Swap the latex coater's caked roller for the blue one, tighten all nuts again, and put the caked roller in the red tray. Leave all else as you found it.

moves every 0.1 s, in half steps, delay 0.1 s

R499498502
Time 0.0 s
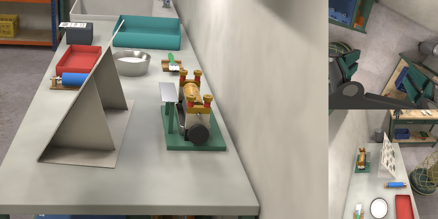C523 R424594354500600500520500402112e381446421

B504500503
B513500511
B526500521
R509502506 B538501531
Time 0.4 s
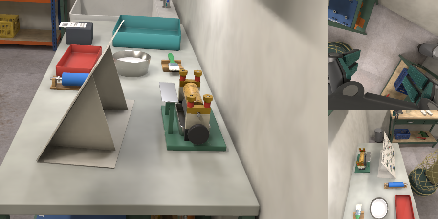C523 R431594358501600501522501402112e385446424

R510502507 B547502539
B554502543
B558502545
R497496505 B559503548
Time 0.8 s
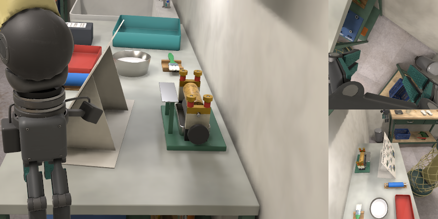C523 R472594386500600501534501406112e415446444

B556503546
B550502539
R493496500 B542501532
B532501525
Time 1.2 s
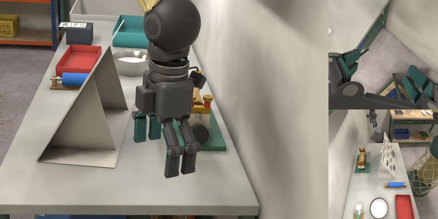C523 R511594422499600500546500411112e447446473

B519501516
R496500492
hold
hold
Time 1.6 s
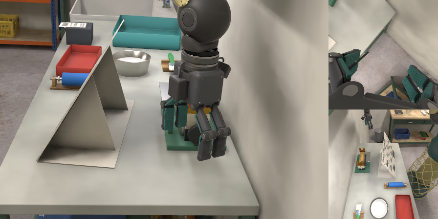C523 R520595432499600500549500413112e458447483

hold
hold
hold
hold
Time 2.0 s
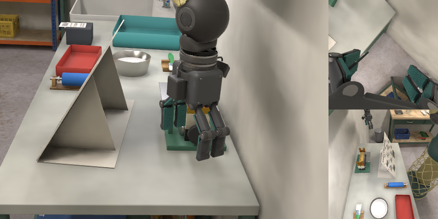C523 R520594432500600500549500413112e458446483

hold
hold
hold
R500498526500510500468
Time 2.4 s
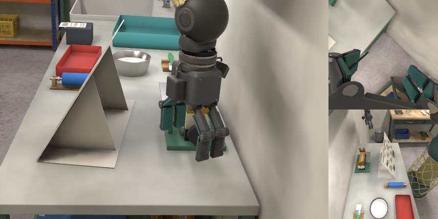C523 R520594432500600500549500413112e458446483

R500498551498522499500
R502498579497534500500
R504500599499544502500
R505500607500548500500e504506609
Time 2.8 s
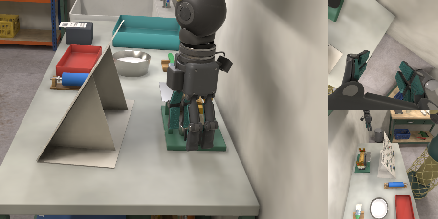C523 R521594445500600499531500405080e459446493

R502500608501548498500e500508611
R504500606501548498500
R504500606502548501500
R504500609502548501500
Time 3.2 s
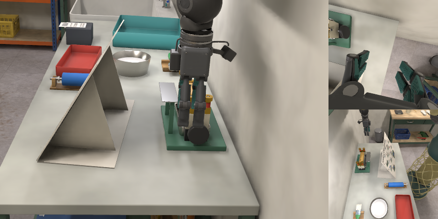C523 R522594468500600500493500400080e459448518

R505500607500546500500e481522609
R504502606500546500500e478526609
R504500609500548500500e475528603
R504500609501548498500e470528600
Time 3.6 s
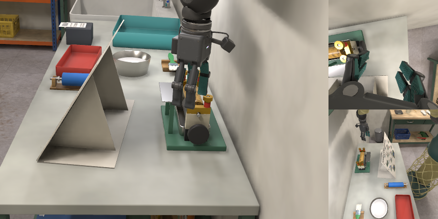C523 R523595492500600499458499409080e455453542

R504502606501548498500e467530594
R504502606502548501500e466534589
R507500606502548501500e463534586
R505500607500548500500e462530578
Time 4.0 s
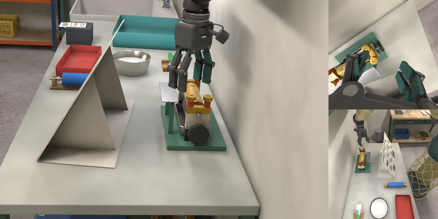C523 R524595516500600499427499431080e448460564

R504502606501548498500e466508548
R504502606501548498500e475488518
R505498605500548500500e479482506
R505500605500548500500e483486505
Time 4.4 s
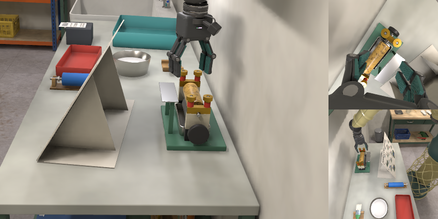C523 R526595539500600499407500463080e440462576

R505500607503548500500e486488504
R505500605503546500500e489492504
R504500596501544498500e493494502
R503500575500534500500e498496499
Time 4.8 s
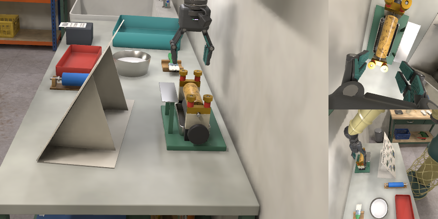C523 R527596563500600500400500498080e437460578

R504500549500522500500e501496496
R501500524501512498500e502496494
Re501496496
hold
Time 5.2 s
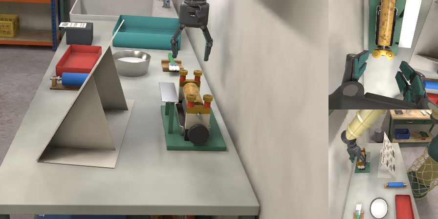C523 R528596572500600499401500513080e436460578

hold
hold
R488516498500500500460e510496488
R478532498502500501460e516492477
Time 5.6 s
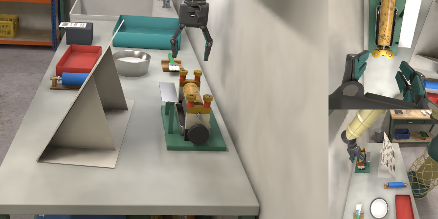C523 R527596572500600500401500513080e436460578

R480534499502500501460e515500484
R486530499500500500469e508506496
R492526501e507510501
R496520502500500500483
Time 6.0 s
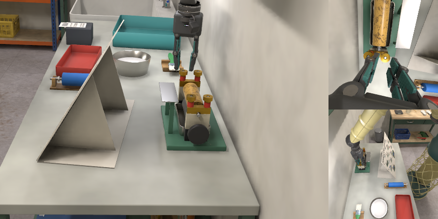C523 R523604572500600500401500513031e439460575

R500512500
hold
hold
R496508499500492500500
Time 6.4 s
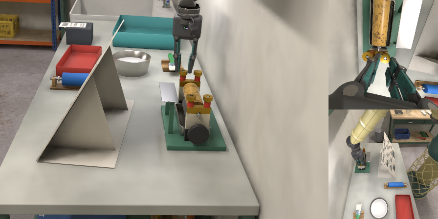C523 R523605572500600500401500513024e440461575

R490508497500452500500
R484508497500406500500
R482508493500386503500
R483506489502384504500
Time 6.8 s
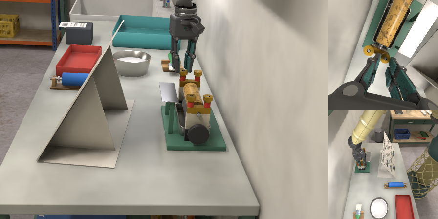C523 R521605572501600499406501466024e441457570

R486506486502384504500
R488506483499384504500
R491508482500384503500
R495508481499386504500
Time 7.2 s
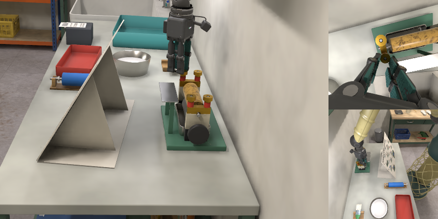C523 R519605569501600500466500406024e448451553

R500508482497386503500
R502508481499384502500
R507508482499384502500
R510508485497384503500
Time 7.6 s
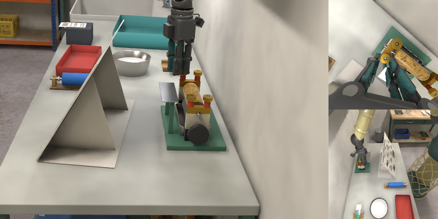C523 R519605566501600501551500414024e455449535

R513508487497384503500
R513508490499384502500
R515508494499384502500
R513508497499392502500
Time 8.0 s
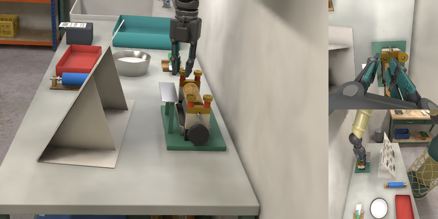C523 R522604564500600500599500485024e463453517

R507508498500432500500
R501508498500476500514
R500500503500496500508
hold
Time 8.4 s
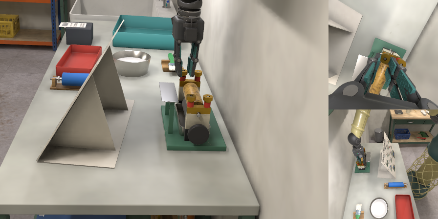C523 R523604564500600500599500516023e466456509

R500500500
hold
hold
hold
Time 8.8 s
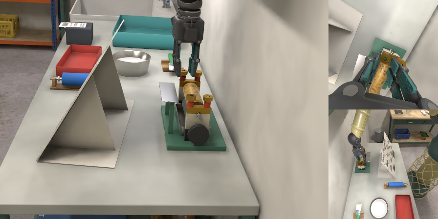C523 R523604564500600500598500517031e466457509

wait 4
E495494
E475474
E446444
E424421
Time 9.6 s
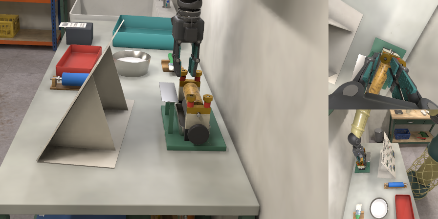C523 R523604564500600500598500517031e466457509

E419416
E437434
hold
hold
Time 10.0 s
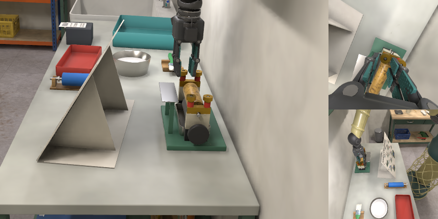C523 R523604564500600500598500517031e466457509

hold
hold
hold
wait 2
R493500502500548500500
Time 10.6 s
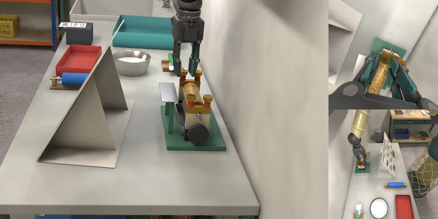C523 R523604564500600500598500517031e466457509

R485500502500596500500
R482500505500610500500
R483498508500612500500
R485500508500612500500
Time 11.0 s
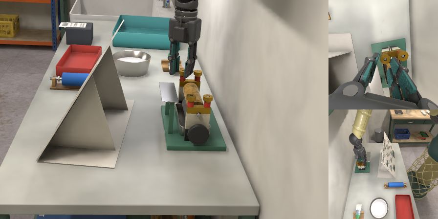C523 R521605565500600500587500452031e462452520

R488500511500612500500
R494496515498612499500
R495492517498610499500
R497486518500610500500
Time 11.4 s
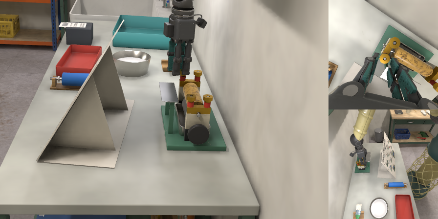C523 R519604567500600500519500402031e454449538

R502482515500612500500
R506478514500612500500
R506474514500610500540
R509470511500610500540
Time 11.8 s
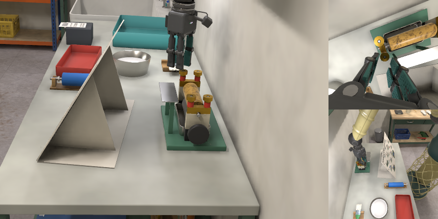C523 R520600570500600500438500421032e446449555

R512470508498610499540
R515474504498612499525
R513480504501604498500
R508488502501562498500
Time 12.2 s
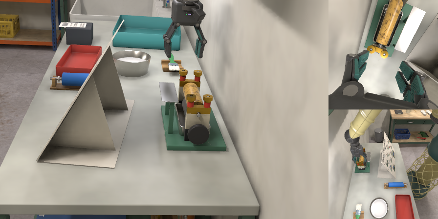C523 R523594572500600500400500495080e436453571

R502496499500520500500
hold
hold
hold
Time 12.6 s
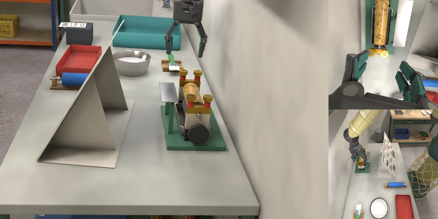C523 R523593571500600500401500513080e434454575

R499498502
Re496504499
Re492506498
Re490510499
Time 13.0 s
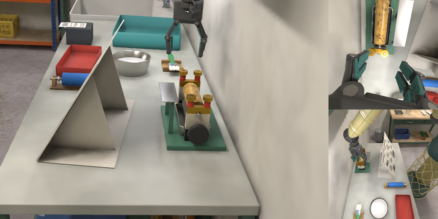C523 R523593572500600500401500513080e434455575

R500496500e488512499
Re486514498
Re484516497
Re484520497
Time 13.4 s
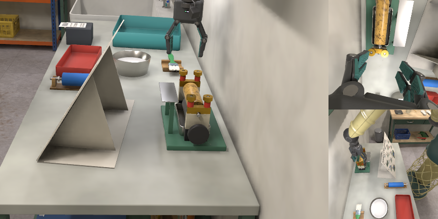C523 R523593572500600500401500513080e432457575

Re482522497
Re482522497
Re482522497
Re482522497
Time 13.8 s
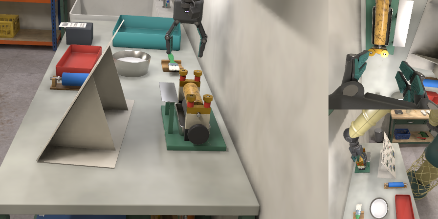C523 R523593572500600500401500513080e428462574

Re482524497
Re484524497
Re486522498
Re487520496
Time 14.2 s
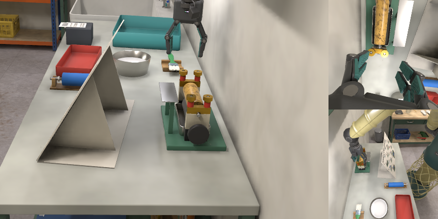C523 R523593572500600500401500513080e424467574

R498502499e490518497
Re492514498
Re494510498
hold
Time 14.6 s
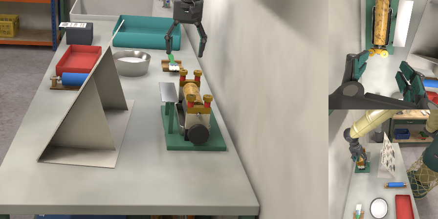C523 R523593572500600500401500513080e421471573

hold
hold
hold
R500522500500500500460e512504487
R500542500498500499460e526504474
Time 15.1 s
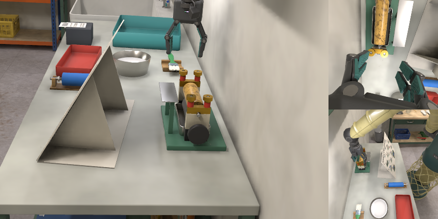C523 R523593572500600500401500513080e421472573

R502548499498500499460e532502470
R502540501500500500472e531500472
R498530501e522504481
R498522501500500500482
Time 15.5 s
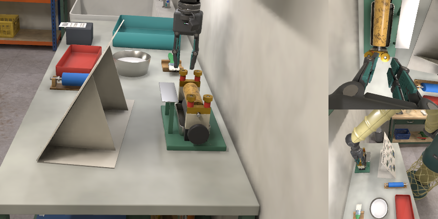C523 R524603572500600499401500513031e427472567

R500514500
hold
hold
R498508499502492501500
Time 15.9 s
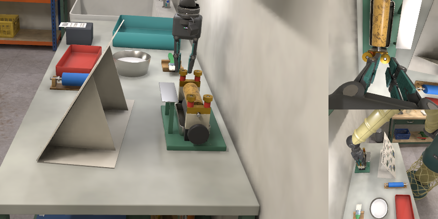C523 R523605572500600499401500513024e429473566

R492508500502452501500
R486508498500408500500
R485508494501388502500
R484508491501386504500
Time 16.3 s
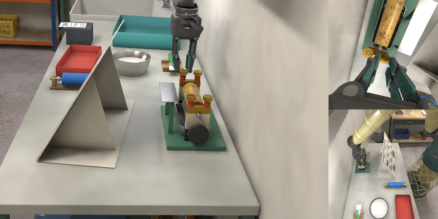C523 R522605572501600499403501477024e430470560

R487508488501386504500
R490508485501384504500
R492508483501384504500
R495508482499384504500
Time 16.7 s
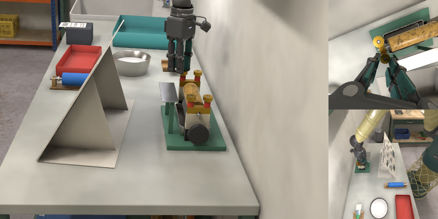C523 R519605570501600499455500411024e436464541

R499508481499384504500
R504508480499384504500e548514399
R506508481497384503500e547522401
R509508484497384503500e546528407
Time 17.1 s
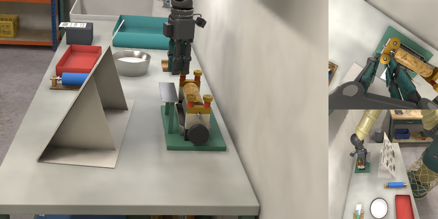C523 R519604566501600500541500409024e444464520

R512508487497384503500e543536415
R513508489499384502500
R515508492499384502500
R514508494499392502500
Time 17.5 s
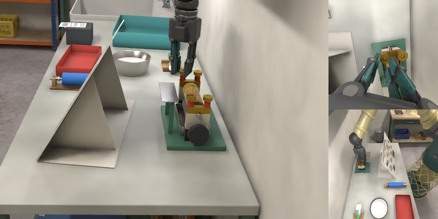C523 R522604564500600500596500474024e453471500

R509508496499434502500
R503508497498478499514
R501508496498496499507
hold
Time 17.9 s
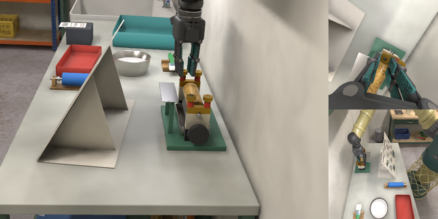C523 R524604564500600501597500524025e458477491

hold
hold
hold
hold
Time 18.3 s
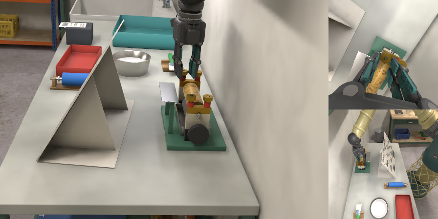C523 R524605563500600500597500525031e458477491

hold
hold
R491496504500548500500
R484492506500596500500
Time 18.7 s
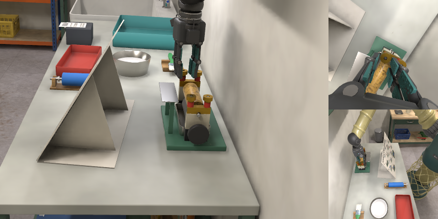C523 R524605563500600500597500525031e458477492

R481492509499612498500
R481496509499614498500e461460576
R485498508500614500500e463468577
R491500510500612500500e463474585
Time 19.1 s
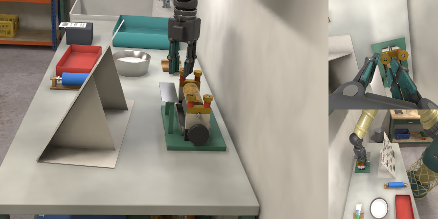C523 R520604565501600500585499448031e450468507

R492500514500612500500
R493498517500614500500
R496498515500614500500
R501500517498612499500
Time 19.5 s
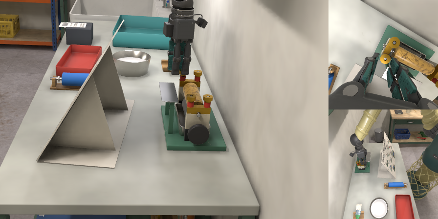C523 R519604567500600500514500401031e442464526

R506500516498612499500
R508500517501612498500
R509500513501612498500
R512500508500612500500
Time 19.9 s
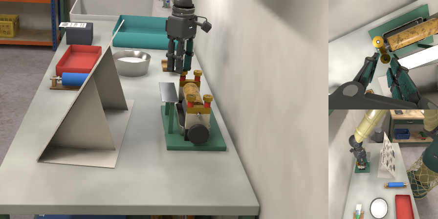C523 R520604571500600500434500425031e435465547

R515500506500612500500
R515500504501604498482
R508500502499568498500
R502498501498520499500
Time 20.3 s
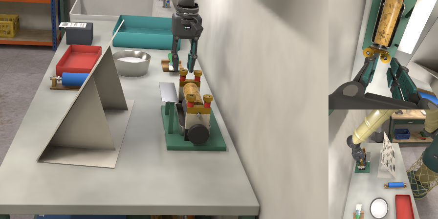C523 R523605572500600500400500500031e429472564

R492498498500460500500
R485498496500410500500e520466431
R483498493499388502500
R484498489499384502500
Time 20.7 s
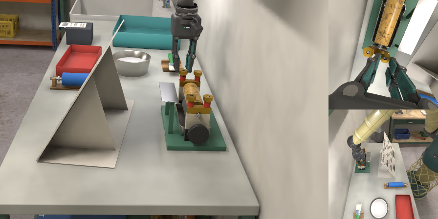C523 R522605572501600499402501478024e430469560

R489498488501386502500
R491498487499386504500
R496498484499386504500
R498498485499386502500
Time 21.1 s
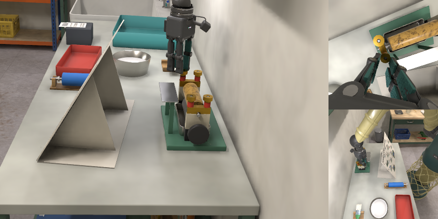C523 R519605570501600500455500411024e436464541

R503498484500386500500
R506500485500386500500
R510500486499386502500
R512500489499386502500e542526404
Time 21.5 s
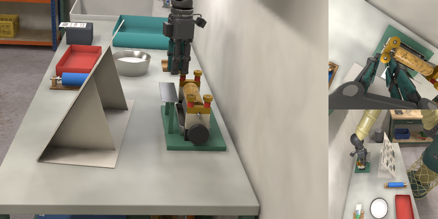C523 R519604566500600500539500408024e444464521

R515500492500386500500
R516500494502386501500
R517500499502386501500
R516500503502392501514
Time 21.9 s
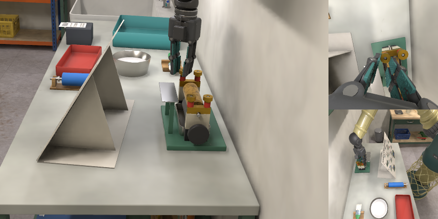C523 R522604564500600499596500471024e452470502

R510500503502430501507
R503500503502480501500
R493500502500540500500
R485498502500590500500e473468549
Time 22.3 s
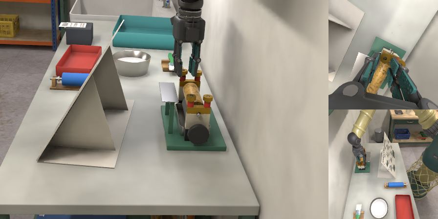C523 R524604564500600500598500522031e457476493

R482498505501610498500e465460563
R482498505501614498500
R485498508500614500500
R488498513500612500500
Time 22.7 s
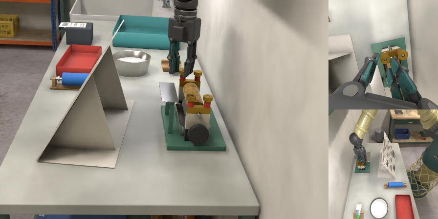C523 R521604564500600500585500448031e450468506

R491498516500612500500
R494498515500614500500
R497500516500614500500
R501500517498612499500
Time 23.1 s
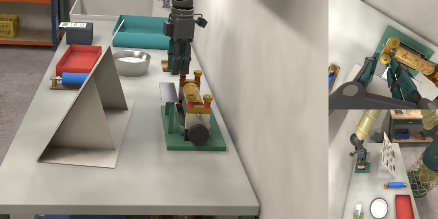C523 R519604567500600500515500401031e442464526

R505500518498612499500e468508589
R506500514501612498500e470512583
R509500511501612498500e469518585
R512498510500612500500
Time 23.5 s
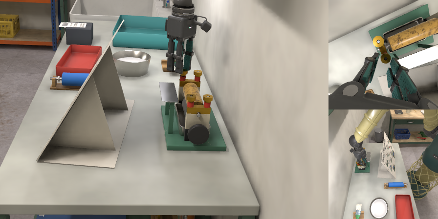C523 R520604571500600500434500425031e435465546

R514500508500612500500
R515500504500606500482
R508500500500568500500
R502498499499520498500
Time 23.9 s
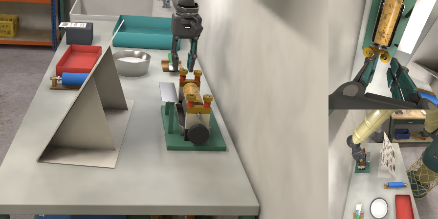C523 R523604572499600500400499501028e429471564

R492500498500458500500
R485500496500408500500
R483500493500388500500
R484500489499384502500
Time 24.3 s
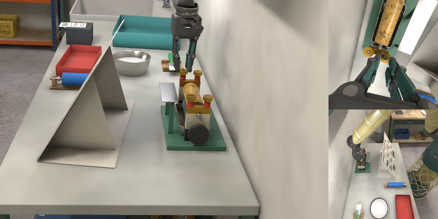C523 R522604572500600500403500477023e430469560

R487498488499384502500
R492498485499384502500
R496498484499386504500
R499500483499386504500e541498400
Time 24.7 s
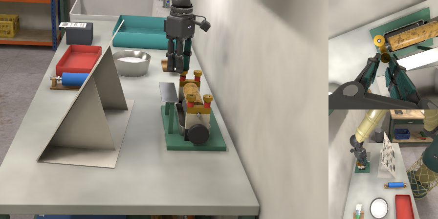C523 R519604570501600500457500410023e436464541

R503500484499386502500
R507500483499386502500
R510500486499386502500
R512500489500386500500
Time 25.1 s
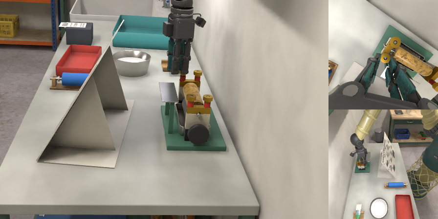C523 R519604566500600500541500409023e444464520

R515500492500386500500
R516500496499384502500
R516500501501384502500e543548415
R516502503502394501500e541548424
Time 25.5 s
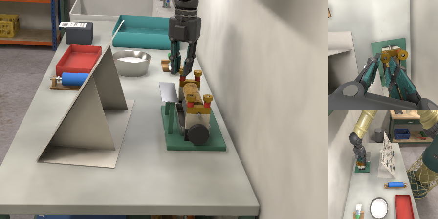C523 R522604563500600499597500474023e453470501

R510502503502436501500
R503502503502478501500
hold
hold
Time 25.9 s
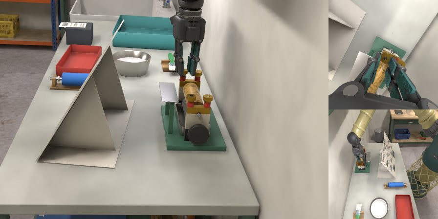C523 R524604563500600499597500526023e458477491

R499500502500502500515
R499500502500502500508
hold
R498500501
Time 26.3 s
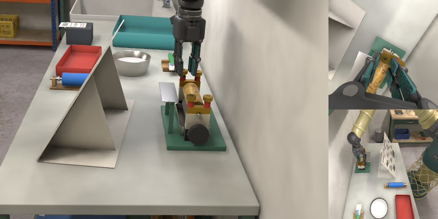C523 R524604564500600499597500525031e458477491

R498500501500508500500
R492500500500548500500
R485498502501592498500
R482496505501610498500
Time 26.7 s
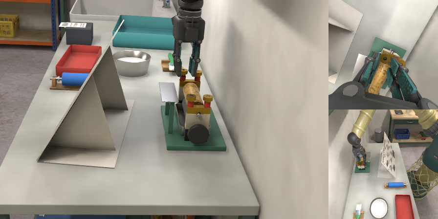C523 R523604563500600500600500510031e457475494

R481496507500614500500
R487498509500614500500
R490500512498612499500
R490500514498612499500e462482587
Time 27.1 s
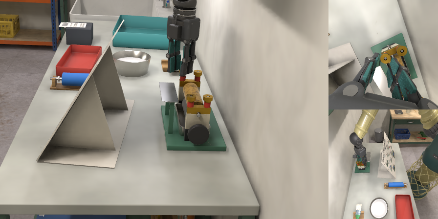C523 R520604565500600500572500430031e448466511

R493498517501614498500
R497498516501614498500
R501500517500612500500
R503500518500612500500
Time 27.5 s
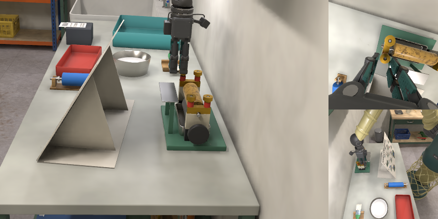C523 R519604568500600500493500400031e440463531

R506500514500612500500
R509500511500612500500
R514500510500612500500
R514500508500612500500
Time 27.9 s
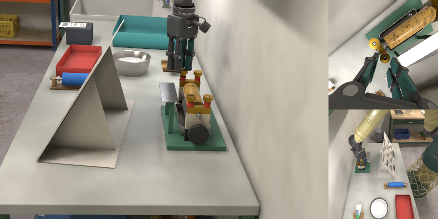C523 R520604571500600500419500441031e433466551

R513500504499604498482
R508500500499568498500
R502498501500520500500
R492498498500460500500
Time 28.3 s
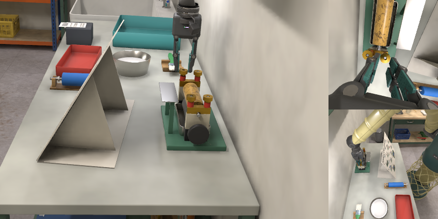C523 R523604572500600500400500510025e428472566

R486498498500410500500e519468435
R483498493499388502500e529466415
R484498491499384502500
R487498488501386502500
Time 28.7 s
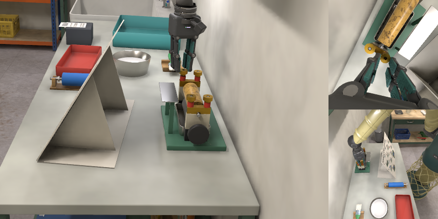C523 R521604572501600499410500457024e431467555

R491498487501388504500
R494498484499388504500
R498500485499386502500
R503500484498386501500
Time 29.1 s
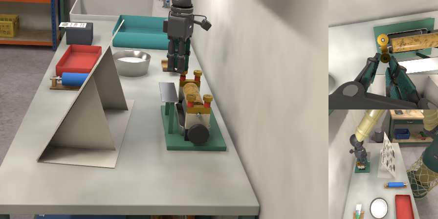C523 R518604569500600500475500403024e438463535

R504500485498388501500
R508500486499388502500e540518403
R512500489500386500500e542526404
R513500491500386500500
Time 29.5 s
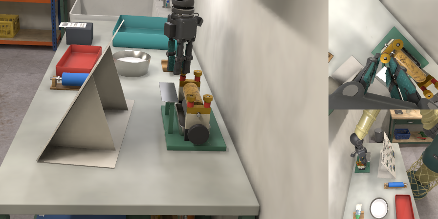C523 R519604565500600499558500419024e446465515

R514500494500388500500
R515500498502386501500
R515500500501394502515
R510500503502432501507
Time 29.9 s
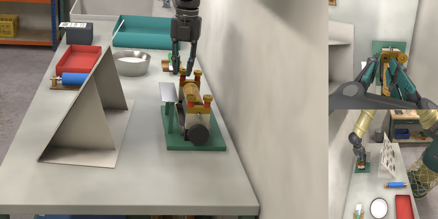C523 R523604563500600499600500493024e454473497

R503500503502480501500
R491500502500540500500
R483500501500590500500e473466550
R482498505501610498500e467460565
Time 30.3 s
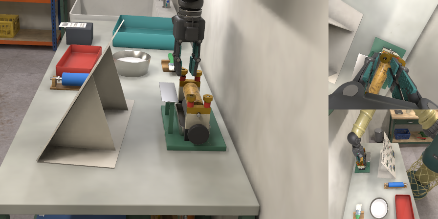C523 R523604564500600500600500510032e456475494

R483498508499614498500e461460576
R487498509500614500500e461466585
R488498511500614500500e462472589
R492498514500612500500e461478591
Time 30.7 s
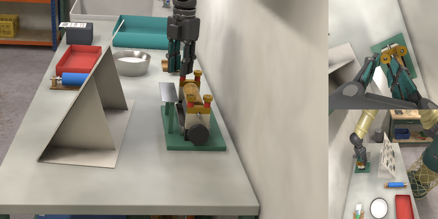C523 R520604565500600500572500431032e448467510

R493498517500612500500e461486591
R497500518498612499500e463494591
R501500517498612499500
R504500516501614498500
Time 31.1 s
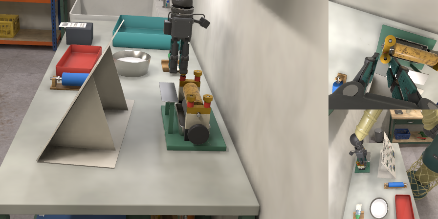C523 R519604568500600500493500400032e440463531

R506498514501614498500
R509498511500612500500
R514500510500612500500
R515502506500612500500
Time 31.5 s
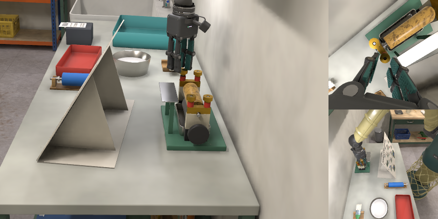C523 R520604571500600500419500441032e433466551

R513500504501604498482
R508498502499568498500
R502498501498520499500
R492500500500458500500
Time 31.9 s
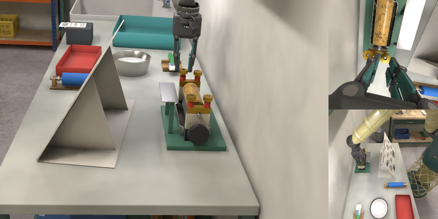C523 R523604572500600500400500510025e428472566

R484500497500408500500
R483500493499388502500
R484500491499384502500
R487498488501384504500e535476400
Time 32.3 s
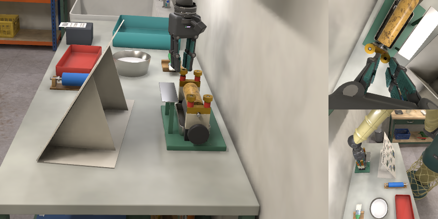C523 R521604572501600499410500457025e431467556

R489498487501384504500e540482397
R494500484499386504500e539490401
R496500484499386502500e537498407
R501500484499386502500e537506407
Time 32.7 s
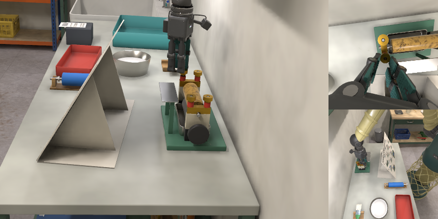C523 R519604569501600500477500403025e438463535

R504500485499386502500e539512407
R508500486499386502500e541520408
R512500489499386502500e541526410
R513500491500386500500e540532414
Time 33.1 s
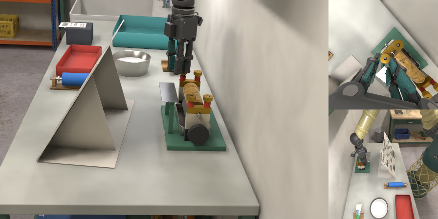C523 R519604565500600500561500420025e447465514

R514500494500386500500e538538417
R515500498500386500500
R515500500502394501500
R510500503502436501500
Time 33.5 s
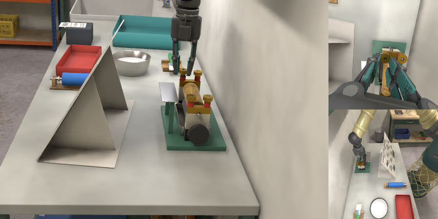C523 R523603564500600499600500496025e455473496

R502500501502478501500
R499500502
hold
R500500500500502500514
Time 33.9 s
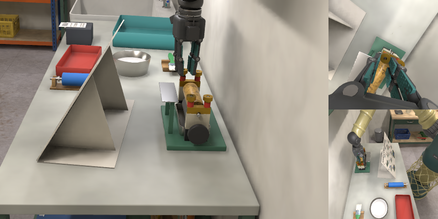C523 R524603564500600500597500526025e458477491

R500500500500502500507
hold
R498500501
R498500501500508500500
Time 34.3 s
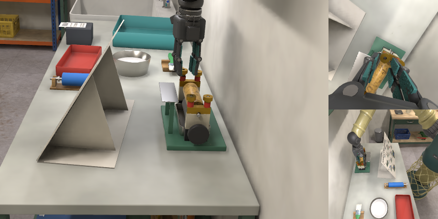C523 R524604564500600500597500525031e458477491

R491500502500548500500
R485498502500592500500
R482496505498610499500
R481496507498612499500e464462575
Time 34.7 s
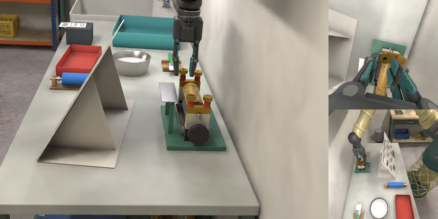C523 R523604564500600500599500489032e454473497

R485500508500612500500
R489500509501614498500
R492498514499614498500
R493498519500612500500
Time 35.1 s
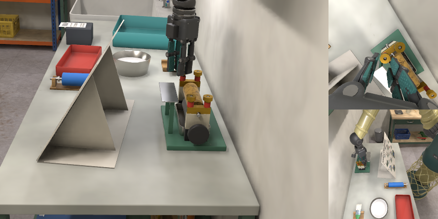C523 R519604565500600500555500417032e446465515

R497498518500612500500
R502500515500612500500
R506500516500612500500
R506500516500612500500e471512585
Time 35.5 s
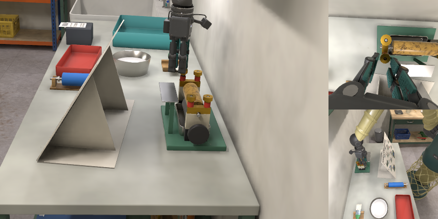C523 R519604569500600500472500404032e438463536

R509500513498614499500e472518583
R514500508499614498500e472524583
R515500506501612498500e474530582
R513498504501604498482e477530572
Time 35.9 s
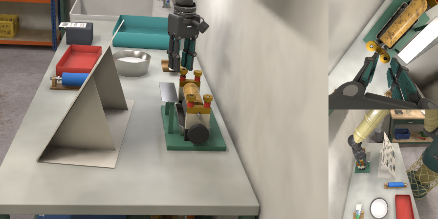C523 R521604571500600499408500461032e432467555

R508498502500568500500
R502500499500520500500
R492500498500460500500
R485500496500410500500
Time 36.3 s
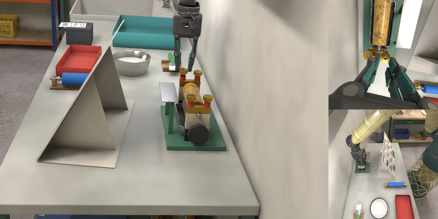C523 R523604572500600500401500511023e429472565

R483500493499388502500
R484500489499382502500
R487500488499384502500
R492500485499386502500
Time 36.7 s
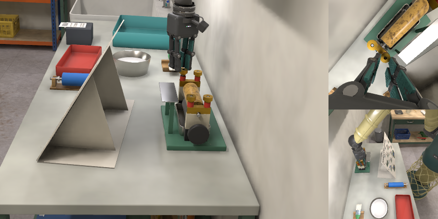C523 R520604571501600499421500438023e433466550

R494500484499386504500
R499500483499386504500
R503500484499386502500
R506502485499386502500e543512402
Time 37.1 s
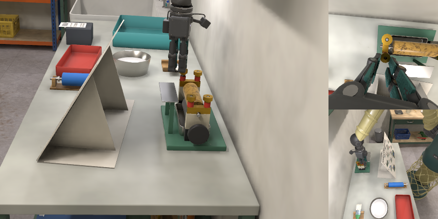C523 R518603568500600500497500400023e440463530

R510502486499386502500e545520401
R512502487499386502500e542526406
R515502492500386500500e540534412
R516502494500386500500
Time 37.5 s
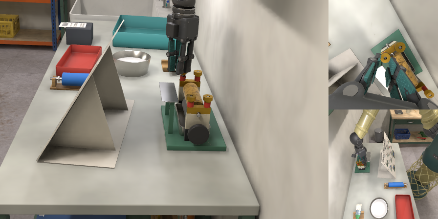C523 R520603564500600499575500433023e448466510

R517502499499386502500
R516502503499394502514
R510502503502430501508
R501502502502478501500
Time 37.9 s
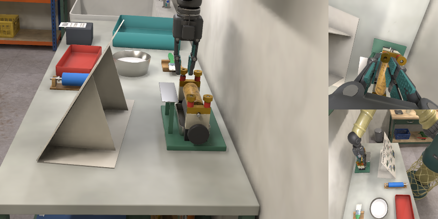C523 R523603563500600499599500512024e456475494

R491500502500540500500
R485498502501590498500
R484496506501610498500e467458565
R483496508500614500500e465462571
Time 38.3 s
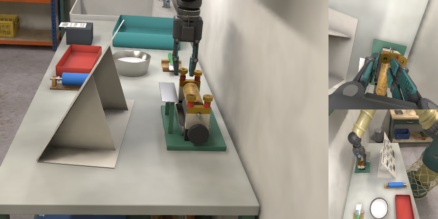C523 R522604564500600500599500489031e454472497

R485500508500614500500e462468581
R488500511500612500500e460472586
R491498516498612499500e461478591
R493498517498612499500
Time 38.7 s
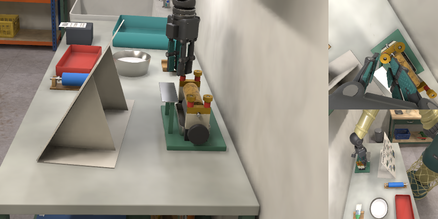C523 R519604565500600500555500417031e446465515

R497500516501614498500
R502498515501614498500
R504498516500612500500
R508500517500612500500
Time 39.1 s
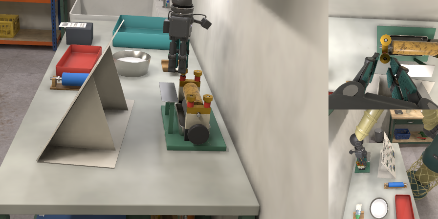C523 R519604569500600500471500404031e438463535

R511500513500612500500
R512500510500612500500
R513500506498612499500
R513500504499606498482
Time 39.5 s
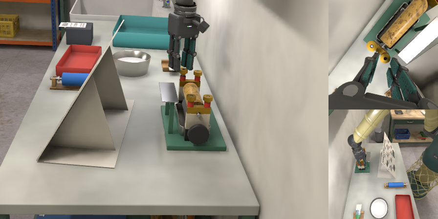C523 R521603572499600500408500460031e431467555

R510500503501568498500
R502500499500520500500
R492500498500458500500
R485500496500408500500e520468431
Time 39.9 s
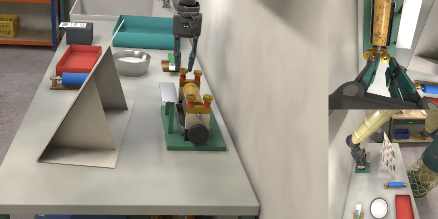C523 R523603572500600500401500511024e428472566

R483500493499388502500e527466412
R484500489499384502500e530472411
R487500488501384502500
R489500487499384504500
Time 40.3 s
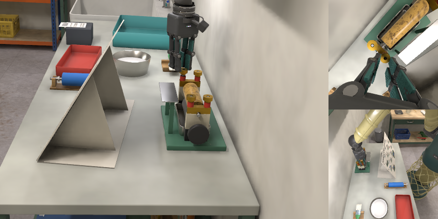C523 R520603571501600499422501438023e433465550

R494500484499386504500
R499500483499386504500
R501500484499386502500
R504500485499386502500
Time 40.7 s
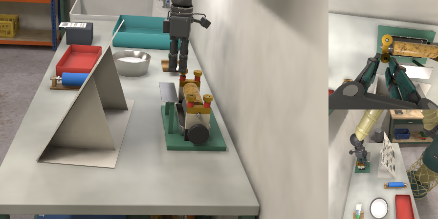C523 R519603568500600500499500400023e440463529

R508500486499386502500
R510500488499386502500e542526404
R513498491500386500500
R514496494502394501500
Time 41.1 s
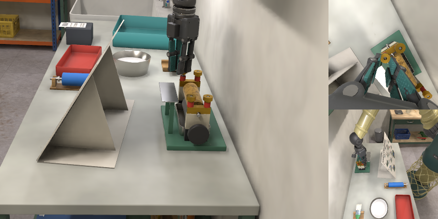C523 R520603565500600499577500436023e449467509

R509492496500434500500
R502492501500478500500
hold
hold
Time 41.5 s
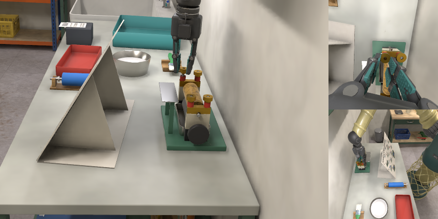C523 R522602564500600500598500483023e453471498

hold
hold
hold
hold
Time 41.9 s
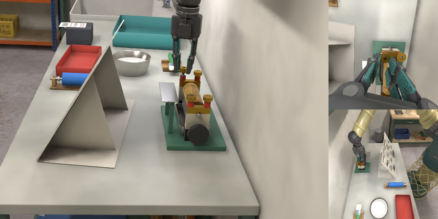C523 R522602564500600500598500482023e453471498

R498498501
R498498501
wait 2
R498478501500504500500
R496462507500510500500
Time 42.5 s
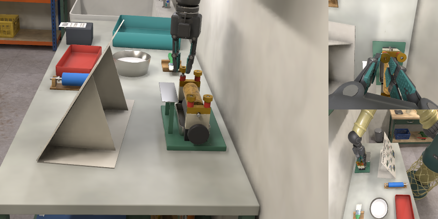C523 R522601564500600500598500481023e453471498

R481464538500528500500
R464480573500550500500
R456496595498560499500
R452510601500564500500
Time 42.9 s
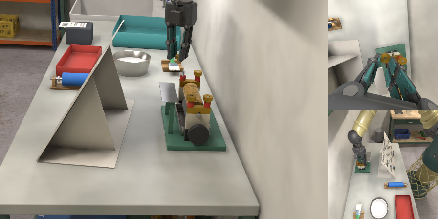C523 R517595575500600500589500455023e448466506

R457540585501572498500e474502611
R467572563501578498500e485520610
R483598537502574501500e501536598
R494608513502566501500e514546581
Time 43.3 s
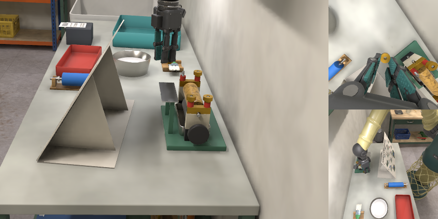C523 R509607591500600499552499415023e442466532

R500610500501560498500e520552568
R501604498501554498500e520556562
R499582498501536498500
R498556499501516498500
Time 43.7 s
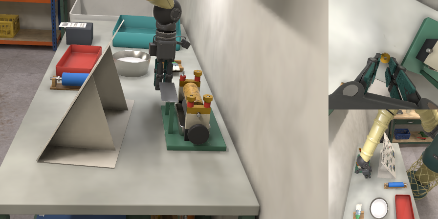C523 R508630592499600499511499401023e446477549

R499532498
R501518498
R500510500500500500500
R499502502500500500514
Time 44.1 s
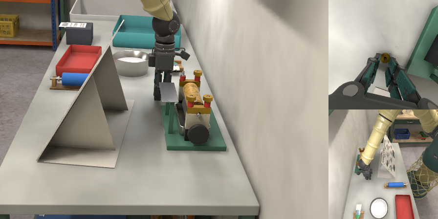C523 R508637592500600500507500400023e448483552

R499502502500500500513
hold
hold
hold
hold
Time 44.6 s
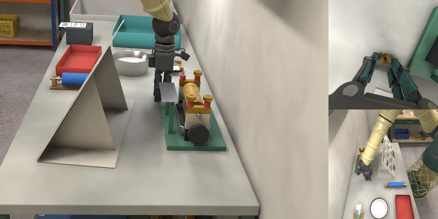C523 R508637592500600499507499400036e448483553

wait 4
R501500498
hold
hold
hold
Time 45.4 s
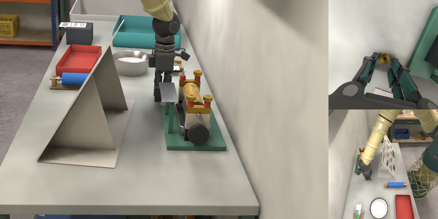C523 R509637592500600500507500400036e449483552

R499476502
R500450500500506500510
R498420499500542500500
R498400501500580500500
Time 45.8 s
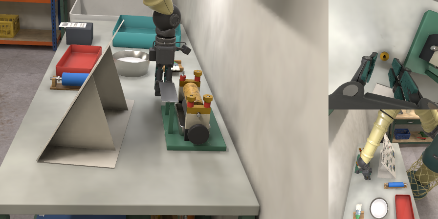C523 R509630592500600500501500400046e446480551

R499388502500602500500
R503388497500610500500
R515402485500612500500e428468542
R531422472500614500500e449486539
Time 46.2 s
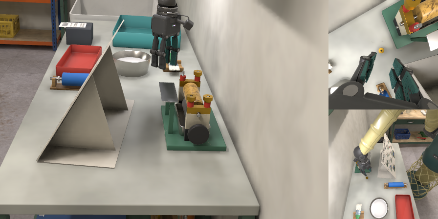C523 R509606591500600500430500428046e429468559

R553450453500614500500
R570474439500612500500
R577492428500608500500
R579500427500602500500
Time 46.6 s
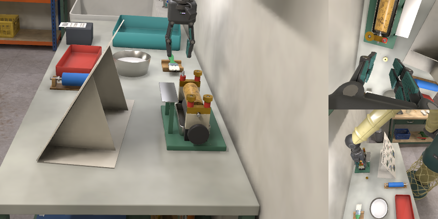C523 R521596580500600500400500507046e423468567

R562502443498578499500
R540502464498550499500
R518500482499526498500
hold
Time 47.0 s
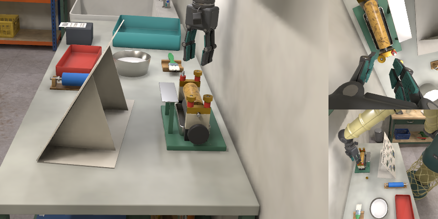C523 R533597569499600500417499556046e430477570

hold
hold
hold
R501514498500500500485
R501530498
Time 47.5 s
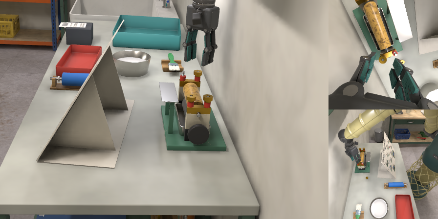C523 R534597569500600500418500557046e430477570

R501532498
R501526498500498500500
R498520499
R498516499500500500482
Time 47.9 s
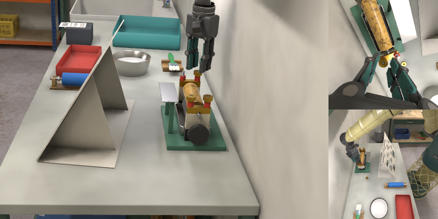C523 R534603568500600500418500557031e433480570

R500510500
hold
hold
R498504499500492500500
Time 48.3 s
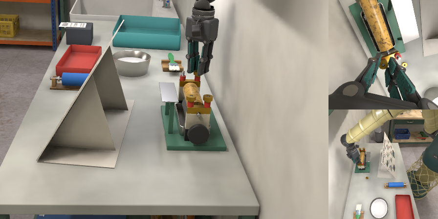C523 R534605568500600500418500557021e433481571

R498504499500450500500
R499504498499406502490
R499504498499386502500
R499504498499382502500
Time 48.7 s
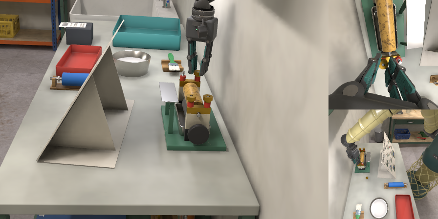C523 R534605568501600499403501525021e435478565

R499504498501382502500
R499504498501384504500
R499504498499384504500
R499504498499384502500
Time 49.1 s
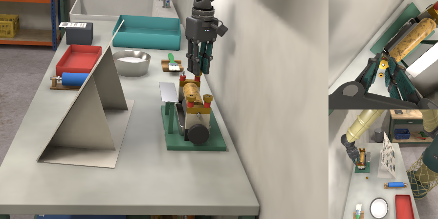C523 R534605568501600500420500440021e441472549

R499504498499384502500
R499504498499384502500
R499504496499382502500e536508411
R499504496499382504500
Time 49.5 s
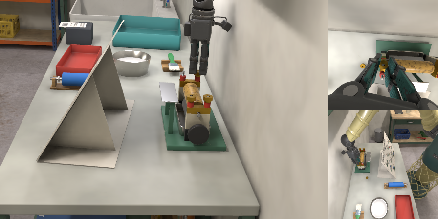C523 R534605569501600500495500400021e448471532

R499504496499384504500
R499504496499384502500
R499504496499384502500
R499504496501384502500
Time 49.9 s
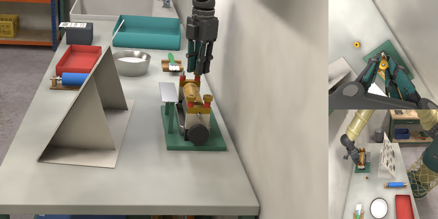C523 R534604569501600499575499433021e455474515

R499504496501382502500
R499504496499390502500
R499504496499434502500
R499504496499476502515
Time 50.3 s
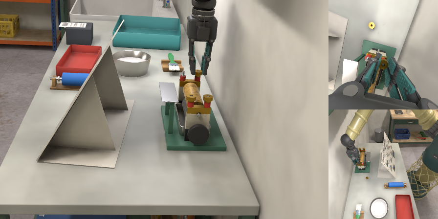C523 R534604569501600500599499514021e461480500

R499504496499496502511e507508490
R499502498500500500500
hold
hold
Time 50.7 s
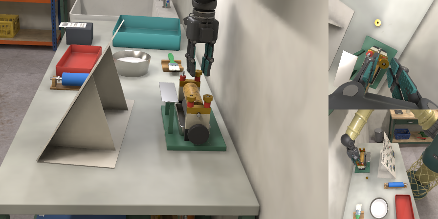C523 R534605568500600500597500523032e462482497

hold
hold
R499500504500548500500
R498500506500598500500
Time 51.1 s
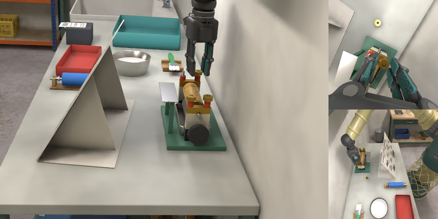C523 R534605568500600500597500524032e462482497

R498498508500614500500
R499498504500614500500
R501498498498614499500
R501498498498614499500e470480568
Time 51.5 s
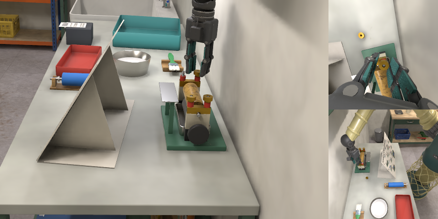C523 R534605569500600500584500446032e456475512

R499498502501612498500
R498498501500612500500
R498498499498614499500
R500500500498614499500
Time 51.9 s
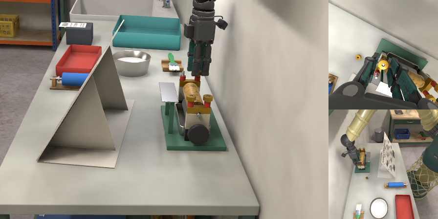C523 R534605569500600500512500401032e450472527

R500500500500614500500
R500500500501612498500
R500500500499612498500
R500500500498614499500
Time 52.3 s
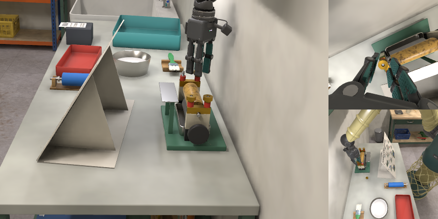C523 R534605568500600500432500427032e443472544

R499500502500614500500
R498500499500614500500
R499500498500612500500
R500498500500606500482
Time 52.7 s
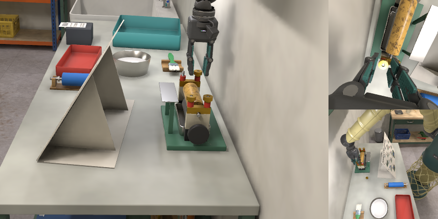C523 R534605568500600500400500507032e437477562

R499498502498568499500
R500500500498520499500
R498500499500458500500
R498500499500408500500
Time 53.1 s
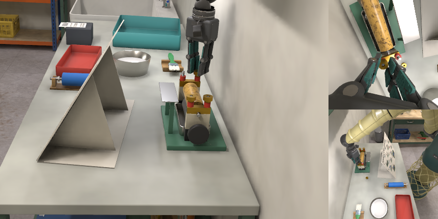C523 R534605568500600500416500555021e434481571

R498500499500388500500
R498500499502384501490
R498500499501382502500
R498500499501382502500e533480414
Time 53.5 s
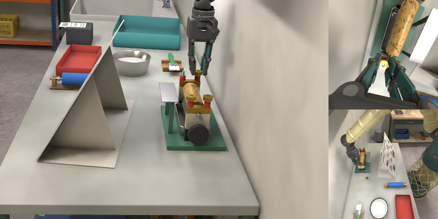C523 R534605568501600499402500481021e438475558

R498500499501384502500
R498500499501384502500
R498500499499384502500
R498502501499386502500
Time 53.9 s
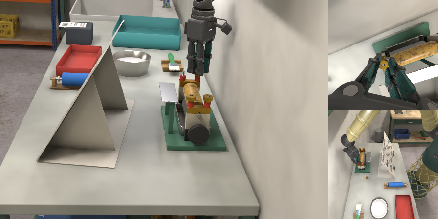C523 R534605569501600500454500411021e444471540

R498502501499386504500e537508415
R498502501499384504500
R498502499501384502500
R498502501501384502500
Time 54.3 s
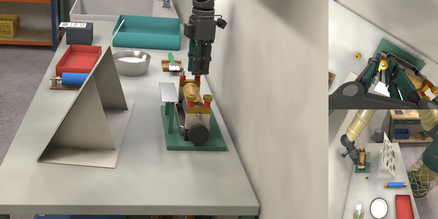C523 R534605569500600499539499408021e451472523

R498502501501384502500
R498502501501386502500
R498502501501386502500
R498502501501392504500
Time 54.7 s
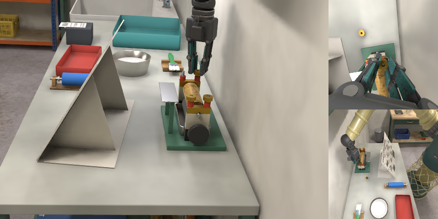C523 R534605569501600499596499472021e458477507

R498502501501434502500
R498502501501478502500
hold
hold
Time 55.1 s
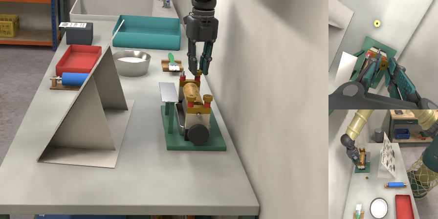C523 R534605569500600500597500524021e461481499

R498502501499500502514
R498502501499500502511
hold
hold
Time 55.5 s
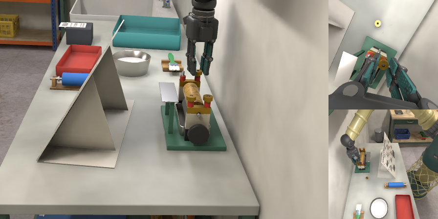C523 R534605569500600500597500524032e462482499

R500498500500510500500
R500498500501550498500e490486520
R499498502501592498500
R498498501500610500500
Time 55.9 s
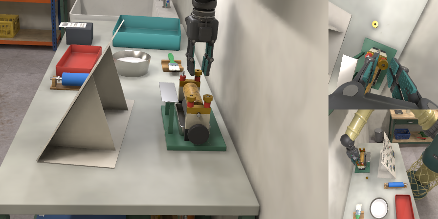C523 R534605569500600500600500508032e461480501

R498498501500614500500
R500500500498614499500
R500498500498614499500
R499498502501614498500
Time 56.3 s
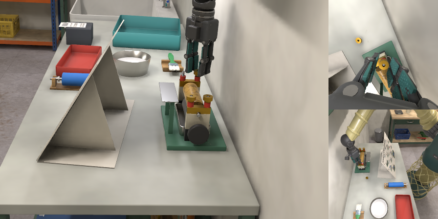C523 R534605569500600500570500429032e455474516

R498498499501614498500
R498498499500612500500e471494571
R500500500500612500500
R500500500498614499500
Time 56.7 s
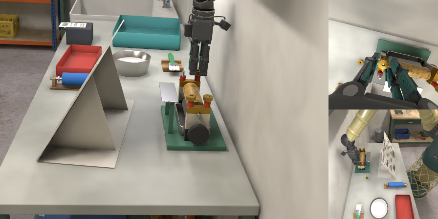C523 R533605569500600500490500400032e448471532

R500498500498614499500
R499498502500612500500
R500500500500614500500
R501502498500614500500
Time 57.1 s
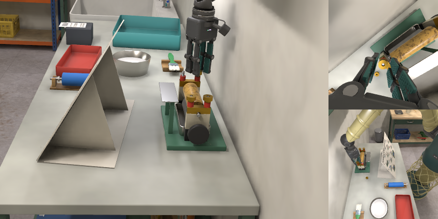C523 R534605569500600500417500444032e441473549

R500500500498614499500e474522568
R498500499498612499500
R498500499501606498482
R500500500501568498500
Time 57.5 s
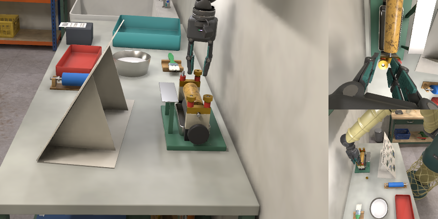C523 R534605568500600500404500528032e436478565

R500500500500520500500
R498500499500458500500
R498500499498408499500
R498500499499388502500
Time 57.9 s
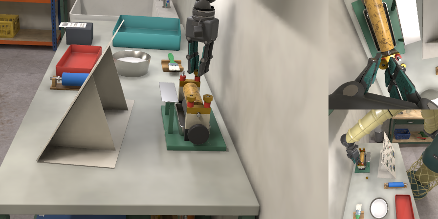C523 R534605568500600500410500544021e435479567

R498500499499384502490
R498500499501382502500
R498500499501382502500
R498500499501384502500
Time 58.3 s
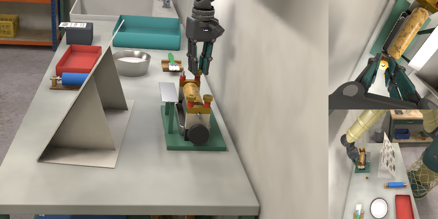C523 R534605568500600499409500459021e440473553

R498500501501384502500
R498500501499384502500
R498500501499384502500
R498500501499384504500
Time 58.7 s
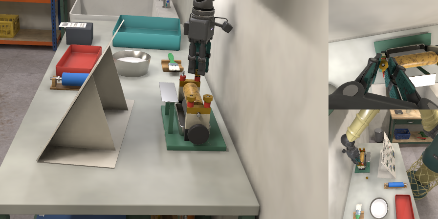C523 R534605569501600500474500404021e446471536

R498500499499384504500
R498500501501384502500
R498500501501384502500e538522413
R498500501501384502500
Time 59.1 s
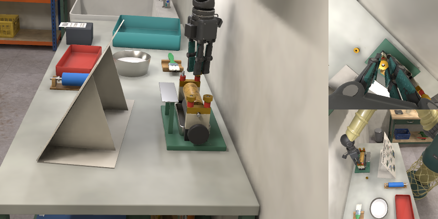C523 R534605569501600499558499419021e453473520

R498500501501384502500
R498500501501384502500
R498500501501392502500
R498500501501434502500
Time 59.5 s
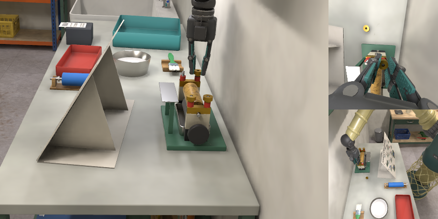C523 R534604569501600499600499494020e459478503

hold
R498500501499498502500
hold
R498500501499500502515
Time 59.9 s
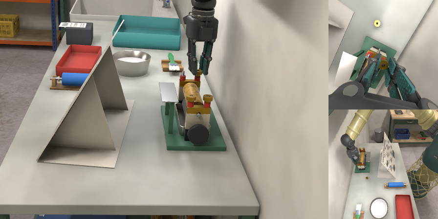C523 R534604569501600500597499524020e461481498

R498500501499500502511
hold
hold
R500500500500508500500
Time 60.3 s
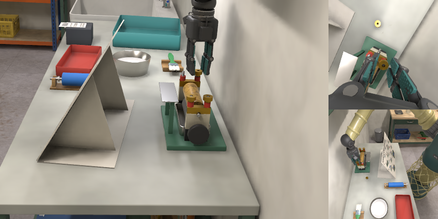C523 R534605569500600500597500524032e462481498

R500500500500550500500
R499498502500592500500
R499496504500610500500e475472557
R498498501501614498500
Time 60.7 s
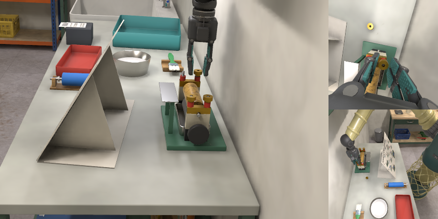C523 R534605569500600500599500487032e459478504

R499500498499614498500
R501500498498614499500
R499498502500614500500
R499498502500614500500
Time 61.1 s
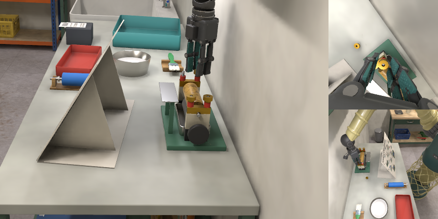C523 R534605569500600500553500415032e453473520

R500498500500614500500
R500498500498614499500e471498571
R500500500498612499500
R498500499501612498500
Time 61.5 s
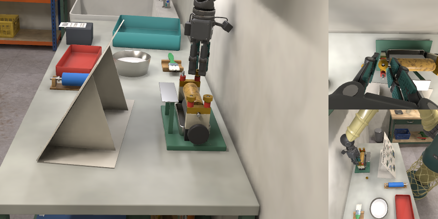C523 R534605569499600500469500405032e446471536

R498500499501614498500
R500498500498614499500
R500500500498614499500
R500500500500612500500
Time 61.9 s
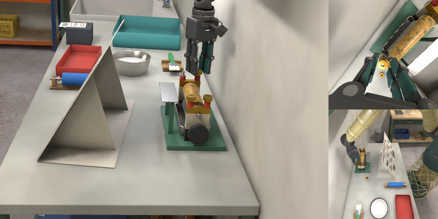C523 R534605568500600500407500464032e440474553

R498500499500612500500
R498500499500606500482
R499500502498570499500
R500500500498520499500
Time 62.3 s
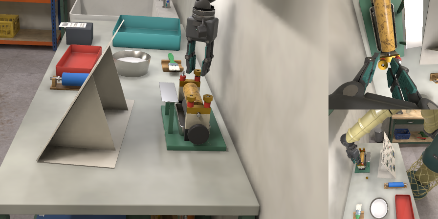C523 R534605568500600500411499546028e434479568

R498500499500458500500
R498500499500408500500
R498500499500386500500
R498500499501382502490
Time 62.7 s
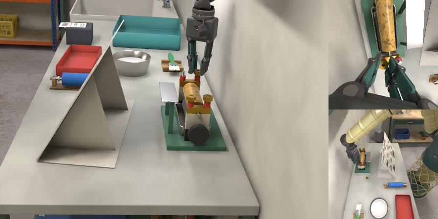C523 R534605568500600499403500525021e435478565

R498500499501384502500
R498500499501384502500
R498500499501384502500
R498500501501384502500
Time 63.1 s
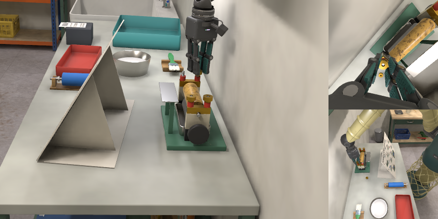C523 R534604568501600499420500440021e441472549

R498500501499384502500
R498500501499384504500
R498500501499384504500e538508411
R498500501501384502500
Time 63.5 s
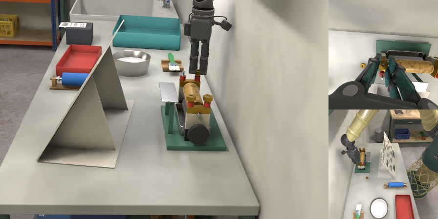C523 R534604569501600499496499400021e447471532

R498500499501384502500
R498500501501384502500
R498502501501384502500
R498502501501384502500
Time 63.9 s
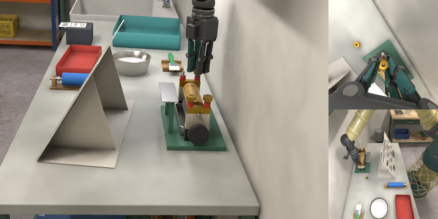C523 R534604569501600499575499434020e454474515

R498502501501384504500
R498502501501392504500
R498502501501434502500
R498502501502478501500
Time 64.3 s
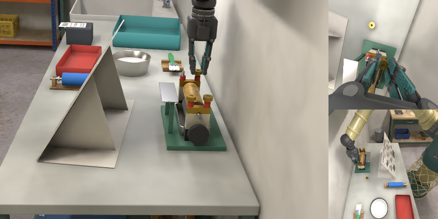C523 R534604569500600499599500514020e461480500

hold
hold
R498502501499500502515
R498502501499500502511
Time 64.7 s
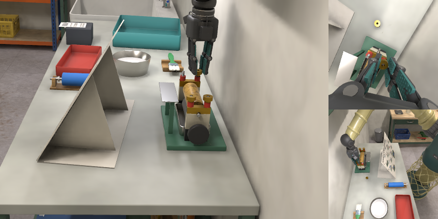C523 R534604569501600500597500523020e461481498

R499500502
hold
R500498500501526498500
R500498500501572498500e485480531
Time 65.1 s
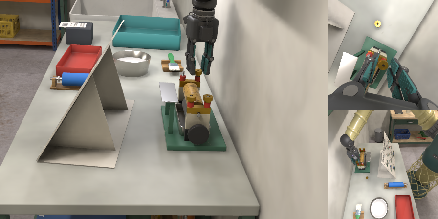C523 R534604569500600499597501524032e462482499

R498498501500604500500
R498498501500614500500
R500498500500614500500
R500498500501614498500
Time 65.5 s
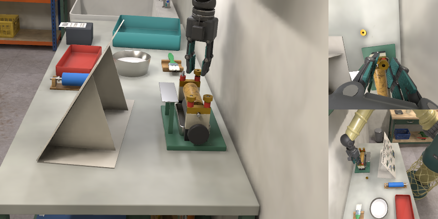C523 R534604569500600500590500456032e457476509

R500498500498614499500
R500498500498614499500
R499500502500614500500
R498500499500614500500
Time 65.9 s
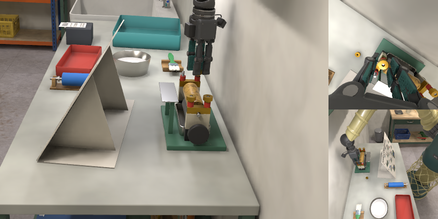C523 R534604569500600500523500403032e450472526

R499498498498612499500
R500498500498612499500e471502573
R499500502499614498500
R500500500501614498500
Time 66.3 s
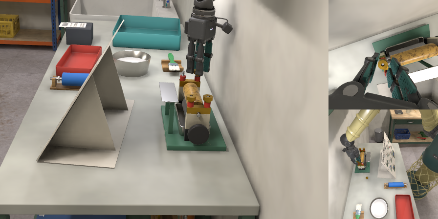C523 R534604568499600500440500420032e444471542

R498500499500614500500
R498500499500612500500
R499500502498612499500
R500500500498614499500
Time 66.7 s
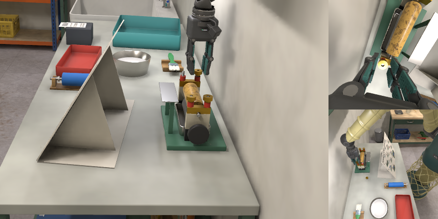C523 R534604568500600500400500495032e437475559

R500500500500590500482
R500500500500546500500
R500500500500490500500
R498498499500430500500
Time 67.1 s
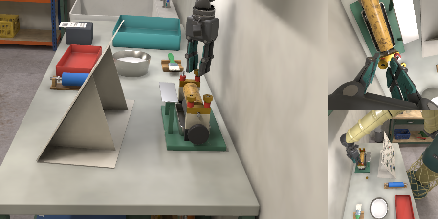C523 R534604568500600500417500556021e434480570

R498498499500394500500
R498500499500384500500
R498500499500384500490
R498500499501384502500
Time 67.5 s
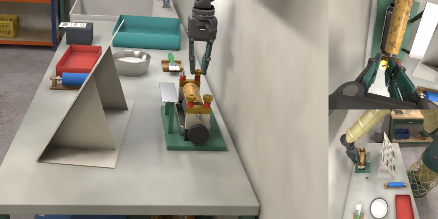C523 R534604568500600499400500491021e437475559

R498500499501384502500
R498500499501384502500
R498500501501384502500e536494411
R498500501499384502500
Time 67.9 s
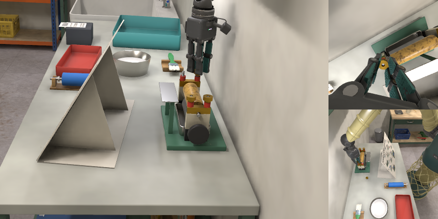C523 R534604569501600500444500417020e443471543

R498500499499384504500
R498500501499386504500
R498500501501386502500
R498500501501384502500
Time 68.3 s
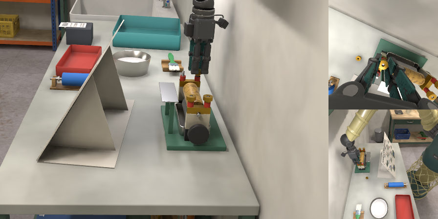C523 R534604569500600499529499404020e450472525

R498500501501384502500
R498500501501384502500e536530417
R498500501501384502500
R498500501501386502500
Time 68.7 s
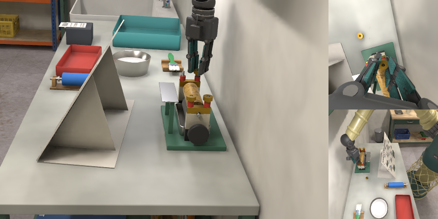C523 R534604569501600499593499462020e457476509

R498500501501412502500
R498500501501458502500
hold
R497500503499500502500
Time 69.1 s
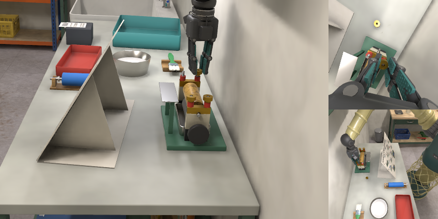C523 R534604569501600500597499523020e461481498

hold
R498500501499500502514
R498500501499500502511
hold
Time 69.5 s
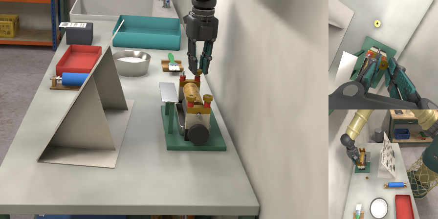C523 R534604569501600500597499524021e461481498

hold
R500500500500528500500
R500500500500574500500
R499498502500604500500e476472554
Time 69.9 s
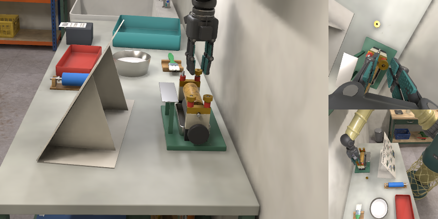C523 R534604569500600500599500515032e461481500

R498496501501612498500
R498498499498614499500
R500498500498614499500
R501500502500614500500e472482569
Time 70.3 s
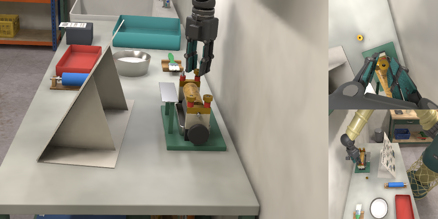C523 R533604569500600500578500437032e455474513

R500498500501614498500
R499498498498614499500
R498498499498614499500
R499500502500612500500
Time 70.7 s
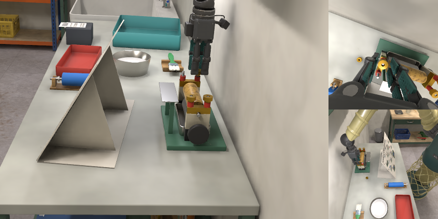C523 R534604568500600500501500400032e449471530

R500500500501612498500
R501500498498614499500
R499498502498614499500e473514573
R499500502500612500500
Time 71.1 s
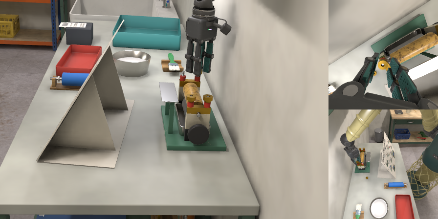C523 R534604568500600500424500435032e442472547

R499500498500614500500
R499500498498614499500
R498500501498614499500
R499500502501590498482
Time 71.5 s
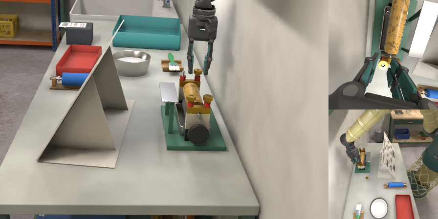C523 R534604568499600500402499517032e436477563

R500500500501546498500
R501500498500488500500
R498500499499430502500
R498500499500394500500
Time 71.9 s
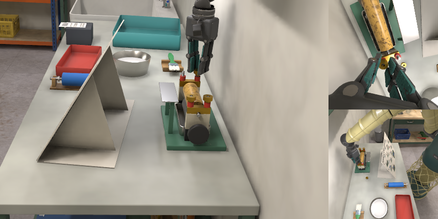C523 R534604568500600500414500551021e434479569

R498500499500384500500
R498500499499384502490
R498500499499384502500
R498500499501384502500
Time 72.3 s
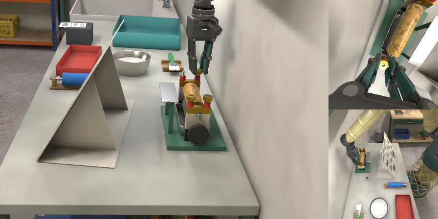C523 R534604568500600499405500470021e439474555

R498500499501384502500
R498500501501384502500
R498500501501384502500
R498500501499384504500
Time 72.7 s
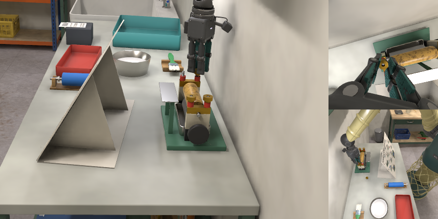C523 R534604569501600500463500407020e445471538

R498500501499384504500
R498500501501384502500e538516413
R498500501501384502500
R498500501501384502500
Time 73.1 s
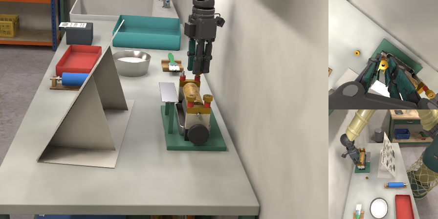C523 R534604569501600499549499413020e452472521

R498502501501384502500
R498502501501384502500
R498502501501386502500e534540425
R498502501501412502500
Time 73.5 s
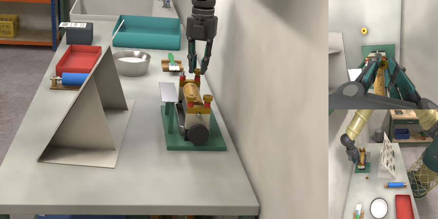C523 R534604569501600499599499483020e458477505

R498502501501458502500
hold
hold
R498502501499500502514
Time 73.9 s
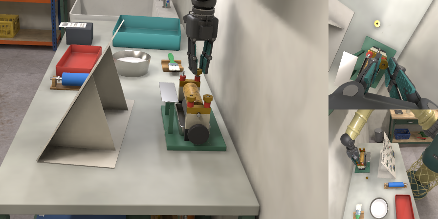C523 R534604569501600500597499524020e461481498

R498502501499500502511
hold
R499498502
R499498502500508500500
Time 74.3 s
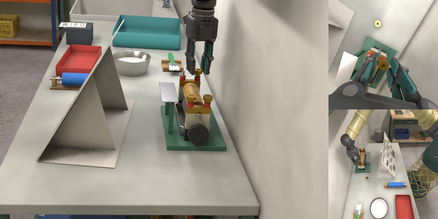C523 R534604569500600500597500524032e461482498

R500498500500550500500
R500498500500592500500
R498498501500610500500
R498498501501614498500
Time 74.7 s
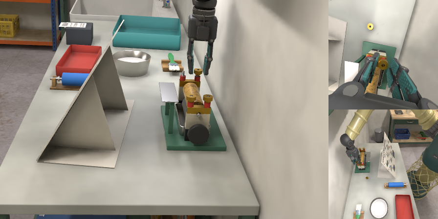C523 R534604569500600500599500487032e459478504

R500498500498614499500e472476567
R500498500500614500500
R500500500500614500500
R498498499498614499500
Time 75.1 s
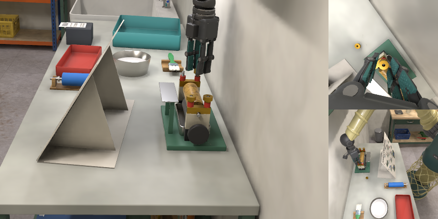C523 R534604569500600500553500415032e453473518

R498498499498614499500
R499500502501614498500
R500500500501612498500
R500500500498612499500
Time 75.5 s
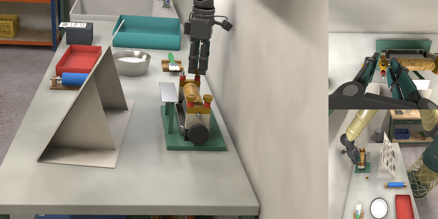C523 R534604569500600500468500405032e446471536

R500498500498614499500
R499498502500614500500
R498500499500614500500
R501500498500614500500
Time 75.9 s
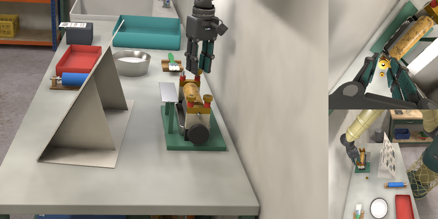C523 R534604569500600500407500464032e439473553

R500500500498612499500
R499500502498606499482
R498500501501568498500
R499500498500520500500
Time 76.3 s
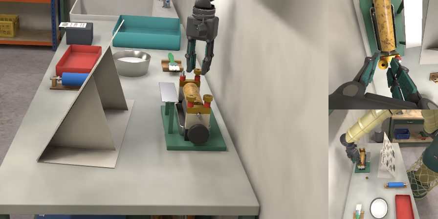C523 R534604568499600500411500546029e434480569

R498500499500464500500
R498500499500420500500
R498500499499400502500
R498500499499396502490e527472429
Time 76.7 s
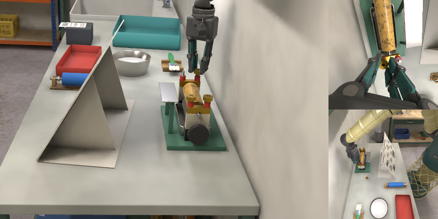C523 R534604568500600500404500529021e435478566

R498500499501396502500
R498500499501396502500
R498500499501396502500
R498500501501398502500
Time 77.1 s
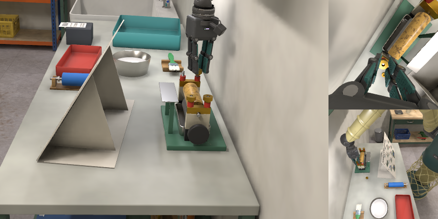C523 R534604568500600499412500452021e440473551

R498500501501398502500
R500500500501398502500
R500500500499398502500
R499500502499398502500
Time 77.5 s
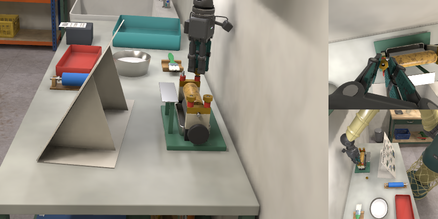C523 R534604569500600500471500404020e446471536

R499498502500398500500
R500494500502406501500
R498492499502442501500
R498492501500480500500
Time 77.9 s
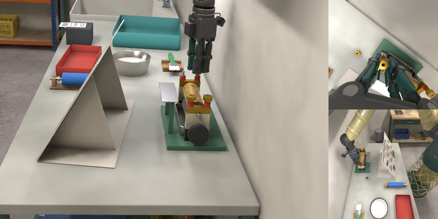C523 R534603569500600500546500411020e451472521

hold
hold
hold
R500480500
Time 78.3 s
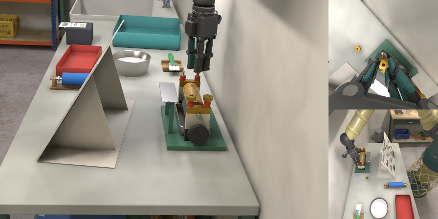C523 R534602569500600499554499416020e452472520

R498464506500504500500e490488491
R489466537500512500500
R481480567500520500500
R476500591498524499500
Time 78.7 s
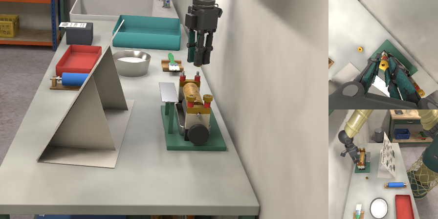C523 R533597572500600500550500413020e450470520

R475520595500528500500
R481552574500530500500
R487584546502528501500
R496602522502526499500
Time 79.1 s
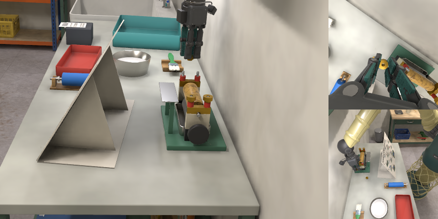C523 R528602590500600499531499405020e447473538

R500606506501524498500
R498602499501524498500
R498594499501520498500
R501572498500512500500
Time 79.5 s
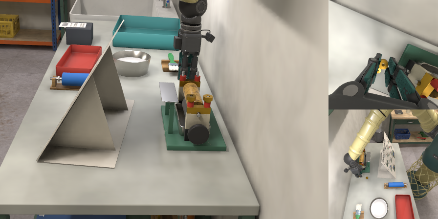C523 R527625593500600499512499401020e452485548

R501548498
R499528498
R498516499501500498500
R498508499
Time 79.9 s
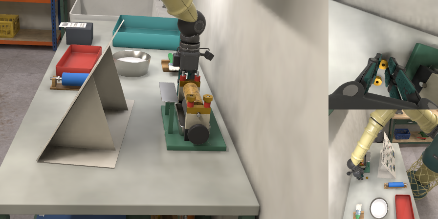C523 R528637593499600499507499400020e456492551

R498504499500500500515
hold
hold
hold
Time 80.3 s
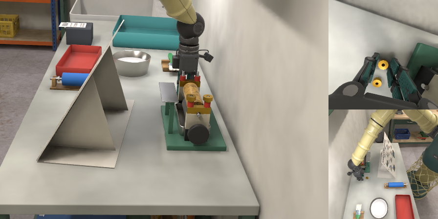C523 R527638593500600500507500400036e456493551

hold
hold
hold
R499478502
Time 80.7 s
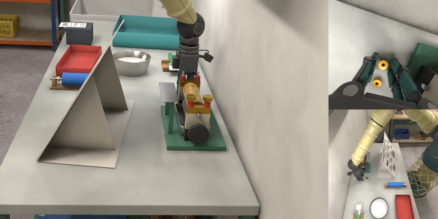C523 R527638593500600500507500400036e456493551

R499450502
R500422500
R498402499
R500388500
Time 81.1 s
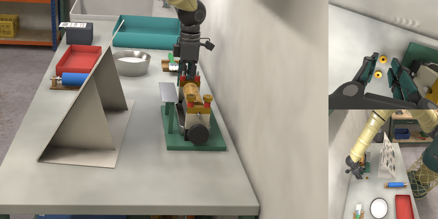C523 R527625593500600500507500400036e453487550

R500386494e466440467
R501396469
R503416438
R505454410
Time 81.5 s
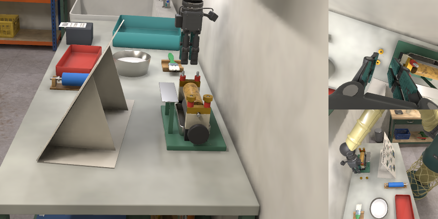C523 R527602588500600500507500400036e445473542

R505490402
R505508418
R501508446
R499504475
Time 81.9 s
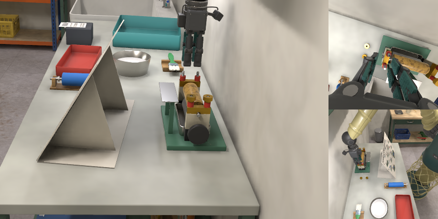C523 R528599570500600500507500400036e444466529

hold
hold
hold
hold
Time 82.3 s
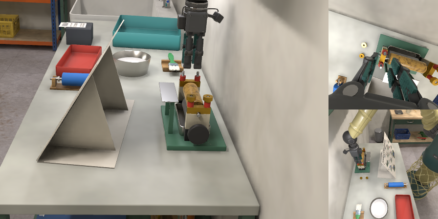C523 R528600568500600500507500400036e444466527

hold
R499514502500502500488
R501530502
R501538502500500500500
R499538502
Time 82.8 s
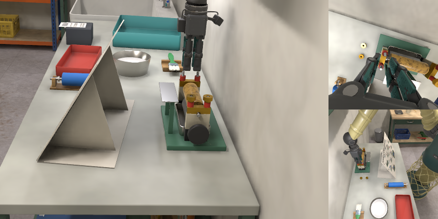C523 R528603568500600500506500400023e445468528

R498530501
R498524499
R500522500
R500520500
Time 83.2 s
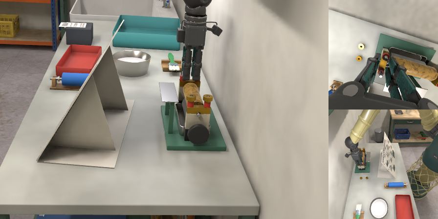C523 R528610568500600500506500400024e448471530

R500512500
hold
hold
R500498500500500500486
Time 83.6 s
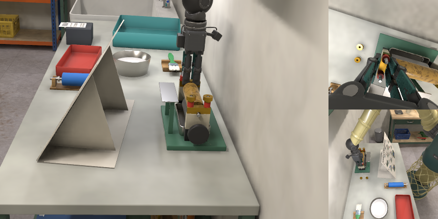C523 R529613568500600500506500400024e450473531

hold
hold
R498500501
hold
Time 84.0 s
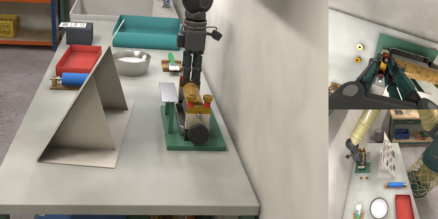C523 R529613568500600500506500400018e450473530

hold
hold
R500482500
R500464500
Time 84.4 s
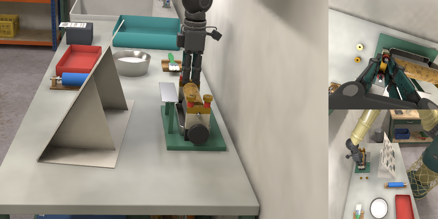C523 R529612568500600500506500400018e449473531

R498452501
R498448501
R499450502
R499452502
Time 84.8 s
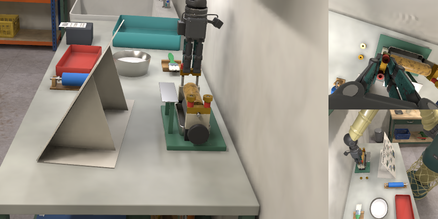C523 R529602568500600500506500400018e446468529

R497452512
R496454530
R491470566e490500528
R488490601
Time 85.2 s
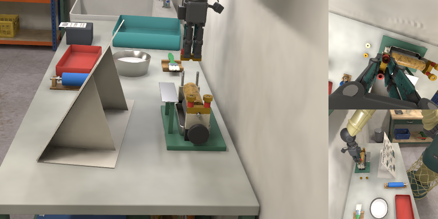C523 R528592573500600500506500400018e441464529

R486500615
R485502616
R484510606
R489520590
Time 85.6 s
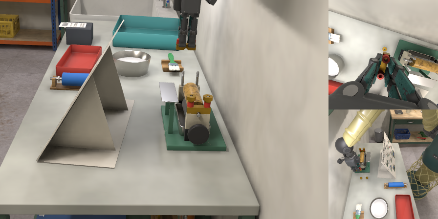C523 R525593598500600499506499400018e440468543

R492532564
R495538538
R496540520
R497542512
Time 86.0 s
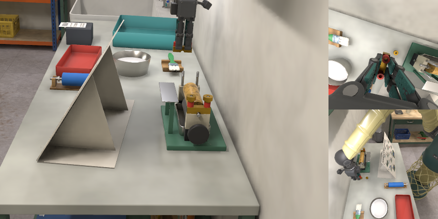C523 R523600610500600499506499400018e441475554

R498544506
R499546502
R500546500
R500544500
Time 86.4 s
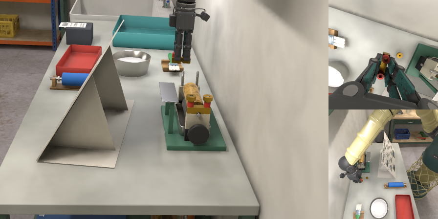C523 R523611612500600500506500400018e444480557

R500544500
R498546499
R498546499
R498546499
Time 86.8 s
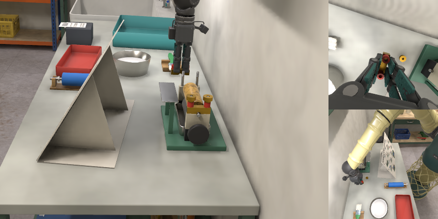C523 R523621612500600500506500400018e447486559

R500544500
R500544500
R500544500
R500538500
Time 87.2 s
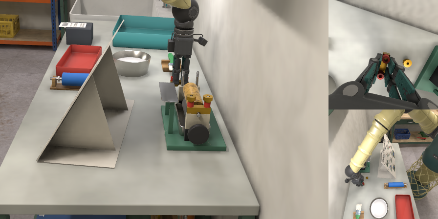C523 R523631612500600500506500400018e450492561

R498528499
R498516499
R498506499
R500502500500500500515
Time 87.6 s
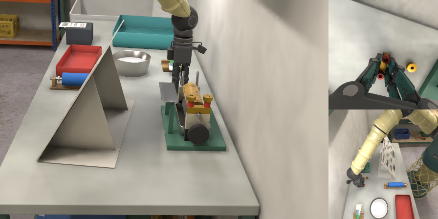C523 R523637612500600500506500400018e452496563

R500502500500500500510
hold
hold
hold
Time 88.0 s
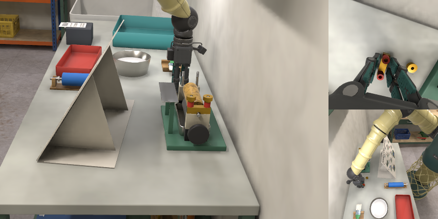C523 R523637612500600500506500400028e452496563

hold
hold
R499478502
R499452502500502500518
R498424499500516500500
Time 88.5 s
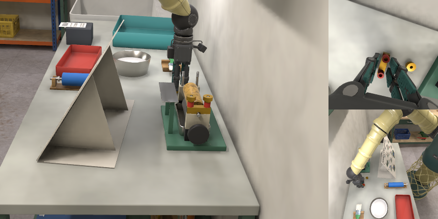C523 R523634612500600500506500400028e451495562

R498406499500532500500
R500394500500542500500
R499390496500548500500
R501394473500554500500e453442489
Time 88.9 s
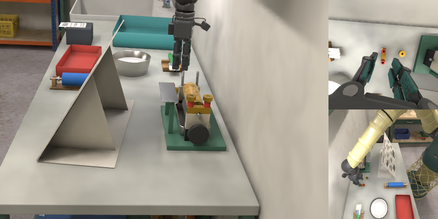C523 R523613611500600500480500402046e443484562

R502408449500558500500e457444481
R503440418499558502500e469452477
R505474395499556502500
R505494387499552502500
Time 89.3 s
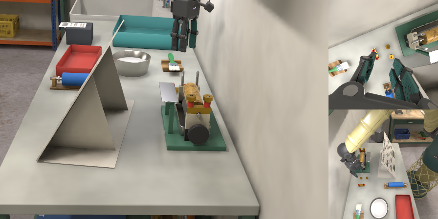C523 R524596597500600500440500420046e434471558

R506498385498548499500
R504500385498546499500
R504500385500548500500
R504500385500548500500
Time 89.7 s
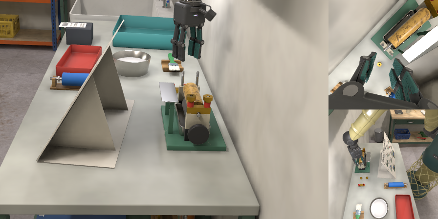C523 R525596572500600501415500447046e432465551

R504500385498546501500
R504500387498546501500
R504500387498548499500
R503500388498546499500
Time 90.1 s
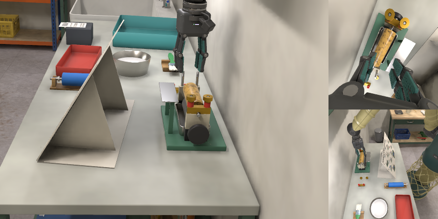C523 R526596546500600501402500482046e433462544

R505500397498542499500
R503500424498532499500
R502500451498520499500
R500500477500510500500
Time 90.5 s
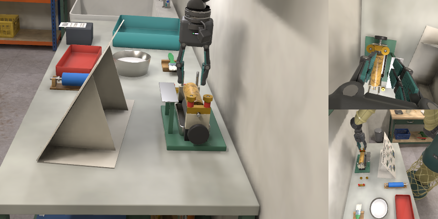C523 R526597526500600500401500510046e435461539

hold
hold
hold
hold
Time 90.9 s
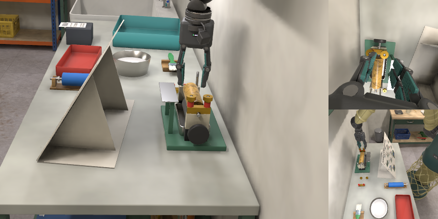C523 R526597525500600501401500513046e435461537

R498498499
R498502499498500499486
R500514500
R501526502
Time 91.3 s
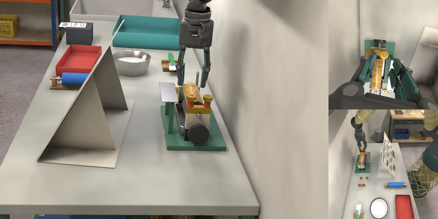C523 R526597524500600500401500513038e435462538

R502530501
R500526500
R500520500
R499516502500500500482
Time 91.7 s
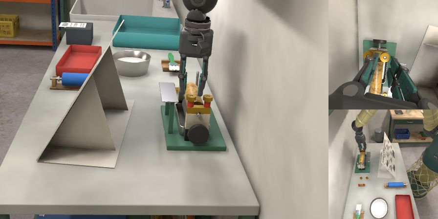C523 R527603525500600500401500513032e438464538

hold
R500502500
R498500499
R496500499500492500500
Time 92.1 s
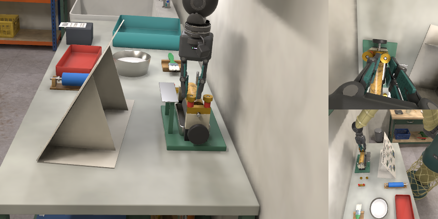C523 R527605525500600500401500513024e439465538

R490500497500452500500
R484500497500408500500e504476420
R483500493501386502500e507476398
R484500489501384502500e508482394
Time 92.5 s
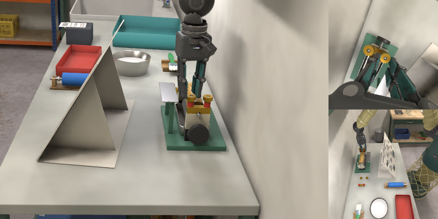C523 R525605525501600499406500467024e439463530

R487500486501384502500e510488393
R490500485499384502500e512494395
R494500484499386502500e514502394
R497500482499386502500e513510396
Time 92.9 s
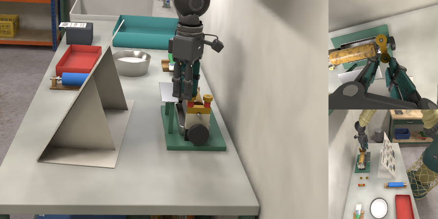C523 R522605522501600500467500406024e441459508

R501500484499386502500e513518396
R505500483499386502500e515524396
R508500486499386502500e517532399
R510502488500386500500e516538401
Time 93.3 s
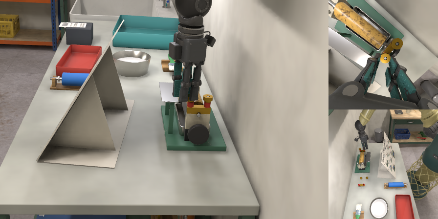C523 R522605518500600500552500414024e444463484

R513502491500386500500e518546403
R514502494502386501500e520552410
R515502498501386502500e519554418
R515502500500394500500e518554430
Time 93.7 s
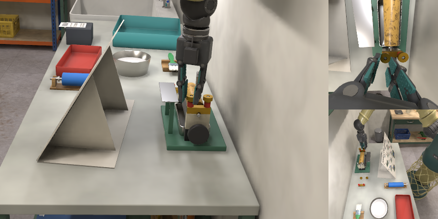C523 R526605516500600500599500485024e447472464

R508502502500434500500
R500502500500478500514
R498502501500498500507
hold
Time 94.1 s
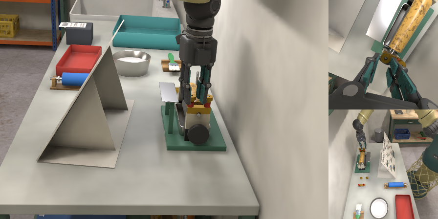C523 R527605516500600500597500526037e450479454

hold
hold
hold
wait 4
R491498504500548500500
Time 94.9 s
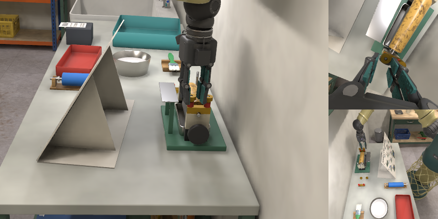C523 R527605516500600500597500525031e450479454

R484498504500596500500
R483496508499612498500
R483496510499614498500e483452580
R485498510500614500500e484458583
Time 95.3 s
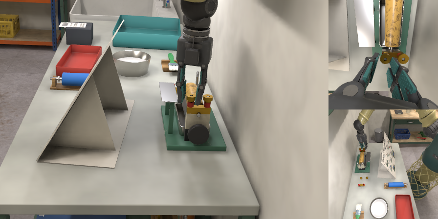C523 R525605517500600500595500468031e447471466

R489500509500612500500e486462592
R492500512500612500500e486468598
R493498517500612500500e486474600
R497498518500612500500e487480602
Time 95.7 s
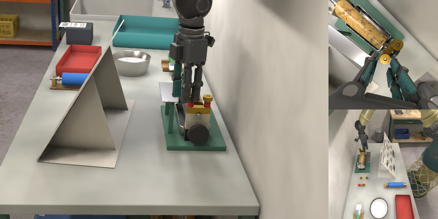C523 R522605519500600500536500407031e444463486

R499498516500614500500e489488603
R504500516498614499500e490496601
R508500515498612499500e490502599
R511498513501612498500
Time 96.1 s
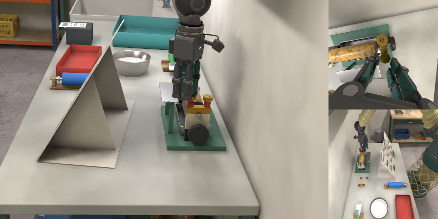C523 R522605523500600500452500412031e441460508

R514498510501612498500
R513500506500612500500
R513500504500606500482
R510498503500568500500
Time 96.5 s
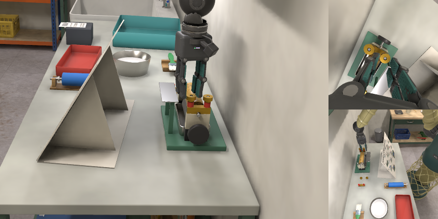C523 R525605525500600500402500481031e440463530

R502500501500520500500
R490500499500458500500
R484500497500408500500
R483500495500388500500
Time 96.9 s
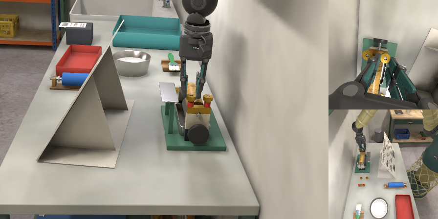C523 R526605525500600500400500498023e440464534

R484500491499384502500e507480396
R486500490501386502500e509486388
R489500487501386502500e511494391
R494500486501386502500
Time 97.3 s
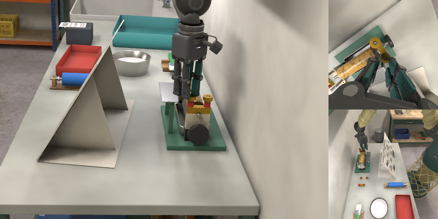C523 R523605523501600499437500422023e440460514

R498500485501386502500
R502500486499388502500
R504500487499388502500
R508500488499386502500
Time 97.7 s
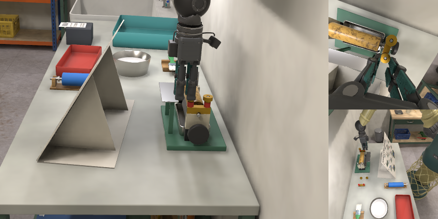C523 R522605520500600500519500402023e443461491

R511500491499386502500e519540397
R512502493500386500500
R514502496502386501500
R515502500502388501500
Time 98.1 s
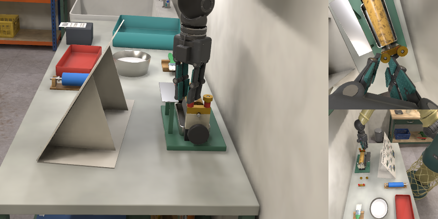C523 R524604517500600499588500452023e446469469

R513502504502394501515
R508502507502430501508e514542452
R501502502502480501500
R493498502500542500500
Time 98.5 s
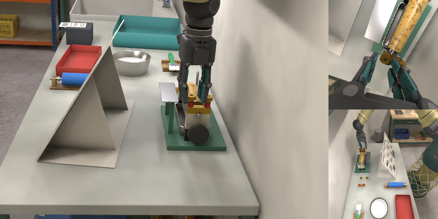C523 R527605517500600499597500523038e450479455

R485496502500590500500
R482496505501610498500
R483498508501614498500e482452578
R485498508500614500500e484456585
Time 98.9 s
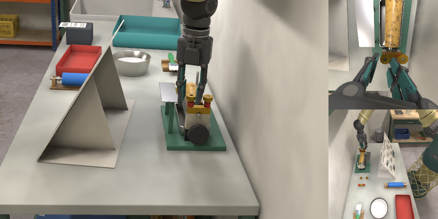C523 R525605517500600500595500468031e447471465

R488500511499614502500e485460594
R492498514498614499500e486466600
R493498517498612499500e486474600
R495498517500612500500
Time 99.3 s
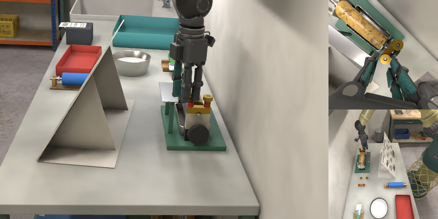C523 R522605519500600500536500407031e444463485

R499500516500612500500
R506500516500612500500
R508498515501612498500
R509498511501612498500
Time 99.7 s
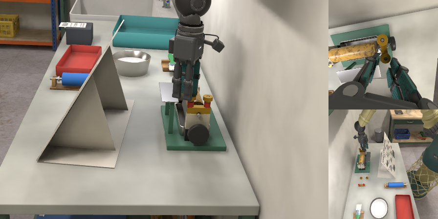C523 R523605523500600500452500412031e441460508

R512498510500612500500
R515500506500612500500e496520593
R515500504498606499482e497522582
R510498503500568500500e498516551
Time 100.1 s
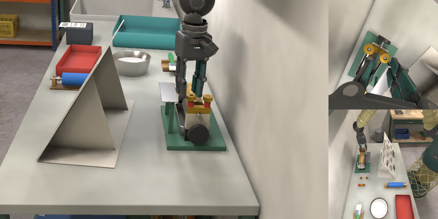C523 R525605525500600500402500480031e440463530

R502500501500520500500e499506516
R490500497500458500500
R485500496500408500500
R483500493500388500500
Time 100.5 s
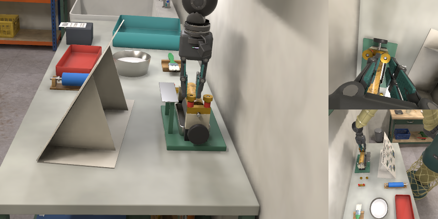C523 R526605525500600500400500497023e440464533

R484500491499384502500
R487500488499386502500
R489500487501386502500e511496389
R494500486501386504500e514504385
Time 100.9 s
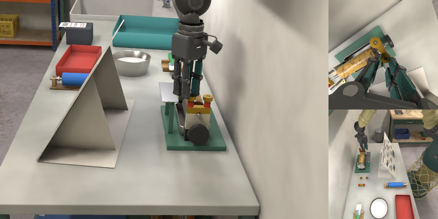C523 R523605523501600499438500422023e440459514

R498500485499386504500e515512392
R502500486499386502500e514518394
R504500487499386502500
R508500488499386502500
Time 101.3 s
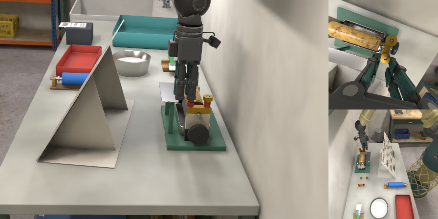C523 R522604520500600500521500402023e443461489

R511500491502386501500
R512502493502386501500
R515502498502384501500
R516502503501384502500e523560413
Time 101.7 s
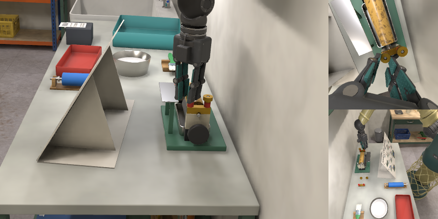C523 R524604517500600499589499454023e446469469

R513502504501394502500e520558424
R507502506502436501500e511538455
R501502504502478501500e504516485
hold
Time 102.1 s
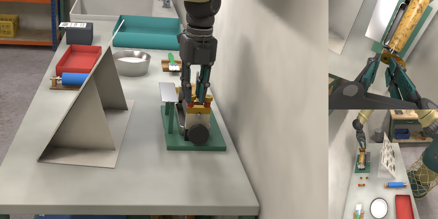C523 R527604516500600499597500524023e450479454

hold
R496502505500502500515
R496502505500502500508
hold
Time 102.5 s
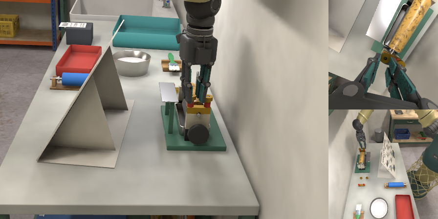C523 R527604516500600499597500526026e450480454

hold
R498498499500508500500
R492498500500548500500
R485498502500592500500
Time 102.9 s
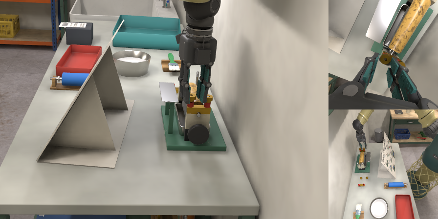C523 R527605517500600500597500523031e450479455

R482496505501610498500e483450566
R483496508501614498500e483452574
R485500508500614500500e483454587
R488500511500612500500e485460596
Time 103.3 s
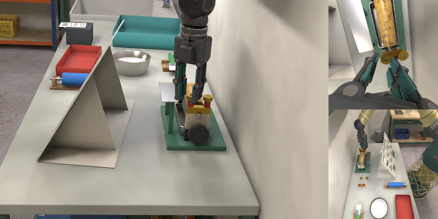C523 R524604517500600500586500448031e446469469

R492498514498612499500e486466600
R493498517498614499500
R497498518500614500500
R501498517500612500500
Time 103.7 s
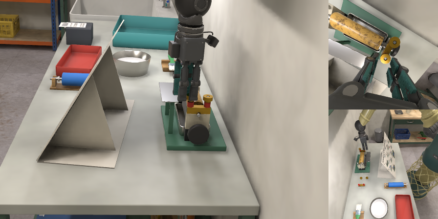C523 R522605520500600500515500401031e443461491

R504500516500612500500
R506500514501612498500
R511498512501612498500
R514498510500612500500e494514592
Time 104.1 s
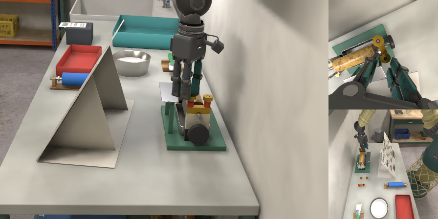C523 R523605523500600500434500425031e441460513

R514500508500612500500e495520590
R513500504500606500482e496522584
R508498502498568499500e497516553
R502500501498520499500e499506516
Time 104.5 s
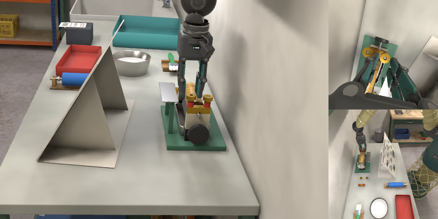C523 R526604525500600500400500500026e439464533

R490500499500458500500
R484500497500408500500
R481500493502390501500
R484500491501386502500
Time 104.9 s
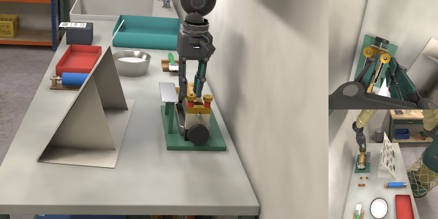C523 R525605525500600499403500477024e440462529

R486500490499384502500
R489500487499384502500
R494500486501386502500
R498500485501386504500e516512388
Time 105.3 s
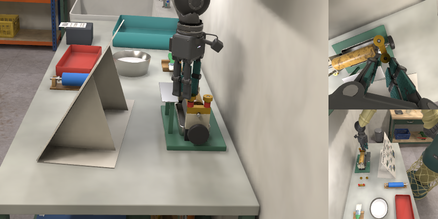C523 R522604523501600499456500410024e441459508

R500500485499386502500e515518392
R504500487500388500500e516524394
R508500488500388500500e517532399
R511500491500386500500e518540401
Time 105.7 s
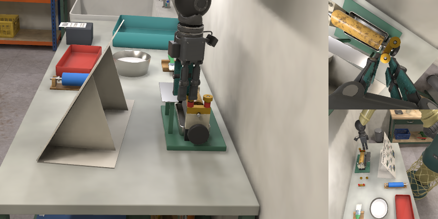C523 R522604519500600500540500408024e444463484

R512500493500386500500
R514502496502386501500
R515502500502386501500
R513502504502394501514
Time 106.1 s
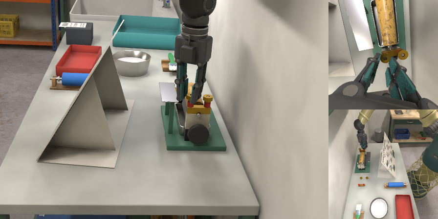C523 R525604516500600499596500471024e447472463

R509502505500430500507e513540456
R501502504500478500500
R491498504500540500500
R484500504500590500500
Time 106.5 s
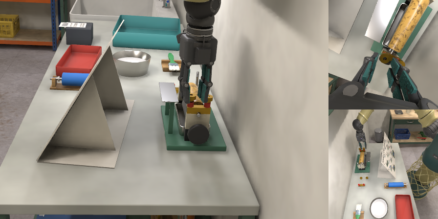C523 R527604517500600499597500523031e449479454

R484496506501610498500
R484496506501614498500e482450576
R485498508500614500500e484456583
R488500511500614500500e484460591
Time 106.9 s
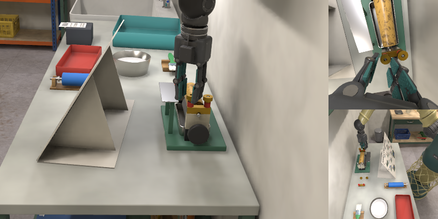C523 R524604517500600500586500449031e446469469

R492500514500614500500
R493498517500612500500
R495498517500612500500
R499498516500614500500
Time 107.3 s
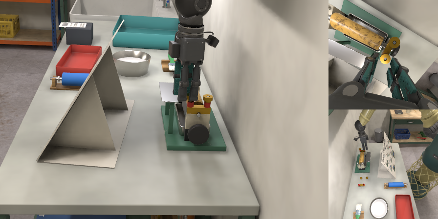C523 R522604520500600500515500401031e443461490

R506498516498612499500
R508498515498612499500e491500597
R509500513501612498500
R512500510501612498500
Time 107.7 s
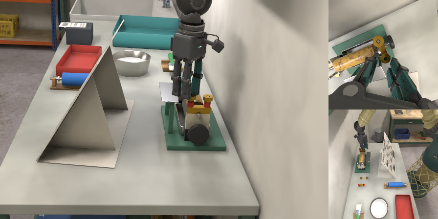C523 R523604523500600499434499425031e441460513

R515500506500612500500
R515498506500606500482
R510500503500568500500
R502500499500520500500
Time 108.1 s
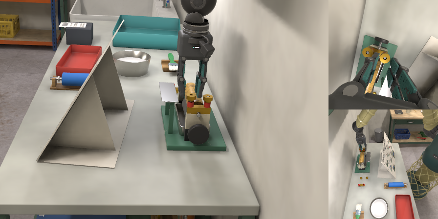C523 R526604525500600500400500500031e439464533

R490500497500458500500
R483500495500408500500
R482500491500388500500
R484500489499384502500e508482394
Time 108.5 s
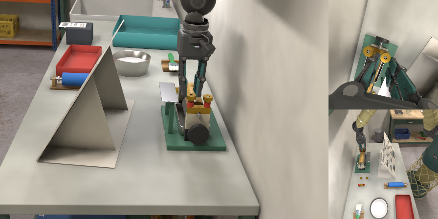C523 R525604525500600500403500477025e439462528

R487500486499382502500e511490389
R490500485501382502500
R494500484501382502500
R499500483499384502500
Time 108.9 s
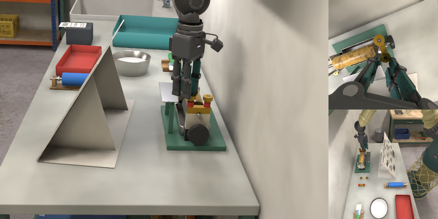C523 R522604523500600500456500410025e441459506

R503500484500384500500
R506502485500382500500
R510502488500382500500e518536393
R513502491500382500500e518544393
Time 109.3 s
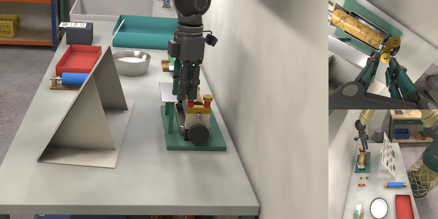C523 R522604519500600500541500409025e443463484

R514502494500382500500
R515502498502382501500
R516502503502382501500
R515502506502392501500e521558427
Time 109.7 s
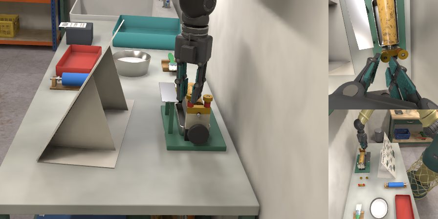C523 R525604516500600499596500474025e447472463

R509502507502432501500
R500502506502474501500
hold
hold
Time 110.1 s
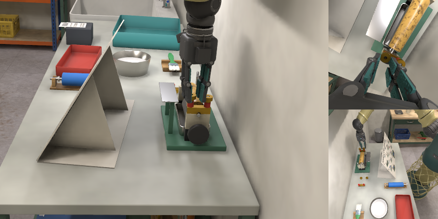C523 R528604516500600499597500525025e450480453

R496502507502498501514
R496502505502498501507
hold
hold
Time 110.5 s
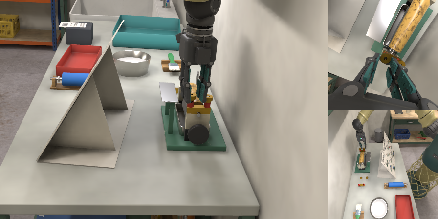C523 R527604516500600500597500525032e450480453

R499498502500508500500
R493498502500548500500
R485498502498590499500
R482496505498610499500e481446572
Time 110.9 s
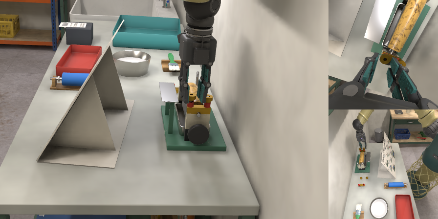C523 R527604517500600500600500510032e449478456

R483496508501614498500e482450576
R485500508501614498500e482454584
R489500509500612500500
R492498514500612500500
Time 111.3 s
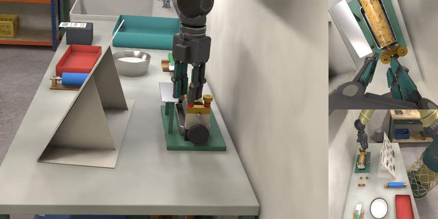C523 R523604518500600500572500431032e445467473

R493496517500612500500
R495498517500612500500
R499500516498614499500e489486603
R506500516498614499500e492494600
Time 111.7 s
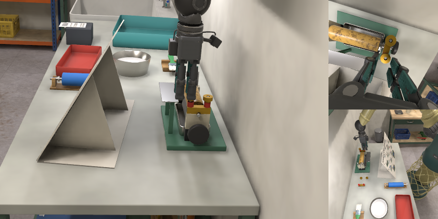C523 R522604521500600500494500400032e442460495

R508498515500612500500e492500600
R509498513500612500500e493506598
R512498510501612498500e493514596
R515500506501612498500e494520594
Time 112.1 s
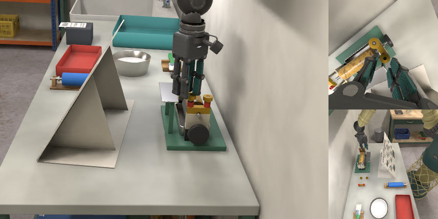C523 R523604524500600500419499441032e440460517

R515500504500604500482e496522586
R510500503500568500500e498516556
R502500501500520500500e499504516
R490500499500458500500
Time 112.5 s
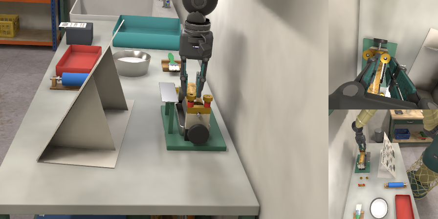C523 R527604525500600500400500510023e439464535

R484500497500410500500
R481500494500388500500
R484500491499384502500e507484396
R487500488499384502500
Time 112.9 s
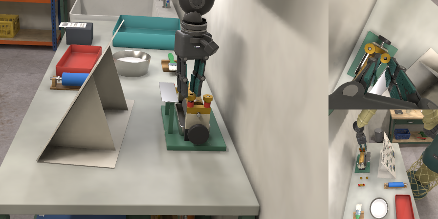C523 R524604525501600500410500457023e440461523

R489500487501384502500
R494500486501386504500
R496500484499388502500
R500500485499386502500
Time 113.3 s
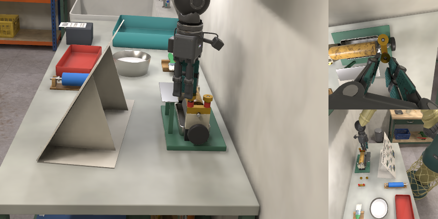C523 R522604522500600500476500403023e441459500

R504500487499386502500e517528390
R508500488499386502500
R509500490501386502500
R512502493502388501500
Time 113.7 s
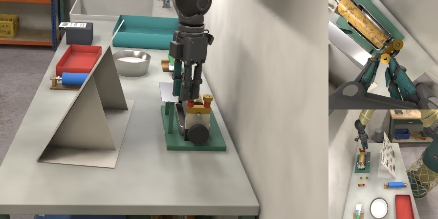C523 R523604518500600499559499419023e444465477

R514502496502386501500
R515502500502386501500
R513502504502394501514e519558426
R509502505502432501508
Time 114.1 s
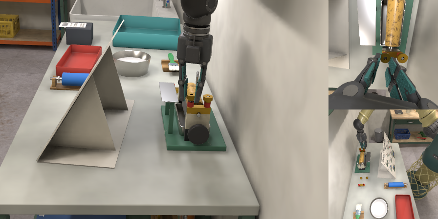C523 R526604516500600499600500493023e448475459

R501502504502480501500
R491498504500540500500
R484496504500590500500
R482496505501610498500e482448568
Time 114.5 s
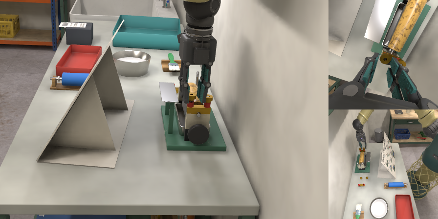C523 R527604517500600500599500510031e449478456

R484498506501614498500e483450574
R485500508500614500500e484454585
R488498511500614500500e483458595
R491498516500614500500e484464599
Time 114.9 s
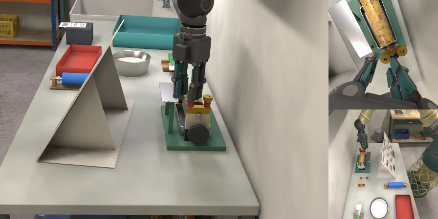C523 R523604518500600500572500431031e445467472

R493498517500612500500e486472600
R496498515500612500500e488478601
R501498517500612500500e490486601
R503500518500612500500e492494602
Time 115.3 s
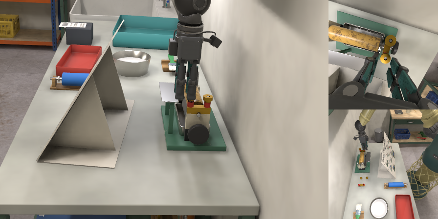C523 R522604521500600500493500400031e442460494

R506500516498612499500e492500602
R511498512498612499500
R514498510500614500500
R515500506501614498500
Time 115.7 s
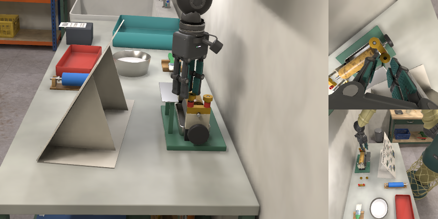C523 R524604524500600500419500441031e440460517

R513500504501604498482
R508498502500568500500
R502498501500520500500
R490500497500458500500
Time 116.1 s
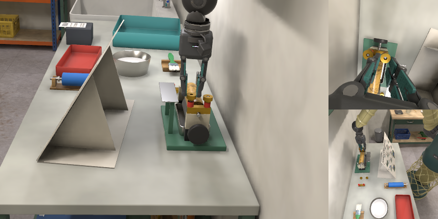C523 R527604525500600500400500510024e439464534

R484500497500408500500
R483500495499388502500e505480404
R484500491499384502500
R486500490501384502500
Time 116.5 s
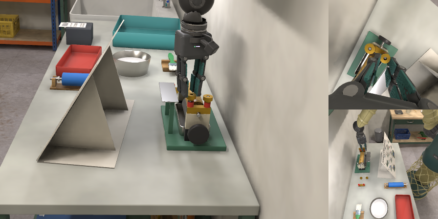C523 R524604524501600499410500457023e440461522

R489500488501384504500
R492500485499384504500
R496500484499384502500
R500500485499386502500e516520386
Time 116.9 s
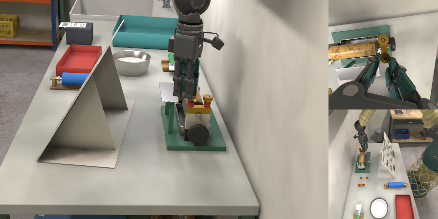C523 R522604522500600500477500403023e441459500

R504500487499386502500e518528389
R506500487501386502500
R509500490499386502500
R512500493499386502500
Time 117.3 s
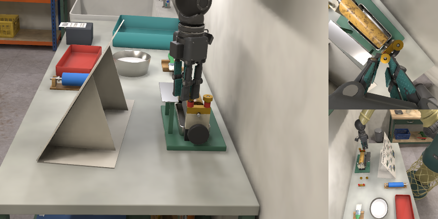C523 R523604518500600500561500421023e444465476

R514502496501384502500
R515502500502384501500e521560414
R513502504502394501500e519558426
R507502504502436501500
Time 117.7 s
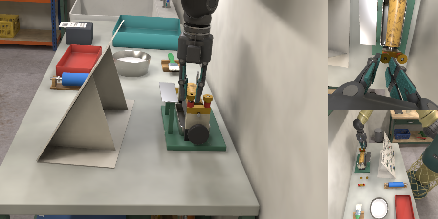C523 R526603516500600499600500497023e448476458

R501502504502478501500
hold
hold
R497502503500502500515
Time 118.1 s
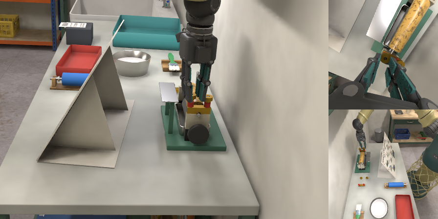C523 R527603516500600499597500526023e450480452

R497502503500502500508
hold
hold
R498498499502508501500
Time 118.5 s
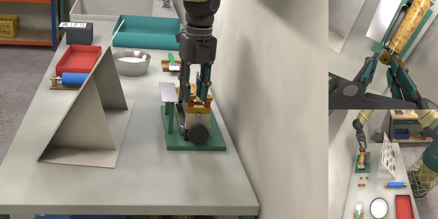C523 R527604517500600499597500526031e450480453

R492498500500548500500
R485498502500592500500
R482496505500610500500e483448568
R481496507498614499500e482450576
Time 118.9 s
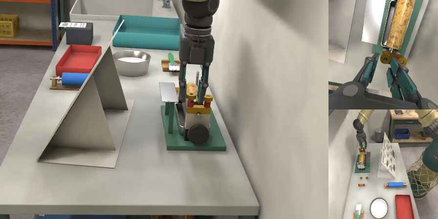C523 R526604517500600500599500490031e448475459

R485498508498614499500
R488500511500614500500
R491500516500612500500
R493498517500612500500
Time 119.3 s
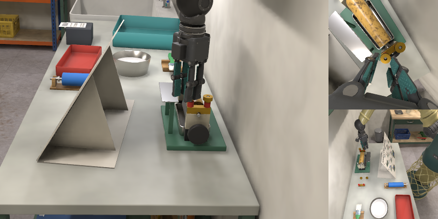C523 R523604518500600500555500417031e444465477

R497498518500612500500
R501498517498614499500e488486601
R504500516498614499500
R506500514501612498500
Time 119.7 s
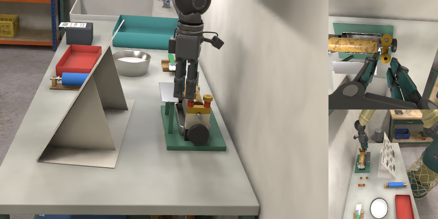C523 R522604522500600500472500404031e442460500

R511498512501612498500
R512498510500612500500
R515498506500612500500
R513500504500604500482
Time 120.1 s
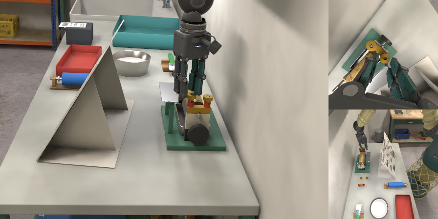C523 R524604524500600500408500460031e440461522

R510500503500568500500
R502500501500522500500
R492500500500464500500e501488467
R484500497500418500500e503480430
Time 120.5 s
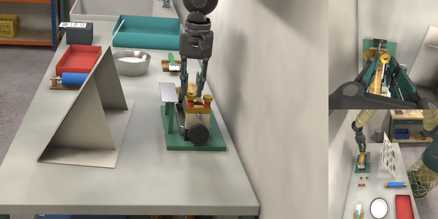C523 R527604525500600500401500511025e439464534

R483500495500400500500e503480416
R483500493499398502500e505484410
R486500492499398502500
R489500488501396502500
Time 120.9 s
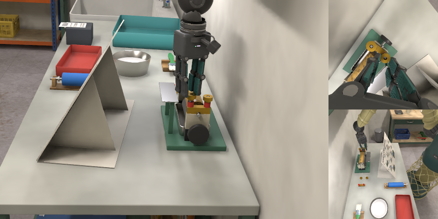C523 R524604524501600499416500446024e440460518

R491500487501398502500
R494500486499400502500
R498500487499398502500
R499500487499398502500e516520403
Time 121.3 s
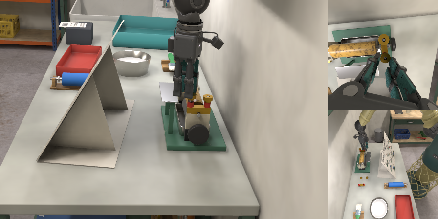C523 R522604521501600500479500402024e441459498

R503500488499400502500e515526404
R505500489499400502500e515530411
R507500490499400502500e515536413
R510500493500400500500e516540415
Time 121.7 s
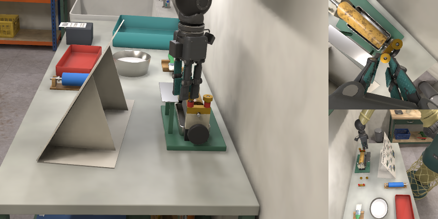C523 R522603518500600500554500416024e444464478

R512498495502400501500
R511496497502406501500
R506494500500442500500
R501492502500480500500
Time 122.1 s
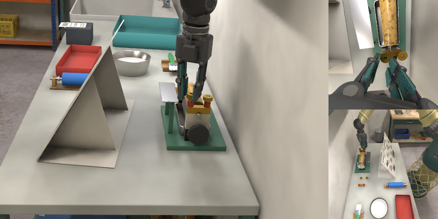C523 R525603516500600500597500476024e447473460

hold
R497496503
hold
hold
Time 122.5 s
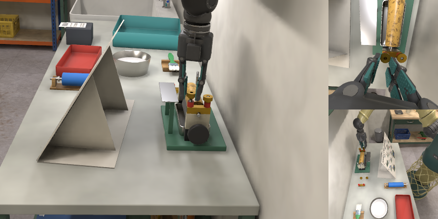C523 R526602516500600499599500485024e447474459

R498476501500506500500
R493458496500514500500
R468462468500532500500
R439482437500550500500e439458472
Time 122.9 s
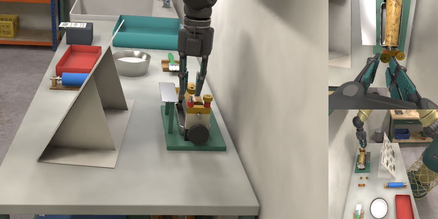C523 R525598516500600500598500479024e445472458

R424492418500558500500e430454469
R421504413500562500500e430452482
R427530423498570501500e452458507
R437558436498578501500
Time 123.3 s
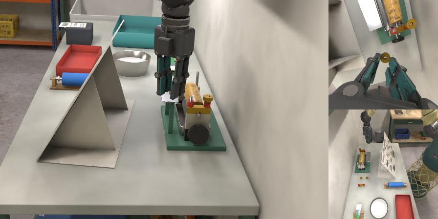C523 R510596500501600501581500441024e430462453

R462590460498576501500
R485610481500568500500
R497616495500562500500
R498610499500556500500
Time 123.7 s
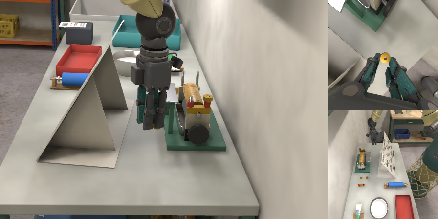C523 R501615490500600500537500407024e434460464

R498588499499538498500
R498562501499520498500
R498536501
R499520502
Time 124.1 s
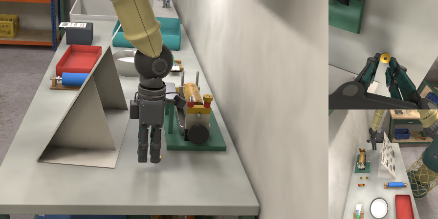C523 R501635490500600499507499400024e449469476

R499508502
R500502500500500500514
R500502500502500501511
hold
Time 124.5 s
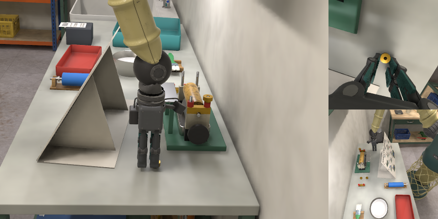C523 R501637490500600499506499400029e450471477

R498498499500500500500
R498498501
hold
hold
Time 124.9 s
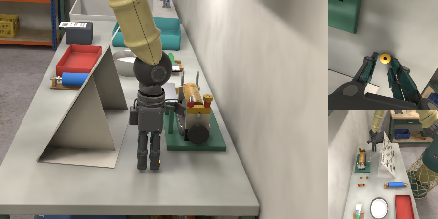C523 R501638490500600500506500400036e451471477

hold
hold
R499476502e485486487
R499450502500504500510
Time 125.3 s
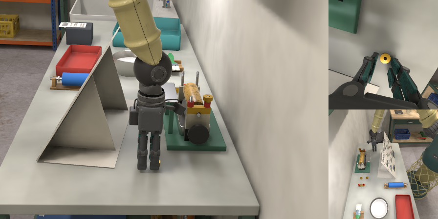C523 R501638490500600500506500400036e451471477

R498426499500530500500
R498406501500560500500
R499392504500580500500
R503386505500590500500
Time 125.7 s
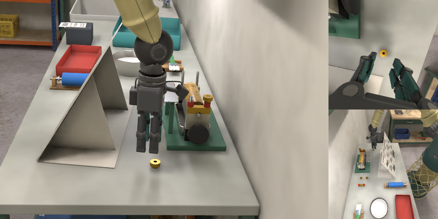C523 R501623490500600500483500401046e440461478

R516394515500598500500e441446581
R534408533499604502500e462466603
R558440552499604502500e496496624
R578470570500602500500e523522636
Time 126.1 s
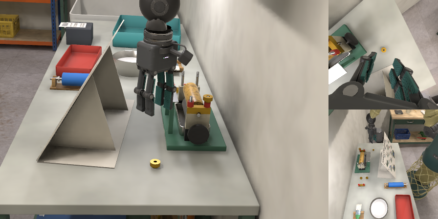C523 R504600493500600500421500439046e428449495

R586492577500596500500e540542634
R588502577500590500500e543554627
R584504576500586500500e541562618
R577504572501580498500e535562604
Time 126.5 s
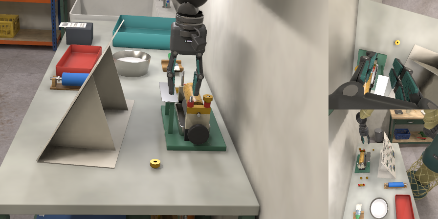C523 R522596508499600500400499509046e435457524

R559502556501562498500
R538502536501540498500
R518500516501520498500
R505500504
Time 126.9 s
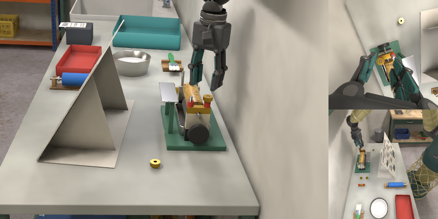C523 R536596521499600500416500554046e440468542

hold
hold
hold
hold
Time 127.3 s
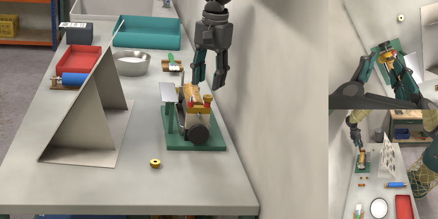C523 R537596521500600500417500556046e441469543

hold
hold
R501500498
R501500496
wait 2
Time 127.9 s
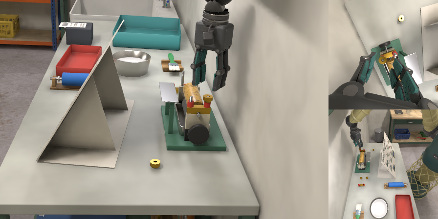C523 R537597521500600500417500556046e441469542

hold
R500514500500500500486
R502528499
R502532499
R502526501
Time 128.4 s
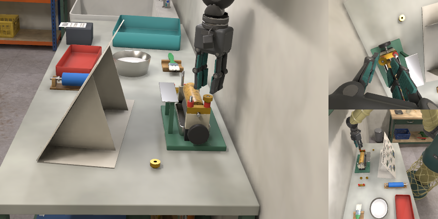C523 R537600521500600500417500556031e443470542

R498520499
R498516499500500500482
hold
hold
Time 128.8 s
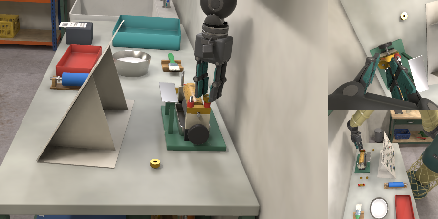C523 R537605521500600500417500556023e445473542

hold
R499502498500492500500
R499502498498450499500
R499502498498406499490
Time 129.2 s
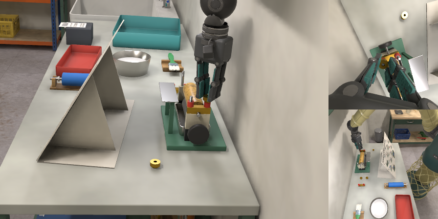C523 R537605521500600500416500554021e445472541

R499502496500386500500
R499502496501382502500
R499504496501384502500
R499504496499384502500e514490400
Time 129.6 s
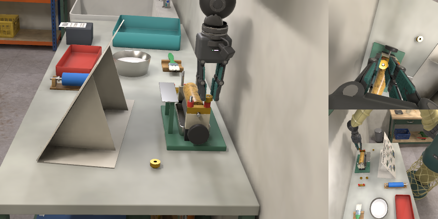C523 R537605521500600499402500478021e446468526

R499504496499384502500
R499504496501384502500
R499504496501384502500
R499504496499384502500
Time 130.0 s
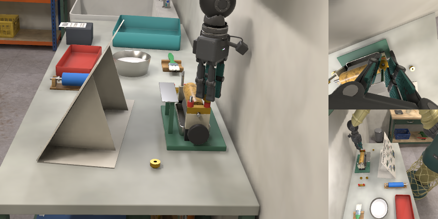C523 R537604521500600500455500411021e449467506

R499504496499384502500
R499504496499384502500
R500504494499384502500e513530406
R500504494499384502500
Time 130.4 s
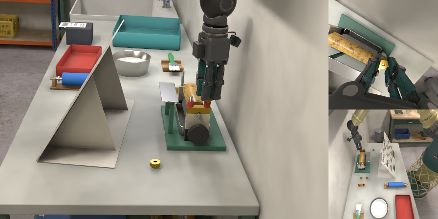C523 R537604521500600500541500409021e451470487

R500504494501384502500
R500504494501384502500
R500504494500384500500
R500504494500392500500e512546431
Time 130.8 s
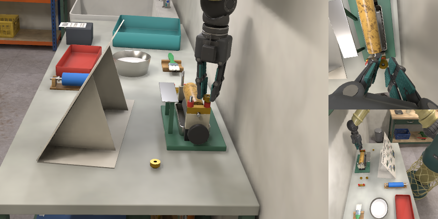C523 R537604521500600500597500474021e454478469

R500504494499432502500
R500504494500476500515
R499504496500496500510
hold
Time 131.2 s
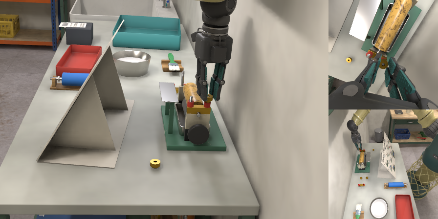C523 R537604521500600500597500526021e455484460

R500504494
hold
hold
hold
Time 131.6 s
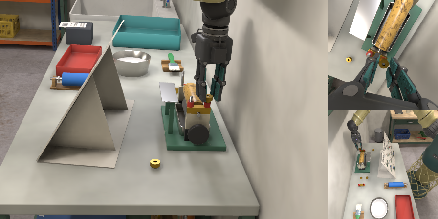C523 R537605520500600500597500526031e455484459

hold
R498498506
hold
R499500498500526500500
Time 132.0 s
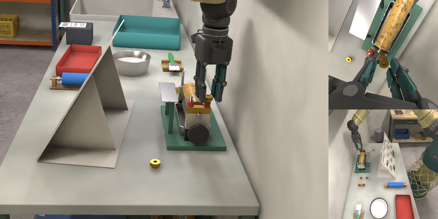C523 R537605521500600500597500526031e455484459

R499498498500572500500
R498498501498604499500
R499498504498614499500e490460570
R499498502500614500500
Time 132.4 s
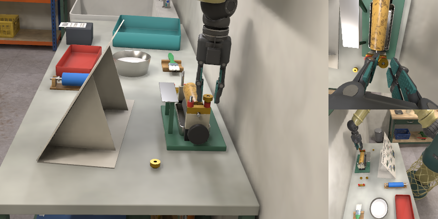C523 R537605520500600500598500479031e454478468

R500498500500614500500
R500498500498614499500
R499498504499614498500
R498498501501614498500
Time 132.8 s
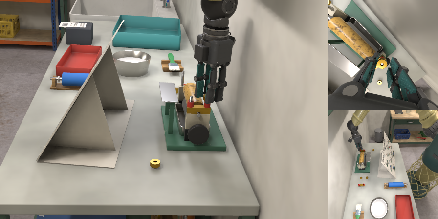C523 R537605520499600500545500411031e452471485

R498498499500612500500e489484580
R500500500500612500500
R499500502498614499500
R499498502498614499500
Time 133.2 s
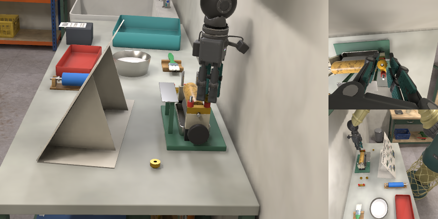C523 R537605520500600500461500408031e449467503

R499496502500614500500e489504582
R498500499500612500500
R500500500500612500500
R499500502498614499500
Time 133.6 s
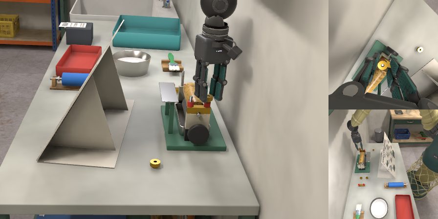C523 R537605520500600500404500472031e447468523

R499498504498614499500
R498498501501588498483
R500500500501546498500
R499502498500490500500
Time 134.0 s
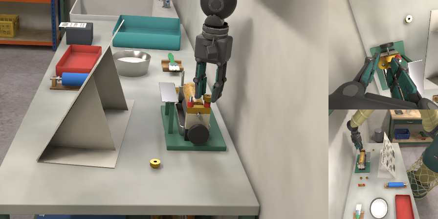C523 R537605521500600500413500549030e445472541

R499500498498430501500e507482446
R499500496498394501500
R499500496500382500500
R499500498502382501490
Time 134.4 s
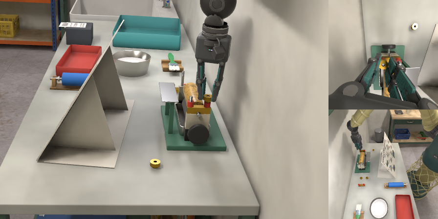C523 R537605521500600499401500512021e446469532

R499502498501382502500
R499502498501382502500
R499502496501384502500
R499502496499384502500
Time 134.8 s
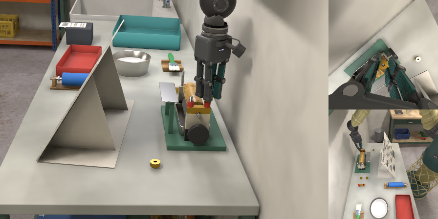C523 R537605521500600500429500430021e448466513

R499502496499384502500e513510404
R499502496499384502500
R499502496499382502500
R499502496501382502500
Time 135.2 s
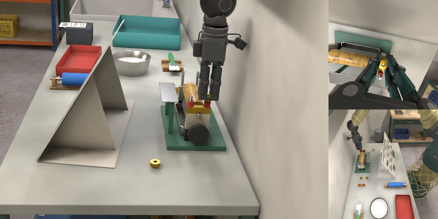C523 R537604521500600499509499400021e450468494

R499502496501384502500
R499502496500384500500e513538410
R499502496500384500500
R500502494501384502500
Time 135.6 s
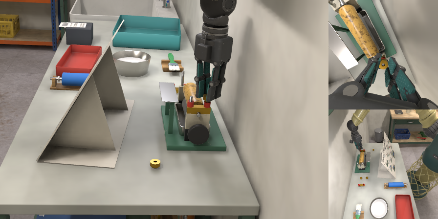C523 R537604521500600499583499444021e453474475

R499502496501382502500
R499502496499410502500
R499502496500458500500
R499502496500488500500
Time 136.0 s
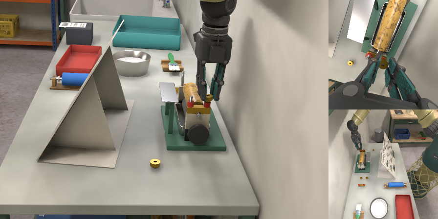C523 R537604521500600500598500521021e455483461

hold
hold
R500502494498500501514
R500502494498500501511
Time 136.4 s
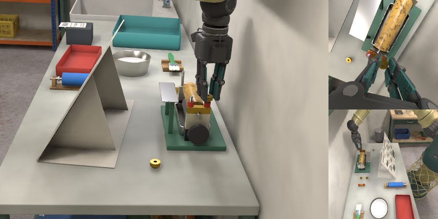C523 R537604521500600500597500526021e455483460

R499502496500500500500
hold
R499498504500526500500
R498498506500572500500e495474538
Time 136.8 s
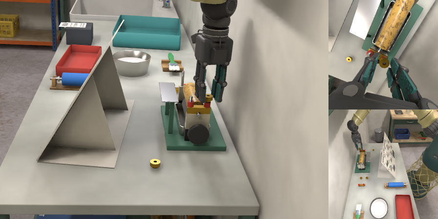C523 R537605520500600500597500523032e455484459

R499498504498604499500
R498496499499614498500
R498496499499614498500e486462569
R500498500500614500500
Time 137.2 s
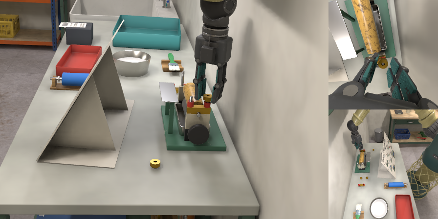C523 R537605521500600500585500448032e453476472

R500500500500614500500
R499500502500614500500
R499498504500614500500
R499496502498612499500
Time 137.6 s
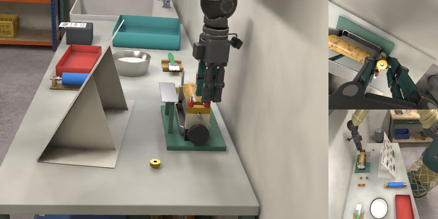C523 R537605521500600500514500401032e451470489

R500498500498612499500
R499500502500614500500e489492582
R498500501501614498500
R498498499498612499500
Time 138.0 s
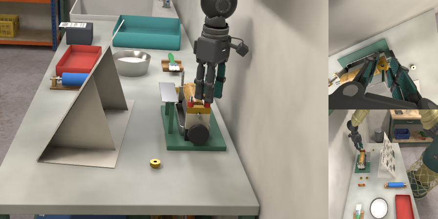C523 R537605521500600500433500426032e449467508

R500498500498614499500
R499498502500614500500
R498500501500612500500e492518579
R500500500498612499500
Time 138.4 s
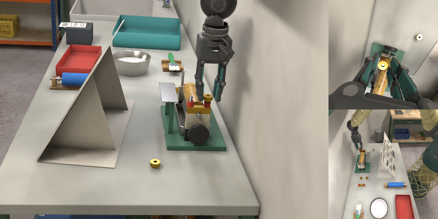C523 R537605521500600500400500505032e446468528

R500500500498590499482
R499498502501546498500
R498500499500488500500
R499500496500430500500
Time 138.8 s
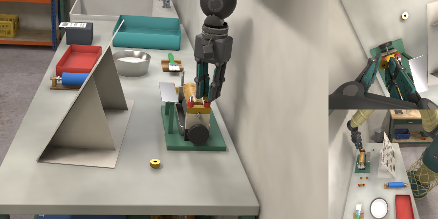C523 R537605521500600500415500553021e445472541

R499500498500394500500
R499500498500384500500
R499500498499382502490
R499500498501384502500e512488399
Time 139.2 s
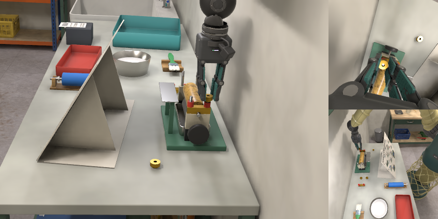C523 R537605521500600499402500478021e446468528

R499500498501384502500
R499500496501384502500
R499500496499384502500
R499500496499384502500
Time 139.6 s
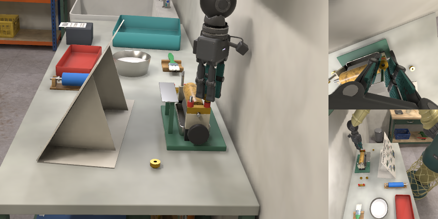C523 R537605521500600500455500411021e449467508

R499500496499384502500e514516402
R499500496499384502500
R499500496501384502500
R499500496501384502500
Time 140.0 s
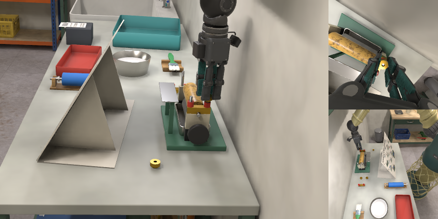C523 R537604521500600499541499409021e451470488

R499500496502384501500
R499500496502384501500
R499500496499384502500e513546418
R499500496499384502500
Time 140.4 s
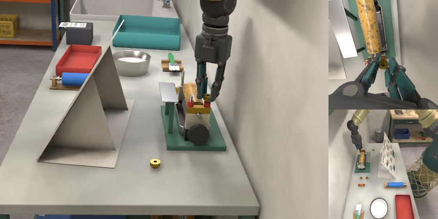C523 R537604521500600500597500474021e454476471

R500500494499410502500
R500500494500456500500
hold
hold
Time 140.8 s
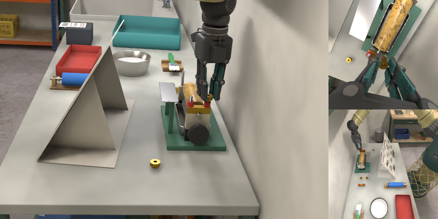C523 R537604521500600500597500526021e455484459

R499500496500500500514
R500500494500500500511
hold
R499498502
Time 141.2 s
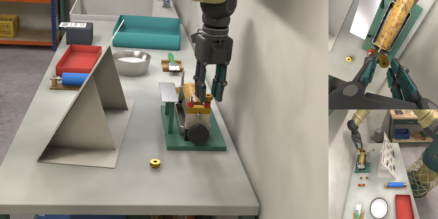C523 R537605520500600500597500526032e455484458

R498498506498508499500
R498498506500548500500
R499500502500592500500
R498498499500612500500e491462562
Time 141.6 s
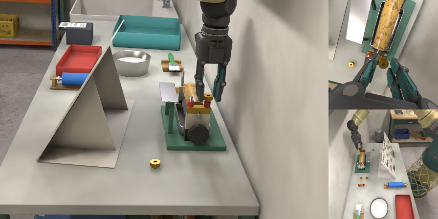C523 R537605521500600500600500500032e455482462

R498498499500614500500
R498498499498614499500
R500498500498614499500
R499498502500614500500e488472578
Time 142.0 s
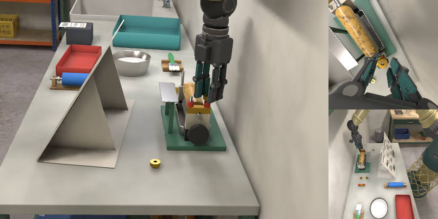C523 R537605520500600500564500423032e453473477

R499498502500614500500
R500498500499614498500
R499498502498612499500e488484584
R497498503500612500500
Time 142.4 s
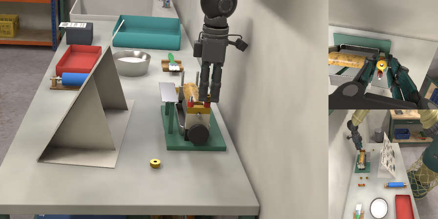C523 R537605520500600500481500402032e450468496

R498500499500614500500
R500500500500614500500
R499498502498614499500
R499498502498612499500
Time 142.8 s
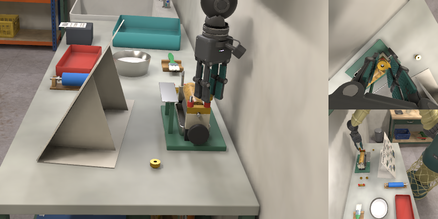C523 R537605521500600500412500452032e448467515

R499498502501612498500
R500500500501614498500e491518581
R500500500500606500482
R499500502500568500500
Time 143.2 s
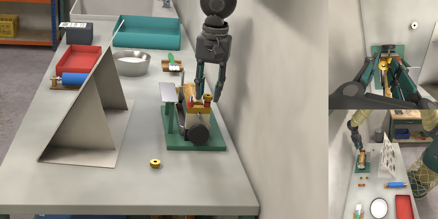C523 R537604521500600500407500536032e446470534

R499500502498520499500
R499498498498458499500
R499498498500408500500
R499498496500388500500
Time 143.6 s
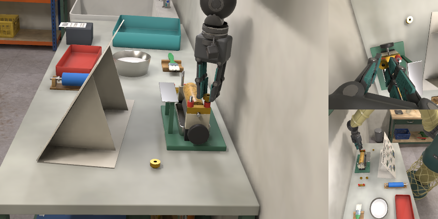C523 R537605521500600500405500533021e445471539

R499498496499384502490e511480403
R499498498499382502500
R499498498501382502500
R499498496501384502500
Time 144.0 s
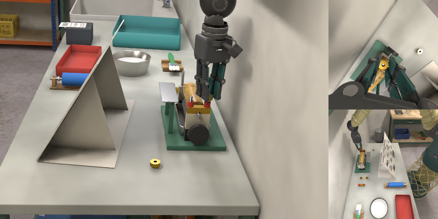C523 R537604521500600499415500447021e447467520

R499500496501384502500
R499500496499384502500
R499500496499384502500
R499500496501382502500e512520399
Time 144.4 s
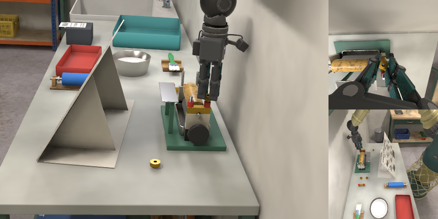C523 R537604521500600499486499401021e449467501

R499500496501384502500
R499500496502384501500
R499500496500384500500e512534408
R499500496499384502500
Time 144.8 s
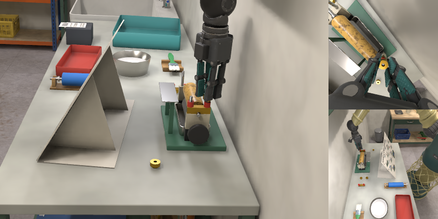C523 R537604521500600500568500427021e452472481

R499500496501384502500
R499500496501384502500
R499500496500390500500
R499500496500432500500
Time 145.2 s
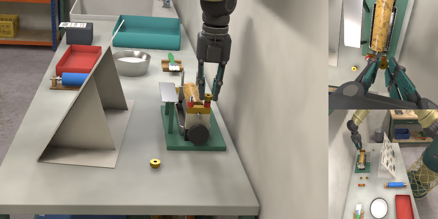C523 R537604521500600500600500506021e455480464

R499500496499476502500
hold
hold
R500500494500500500515
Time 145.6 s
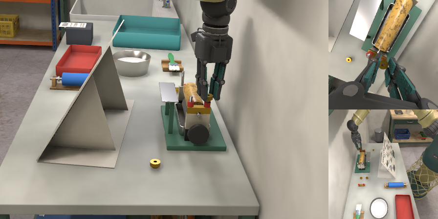C523 R537604521500600500597500526021e455484459

R500500494500500500510
R499500496
hold
R499498504498508499500
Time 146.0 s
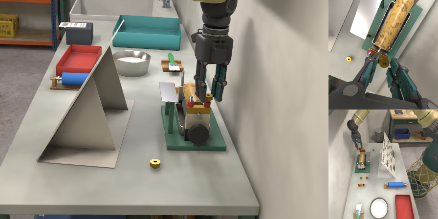C523 R537604520500600501597500526031e455484459

R499498504498550499500e499484527
R499498504500592500500
R498498499500610500500
R498498499500614500500
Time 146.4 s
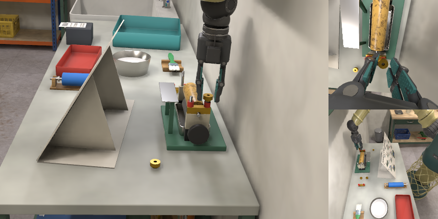C523 R537604521500600500598500479031e455480464

R498498501498614499500
R499498502498614499500e488466578
R500498500501614498500
R500498500501614498500
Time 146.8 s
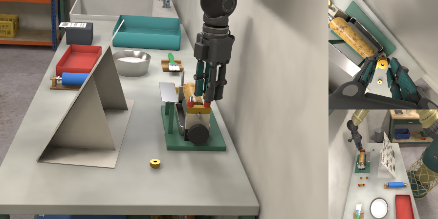C523 R537604521500600500546500411031e452472481

R500498500500614500500
R499498502500614500500
R499498502498614499500
R498500501498614499500e490496587
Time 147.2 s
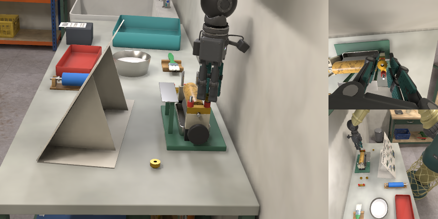C523 R537604521500600500460500408031e449467500

R498500501500612500500
R498498499500612500500
R500498500500614500500
R499498504500614500500
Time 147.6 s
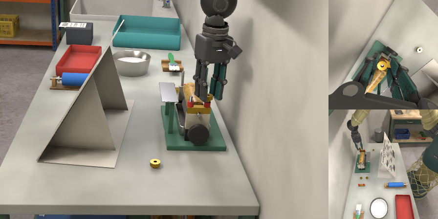C523 R537604520500600500404500472031e447467519

R499500502498612499500
R500500500498606499482
R499500502500568500500
R499498502500520500500
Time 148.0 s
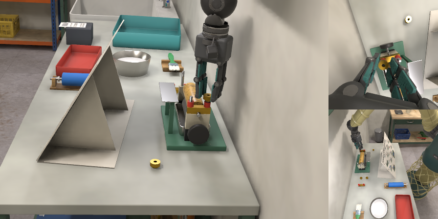C523 R537604521499600500413500550023e445471538

R499500496500458500500
R499500496500408500500
R499500496500388500500
R499500498500382500490e509478405
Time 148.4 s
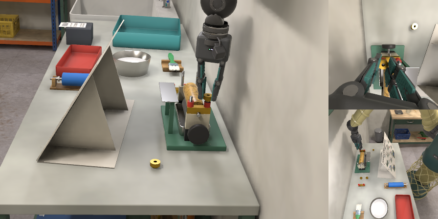C523 R537604521500600500401500512021e446470534

R499500498500382500500
R499500496502384501500
R499500496501384502500
R499500496499382502500
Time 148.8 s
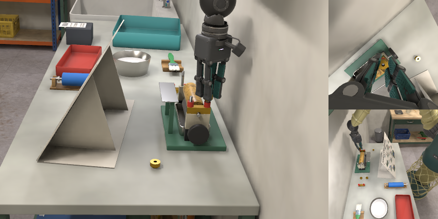C523 R537604521500600500428500431021e447466515

R499500496499382502500
R499500496499384502500e514516400
R499500496499384502500
R499500496501384502500
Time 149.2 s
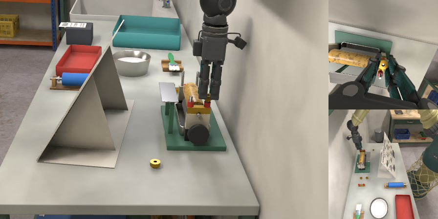C523 R537604521500600499509499400021e450468495

R499500496501384502500
R499500496499382502500
R499500496499382502500
R499500496501384502500e514546415
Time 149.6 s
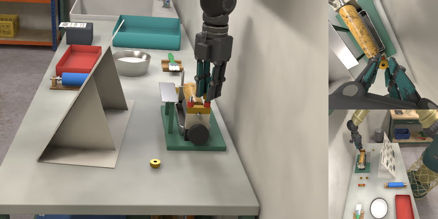C523 R537604521500600499583499444021e453474477

R500500494501384502500
R500500494501392502500
R499500496500432500500
R499500496500476500500
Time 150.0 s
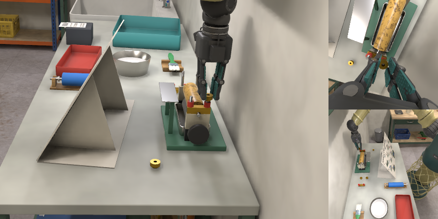C523 R537604521500600500598500521021e455483461

hold
hold
R500500494498500499514
R500500494498500499511
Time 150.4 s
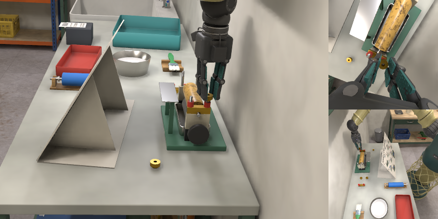C523 R537604521500600500597500525021e455484459

R499500496
hold
R498498506500506500500
R498498506500548500500e498486522
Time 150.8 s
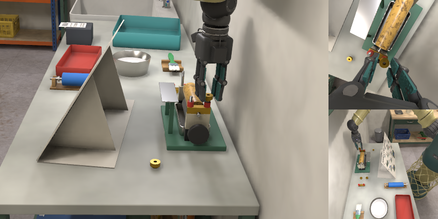C523 R537604520500600500597500525032e455484459

R499500502500592500500
R499498498500610500500
R498496499500614500500
R500498500498614499500e489462574
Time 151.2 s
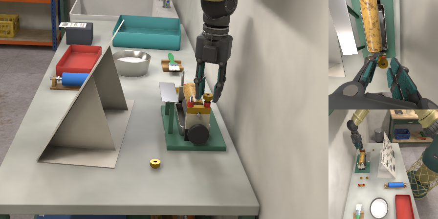C523 R537604521500600500591501458032e454478468

R499498502498614499500
R499500502499614498500
R499498502499614498500
R498496501500614500500
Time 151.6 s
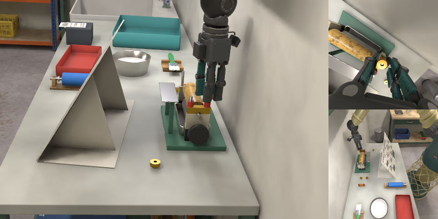C523 R537604521500600500525500403032e451470486

R498498501500614500500e490486578
R500500500500612500500
R500500500500612500500
R499498502498614499500
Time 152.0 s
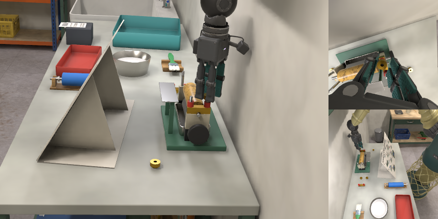C523 R537604520499600500442500419032e449467504

R499498502498614499500
R498498501501614498500
R500498500501612498500
R500500500500612500500
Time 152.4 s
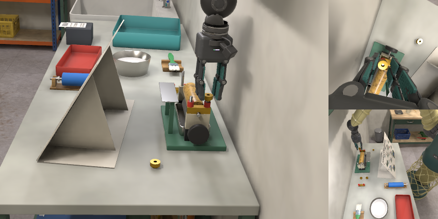C523 R537604521500600500400500494032e446467524

R499500502498606499482e492524577
R499500502498568499500
R500498500500520500500
R499498496500460500500
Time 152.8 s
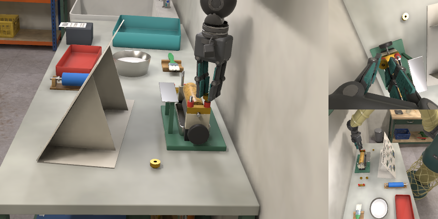C523 R537604521500600500415500553021e445471539

R499500496500408500500
R499500496500386500500
R499500498500382500490
R499500498499382502500
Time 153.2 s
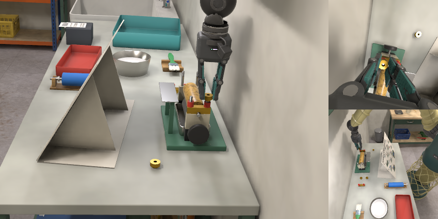C523 R537604521500600499400500490021e446468529

R499500498501382502500
R499500496501382502500
R499500496499382502500e514504400
R499500496499384502500
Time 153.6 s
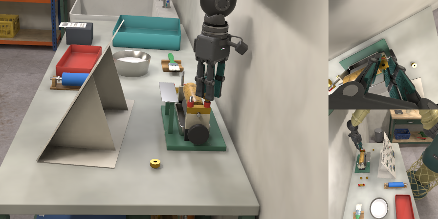C523 R537604521500600499445500416021e448466510

R499500496501382502500
R499500496501382502500
R499500496499382502500
R499500496500382500500
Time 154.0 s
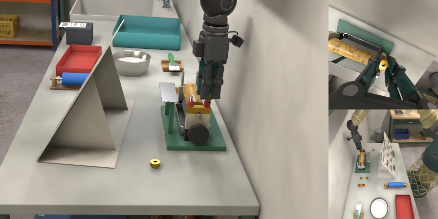C523 R537604521500600500530500405021e451469490

R499500496502384501500e515536406
R499500496501384502500
R500500494499382502500
R499500496499382502500e513548420
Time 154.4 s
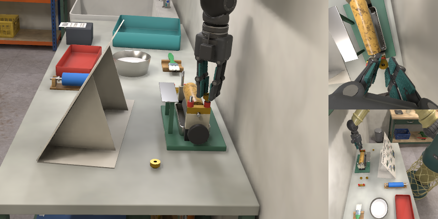C523 R537604521500600500593500463021e453476472

R499500496499392502500
R500500494502432501500
hold
hold
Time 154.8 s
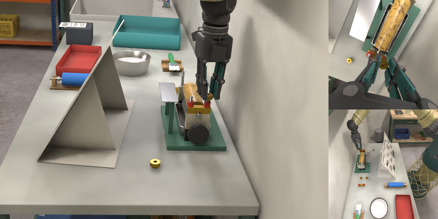C523 R537604521500600501597500525021e455484459

R499500496498498499500
R499500496498498499515
R500500494498498499511
R499500496
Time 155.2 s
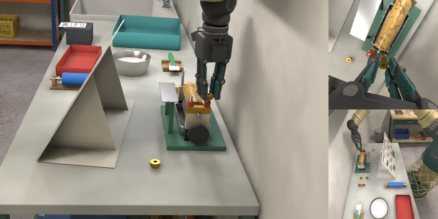C523 R537604521500600500597500525029e455484458

hold
R498498506500508500500
R499498504500550500500
R499498502500592500500
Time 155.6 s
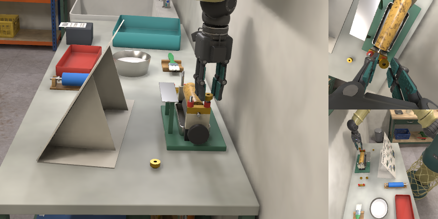C523 R537604521500600500598500518032e455484458

R500498500498610499500e489460561
R498498499498614499500
R498498499500614500500
R500498500500614500500
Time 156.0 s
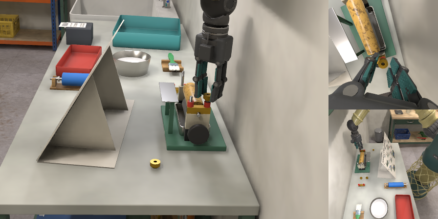C523 R537604521500600500579500439032e453476472

R499498502498614499500
R499498502499614498500
R499498502501614498500e487480580
R498498501500612500500
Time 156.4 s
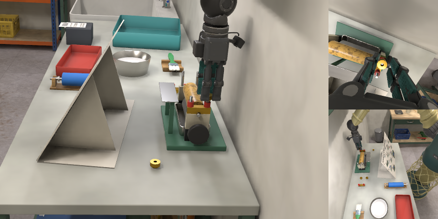C523 R537604521500600500503500400032e450469491

R500498500500612500500
R499498502500614500500
R498498501500614500500e490500587
R498498501498614499500
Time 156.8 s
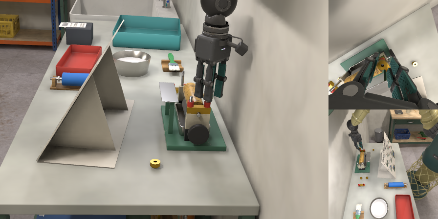C523 R537604521500600500425500434032e448466509

R500500500498612499500e492510587
R499500502500612500500
R500500500500614500500
R500500500498606499482
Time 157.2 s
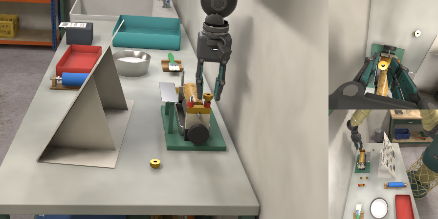C523 R537604521500600500401500515032e446468528

R499500502498568499500
R499498502501520498500
R499498498500464500500
R499498496500420500500
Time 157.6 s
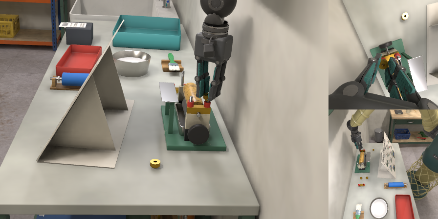C523 R537604521500600500413500550021e445471540

R499498498500400500500
R499498498500396500490e510482415
R499498498500396500500
R499498498502396501500
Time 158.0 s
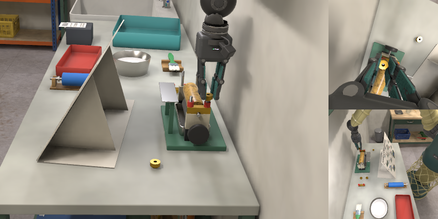C523 R537604521500600499402500478021e446467526

R499498498501396502500
R499500496499396502500
R499500496499398502500e513504412
R499500496499398502500
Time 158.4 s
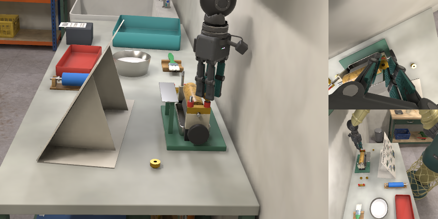C523 R537604521500600500446500416021e448466508

R499500496499396502500
R499498496500396500500
R499496496500398500500
R499494496500406500500
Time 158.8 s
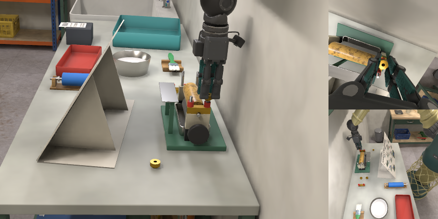C523 R537603521500600500522500402021e450468490

R499492496500440500500
R499492496
R499492498498496501500
hold
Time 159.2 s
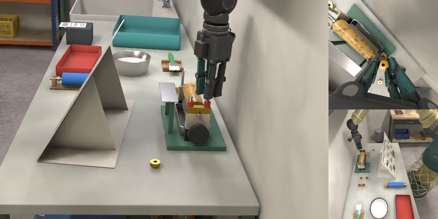C523 R537603521500600501555501416021e451471480

R499496496498500499500
R499498496
R499494496
R499478496498502499500
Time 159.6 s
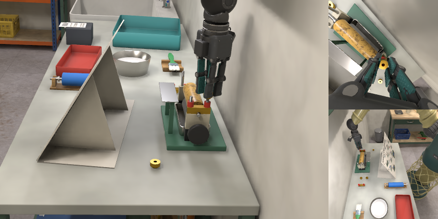C523 R537602521500600501555501416021e451471480

R495460490498504499500e482482491
R476462460498512499500e467474472
R456478429500518500500
R444494411500522500500
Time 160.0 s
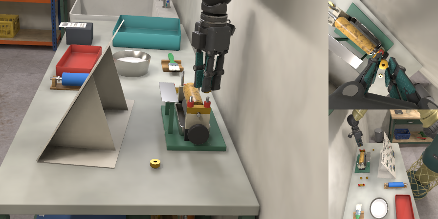C523 R534596515500600500549500413021e447467477

R442506404499526502500
R446534414499528502500
R456564427498530501500
R473592455498528501500
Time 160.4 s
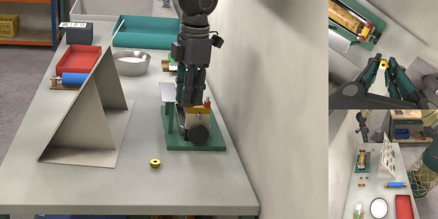C523 R522601495500600501531501405021e438462467

R490610483498526499500e552540521
R497614497498524499500e563550529
R498608499501522498500e562554530
R498586501501514498500
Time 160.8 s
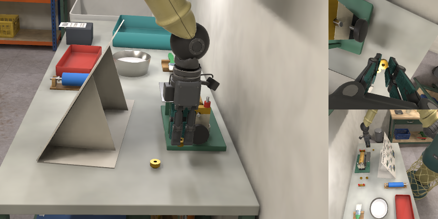C523 R520625491499600499512499401021e448470471

R498560501501506498500
R499534502
R499518502
R499508502
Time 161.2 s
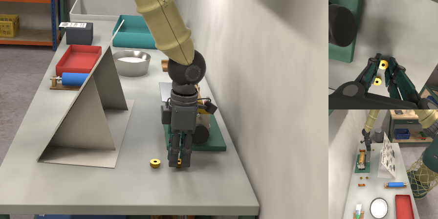C523 R520637491500600500507500400021e456478475

R499502502500500500515
hold
hold
hold
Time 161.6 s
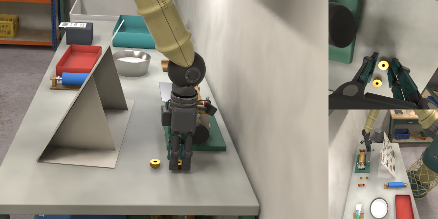C523 R520638491500600500507500400036e457479476

hold
hold
hold
hold
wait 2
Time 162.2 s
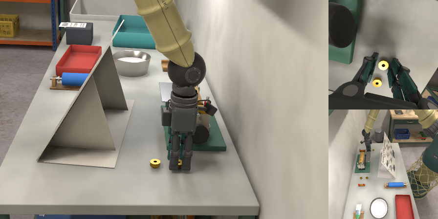C523 R520638491500600500507500400036e457479476

R498498501
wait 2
R499478502
R499454502
R498430501
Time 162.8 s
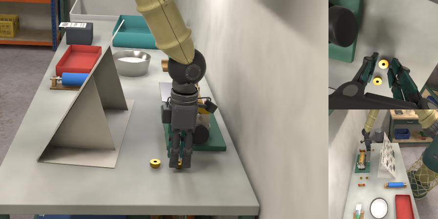C523 R520635491500600500507500400036e456477475

R498414501
R499400502e445448482
R501392504
R506394516
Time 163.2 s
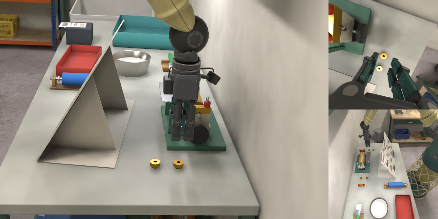C523 R520615492500600500507500400036e445467473

R514404537
R526438568
R537474590
R541500597
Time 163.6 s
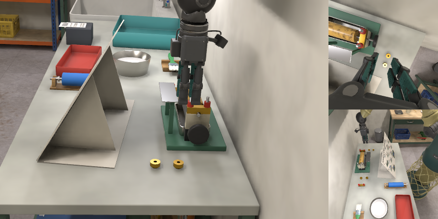C523 R524598502500600500507500400036e438459476

R538508590
R526508568e527520537
R514504544
R507502521
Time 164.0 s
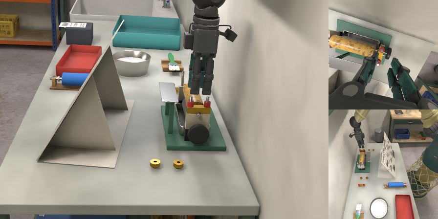C523 R531599519500600499507499400036e444463489

R504500509
hold
R498500499
hold
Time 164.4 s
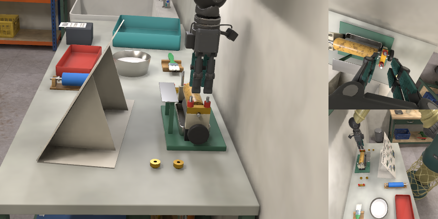C523 R532599521500600500507500400036e445464491

hold
hold
R500514500500500500488
R498528499
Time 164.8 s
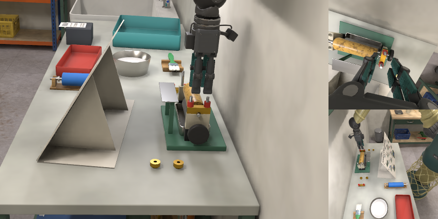C523 R532600521500600500507500400036e445464490

R498538499
R500538500
R500532500
R498524501
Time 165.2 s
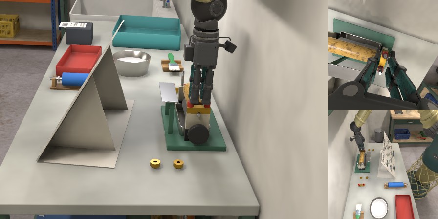C523 R532608521500600500507500400024e449467491

R498522501
R499518502
R499510502
hold
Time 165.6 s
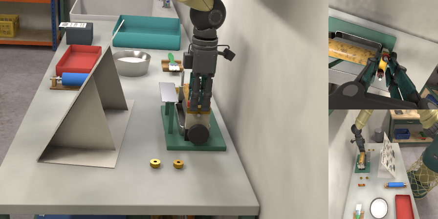C523 R532612521500600500507500400024e451469492

R498500499
R498500499500502500486
hold
hold
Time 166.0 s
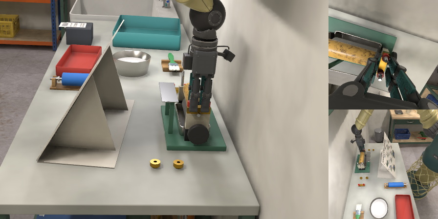C523 R531613521500600500506500400018e452470493

hold
R500498500
hold
hold
hold
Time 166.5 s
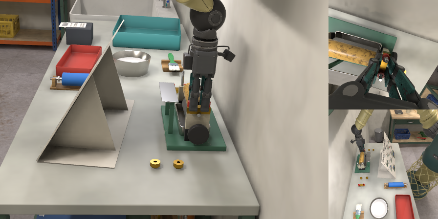C523 R531613521500600500506500400018e452470493

R498480499
R498462501
R498452501
R498450501
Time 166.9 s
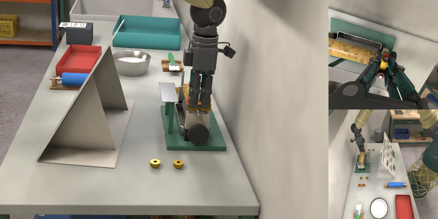C523 R531609521500600500506500400018e450468492

R499450502
R500450500
R501450490e479482477
R503454474e480486467
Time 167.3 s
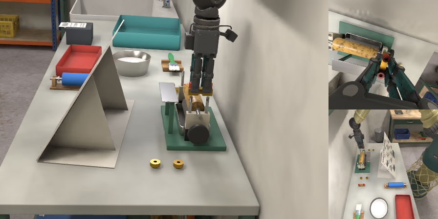C523 R531598521500600500506500400018e445463491

R511470439
R518490407
R518512401
R517524413
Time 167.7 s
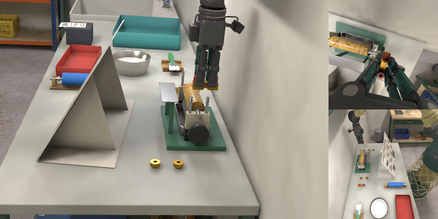C523 R534592508500600500506500400018e442462481

R510530443
R505534468
R503538484
R501544488
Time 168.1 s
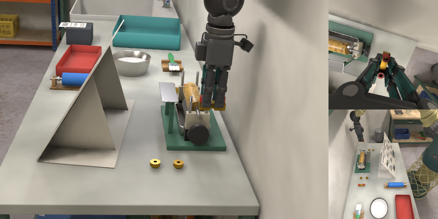C523 R537599494500600500506500400018e445466474

R500546494
R499544498
R498544501e520522495
R498544501
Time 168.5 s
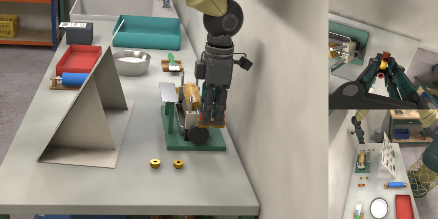C523 R537609492499600500506500400018e449471474

R498546501
R499544502
R499544502
R499544502
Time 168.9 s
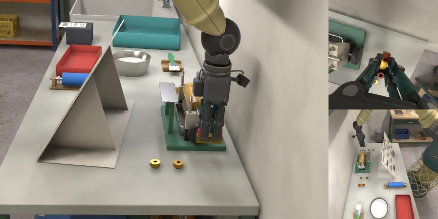C523 R537620492499600500506500400018e454476474

R498544499
R498544499
R498542501
R499536502
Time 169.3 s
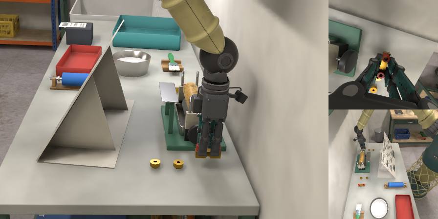C523 R537630492499600500506500400018e459482475

R498526501
R498516501
R498506499
R500500500500500500514
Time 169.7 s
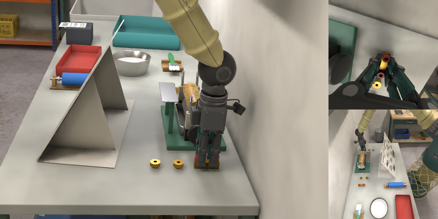C523 R537637492500600500506500400018e462486476

R500500500500498500510
hold
hold
hold
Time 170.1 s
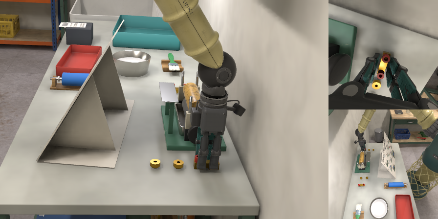C523 R537637492500600500507500400028e462486476

hold
R499478502
R499454502500498500526
R498432501500488500500
R498416501500474500500e462460466
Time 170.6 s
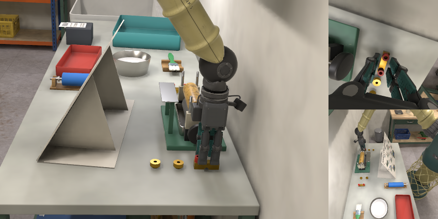C523 R537633492500600500507500400031e460483476

R498402499500460500500e453460453
R498394501500450500500e450460450
R497394518500442500500e455466456
R495402540499436502500e464474467
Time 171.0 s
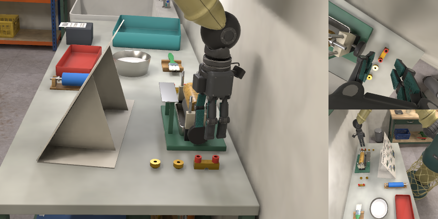C523 R537612492500600500535500406054e450474466

R490430570499434502500e482486489
R489460597499436502500e501496511
R487486611499440502500e516504525
R486498613500444500500e520510533
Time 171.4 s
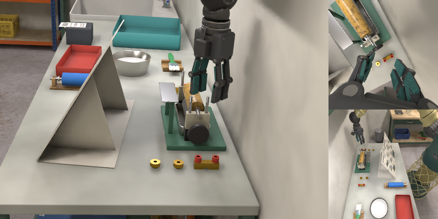C523 R535596507500600500575500434054e446470464

R484500612500448500500e522512538
R483502610500450500500
R485516604502446501500
R488532592502444501500
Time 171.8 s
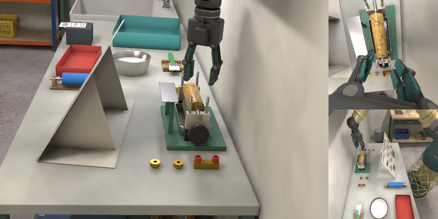C523 R532596531500600499595500470054e450472472

R494538559502454501500
R497536526502468501500
R496522505502484499500
hold
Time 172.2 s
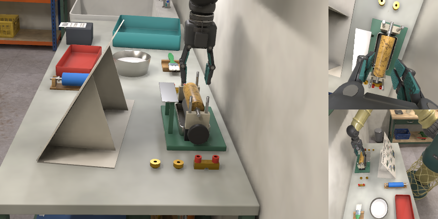C523 R530603545499600499600501504054e457478478

hold
R499500502500500500500
hold
hold
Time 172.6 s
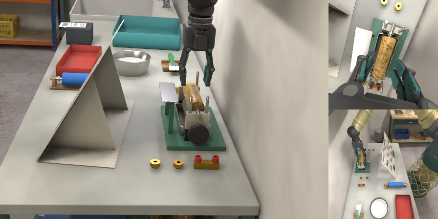C523 R530604545500600500600500507054e457479477

hold
hold
R499518502500500500496
R499538502
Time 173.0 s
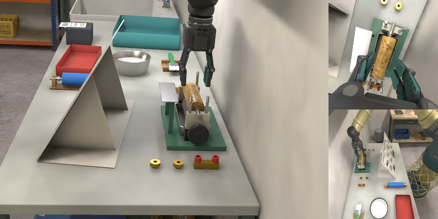C523 R530605545500600500600500507054e457479477

R500544500
R500540500e516520503
R498536501
R498530499
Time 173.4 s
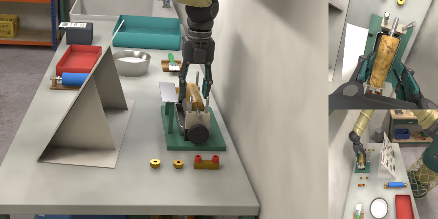C523 R530614545500600500600500507050e460483479

R498516501
R499504502
hold
R498498499
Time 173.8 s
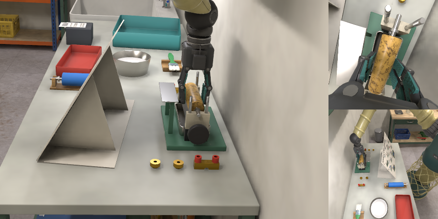C523 R530617545500600500600500507050e462485480

R498498499500500500460
R500500500500500500460
R499500502500500500460
hold
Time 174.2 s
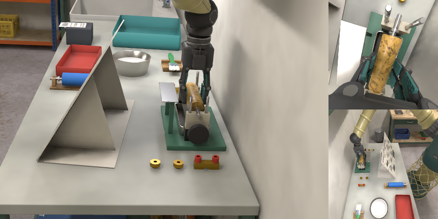C523 R530617545500600500600500507043e462484480

hold
hold
R499482502
R499462502
R498438501
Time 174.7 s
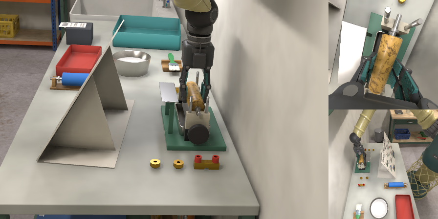C523 R530615545500600500600500507043e461484480

R498422501
R498414508500502500500
R494418521500508500500e475470499
R488446557500530500500
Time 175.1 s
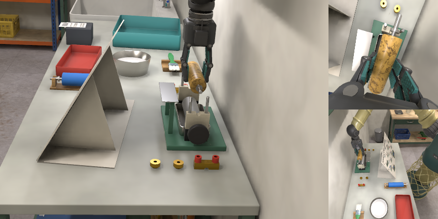C523 R530599546500600500600500505043e456477477

R480478592500550500500
R476494612498556501500
R474496613498556499500
R475496609501556498500
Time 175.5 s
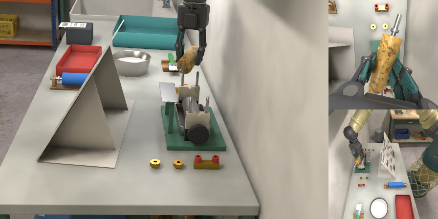C523 R526595566499600499595500469043e453471494

R473496607502556499500e485492604
R475496609502556501500e483498603
R477496610500558500500e477500608
R475498609501556498500
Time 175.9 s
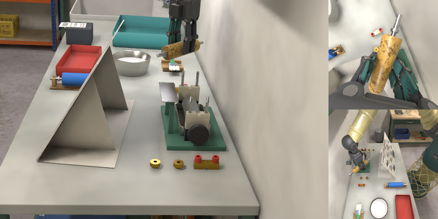C523 R520594590499600500573500431043e449469519

R475496609501556498500
R475496609501556498500
R477500608501556498500
R477516602502556499500
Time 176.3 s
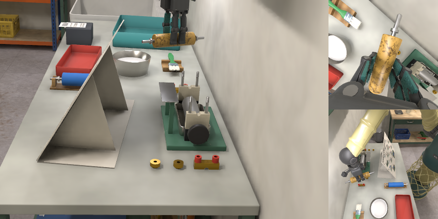C523 R515595614500600499536499407043e442471543

R478536590502552501500
R488564557500532500500
R495584526
R498594506
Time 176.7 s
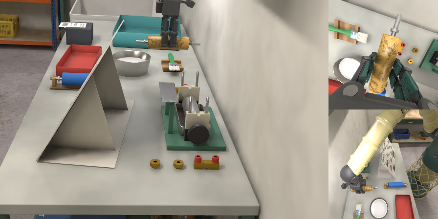C523 R512605631500600499506499400043e438479563

R501594498
R499592496e532550513
R499586498
R499564496
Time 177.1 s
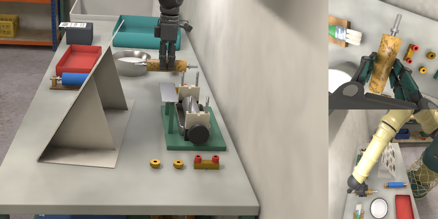C523 R511627632500600499506500400043e444490568

R499538496
R501520498
R498516499
hold
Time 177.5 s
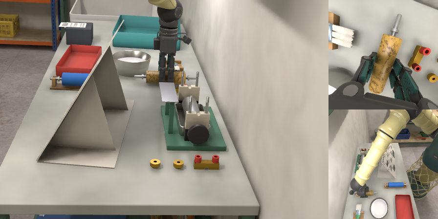C523 R511636631500600500506500400043e447497570

R500504500500500500514
R500504500500500500513
R500502500
hold
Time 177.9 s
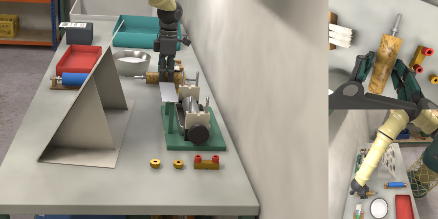C523 R511637631500600500506500400056e447498571

hold
hold
hold
R500480500
R500456500500500500506
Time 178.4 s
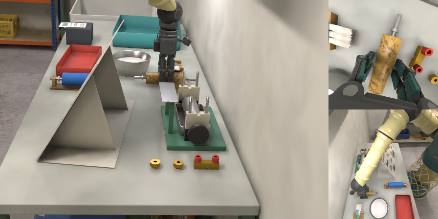C523 R511637631500600500506500400056e447497571

R498436499
R492432498500500500500
R467436491
R435448481
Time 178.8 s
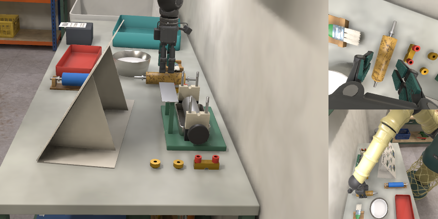C523 R511624631500600500506500400062e443490568

R410468474
R398490471500502500500
R394502470
R394504469e452454492
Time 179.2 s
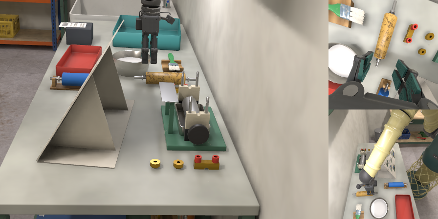C523 R493617626501600501506500400062e432475566

R394504469
R394504469
R394504470499502502500
R396502470
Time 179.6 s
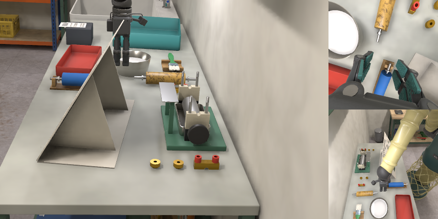C523 R470618619501600501505500400062e420465565

R400502471
R408504473
R431504480
R454502487
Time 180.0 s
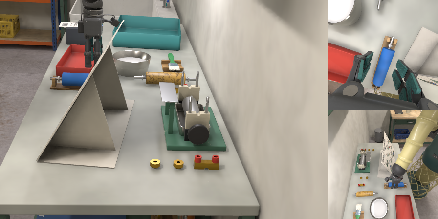C523 R448619613501600501505501400062e408458565

R479500494
hold
hold
hold
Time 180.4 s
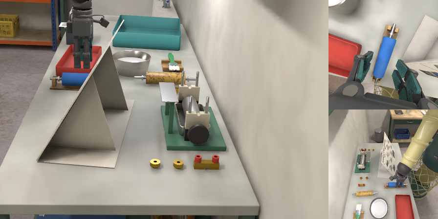C523 R441619611500600500505500400062e405456565

hold
R498522499500502500496
R498544499
R500552500
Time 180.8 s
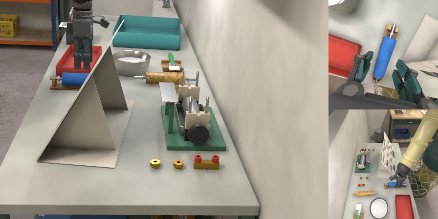C523 R441621611500600500504500400058e406457566

R500548500
R501540498e527528516
R501532498e529522506
R500518500e518514501
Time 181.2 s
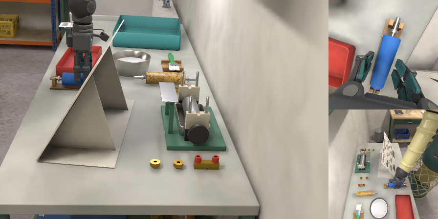C523 R441631611500600500504500400058e411464571

Re506504500
R498498499
hold
R500502500498502499460
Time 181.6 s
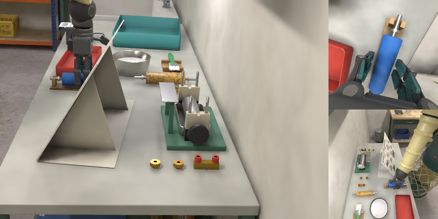C523 R441634611500600500504500400058e414466571

R500500500498502499460
R500498500500500500460
R500498500500500500490
R500498500500500500490
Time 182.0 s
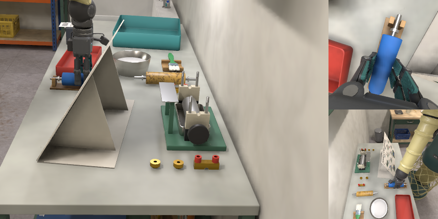C523 R441634611500600500503500400043e413466572

R498498499500500500490
hold
R500498500
hold
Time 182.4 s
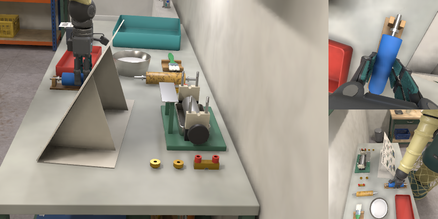C523 R441634611500600500503500400043e413466572

hold
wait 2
R498482499
R500464500
R509446505
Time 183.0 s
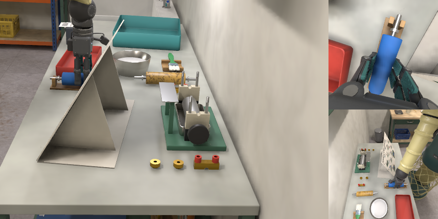C523 R441633611500600500503500400043e413465571

R516432511
R525420515
R533418516
R552424515500496500500
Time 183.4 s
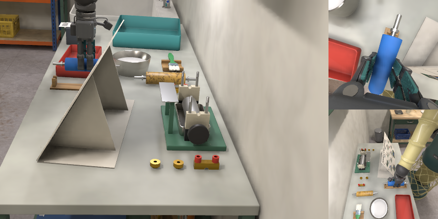C523 R445619613500600500503500400043e408457564

R573434513500494500500e527490456
R592454512500492500500
R605470510500492500500
R612478507500490500500
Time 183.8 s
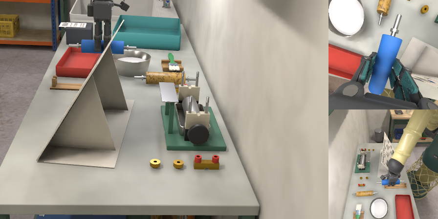C523 R460605616500600500507500400043e413455555

R612480507500490500500
R612480501501490498500
R612480495501490498500
R606482480501488498500
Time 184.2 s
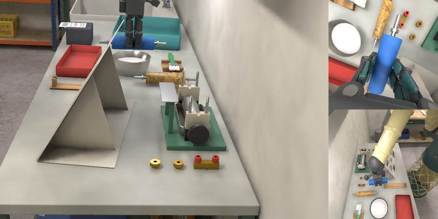C523 R485601617499600499515500401043e427461550

R600484462501484498500
R587486444502464499500e562522430
R572488429501444498500e561518409
R555492416500440500500e550512404
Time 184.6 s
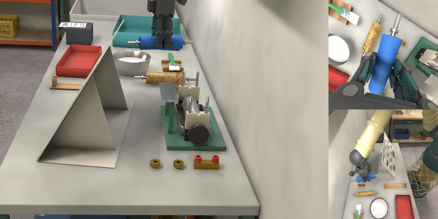C523 R507598609499600500532500405043e440467540

R543492410500440500500
R533494407500442500500
R526494403500446500500
R524496401500448500500
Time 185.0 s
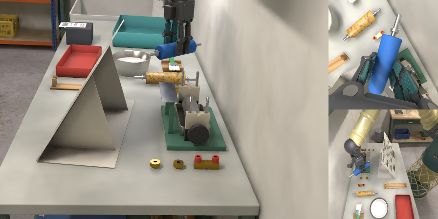C523 R518597589500600500571500430043e450470518

R524498401500448500500
R524498403498446499500e518520395
R526496403498446499500e516524394
R526496403499448502500
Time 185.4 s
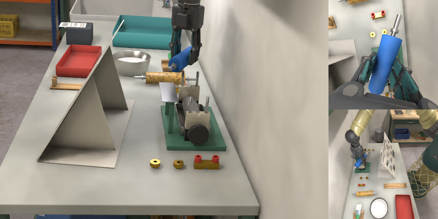C523 R524597567500600500593500464043e454472495

R523500407499450502500
R517514428500460500500
R511530453500472500500
R506536479498486499500
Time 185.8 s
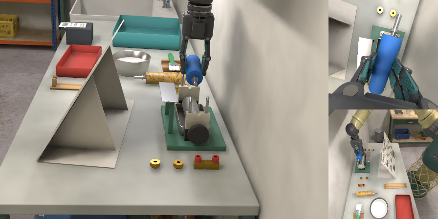C523 R529598547500600500600500500043e456478474

R501534496
R498518501
R498502501
hold
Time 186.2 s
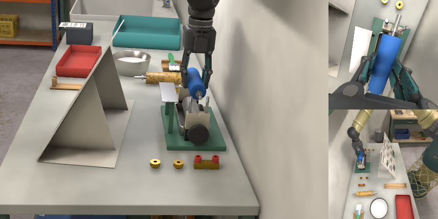C523 R530606544500600499600501507043e459482474

hold
hold
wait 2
R499512502
R499530502
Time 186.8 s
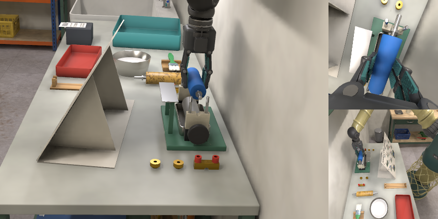C523 R530606544500600500600500507043e459482474

R499540502e515520504
R499538502
R498528501
R498518501
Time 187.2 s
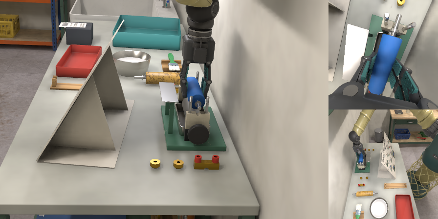C523 R530614545500600500600500507043e462486475

R498512501
R498508499
R498504499
hold
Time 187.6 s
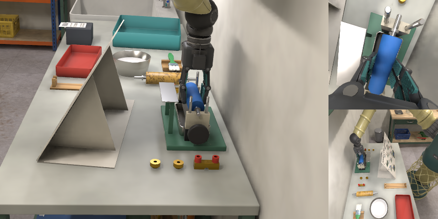C523 R530618545500600500600500507043e463487476

hold
R500504500498500499514
R500504500498500499507
hold
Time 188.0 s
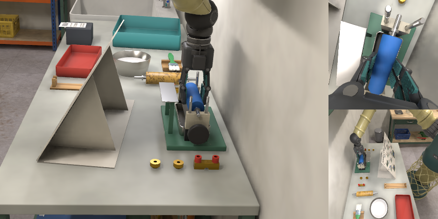C523 R530618545500600501600500507046e463487476

hold
hold
hold
hold
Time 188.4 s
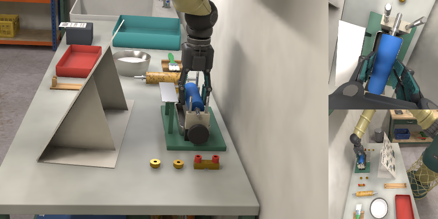C523 R530618545500600500600500507050e463487477

R498476501
R498452501500502500496
R498432501500508500500
R498424506500518500500e473466492
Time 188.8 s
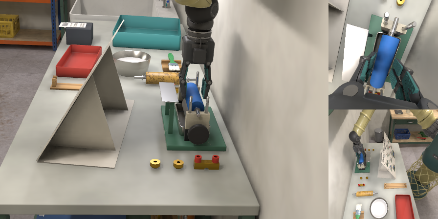C523 R530611545500600500600500505046e461485476

R496424536500538500500e474460524
R493436569500554500500
R490460599500554500500
R486484615500548500500
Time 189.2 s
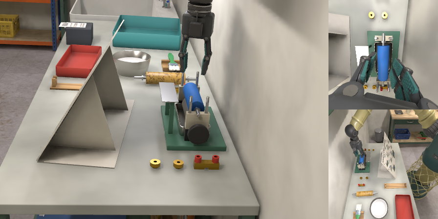C523 R529597555500600500597500474046e456476481

R486498619500546500500
R487502617500548500500
R487500617500548500500e493502610
R487500619500548500500e490508607
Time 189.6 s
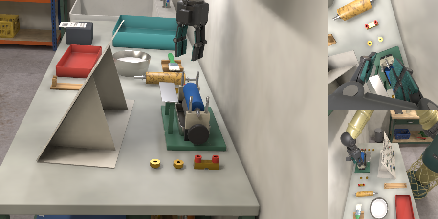C523 R526596581500600500580500441046e454473507

R485508616501550498500e487512611
R486520613501554498500
R489552590502558499500
R492584562502560499500
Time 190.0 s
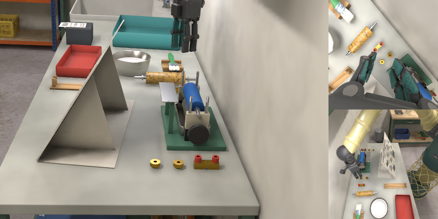C523 R523599606500600499550499414046e452476532

R498604529502554501500
R500604506500546500500
R501582496501534498500
R499554496501522498500
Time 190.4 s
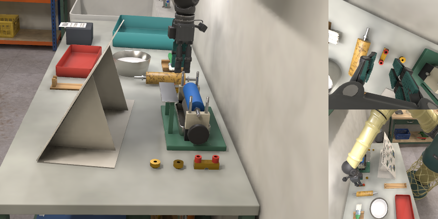C523 R523621612499600499514499401046e453486549

R499524498
hold
hold
hold
hold
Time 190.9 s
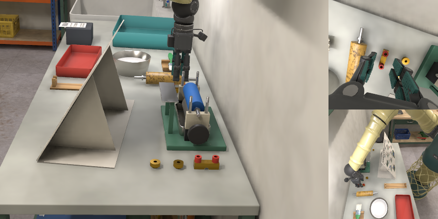C523 R523626612500600500507500400046e454490553

R500500500500502500500
hold
hold
R500516500500500500486
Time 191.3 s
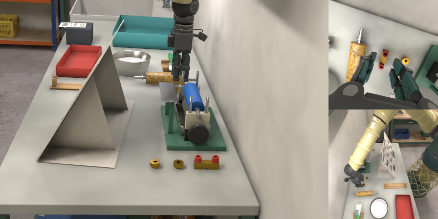C523 R523626612500600500506500400046e454490553

R501534498
R501540498500502500500
R500534500
R498528501
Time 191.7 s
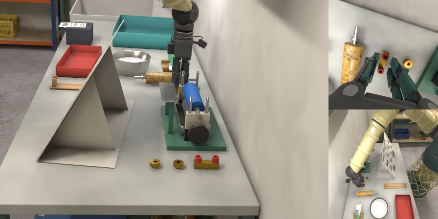C523 R523633611500600500505500400032e455493554

R498524499
R500516500
R500506500
hold
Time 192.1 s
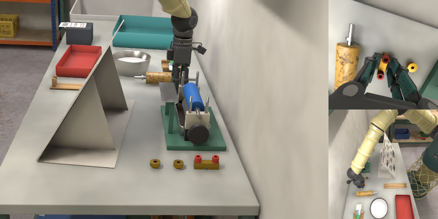C523 R523637612500600500505500400032e457497555

R498498499500500500478
hold
hold
hold
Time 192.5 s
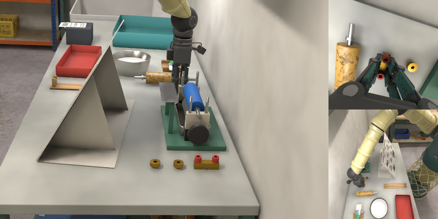C523 R523637611500600500505500400018e457497555

hold
hold
R500476500e498486487
R500450500
R500426500
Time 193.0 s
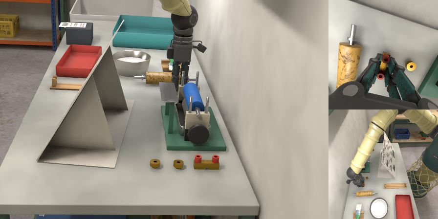C523 R523634611500600500505500400018e456496554

R498414501
R498410501500498500500
R500410500
R502412494
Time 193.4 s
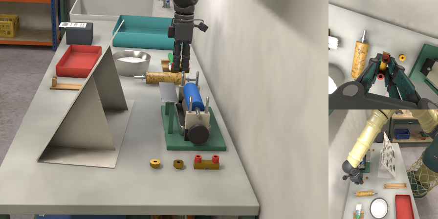C523 R523616612500600500506500400018e451485550

R503414484
R505428462
R507446440e493462444
R508472421
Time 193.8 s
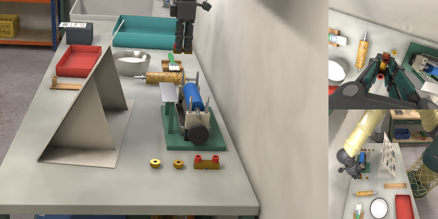C523 R524599606500600500506500400018e446475544

R510492413
R510504413
R510504415
R510504413
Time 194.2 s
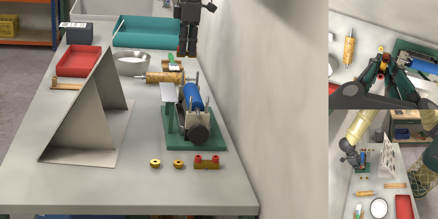C523 R526597587500600500506500400018e447470530

R510502415
R507502431
R505502454
R503500476
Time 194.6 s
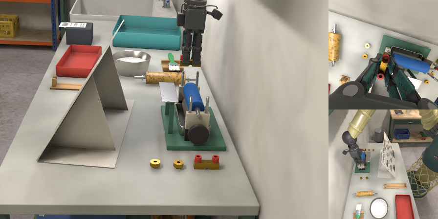C523 R528598570500600501506501400018e448467519

hold
R498498501
hold
hold
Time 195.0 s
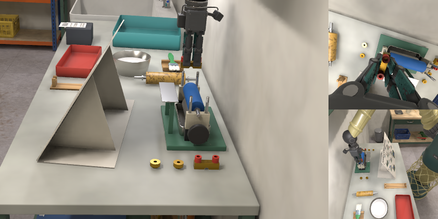C523 R528598568500600500506500400018e447467518

hold
R499506502497498495500e496498505
R497512503496498491500
R497512503498500493500
R498510501
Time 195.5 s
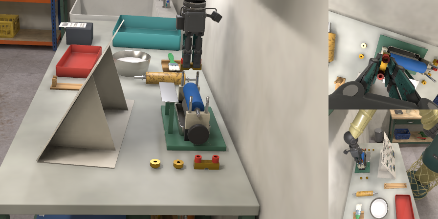C523 R528600568503600499507498400018e447467519

R498510499
R500510500
R498508499
hold
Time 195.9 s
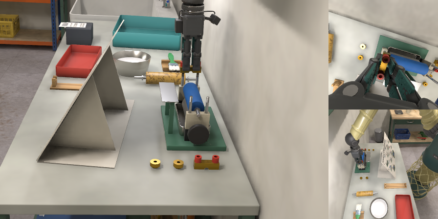C523 R528603568505600498507498400018e447467521

R498498499
hold
hold
R497502503
R495506503
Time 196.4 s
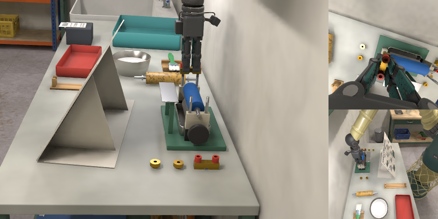C523 R528603568504600498507498400018e447467521

R495510503
R495510503500500500500
R495508503
R495506503
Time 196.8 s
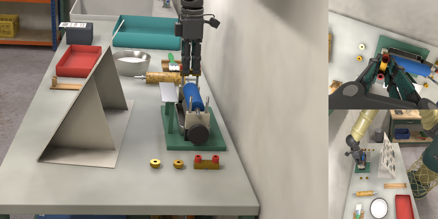C523 R528605568505600498507498400018e448468522

R498506501502500507500
R501506498505500510500
R501506498504500507500
R500504500
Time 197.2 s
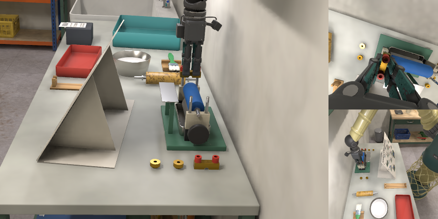C523 R528606568500600500507500400018e450470519

R497502503
R494500505
hold
hold
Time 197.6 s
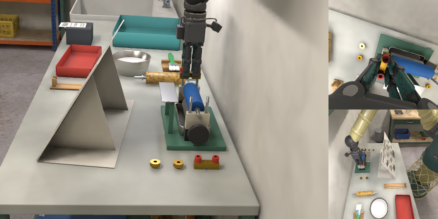C523 R528607568501600500507500400018e451471519

hold
R499500504495500503500
R503500505490500505500
R505500504496500507500
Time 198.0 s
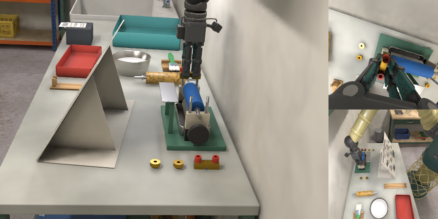C523 R528607568499600497507497400018e451471520

R504500499507500506500
R504500495513502504500
R500500492513502499500
R497500495509500492500
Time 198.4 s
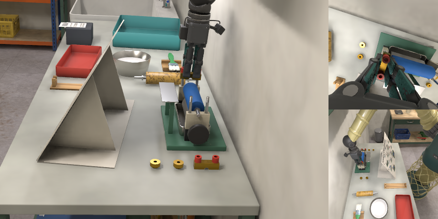C523 R529607568495600502507502400018e454473517

R495500496505500489500
R492498500499500489500
R493498502495500490500
R494498505492500493500
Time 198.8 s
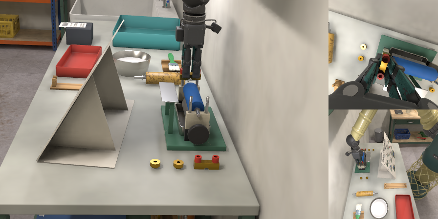C523 R528607568503600504507504400018e451470515

R494500507490500497500
R496504505491500502500
R498508501
R498510499
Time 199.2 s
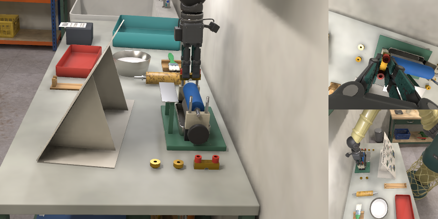C523 R528608568505600498507497400018e449470523

R498508501501500502500
R497506503
R498506501499500502500
R499506502501500504500
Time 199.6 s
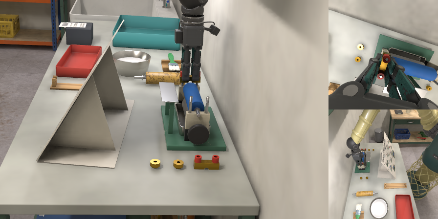C523 R528610568504600498507498400018e450471523

R499506502504500507500
R499508502
R499510502
R499508502
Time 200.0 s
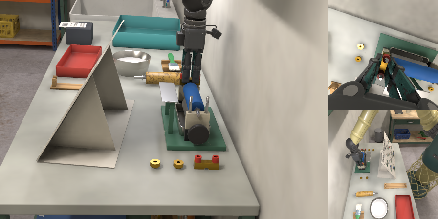C523 R528612568500600500507500400018e453473521

R499508502
hold
hold
hold
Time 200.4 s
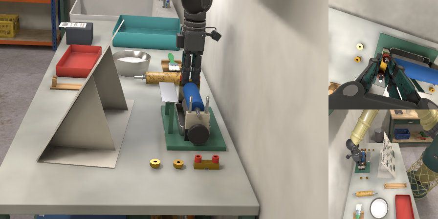C523 R528613568500600500507500400018e453474521

R499502502500500500515
hold
hold
R501502498500500500488
R499500498
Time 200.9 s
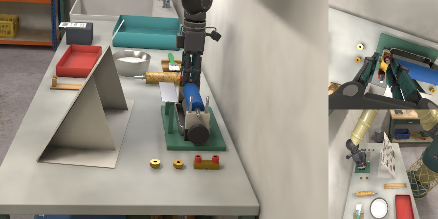C523 R528613569500600500507500400033e454474521

hold
hold
hold
hold
R500478500
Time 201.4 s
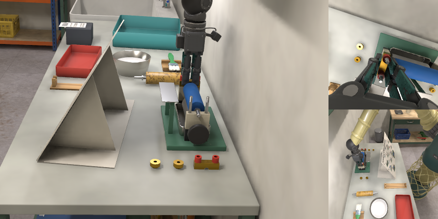C523 R528613568500600500507500400020e454474521

R500456500500500500526
R498438501e479472479
R499432496
R505442460
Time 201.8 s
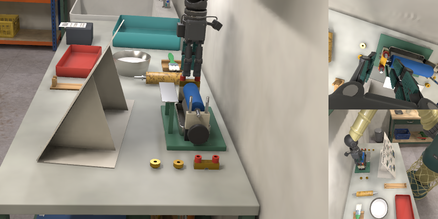C523 R528603568500600500507500400046e451470519

R510460422
R513480398
R513494389
R513500389500500500500
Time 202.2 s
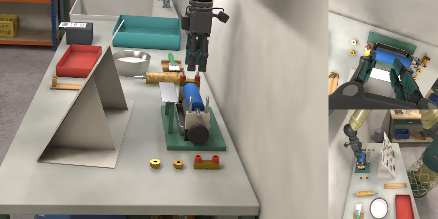C523 R530596550500600500507500400046e447465507

R513498389e497498422
R511498389e497502422
R512500387e494502427
R513500389e495504432
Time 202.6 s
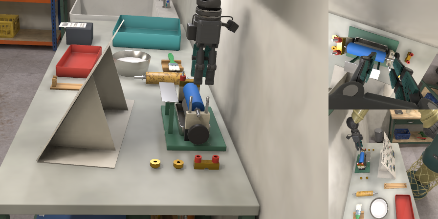C523 R533596526500600501507501400046e446464489

R515500392e494508434
R512510393e497514437
R510528399e504520443
R510560424e521532462
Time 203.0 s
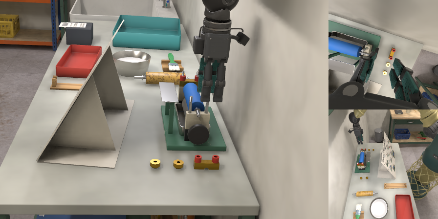C523 R536598501500600501507501400046e445467473

R508588452e536544483
R502600480e544548500
R499596496e543546510
R498574501e534536512
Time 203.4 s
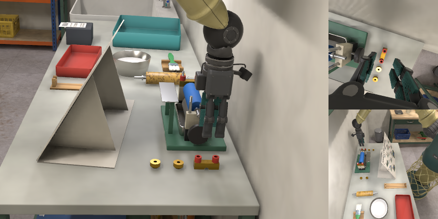C523 R538617492499600500507500400046e452476468

R498546501
R497520503
hold
R499498502
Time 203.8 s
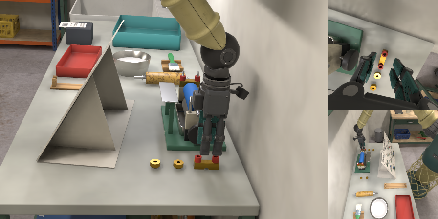C523 R537626492500600500507500400046e457481469

hold
hold
hold
R498516501500500500486
R498532501
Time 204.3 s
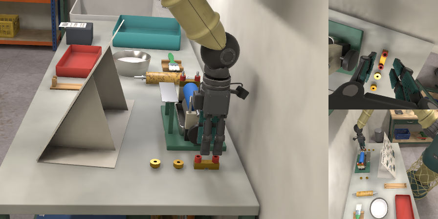C523 R537626492500600500507500400046e457481469

R499538502
R501532502
R499528502
R498524501
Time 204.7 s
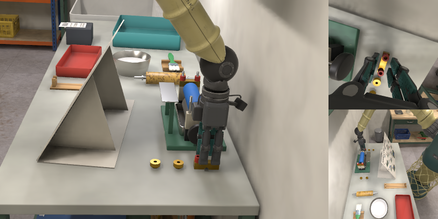C523 R538635492500600500507500400032e461486471

R498514499
hold
hold
R499496502500500500478
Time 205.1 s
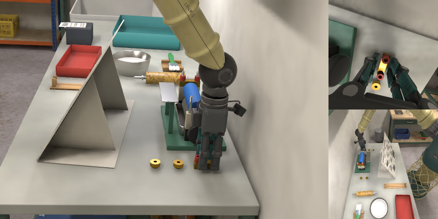C523 R537637492500600500507500400032e462488471

hold
hold
hold
hold
hold
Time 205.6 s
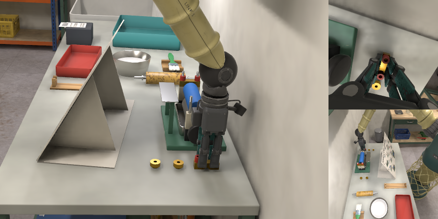C523 R537637492500600500507500400018e462488471

R498478501
R498456501
R498432501e470464489
R499418502e465458486
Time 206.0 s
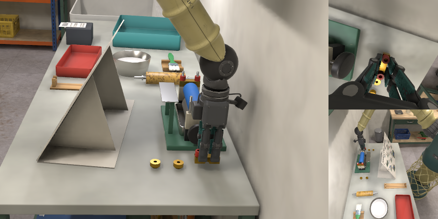C523 R537631492500600500507500400018e460485471

R500414500e463456489
R499416502e463458491
R499416504e462460493
R497416510e465460500
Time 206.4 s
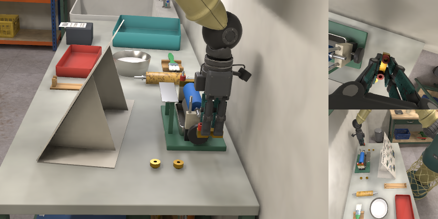C523 R537613492500600500507500400018e452476468

R492426529e470464510
R488440549e477468522
R487462565e487476538
R486482577e497484545
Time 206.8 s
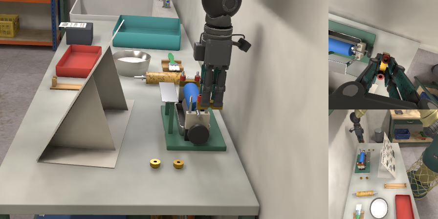C523 R536598500500600500507500400018e445467470

R485498581e503490549
R484506577e505494549
R486506563e503498538
R489502545e501498525
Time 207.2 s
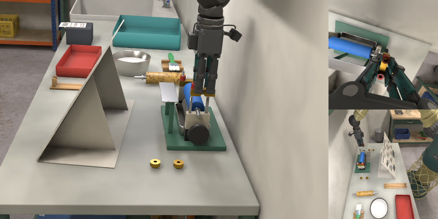C523 R533598517500600500507500400018e445465481

R493500523e501500511
hold
hold
hold
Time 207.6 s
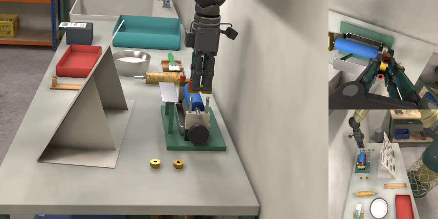C523 R532598521500600500507500400018e446465485

hold
R500504500502502494500
R501512498505502489500
R501512498
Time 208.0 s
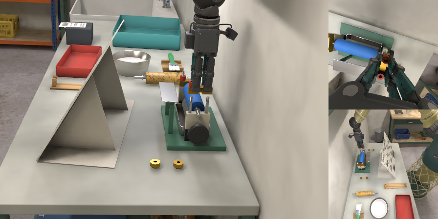C523 R532599521502600501506501400018e445464485

R498510499
R499510502
R499510502
hold
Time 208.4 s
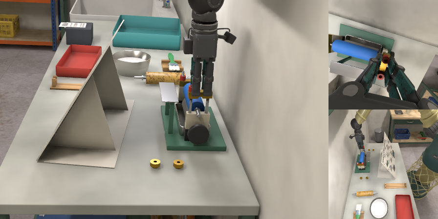C523 R532602521504600502506502400018e446465484

hold
hold
R498502499
R497506497
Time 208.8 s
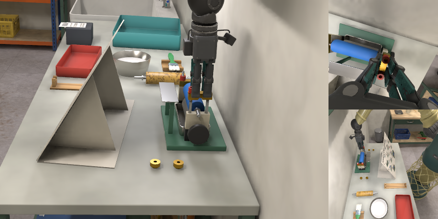C523 R532603521504600503506502400018e446465484

R497508497
R497508497500500500500
R499508498
R499506498
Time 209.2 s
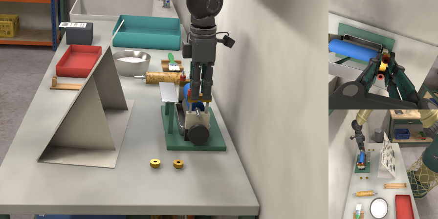C523 R532605521505600503507503400018e447466484

R500504500496500505500
R503502503493500508500
R503504503494502507500
R499506502
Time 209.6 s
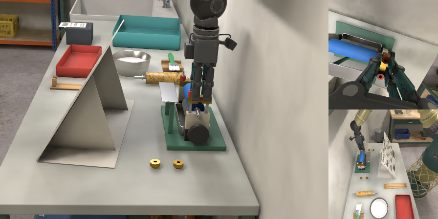C523 R532605521501600500507500400018e449467486

R498508499
R497508497
hold
hold
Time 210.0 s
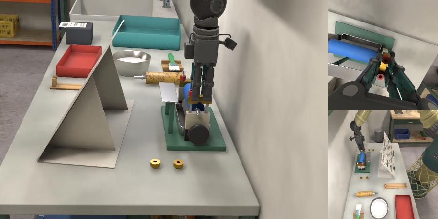C523 R532605521501600500506500400018e449467487

hold
R497498497502500499500
R495490494507500496500
hold
R497498495501500498500
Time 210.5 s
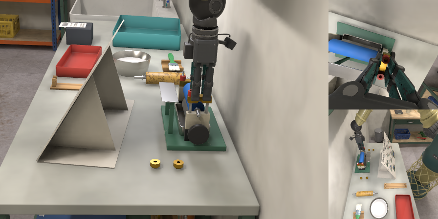C523 R532605521503600503507503400018e447467484

R499506496
R499508498
R502506501494500505500
R503504503491500508500
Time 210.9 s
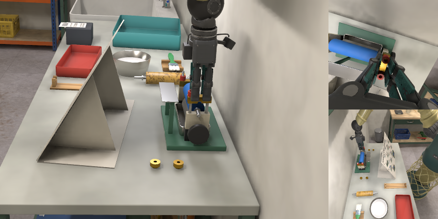C523 R532605521504600504507504400018e448467483

Re511508513
R499502502
R499500498
R497500497
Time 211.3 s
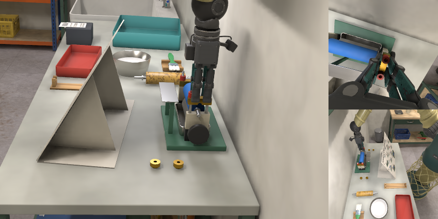C523 R532606521500600500507500400018e449468486

hold
hold
hold
R501498498503502503500
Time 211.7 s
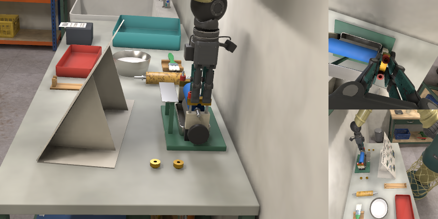C523 R532607521500600500507500400018e449468486

R505498497509502505500
R506500500502500507500
R505502504494500507500
R504502507487500501500
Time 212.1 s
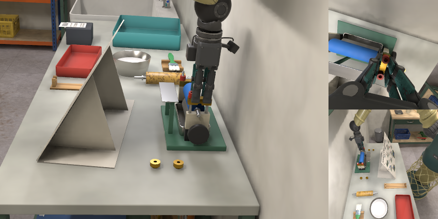C523 R532607521496600504507504400018e451470482

R502500509487500494500
R498500508492500491500
R494500505497500489500
R493500502501500488500
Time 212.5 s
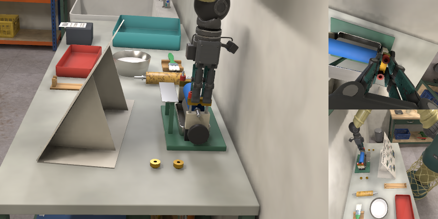C523 R532607521498600496507496400018e451469491

R491498502505500489500
R494498498510500495500
R497500495511500499500
R497504495508500502500
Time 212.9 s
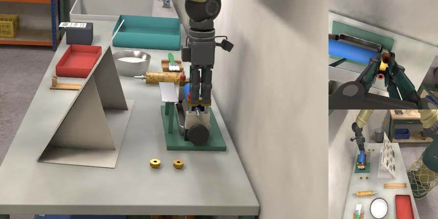C523 R532607521506600499507499400018e448466489

R498506499
R498508501499500504500
R499508502
R498506499
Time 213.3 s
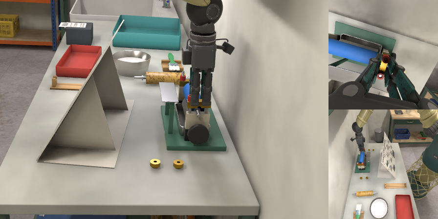C523 R532609521504600503507502400018e449468485

R498504499499500502500
R501504498496500505500
R502506501494500505500
R500508500497502503500
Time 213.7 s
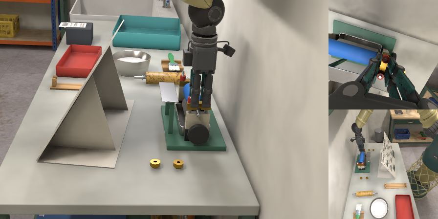C523 R532610521502600502507501400018e451470486

R500510500
R500510500500500500500
R500510500
R500506500
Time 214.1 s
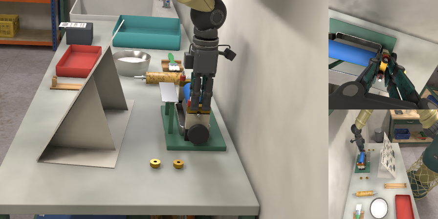C523 R532612521500600500507500400018e452471487

hold
hold
R500502500500500500515
hold
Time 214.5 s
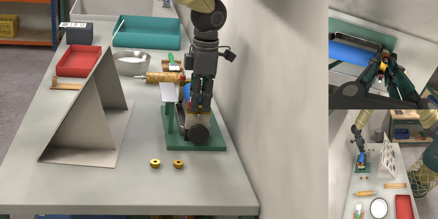C523 R532613521500600500507500400018e453471487

hold
R497500503499500498487
hold
R499500504500500500500
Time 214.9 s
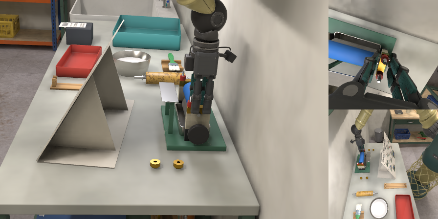C523 R532613520500600500507500400032e453471488

hold
hold
hold
hold
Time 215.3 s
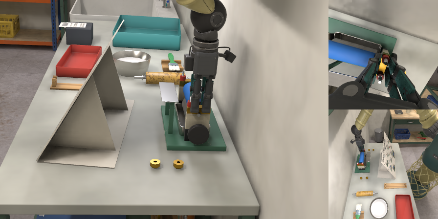C523 R532613521500600500507500400020e453471488

R498478499e493492490
R498458499500500500526e481482486
R498442499e474474488
R497436497e470472487
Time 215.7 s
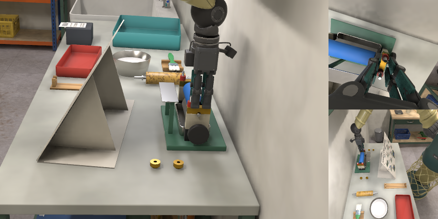C523 R532609521500600500507500400022e451469486

R487442473e465470471
R475456443e459470453
R464474417e459476438
R459496405
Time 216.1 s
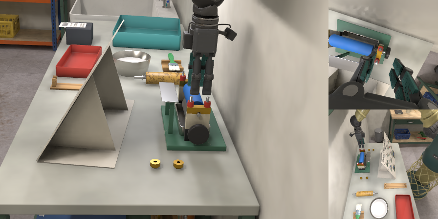C523 R529597514501600500507500400046e443463480

R460524407
R465550419
R478578448
R489598474e544540498
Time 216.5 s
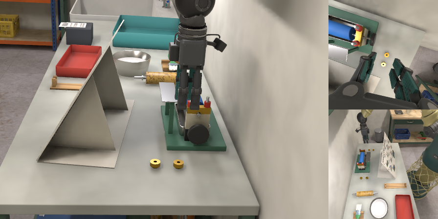C523 R521601495500600501507501400046e437462467

R496604493e554548507
R498596499e552548515
R500570500e540536514
R498542501e524524509
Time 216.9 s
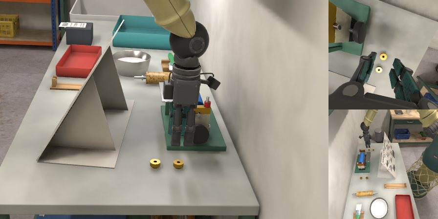C523 R520623491500600500507500400046e448471467

R498518501e511510505
R498506501e504504501
hold
hold
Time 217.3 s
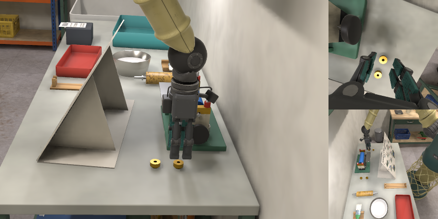C523 R520629491500600500507500400046e451475469

hold
R499512502500500500492
R499526502
R500530500
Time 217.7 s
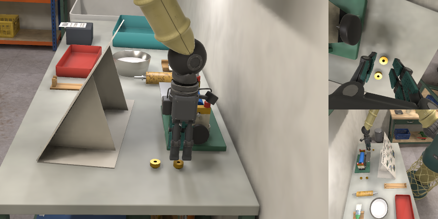C523 R520631491500600500507500400039e452476469

R500524500
R499520502
R499514502
R500508500
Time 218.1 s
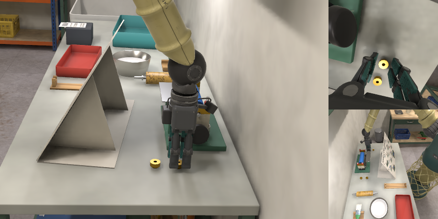C523 R520637491500600500507500400038e455479470

hold
hold
R498498501500500500471
hold
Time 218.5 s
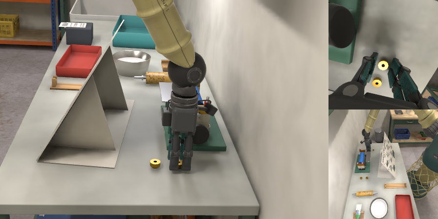C523 R520638491500600500507500400038e456480470

hold
hold
hold
hold
R499476502500498500500
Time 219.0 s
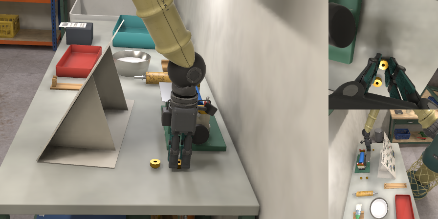C523 R520638491500600500507500400021e456480470

R499450502500492500500
R498422501500466500500
R498400499498438499500e444464434
R498388499498426499500
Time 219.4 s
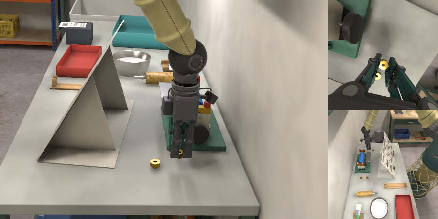C523 R520628491500600500519500402021e450475466

R501388504499420502500
R512394522499408502500
R525406545499400502500e484518441
R540438570499402502500e520536473
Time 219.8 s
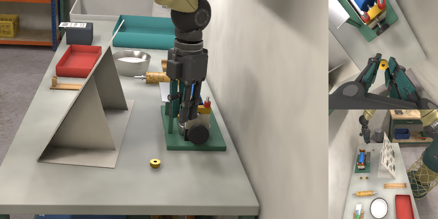C523 R521603493501600500573500432021e438470450

R553470590499408502500e548546506
R556492600500416500500e561548528
R552498594501426498500e558544536
R538498571502444499500e543532531
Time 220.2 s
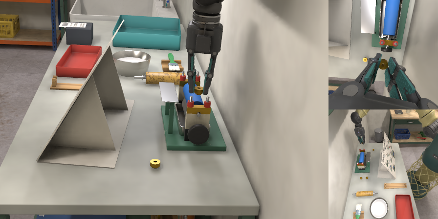C523 R531595511499600499600501495021e446478449

R522500548502464499500e527522520
R510500524502482499500
R504500509
R499500504500498500500
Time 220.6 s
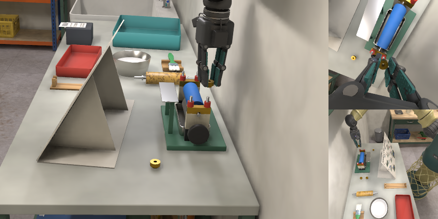C523 R537595522500600500597500525021e453484454

hold
R498498499
hold
hold
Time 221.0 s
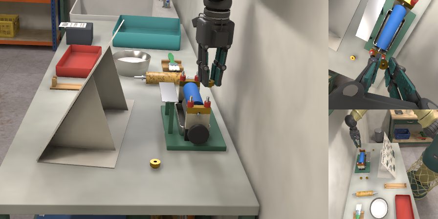C523 R537595522500600500597500526021e453484455

hold
R499514502
R500528500
R501530498
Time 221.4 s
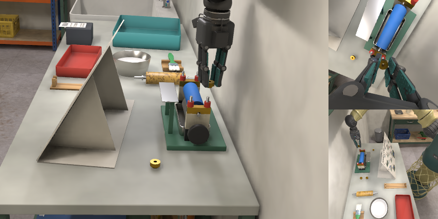C523 R537596522500600500597500526021e454484455

R501522498
R498516499
R498514501
R498512501
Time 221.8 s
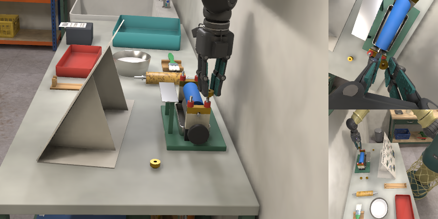C523 R537602521500600500597500526021e455486455

R499512502
hold
R499502502
hold
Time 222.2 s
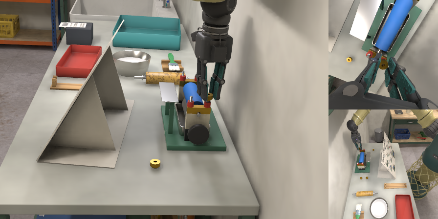C523 R537604521500600500597500526021e456487456

hold
R500502500501550498500
R500502500501600498500e493464546
R499502502500616500500
R500502500500616500500
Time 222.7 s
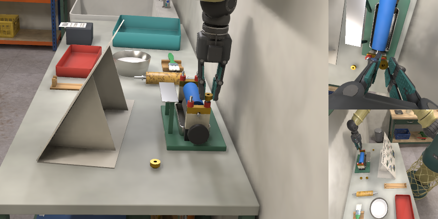C523 R537604521500600500599500489021e455483461

R500502500498616499500
R500502500498616499500e488462578
R500502500498616499500
R500502500498614499500
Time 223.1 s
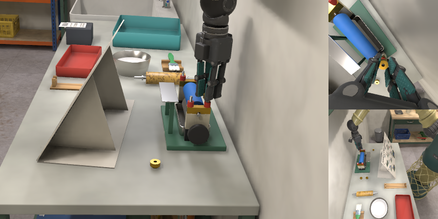C523 R537604521500600501554501416021e453474476

R500502500498614499500
R500502500498616499500e490480587
R501502498498616499500
R501502498500614500500
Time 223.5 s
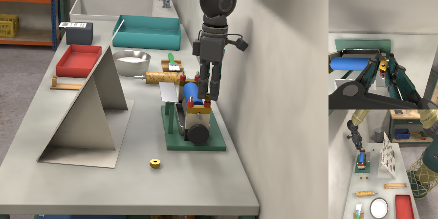C523 R537604521501600500469501405021e450468494

R501502498500614500500
R501500498498616499500
R501500498498616501500
R501500498498614499500
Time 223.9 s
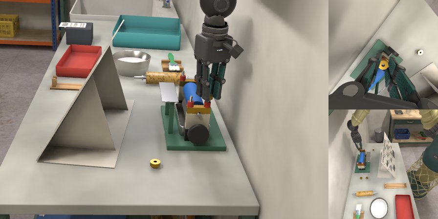C523 R537604521500600501407501464021e448466514

R501500498498614499500e491516589
R501500498498606501500
R501500498498566499500
R501500498498522499514
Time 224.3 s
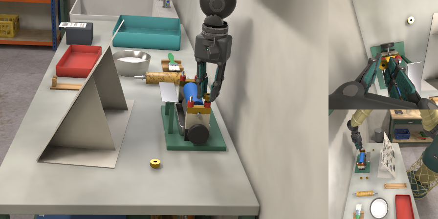C523 R537604521500600501412500547021e446469532

R501500496498504501511
hold
hold
hold
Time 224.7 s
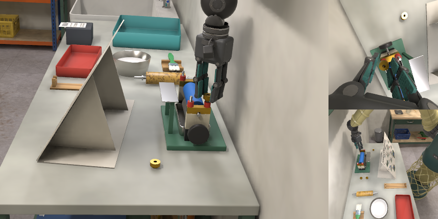C523 R538605520500600500417500556032e446470535

hold
hold
hold
hold
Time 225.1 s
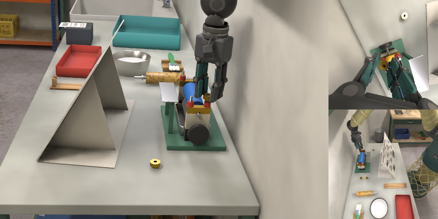C523 R538604520500600500417500556032e446470536

R498500501500450500500
R497500503500402500500
R498500501502388501500
R500500500500386500500e511486405
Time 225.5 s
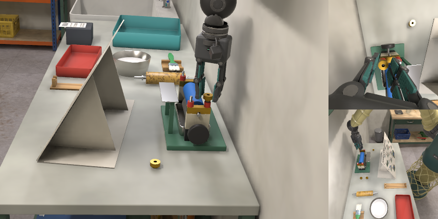C523 R537605521500600500402500522032e446468528

R499498502500386500500
R499498502500386500500
R499500502500386500500
R499500502499386502500
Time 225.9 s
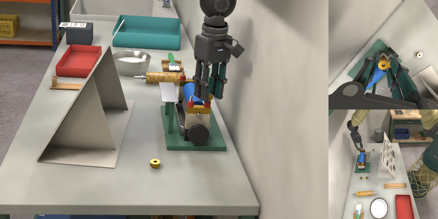C523 R537604521500600500421500439032e448466508

R500500500499386502500e512514408
R498500499500388500500
R498500499502388501500
R499498502500386500500
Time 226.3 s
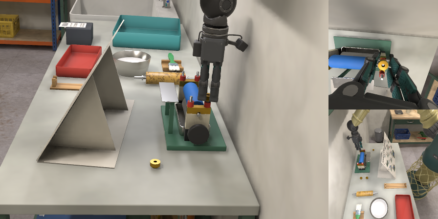C523 R537605521500600500497500400032e451469489

R499498502500386500500e513534418
R498500501499388502500
R498502499500388500500
R499500502500386500500e513544427
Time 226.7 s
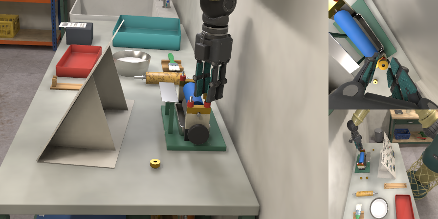C523 R537604521500600500575500433032e454476472

R499500504499386502500
R499500502500394500482
R499500502500430500500
R498498501500480500500
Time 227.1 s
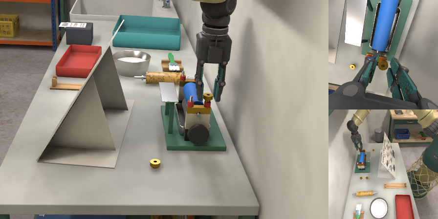C523 R537605522500600500599500513032e456485458

R499498502500542500500e496488513
R499498502500592500500
R498498501501612498500
R498498501501616498490
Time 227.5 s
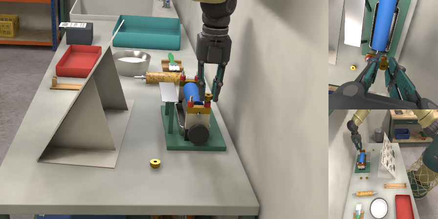C523 R537605521500600500599500489021e456483461

R498498499500616500500e488458569
R498498499498616499500
R498498499498616499500
R498498501498616499500e487470582
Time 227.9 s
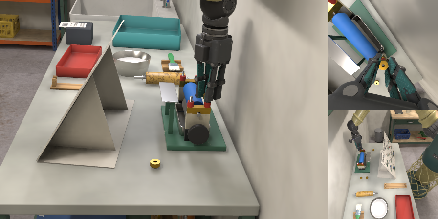C523 R537605521500600501554500416021e453474476

R498498499498614499500
R498496499500614500500
R498496499499614502500
R498496499499614502500
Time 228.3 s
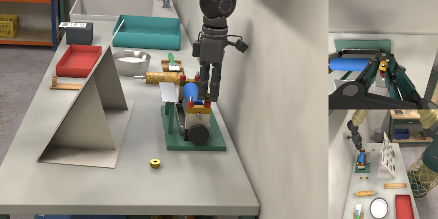C523 R537605521501600501469501405021e450468494

R498496499498616499500
R498496499498616499500e487498594
R498496499498614499500
R498496499498614499500
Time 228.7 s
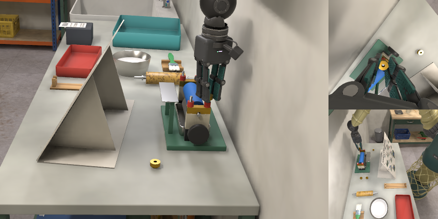C523 R537605521500600501407501464021e448467513

R498496499498614501500
R498496499498606501500e491518583
R498496499498566499500
R498496499498522499500
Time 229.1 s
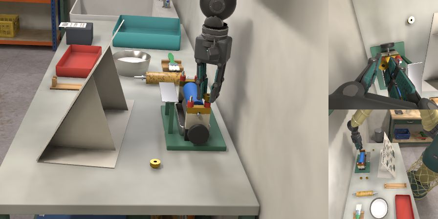C523 R537605521500600501412500547021e446469532

hold
hold
R498496499500500500515
R498496499500500500511
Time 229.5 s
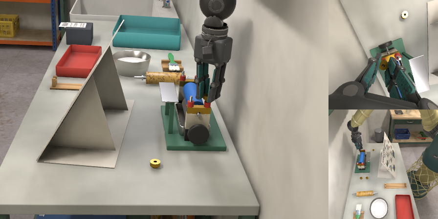C523 R537605521500600500417500556020e446470534

hold
hold
R499500502498474499500
R500500500498428499500
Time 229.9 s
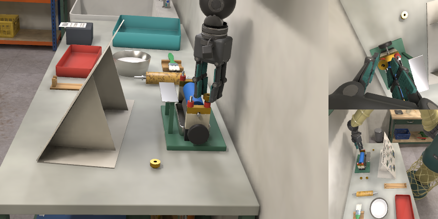C523 R537605521500600500417500556032e445470534

R500500500499396502500
R500500500499386502500
R500500500500386500500
R498498501500386500500e511494403
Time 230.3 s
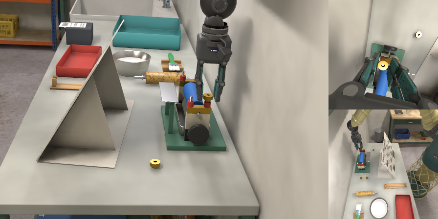C523 R537605521500600500401500489032e447467521

R498496501500386500500
R500500500500386500500
R501500502499386502500
R499500502499386502500
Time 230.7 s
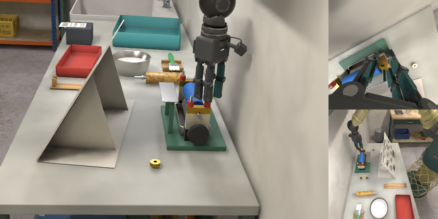C523 R537605521501600500445500416032e449467501

R498500499502388501500e514522408
R498498499502388501500
R500498500500388500500e512532416
R499500504500386500500
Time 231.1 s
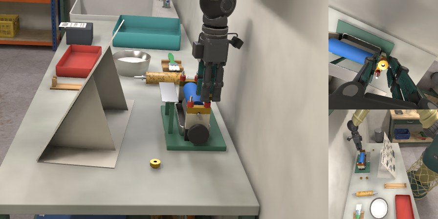C523 R537605521500600500529500404032e452471482

R499500504500386500500
R498500501500386500500e512542429
R498502499499386502500
R500502500500386500500
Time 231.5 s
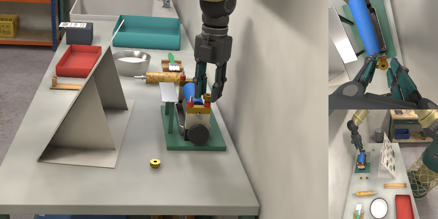C523 R537605522500600500592500462032e454480465

R499500502500412500482e508536452
R498498501500454500500
R498498501500510500500
R498498501500570500500
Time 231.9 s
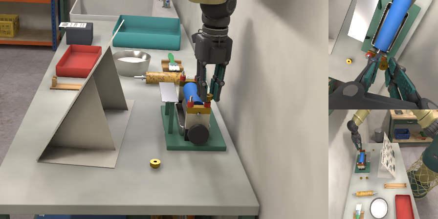C523 R537605521500600500597500524021e456488455

R498498501500606500500e491460554
R498498501500616500500
R498498501500616500490
R498498499498616499500e489456576
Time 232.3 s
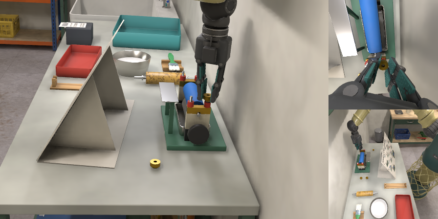C523 R537605521500600501591500458021e455480465

R498498499498616499500
R498498499498616499500
R498498499498618499500e487470588
R498498499498616501500
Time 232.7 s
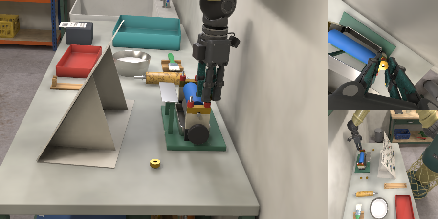C523 R537605521500600501524501403021e452472482

R498498499499616502500
R498496499498616499500
R498496499498614499500
R498496499498614499500e488494590
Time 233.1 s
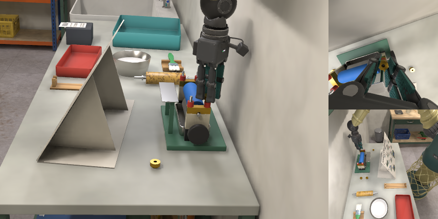C523 R537605521500600501440501420021e450467501

R498496499498614499500
R498496499498614499500
R498496499498616501500
R498496499498616501500
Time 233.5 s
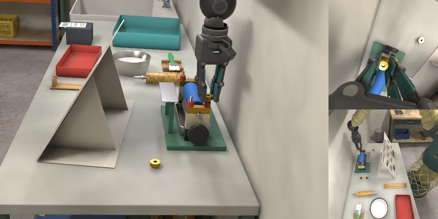C523 R537605521500600501400500496020e447467520

R498496499498588499500e491516568
R498496499498540499500
hold
hold
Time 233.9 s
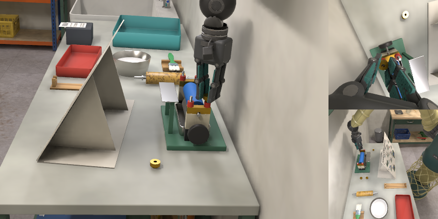C523 R537605521500600501417500555020e446470533

R498496499498500499515
R498496499500500500511
hold
hold
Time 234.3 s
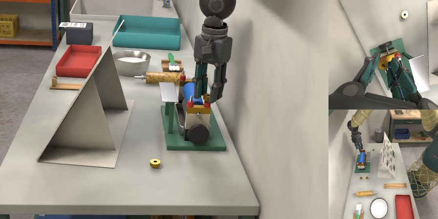C523 R537605521500600500417500556032e446470534

R499500502498492499500
R499500502498452499500
R499500502499408502500
R499500498499388502500
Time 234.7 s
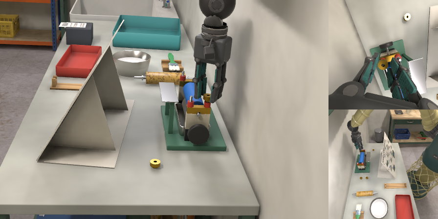C523 R537605521500600500409501542032e446469531

R501500498500386500500
R499498502500386500500e511492405
R499496502500386500500
R500498500500388500500
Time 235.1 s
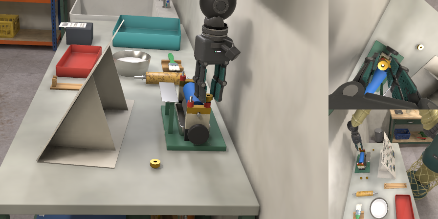C523 R537605521500600500410500457032e448467512

R500500500500388500500
R499500502499386502500
R498500501499386502500e514522408
R498500501502388501500
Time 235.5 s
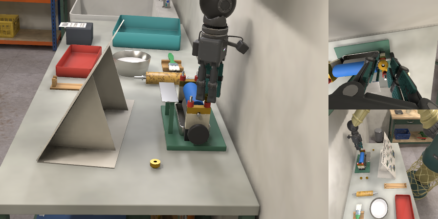C523 R537605521500600500475500403032e451468494

R500500500502386501500
R500500500500386500500
R499500502500388500500e511538424
R497498503500388500500
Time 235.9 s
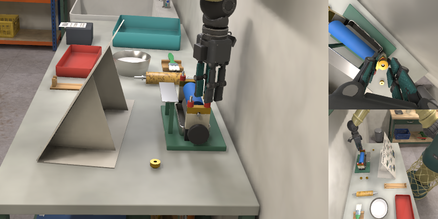C523 R537605521500600500559500419032e453475475

R498500501500386500500
R499500502500386500500e513546435
R499500502500394500482
R500500500500432500500
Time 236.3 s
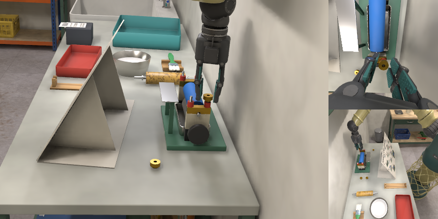C523 R537605522500600500600500493032e456484459

R498500501500480500500
R497498503500540500500e497486516
R498498501500592500500
R498498501500614500500
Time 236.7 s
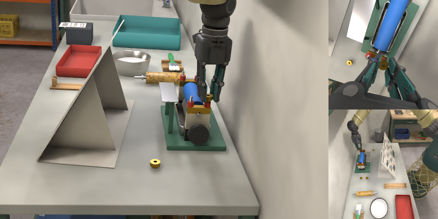C523 R537605521500600500599500510021e456486457

R498498501500616500490e489456566
R498498501498616499500
R498498501498616499500e489460576
R498498501500616500500
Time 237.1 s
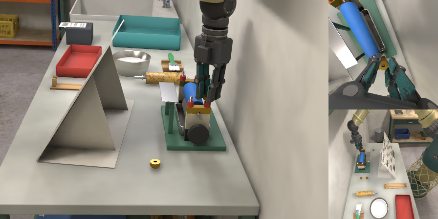C523 R537605521500600501572500430021e454477471

R498498499500616500500
R498498499498616501500
R498498501498614501500
R498498501500614500500e488482586
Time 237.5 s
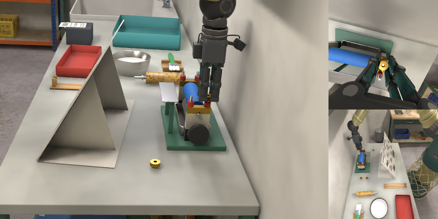C523 R537605521500600501491501400020e451470488

R498496499500614500500
R498496499498616499500
R498496499498616499500e488498592
R498496499498614499500
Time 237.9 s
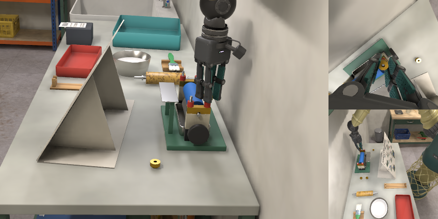C523 R537605521500600501417501444020e449467508

R498496499498614499500
R498496499499616502500
R498496499499606502500
R498496499498566499500
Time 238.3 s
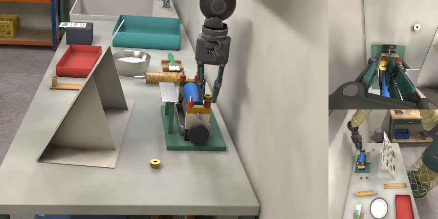C523 R537606521500600501404500529020e447468527

hold
hold
hold
R498496499498500499515
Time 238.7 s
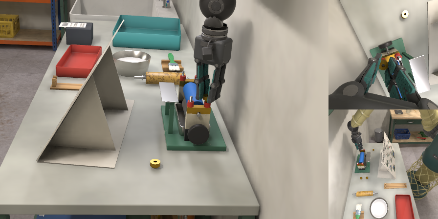C523 R537606521500600501417500556020e446470534

R498496499498500499511
hold
hold
R500500500499474502500e504494472
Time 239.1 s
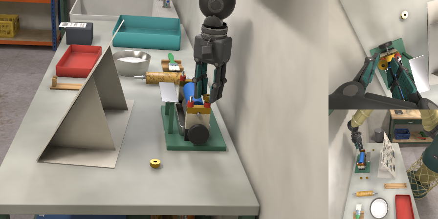C523 R537605521501600500417501556032e445470535

R499500502499426502500
R498500499500396500500
R498500499500386500500
R499498502500386500500
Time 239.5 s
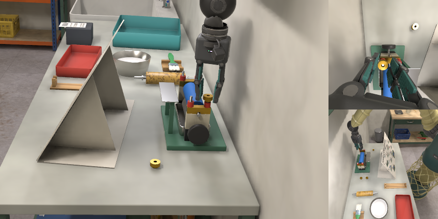C523 R537605521500600500401500511032e447468524

R500498500500386500500
R500500500500386500500e513502406
R500500500499388502500
R500498500499388502500
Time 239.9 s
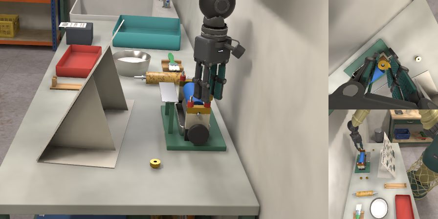C523 R537605521501600500428500430032e449467504

R499500502500386500500
R498500501500386500500e513524410
R498500501500386500500
R500500500499388502500
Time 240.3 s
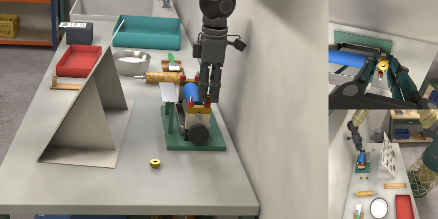C523 R537605521500600500508500400032e452471485

R499500502499388502500
R499500504502386501500e513542420
R498498501502386501500
R498500499500386500500e511546432
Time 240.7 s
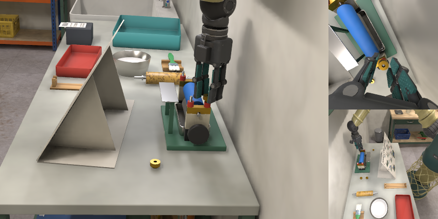C523 R537605522500600500582500442032e454478468

R499500502500386500500
R499500502500412500482
R499498502500454500500
R498500501500510500500e501498502
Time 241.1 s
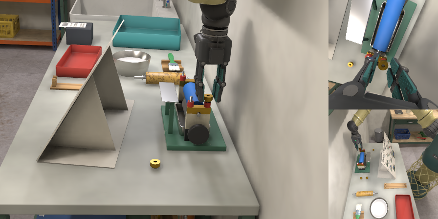C523 R537605522500600500598500519031e456487456

R498498501500570500500e496476528
R498498501500606500500
R498498501500616500500
R498498501500616500490e489458568
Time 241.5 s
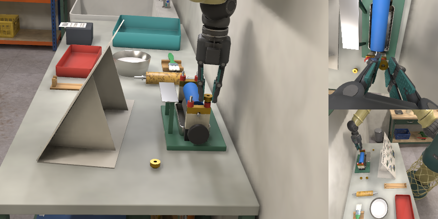C523 R537605521500600501598500478021e456483461

R498498501498616499500
R498498499498616499500
R498498501498616499500e487466580
R498498499498616499500
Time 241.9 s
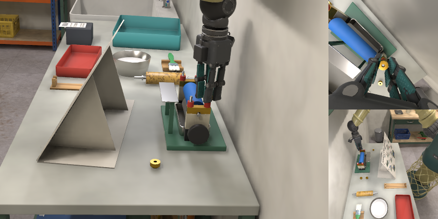C523 R537605521500600501545501411021e453474477

R498498499500614500500
R498498499500614500500
R498498501498616499500
R498498499498616501500e488488590
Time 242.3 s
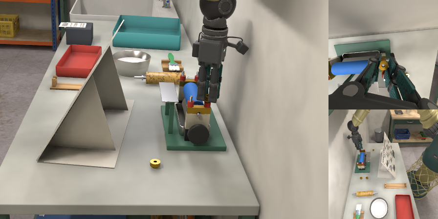C523 R537606521501600501459501409021e450468495

R498498501500614500500
R498498499500614500500
R498498499498614501500
R498498499498614501500
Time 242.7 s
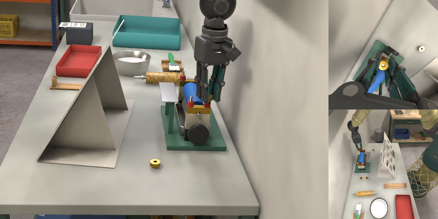C523 R537606521500600501403501474021e448467514

R498498499498616499500
R498496499498590499500e490514570
R498496499498540501500
R498496499498508499500
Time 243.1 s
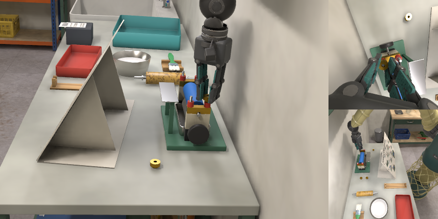C523 R537606521500600501415500552020e446470532

hold
R498496499500500500500
R498496499500500500515
R498496499500500500511
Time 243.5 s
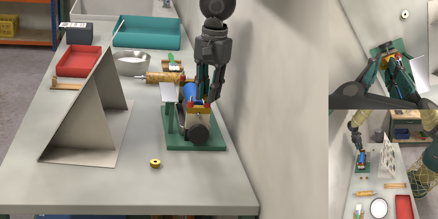C523 R537606521500600500417500556020e446470533

hold
hold
R499502502500474500500
R499502502498426499500
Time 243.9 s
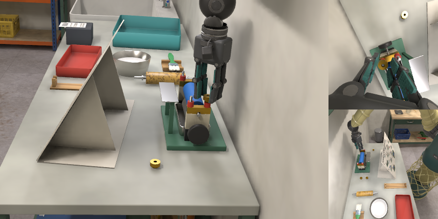C523 R537605521500600500417500556032e446470533

R498500499498396499500
R499498498499386502500
R500498500499386502500e513492406
R499500502500386500500
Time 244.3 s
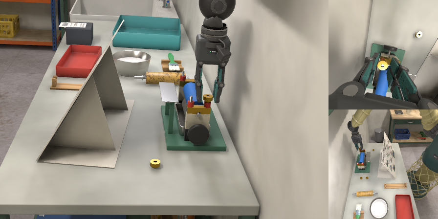C523 R537605521500600500401500489032e447467519

R499498502500386500500
R500498500500388500500
R500498500500388500500
R498500499499386502500e514520408
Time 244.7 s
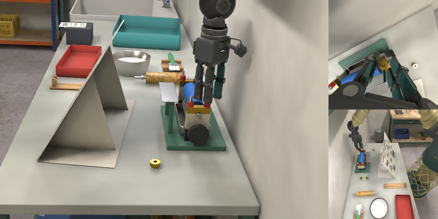C523 R537605521501600500445500416032e450467499

R498500501499386502500
R499500502502386501500
R499500502500386500500
R499500502500388500500e512538422
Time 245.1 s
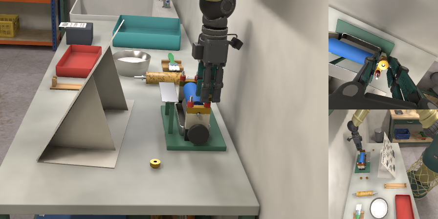C523 R537605521500600500530500404032e453472480

R499500502499388502500
R498500499499386502500
R498500501500386500500e511544432
R498500501500386500500
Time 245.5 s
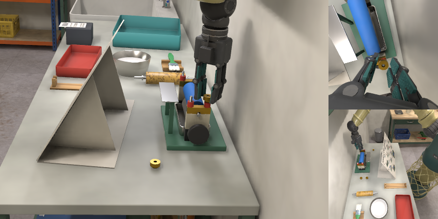C523 R537605521500600500592500462032e455481464

R499500502500410500482
R499500502500454500500
R499498502500510500500
R498498501500568500500e495478526
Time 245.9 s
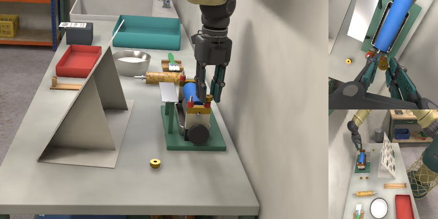C523 R537606521500600500597500524021e457488455

R498498501500602500500
R498498501500612500500
R498498501500616500490
R498498501500616500500e486458569
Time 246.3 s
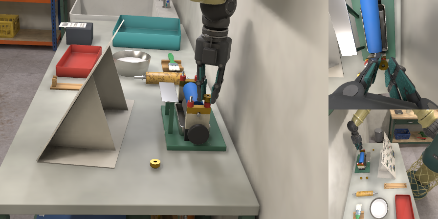C523 R537606521500600500591500460021e455481464

R498498501498616499500
R498498499498616499500e487464580
R498498501498616499500
R498496499498614499500
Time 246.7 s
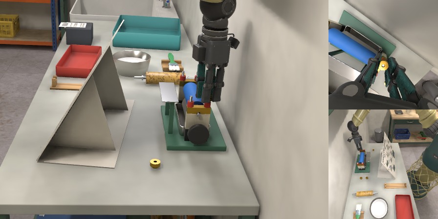C523 R537606521500600501526501403021e453473480

R498496499500614500500
R498496499500616500500e487482588
R498496499498616499500
R498496499498616499500
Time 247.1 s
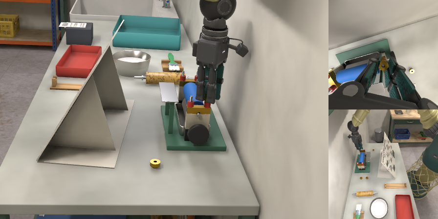C523 R537606521500600501442501419021e450468498

R498496501498614499500e489498588
R498496499498614501500
R498496499500614500500
R498496499498616499500
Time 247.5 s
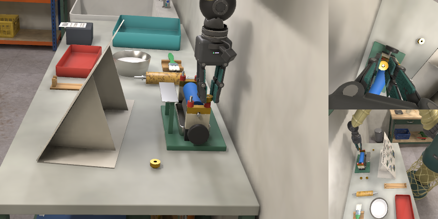C523 R537606521500600501400500494021e448467518

R498496499498594501500
R498496499498546499500
hold
hold
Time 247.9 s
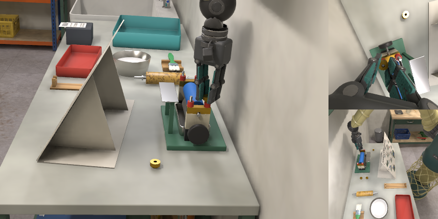C523 R537606521500600500417500555021e446470533

R498496499500500500514
R498496499500500500511
hold
hold
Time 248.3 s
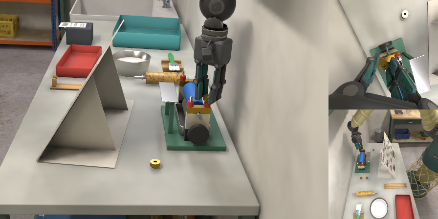C523 R537606521500600501417500556034e446470533

R499500502500494500500
R499500502500456500500
R498500499498410499500e509486432
R499500498498390499500
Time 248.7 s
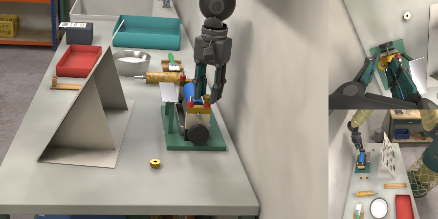C523 R537606521500600500410500543032e446469530

R500498500499386502500
R499500502499386502500
R499498502500386500500e511500405
R498498499500386500500
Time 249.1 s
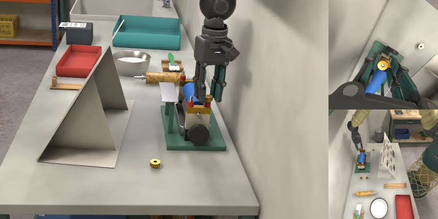C523 R537606521500600500409500460032e449467512

R498500499500388500500
R499500502499386502500
R499500504499386502500e513524410
R499500502502388501500
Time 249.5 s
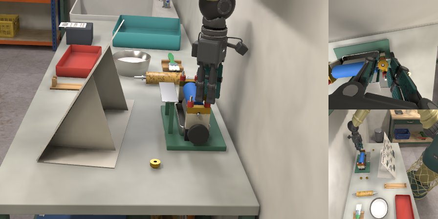C523 R537606521500600500473500404032e451469492

R500500500502388501500
R500498500500386500500
R499498502500386500500e511538424
R497500503500386500500
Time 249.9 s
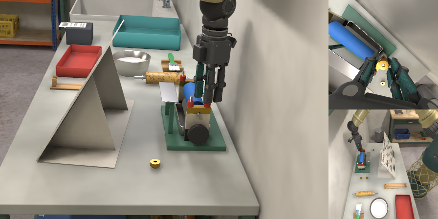C523 R537606521500600500557500418032e453476474

R498502499500386500500e513544433
R499500502500388500500
R499500502500392500482e510544445
R498500501500426500500
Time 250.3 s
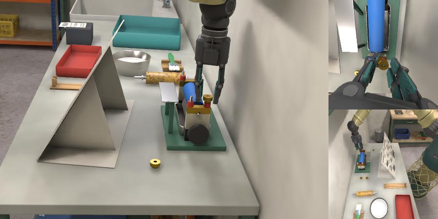C523 R537606522500600500600500491032e456485459

R498500501500474500500
R499498502500536500500
R498498501500586500500e493468538
R498496501500608500500
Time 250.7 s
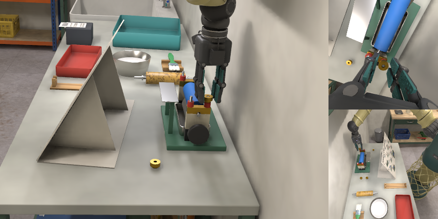C523 R537606521500600500599500512032e456487456

R498498501500614500500
R498498501500614500500e489458566
R498498501498614499500
R496498499500614500500
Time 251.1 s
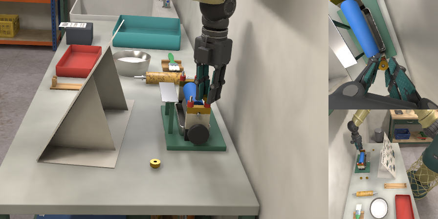C523 R537606521500600501574500433021e454478468

R498498501500614500490e489466576
R496498499498614501500
R498498501499614502500
R498496501500614500500
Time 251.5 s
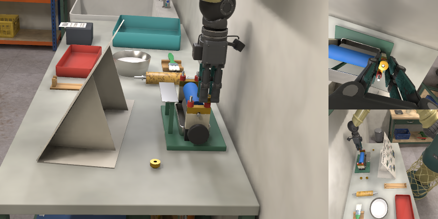C523 R537606521501600501497501400021e452471485

R498496501498612499490e485484587
R498496499498572499500
R498498499498528499500
hold
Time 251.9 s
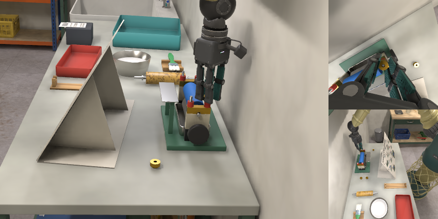C523 R537606521501600500431501428021e450468501

R498498499499502502490
hold
hold
R498498501500500500500
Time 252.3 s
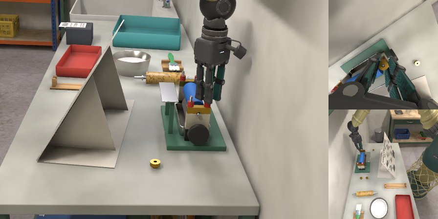C523 R537606521500600500429500429021e450468502

R498498501500502500500
R498496501500522500500
R498496501500542500500
R498494501500534500500
hold
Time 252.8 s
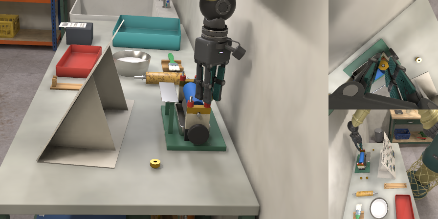C523 R537606521500600500420501440022e449467505

hold
R498496499500506500514
R498496499500504500509
R498496501
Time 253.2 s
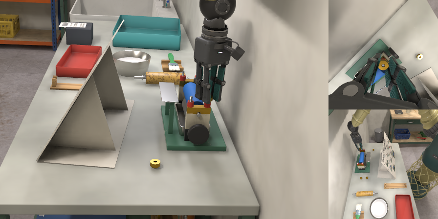C523 R537606521500600500417500445027e449467506

hold
hold
hold
hold
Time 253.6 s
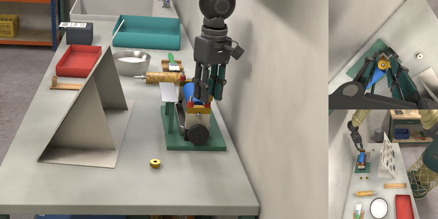C523 R537606521500600500416500445032e449467506

R500478500500500500514
R495458496500496500500
R471452477500482500500
R446462455498468499500
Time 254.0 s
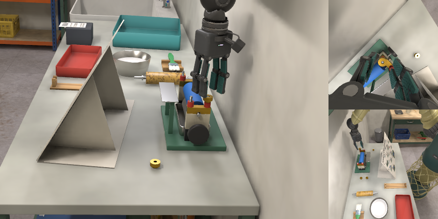C523 R536600520500600500418501443045e446465505

R428480438500460500500
R419494429499458502500e453464411
R415500426499460502500e451468411
R413504425499460502500e450474415
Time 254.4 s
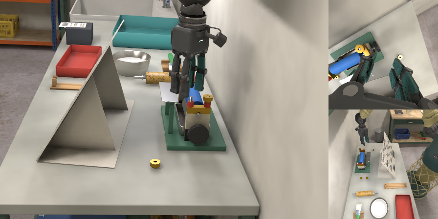C523 R520596506501600500439501421046e436456490

R416518430498454501500e459486417
R425540437498450501500e478502423
R450574456499450502500
R476600476499452502500
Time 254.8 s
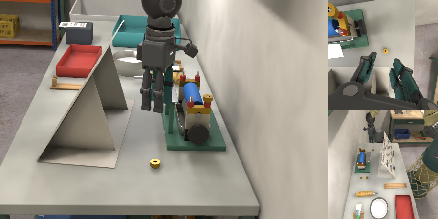C523 R503602492501600500471501404046e427453471

R492608491498458501500
R496600499498464499500
R496572501500472500500
R498546501500482500500
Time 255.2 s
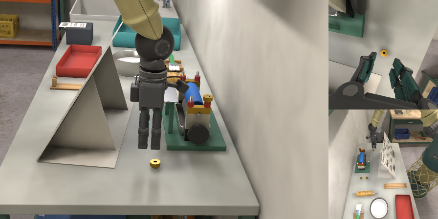C523 R501625490500600500501500400046e440464467

R500522500e514516494
R499506502500498500500e504506495
Re498500499
hold
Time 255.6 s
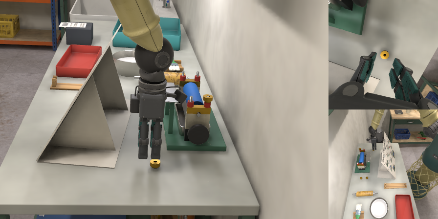C523 R501630490500600500507500400046e444468466

hold
hold
R500514500500500500492
R499528502
R501530502
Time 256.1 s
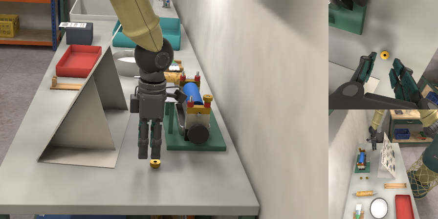C523 R501631490500600500507500400045e445469466

R500524500
R498518499
R498516501
R499510502
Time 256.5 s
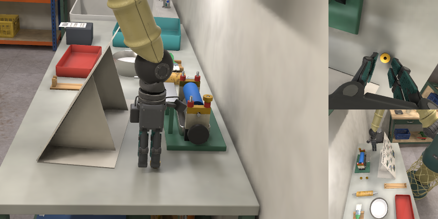C523 R501636490500600500507500400038e449472468

hold
hold
R498498499501500498471
hold
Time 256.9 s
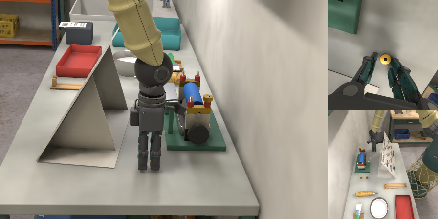C523 R501638490500600500507500400038e450473469

hold
hold
hold
hold
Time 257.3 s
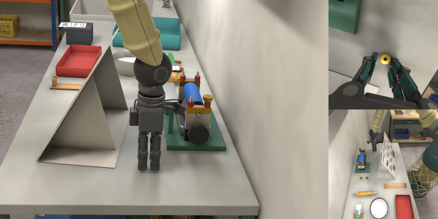C523 R501638490500600500507500400037e450473469

hold
hold
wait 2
R499476502500498500500
R499448502500490500500e467472476
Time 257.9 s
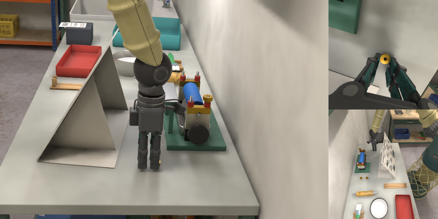C523 R501638490500600500507500400025e450473469

R498418501498464499500e447464447
R498398499498440499500e429466421
R498388499499426502500e422474409
R503386505499418502500e428488404
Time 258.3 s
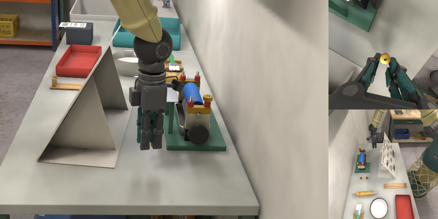C523 R501622490501600500532500405025e438466458

R521394523499408502500e452510413
R540408543499400502500e486532432
R563442564498402501500e531550465
R577476579499410502500
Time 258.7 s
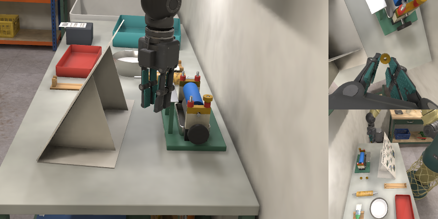C523 R505598495501600500585500447025e428467440

R582496584500418500500
R577500579501426498500
R555498562502444499500
R534498541502462499500
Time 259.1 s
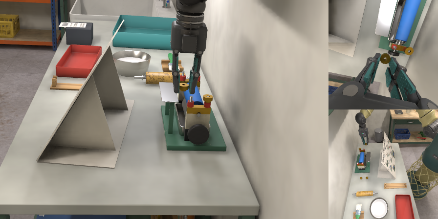C523 R522595511500600499600500508025e443478444

R517500520502480499500e518518503
R505500510e507508498
Re502502499
hold
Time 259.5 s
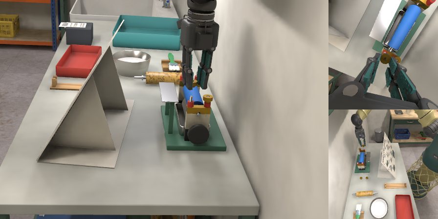C523 R527595517500600500597500526025e447482446

R498498499
hold
hold
hold
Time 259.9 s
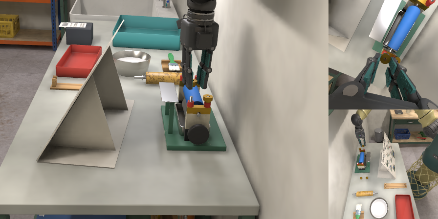C523 R527595517500600500597500526025e447482445

R498514499
R498530499
R500530500
R500522500
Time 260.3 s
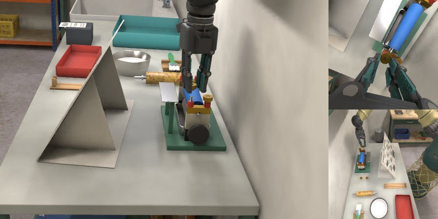C523 R527598517500600500597500526025e448483446

R498516499
R498514501
R499514502
R500512500498500499500
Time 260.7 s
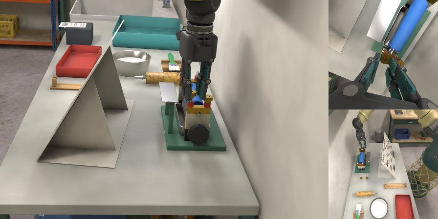C523 R527603516500600501597500525025e450485447

R498506499
hold
hold
R492502500500546500500e495482517
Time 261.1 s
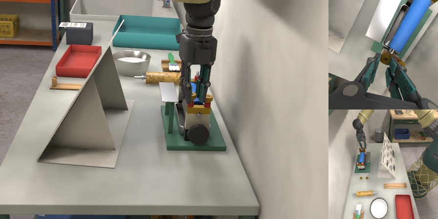C523 R527604517500600500597500525025e450485447

R485502500500594500500e488460540
R482502503498610499500e484446562
R484500506498614499500e485442575
R485500510500616500500e486444585
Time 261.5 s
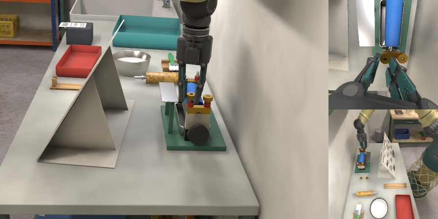C523 R525604517501600501595500470025e448478454

R486500513499616502500e485448594
R490500514498614501500e486456598
R493500517498614501500
R497500516500614500500
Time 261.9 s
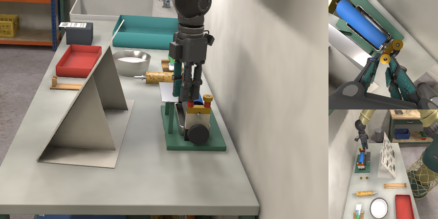C523 R522604519501600500537500407025e445466474

R501500517500614500500
R504500516500614500500
R508500515498614499500e492490600
R511500512498614499500e493496596
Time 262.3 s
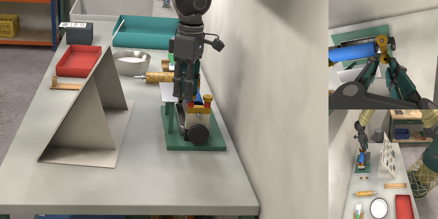C523 R523604523500600500452500412025e442461497

R512500510501614498500
R513500506499614498500
R514500502498608499500
R510500501498570499500
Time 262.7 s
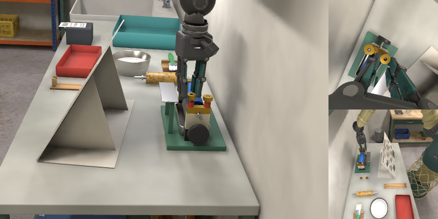C523 R525605525500600500402500481025e441461518

R502500501499526498514
R498500499501504498507
hold
hold
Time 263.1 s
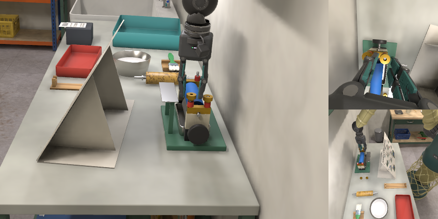C523 R527605525500600500401500513038e441462526

hold
R500498500
R500498500
hold
hold
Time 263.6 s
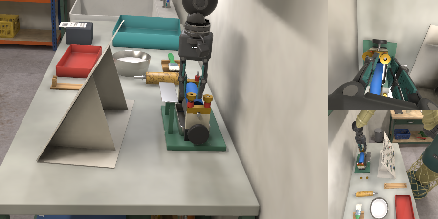C523 R527605525500600500401500513032e441462526

R492500498500452500500
R485500496498404501500e505486418
R484498491499388502500e507488404
R486498492500386500500e507494404
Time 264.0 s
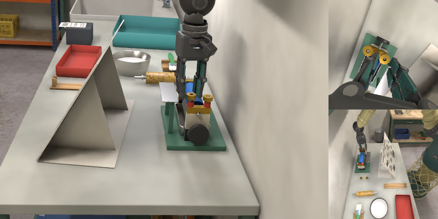C523 R525605524500600499406500466032e441461517

R488500492500386500500
R491500489500388500500
R494500486499388502500
R496500484499388502500e512522395
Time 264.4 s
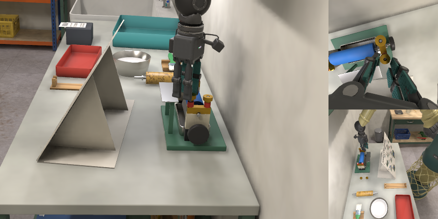C523 R522605522501600500466500406032e443461496

R499500483499388502500
R503500484500388500500
R506500487500386500500
R507500490499386502500e517550405
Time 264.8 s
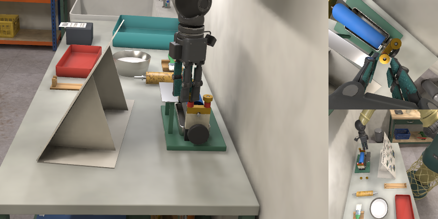C523 R523604518501600500550500413032e445466474

R513500491499388502500e518556409
R515500492500388500500e516558423
R515500498500390500500e516556436
R512500503499396502482e517554447
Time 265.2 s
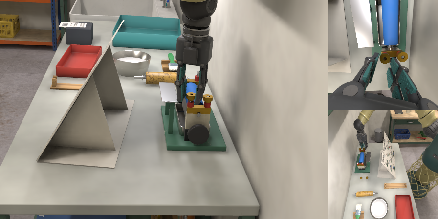C523 R526605516500600500598500483032e448478454

R508500502500430500500
hold
R494498500500534500500
R487498501500584500500
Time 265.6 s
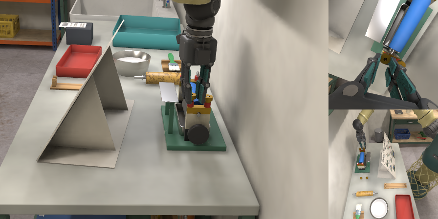C523 R527605516500600500598500520023e451486447

R482498503501608498500e484446556
R484498506498614499500e483444566
R485498508500614500500
R487498511500614500500
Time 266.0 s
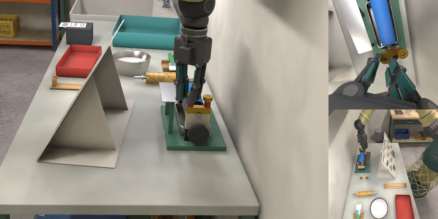C523 R524605517500600500582500443023e448475458

R490498512498614499500
R494498515498612499500e487460596
R497498516500614500500
R500498515500614500500
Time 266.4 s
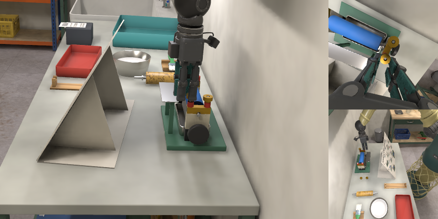C523 R522605520500600500509500400023e445465478

R504498514500614500500
R509498513498614499500
R512498510498614499500e491494602
R512498508499614498500e491500595
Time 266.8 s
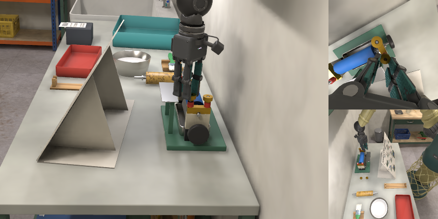C523 R523605524499600500429500429023e443461500

R514498502499612498500
R515498500498610499515
R511496499498578499508
R505496497496532499500
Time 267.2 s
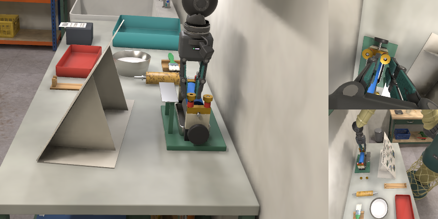C523 R527605525499600501400499504027e442462520

R494500498498472499500
R486502498498418499500
R484500498500390500500e505488410
R485498496500386500500e507492398
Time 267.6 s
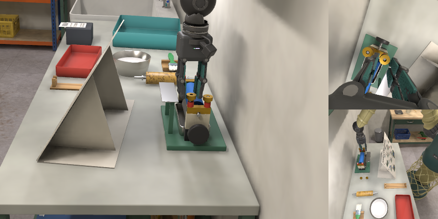C523 R525605524500600499404500471031e441461518

R487498488500388500500
R489500487500388500500
R493500488499386502500
R496500484499386502500e512522395
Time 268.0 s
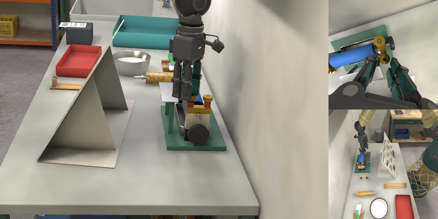C523 R522605522500600500462500408031e443461496

R499500483499388502500e512528393
R503500484500388500500e513534398
R506500487500388500500e513540404
R507500490499388502500e514548408
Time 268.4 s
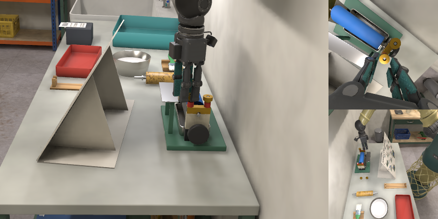C523 R523605518500600500546500411031e445467473

R511500491499388502500
R515500492500388500500
R513500498500390500500
R512500501499392502482e517556440
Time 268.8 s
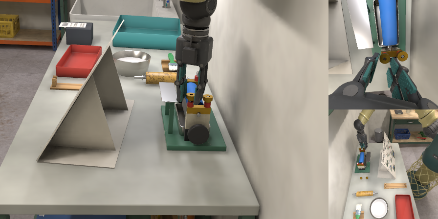C523 R526605516500600500598500478031e448478455

R510500503499422502500
R506500500500464500500
R496500501501522498500
R487500501501576498500
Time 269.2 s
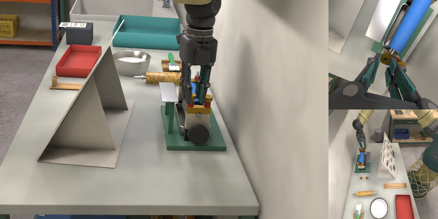C523 R527605516500600500598500522023e451486447

R483500501501606498500e484450549
R484500506500614500500e482446561
R485500508498616499500e484444577
R487500511498614499500e485446587
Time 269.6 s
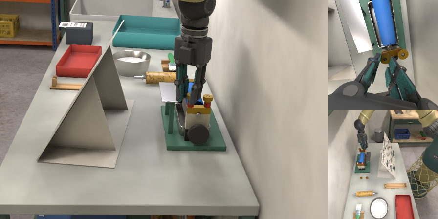C523 R524605517500600501584500446023e448476456

R490500512500614500500e485450594
R494500515500616500500e488456601
R497498516498616499500e489464603
R502498515500614500500e489472603
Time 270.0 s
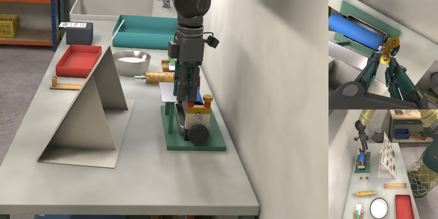C523 R522605520500600500511500401023e445466476

R504498514500614500500e488478605
R507498512498614499500e490486607
R512498510498614499500e491492604
R512498508498616499500e493498604
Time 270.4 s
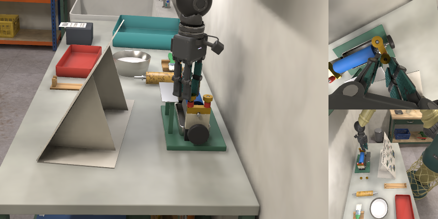C523 R523605523500600501431500427023e443461498

R515498504498616499500
R516498501498614499500
R511498497496584499500
R505498497496536499500
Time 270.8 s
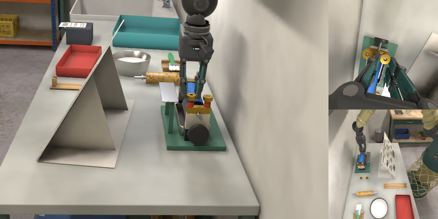C523 R526605525500600501400500504023e442462519

hold
hold
R499498496498500499514
R499498498498500499508
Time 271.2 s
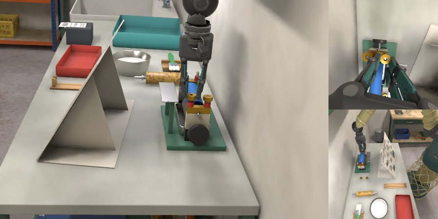C523 R527605525500600500401500513023e441463524

hold
hold
R498500501500488500500
R492500500500446500500
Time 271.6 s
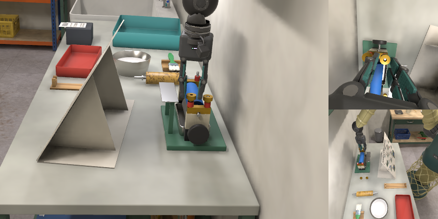C523 R527605524500600500401500512031e441462525

R487500496500406500500e505488418
R483498493500388500500e505490402
R485498494500386500500e505496402
R488500492499388502500e507504402
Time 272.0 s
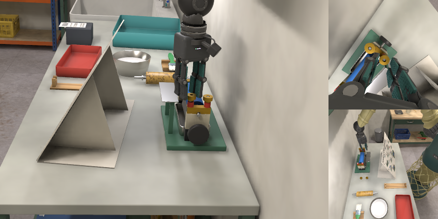C523 R524605523500600500417500444031e442460510

R491500489499388502500e510510399
R494500486500386500500e511516397
R496500484500388500500e510522399
R498500485499388502500
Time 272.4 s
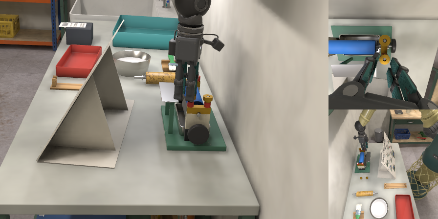C523 R522605521501600500490500401031e444462488

R504498487499388502500
R508500488500388500500
R510500488500388500500e516552409
R511500491499386502500e517558411
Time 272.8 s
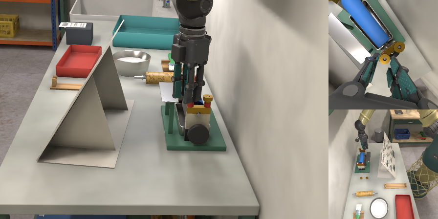C523 R523605517500600500569500428031e446470467

R514500496499388502500e517558426
R515502500500390500500e516556438
R512500501500398500482e514550450
R508498500500434500500
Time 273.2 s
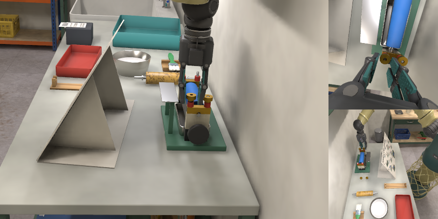C523 R527605516500600500600500504031e450483450

R502498501500480500500
R494500500500540500500
R485500500500588500500
R484498504500608500500e484448554
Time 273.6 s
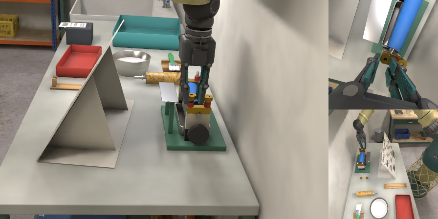C523 R526605516500600500600500502024e451485448

R484498506498614499500e484446564
R485498508498616499500
R488498511500614500500
R492498512498614499500
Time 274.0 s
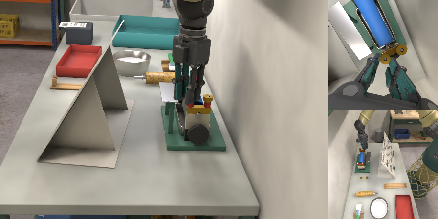C523 R523605518500600500566500425024e447473461

R494498515498614499500e486458598
R498498514498614499500
R502498515501614498500
R504498514499614498500
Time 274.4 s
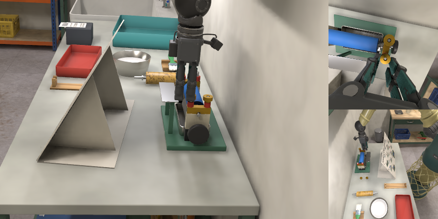C523 R522605521500600500486500401024e445464482

R509498513498614499500e491484604
R512498510498614499500e493492598
R513498506498614499500
R516498503499614498500
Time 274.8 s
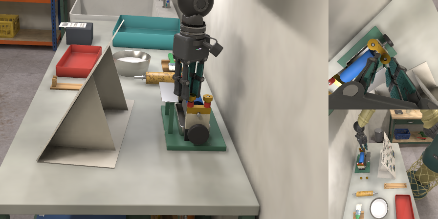C523 R524605524499600501415500447024e443461503

R515498500496610499515
R511498497496574499507
hold
R492500498499464498500e499494473
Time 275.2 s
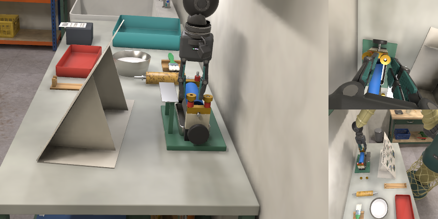C523 R527605524500600500401500511031e442462522

R486500498500412500500e502488428
R484498498500390500500e505492412
R487498496500388500500e506496406
R486500490500388500500e508502400
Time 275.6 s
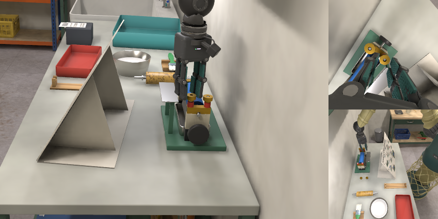C523 R524605524500600500415500448032e442461510

R489500487500386500500e508508398
R492500485499386502500e510516399
R496498486499388502500e510522399
R500500485500388500500e512530399
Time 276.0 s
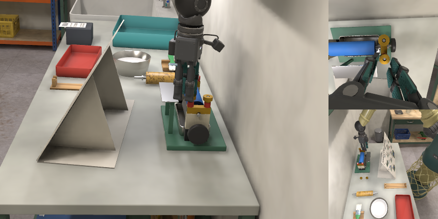C523 R522605521500600500485500401032e444462488

R502500486500388500500e512536401
R504500487500388500500e513544404
R508500488499388502500e515550411
R513500491499388502500e517554420
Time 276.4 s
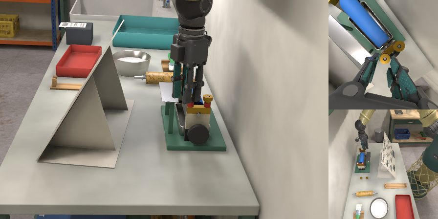C523 R523605518500600500566500425032e446470466

R514500494500388500500e517556428
R513500498500388500500e516556436
R514500502500394500482e515554448
R510500503500426500500
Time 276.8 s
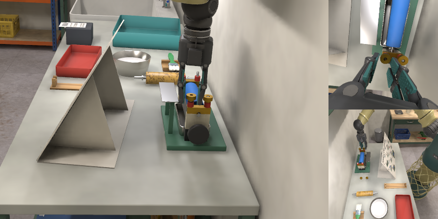C523 R526605516500600500600500501032e450482450

R504500501500470500500
R496500501500528500500
R487500501501580498500e488460534
R485500502499608498500e485446552
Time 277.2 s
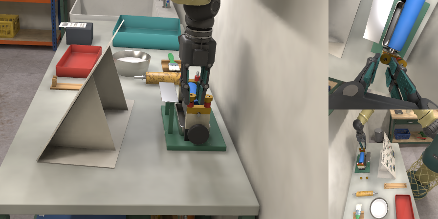C523 R527605516500600500600500506025e451486447

R484498504498614499500
R485498508500616500500
R487498511500616500500
R490498512498616499500e486452592
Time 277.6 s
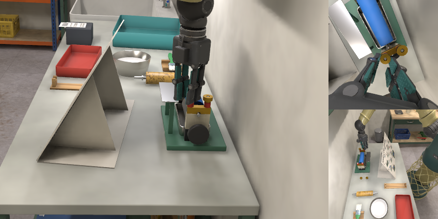C523 R523605518500600501569500428025e447474460

R494498515498616499500
R498498514500616500500
R502498515500616500500
R506498514498616499500e488476605
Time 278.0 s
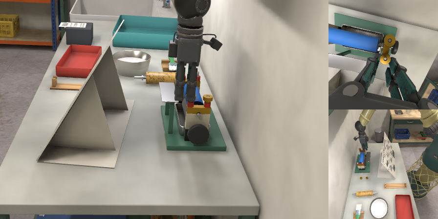C523 R522605521500600500488500401025e445464481

R509498513499616498500
R512498510499616498500
R515498506498616499500
R516498503499616498500e492502600
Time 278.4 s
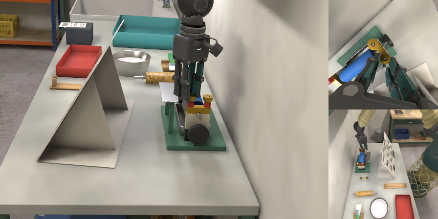C523 R524605524499600501416500446025e443461503

R517498499497614497500e493508596
R511498497496580499500e494508573
R505498497498534499500e496504536
hold
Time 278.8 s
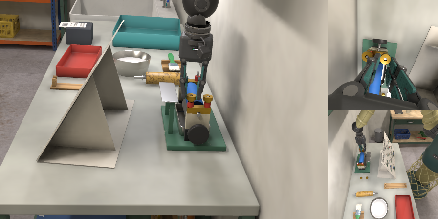C523 R527606525500600501401500512025e442462520

hold
R499498496498498499514
R499498496498498499507
hold
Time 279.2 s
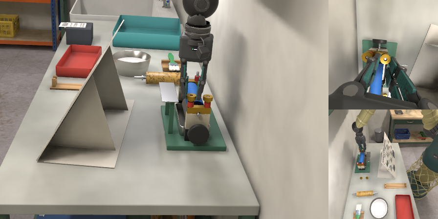C523 R527605524500600500401500513029e442463522

hold
hold
R493498502500466500500
R487498501500418500500
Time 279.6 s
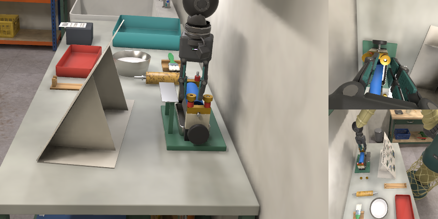C523 R527605524500600500400500509032e442463522

R485500496500392500500e505490412
R486500492500388500500e505496402
R486500490500388500500e508502400
R488498490500386500500e508506400
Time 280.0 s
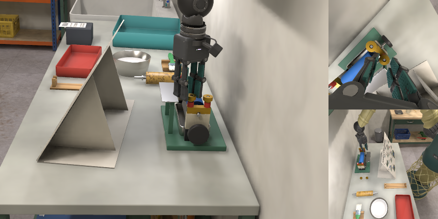C523 R524605523500600500425500434032e443461505

R491498487499386502500e510514399
R496500486499388502500e510522399
R498502485500388500500e512530399
R502500486500388500500e512536401
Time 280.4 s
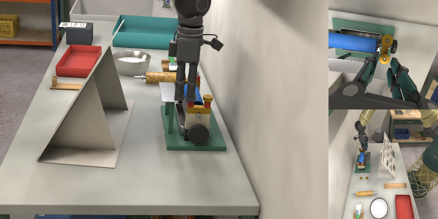C523 R522605520500600500502500400032e445464483

R504498487499388502500e513544404
R508500488499388502500e513550410
R511502491500388500500e516554417
R514500494500388500500
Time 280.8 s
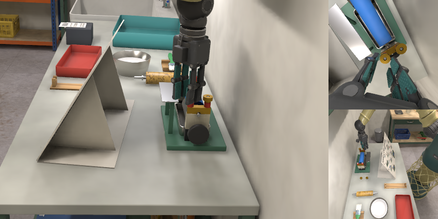C523 R524605517500600500578500437032e447473462

R516500496500388500500
R515500500500390500482e516556446
R510500503500418500500e511542462
R504500501500460500500e507520483
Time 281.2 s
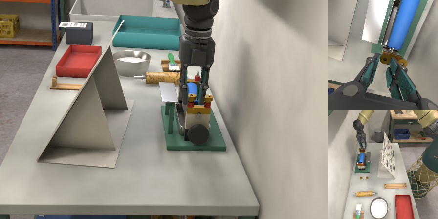C523 R527605516500600500599500515025e451485447

R498500501500516500500
R489500501500572500500
R485500502500604500500e486450548
R484498504498612499500e483446558
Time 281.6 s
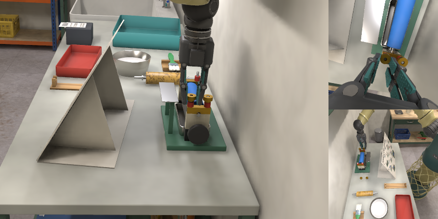C523 R526605516500600500599500490024e450484448

R486498506498614499500e483444572
R487498509500614500500e484444583
R490498512498614499500e486446592
R494498515498616499500e487452596
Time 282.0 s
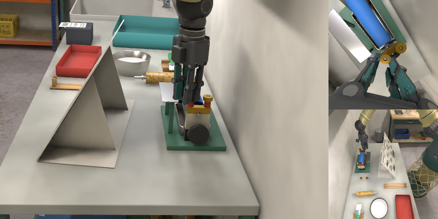C523 R523605518500600500557500418024e447472463

R498498514500616500500
R500498515498614499500
R504498514498614499500
R507498512499614498500e489480603
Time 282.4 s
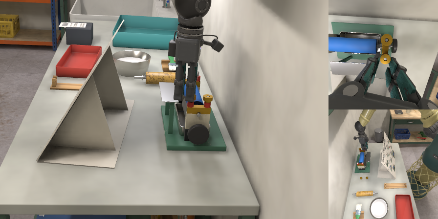C523 R522606522500600500473500404024e445464484

R510498509499616498500
R513498506498616499500
R515498504498614499500
R516498501497614497500e492506600
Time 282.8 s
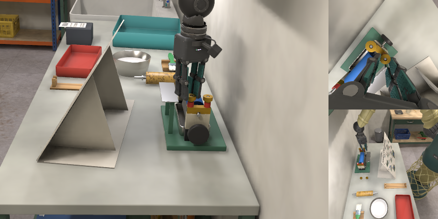C523 R525606524499600501409500459024e443461505

R513498498497590497515e494508579
R507498496498548499507
R499498496498490499500
R488500497498432499500
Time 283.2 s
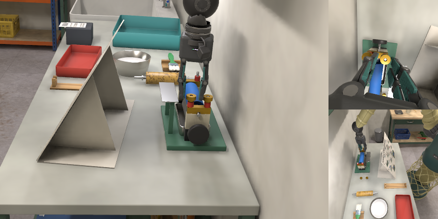C523 R527605524499600501400499509034e442462520

R482500497498398499500
R484498498500386500500e504494407
R487498494500386500500e507500398
R489500487500388500500e508506398
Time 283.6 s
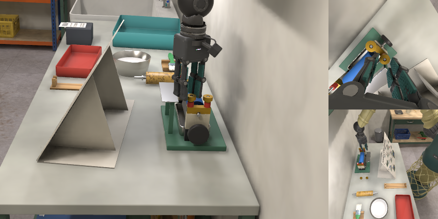C523 R524605524500600500422500437031e443461506

R492500485500388500500e509514398
R494498486500388500500e509522398
R496500484499388502500e510530399
R502500486499386502500e514536402
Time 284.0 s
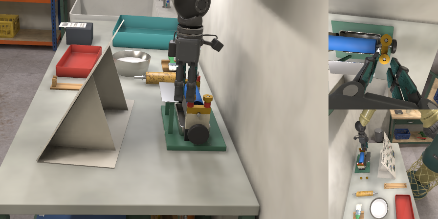C523 R522605520500600500498500400031e444464483

R506500487499386502500e515542404
R508500488500388500500e514548408
R509500490500388500500e514552417
R512500493499388502500e515556425
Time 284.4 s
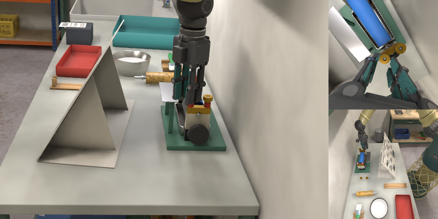C523 R524605517500600500575500434031e447473462

R514500496499388502500e516558436
R515502500500390500500e516554446
R512500501500412500482e512544460
R506498502500452500500e506524479
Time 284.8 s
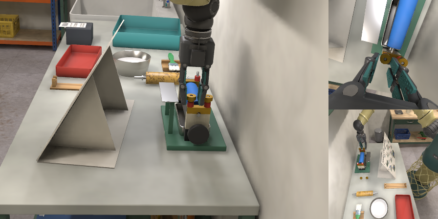C523 R527606516500600500599500512031e451485447

R498498501500504500500
R489498503501560498500
R484498504501598498500
R484498506500610500500e486448554
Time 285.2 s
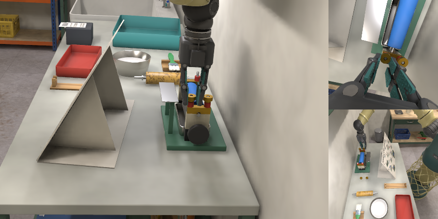C523 R526606516500600500600500494023e451485447

R485498508500612500500e486448563
R488498511500612500500e485446575
R492498514500614500500e486448585
R496498515501616498500e486452592
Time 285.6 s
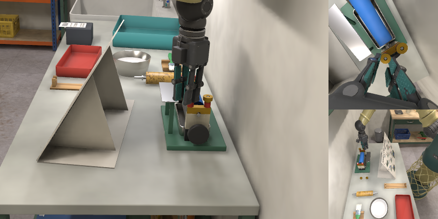C523 R523606518500600500561500421023e448474461

R499498516499618498500e486456598
R504498516499616498500e487462602
R506496514501616498500
R511496513499618498500
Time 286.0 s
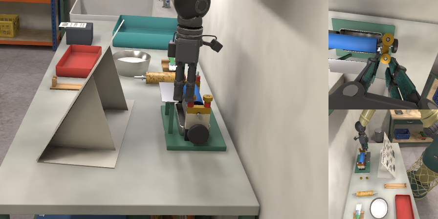C523 R522606522499600500478500402023e445465481

R514496510499618498500
R517496507499616498500e491492602
R518496503497616497500e491498602
R517496499497616497500
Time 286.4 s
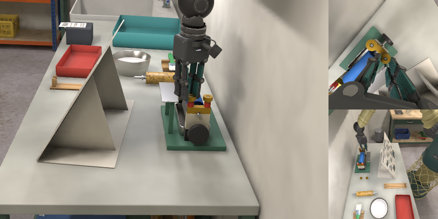C523 R524606525499600501410500456023e443461503

R516496496496602499500
R508496494496558499500
R502496492
hold
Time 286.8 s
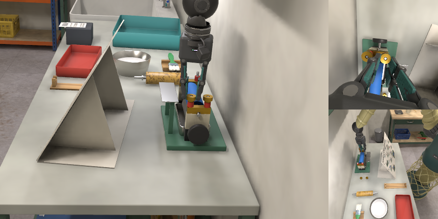C523 R527606525500600501401500512023e442462519

hold
R500496494496500499515
R500496494496500499508
hold
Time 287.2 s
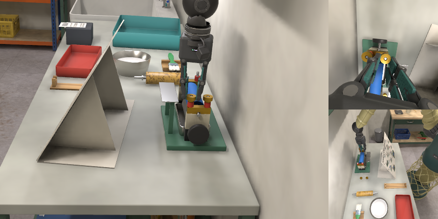C523 R527606525500600501401500512030e442463520

hold
R498500501500486500500
R490500499500442500500
R485500496500404500500e504492420
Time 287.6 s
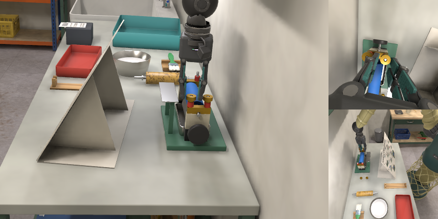C523 R527606524500600500400500502031e442462520

R485500494500390500500e506494406
R486498492499386502500e507500402
R486500492499386502500e508506400
R491500489500388500500e508514400
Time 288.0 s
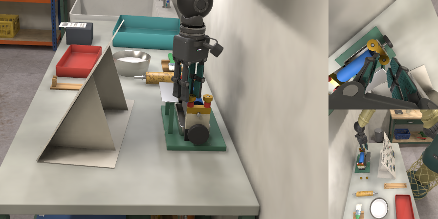C523 R523606523500600500433500426031e443461501

R494498486500388500500e509520398
R496498484499388502500e510526399
R500500485499388502500e512534401
R504500487500388500500e513542404
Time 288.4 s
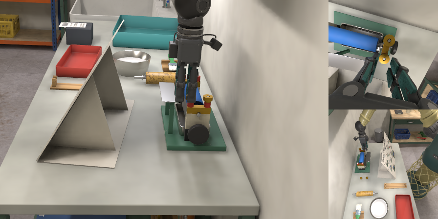C523 R522606519500600500513500401031e445465478

R508500488500386500500e514548408
R510500488499386502500e514552415
R511502491499388502500e516556423
R514502496500388500500e515556434
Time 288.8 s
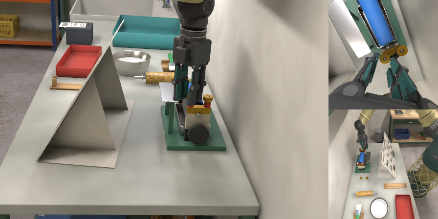C523 R524606517500600500584500446031e448476458

R515500500500390500500e514556444
R512498501500402500482e513550456
R508498502500438500500
R501500502500486500500
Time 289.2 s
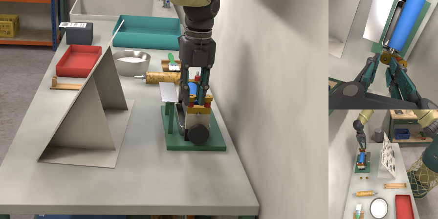C523 R527606516500600500598500520025e451488445

R494500500500542500500
R487500501500584500500e490460535
R485500502500602500500e487450546
R486500504500604500500e486448556
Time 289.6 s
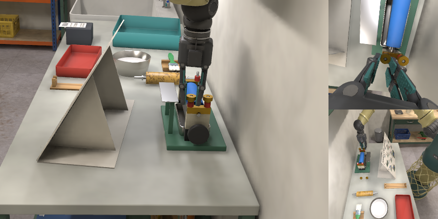C523 R525606516500600500598500482024e450484448

R488498507498602499500e487448565
R489498509498602499500e487450573
R492498512498604499500e487452582
R494498513498604499500
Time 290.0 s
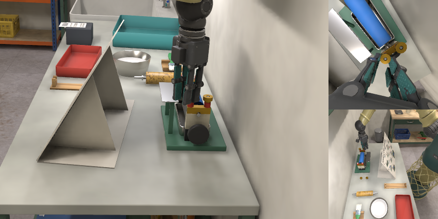C523 R523606518500600500557500418024e447473461

R499498512500604500500
R501498513501604498500
R503498511499604498500e489470595
R505498512498604499500e491478595
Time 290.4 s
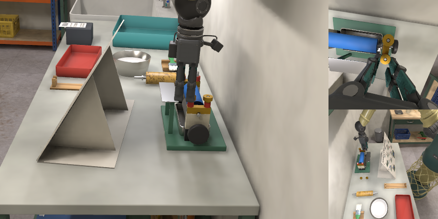C523 R522606521500600501482501402023e445465480

R507498510498606499500e491482597
R506498508498598499500e491488589
R503498503498558499500
R500498500498520499500
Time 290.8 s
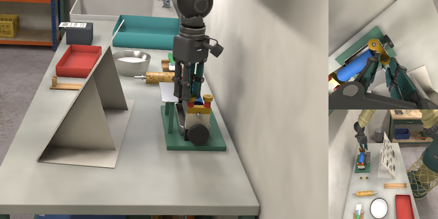C523 R524606524500600500423500437024e444462499

hold
R499498498500502500500
R499498498500506500500
R502496501500526500500
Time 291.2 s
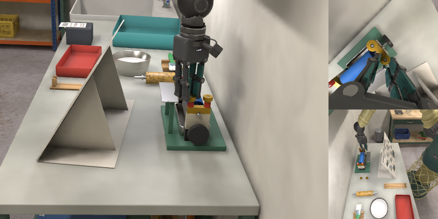C523 R524606524500600500419500441024e443461501

R503496503498540499500
R501496502498526499500
R499496502500512500500
hold
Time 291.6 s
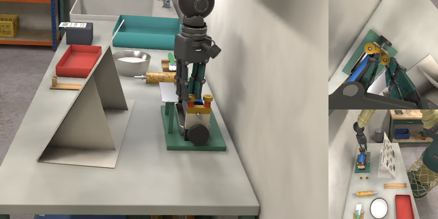C523 R525606524500600500410500456024e443461506

hold
R498496499498504499514
R498496499498504499508
hold
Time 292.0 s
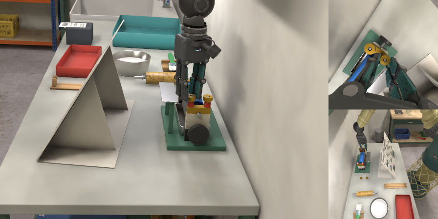C523 R525606524500600500410500457034e443461506

hold
R499500502
hold
hold
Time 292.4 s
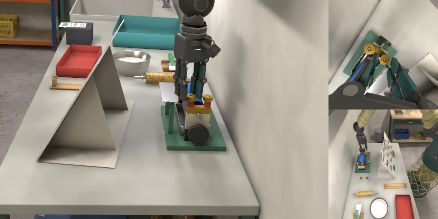C523 R525606524500600499409500458032e443461507

R500496500500500500514
R500480500
R498462506500496500500
R501454534500484500500
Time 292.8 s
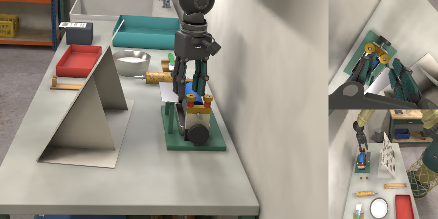C523 R525603524500600500409500458046e442460507

R500462565500472500500
R503478590500466500500e501502519
R505494606500464500500
R504502607500464500500
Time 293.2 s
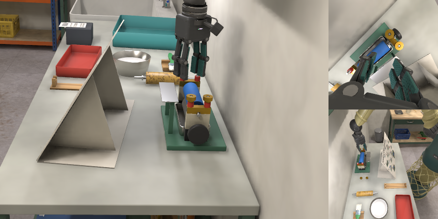C523 R525596539500600500420500439046e439458510

R503500611500464500500
R503498611502464501500
R504500609502464501500
R504502609500464500500e520528539
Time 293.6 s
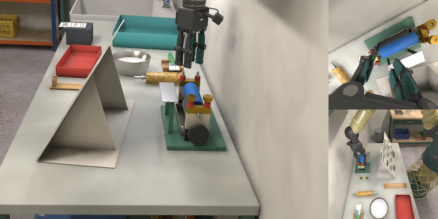C523 R526596564500600499440500420046e442462520

R504506609500464500500
R504524603502460501500
R501548590502456501500
R502578559502456499500
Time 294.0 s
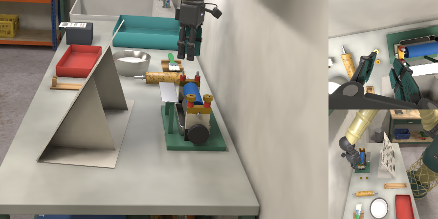C523 R527600587500600499467499406046e447470529

R502598530502458499500
R502604509502462501500
R501596498500468500500e542558500
R499574498501476498500
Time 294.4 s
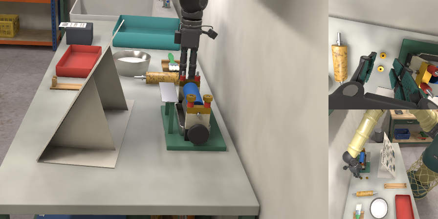C523 R528621593499600499497499400046e457483535

R499546498502486499500
R499520498502494499500
hold
R500500500
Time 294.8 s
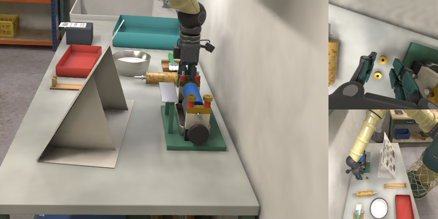C523 R527629593500600500507500400046e462490534

hold
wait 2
R499514502500500500492
R499528502
R500530500
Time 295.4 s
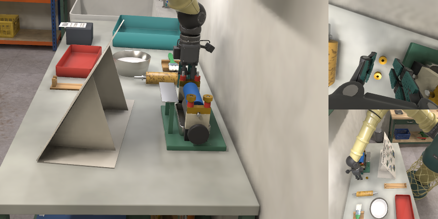C523 R528631593500600500507500400044e462491535

R502524501
R500520500
R498516501
R499510502
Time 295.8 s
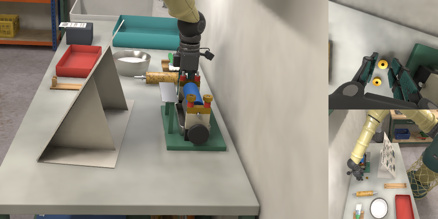C523 R528637593500600500507500400038e464494536

R500502500
hold
R498498499498500499471
hold
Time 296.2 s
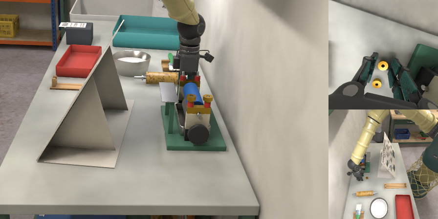C523 R528638593500600500507500400038e464495537

hold
hold
hold
hold
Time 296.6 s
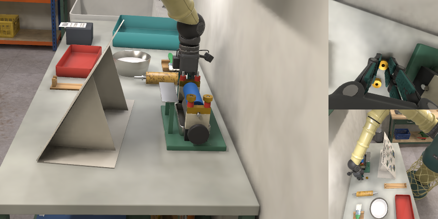C523 R528638593500600499507499400021e464495537

R500480500
R500458500500494500500
R498432499500468500500
R498416499499440502500e499466439
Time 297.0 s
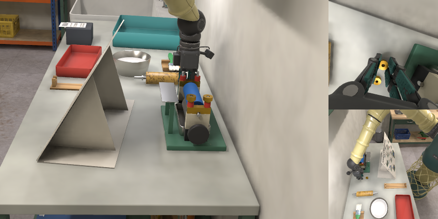C523 R528633593501600500508499400020e462492536

R500402500499426502500
R502398499499418502500
R502400492499412502500
R504406480499408502500
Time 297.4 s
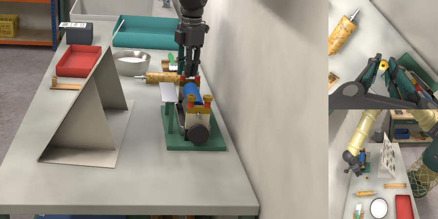C523 R528613593500600500558499419020e461484522

R510426457499406502500e510498401
R517448434499406502500e515512392
R521474419499412502500e516520394
R519490418499424502500
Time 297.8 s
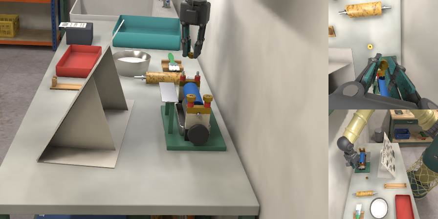C523 R530596584501600500597499477020e463483501

R514498437499444502500
R510500459500464500500
R503500482498482499500
R499500496
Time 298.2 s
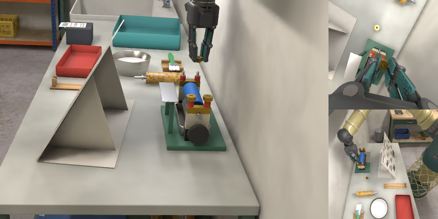C523 R534595570500600500598500522020e465487485

hold
hold
hold
R499514502
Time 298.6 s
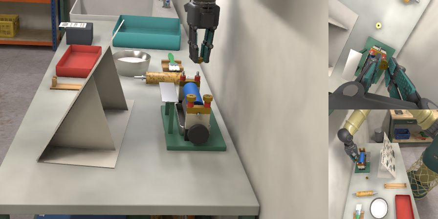C523 R534595569500600499597500524020e465487485

R499528502
R500530500
R498522499
R498516499
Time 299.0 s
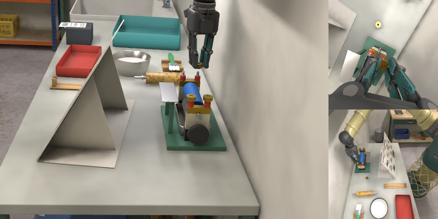C523 R534600569500600499597500524020e466489486

R498514499
R499514502
R499512502502500501500e506512495
R500506500e504510493
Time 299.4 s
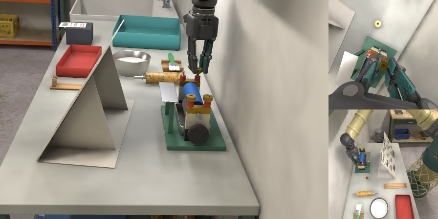C523 R534604569500600499597500524020e467490486

Re501502498
hold
hold
R498502499500548500500
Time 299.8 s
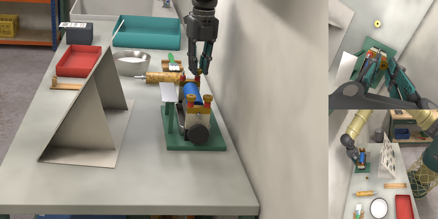C523 R534604569500600500597500524020e467491486

R498502499500594500500e484470535
R498502501498612499500
R498502499498614499500e479462552
R498502499498616499500
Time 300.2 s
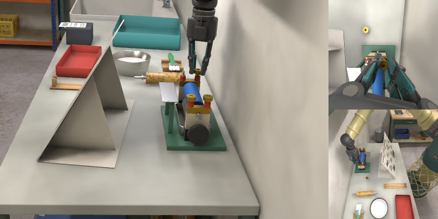C523 R534604569500600500595500468020e464485492

R498502499498616499500
R498500499498616499500e471466564
R498500499498616499500
R498500499498616499500
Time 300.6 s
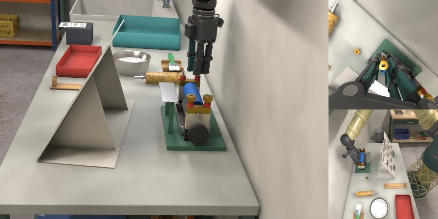C523 R534604569500600501535501406020e459478505

R498500499498616499500
R498500499498616499500e470482577
R498500499498616499500
R498500499498616499500
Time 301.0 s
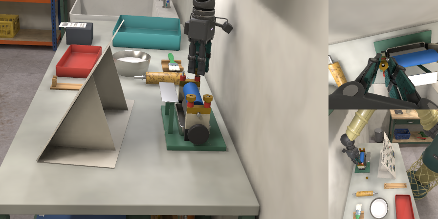C523 R534604569500600501449500414020e452472521

R498500499498616499500
R498500499498616499500e471500579
R498500499498616499500
R499500498500616500500
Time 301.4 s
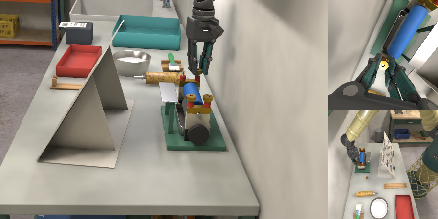C523 R534605568500600500401500485020e445471538

R501500498498610499500
R501500498498570499500
R500500500498526499514
R501500498498506499511
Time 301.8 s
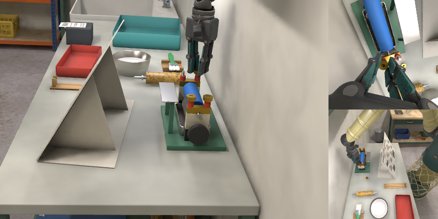C523 R534605568500600501417500555020e440473552

hold
R498498501500498500500
hold
hold
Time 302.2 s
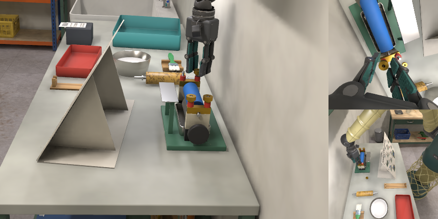C523 R534605568500600500418500557032e439473553

hold
hold
R499498502500452500500
R500500500499404502500e526488432
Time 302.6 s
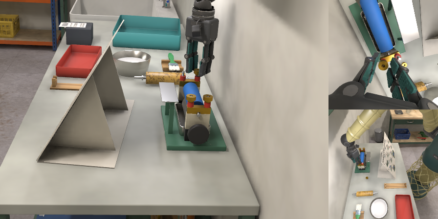C523 R534605568500600500415500553032e439473553

R501500498499388502500
R501500498500386500500
R499498502500386500500e532496420
R497498503500386500500
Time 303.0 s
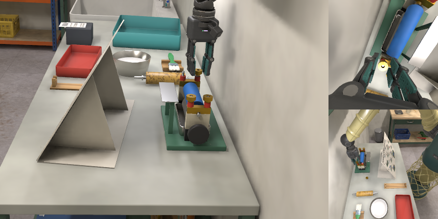C523 R534605568500600500405500470032e445471538

R500500500502386501500
R500502500501386502500
R500500500499388502500e533518422
R499500502500388500500
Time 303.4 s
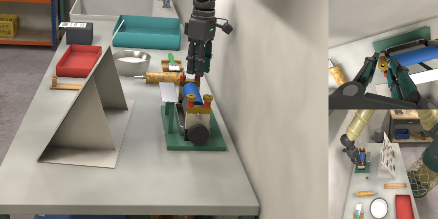C523 R534605568500600500463500407032e452473521

R498500501500386500500
R498500501500386500500
R499500502499386502500e529534429
R500500500499386502500
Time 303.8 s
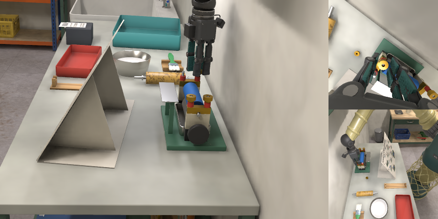C523 R534605569500600500548500412032e458477506

R500500500502388501500
R499500502502388501500e525538443
R498500501500386500500
R499500502500394500482
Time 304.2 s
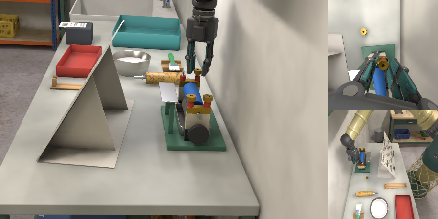C523 R534605569500600500598500480032e464486492

R500500500500430500500e513528470
R498500499500478500500
R499500502500540500500
R499500502500588500500
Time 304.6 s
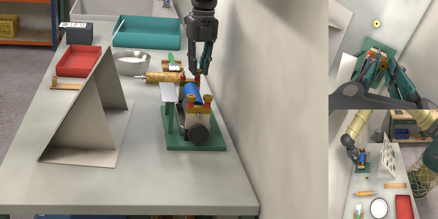C523 R534604569500600500599500517021e467491486

R498500501500610500500e481464544
R498500499500616500490
R498500499498616499500
R498500499498616499500e474464561
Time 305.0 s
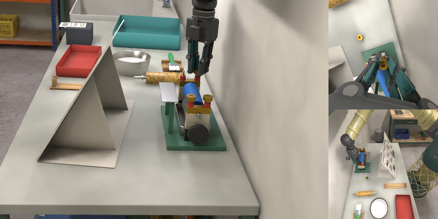C523 R534605569500600501579501438020e463484495

R498500499498614499500
R498500499498616499500
R498500499498616499500
R498500499498614499500e471478573
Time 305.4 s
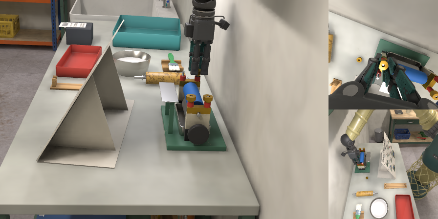C523 R534605569500600501502501400020e457476509

R499500498498614499500
R499500498498616499500
R499500498498616499500
R498500499498616499500e471494579
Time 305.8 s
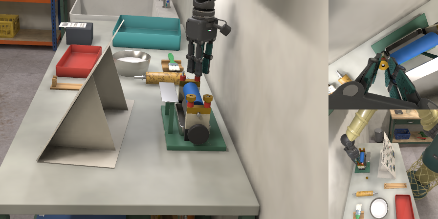C523 R534605569500600501424500435020e450472525

R499498498498614499500
R499498498498614499500
R499498498498616499500
R499498498498610499500
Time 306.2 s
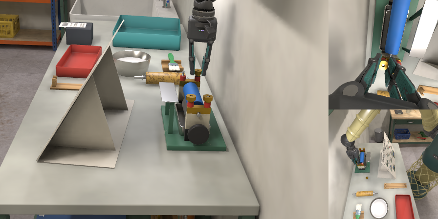C523 R534605568500600501402500518020e444471542

R499498498498570501500
R499498498498526501500
hold
hold
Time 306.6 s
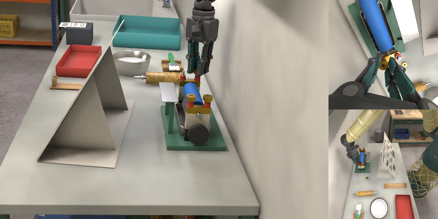C523 R534605568500600500418500558020e440474553

R499498498500498500514
R499498498500498500511
hold
hold
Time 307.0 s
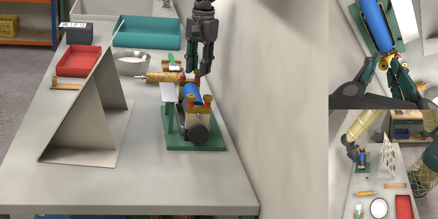C523 R534605568500600501418500558032e440473553

R499500502498494499500
R500500500498456499500e514494467
R500500500500410500500
R501498498501390502500
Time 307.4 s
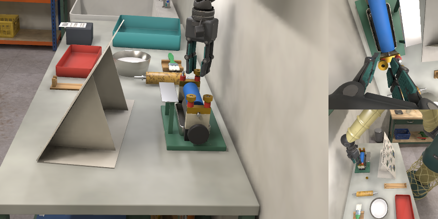C523 R534605568500600499407500536032e441473550

R500500500499386502500
R499500504500386500500
R497500503500386500500e531502420
R498498499500386500500
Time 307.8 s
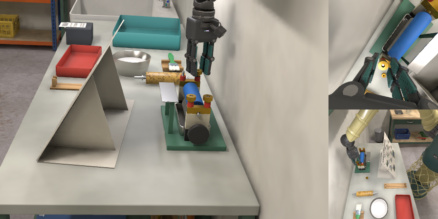C523 R534605569500600499413500451032e447471534

R501498498501386502500
R499500502501388502500
R499502502500388500500e532522424
R499500502500386500500
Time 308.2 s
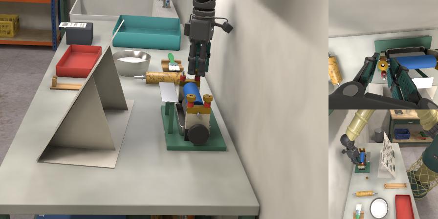C523 R534605569500600500481500402032e454474517

R500498500500386500500
R500500500499388502500
R498502501499386502500e530538434
R498502501502386501500
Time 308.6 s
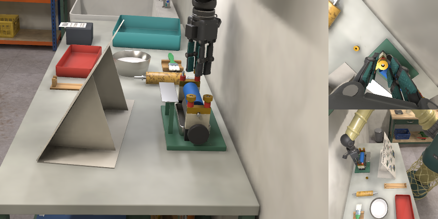C523 R534605569500600499564500423032e460480502

R500500500502388501500
R499500502499388502500
R499500504500392500482e521540456
R499500502500426500500
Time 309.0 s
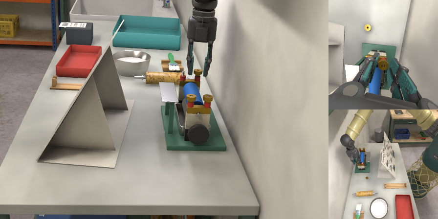C523 R534605569500600500600500499032e466488490

R499500498500470500500
R499498502500528500500
R499498502500582500500e486474527
R498498501501608498500
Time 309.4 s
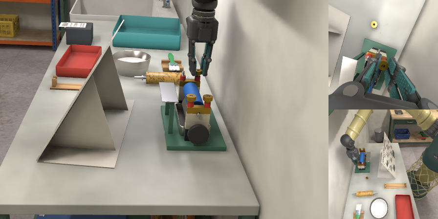C523 R534605569500600500600500503021e467491487

R498498499501614498490
R498498499498614499500e476460554
R498498499498616499500
R498498499498616499500
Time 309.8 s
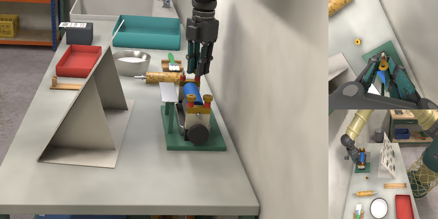C523 R534605569500600501567500426021e462483497

R498498499498616499500
R498498499498616499500e470472568
R498498499498616499500
R499496498498614499500
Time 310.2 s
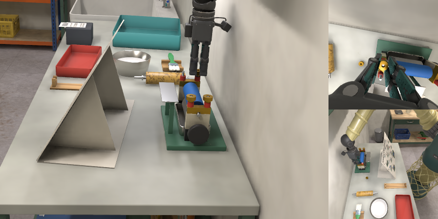C523 R534605569500600501484501401020e456475511

R499496498498614499500
R499496498498616499500e470488577
R499496498498616499500
R499496498498614499500
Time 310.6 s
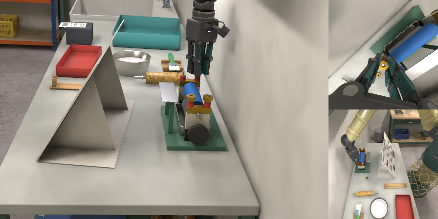C523 R534605568500600501413500450020e450472527

R499496498498614499500
R499496498498616499500e468506580
R499496498498614499500
R499496498498580499500
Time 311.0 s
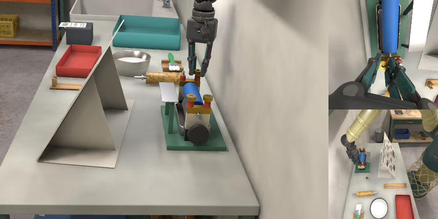C523 R534605568500600501406500535020e443472545

R499496498498532499500
hold
hold
R499496498498500501514
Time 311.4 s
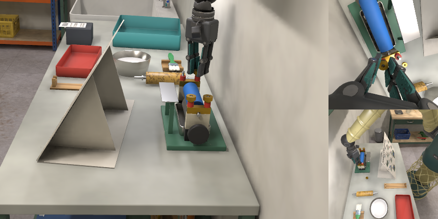C523 R534606568500600500418500557020e440473552

R499496498499500502511
R499496498500498500500
hold
R499500502498486499500
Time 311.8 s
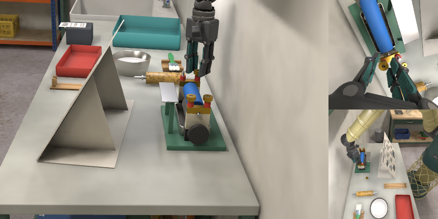C523 R534605568500600500418500557032e440473552

R499500502500442500500
R500500500500402500500
R501500498500388500500e531490421
R500500500499386502500
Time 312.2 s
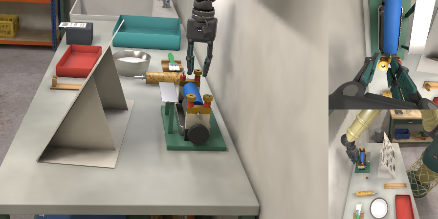C523 R534605568500600500400500509032e443472545

R499498502499386502500
R499500502500386500500e532504420
R500500500502386501500
R500500500502386501500
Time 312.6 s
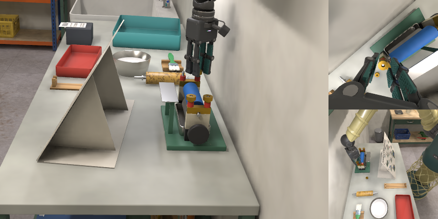C523 R534605568500600500430500429032e450472528

R499500502500388500500
R497500503499388502500e529524427
R498498501499386502500
R501500498500386500500
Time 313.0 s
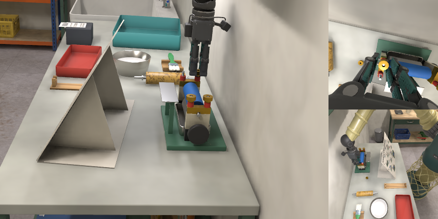C523 R534605569500600500510500400032e456476511

R500500500500386500500e530534434
R498500501499386502500
R499500502501388502500
R499500502502388501500
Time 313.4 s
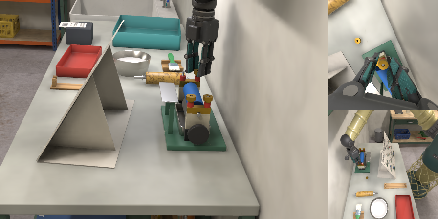C523 R534605569500600500583500444032e462483497

R498502501500388500500e523540450
R498500501500400500482
R499500502500438500500
R499500502500486500500
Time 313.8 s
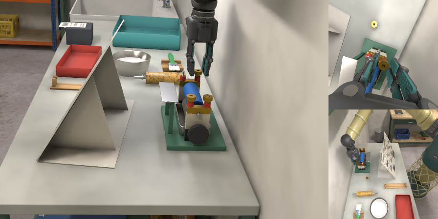C523 R534605569500600500598500518027e467491486

R499498502500546500500
R499498502500590500500e485472531
R499498502500610500500
R500498500501616498490
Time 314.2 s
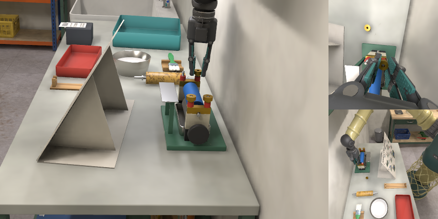C523 R534605569500600500597500476021e466489489

R500498500499616498500e474460555
R500498500498616499500
R500498500498614499500
R500498500498614499500
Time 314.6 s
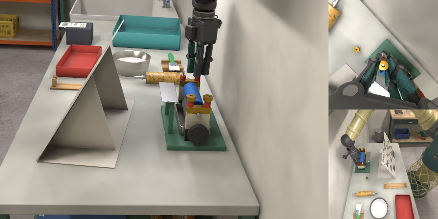C523 R534605569500600501543501410020e461481501

R500498500498616499500e472472569
R500498500498616499500
R501498498498614499500
R501498498498614499500
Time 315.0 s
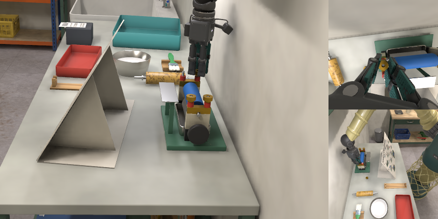C523 R534605569500600501457501410020e455474516

R499498498498616499500e467488580
R499496498498616499500
R499496498498614499500e468498582
R499496498496614499500
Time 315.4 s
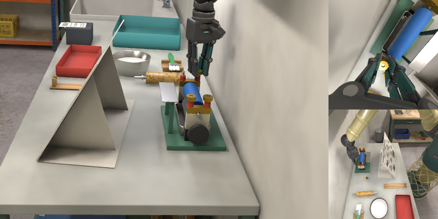C523 R534606568500600501403500476020e448472533

R499496498496616501500e470508583
R499496498498608501500
R499496498498564499500
R499496498498522499500
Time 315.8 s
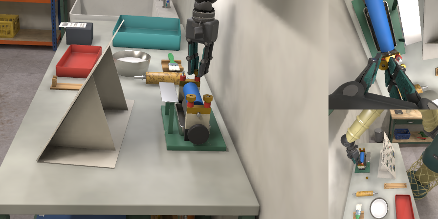C523 R534606568500600501416500554020e442473549

hold
hold
R499496498498498499514
R499496498498498499511
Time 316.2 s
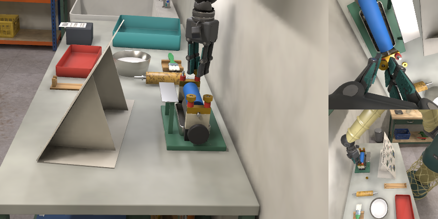C523 R534606568500600500419500558020e441473551

hold
hold
R500502500500490500500
R500500500499450502500
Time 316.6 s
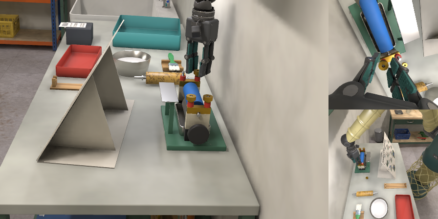C523 R534605568500600500418500557032e440473552

R498500499499408502500
R500500500500390500500
R500500500500386500500e530494417
R499498502500386500500
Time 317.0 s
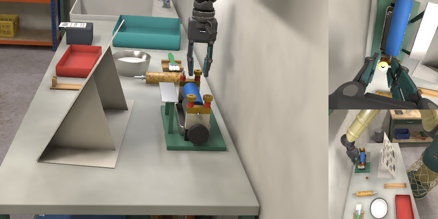C523 R534605568500600500400500491032e444472541

R500498500501386502500
R499500502499386502500
R499500502500386500500e530512423
R498500501502388501500
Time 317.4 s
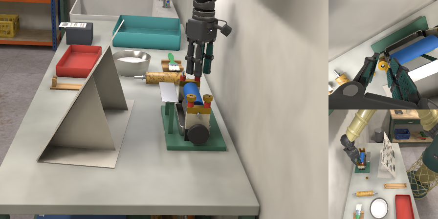C523 R534605568500600499444499417032e451473524

R498500499501388502500
R500500500499386502500e531528428
R499500502500386500500
R499500502500386500500
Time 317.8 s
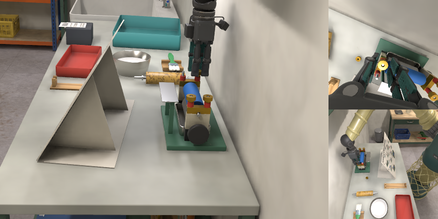C523 R534605569500600500527500404032e458477507

R498500501500386500500e527538437
R499500502502386501500
R500500500501388502500
R500500500499390502500
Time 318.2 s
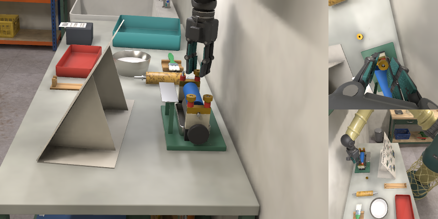C523 R534605569500600500592500460032e464485493

R498500501500396500482e520536458
R498500501500430500500
hold
R499500502500534500500
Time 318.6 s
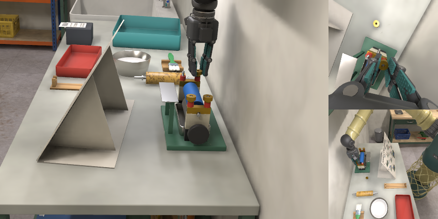C523 R534605569500600500598500521021e468492485

R499500502501584498500e485472529
R499500502501608498500
R500500500500614500490
R500500500498614499500e476462555
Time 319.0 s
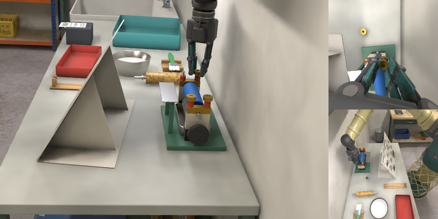C523 R534605569500600501591500459021e465487490

R500500500498616499500
R500500500498616499500
R500500500498614499500e472466567
R500500500498614499500
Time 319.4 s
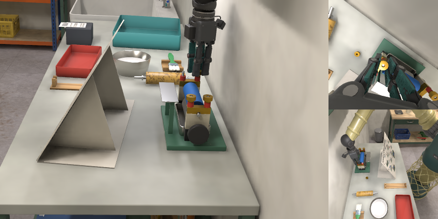C523 R534605569500600501526501404020e460479503

R501500498498616499500
R501498498498616499500e468478576
R501498498498614499500
R499498498498614499500
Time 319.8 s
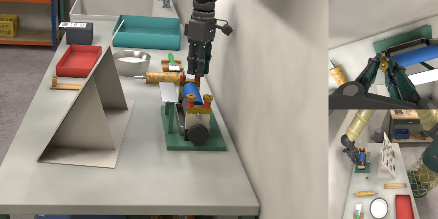C523 R534606569500600501442501419020e453474519

R499498498498616499500e468492580
R499498498498616499500
R499498498498614499500
R499498498498614501500e470508583
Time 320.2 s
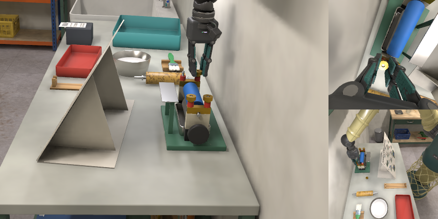C523 R534606568500600501400500494020e447471535

R499498498498612501500
R499498498498576499500
R499498498498528499500
hold
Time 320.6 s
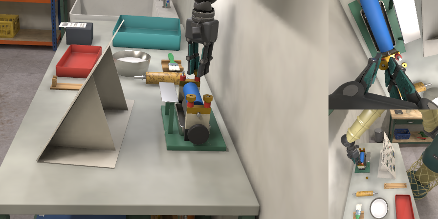C523 R534606568500600501418500557020e441473550

hold
R499498498498500501514
R499498498498500501511
R499498498498498499500
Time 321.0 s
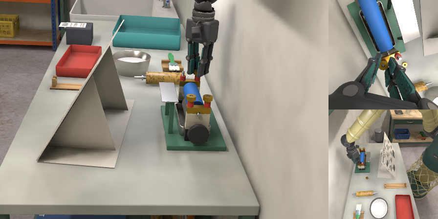C523 R534606568500600500419500558025e441474551

hold
R499500502500480500500
R499500502500436500500e520492452
R500500500500400500500
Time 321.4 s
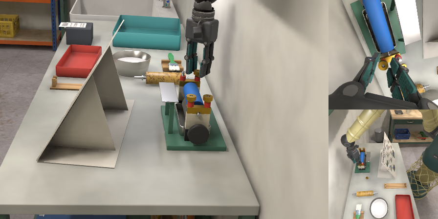C523 R534606568500600500412500547032e441473551

R501500498500388500500
R500500500499386502500
R499498502499386502500e534502418
R499498502500386500500
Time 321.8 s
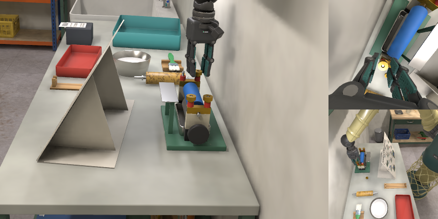C523 R534606568500600499407500463032e447472535

R498500499502386501500
R498500499499386502500e531516422
R499500502500386500500
R499500502502388501500
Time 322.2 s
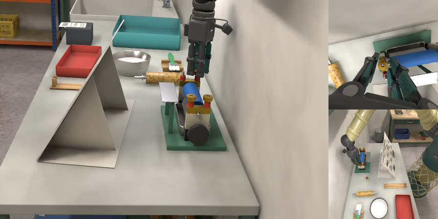C523 R534606568500600499469499405032e454474518

R500500500499388502500
R500500500499386502500e530534432
R499500502500386500500
R498500501502386501500
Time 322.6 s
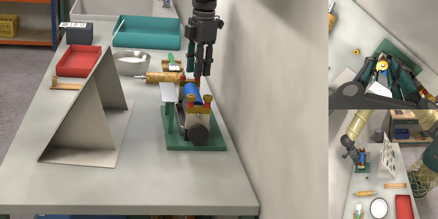C523 R534606569500600500553500415032e460480503

R498500501501386502500e525540441
R499500502500388500500
R499502502500390500500e522540452
R498500501500404500482
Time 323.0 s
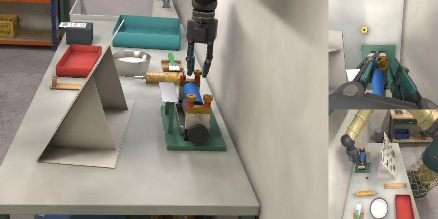C523 R534605569500600500599500486032e465488490

R500500500500442500500
R499498502500492500500
R499498502500550500500e494486515
R499498502500594500500
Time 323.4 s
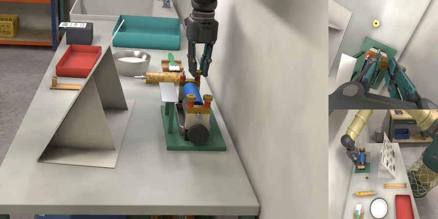C523 R534606569500600500599500514021e468492485

R499498502500612500500
R500498500501616498490e477460550
R500498500499616498500
R500498500498616499500
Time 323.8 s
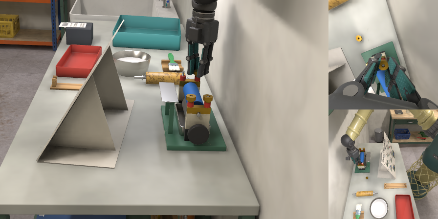C523 R534606569500600501576501435021e464485494

R500498500498614499500e473466563
R500498500498614499500
R501498498498616499500
R500498500498616499500e468474574
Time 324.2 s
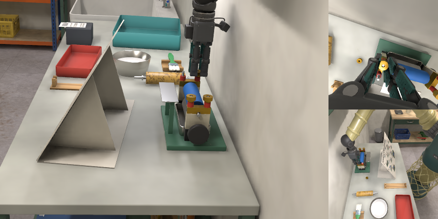C523 R534606569500600501498501400020e458477507

R500498500498614499500
R501498498498614499500
R501498498498616499500e467486580
R501498498496616499500
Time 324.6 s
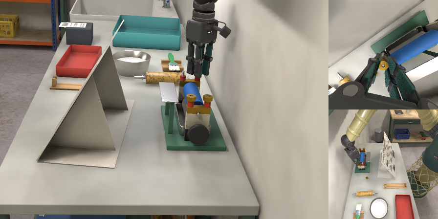C523 R534606569500600501421500439020e452473524

R499496498498614499500
R499496498498614499500e469502578
R499496498498614501500
R499496498498604499500
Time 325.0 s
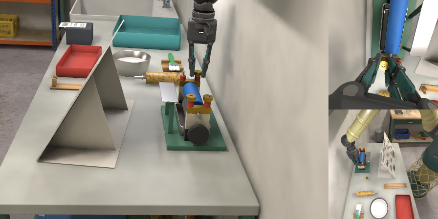C523 R534606568500600501403500522020e445472540

R499496498498562499500
hold
hold
R499496498498498501514
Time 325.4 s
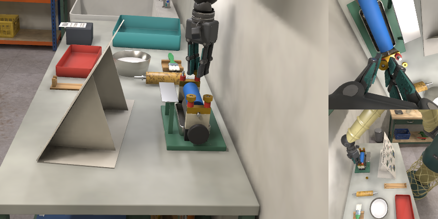C523 R534606568500600501418500558020e441473550

R499496498498498501511
hold
hold
hold
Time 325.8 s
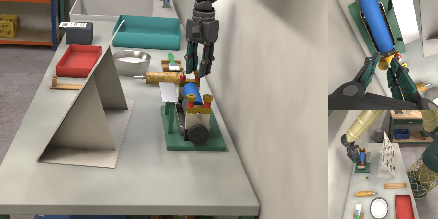C523 R534606568500600500418500557032e441473551

R499500502500470500500
R500500500500422500500e522490446
R501500498500394500500
R501500498500388500500e529494421
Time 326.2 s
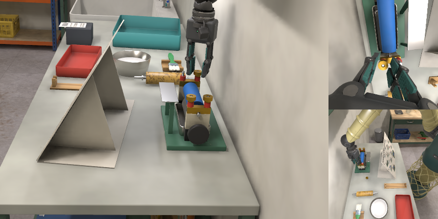C523 R534606568500600500402500522032e443473545

R499500502500386500500
R499498502500386500500
R498498499500386500500e533508420
R498500499499386502500
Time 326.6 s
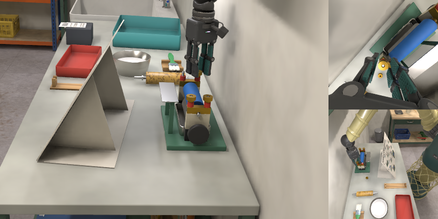C523 R534606568500600500421500439032e449472529

R500500500501386502500
R499500502502388501500
R499500502500388500500e531526428
R499500502500386500500
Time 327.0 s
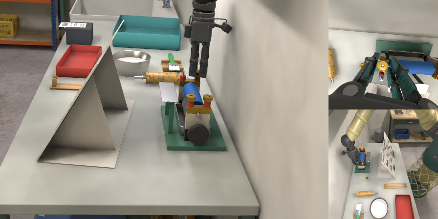C523 R534606568500600500497500400032e456475512

R500500500499386502500
R498502501499386502500
R499500502500386500500e526540439
R498500501500386500500
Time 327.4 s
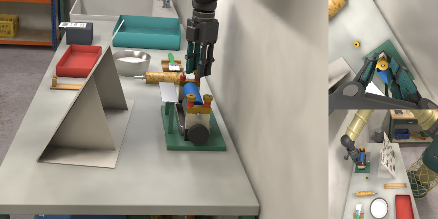C523 R534606569500600499575500434032e462482498

R498500499501388502500
R499500502501390502500
R499500502500414500482e516532465
R498500501500456500500
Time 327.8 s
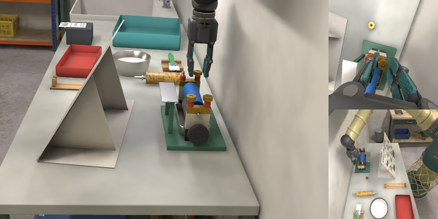C523 R534606569500600500599500511032e467491487

R498500501500510500500
R499500502501566498500
R500500500501600498500
R500500500500612500500e481464544
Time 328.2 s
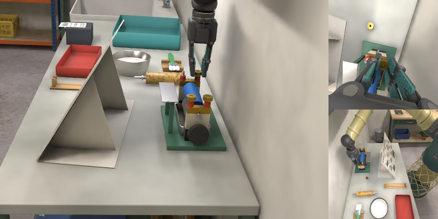C523 R534606569500600500599500489021e467491487

R500500500498614499490
R500500500498612499500e476462554
R500500500498612499500
R500500500498614499500
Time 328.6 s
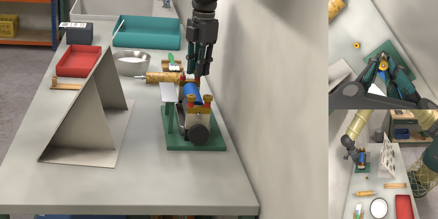C523 R534606569500600500556501417020e463483497

R500498500498614499500e470468566
R500498500498614499500
R499498498498616499500
R501498498499618498490e468478576
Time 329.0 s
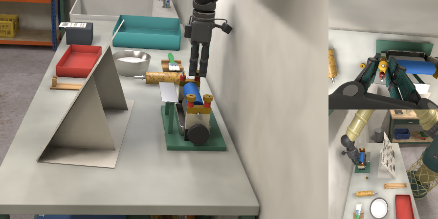C523 R534606569499600501474500403023e457476511

R501498498499594498500
R501498498498548499500
hold
hold
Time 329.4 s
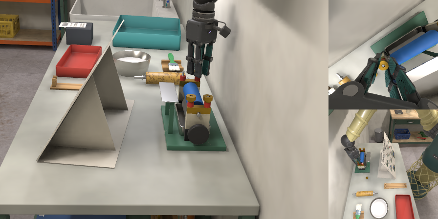C523 R534606569500600500428500430021e452473523

hold
hold
R501498498500502500514
R501498498500502500510
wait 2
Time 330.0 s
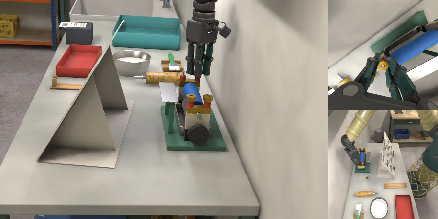C523 R534606568500600500428500431031e452473523

hold
hold
hold
R498478499500498500515
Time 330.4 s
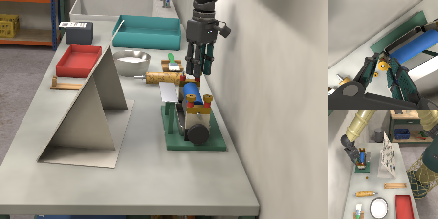C523 R534606568500600500427500431031e452473523

R494458505500496500500
R474452524500482500500
R450462544500466500500
R432478564500460500500e473474507
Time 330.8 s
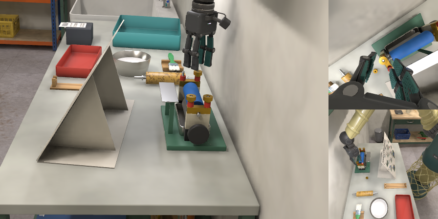C523 R532599570500600500432500427046e448469522

R421496573500460500500e477482516
R423520571500456500500e487494523
R430544563499452502500e504510524
R452574544499452502500e528532518
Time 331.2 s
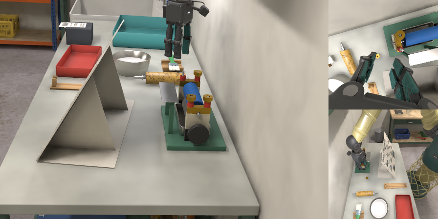C523 R516598585501600500459500409046e443465526

R474598524500454500500e544550515
R491606508502460501500
R498600501502466501500
R500574500500474500500
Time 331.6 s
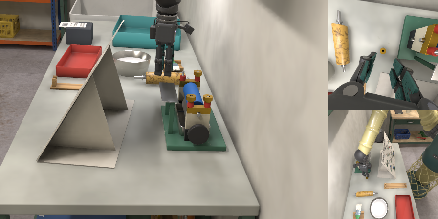C523 R509617592500600500492500400046e451474530

R500548500500482500500
R498522499
R499506498
hold
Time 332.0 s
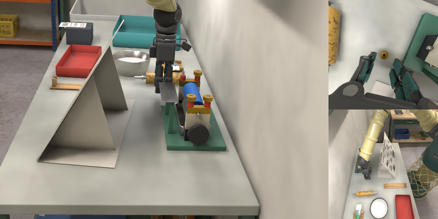C523 R509629592500600500507500400046e456482532

hold
hold
R499514502500500500491
R499528502
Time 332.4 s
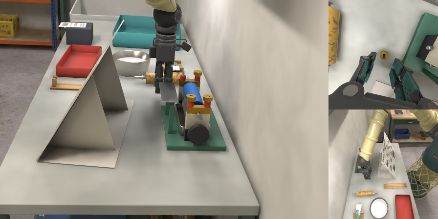C523 R509630592500600500507500400046e456482532

R499530502
R499526502
R499520502
R500516500
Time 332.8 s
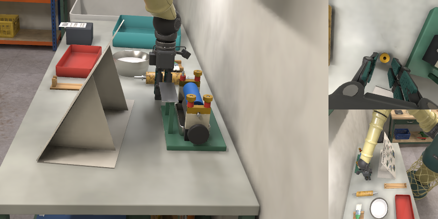C523 R509636592500600500507500400037e458485534

R500510500
hold
hold
R498498499500500500471
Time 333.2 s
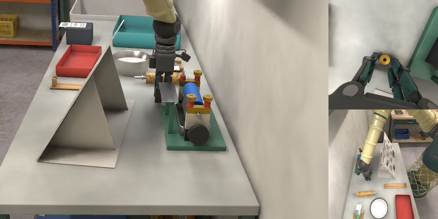C523 R509638592500600500507500400037e459487535

hold
hold
hold
R499500502
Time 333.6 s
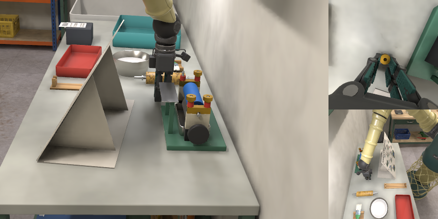C523 R509638592500600500507500400023e459487535

hold
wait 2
R500478500500498500500e498488485
R500454500500492500500e493476473
R500426500500468500500e491466452
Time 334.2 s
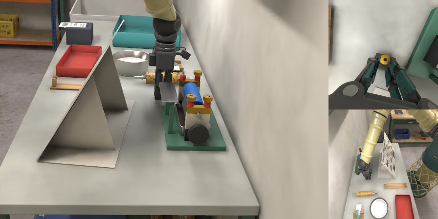C523 R509635592500600500508500400023e459486534

R498406499500440500500
R500394500500424500500
R501392498499418502500
R508396486499412502500
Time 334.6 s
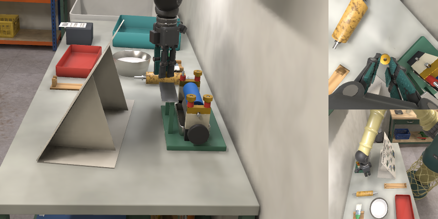C523 R509614592501600500552500415023e456478521

R518406468499404502500e511500391
R532432440499402502500e522522381
R544462419499406502500e524536380
R549486410500414500500e523544390
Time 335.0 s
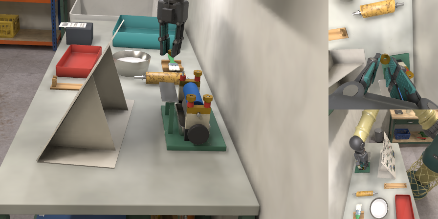C523 R514596582500600500596500471023e458477497

R548498414500424500500e519542406
R535500435500444500500e513534433
R522500460498464499500e507522460
R509500482498482499500
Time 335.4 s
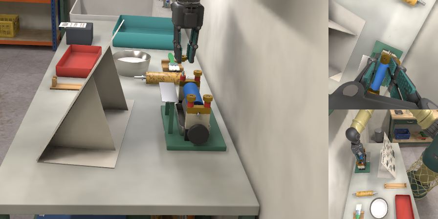C523 R523595566500600501598500521023e462486476

hold
hold
hold
hold
R500514500
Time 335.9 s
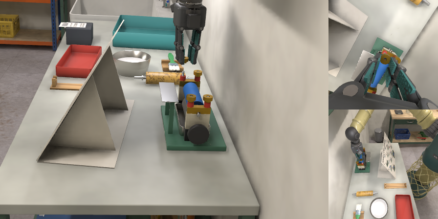C523 R524595564500600500597500525023e462487474

R500528500
R499530502
R498524501
R498516499
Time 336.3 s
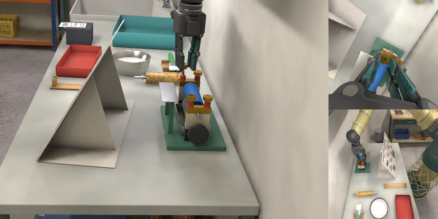C523 R524601564500600500597500525023e464489475

R498512499
R499512502
R499512502
hold
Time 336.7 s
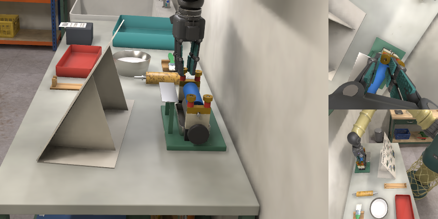C523 R524604564500600500597500525023e465490476

R499502502
hold
hold
R494502500500544500500e493486510
R487502501501590498500
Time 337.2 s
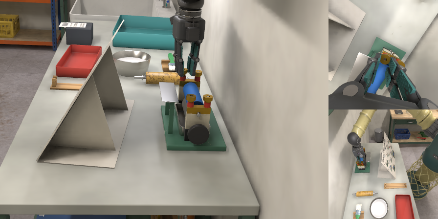C523 R524604564500600500597500525023e465490476

R485502502500606500500
R484502506500608500500e475454549
R485502508498610499500e473454557
R487502511500612500500e472456569
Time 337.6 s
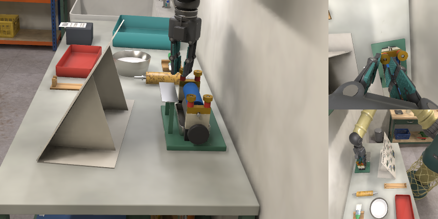C523 R521604564500600501588500453023e460481484

R490502514500614500500e470456577
R494502515499614502500e470460583
R496502515499614502500e469466585
R499502516500614500500e469472587
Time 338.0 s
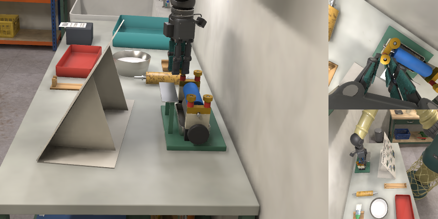C523 R519604567500600501520500402023e453471500

R504500516500616500500e468480589
R507500512500616500500e468486589
R509500511500614500500e468490589
R512500508498614499500e470494589
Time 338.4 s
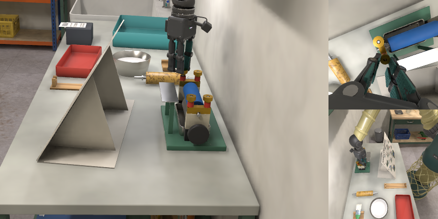C523 R520604570500600501437500422023e446466519

R513500504498614499500e471500587
R514500502498612499500e471506585
R511500499498580499500
R504500499498532499515
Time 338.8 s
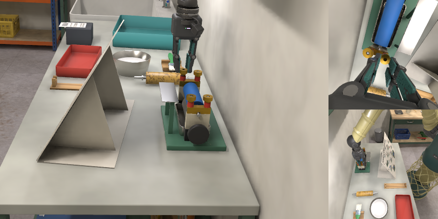C523 R523604572499600501400499499023e440466537

R501500498498506499508
hold
hold
hold
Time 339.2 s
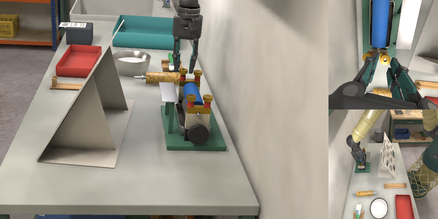C523 R523604571500600500401500514031e439467541

hold
hold
hold
R492500500500450500500
R485500500500402500500
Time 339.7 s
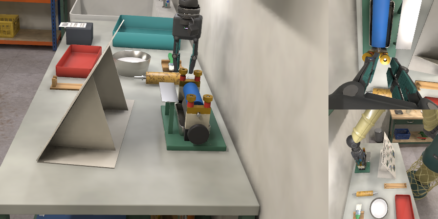C523 R523605571500600500401500513031e439467541

R485500496500388500500e528494417
R486500492500388500500e530500411
R488498490500388500500e530506411
R488498490499386502500e532512411
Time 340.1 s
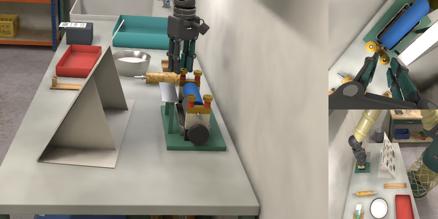C523 R520605570500600500422500438031e445466524

R491500487499386502500e534518412
R496502484500388500500e534524412
R500502485500388500500e533532414
R502500486499388502500
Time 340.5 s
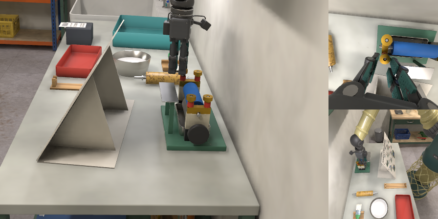C523 R519605568501600500498500400031e451469505

R506500487499388502500
R510500488499388502500e532546426
R511500491499390502500e533550430
R514500494500392500500e529550442
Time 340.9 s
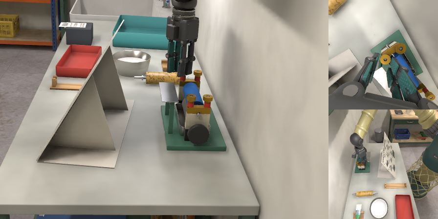C523 R520605565500600500575500434031e458478488

R515500498502392501500
R514500502500394500482
R510500503500426500500
R501500502500470500500
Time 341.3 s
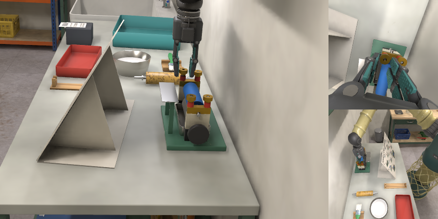C523 R523605564500600500599500510027e464489477

R496500501500528500500e496492505
R487500501500580500500
R485500502501604498500e477456537
R484500504500608500500e475454545
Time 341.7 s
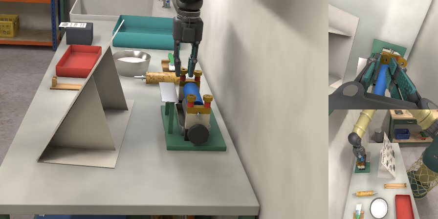C523 R523605564500600500600500495024e463487478

R486500506500610500500e473452557
R487500509498612499500e470452566
R488500511498612501500
R492500514500612500500
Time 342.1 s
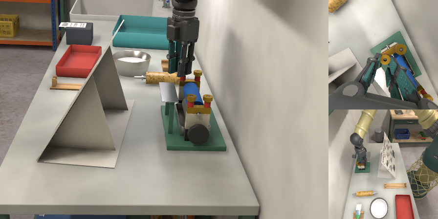C523 R520605565501600500562500422024e457477490

R496500515500614500500e467462584
R498498514500614500500e469470585
R502498513500614500500e469476587
R505498512500614500500e468482589
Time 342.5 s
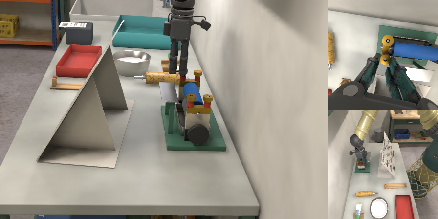C523 R519605569500600500481500402024e451469508

R509498511498614499500e468488589
R512498510498614499500e468492589
R513498506499612498500e468496589
R514498502499612498514e468502589
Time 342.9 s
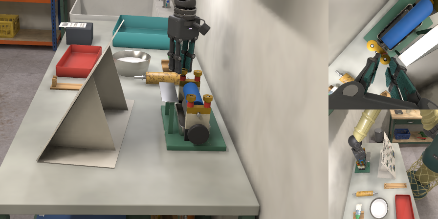C523 R521605571499600501412500452024e444466526

R511498499498586499507e476504568
R506498500498542499500e488502536
R498502499499482498500
R490502499498426499500
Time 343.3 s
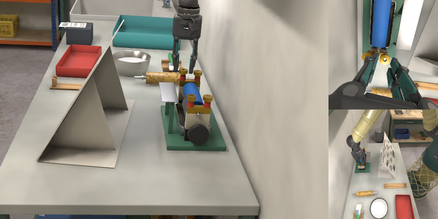C523 R523605571500600500401500512031e440466539

R485500496500396500500e524496424
R483498495500386500500e530498411
R486498492500386500500e530504411
R491498489500388500500e531510413
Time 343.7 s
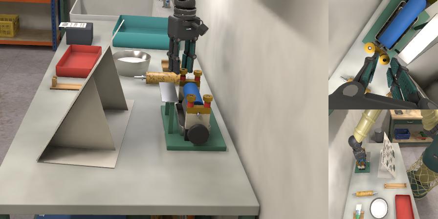C523 R520605571500600500417500445031e444466526

R491502487499388502500e534518412
R494500486499388502500e534524412
R498500485499386502500e533530414
R502500486500386500500e533536416
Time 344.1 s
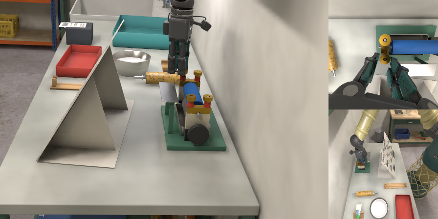C523 R519605568500600500489500401031e451469506

R506500487500388500500e533542420
R508500488499388502500e532546426
R511500491499388502500e530548434
R512502493500390500500e527548441
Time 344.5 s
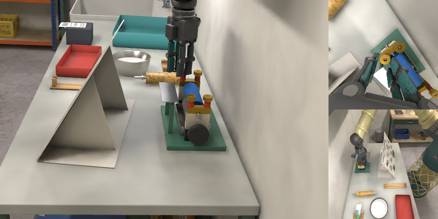C523 R520605565500600500569500428031e458478488

R514500496500392500500e527548450
R513500499499394502500e525548457
R512500501500412500482e519540470
R506502502500450500500
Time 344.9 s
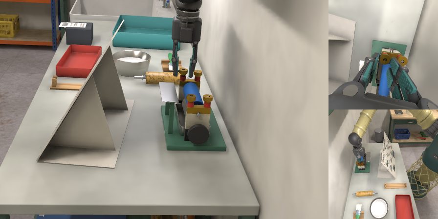C523 R523605564500600500600500503031e464489477

R498498501500502500500
R491498502500558500500
R485498502501594498500e479458529
R484498504501608498500e476454539
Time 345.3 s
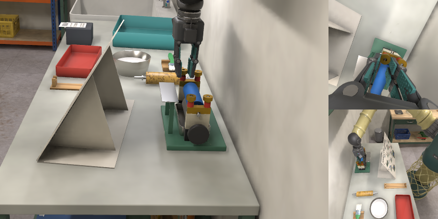C523 R523605564500600500600500505024e464489477

R486498506500610500500e473452550
R487498509500612500500e472450561
R488498511500614500500e470452568
R492498514500614500500e468456574
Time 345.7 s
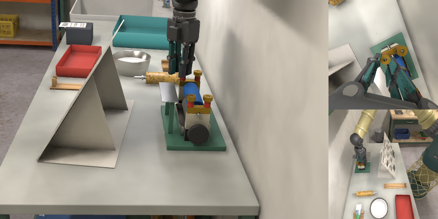C523 R520605565500600500570500429024e459478488

R496498515500614500500e468460580
R497498516500614500500e467464584
R502496515500614500500e467470586
R506496514501616498500e466478588
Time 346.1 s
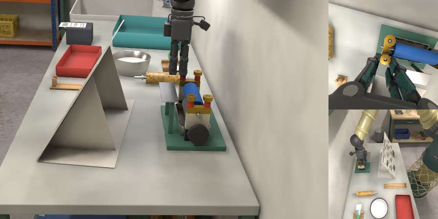C523 R519605568500600500490500401024e452470506

R509496511499616498500e466482588
R512496510499614498500e466488588
R513496506499614498500e466492590
R514496502499614498500e468498591
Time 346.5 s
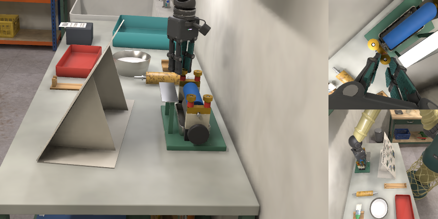C523 R521605571499600501417500445024e445466524

R515496500498602499500e471502579
R509496498498560499500e482504549
R502496499498520499500e491500518
hold
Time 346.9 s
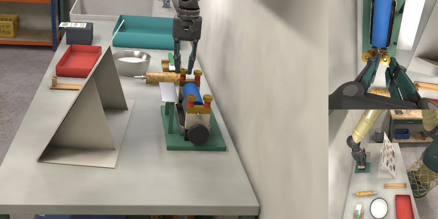C523 R523605572500600501401500512023e440467539

hold
R500496500498498499514
R500496500498498499508
hold
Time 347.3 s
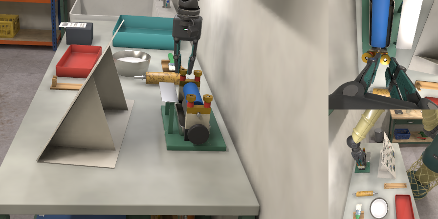C523 R523605572500600500401500513027e440467539

hold
R498500499500488500500
R490500499500446500500
R484500497500406500500
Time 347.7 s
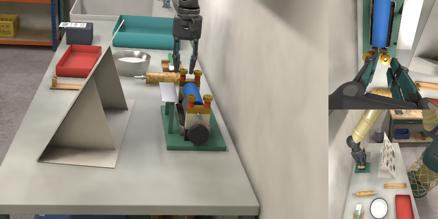C523 R523605572500600500400500509031e440467539

R485500496500390500500e528498418
R486500492500388500500e532504411
R488500490499388502500e532508411
R489500488499386502500e532514411
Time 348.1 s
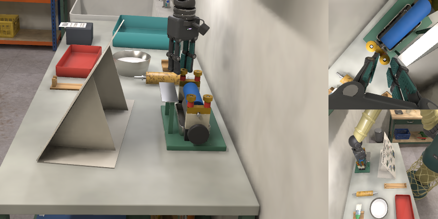C523 R520605570500600500423500436031e445466522

R493500488500386500500e532520411
R496500484500388500500e532526411
R501500484499388502500e533534414
R502500486499388502500e534540418
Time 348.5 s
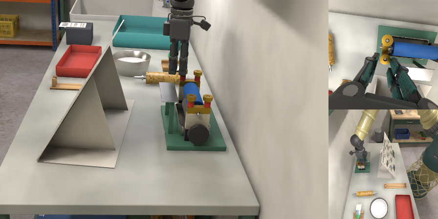C523 R519605568501600500500500400031e452470503

R508500488500388500500e532544424
R510500488500388500500e531548430
R510500493499390502500e530550438
R514500496499390502500e528548448
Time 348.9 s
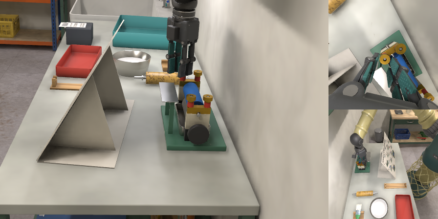C523 R520605565500600500576500435031e459480486

R515502498500392500500e525548457
R513500499500398500482e521546462
R508500500500430500500
hold
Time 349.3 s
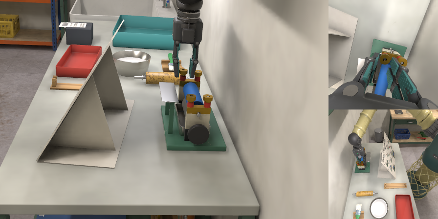C523 R523605564500600500599500512031e465490476

R495500503500534500500
R487500501500584500500
R484500504501606498500e477456537
R484500506500610500500e475454543
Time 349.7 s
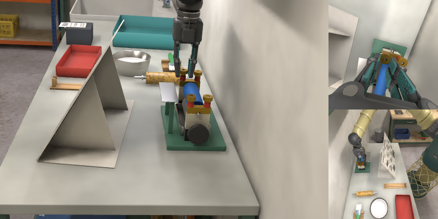C523 R523605564500600500600500494025e464488478

R487500509500612500500e474450555
R488500511500614500500e471450564
R492500514500614500500e469454572
R494498515498614499500e469458578
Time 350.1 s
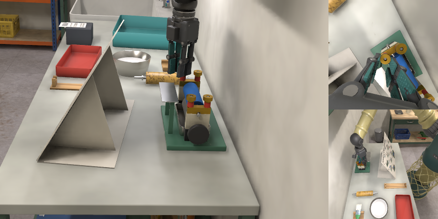C523 R519605565500600500561500421025e458477489

R497498516500614500500
R502498515501614498500
R504498514499614498500
R509498513498616499500e468480589
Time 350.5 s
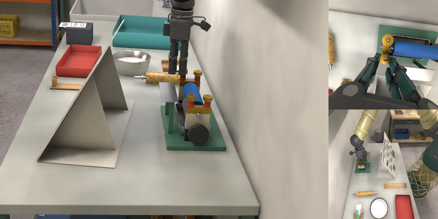C523 R519605569500600500479500402025e451469507

R512498510499614498500e469486585
R513498506499614498500
R516498503499614498500
R516498501498612499514e469500587
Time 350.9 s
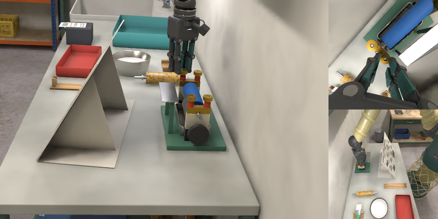C523 R521605572499600501411500453025e445466525

R511498497496582499507e477504564
R505498497497538497500
R496500499499478498500
R488500499498422499500
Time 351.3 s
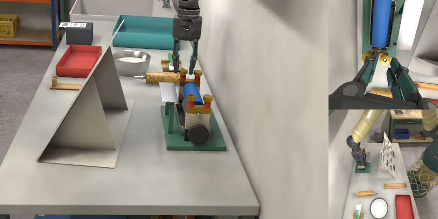C523 R523605571500600500401500511032e441467538

R485500496500392500500
R485500494500386500500e531502413
R488500492500386500500e532508409
R489498488499388502500e532514411
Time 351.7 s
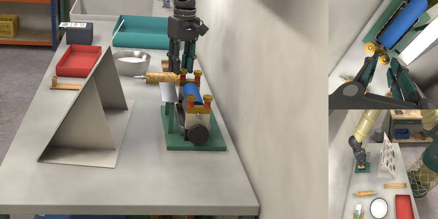C523 R520605571500600500418500443032e445466524

R491500487499388502500e532520411
R496500486500386500500e534526412
R500500485500388500500e533532414
R503500484499388502500
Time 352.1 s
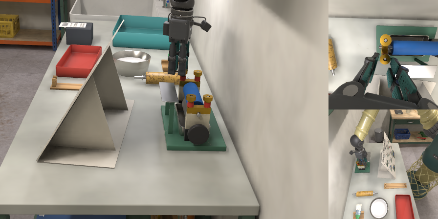C523 R519605568501600500491500400032e452470504

R504500487499388502500
R508500488500388500500e532546426
R511500491500388500500e532550432
R512500493499390502500e529550444
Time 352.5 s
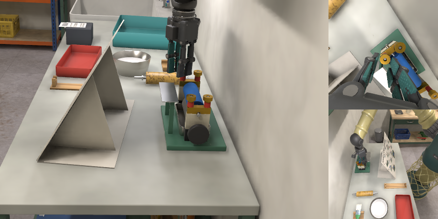C523 R520605565500600500570500429032e459479487

R513502498499392502500e526550453
R515500500500394500500e522548460
R510500501500416500482
R506500502500456500500
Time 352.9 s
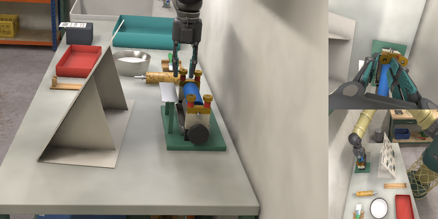C523 R523605564500600500600500505032e465490476

R498500501500508500500
R489500501500562500500
R485500502501596498500e481460530
R484500504501608498500e479456538
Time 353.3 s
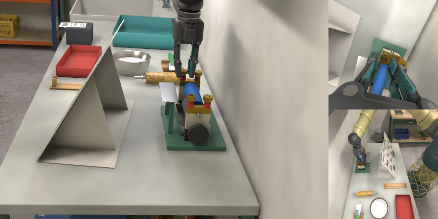C523 R523605564500600500600500503025e464489477

R486500506500610500500e475452549
R487500511500612500500e472452561
R490500514500614500500e470454568
R492500514500614500500e470456575
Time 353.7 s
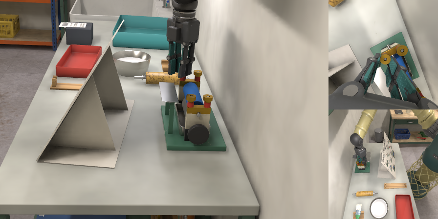C523 R520605565500600500569500427025e459479487

R496498515500614500500e468460580
R500498515500616500500e469464585
R504498516500616500500e469470587
R507498512501614498500e469476587
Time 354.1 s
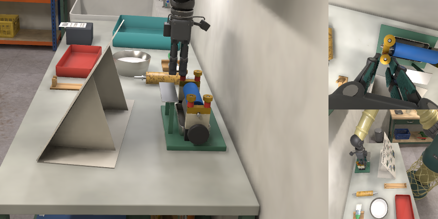C523 R519605568500600500487500401025e452470505

R509498511499614498500e466482588
R512498508499614498500e468488589
R515498504499614498500e468492589
R516498501498614499500e468498589
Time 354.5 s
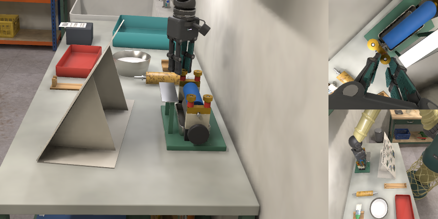C523 R521606571500600501416500446025e446467523

R515498498499600498500e471502579
R507498496496556499500e482502547
R502498494496516499500
hold
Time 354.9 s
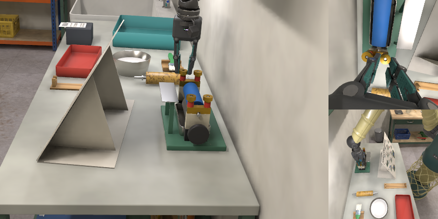C523 R523606572500600501401500512025e441467537

R499498496
R499498496498500499514
R499498496498500499507
hold
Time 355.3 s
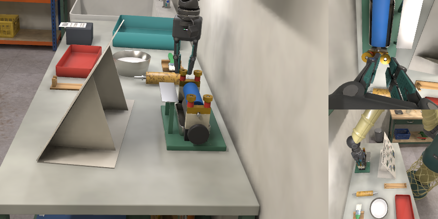C523 R523606572500600500401500514028e441467537

hold
R498500501500484500500
R492500500500440500500
R486500498500402500500
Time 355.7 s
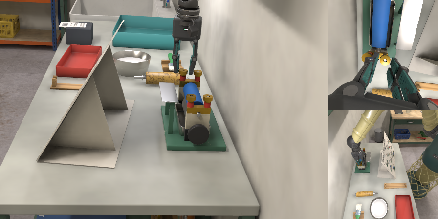C523 R523605571500600500400500509032e441467537

R483500495500390500500e528500418
R485500494500388500500e530504411
R488498490500386500500e531510413
R489500487499386502500e531516413
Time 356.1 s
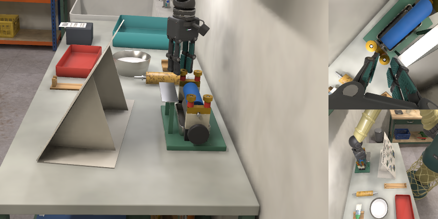C523 R520606570501600500425500434032e447467520

R494500486499388502500e532524411
R498500485499388502500e531530413
R500500485500388500500e533536416
R504500487500388500500e532540420
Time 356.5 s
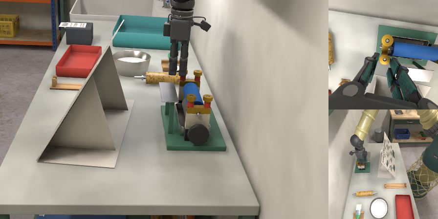C523 R519605567500600500502500400032e453472501

R506500487499388502500e532544426
R509500490499388502500e530548432
R513500491500390500500e528550439
R514500494500392500500e525550449
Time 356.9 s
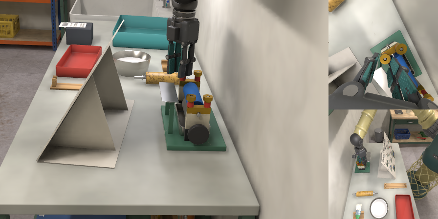C523 R520605565500600500578500437032e460481485

R513500498500394500500e524548459
R512500501499400502482e522544469
R508500502500434500500
R501500502500476500500
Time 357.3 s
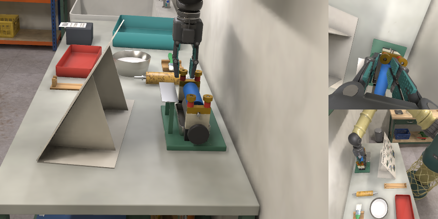C523 R523605564500600500599500512032e465491475

R496500501500530500500
R487500501501578498500e485466523
R485498502501602498500e480456534
R484498504500608500500e475452543
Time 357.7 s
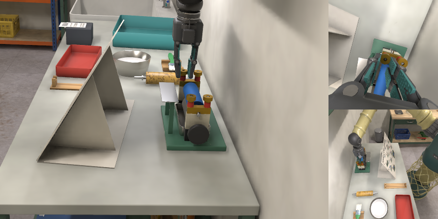C523 R523605564500600500600500495023e464489476

R485498508500610500500e474452555
R488498511500612500500e472452561
R490498512500614500500e472454569
R494498515500614500500e470456575
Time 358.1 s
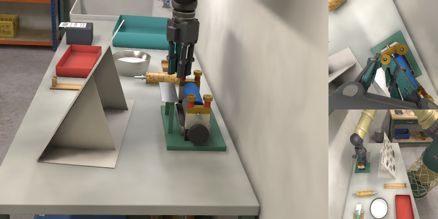C523 R519606565500600500563500422023e459479488

R498498514500614500500e469462578
R500498515498614499500e468466582
R504498514498614499500e467472584
R507498510499614498500e468476589
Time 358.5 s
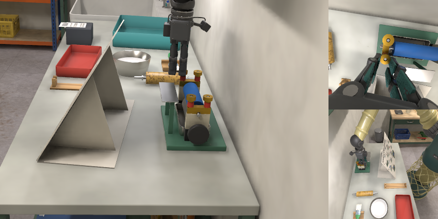C523 R519606569500600500481500402023e452470505

R512498510499614498500
R513498506498614499500
R516498503499612498500
R517498499499612498515e469498585
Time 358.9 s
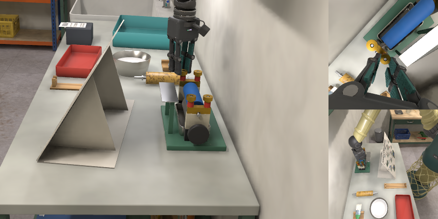C523 R521606572499600501412500452023e446467524

R513498498496586499508e477502564
R505498497496542499500e486502535
R496500499498484499500
R487500501500426500500
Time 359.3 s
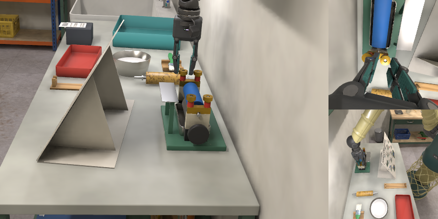C523 R523606571500600500401500512031e442467536

R484500498500394500500
R485500496500386500500e528502418
R488500492500386500500e532508411
R489500487500386500500e532514409
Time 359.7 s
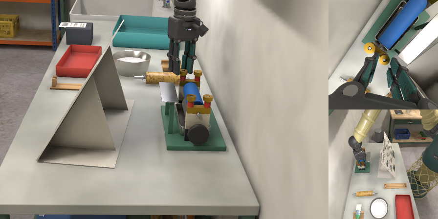C523 R520606571500600500417500445031e446467523

R492500485499388502500e532520411
R494498486499388502500e531526413
R498500487500388500500e531532415
R502500486500388500500e532538418
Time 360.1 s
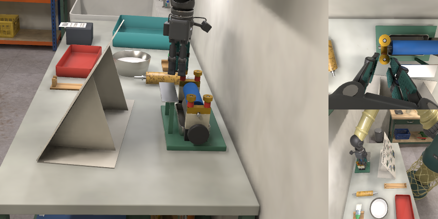C523 R519606568500600500489500401031e453471503

R506500485499386502500e533544422
R508502488499388502500e531546428
R509502490499390502500e528548437
R512500493500390500500e526548445
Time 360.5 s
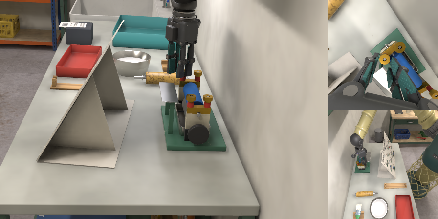C523 R520606565500600500569500428031e460480486

R513500498500392500500e524548453
R515500500500396500500e521546462
R512500501499412502482e517540471
R506500502500450500500e511524484
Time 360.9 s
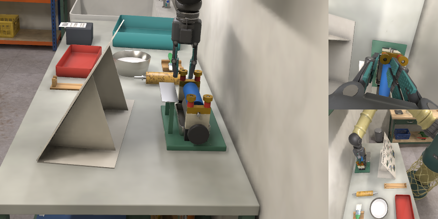C523 R523606564500600500600500502031e465491476

R499500502500498500500
R492500500500552500500
R487500501501592498500
R484500504501606498500e476452539
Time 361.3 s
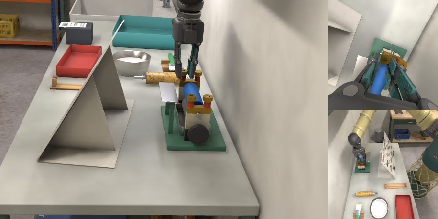C523 R523606564500600500600500506023e465491475

R486500506500610500500e477452545
R487498509500614500500e474450555
R488498511500616500500e471452564
R492498512500616500500e469454572
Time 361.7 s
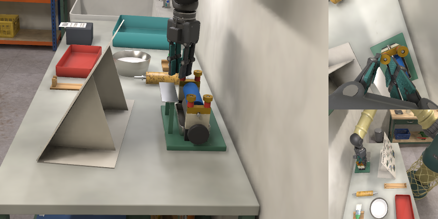C523 R520606565500600500572500431023e460481485

R496498515498614499500e469456578
R500498515498616499500e470462583
R502498515501616498500e467466586
R507498512499614498500e466472590
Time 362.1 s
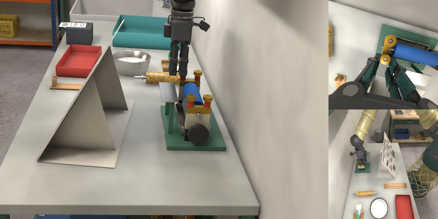C523 R519606568499600500492500400023e454472502

R509498511499614498500e466478590
R512498508499616498500e466482590
R515498504498616499500e467488592
R516498501499614498500e468494591
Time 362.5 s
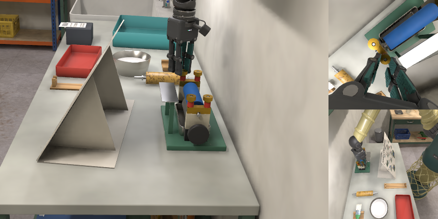C523 R520606571499600501418500443023e447467520

R515498498497606497500e470500583
R509498496496566499500e480500555
R504498495496522499500e488500526
hold
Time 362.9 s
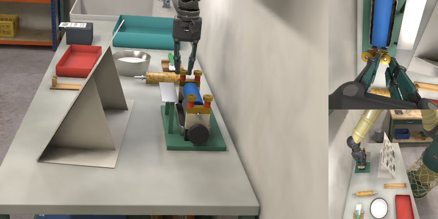C523 R523606572500600501401499511023e443467535

R500498494498500499500
R499498496498500499515
R499498496498498499508
hold
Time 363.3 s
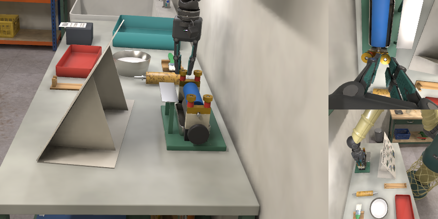C523 R523606572500600500401500514026e442467536

R500498500
R499500502500492500500
R492500500500452500500
R486500498500408500500
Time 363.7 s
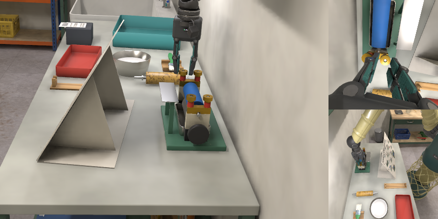C523 R523606571500600500401500510031e442467535

R485500494500390500500e527500422
R486500492500388500500e529506415
R488498492500386500500e529510413
R488498490500386500500e531516413
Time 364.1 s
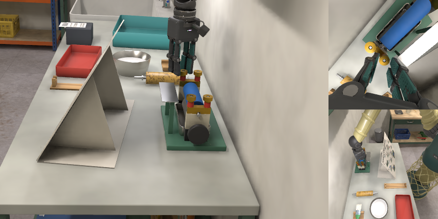C523 R520606570500600500422500438031e447467520

R492500485499388502500e534524412
R496502484499388502500e533532414
R500500485500388500500e533536416
R502500486500388500500e532540420
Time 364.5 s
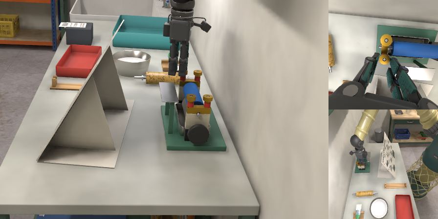C523 R519606568500600500498500400031e454472501

R506500487499386502500e530546425
R510502488499386502500e530550434
R513500491500390500500e527548441
R512500493500392500500e525548449
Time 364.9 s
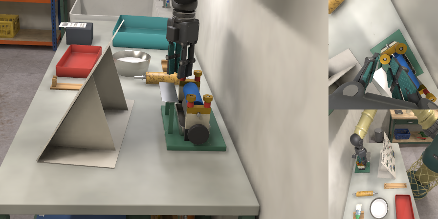C523 R520606565500600500575500434031e461482484

R513500498500394500500e522546459
R512500501500398500482e520544466
R510500503500426500500e514532479
R504500501500466500500
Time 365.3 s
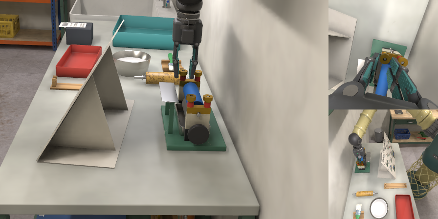C523 R523606564500600500600500509026e466492474

R498500501500520500500
R490500499500572500500
R485500500500598500500e481458530
R484500504498604499500e479458538
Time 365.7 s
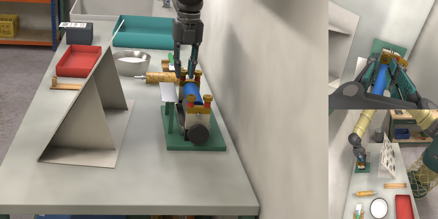C523 R523606564500600500600500500024e465491475

R486500506498604499500e478456548
R488500507500604500500e476454554
R491500510500604500500e475454559
R493500510498602499500e475458566
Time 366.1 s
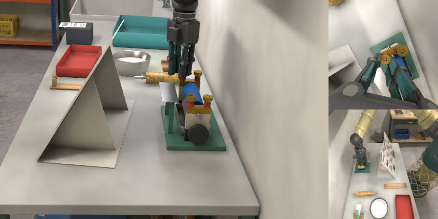C523 R520606565500600500570500428024e460481485

R497500512500602500500e474462569
R499500512500604500500e471464573
R501500513498604499500e471468577
R505500512498604499500e471472579
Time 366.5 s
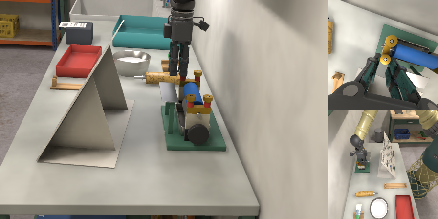C523 R519606568500600501499501400024e455473500

R507498510501604498500e471478579
R510498509499602498500e469482578
R507498504499574498500e476488560
Re488492528
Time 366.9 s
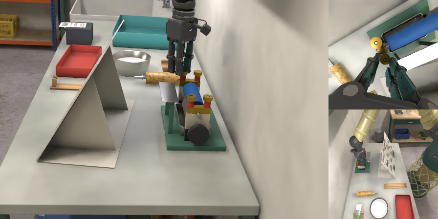C523 R520606571500600500429500429025e449468516

R501498498500508500500
R499498498500504500500
hold
hold
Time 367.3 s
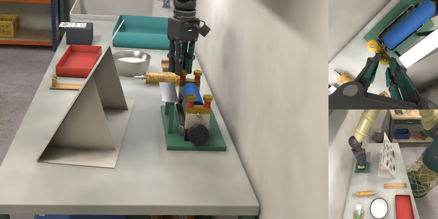C523 R520606571500600500420500440025e448468519

R500498500500518500500
R504496501500540500500
R503496503498536499500
R499496502498516499500
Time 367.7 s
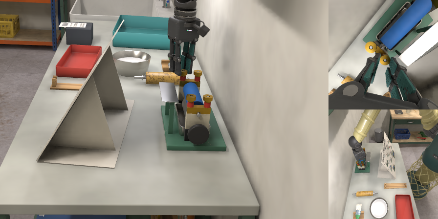C523 R521606571500600501412500452025e447467522

hold
hold
R502496501500524500500
R504496501500542500500
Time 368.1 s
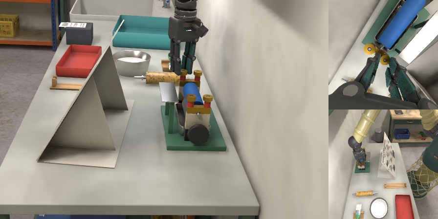C523 R521606571500600500409500458024e446467524

R503496503500530500500
hold
R500496500
R500496500499502498500
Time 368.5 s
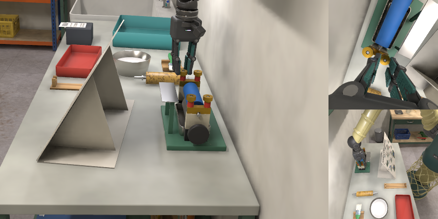C523 R522606571499600500403499477023e445467529

hold
hold
R500496500500500500515
R500496500500500500508
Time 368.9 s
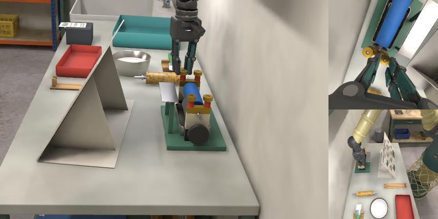C523 R522606571500600500403500478023e444467529

hold
hold
hold
hold
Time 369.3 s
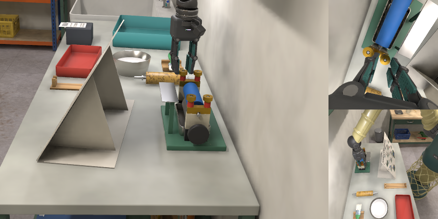C523 R522605571500600500403500478031e444467529

hold
R492500498500458500500e512502464
R487502496500414500500e524504432
R488502490500398500500e527508422
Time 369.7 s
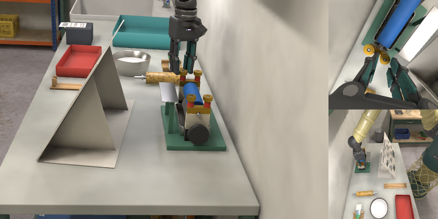C523 R521606571500600500410500457031e445467526

R490500491500404500500e525510428
R493498496500442500500
R498498499500482500482
hold
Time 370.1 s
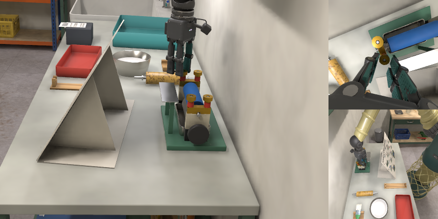C523 R519606570500600500447500415031e450468512

hold
hold
R498500499500504500500
R499500502500524500500
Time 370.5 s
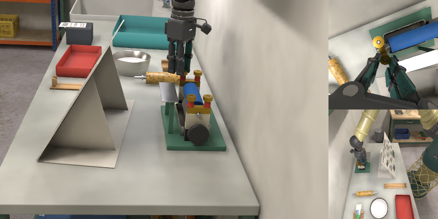C523 R520606570501600500447500415023e450469512

R503500503500542500500
R501500502500534500500
R500500500500516500500
hold
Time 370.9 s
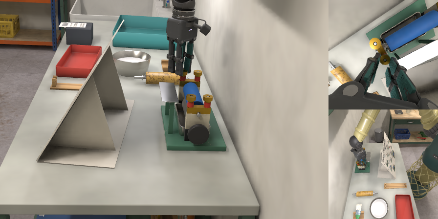C523 R520606570501600500432501427024e449468516

hold
R498500499500504500514
R498500499500504500507
R500498500
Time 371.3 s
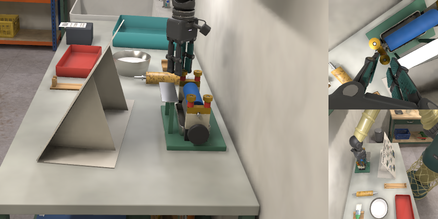C523 R520606570500600501431501428038e449468516

hold
hold
hold
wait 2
R500476500
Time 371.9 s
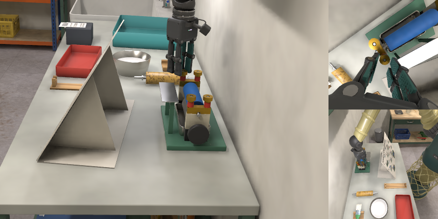C523 R520606570500600500430501428031e448467516

R498454506500498500531e484484489
R492452535500488500500e487488501
R488466571498476499500e496502522
R487482602498468501500e504512545
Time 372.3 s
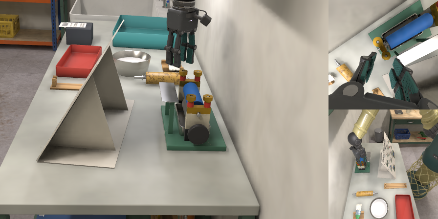C523 R519598573500600501433501426057e446465516

R485496616499466502500e510522559
R482502620500468500500e511528563
R480500619500468500500
R482500622502466501500
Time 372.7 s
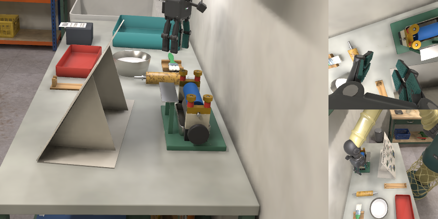C523 R516596597500600499453499412062e447469528

R484508620502466499500
R486532608502464499500e518550559
R486560592502460501500e529564552
R493590554502462501500e535568539
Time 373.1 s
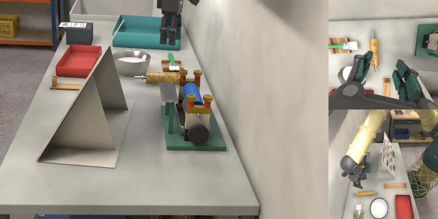C523 R513599623500600499478499402062e450478542

R498604522502466501500e535562525
R499584504502474499500e528546510
R499556498501484498500e520532504
R499528496e510516501
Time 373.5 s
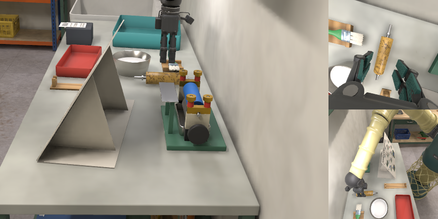C523 R512618631500600500504500400062e457492549

Re502504499
hold
R498498499
hold
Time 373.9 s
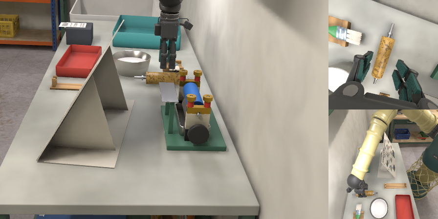C523 R512622631500600500507500400062e458494550

hold
R499522502500500500496
R499544504
R499552504
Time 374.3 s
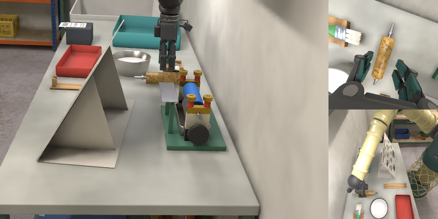C523 R511625631500600500507500400058e458495550

R500546500
R498538499
R498532499
R500518500
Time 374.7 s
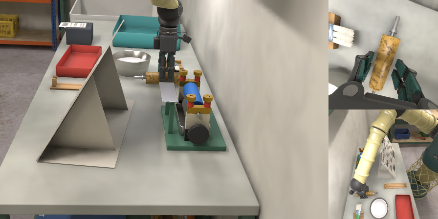C523 R511635631500600500507500400058e460501553

hold
hold
R498498501502500501460
R499500502502500501460
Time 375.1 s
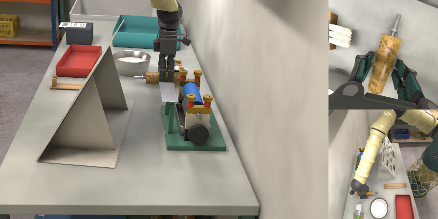C523 R511636631500600500507500400058e460502554

R500502500500500500460
R500500500498500499490
R500500500498500499490
R500502500500500500490
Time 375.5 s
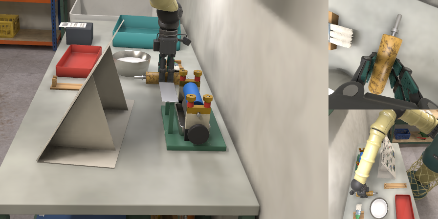C523 R511636631500600500507500400043e460502554

hold
hold
hold
hold
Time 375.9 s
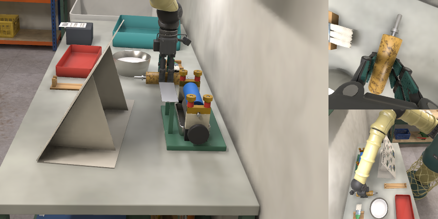C523 R511636631500600500507500400043e461502554

R500482500
R500460500500498500500
R500430500500486500500e495466474
R496408501500472500500e494458463
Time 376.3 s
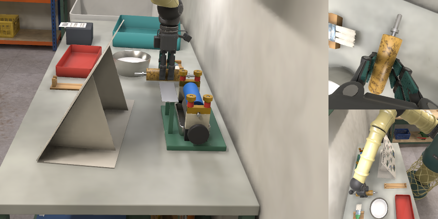C523 R511631631500600500509500400043e460500553

R482400505500458500500e490454462
R464404517500448500500
R437430530500450500500
R412460539499454502500
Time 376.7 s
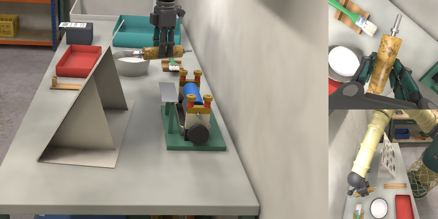C523 R506611634501600501541500409043e457490545

R402484545499458502500
R404494545500460500500e481486522
R402498545500460500500e483492522
R400498544500460500500e480492525
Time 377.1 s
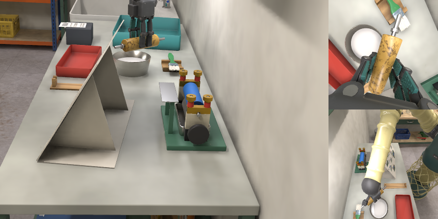C523 R485608643500600500568500427043e452484548

R400496544499462502500e480494527
R400496544499460502500e478496531
R400498544500460500500e479498531
R402498545500460500500e478500533
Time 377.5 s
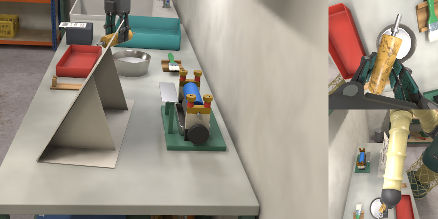C523 R463608653500600500587500451043e447483554

R402496545501462502500e479502536
R402496545501462502500e479502536
R404498543500462500500e477504537
R408498538500462500500
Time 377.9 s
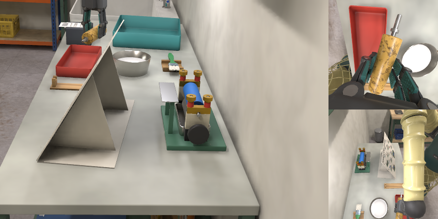C523 R441608663500600500598500480043e442483562

R429498529500470500500
R453498520500482500500
R476498510501492502500
hold
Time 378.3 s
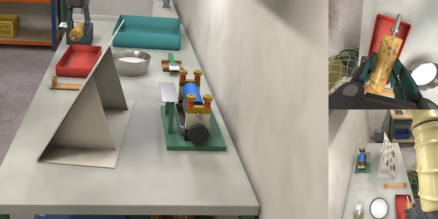C523 R427608669501600500600499499043e437484570

hold
hold
hold
R502522501
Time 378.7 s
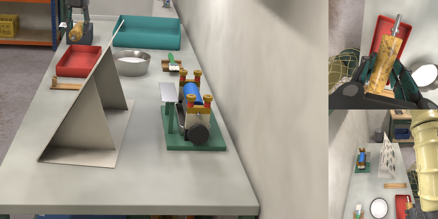C523 R427608669500600500600500499043e438484569

R506548500
R506568500e509536526
R506574502e509540527
R502574499e506542529
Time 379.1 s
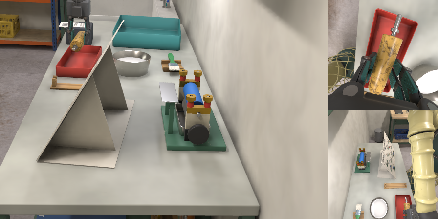C523 R428620669499600500600501499043e439489573

R500566500e503536526
R500546500501500498500e501524519
R498528499
R498516499
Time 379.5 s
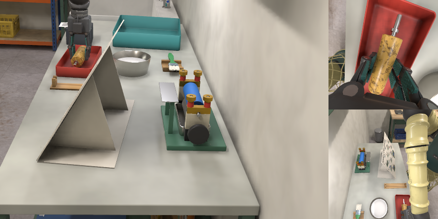C523 R428633670500600500600500499043e440497579

R501514498
R501508498
hold
hold
R500506500500500500515
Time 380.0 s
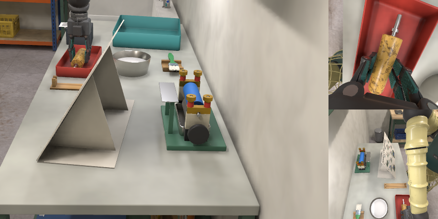C523 R428635669500600500600500499043e440498580

hold
hold
hold
R498486499
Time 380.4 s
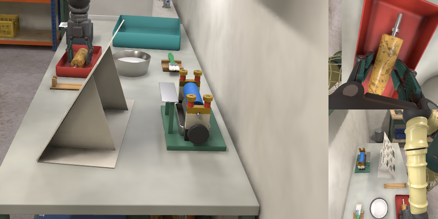C523 R428636669500600500600500499058e440499580

R500466500
R501444498
R497428495e498462470
R492418485500500500532e498454462
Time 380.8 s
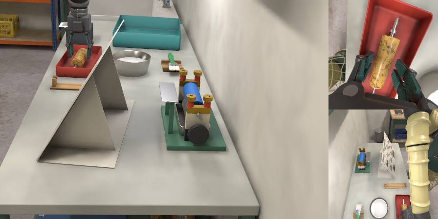C523 R429629669500600500600500499058e439494577

R488416469e495444453
R480418455e493438446
R473422440
R471426433498502501500
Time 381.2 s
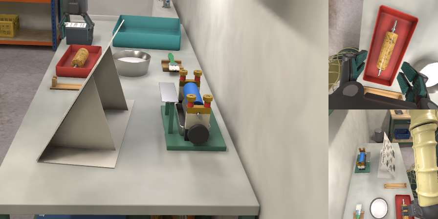C523 R426611663501600501600499499090e438482567

R473430434
R476440445
R483458460e498472456
R490476476
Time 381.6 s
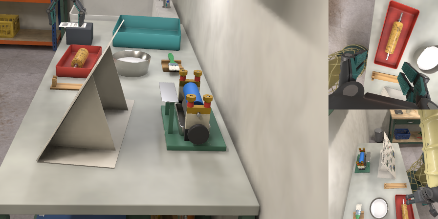C523 R420596649501600501600499498090e434468553

hold
hold
hold
hold
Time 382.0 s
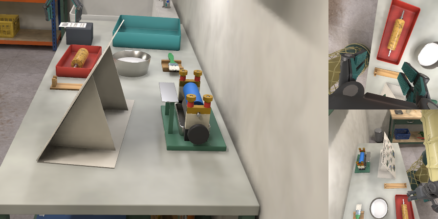C523 R419593646500600500600500498090e435466549

hold
hold
hold
hold
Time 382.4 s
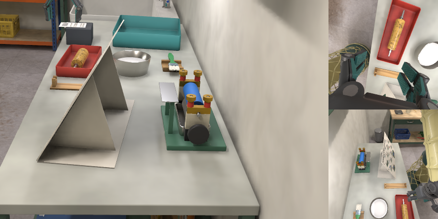C523 R419593646500600500600500498090e435467549

hold
hold
hold
hold
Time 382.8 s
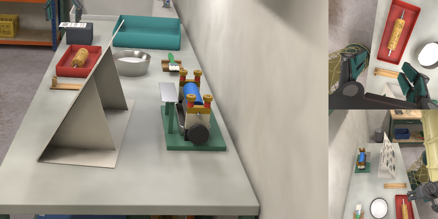C523 R419593646500600500600500498090e435467549

done
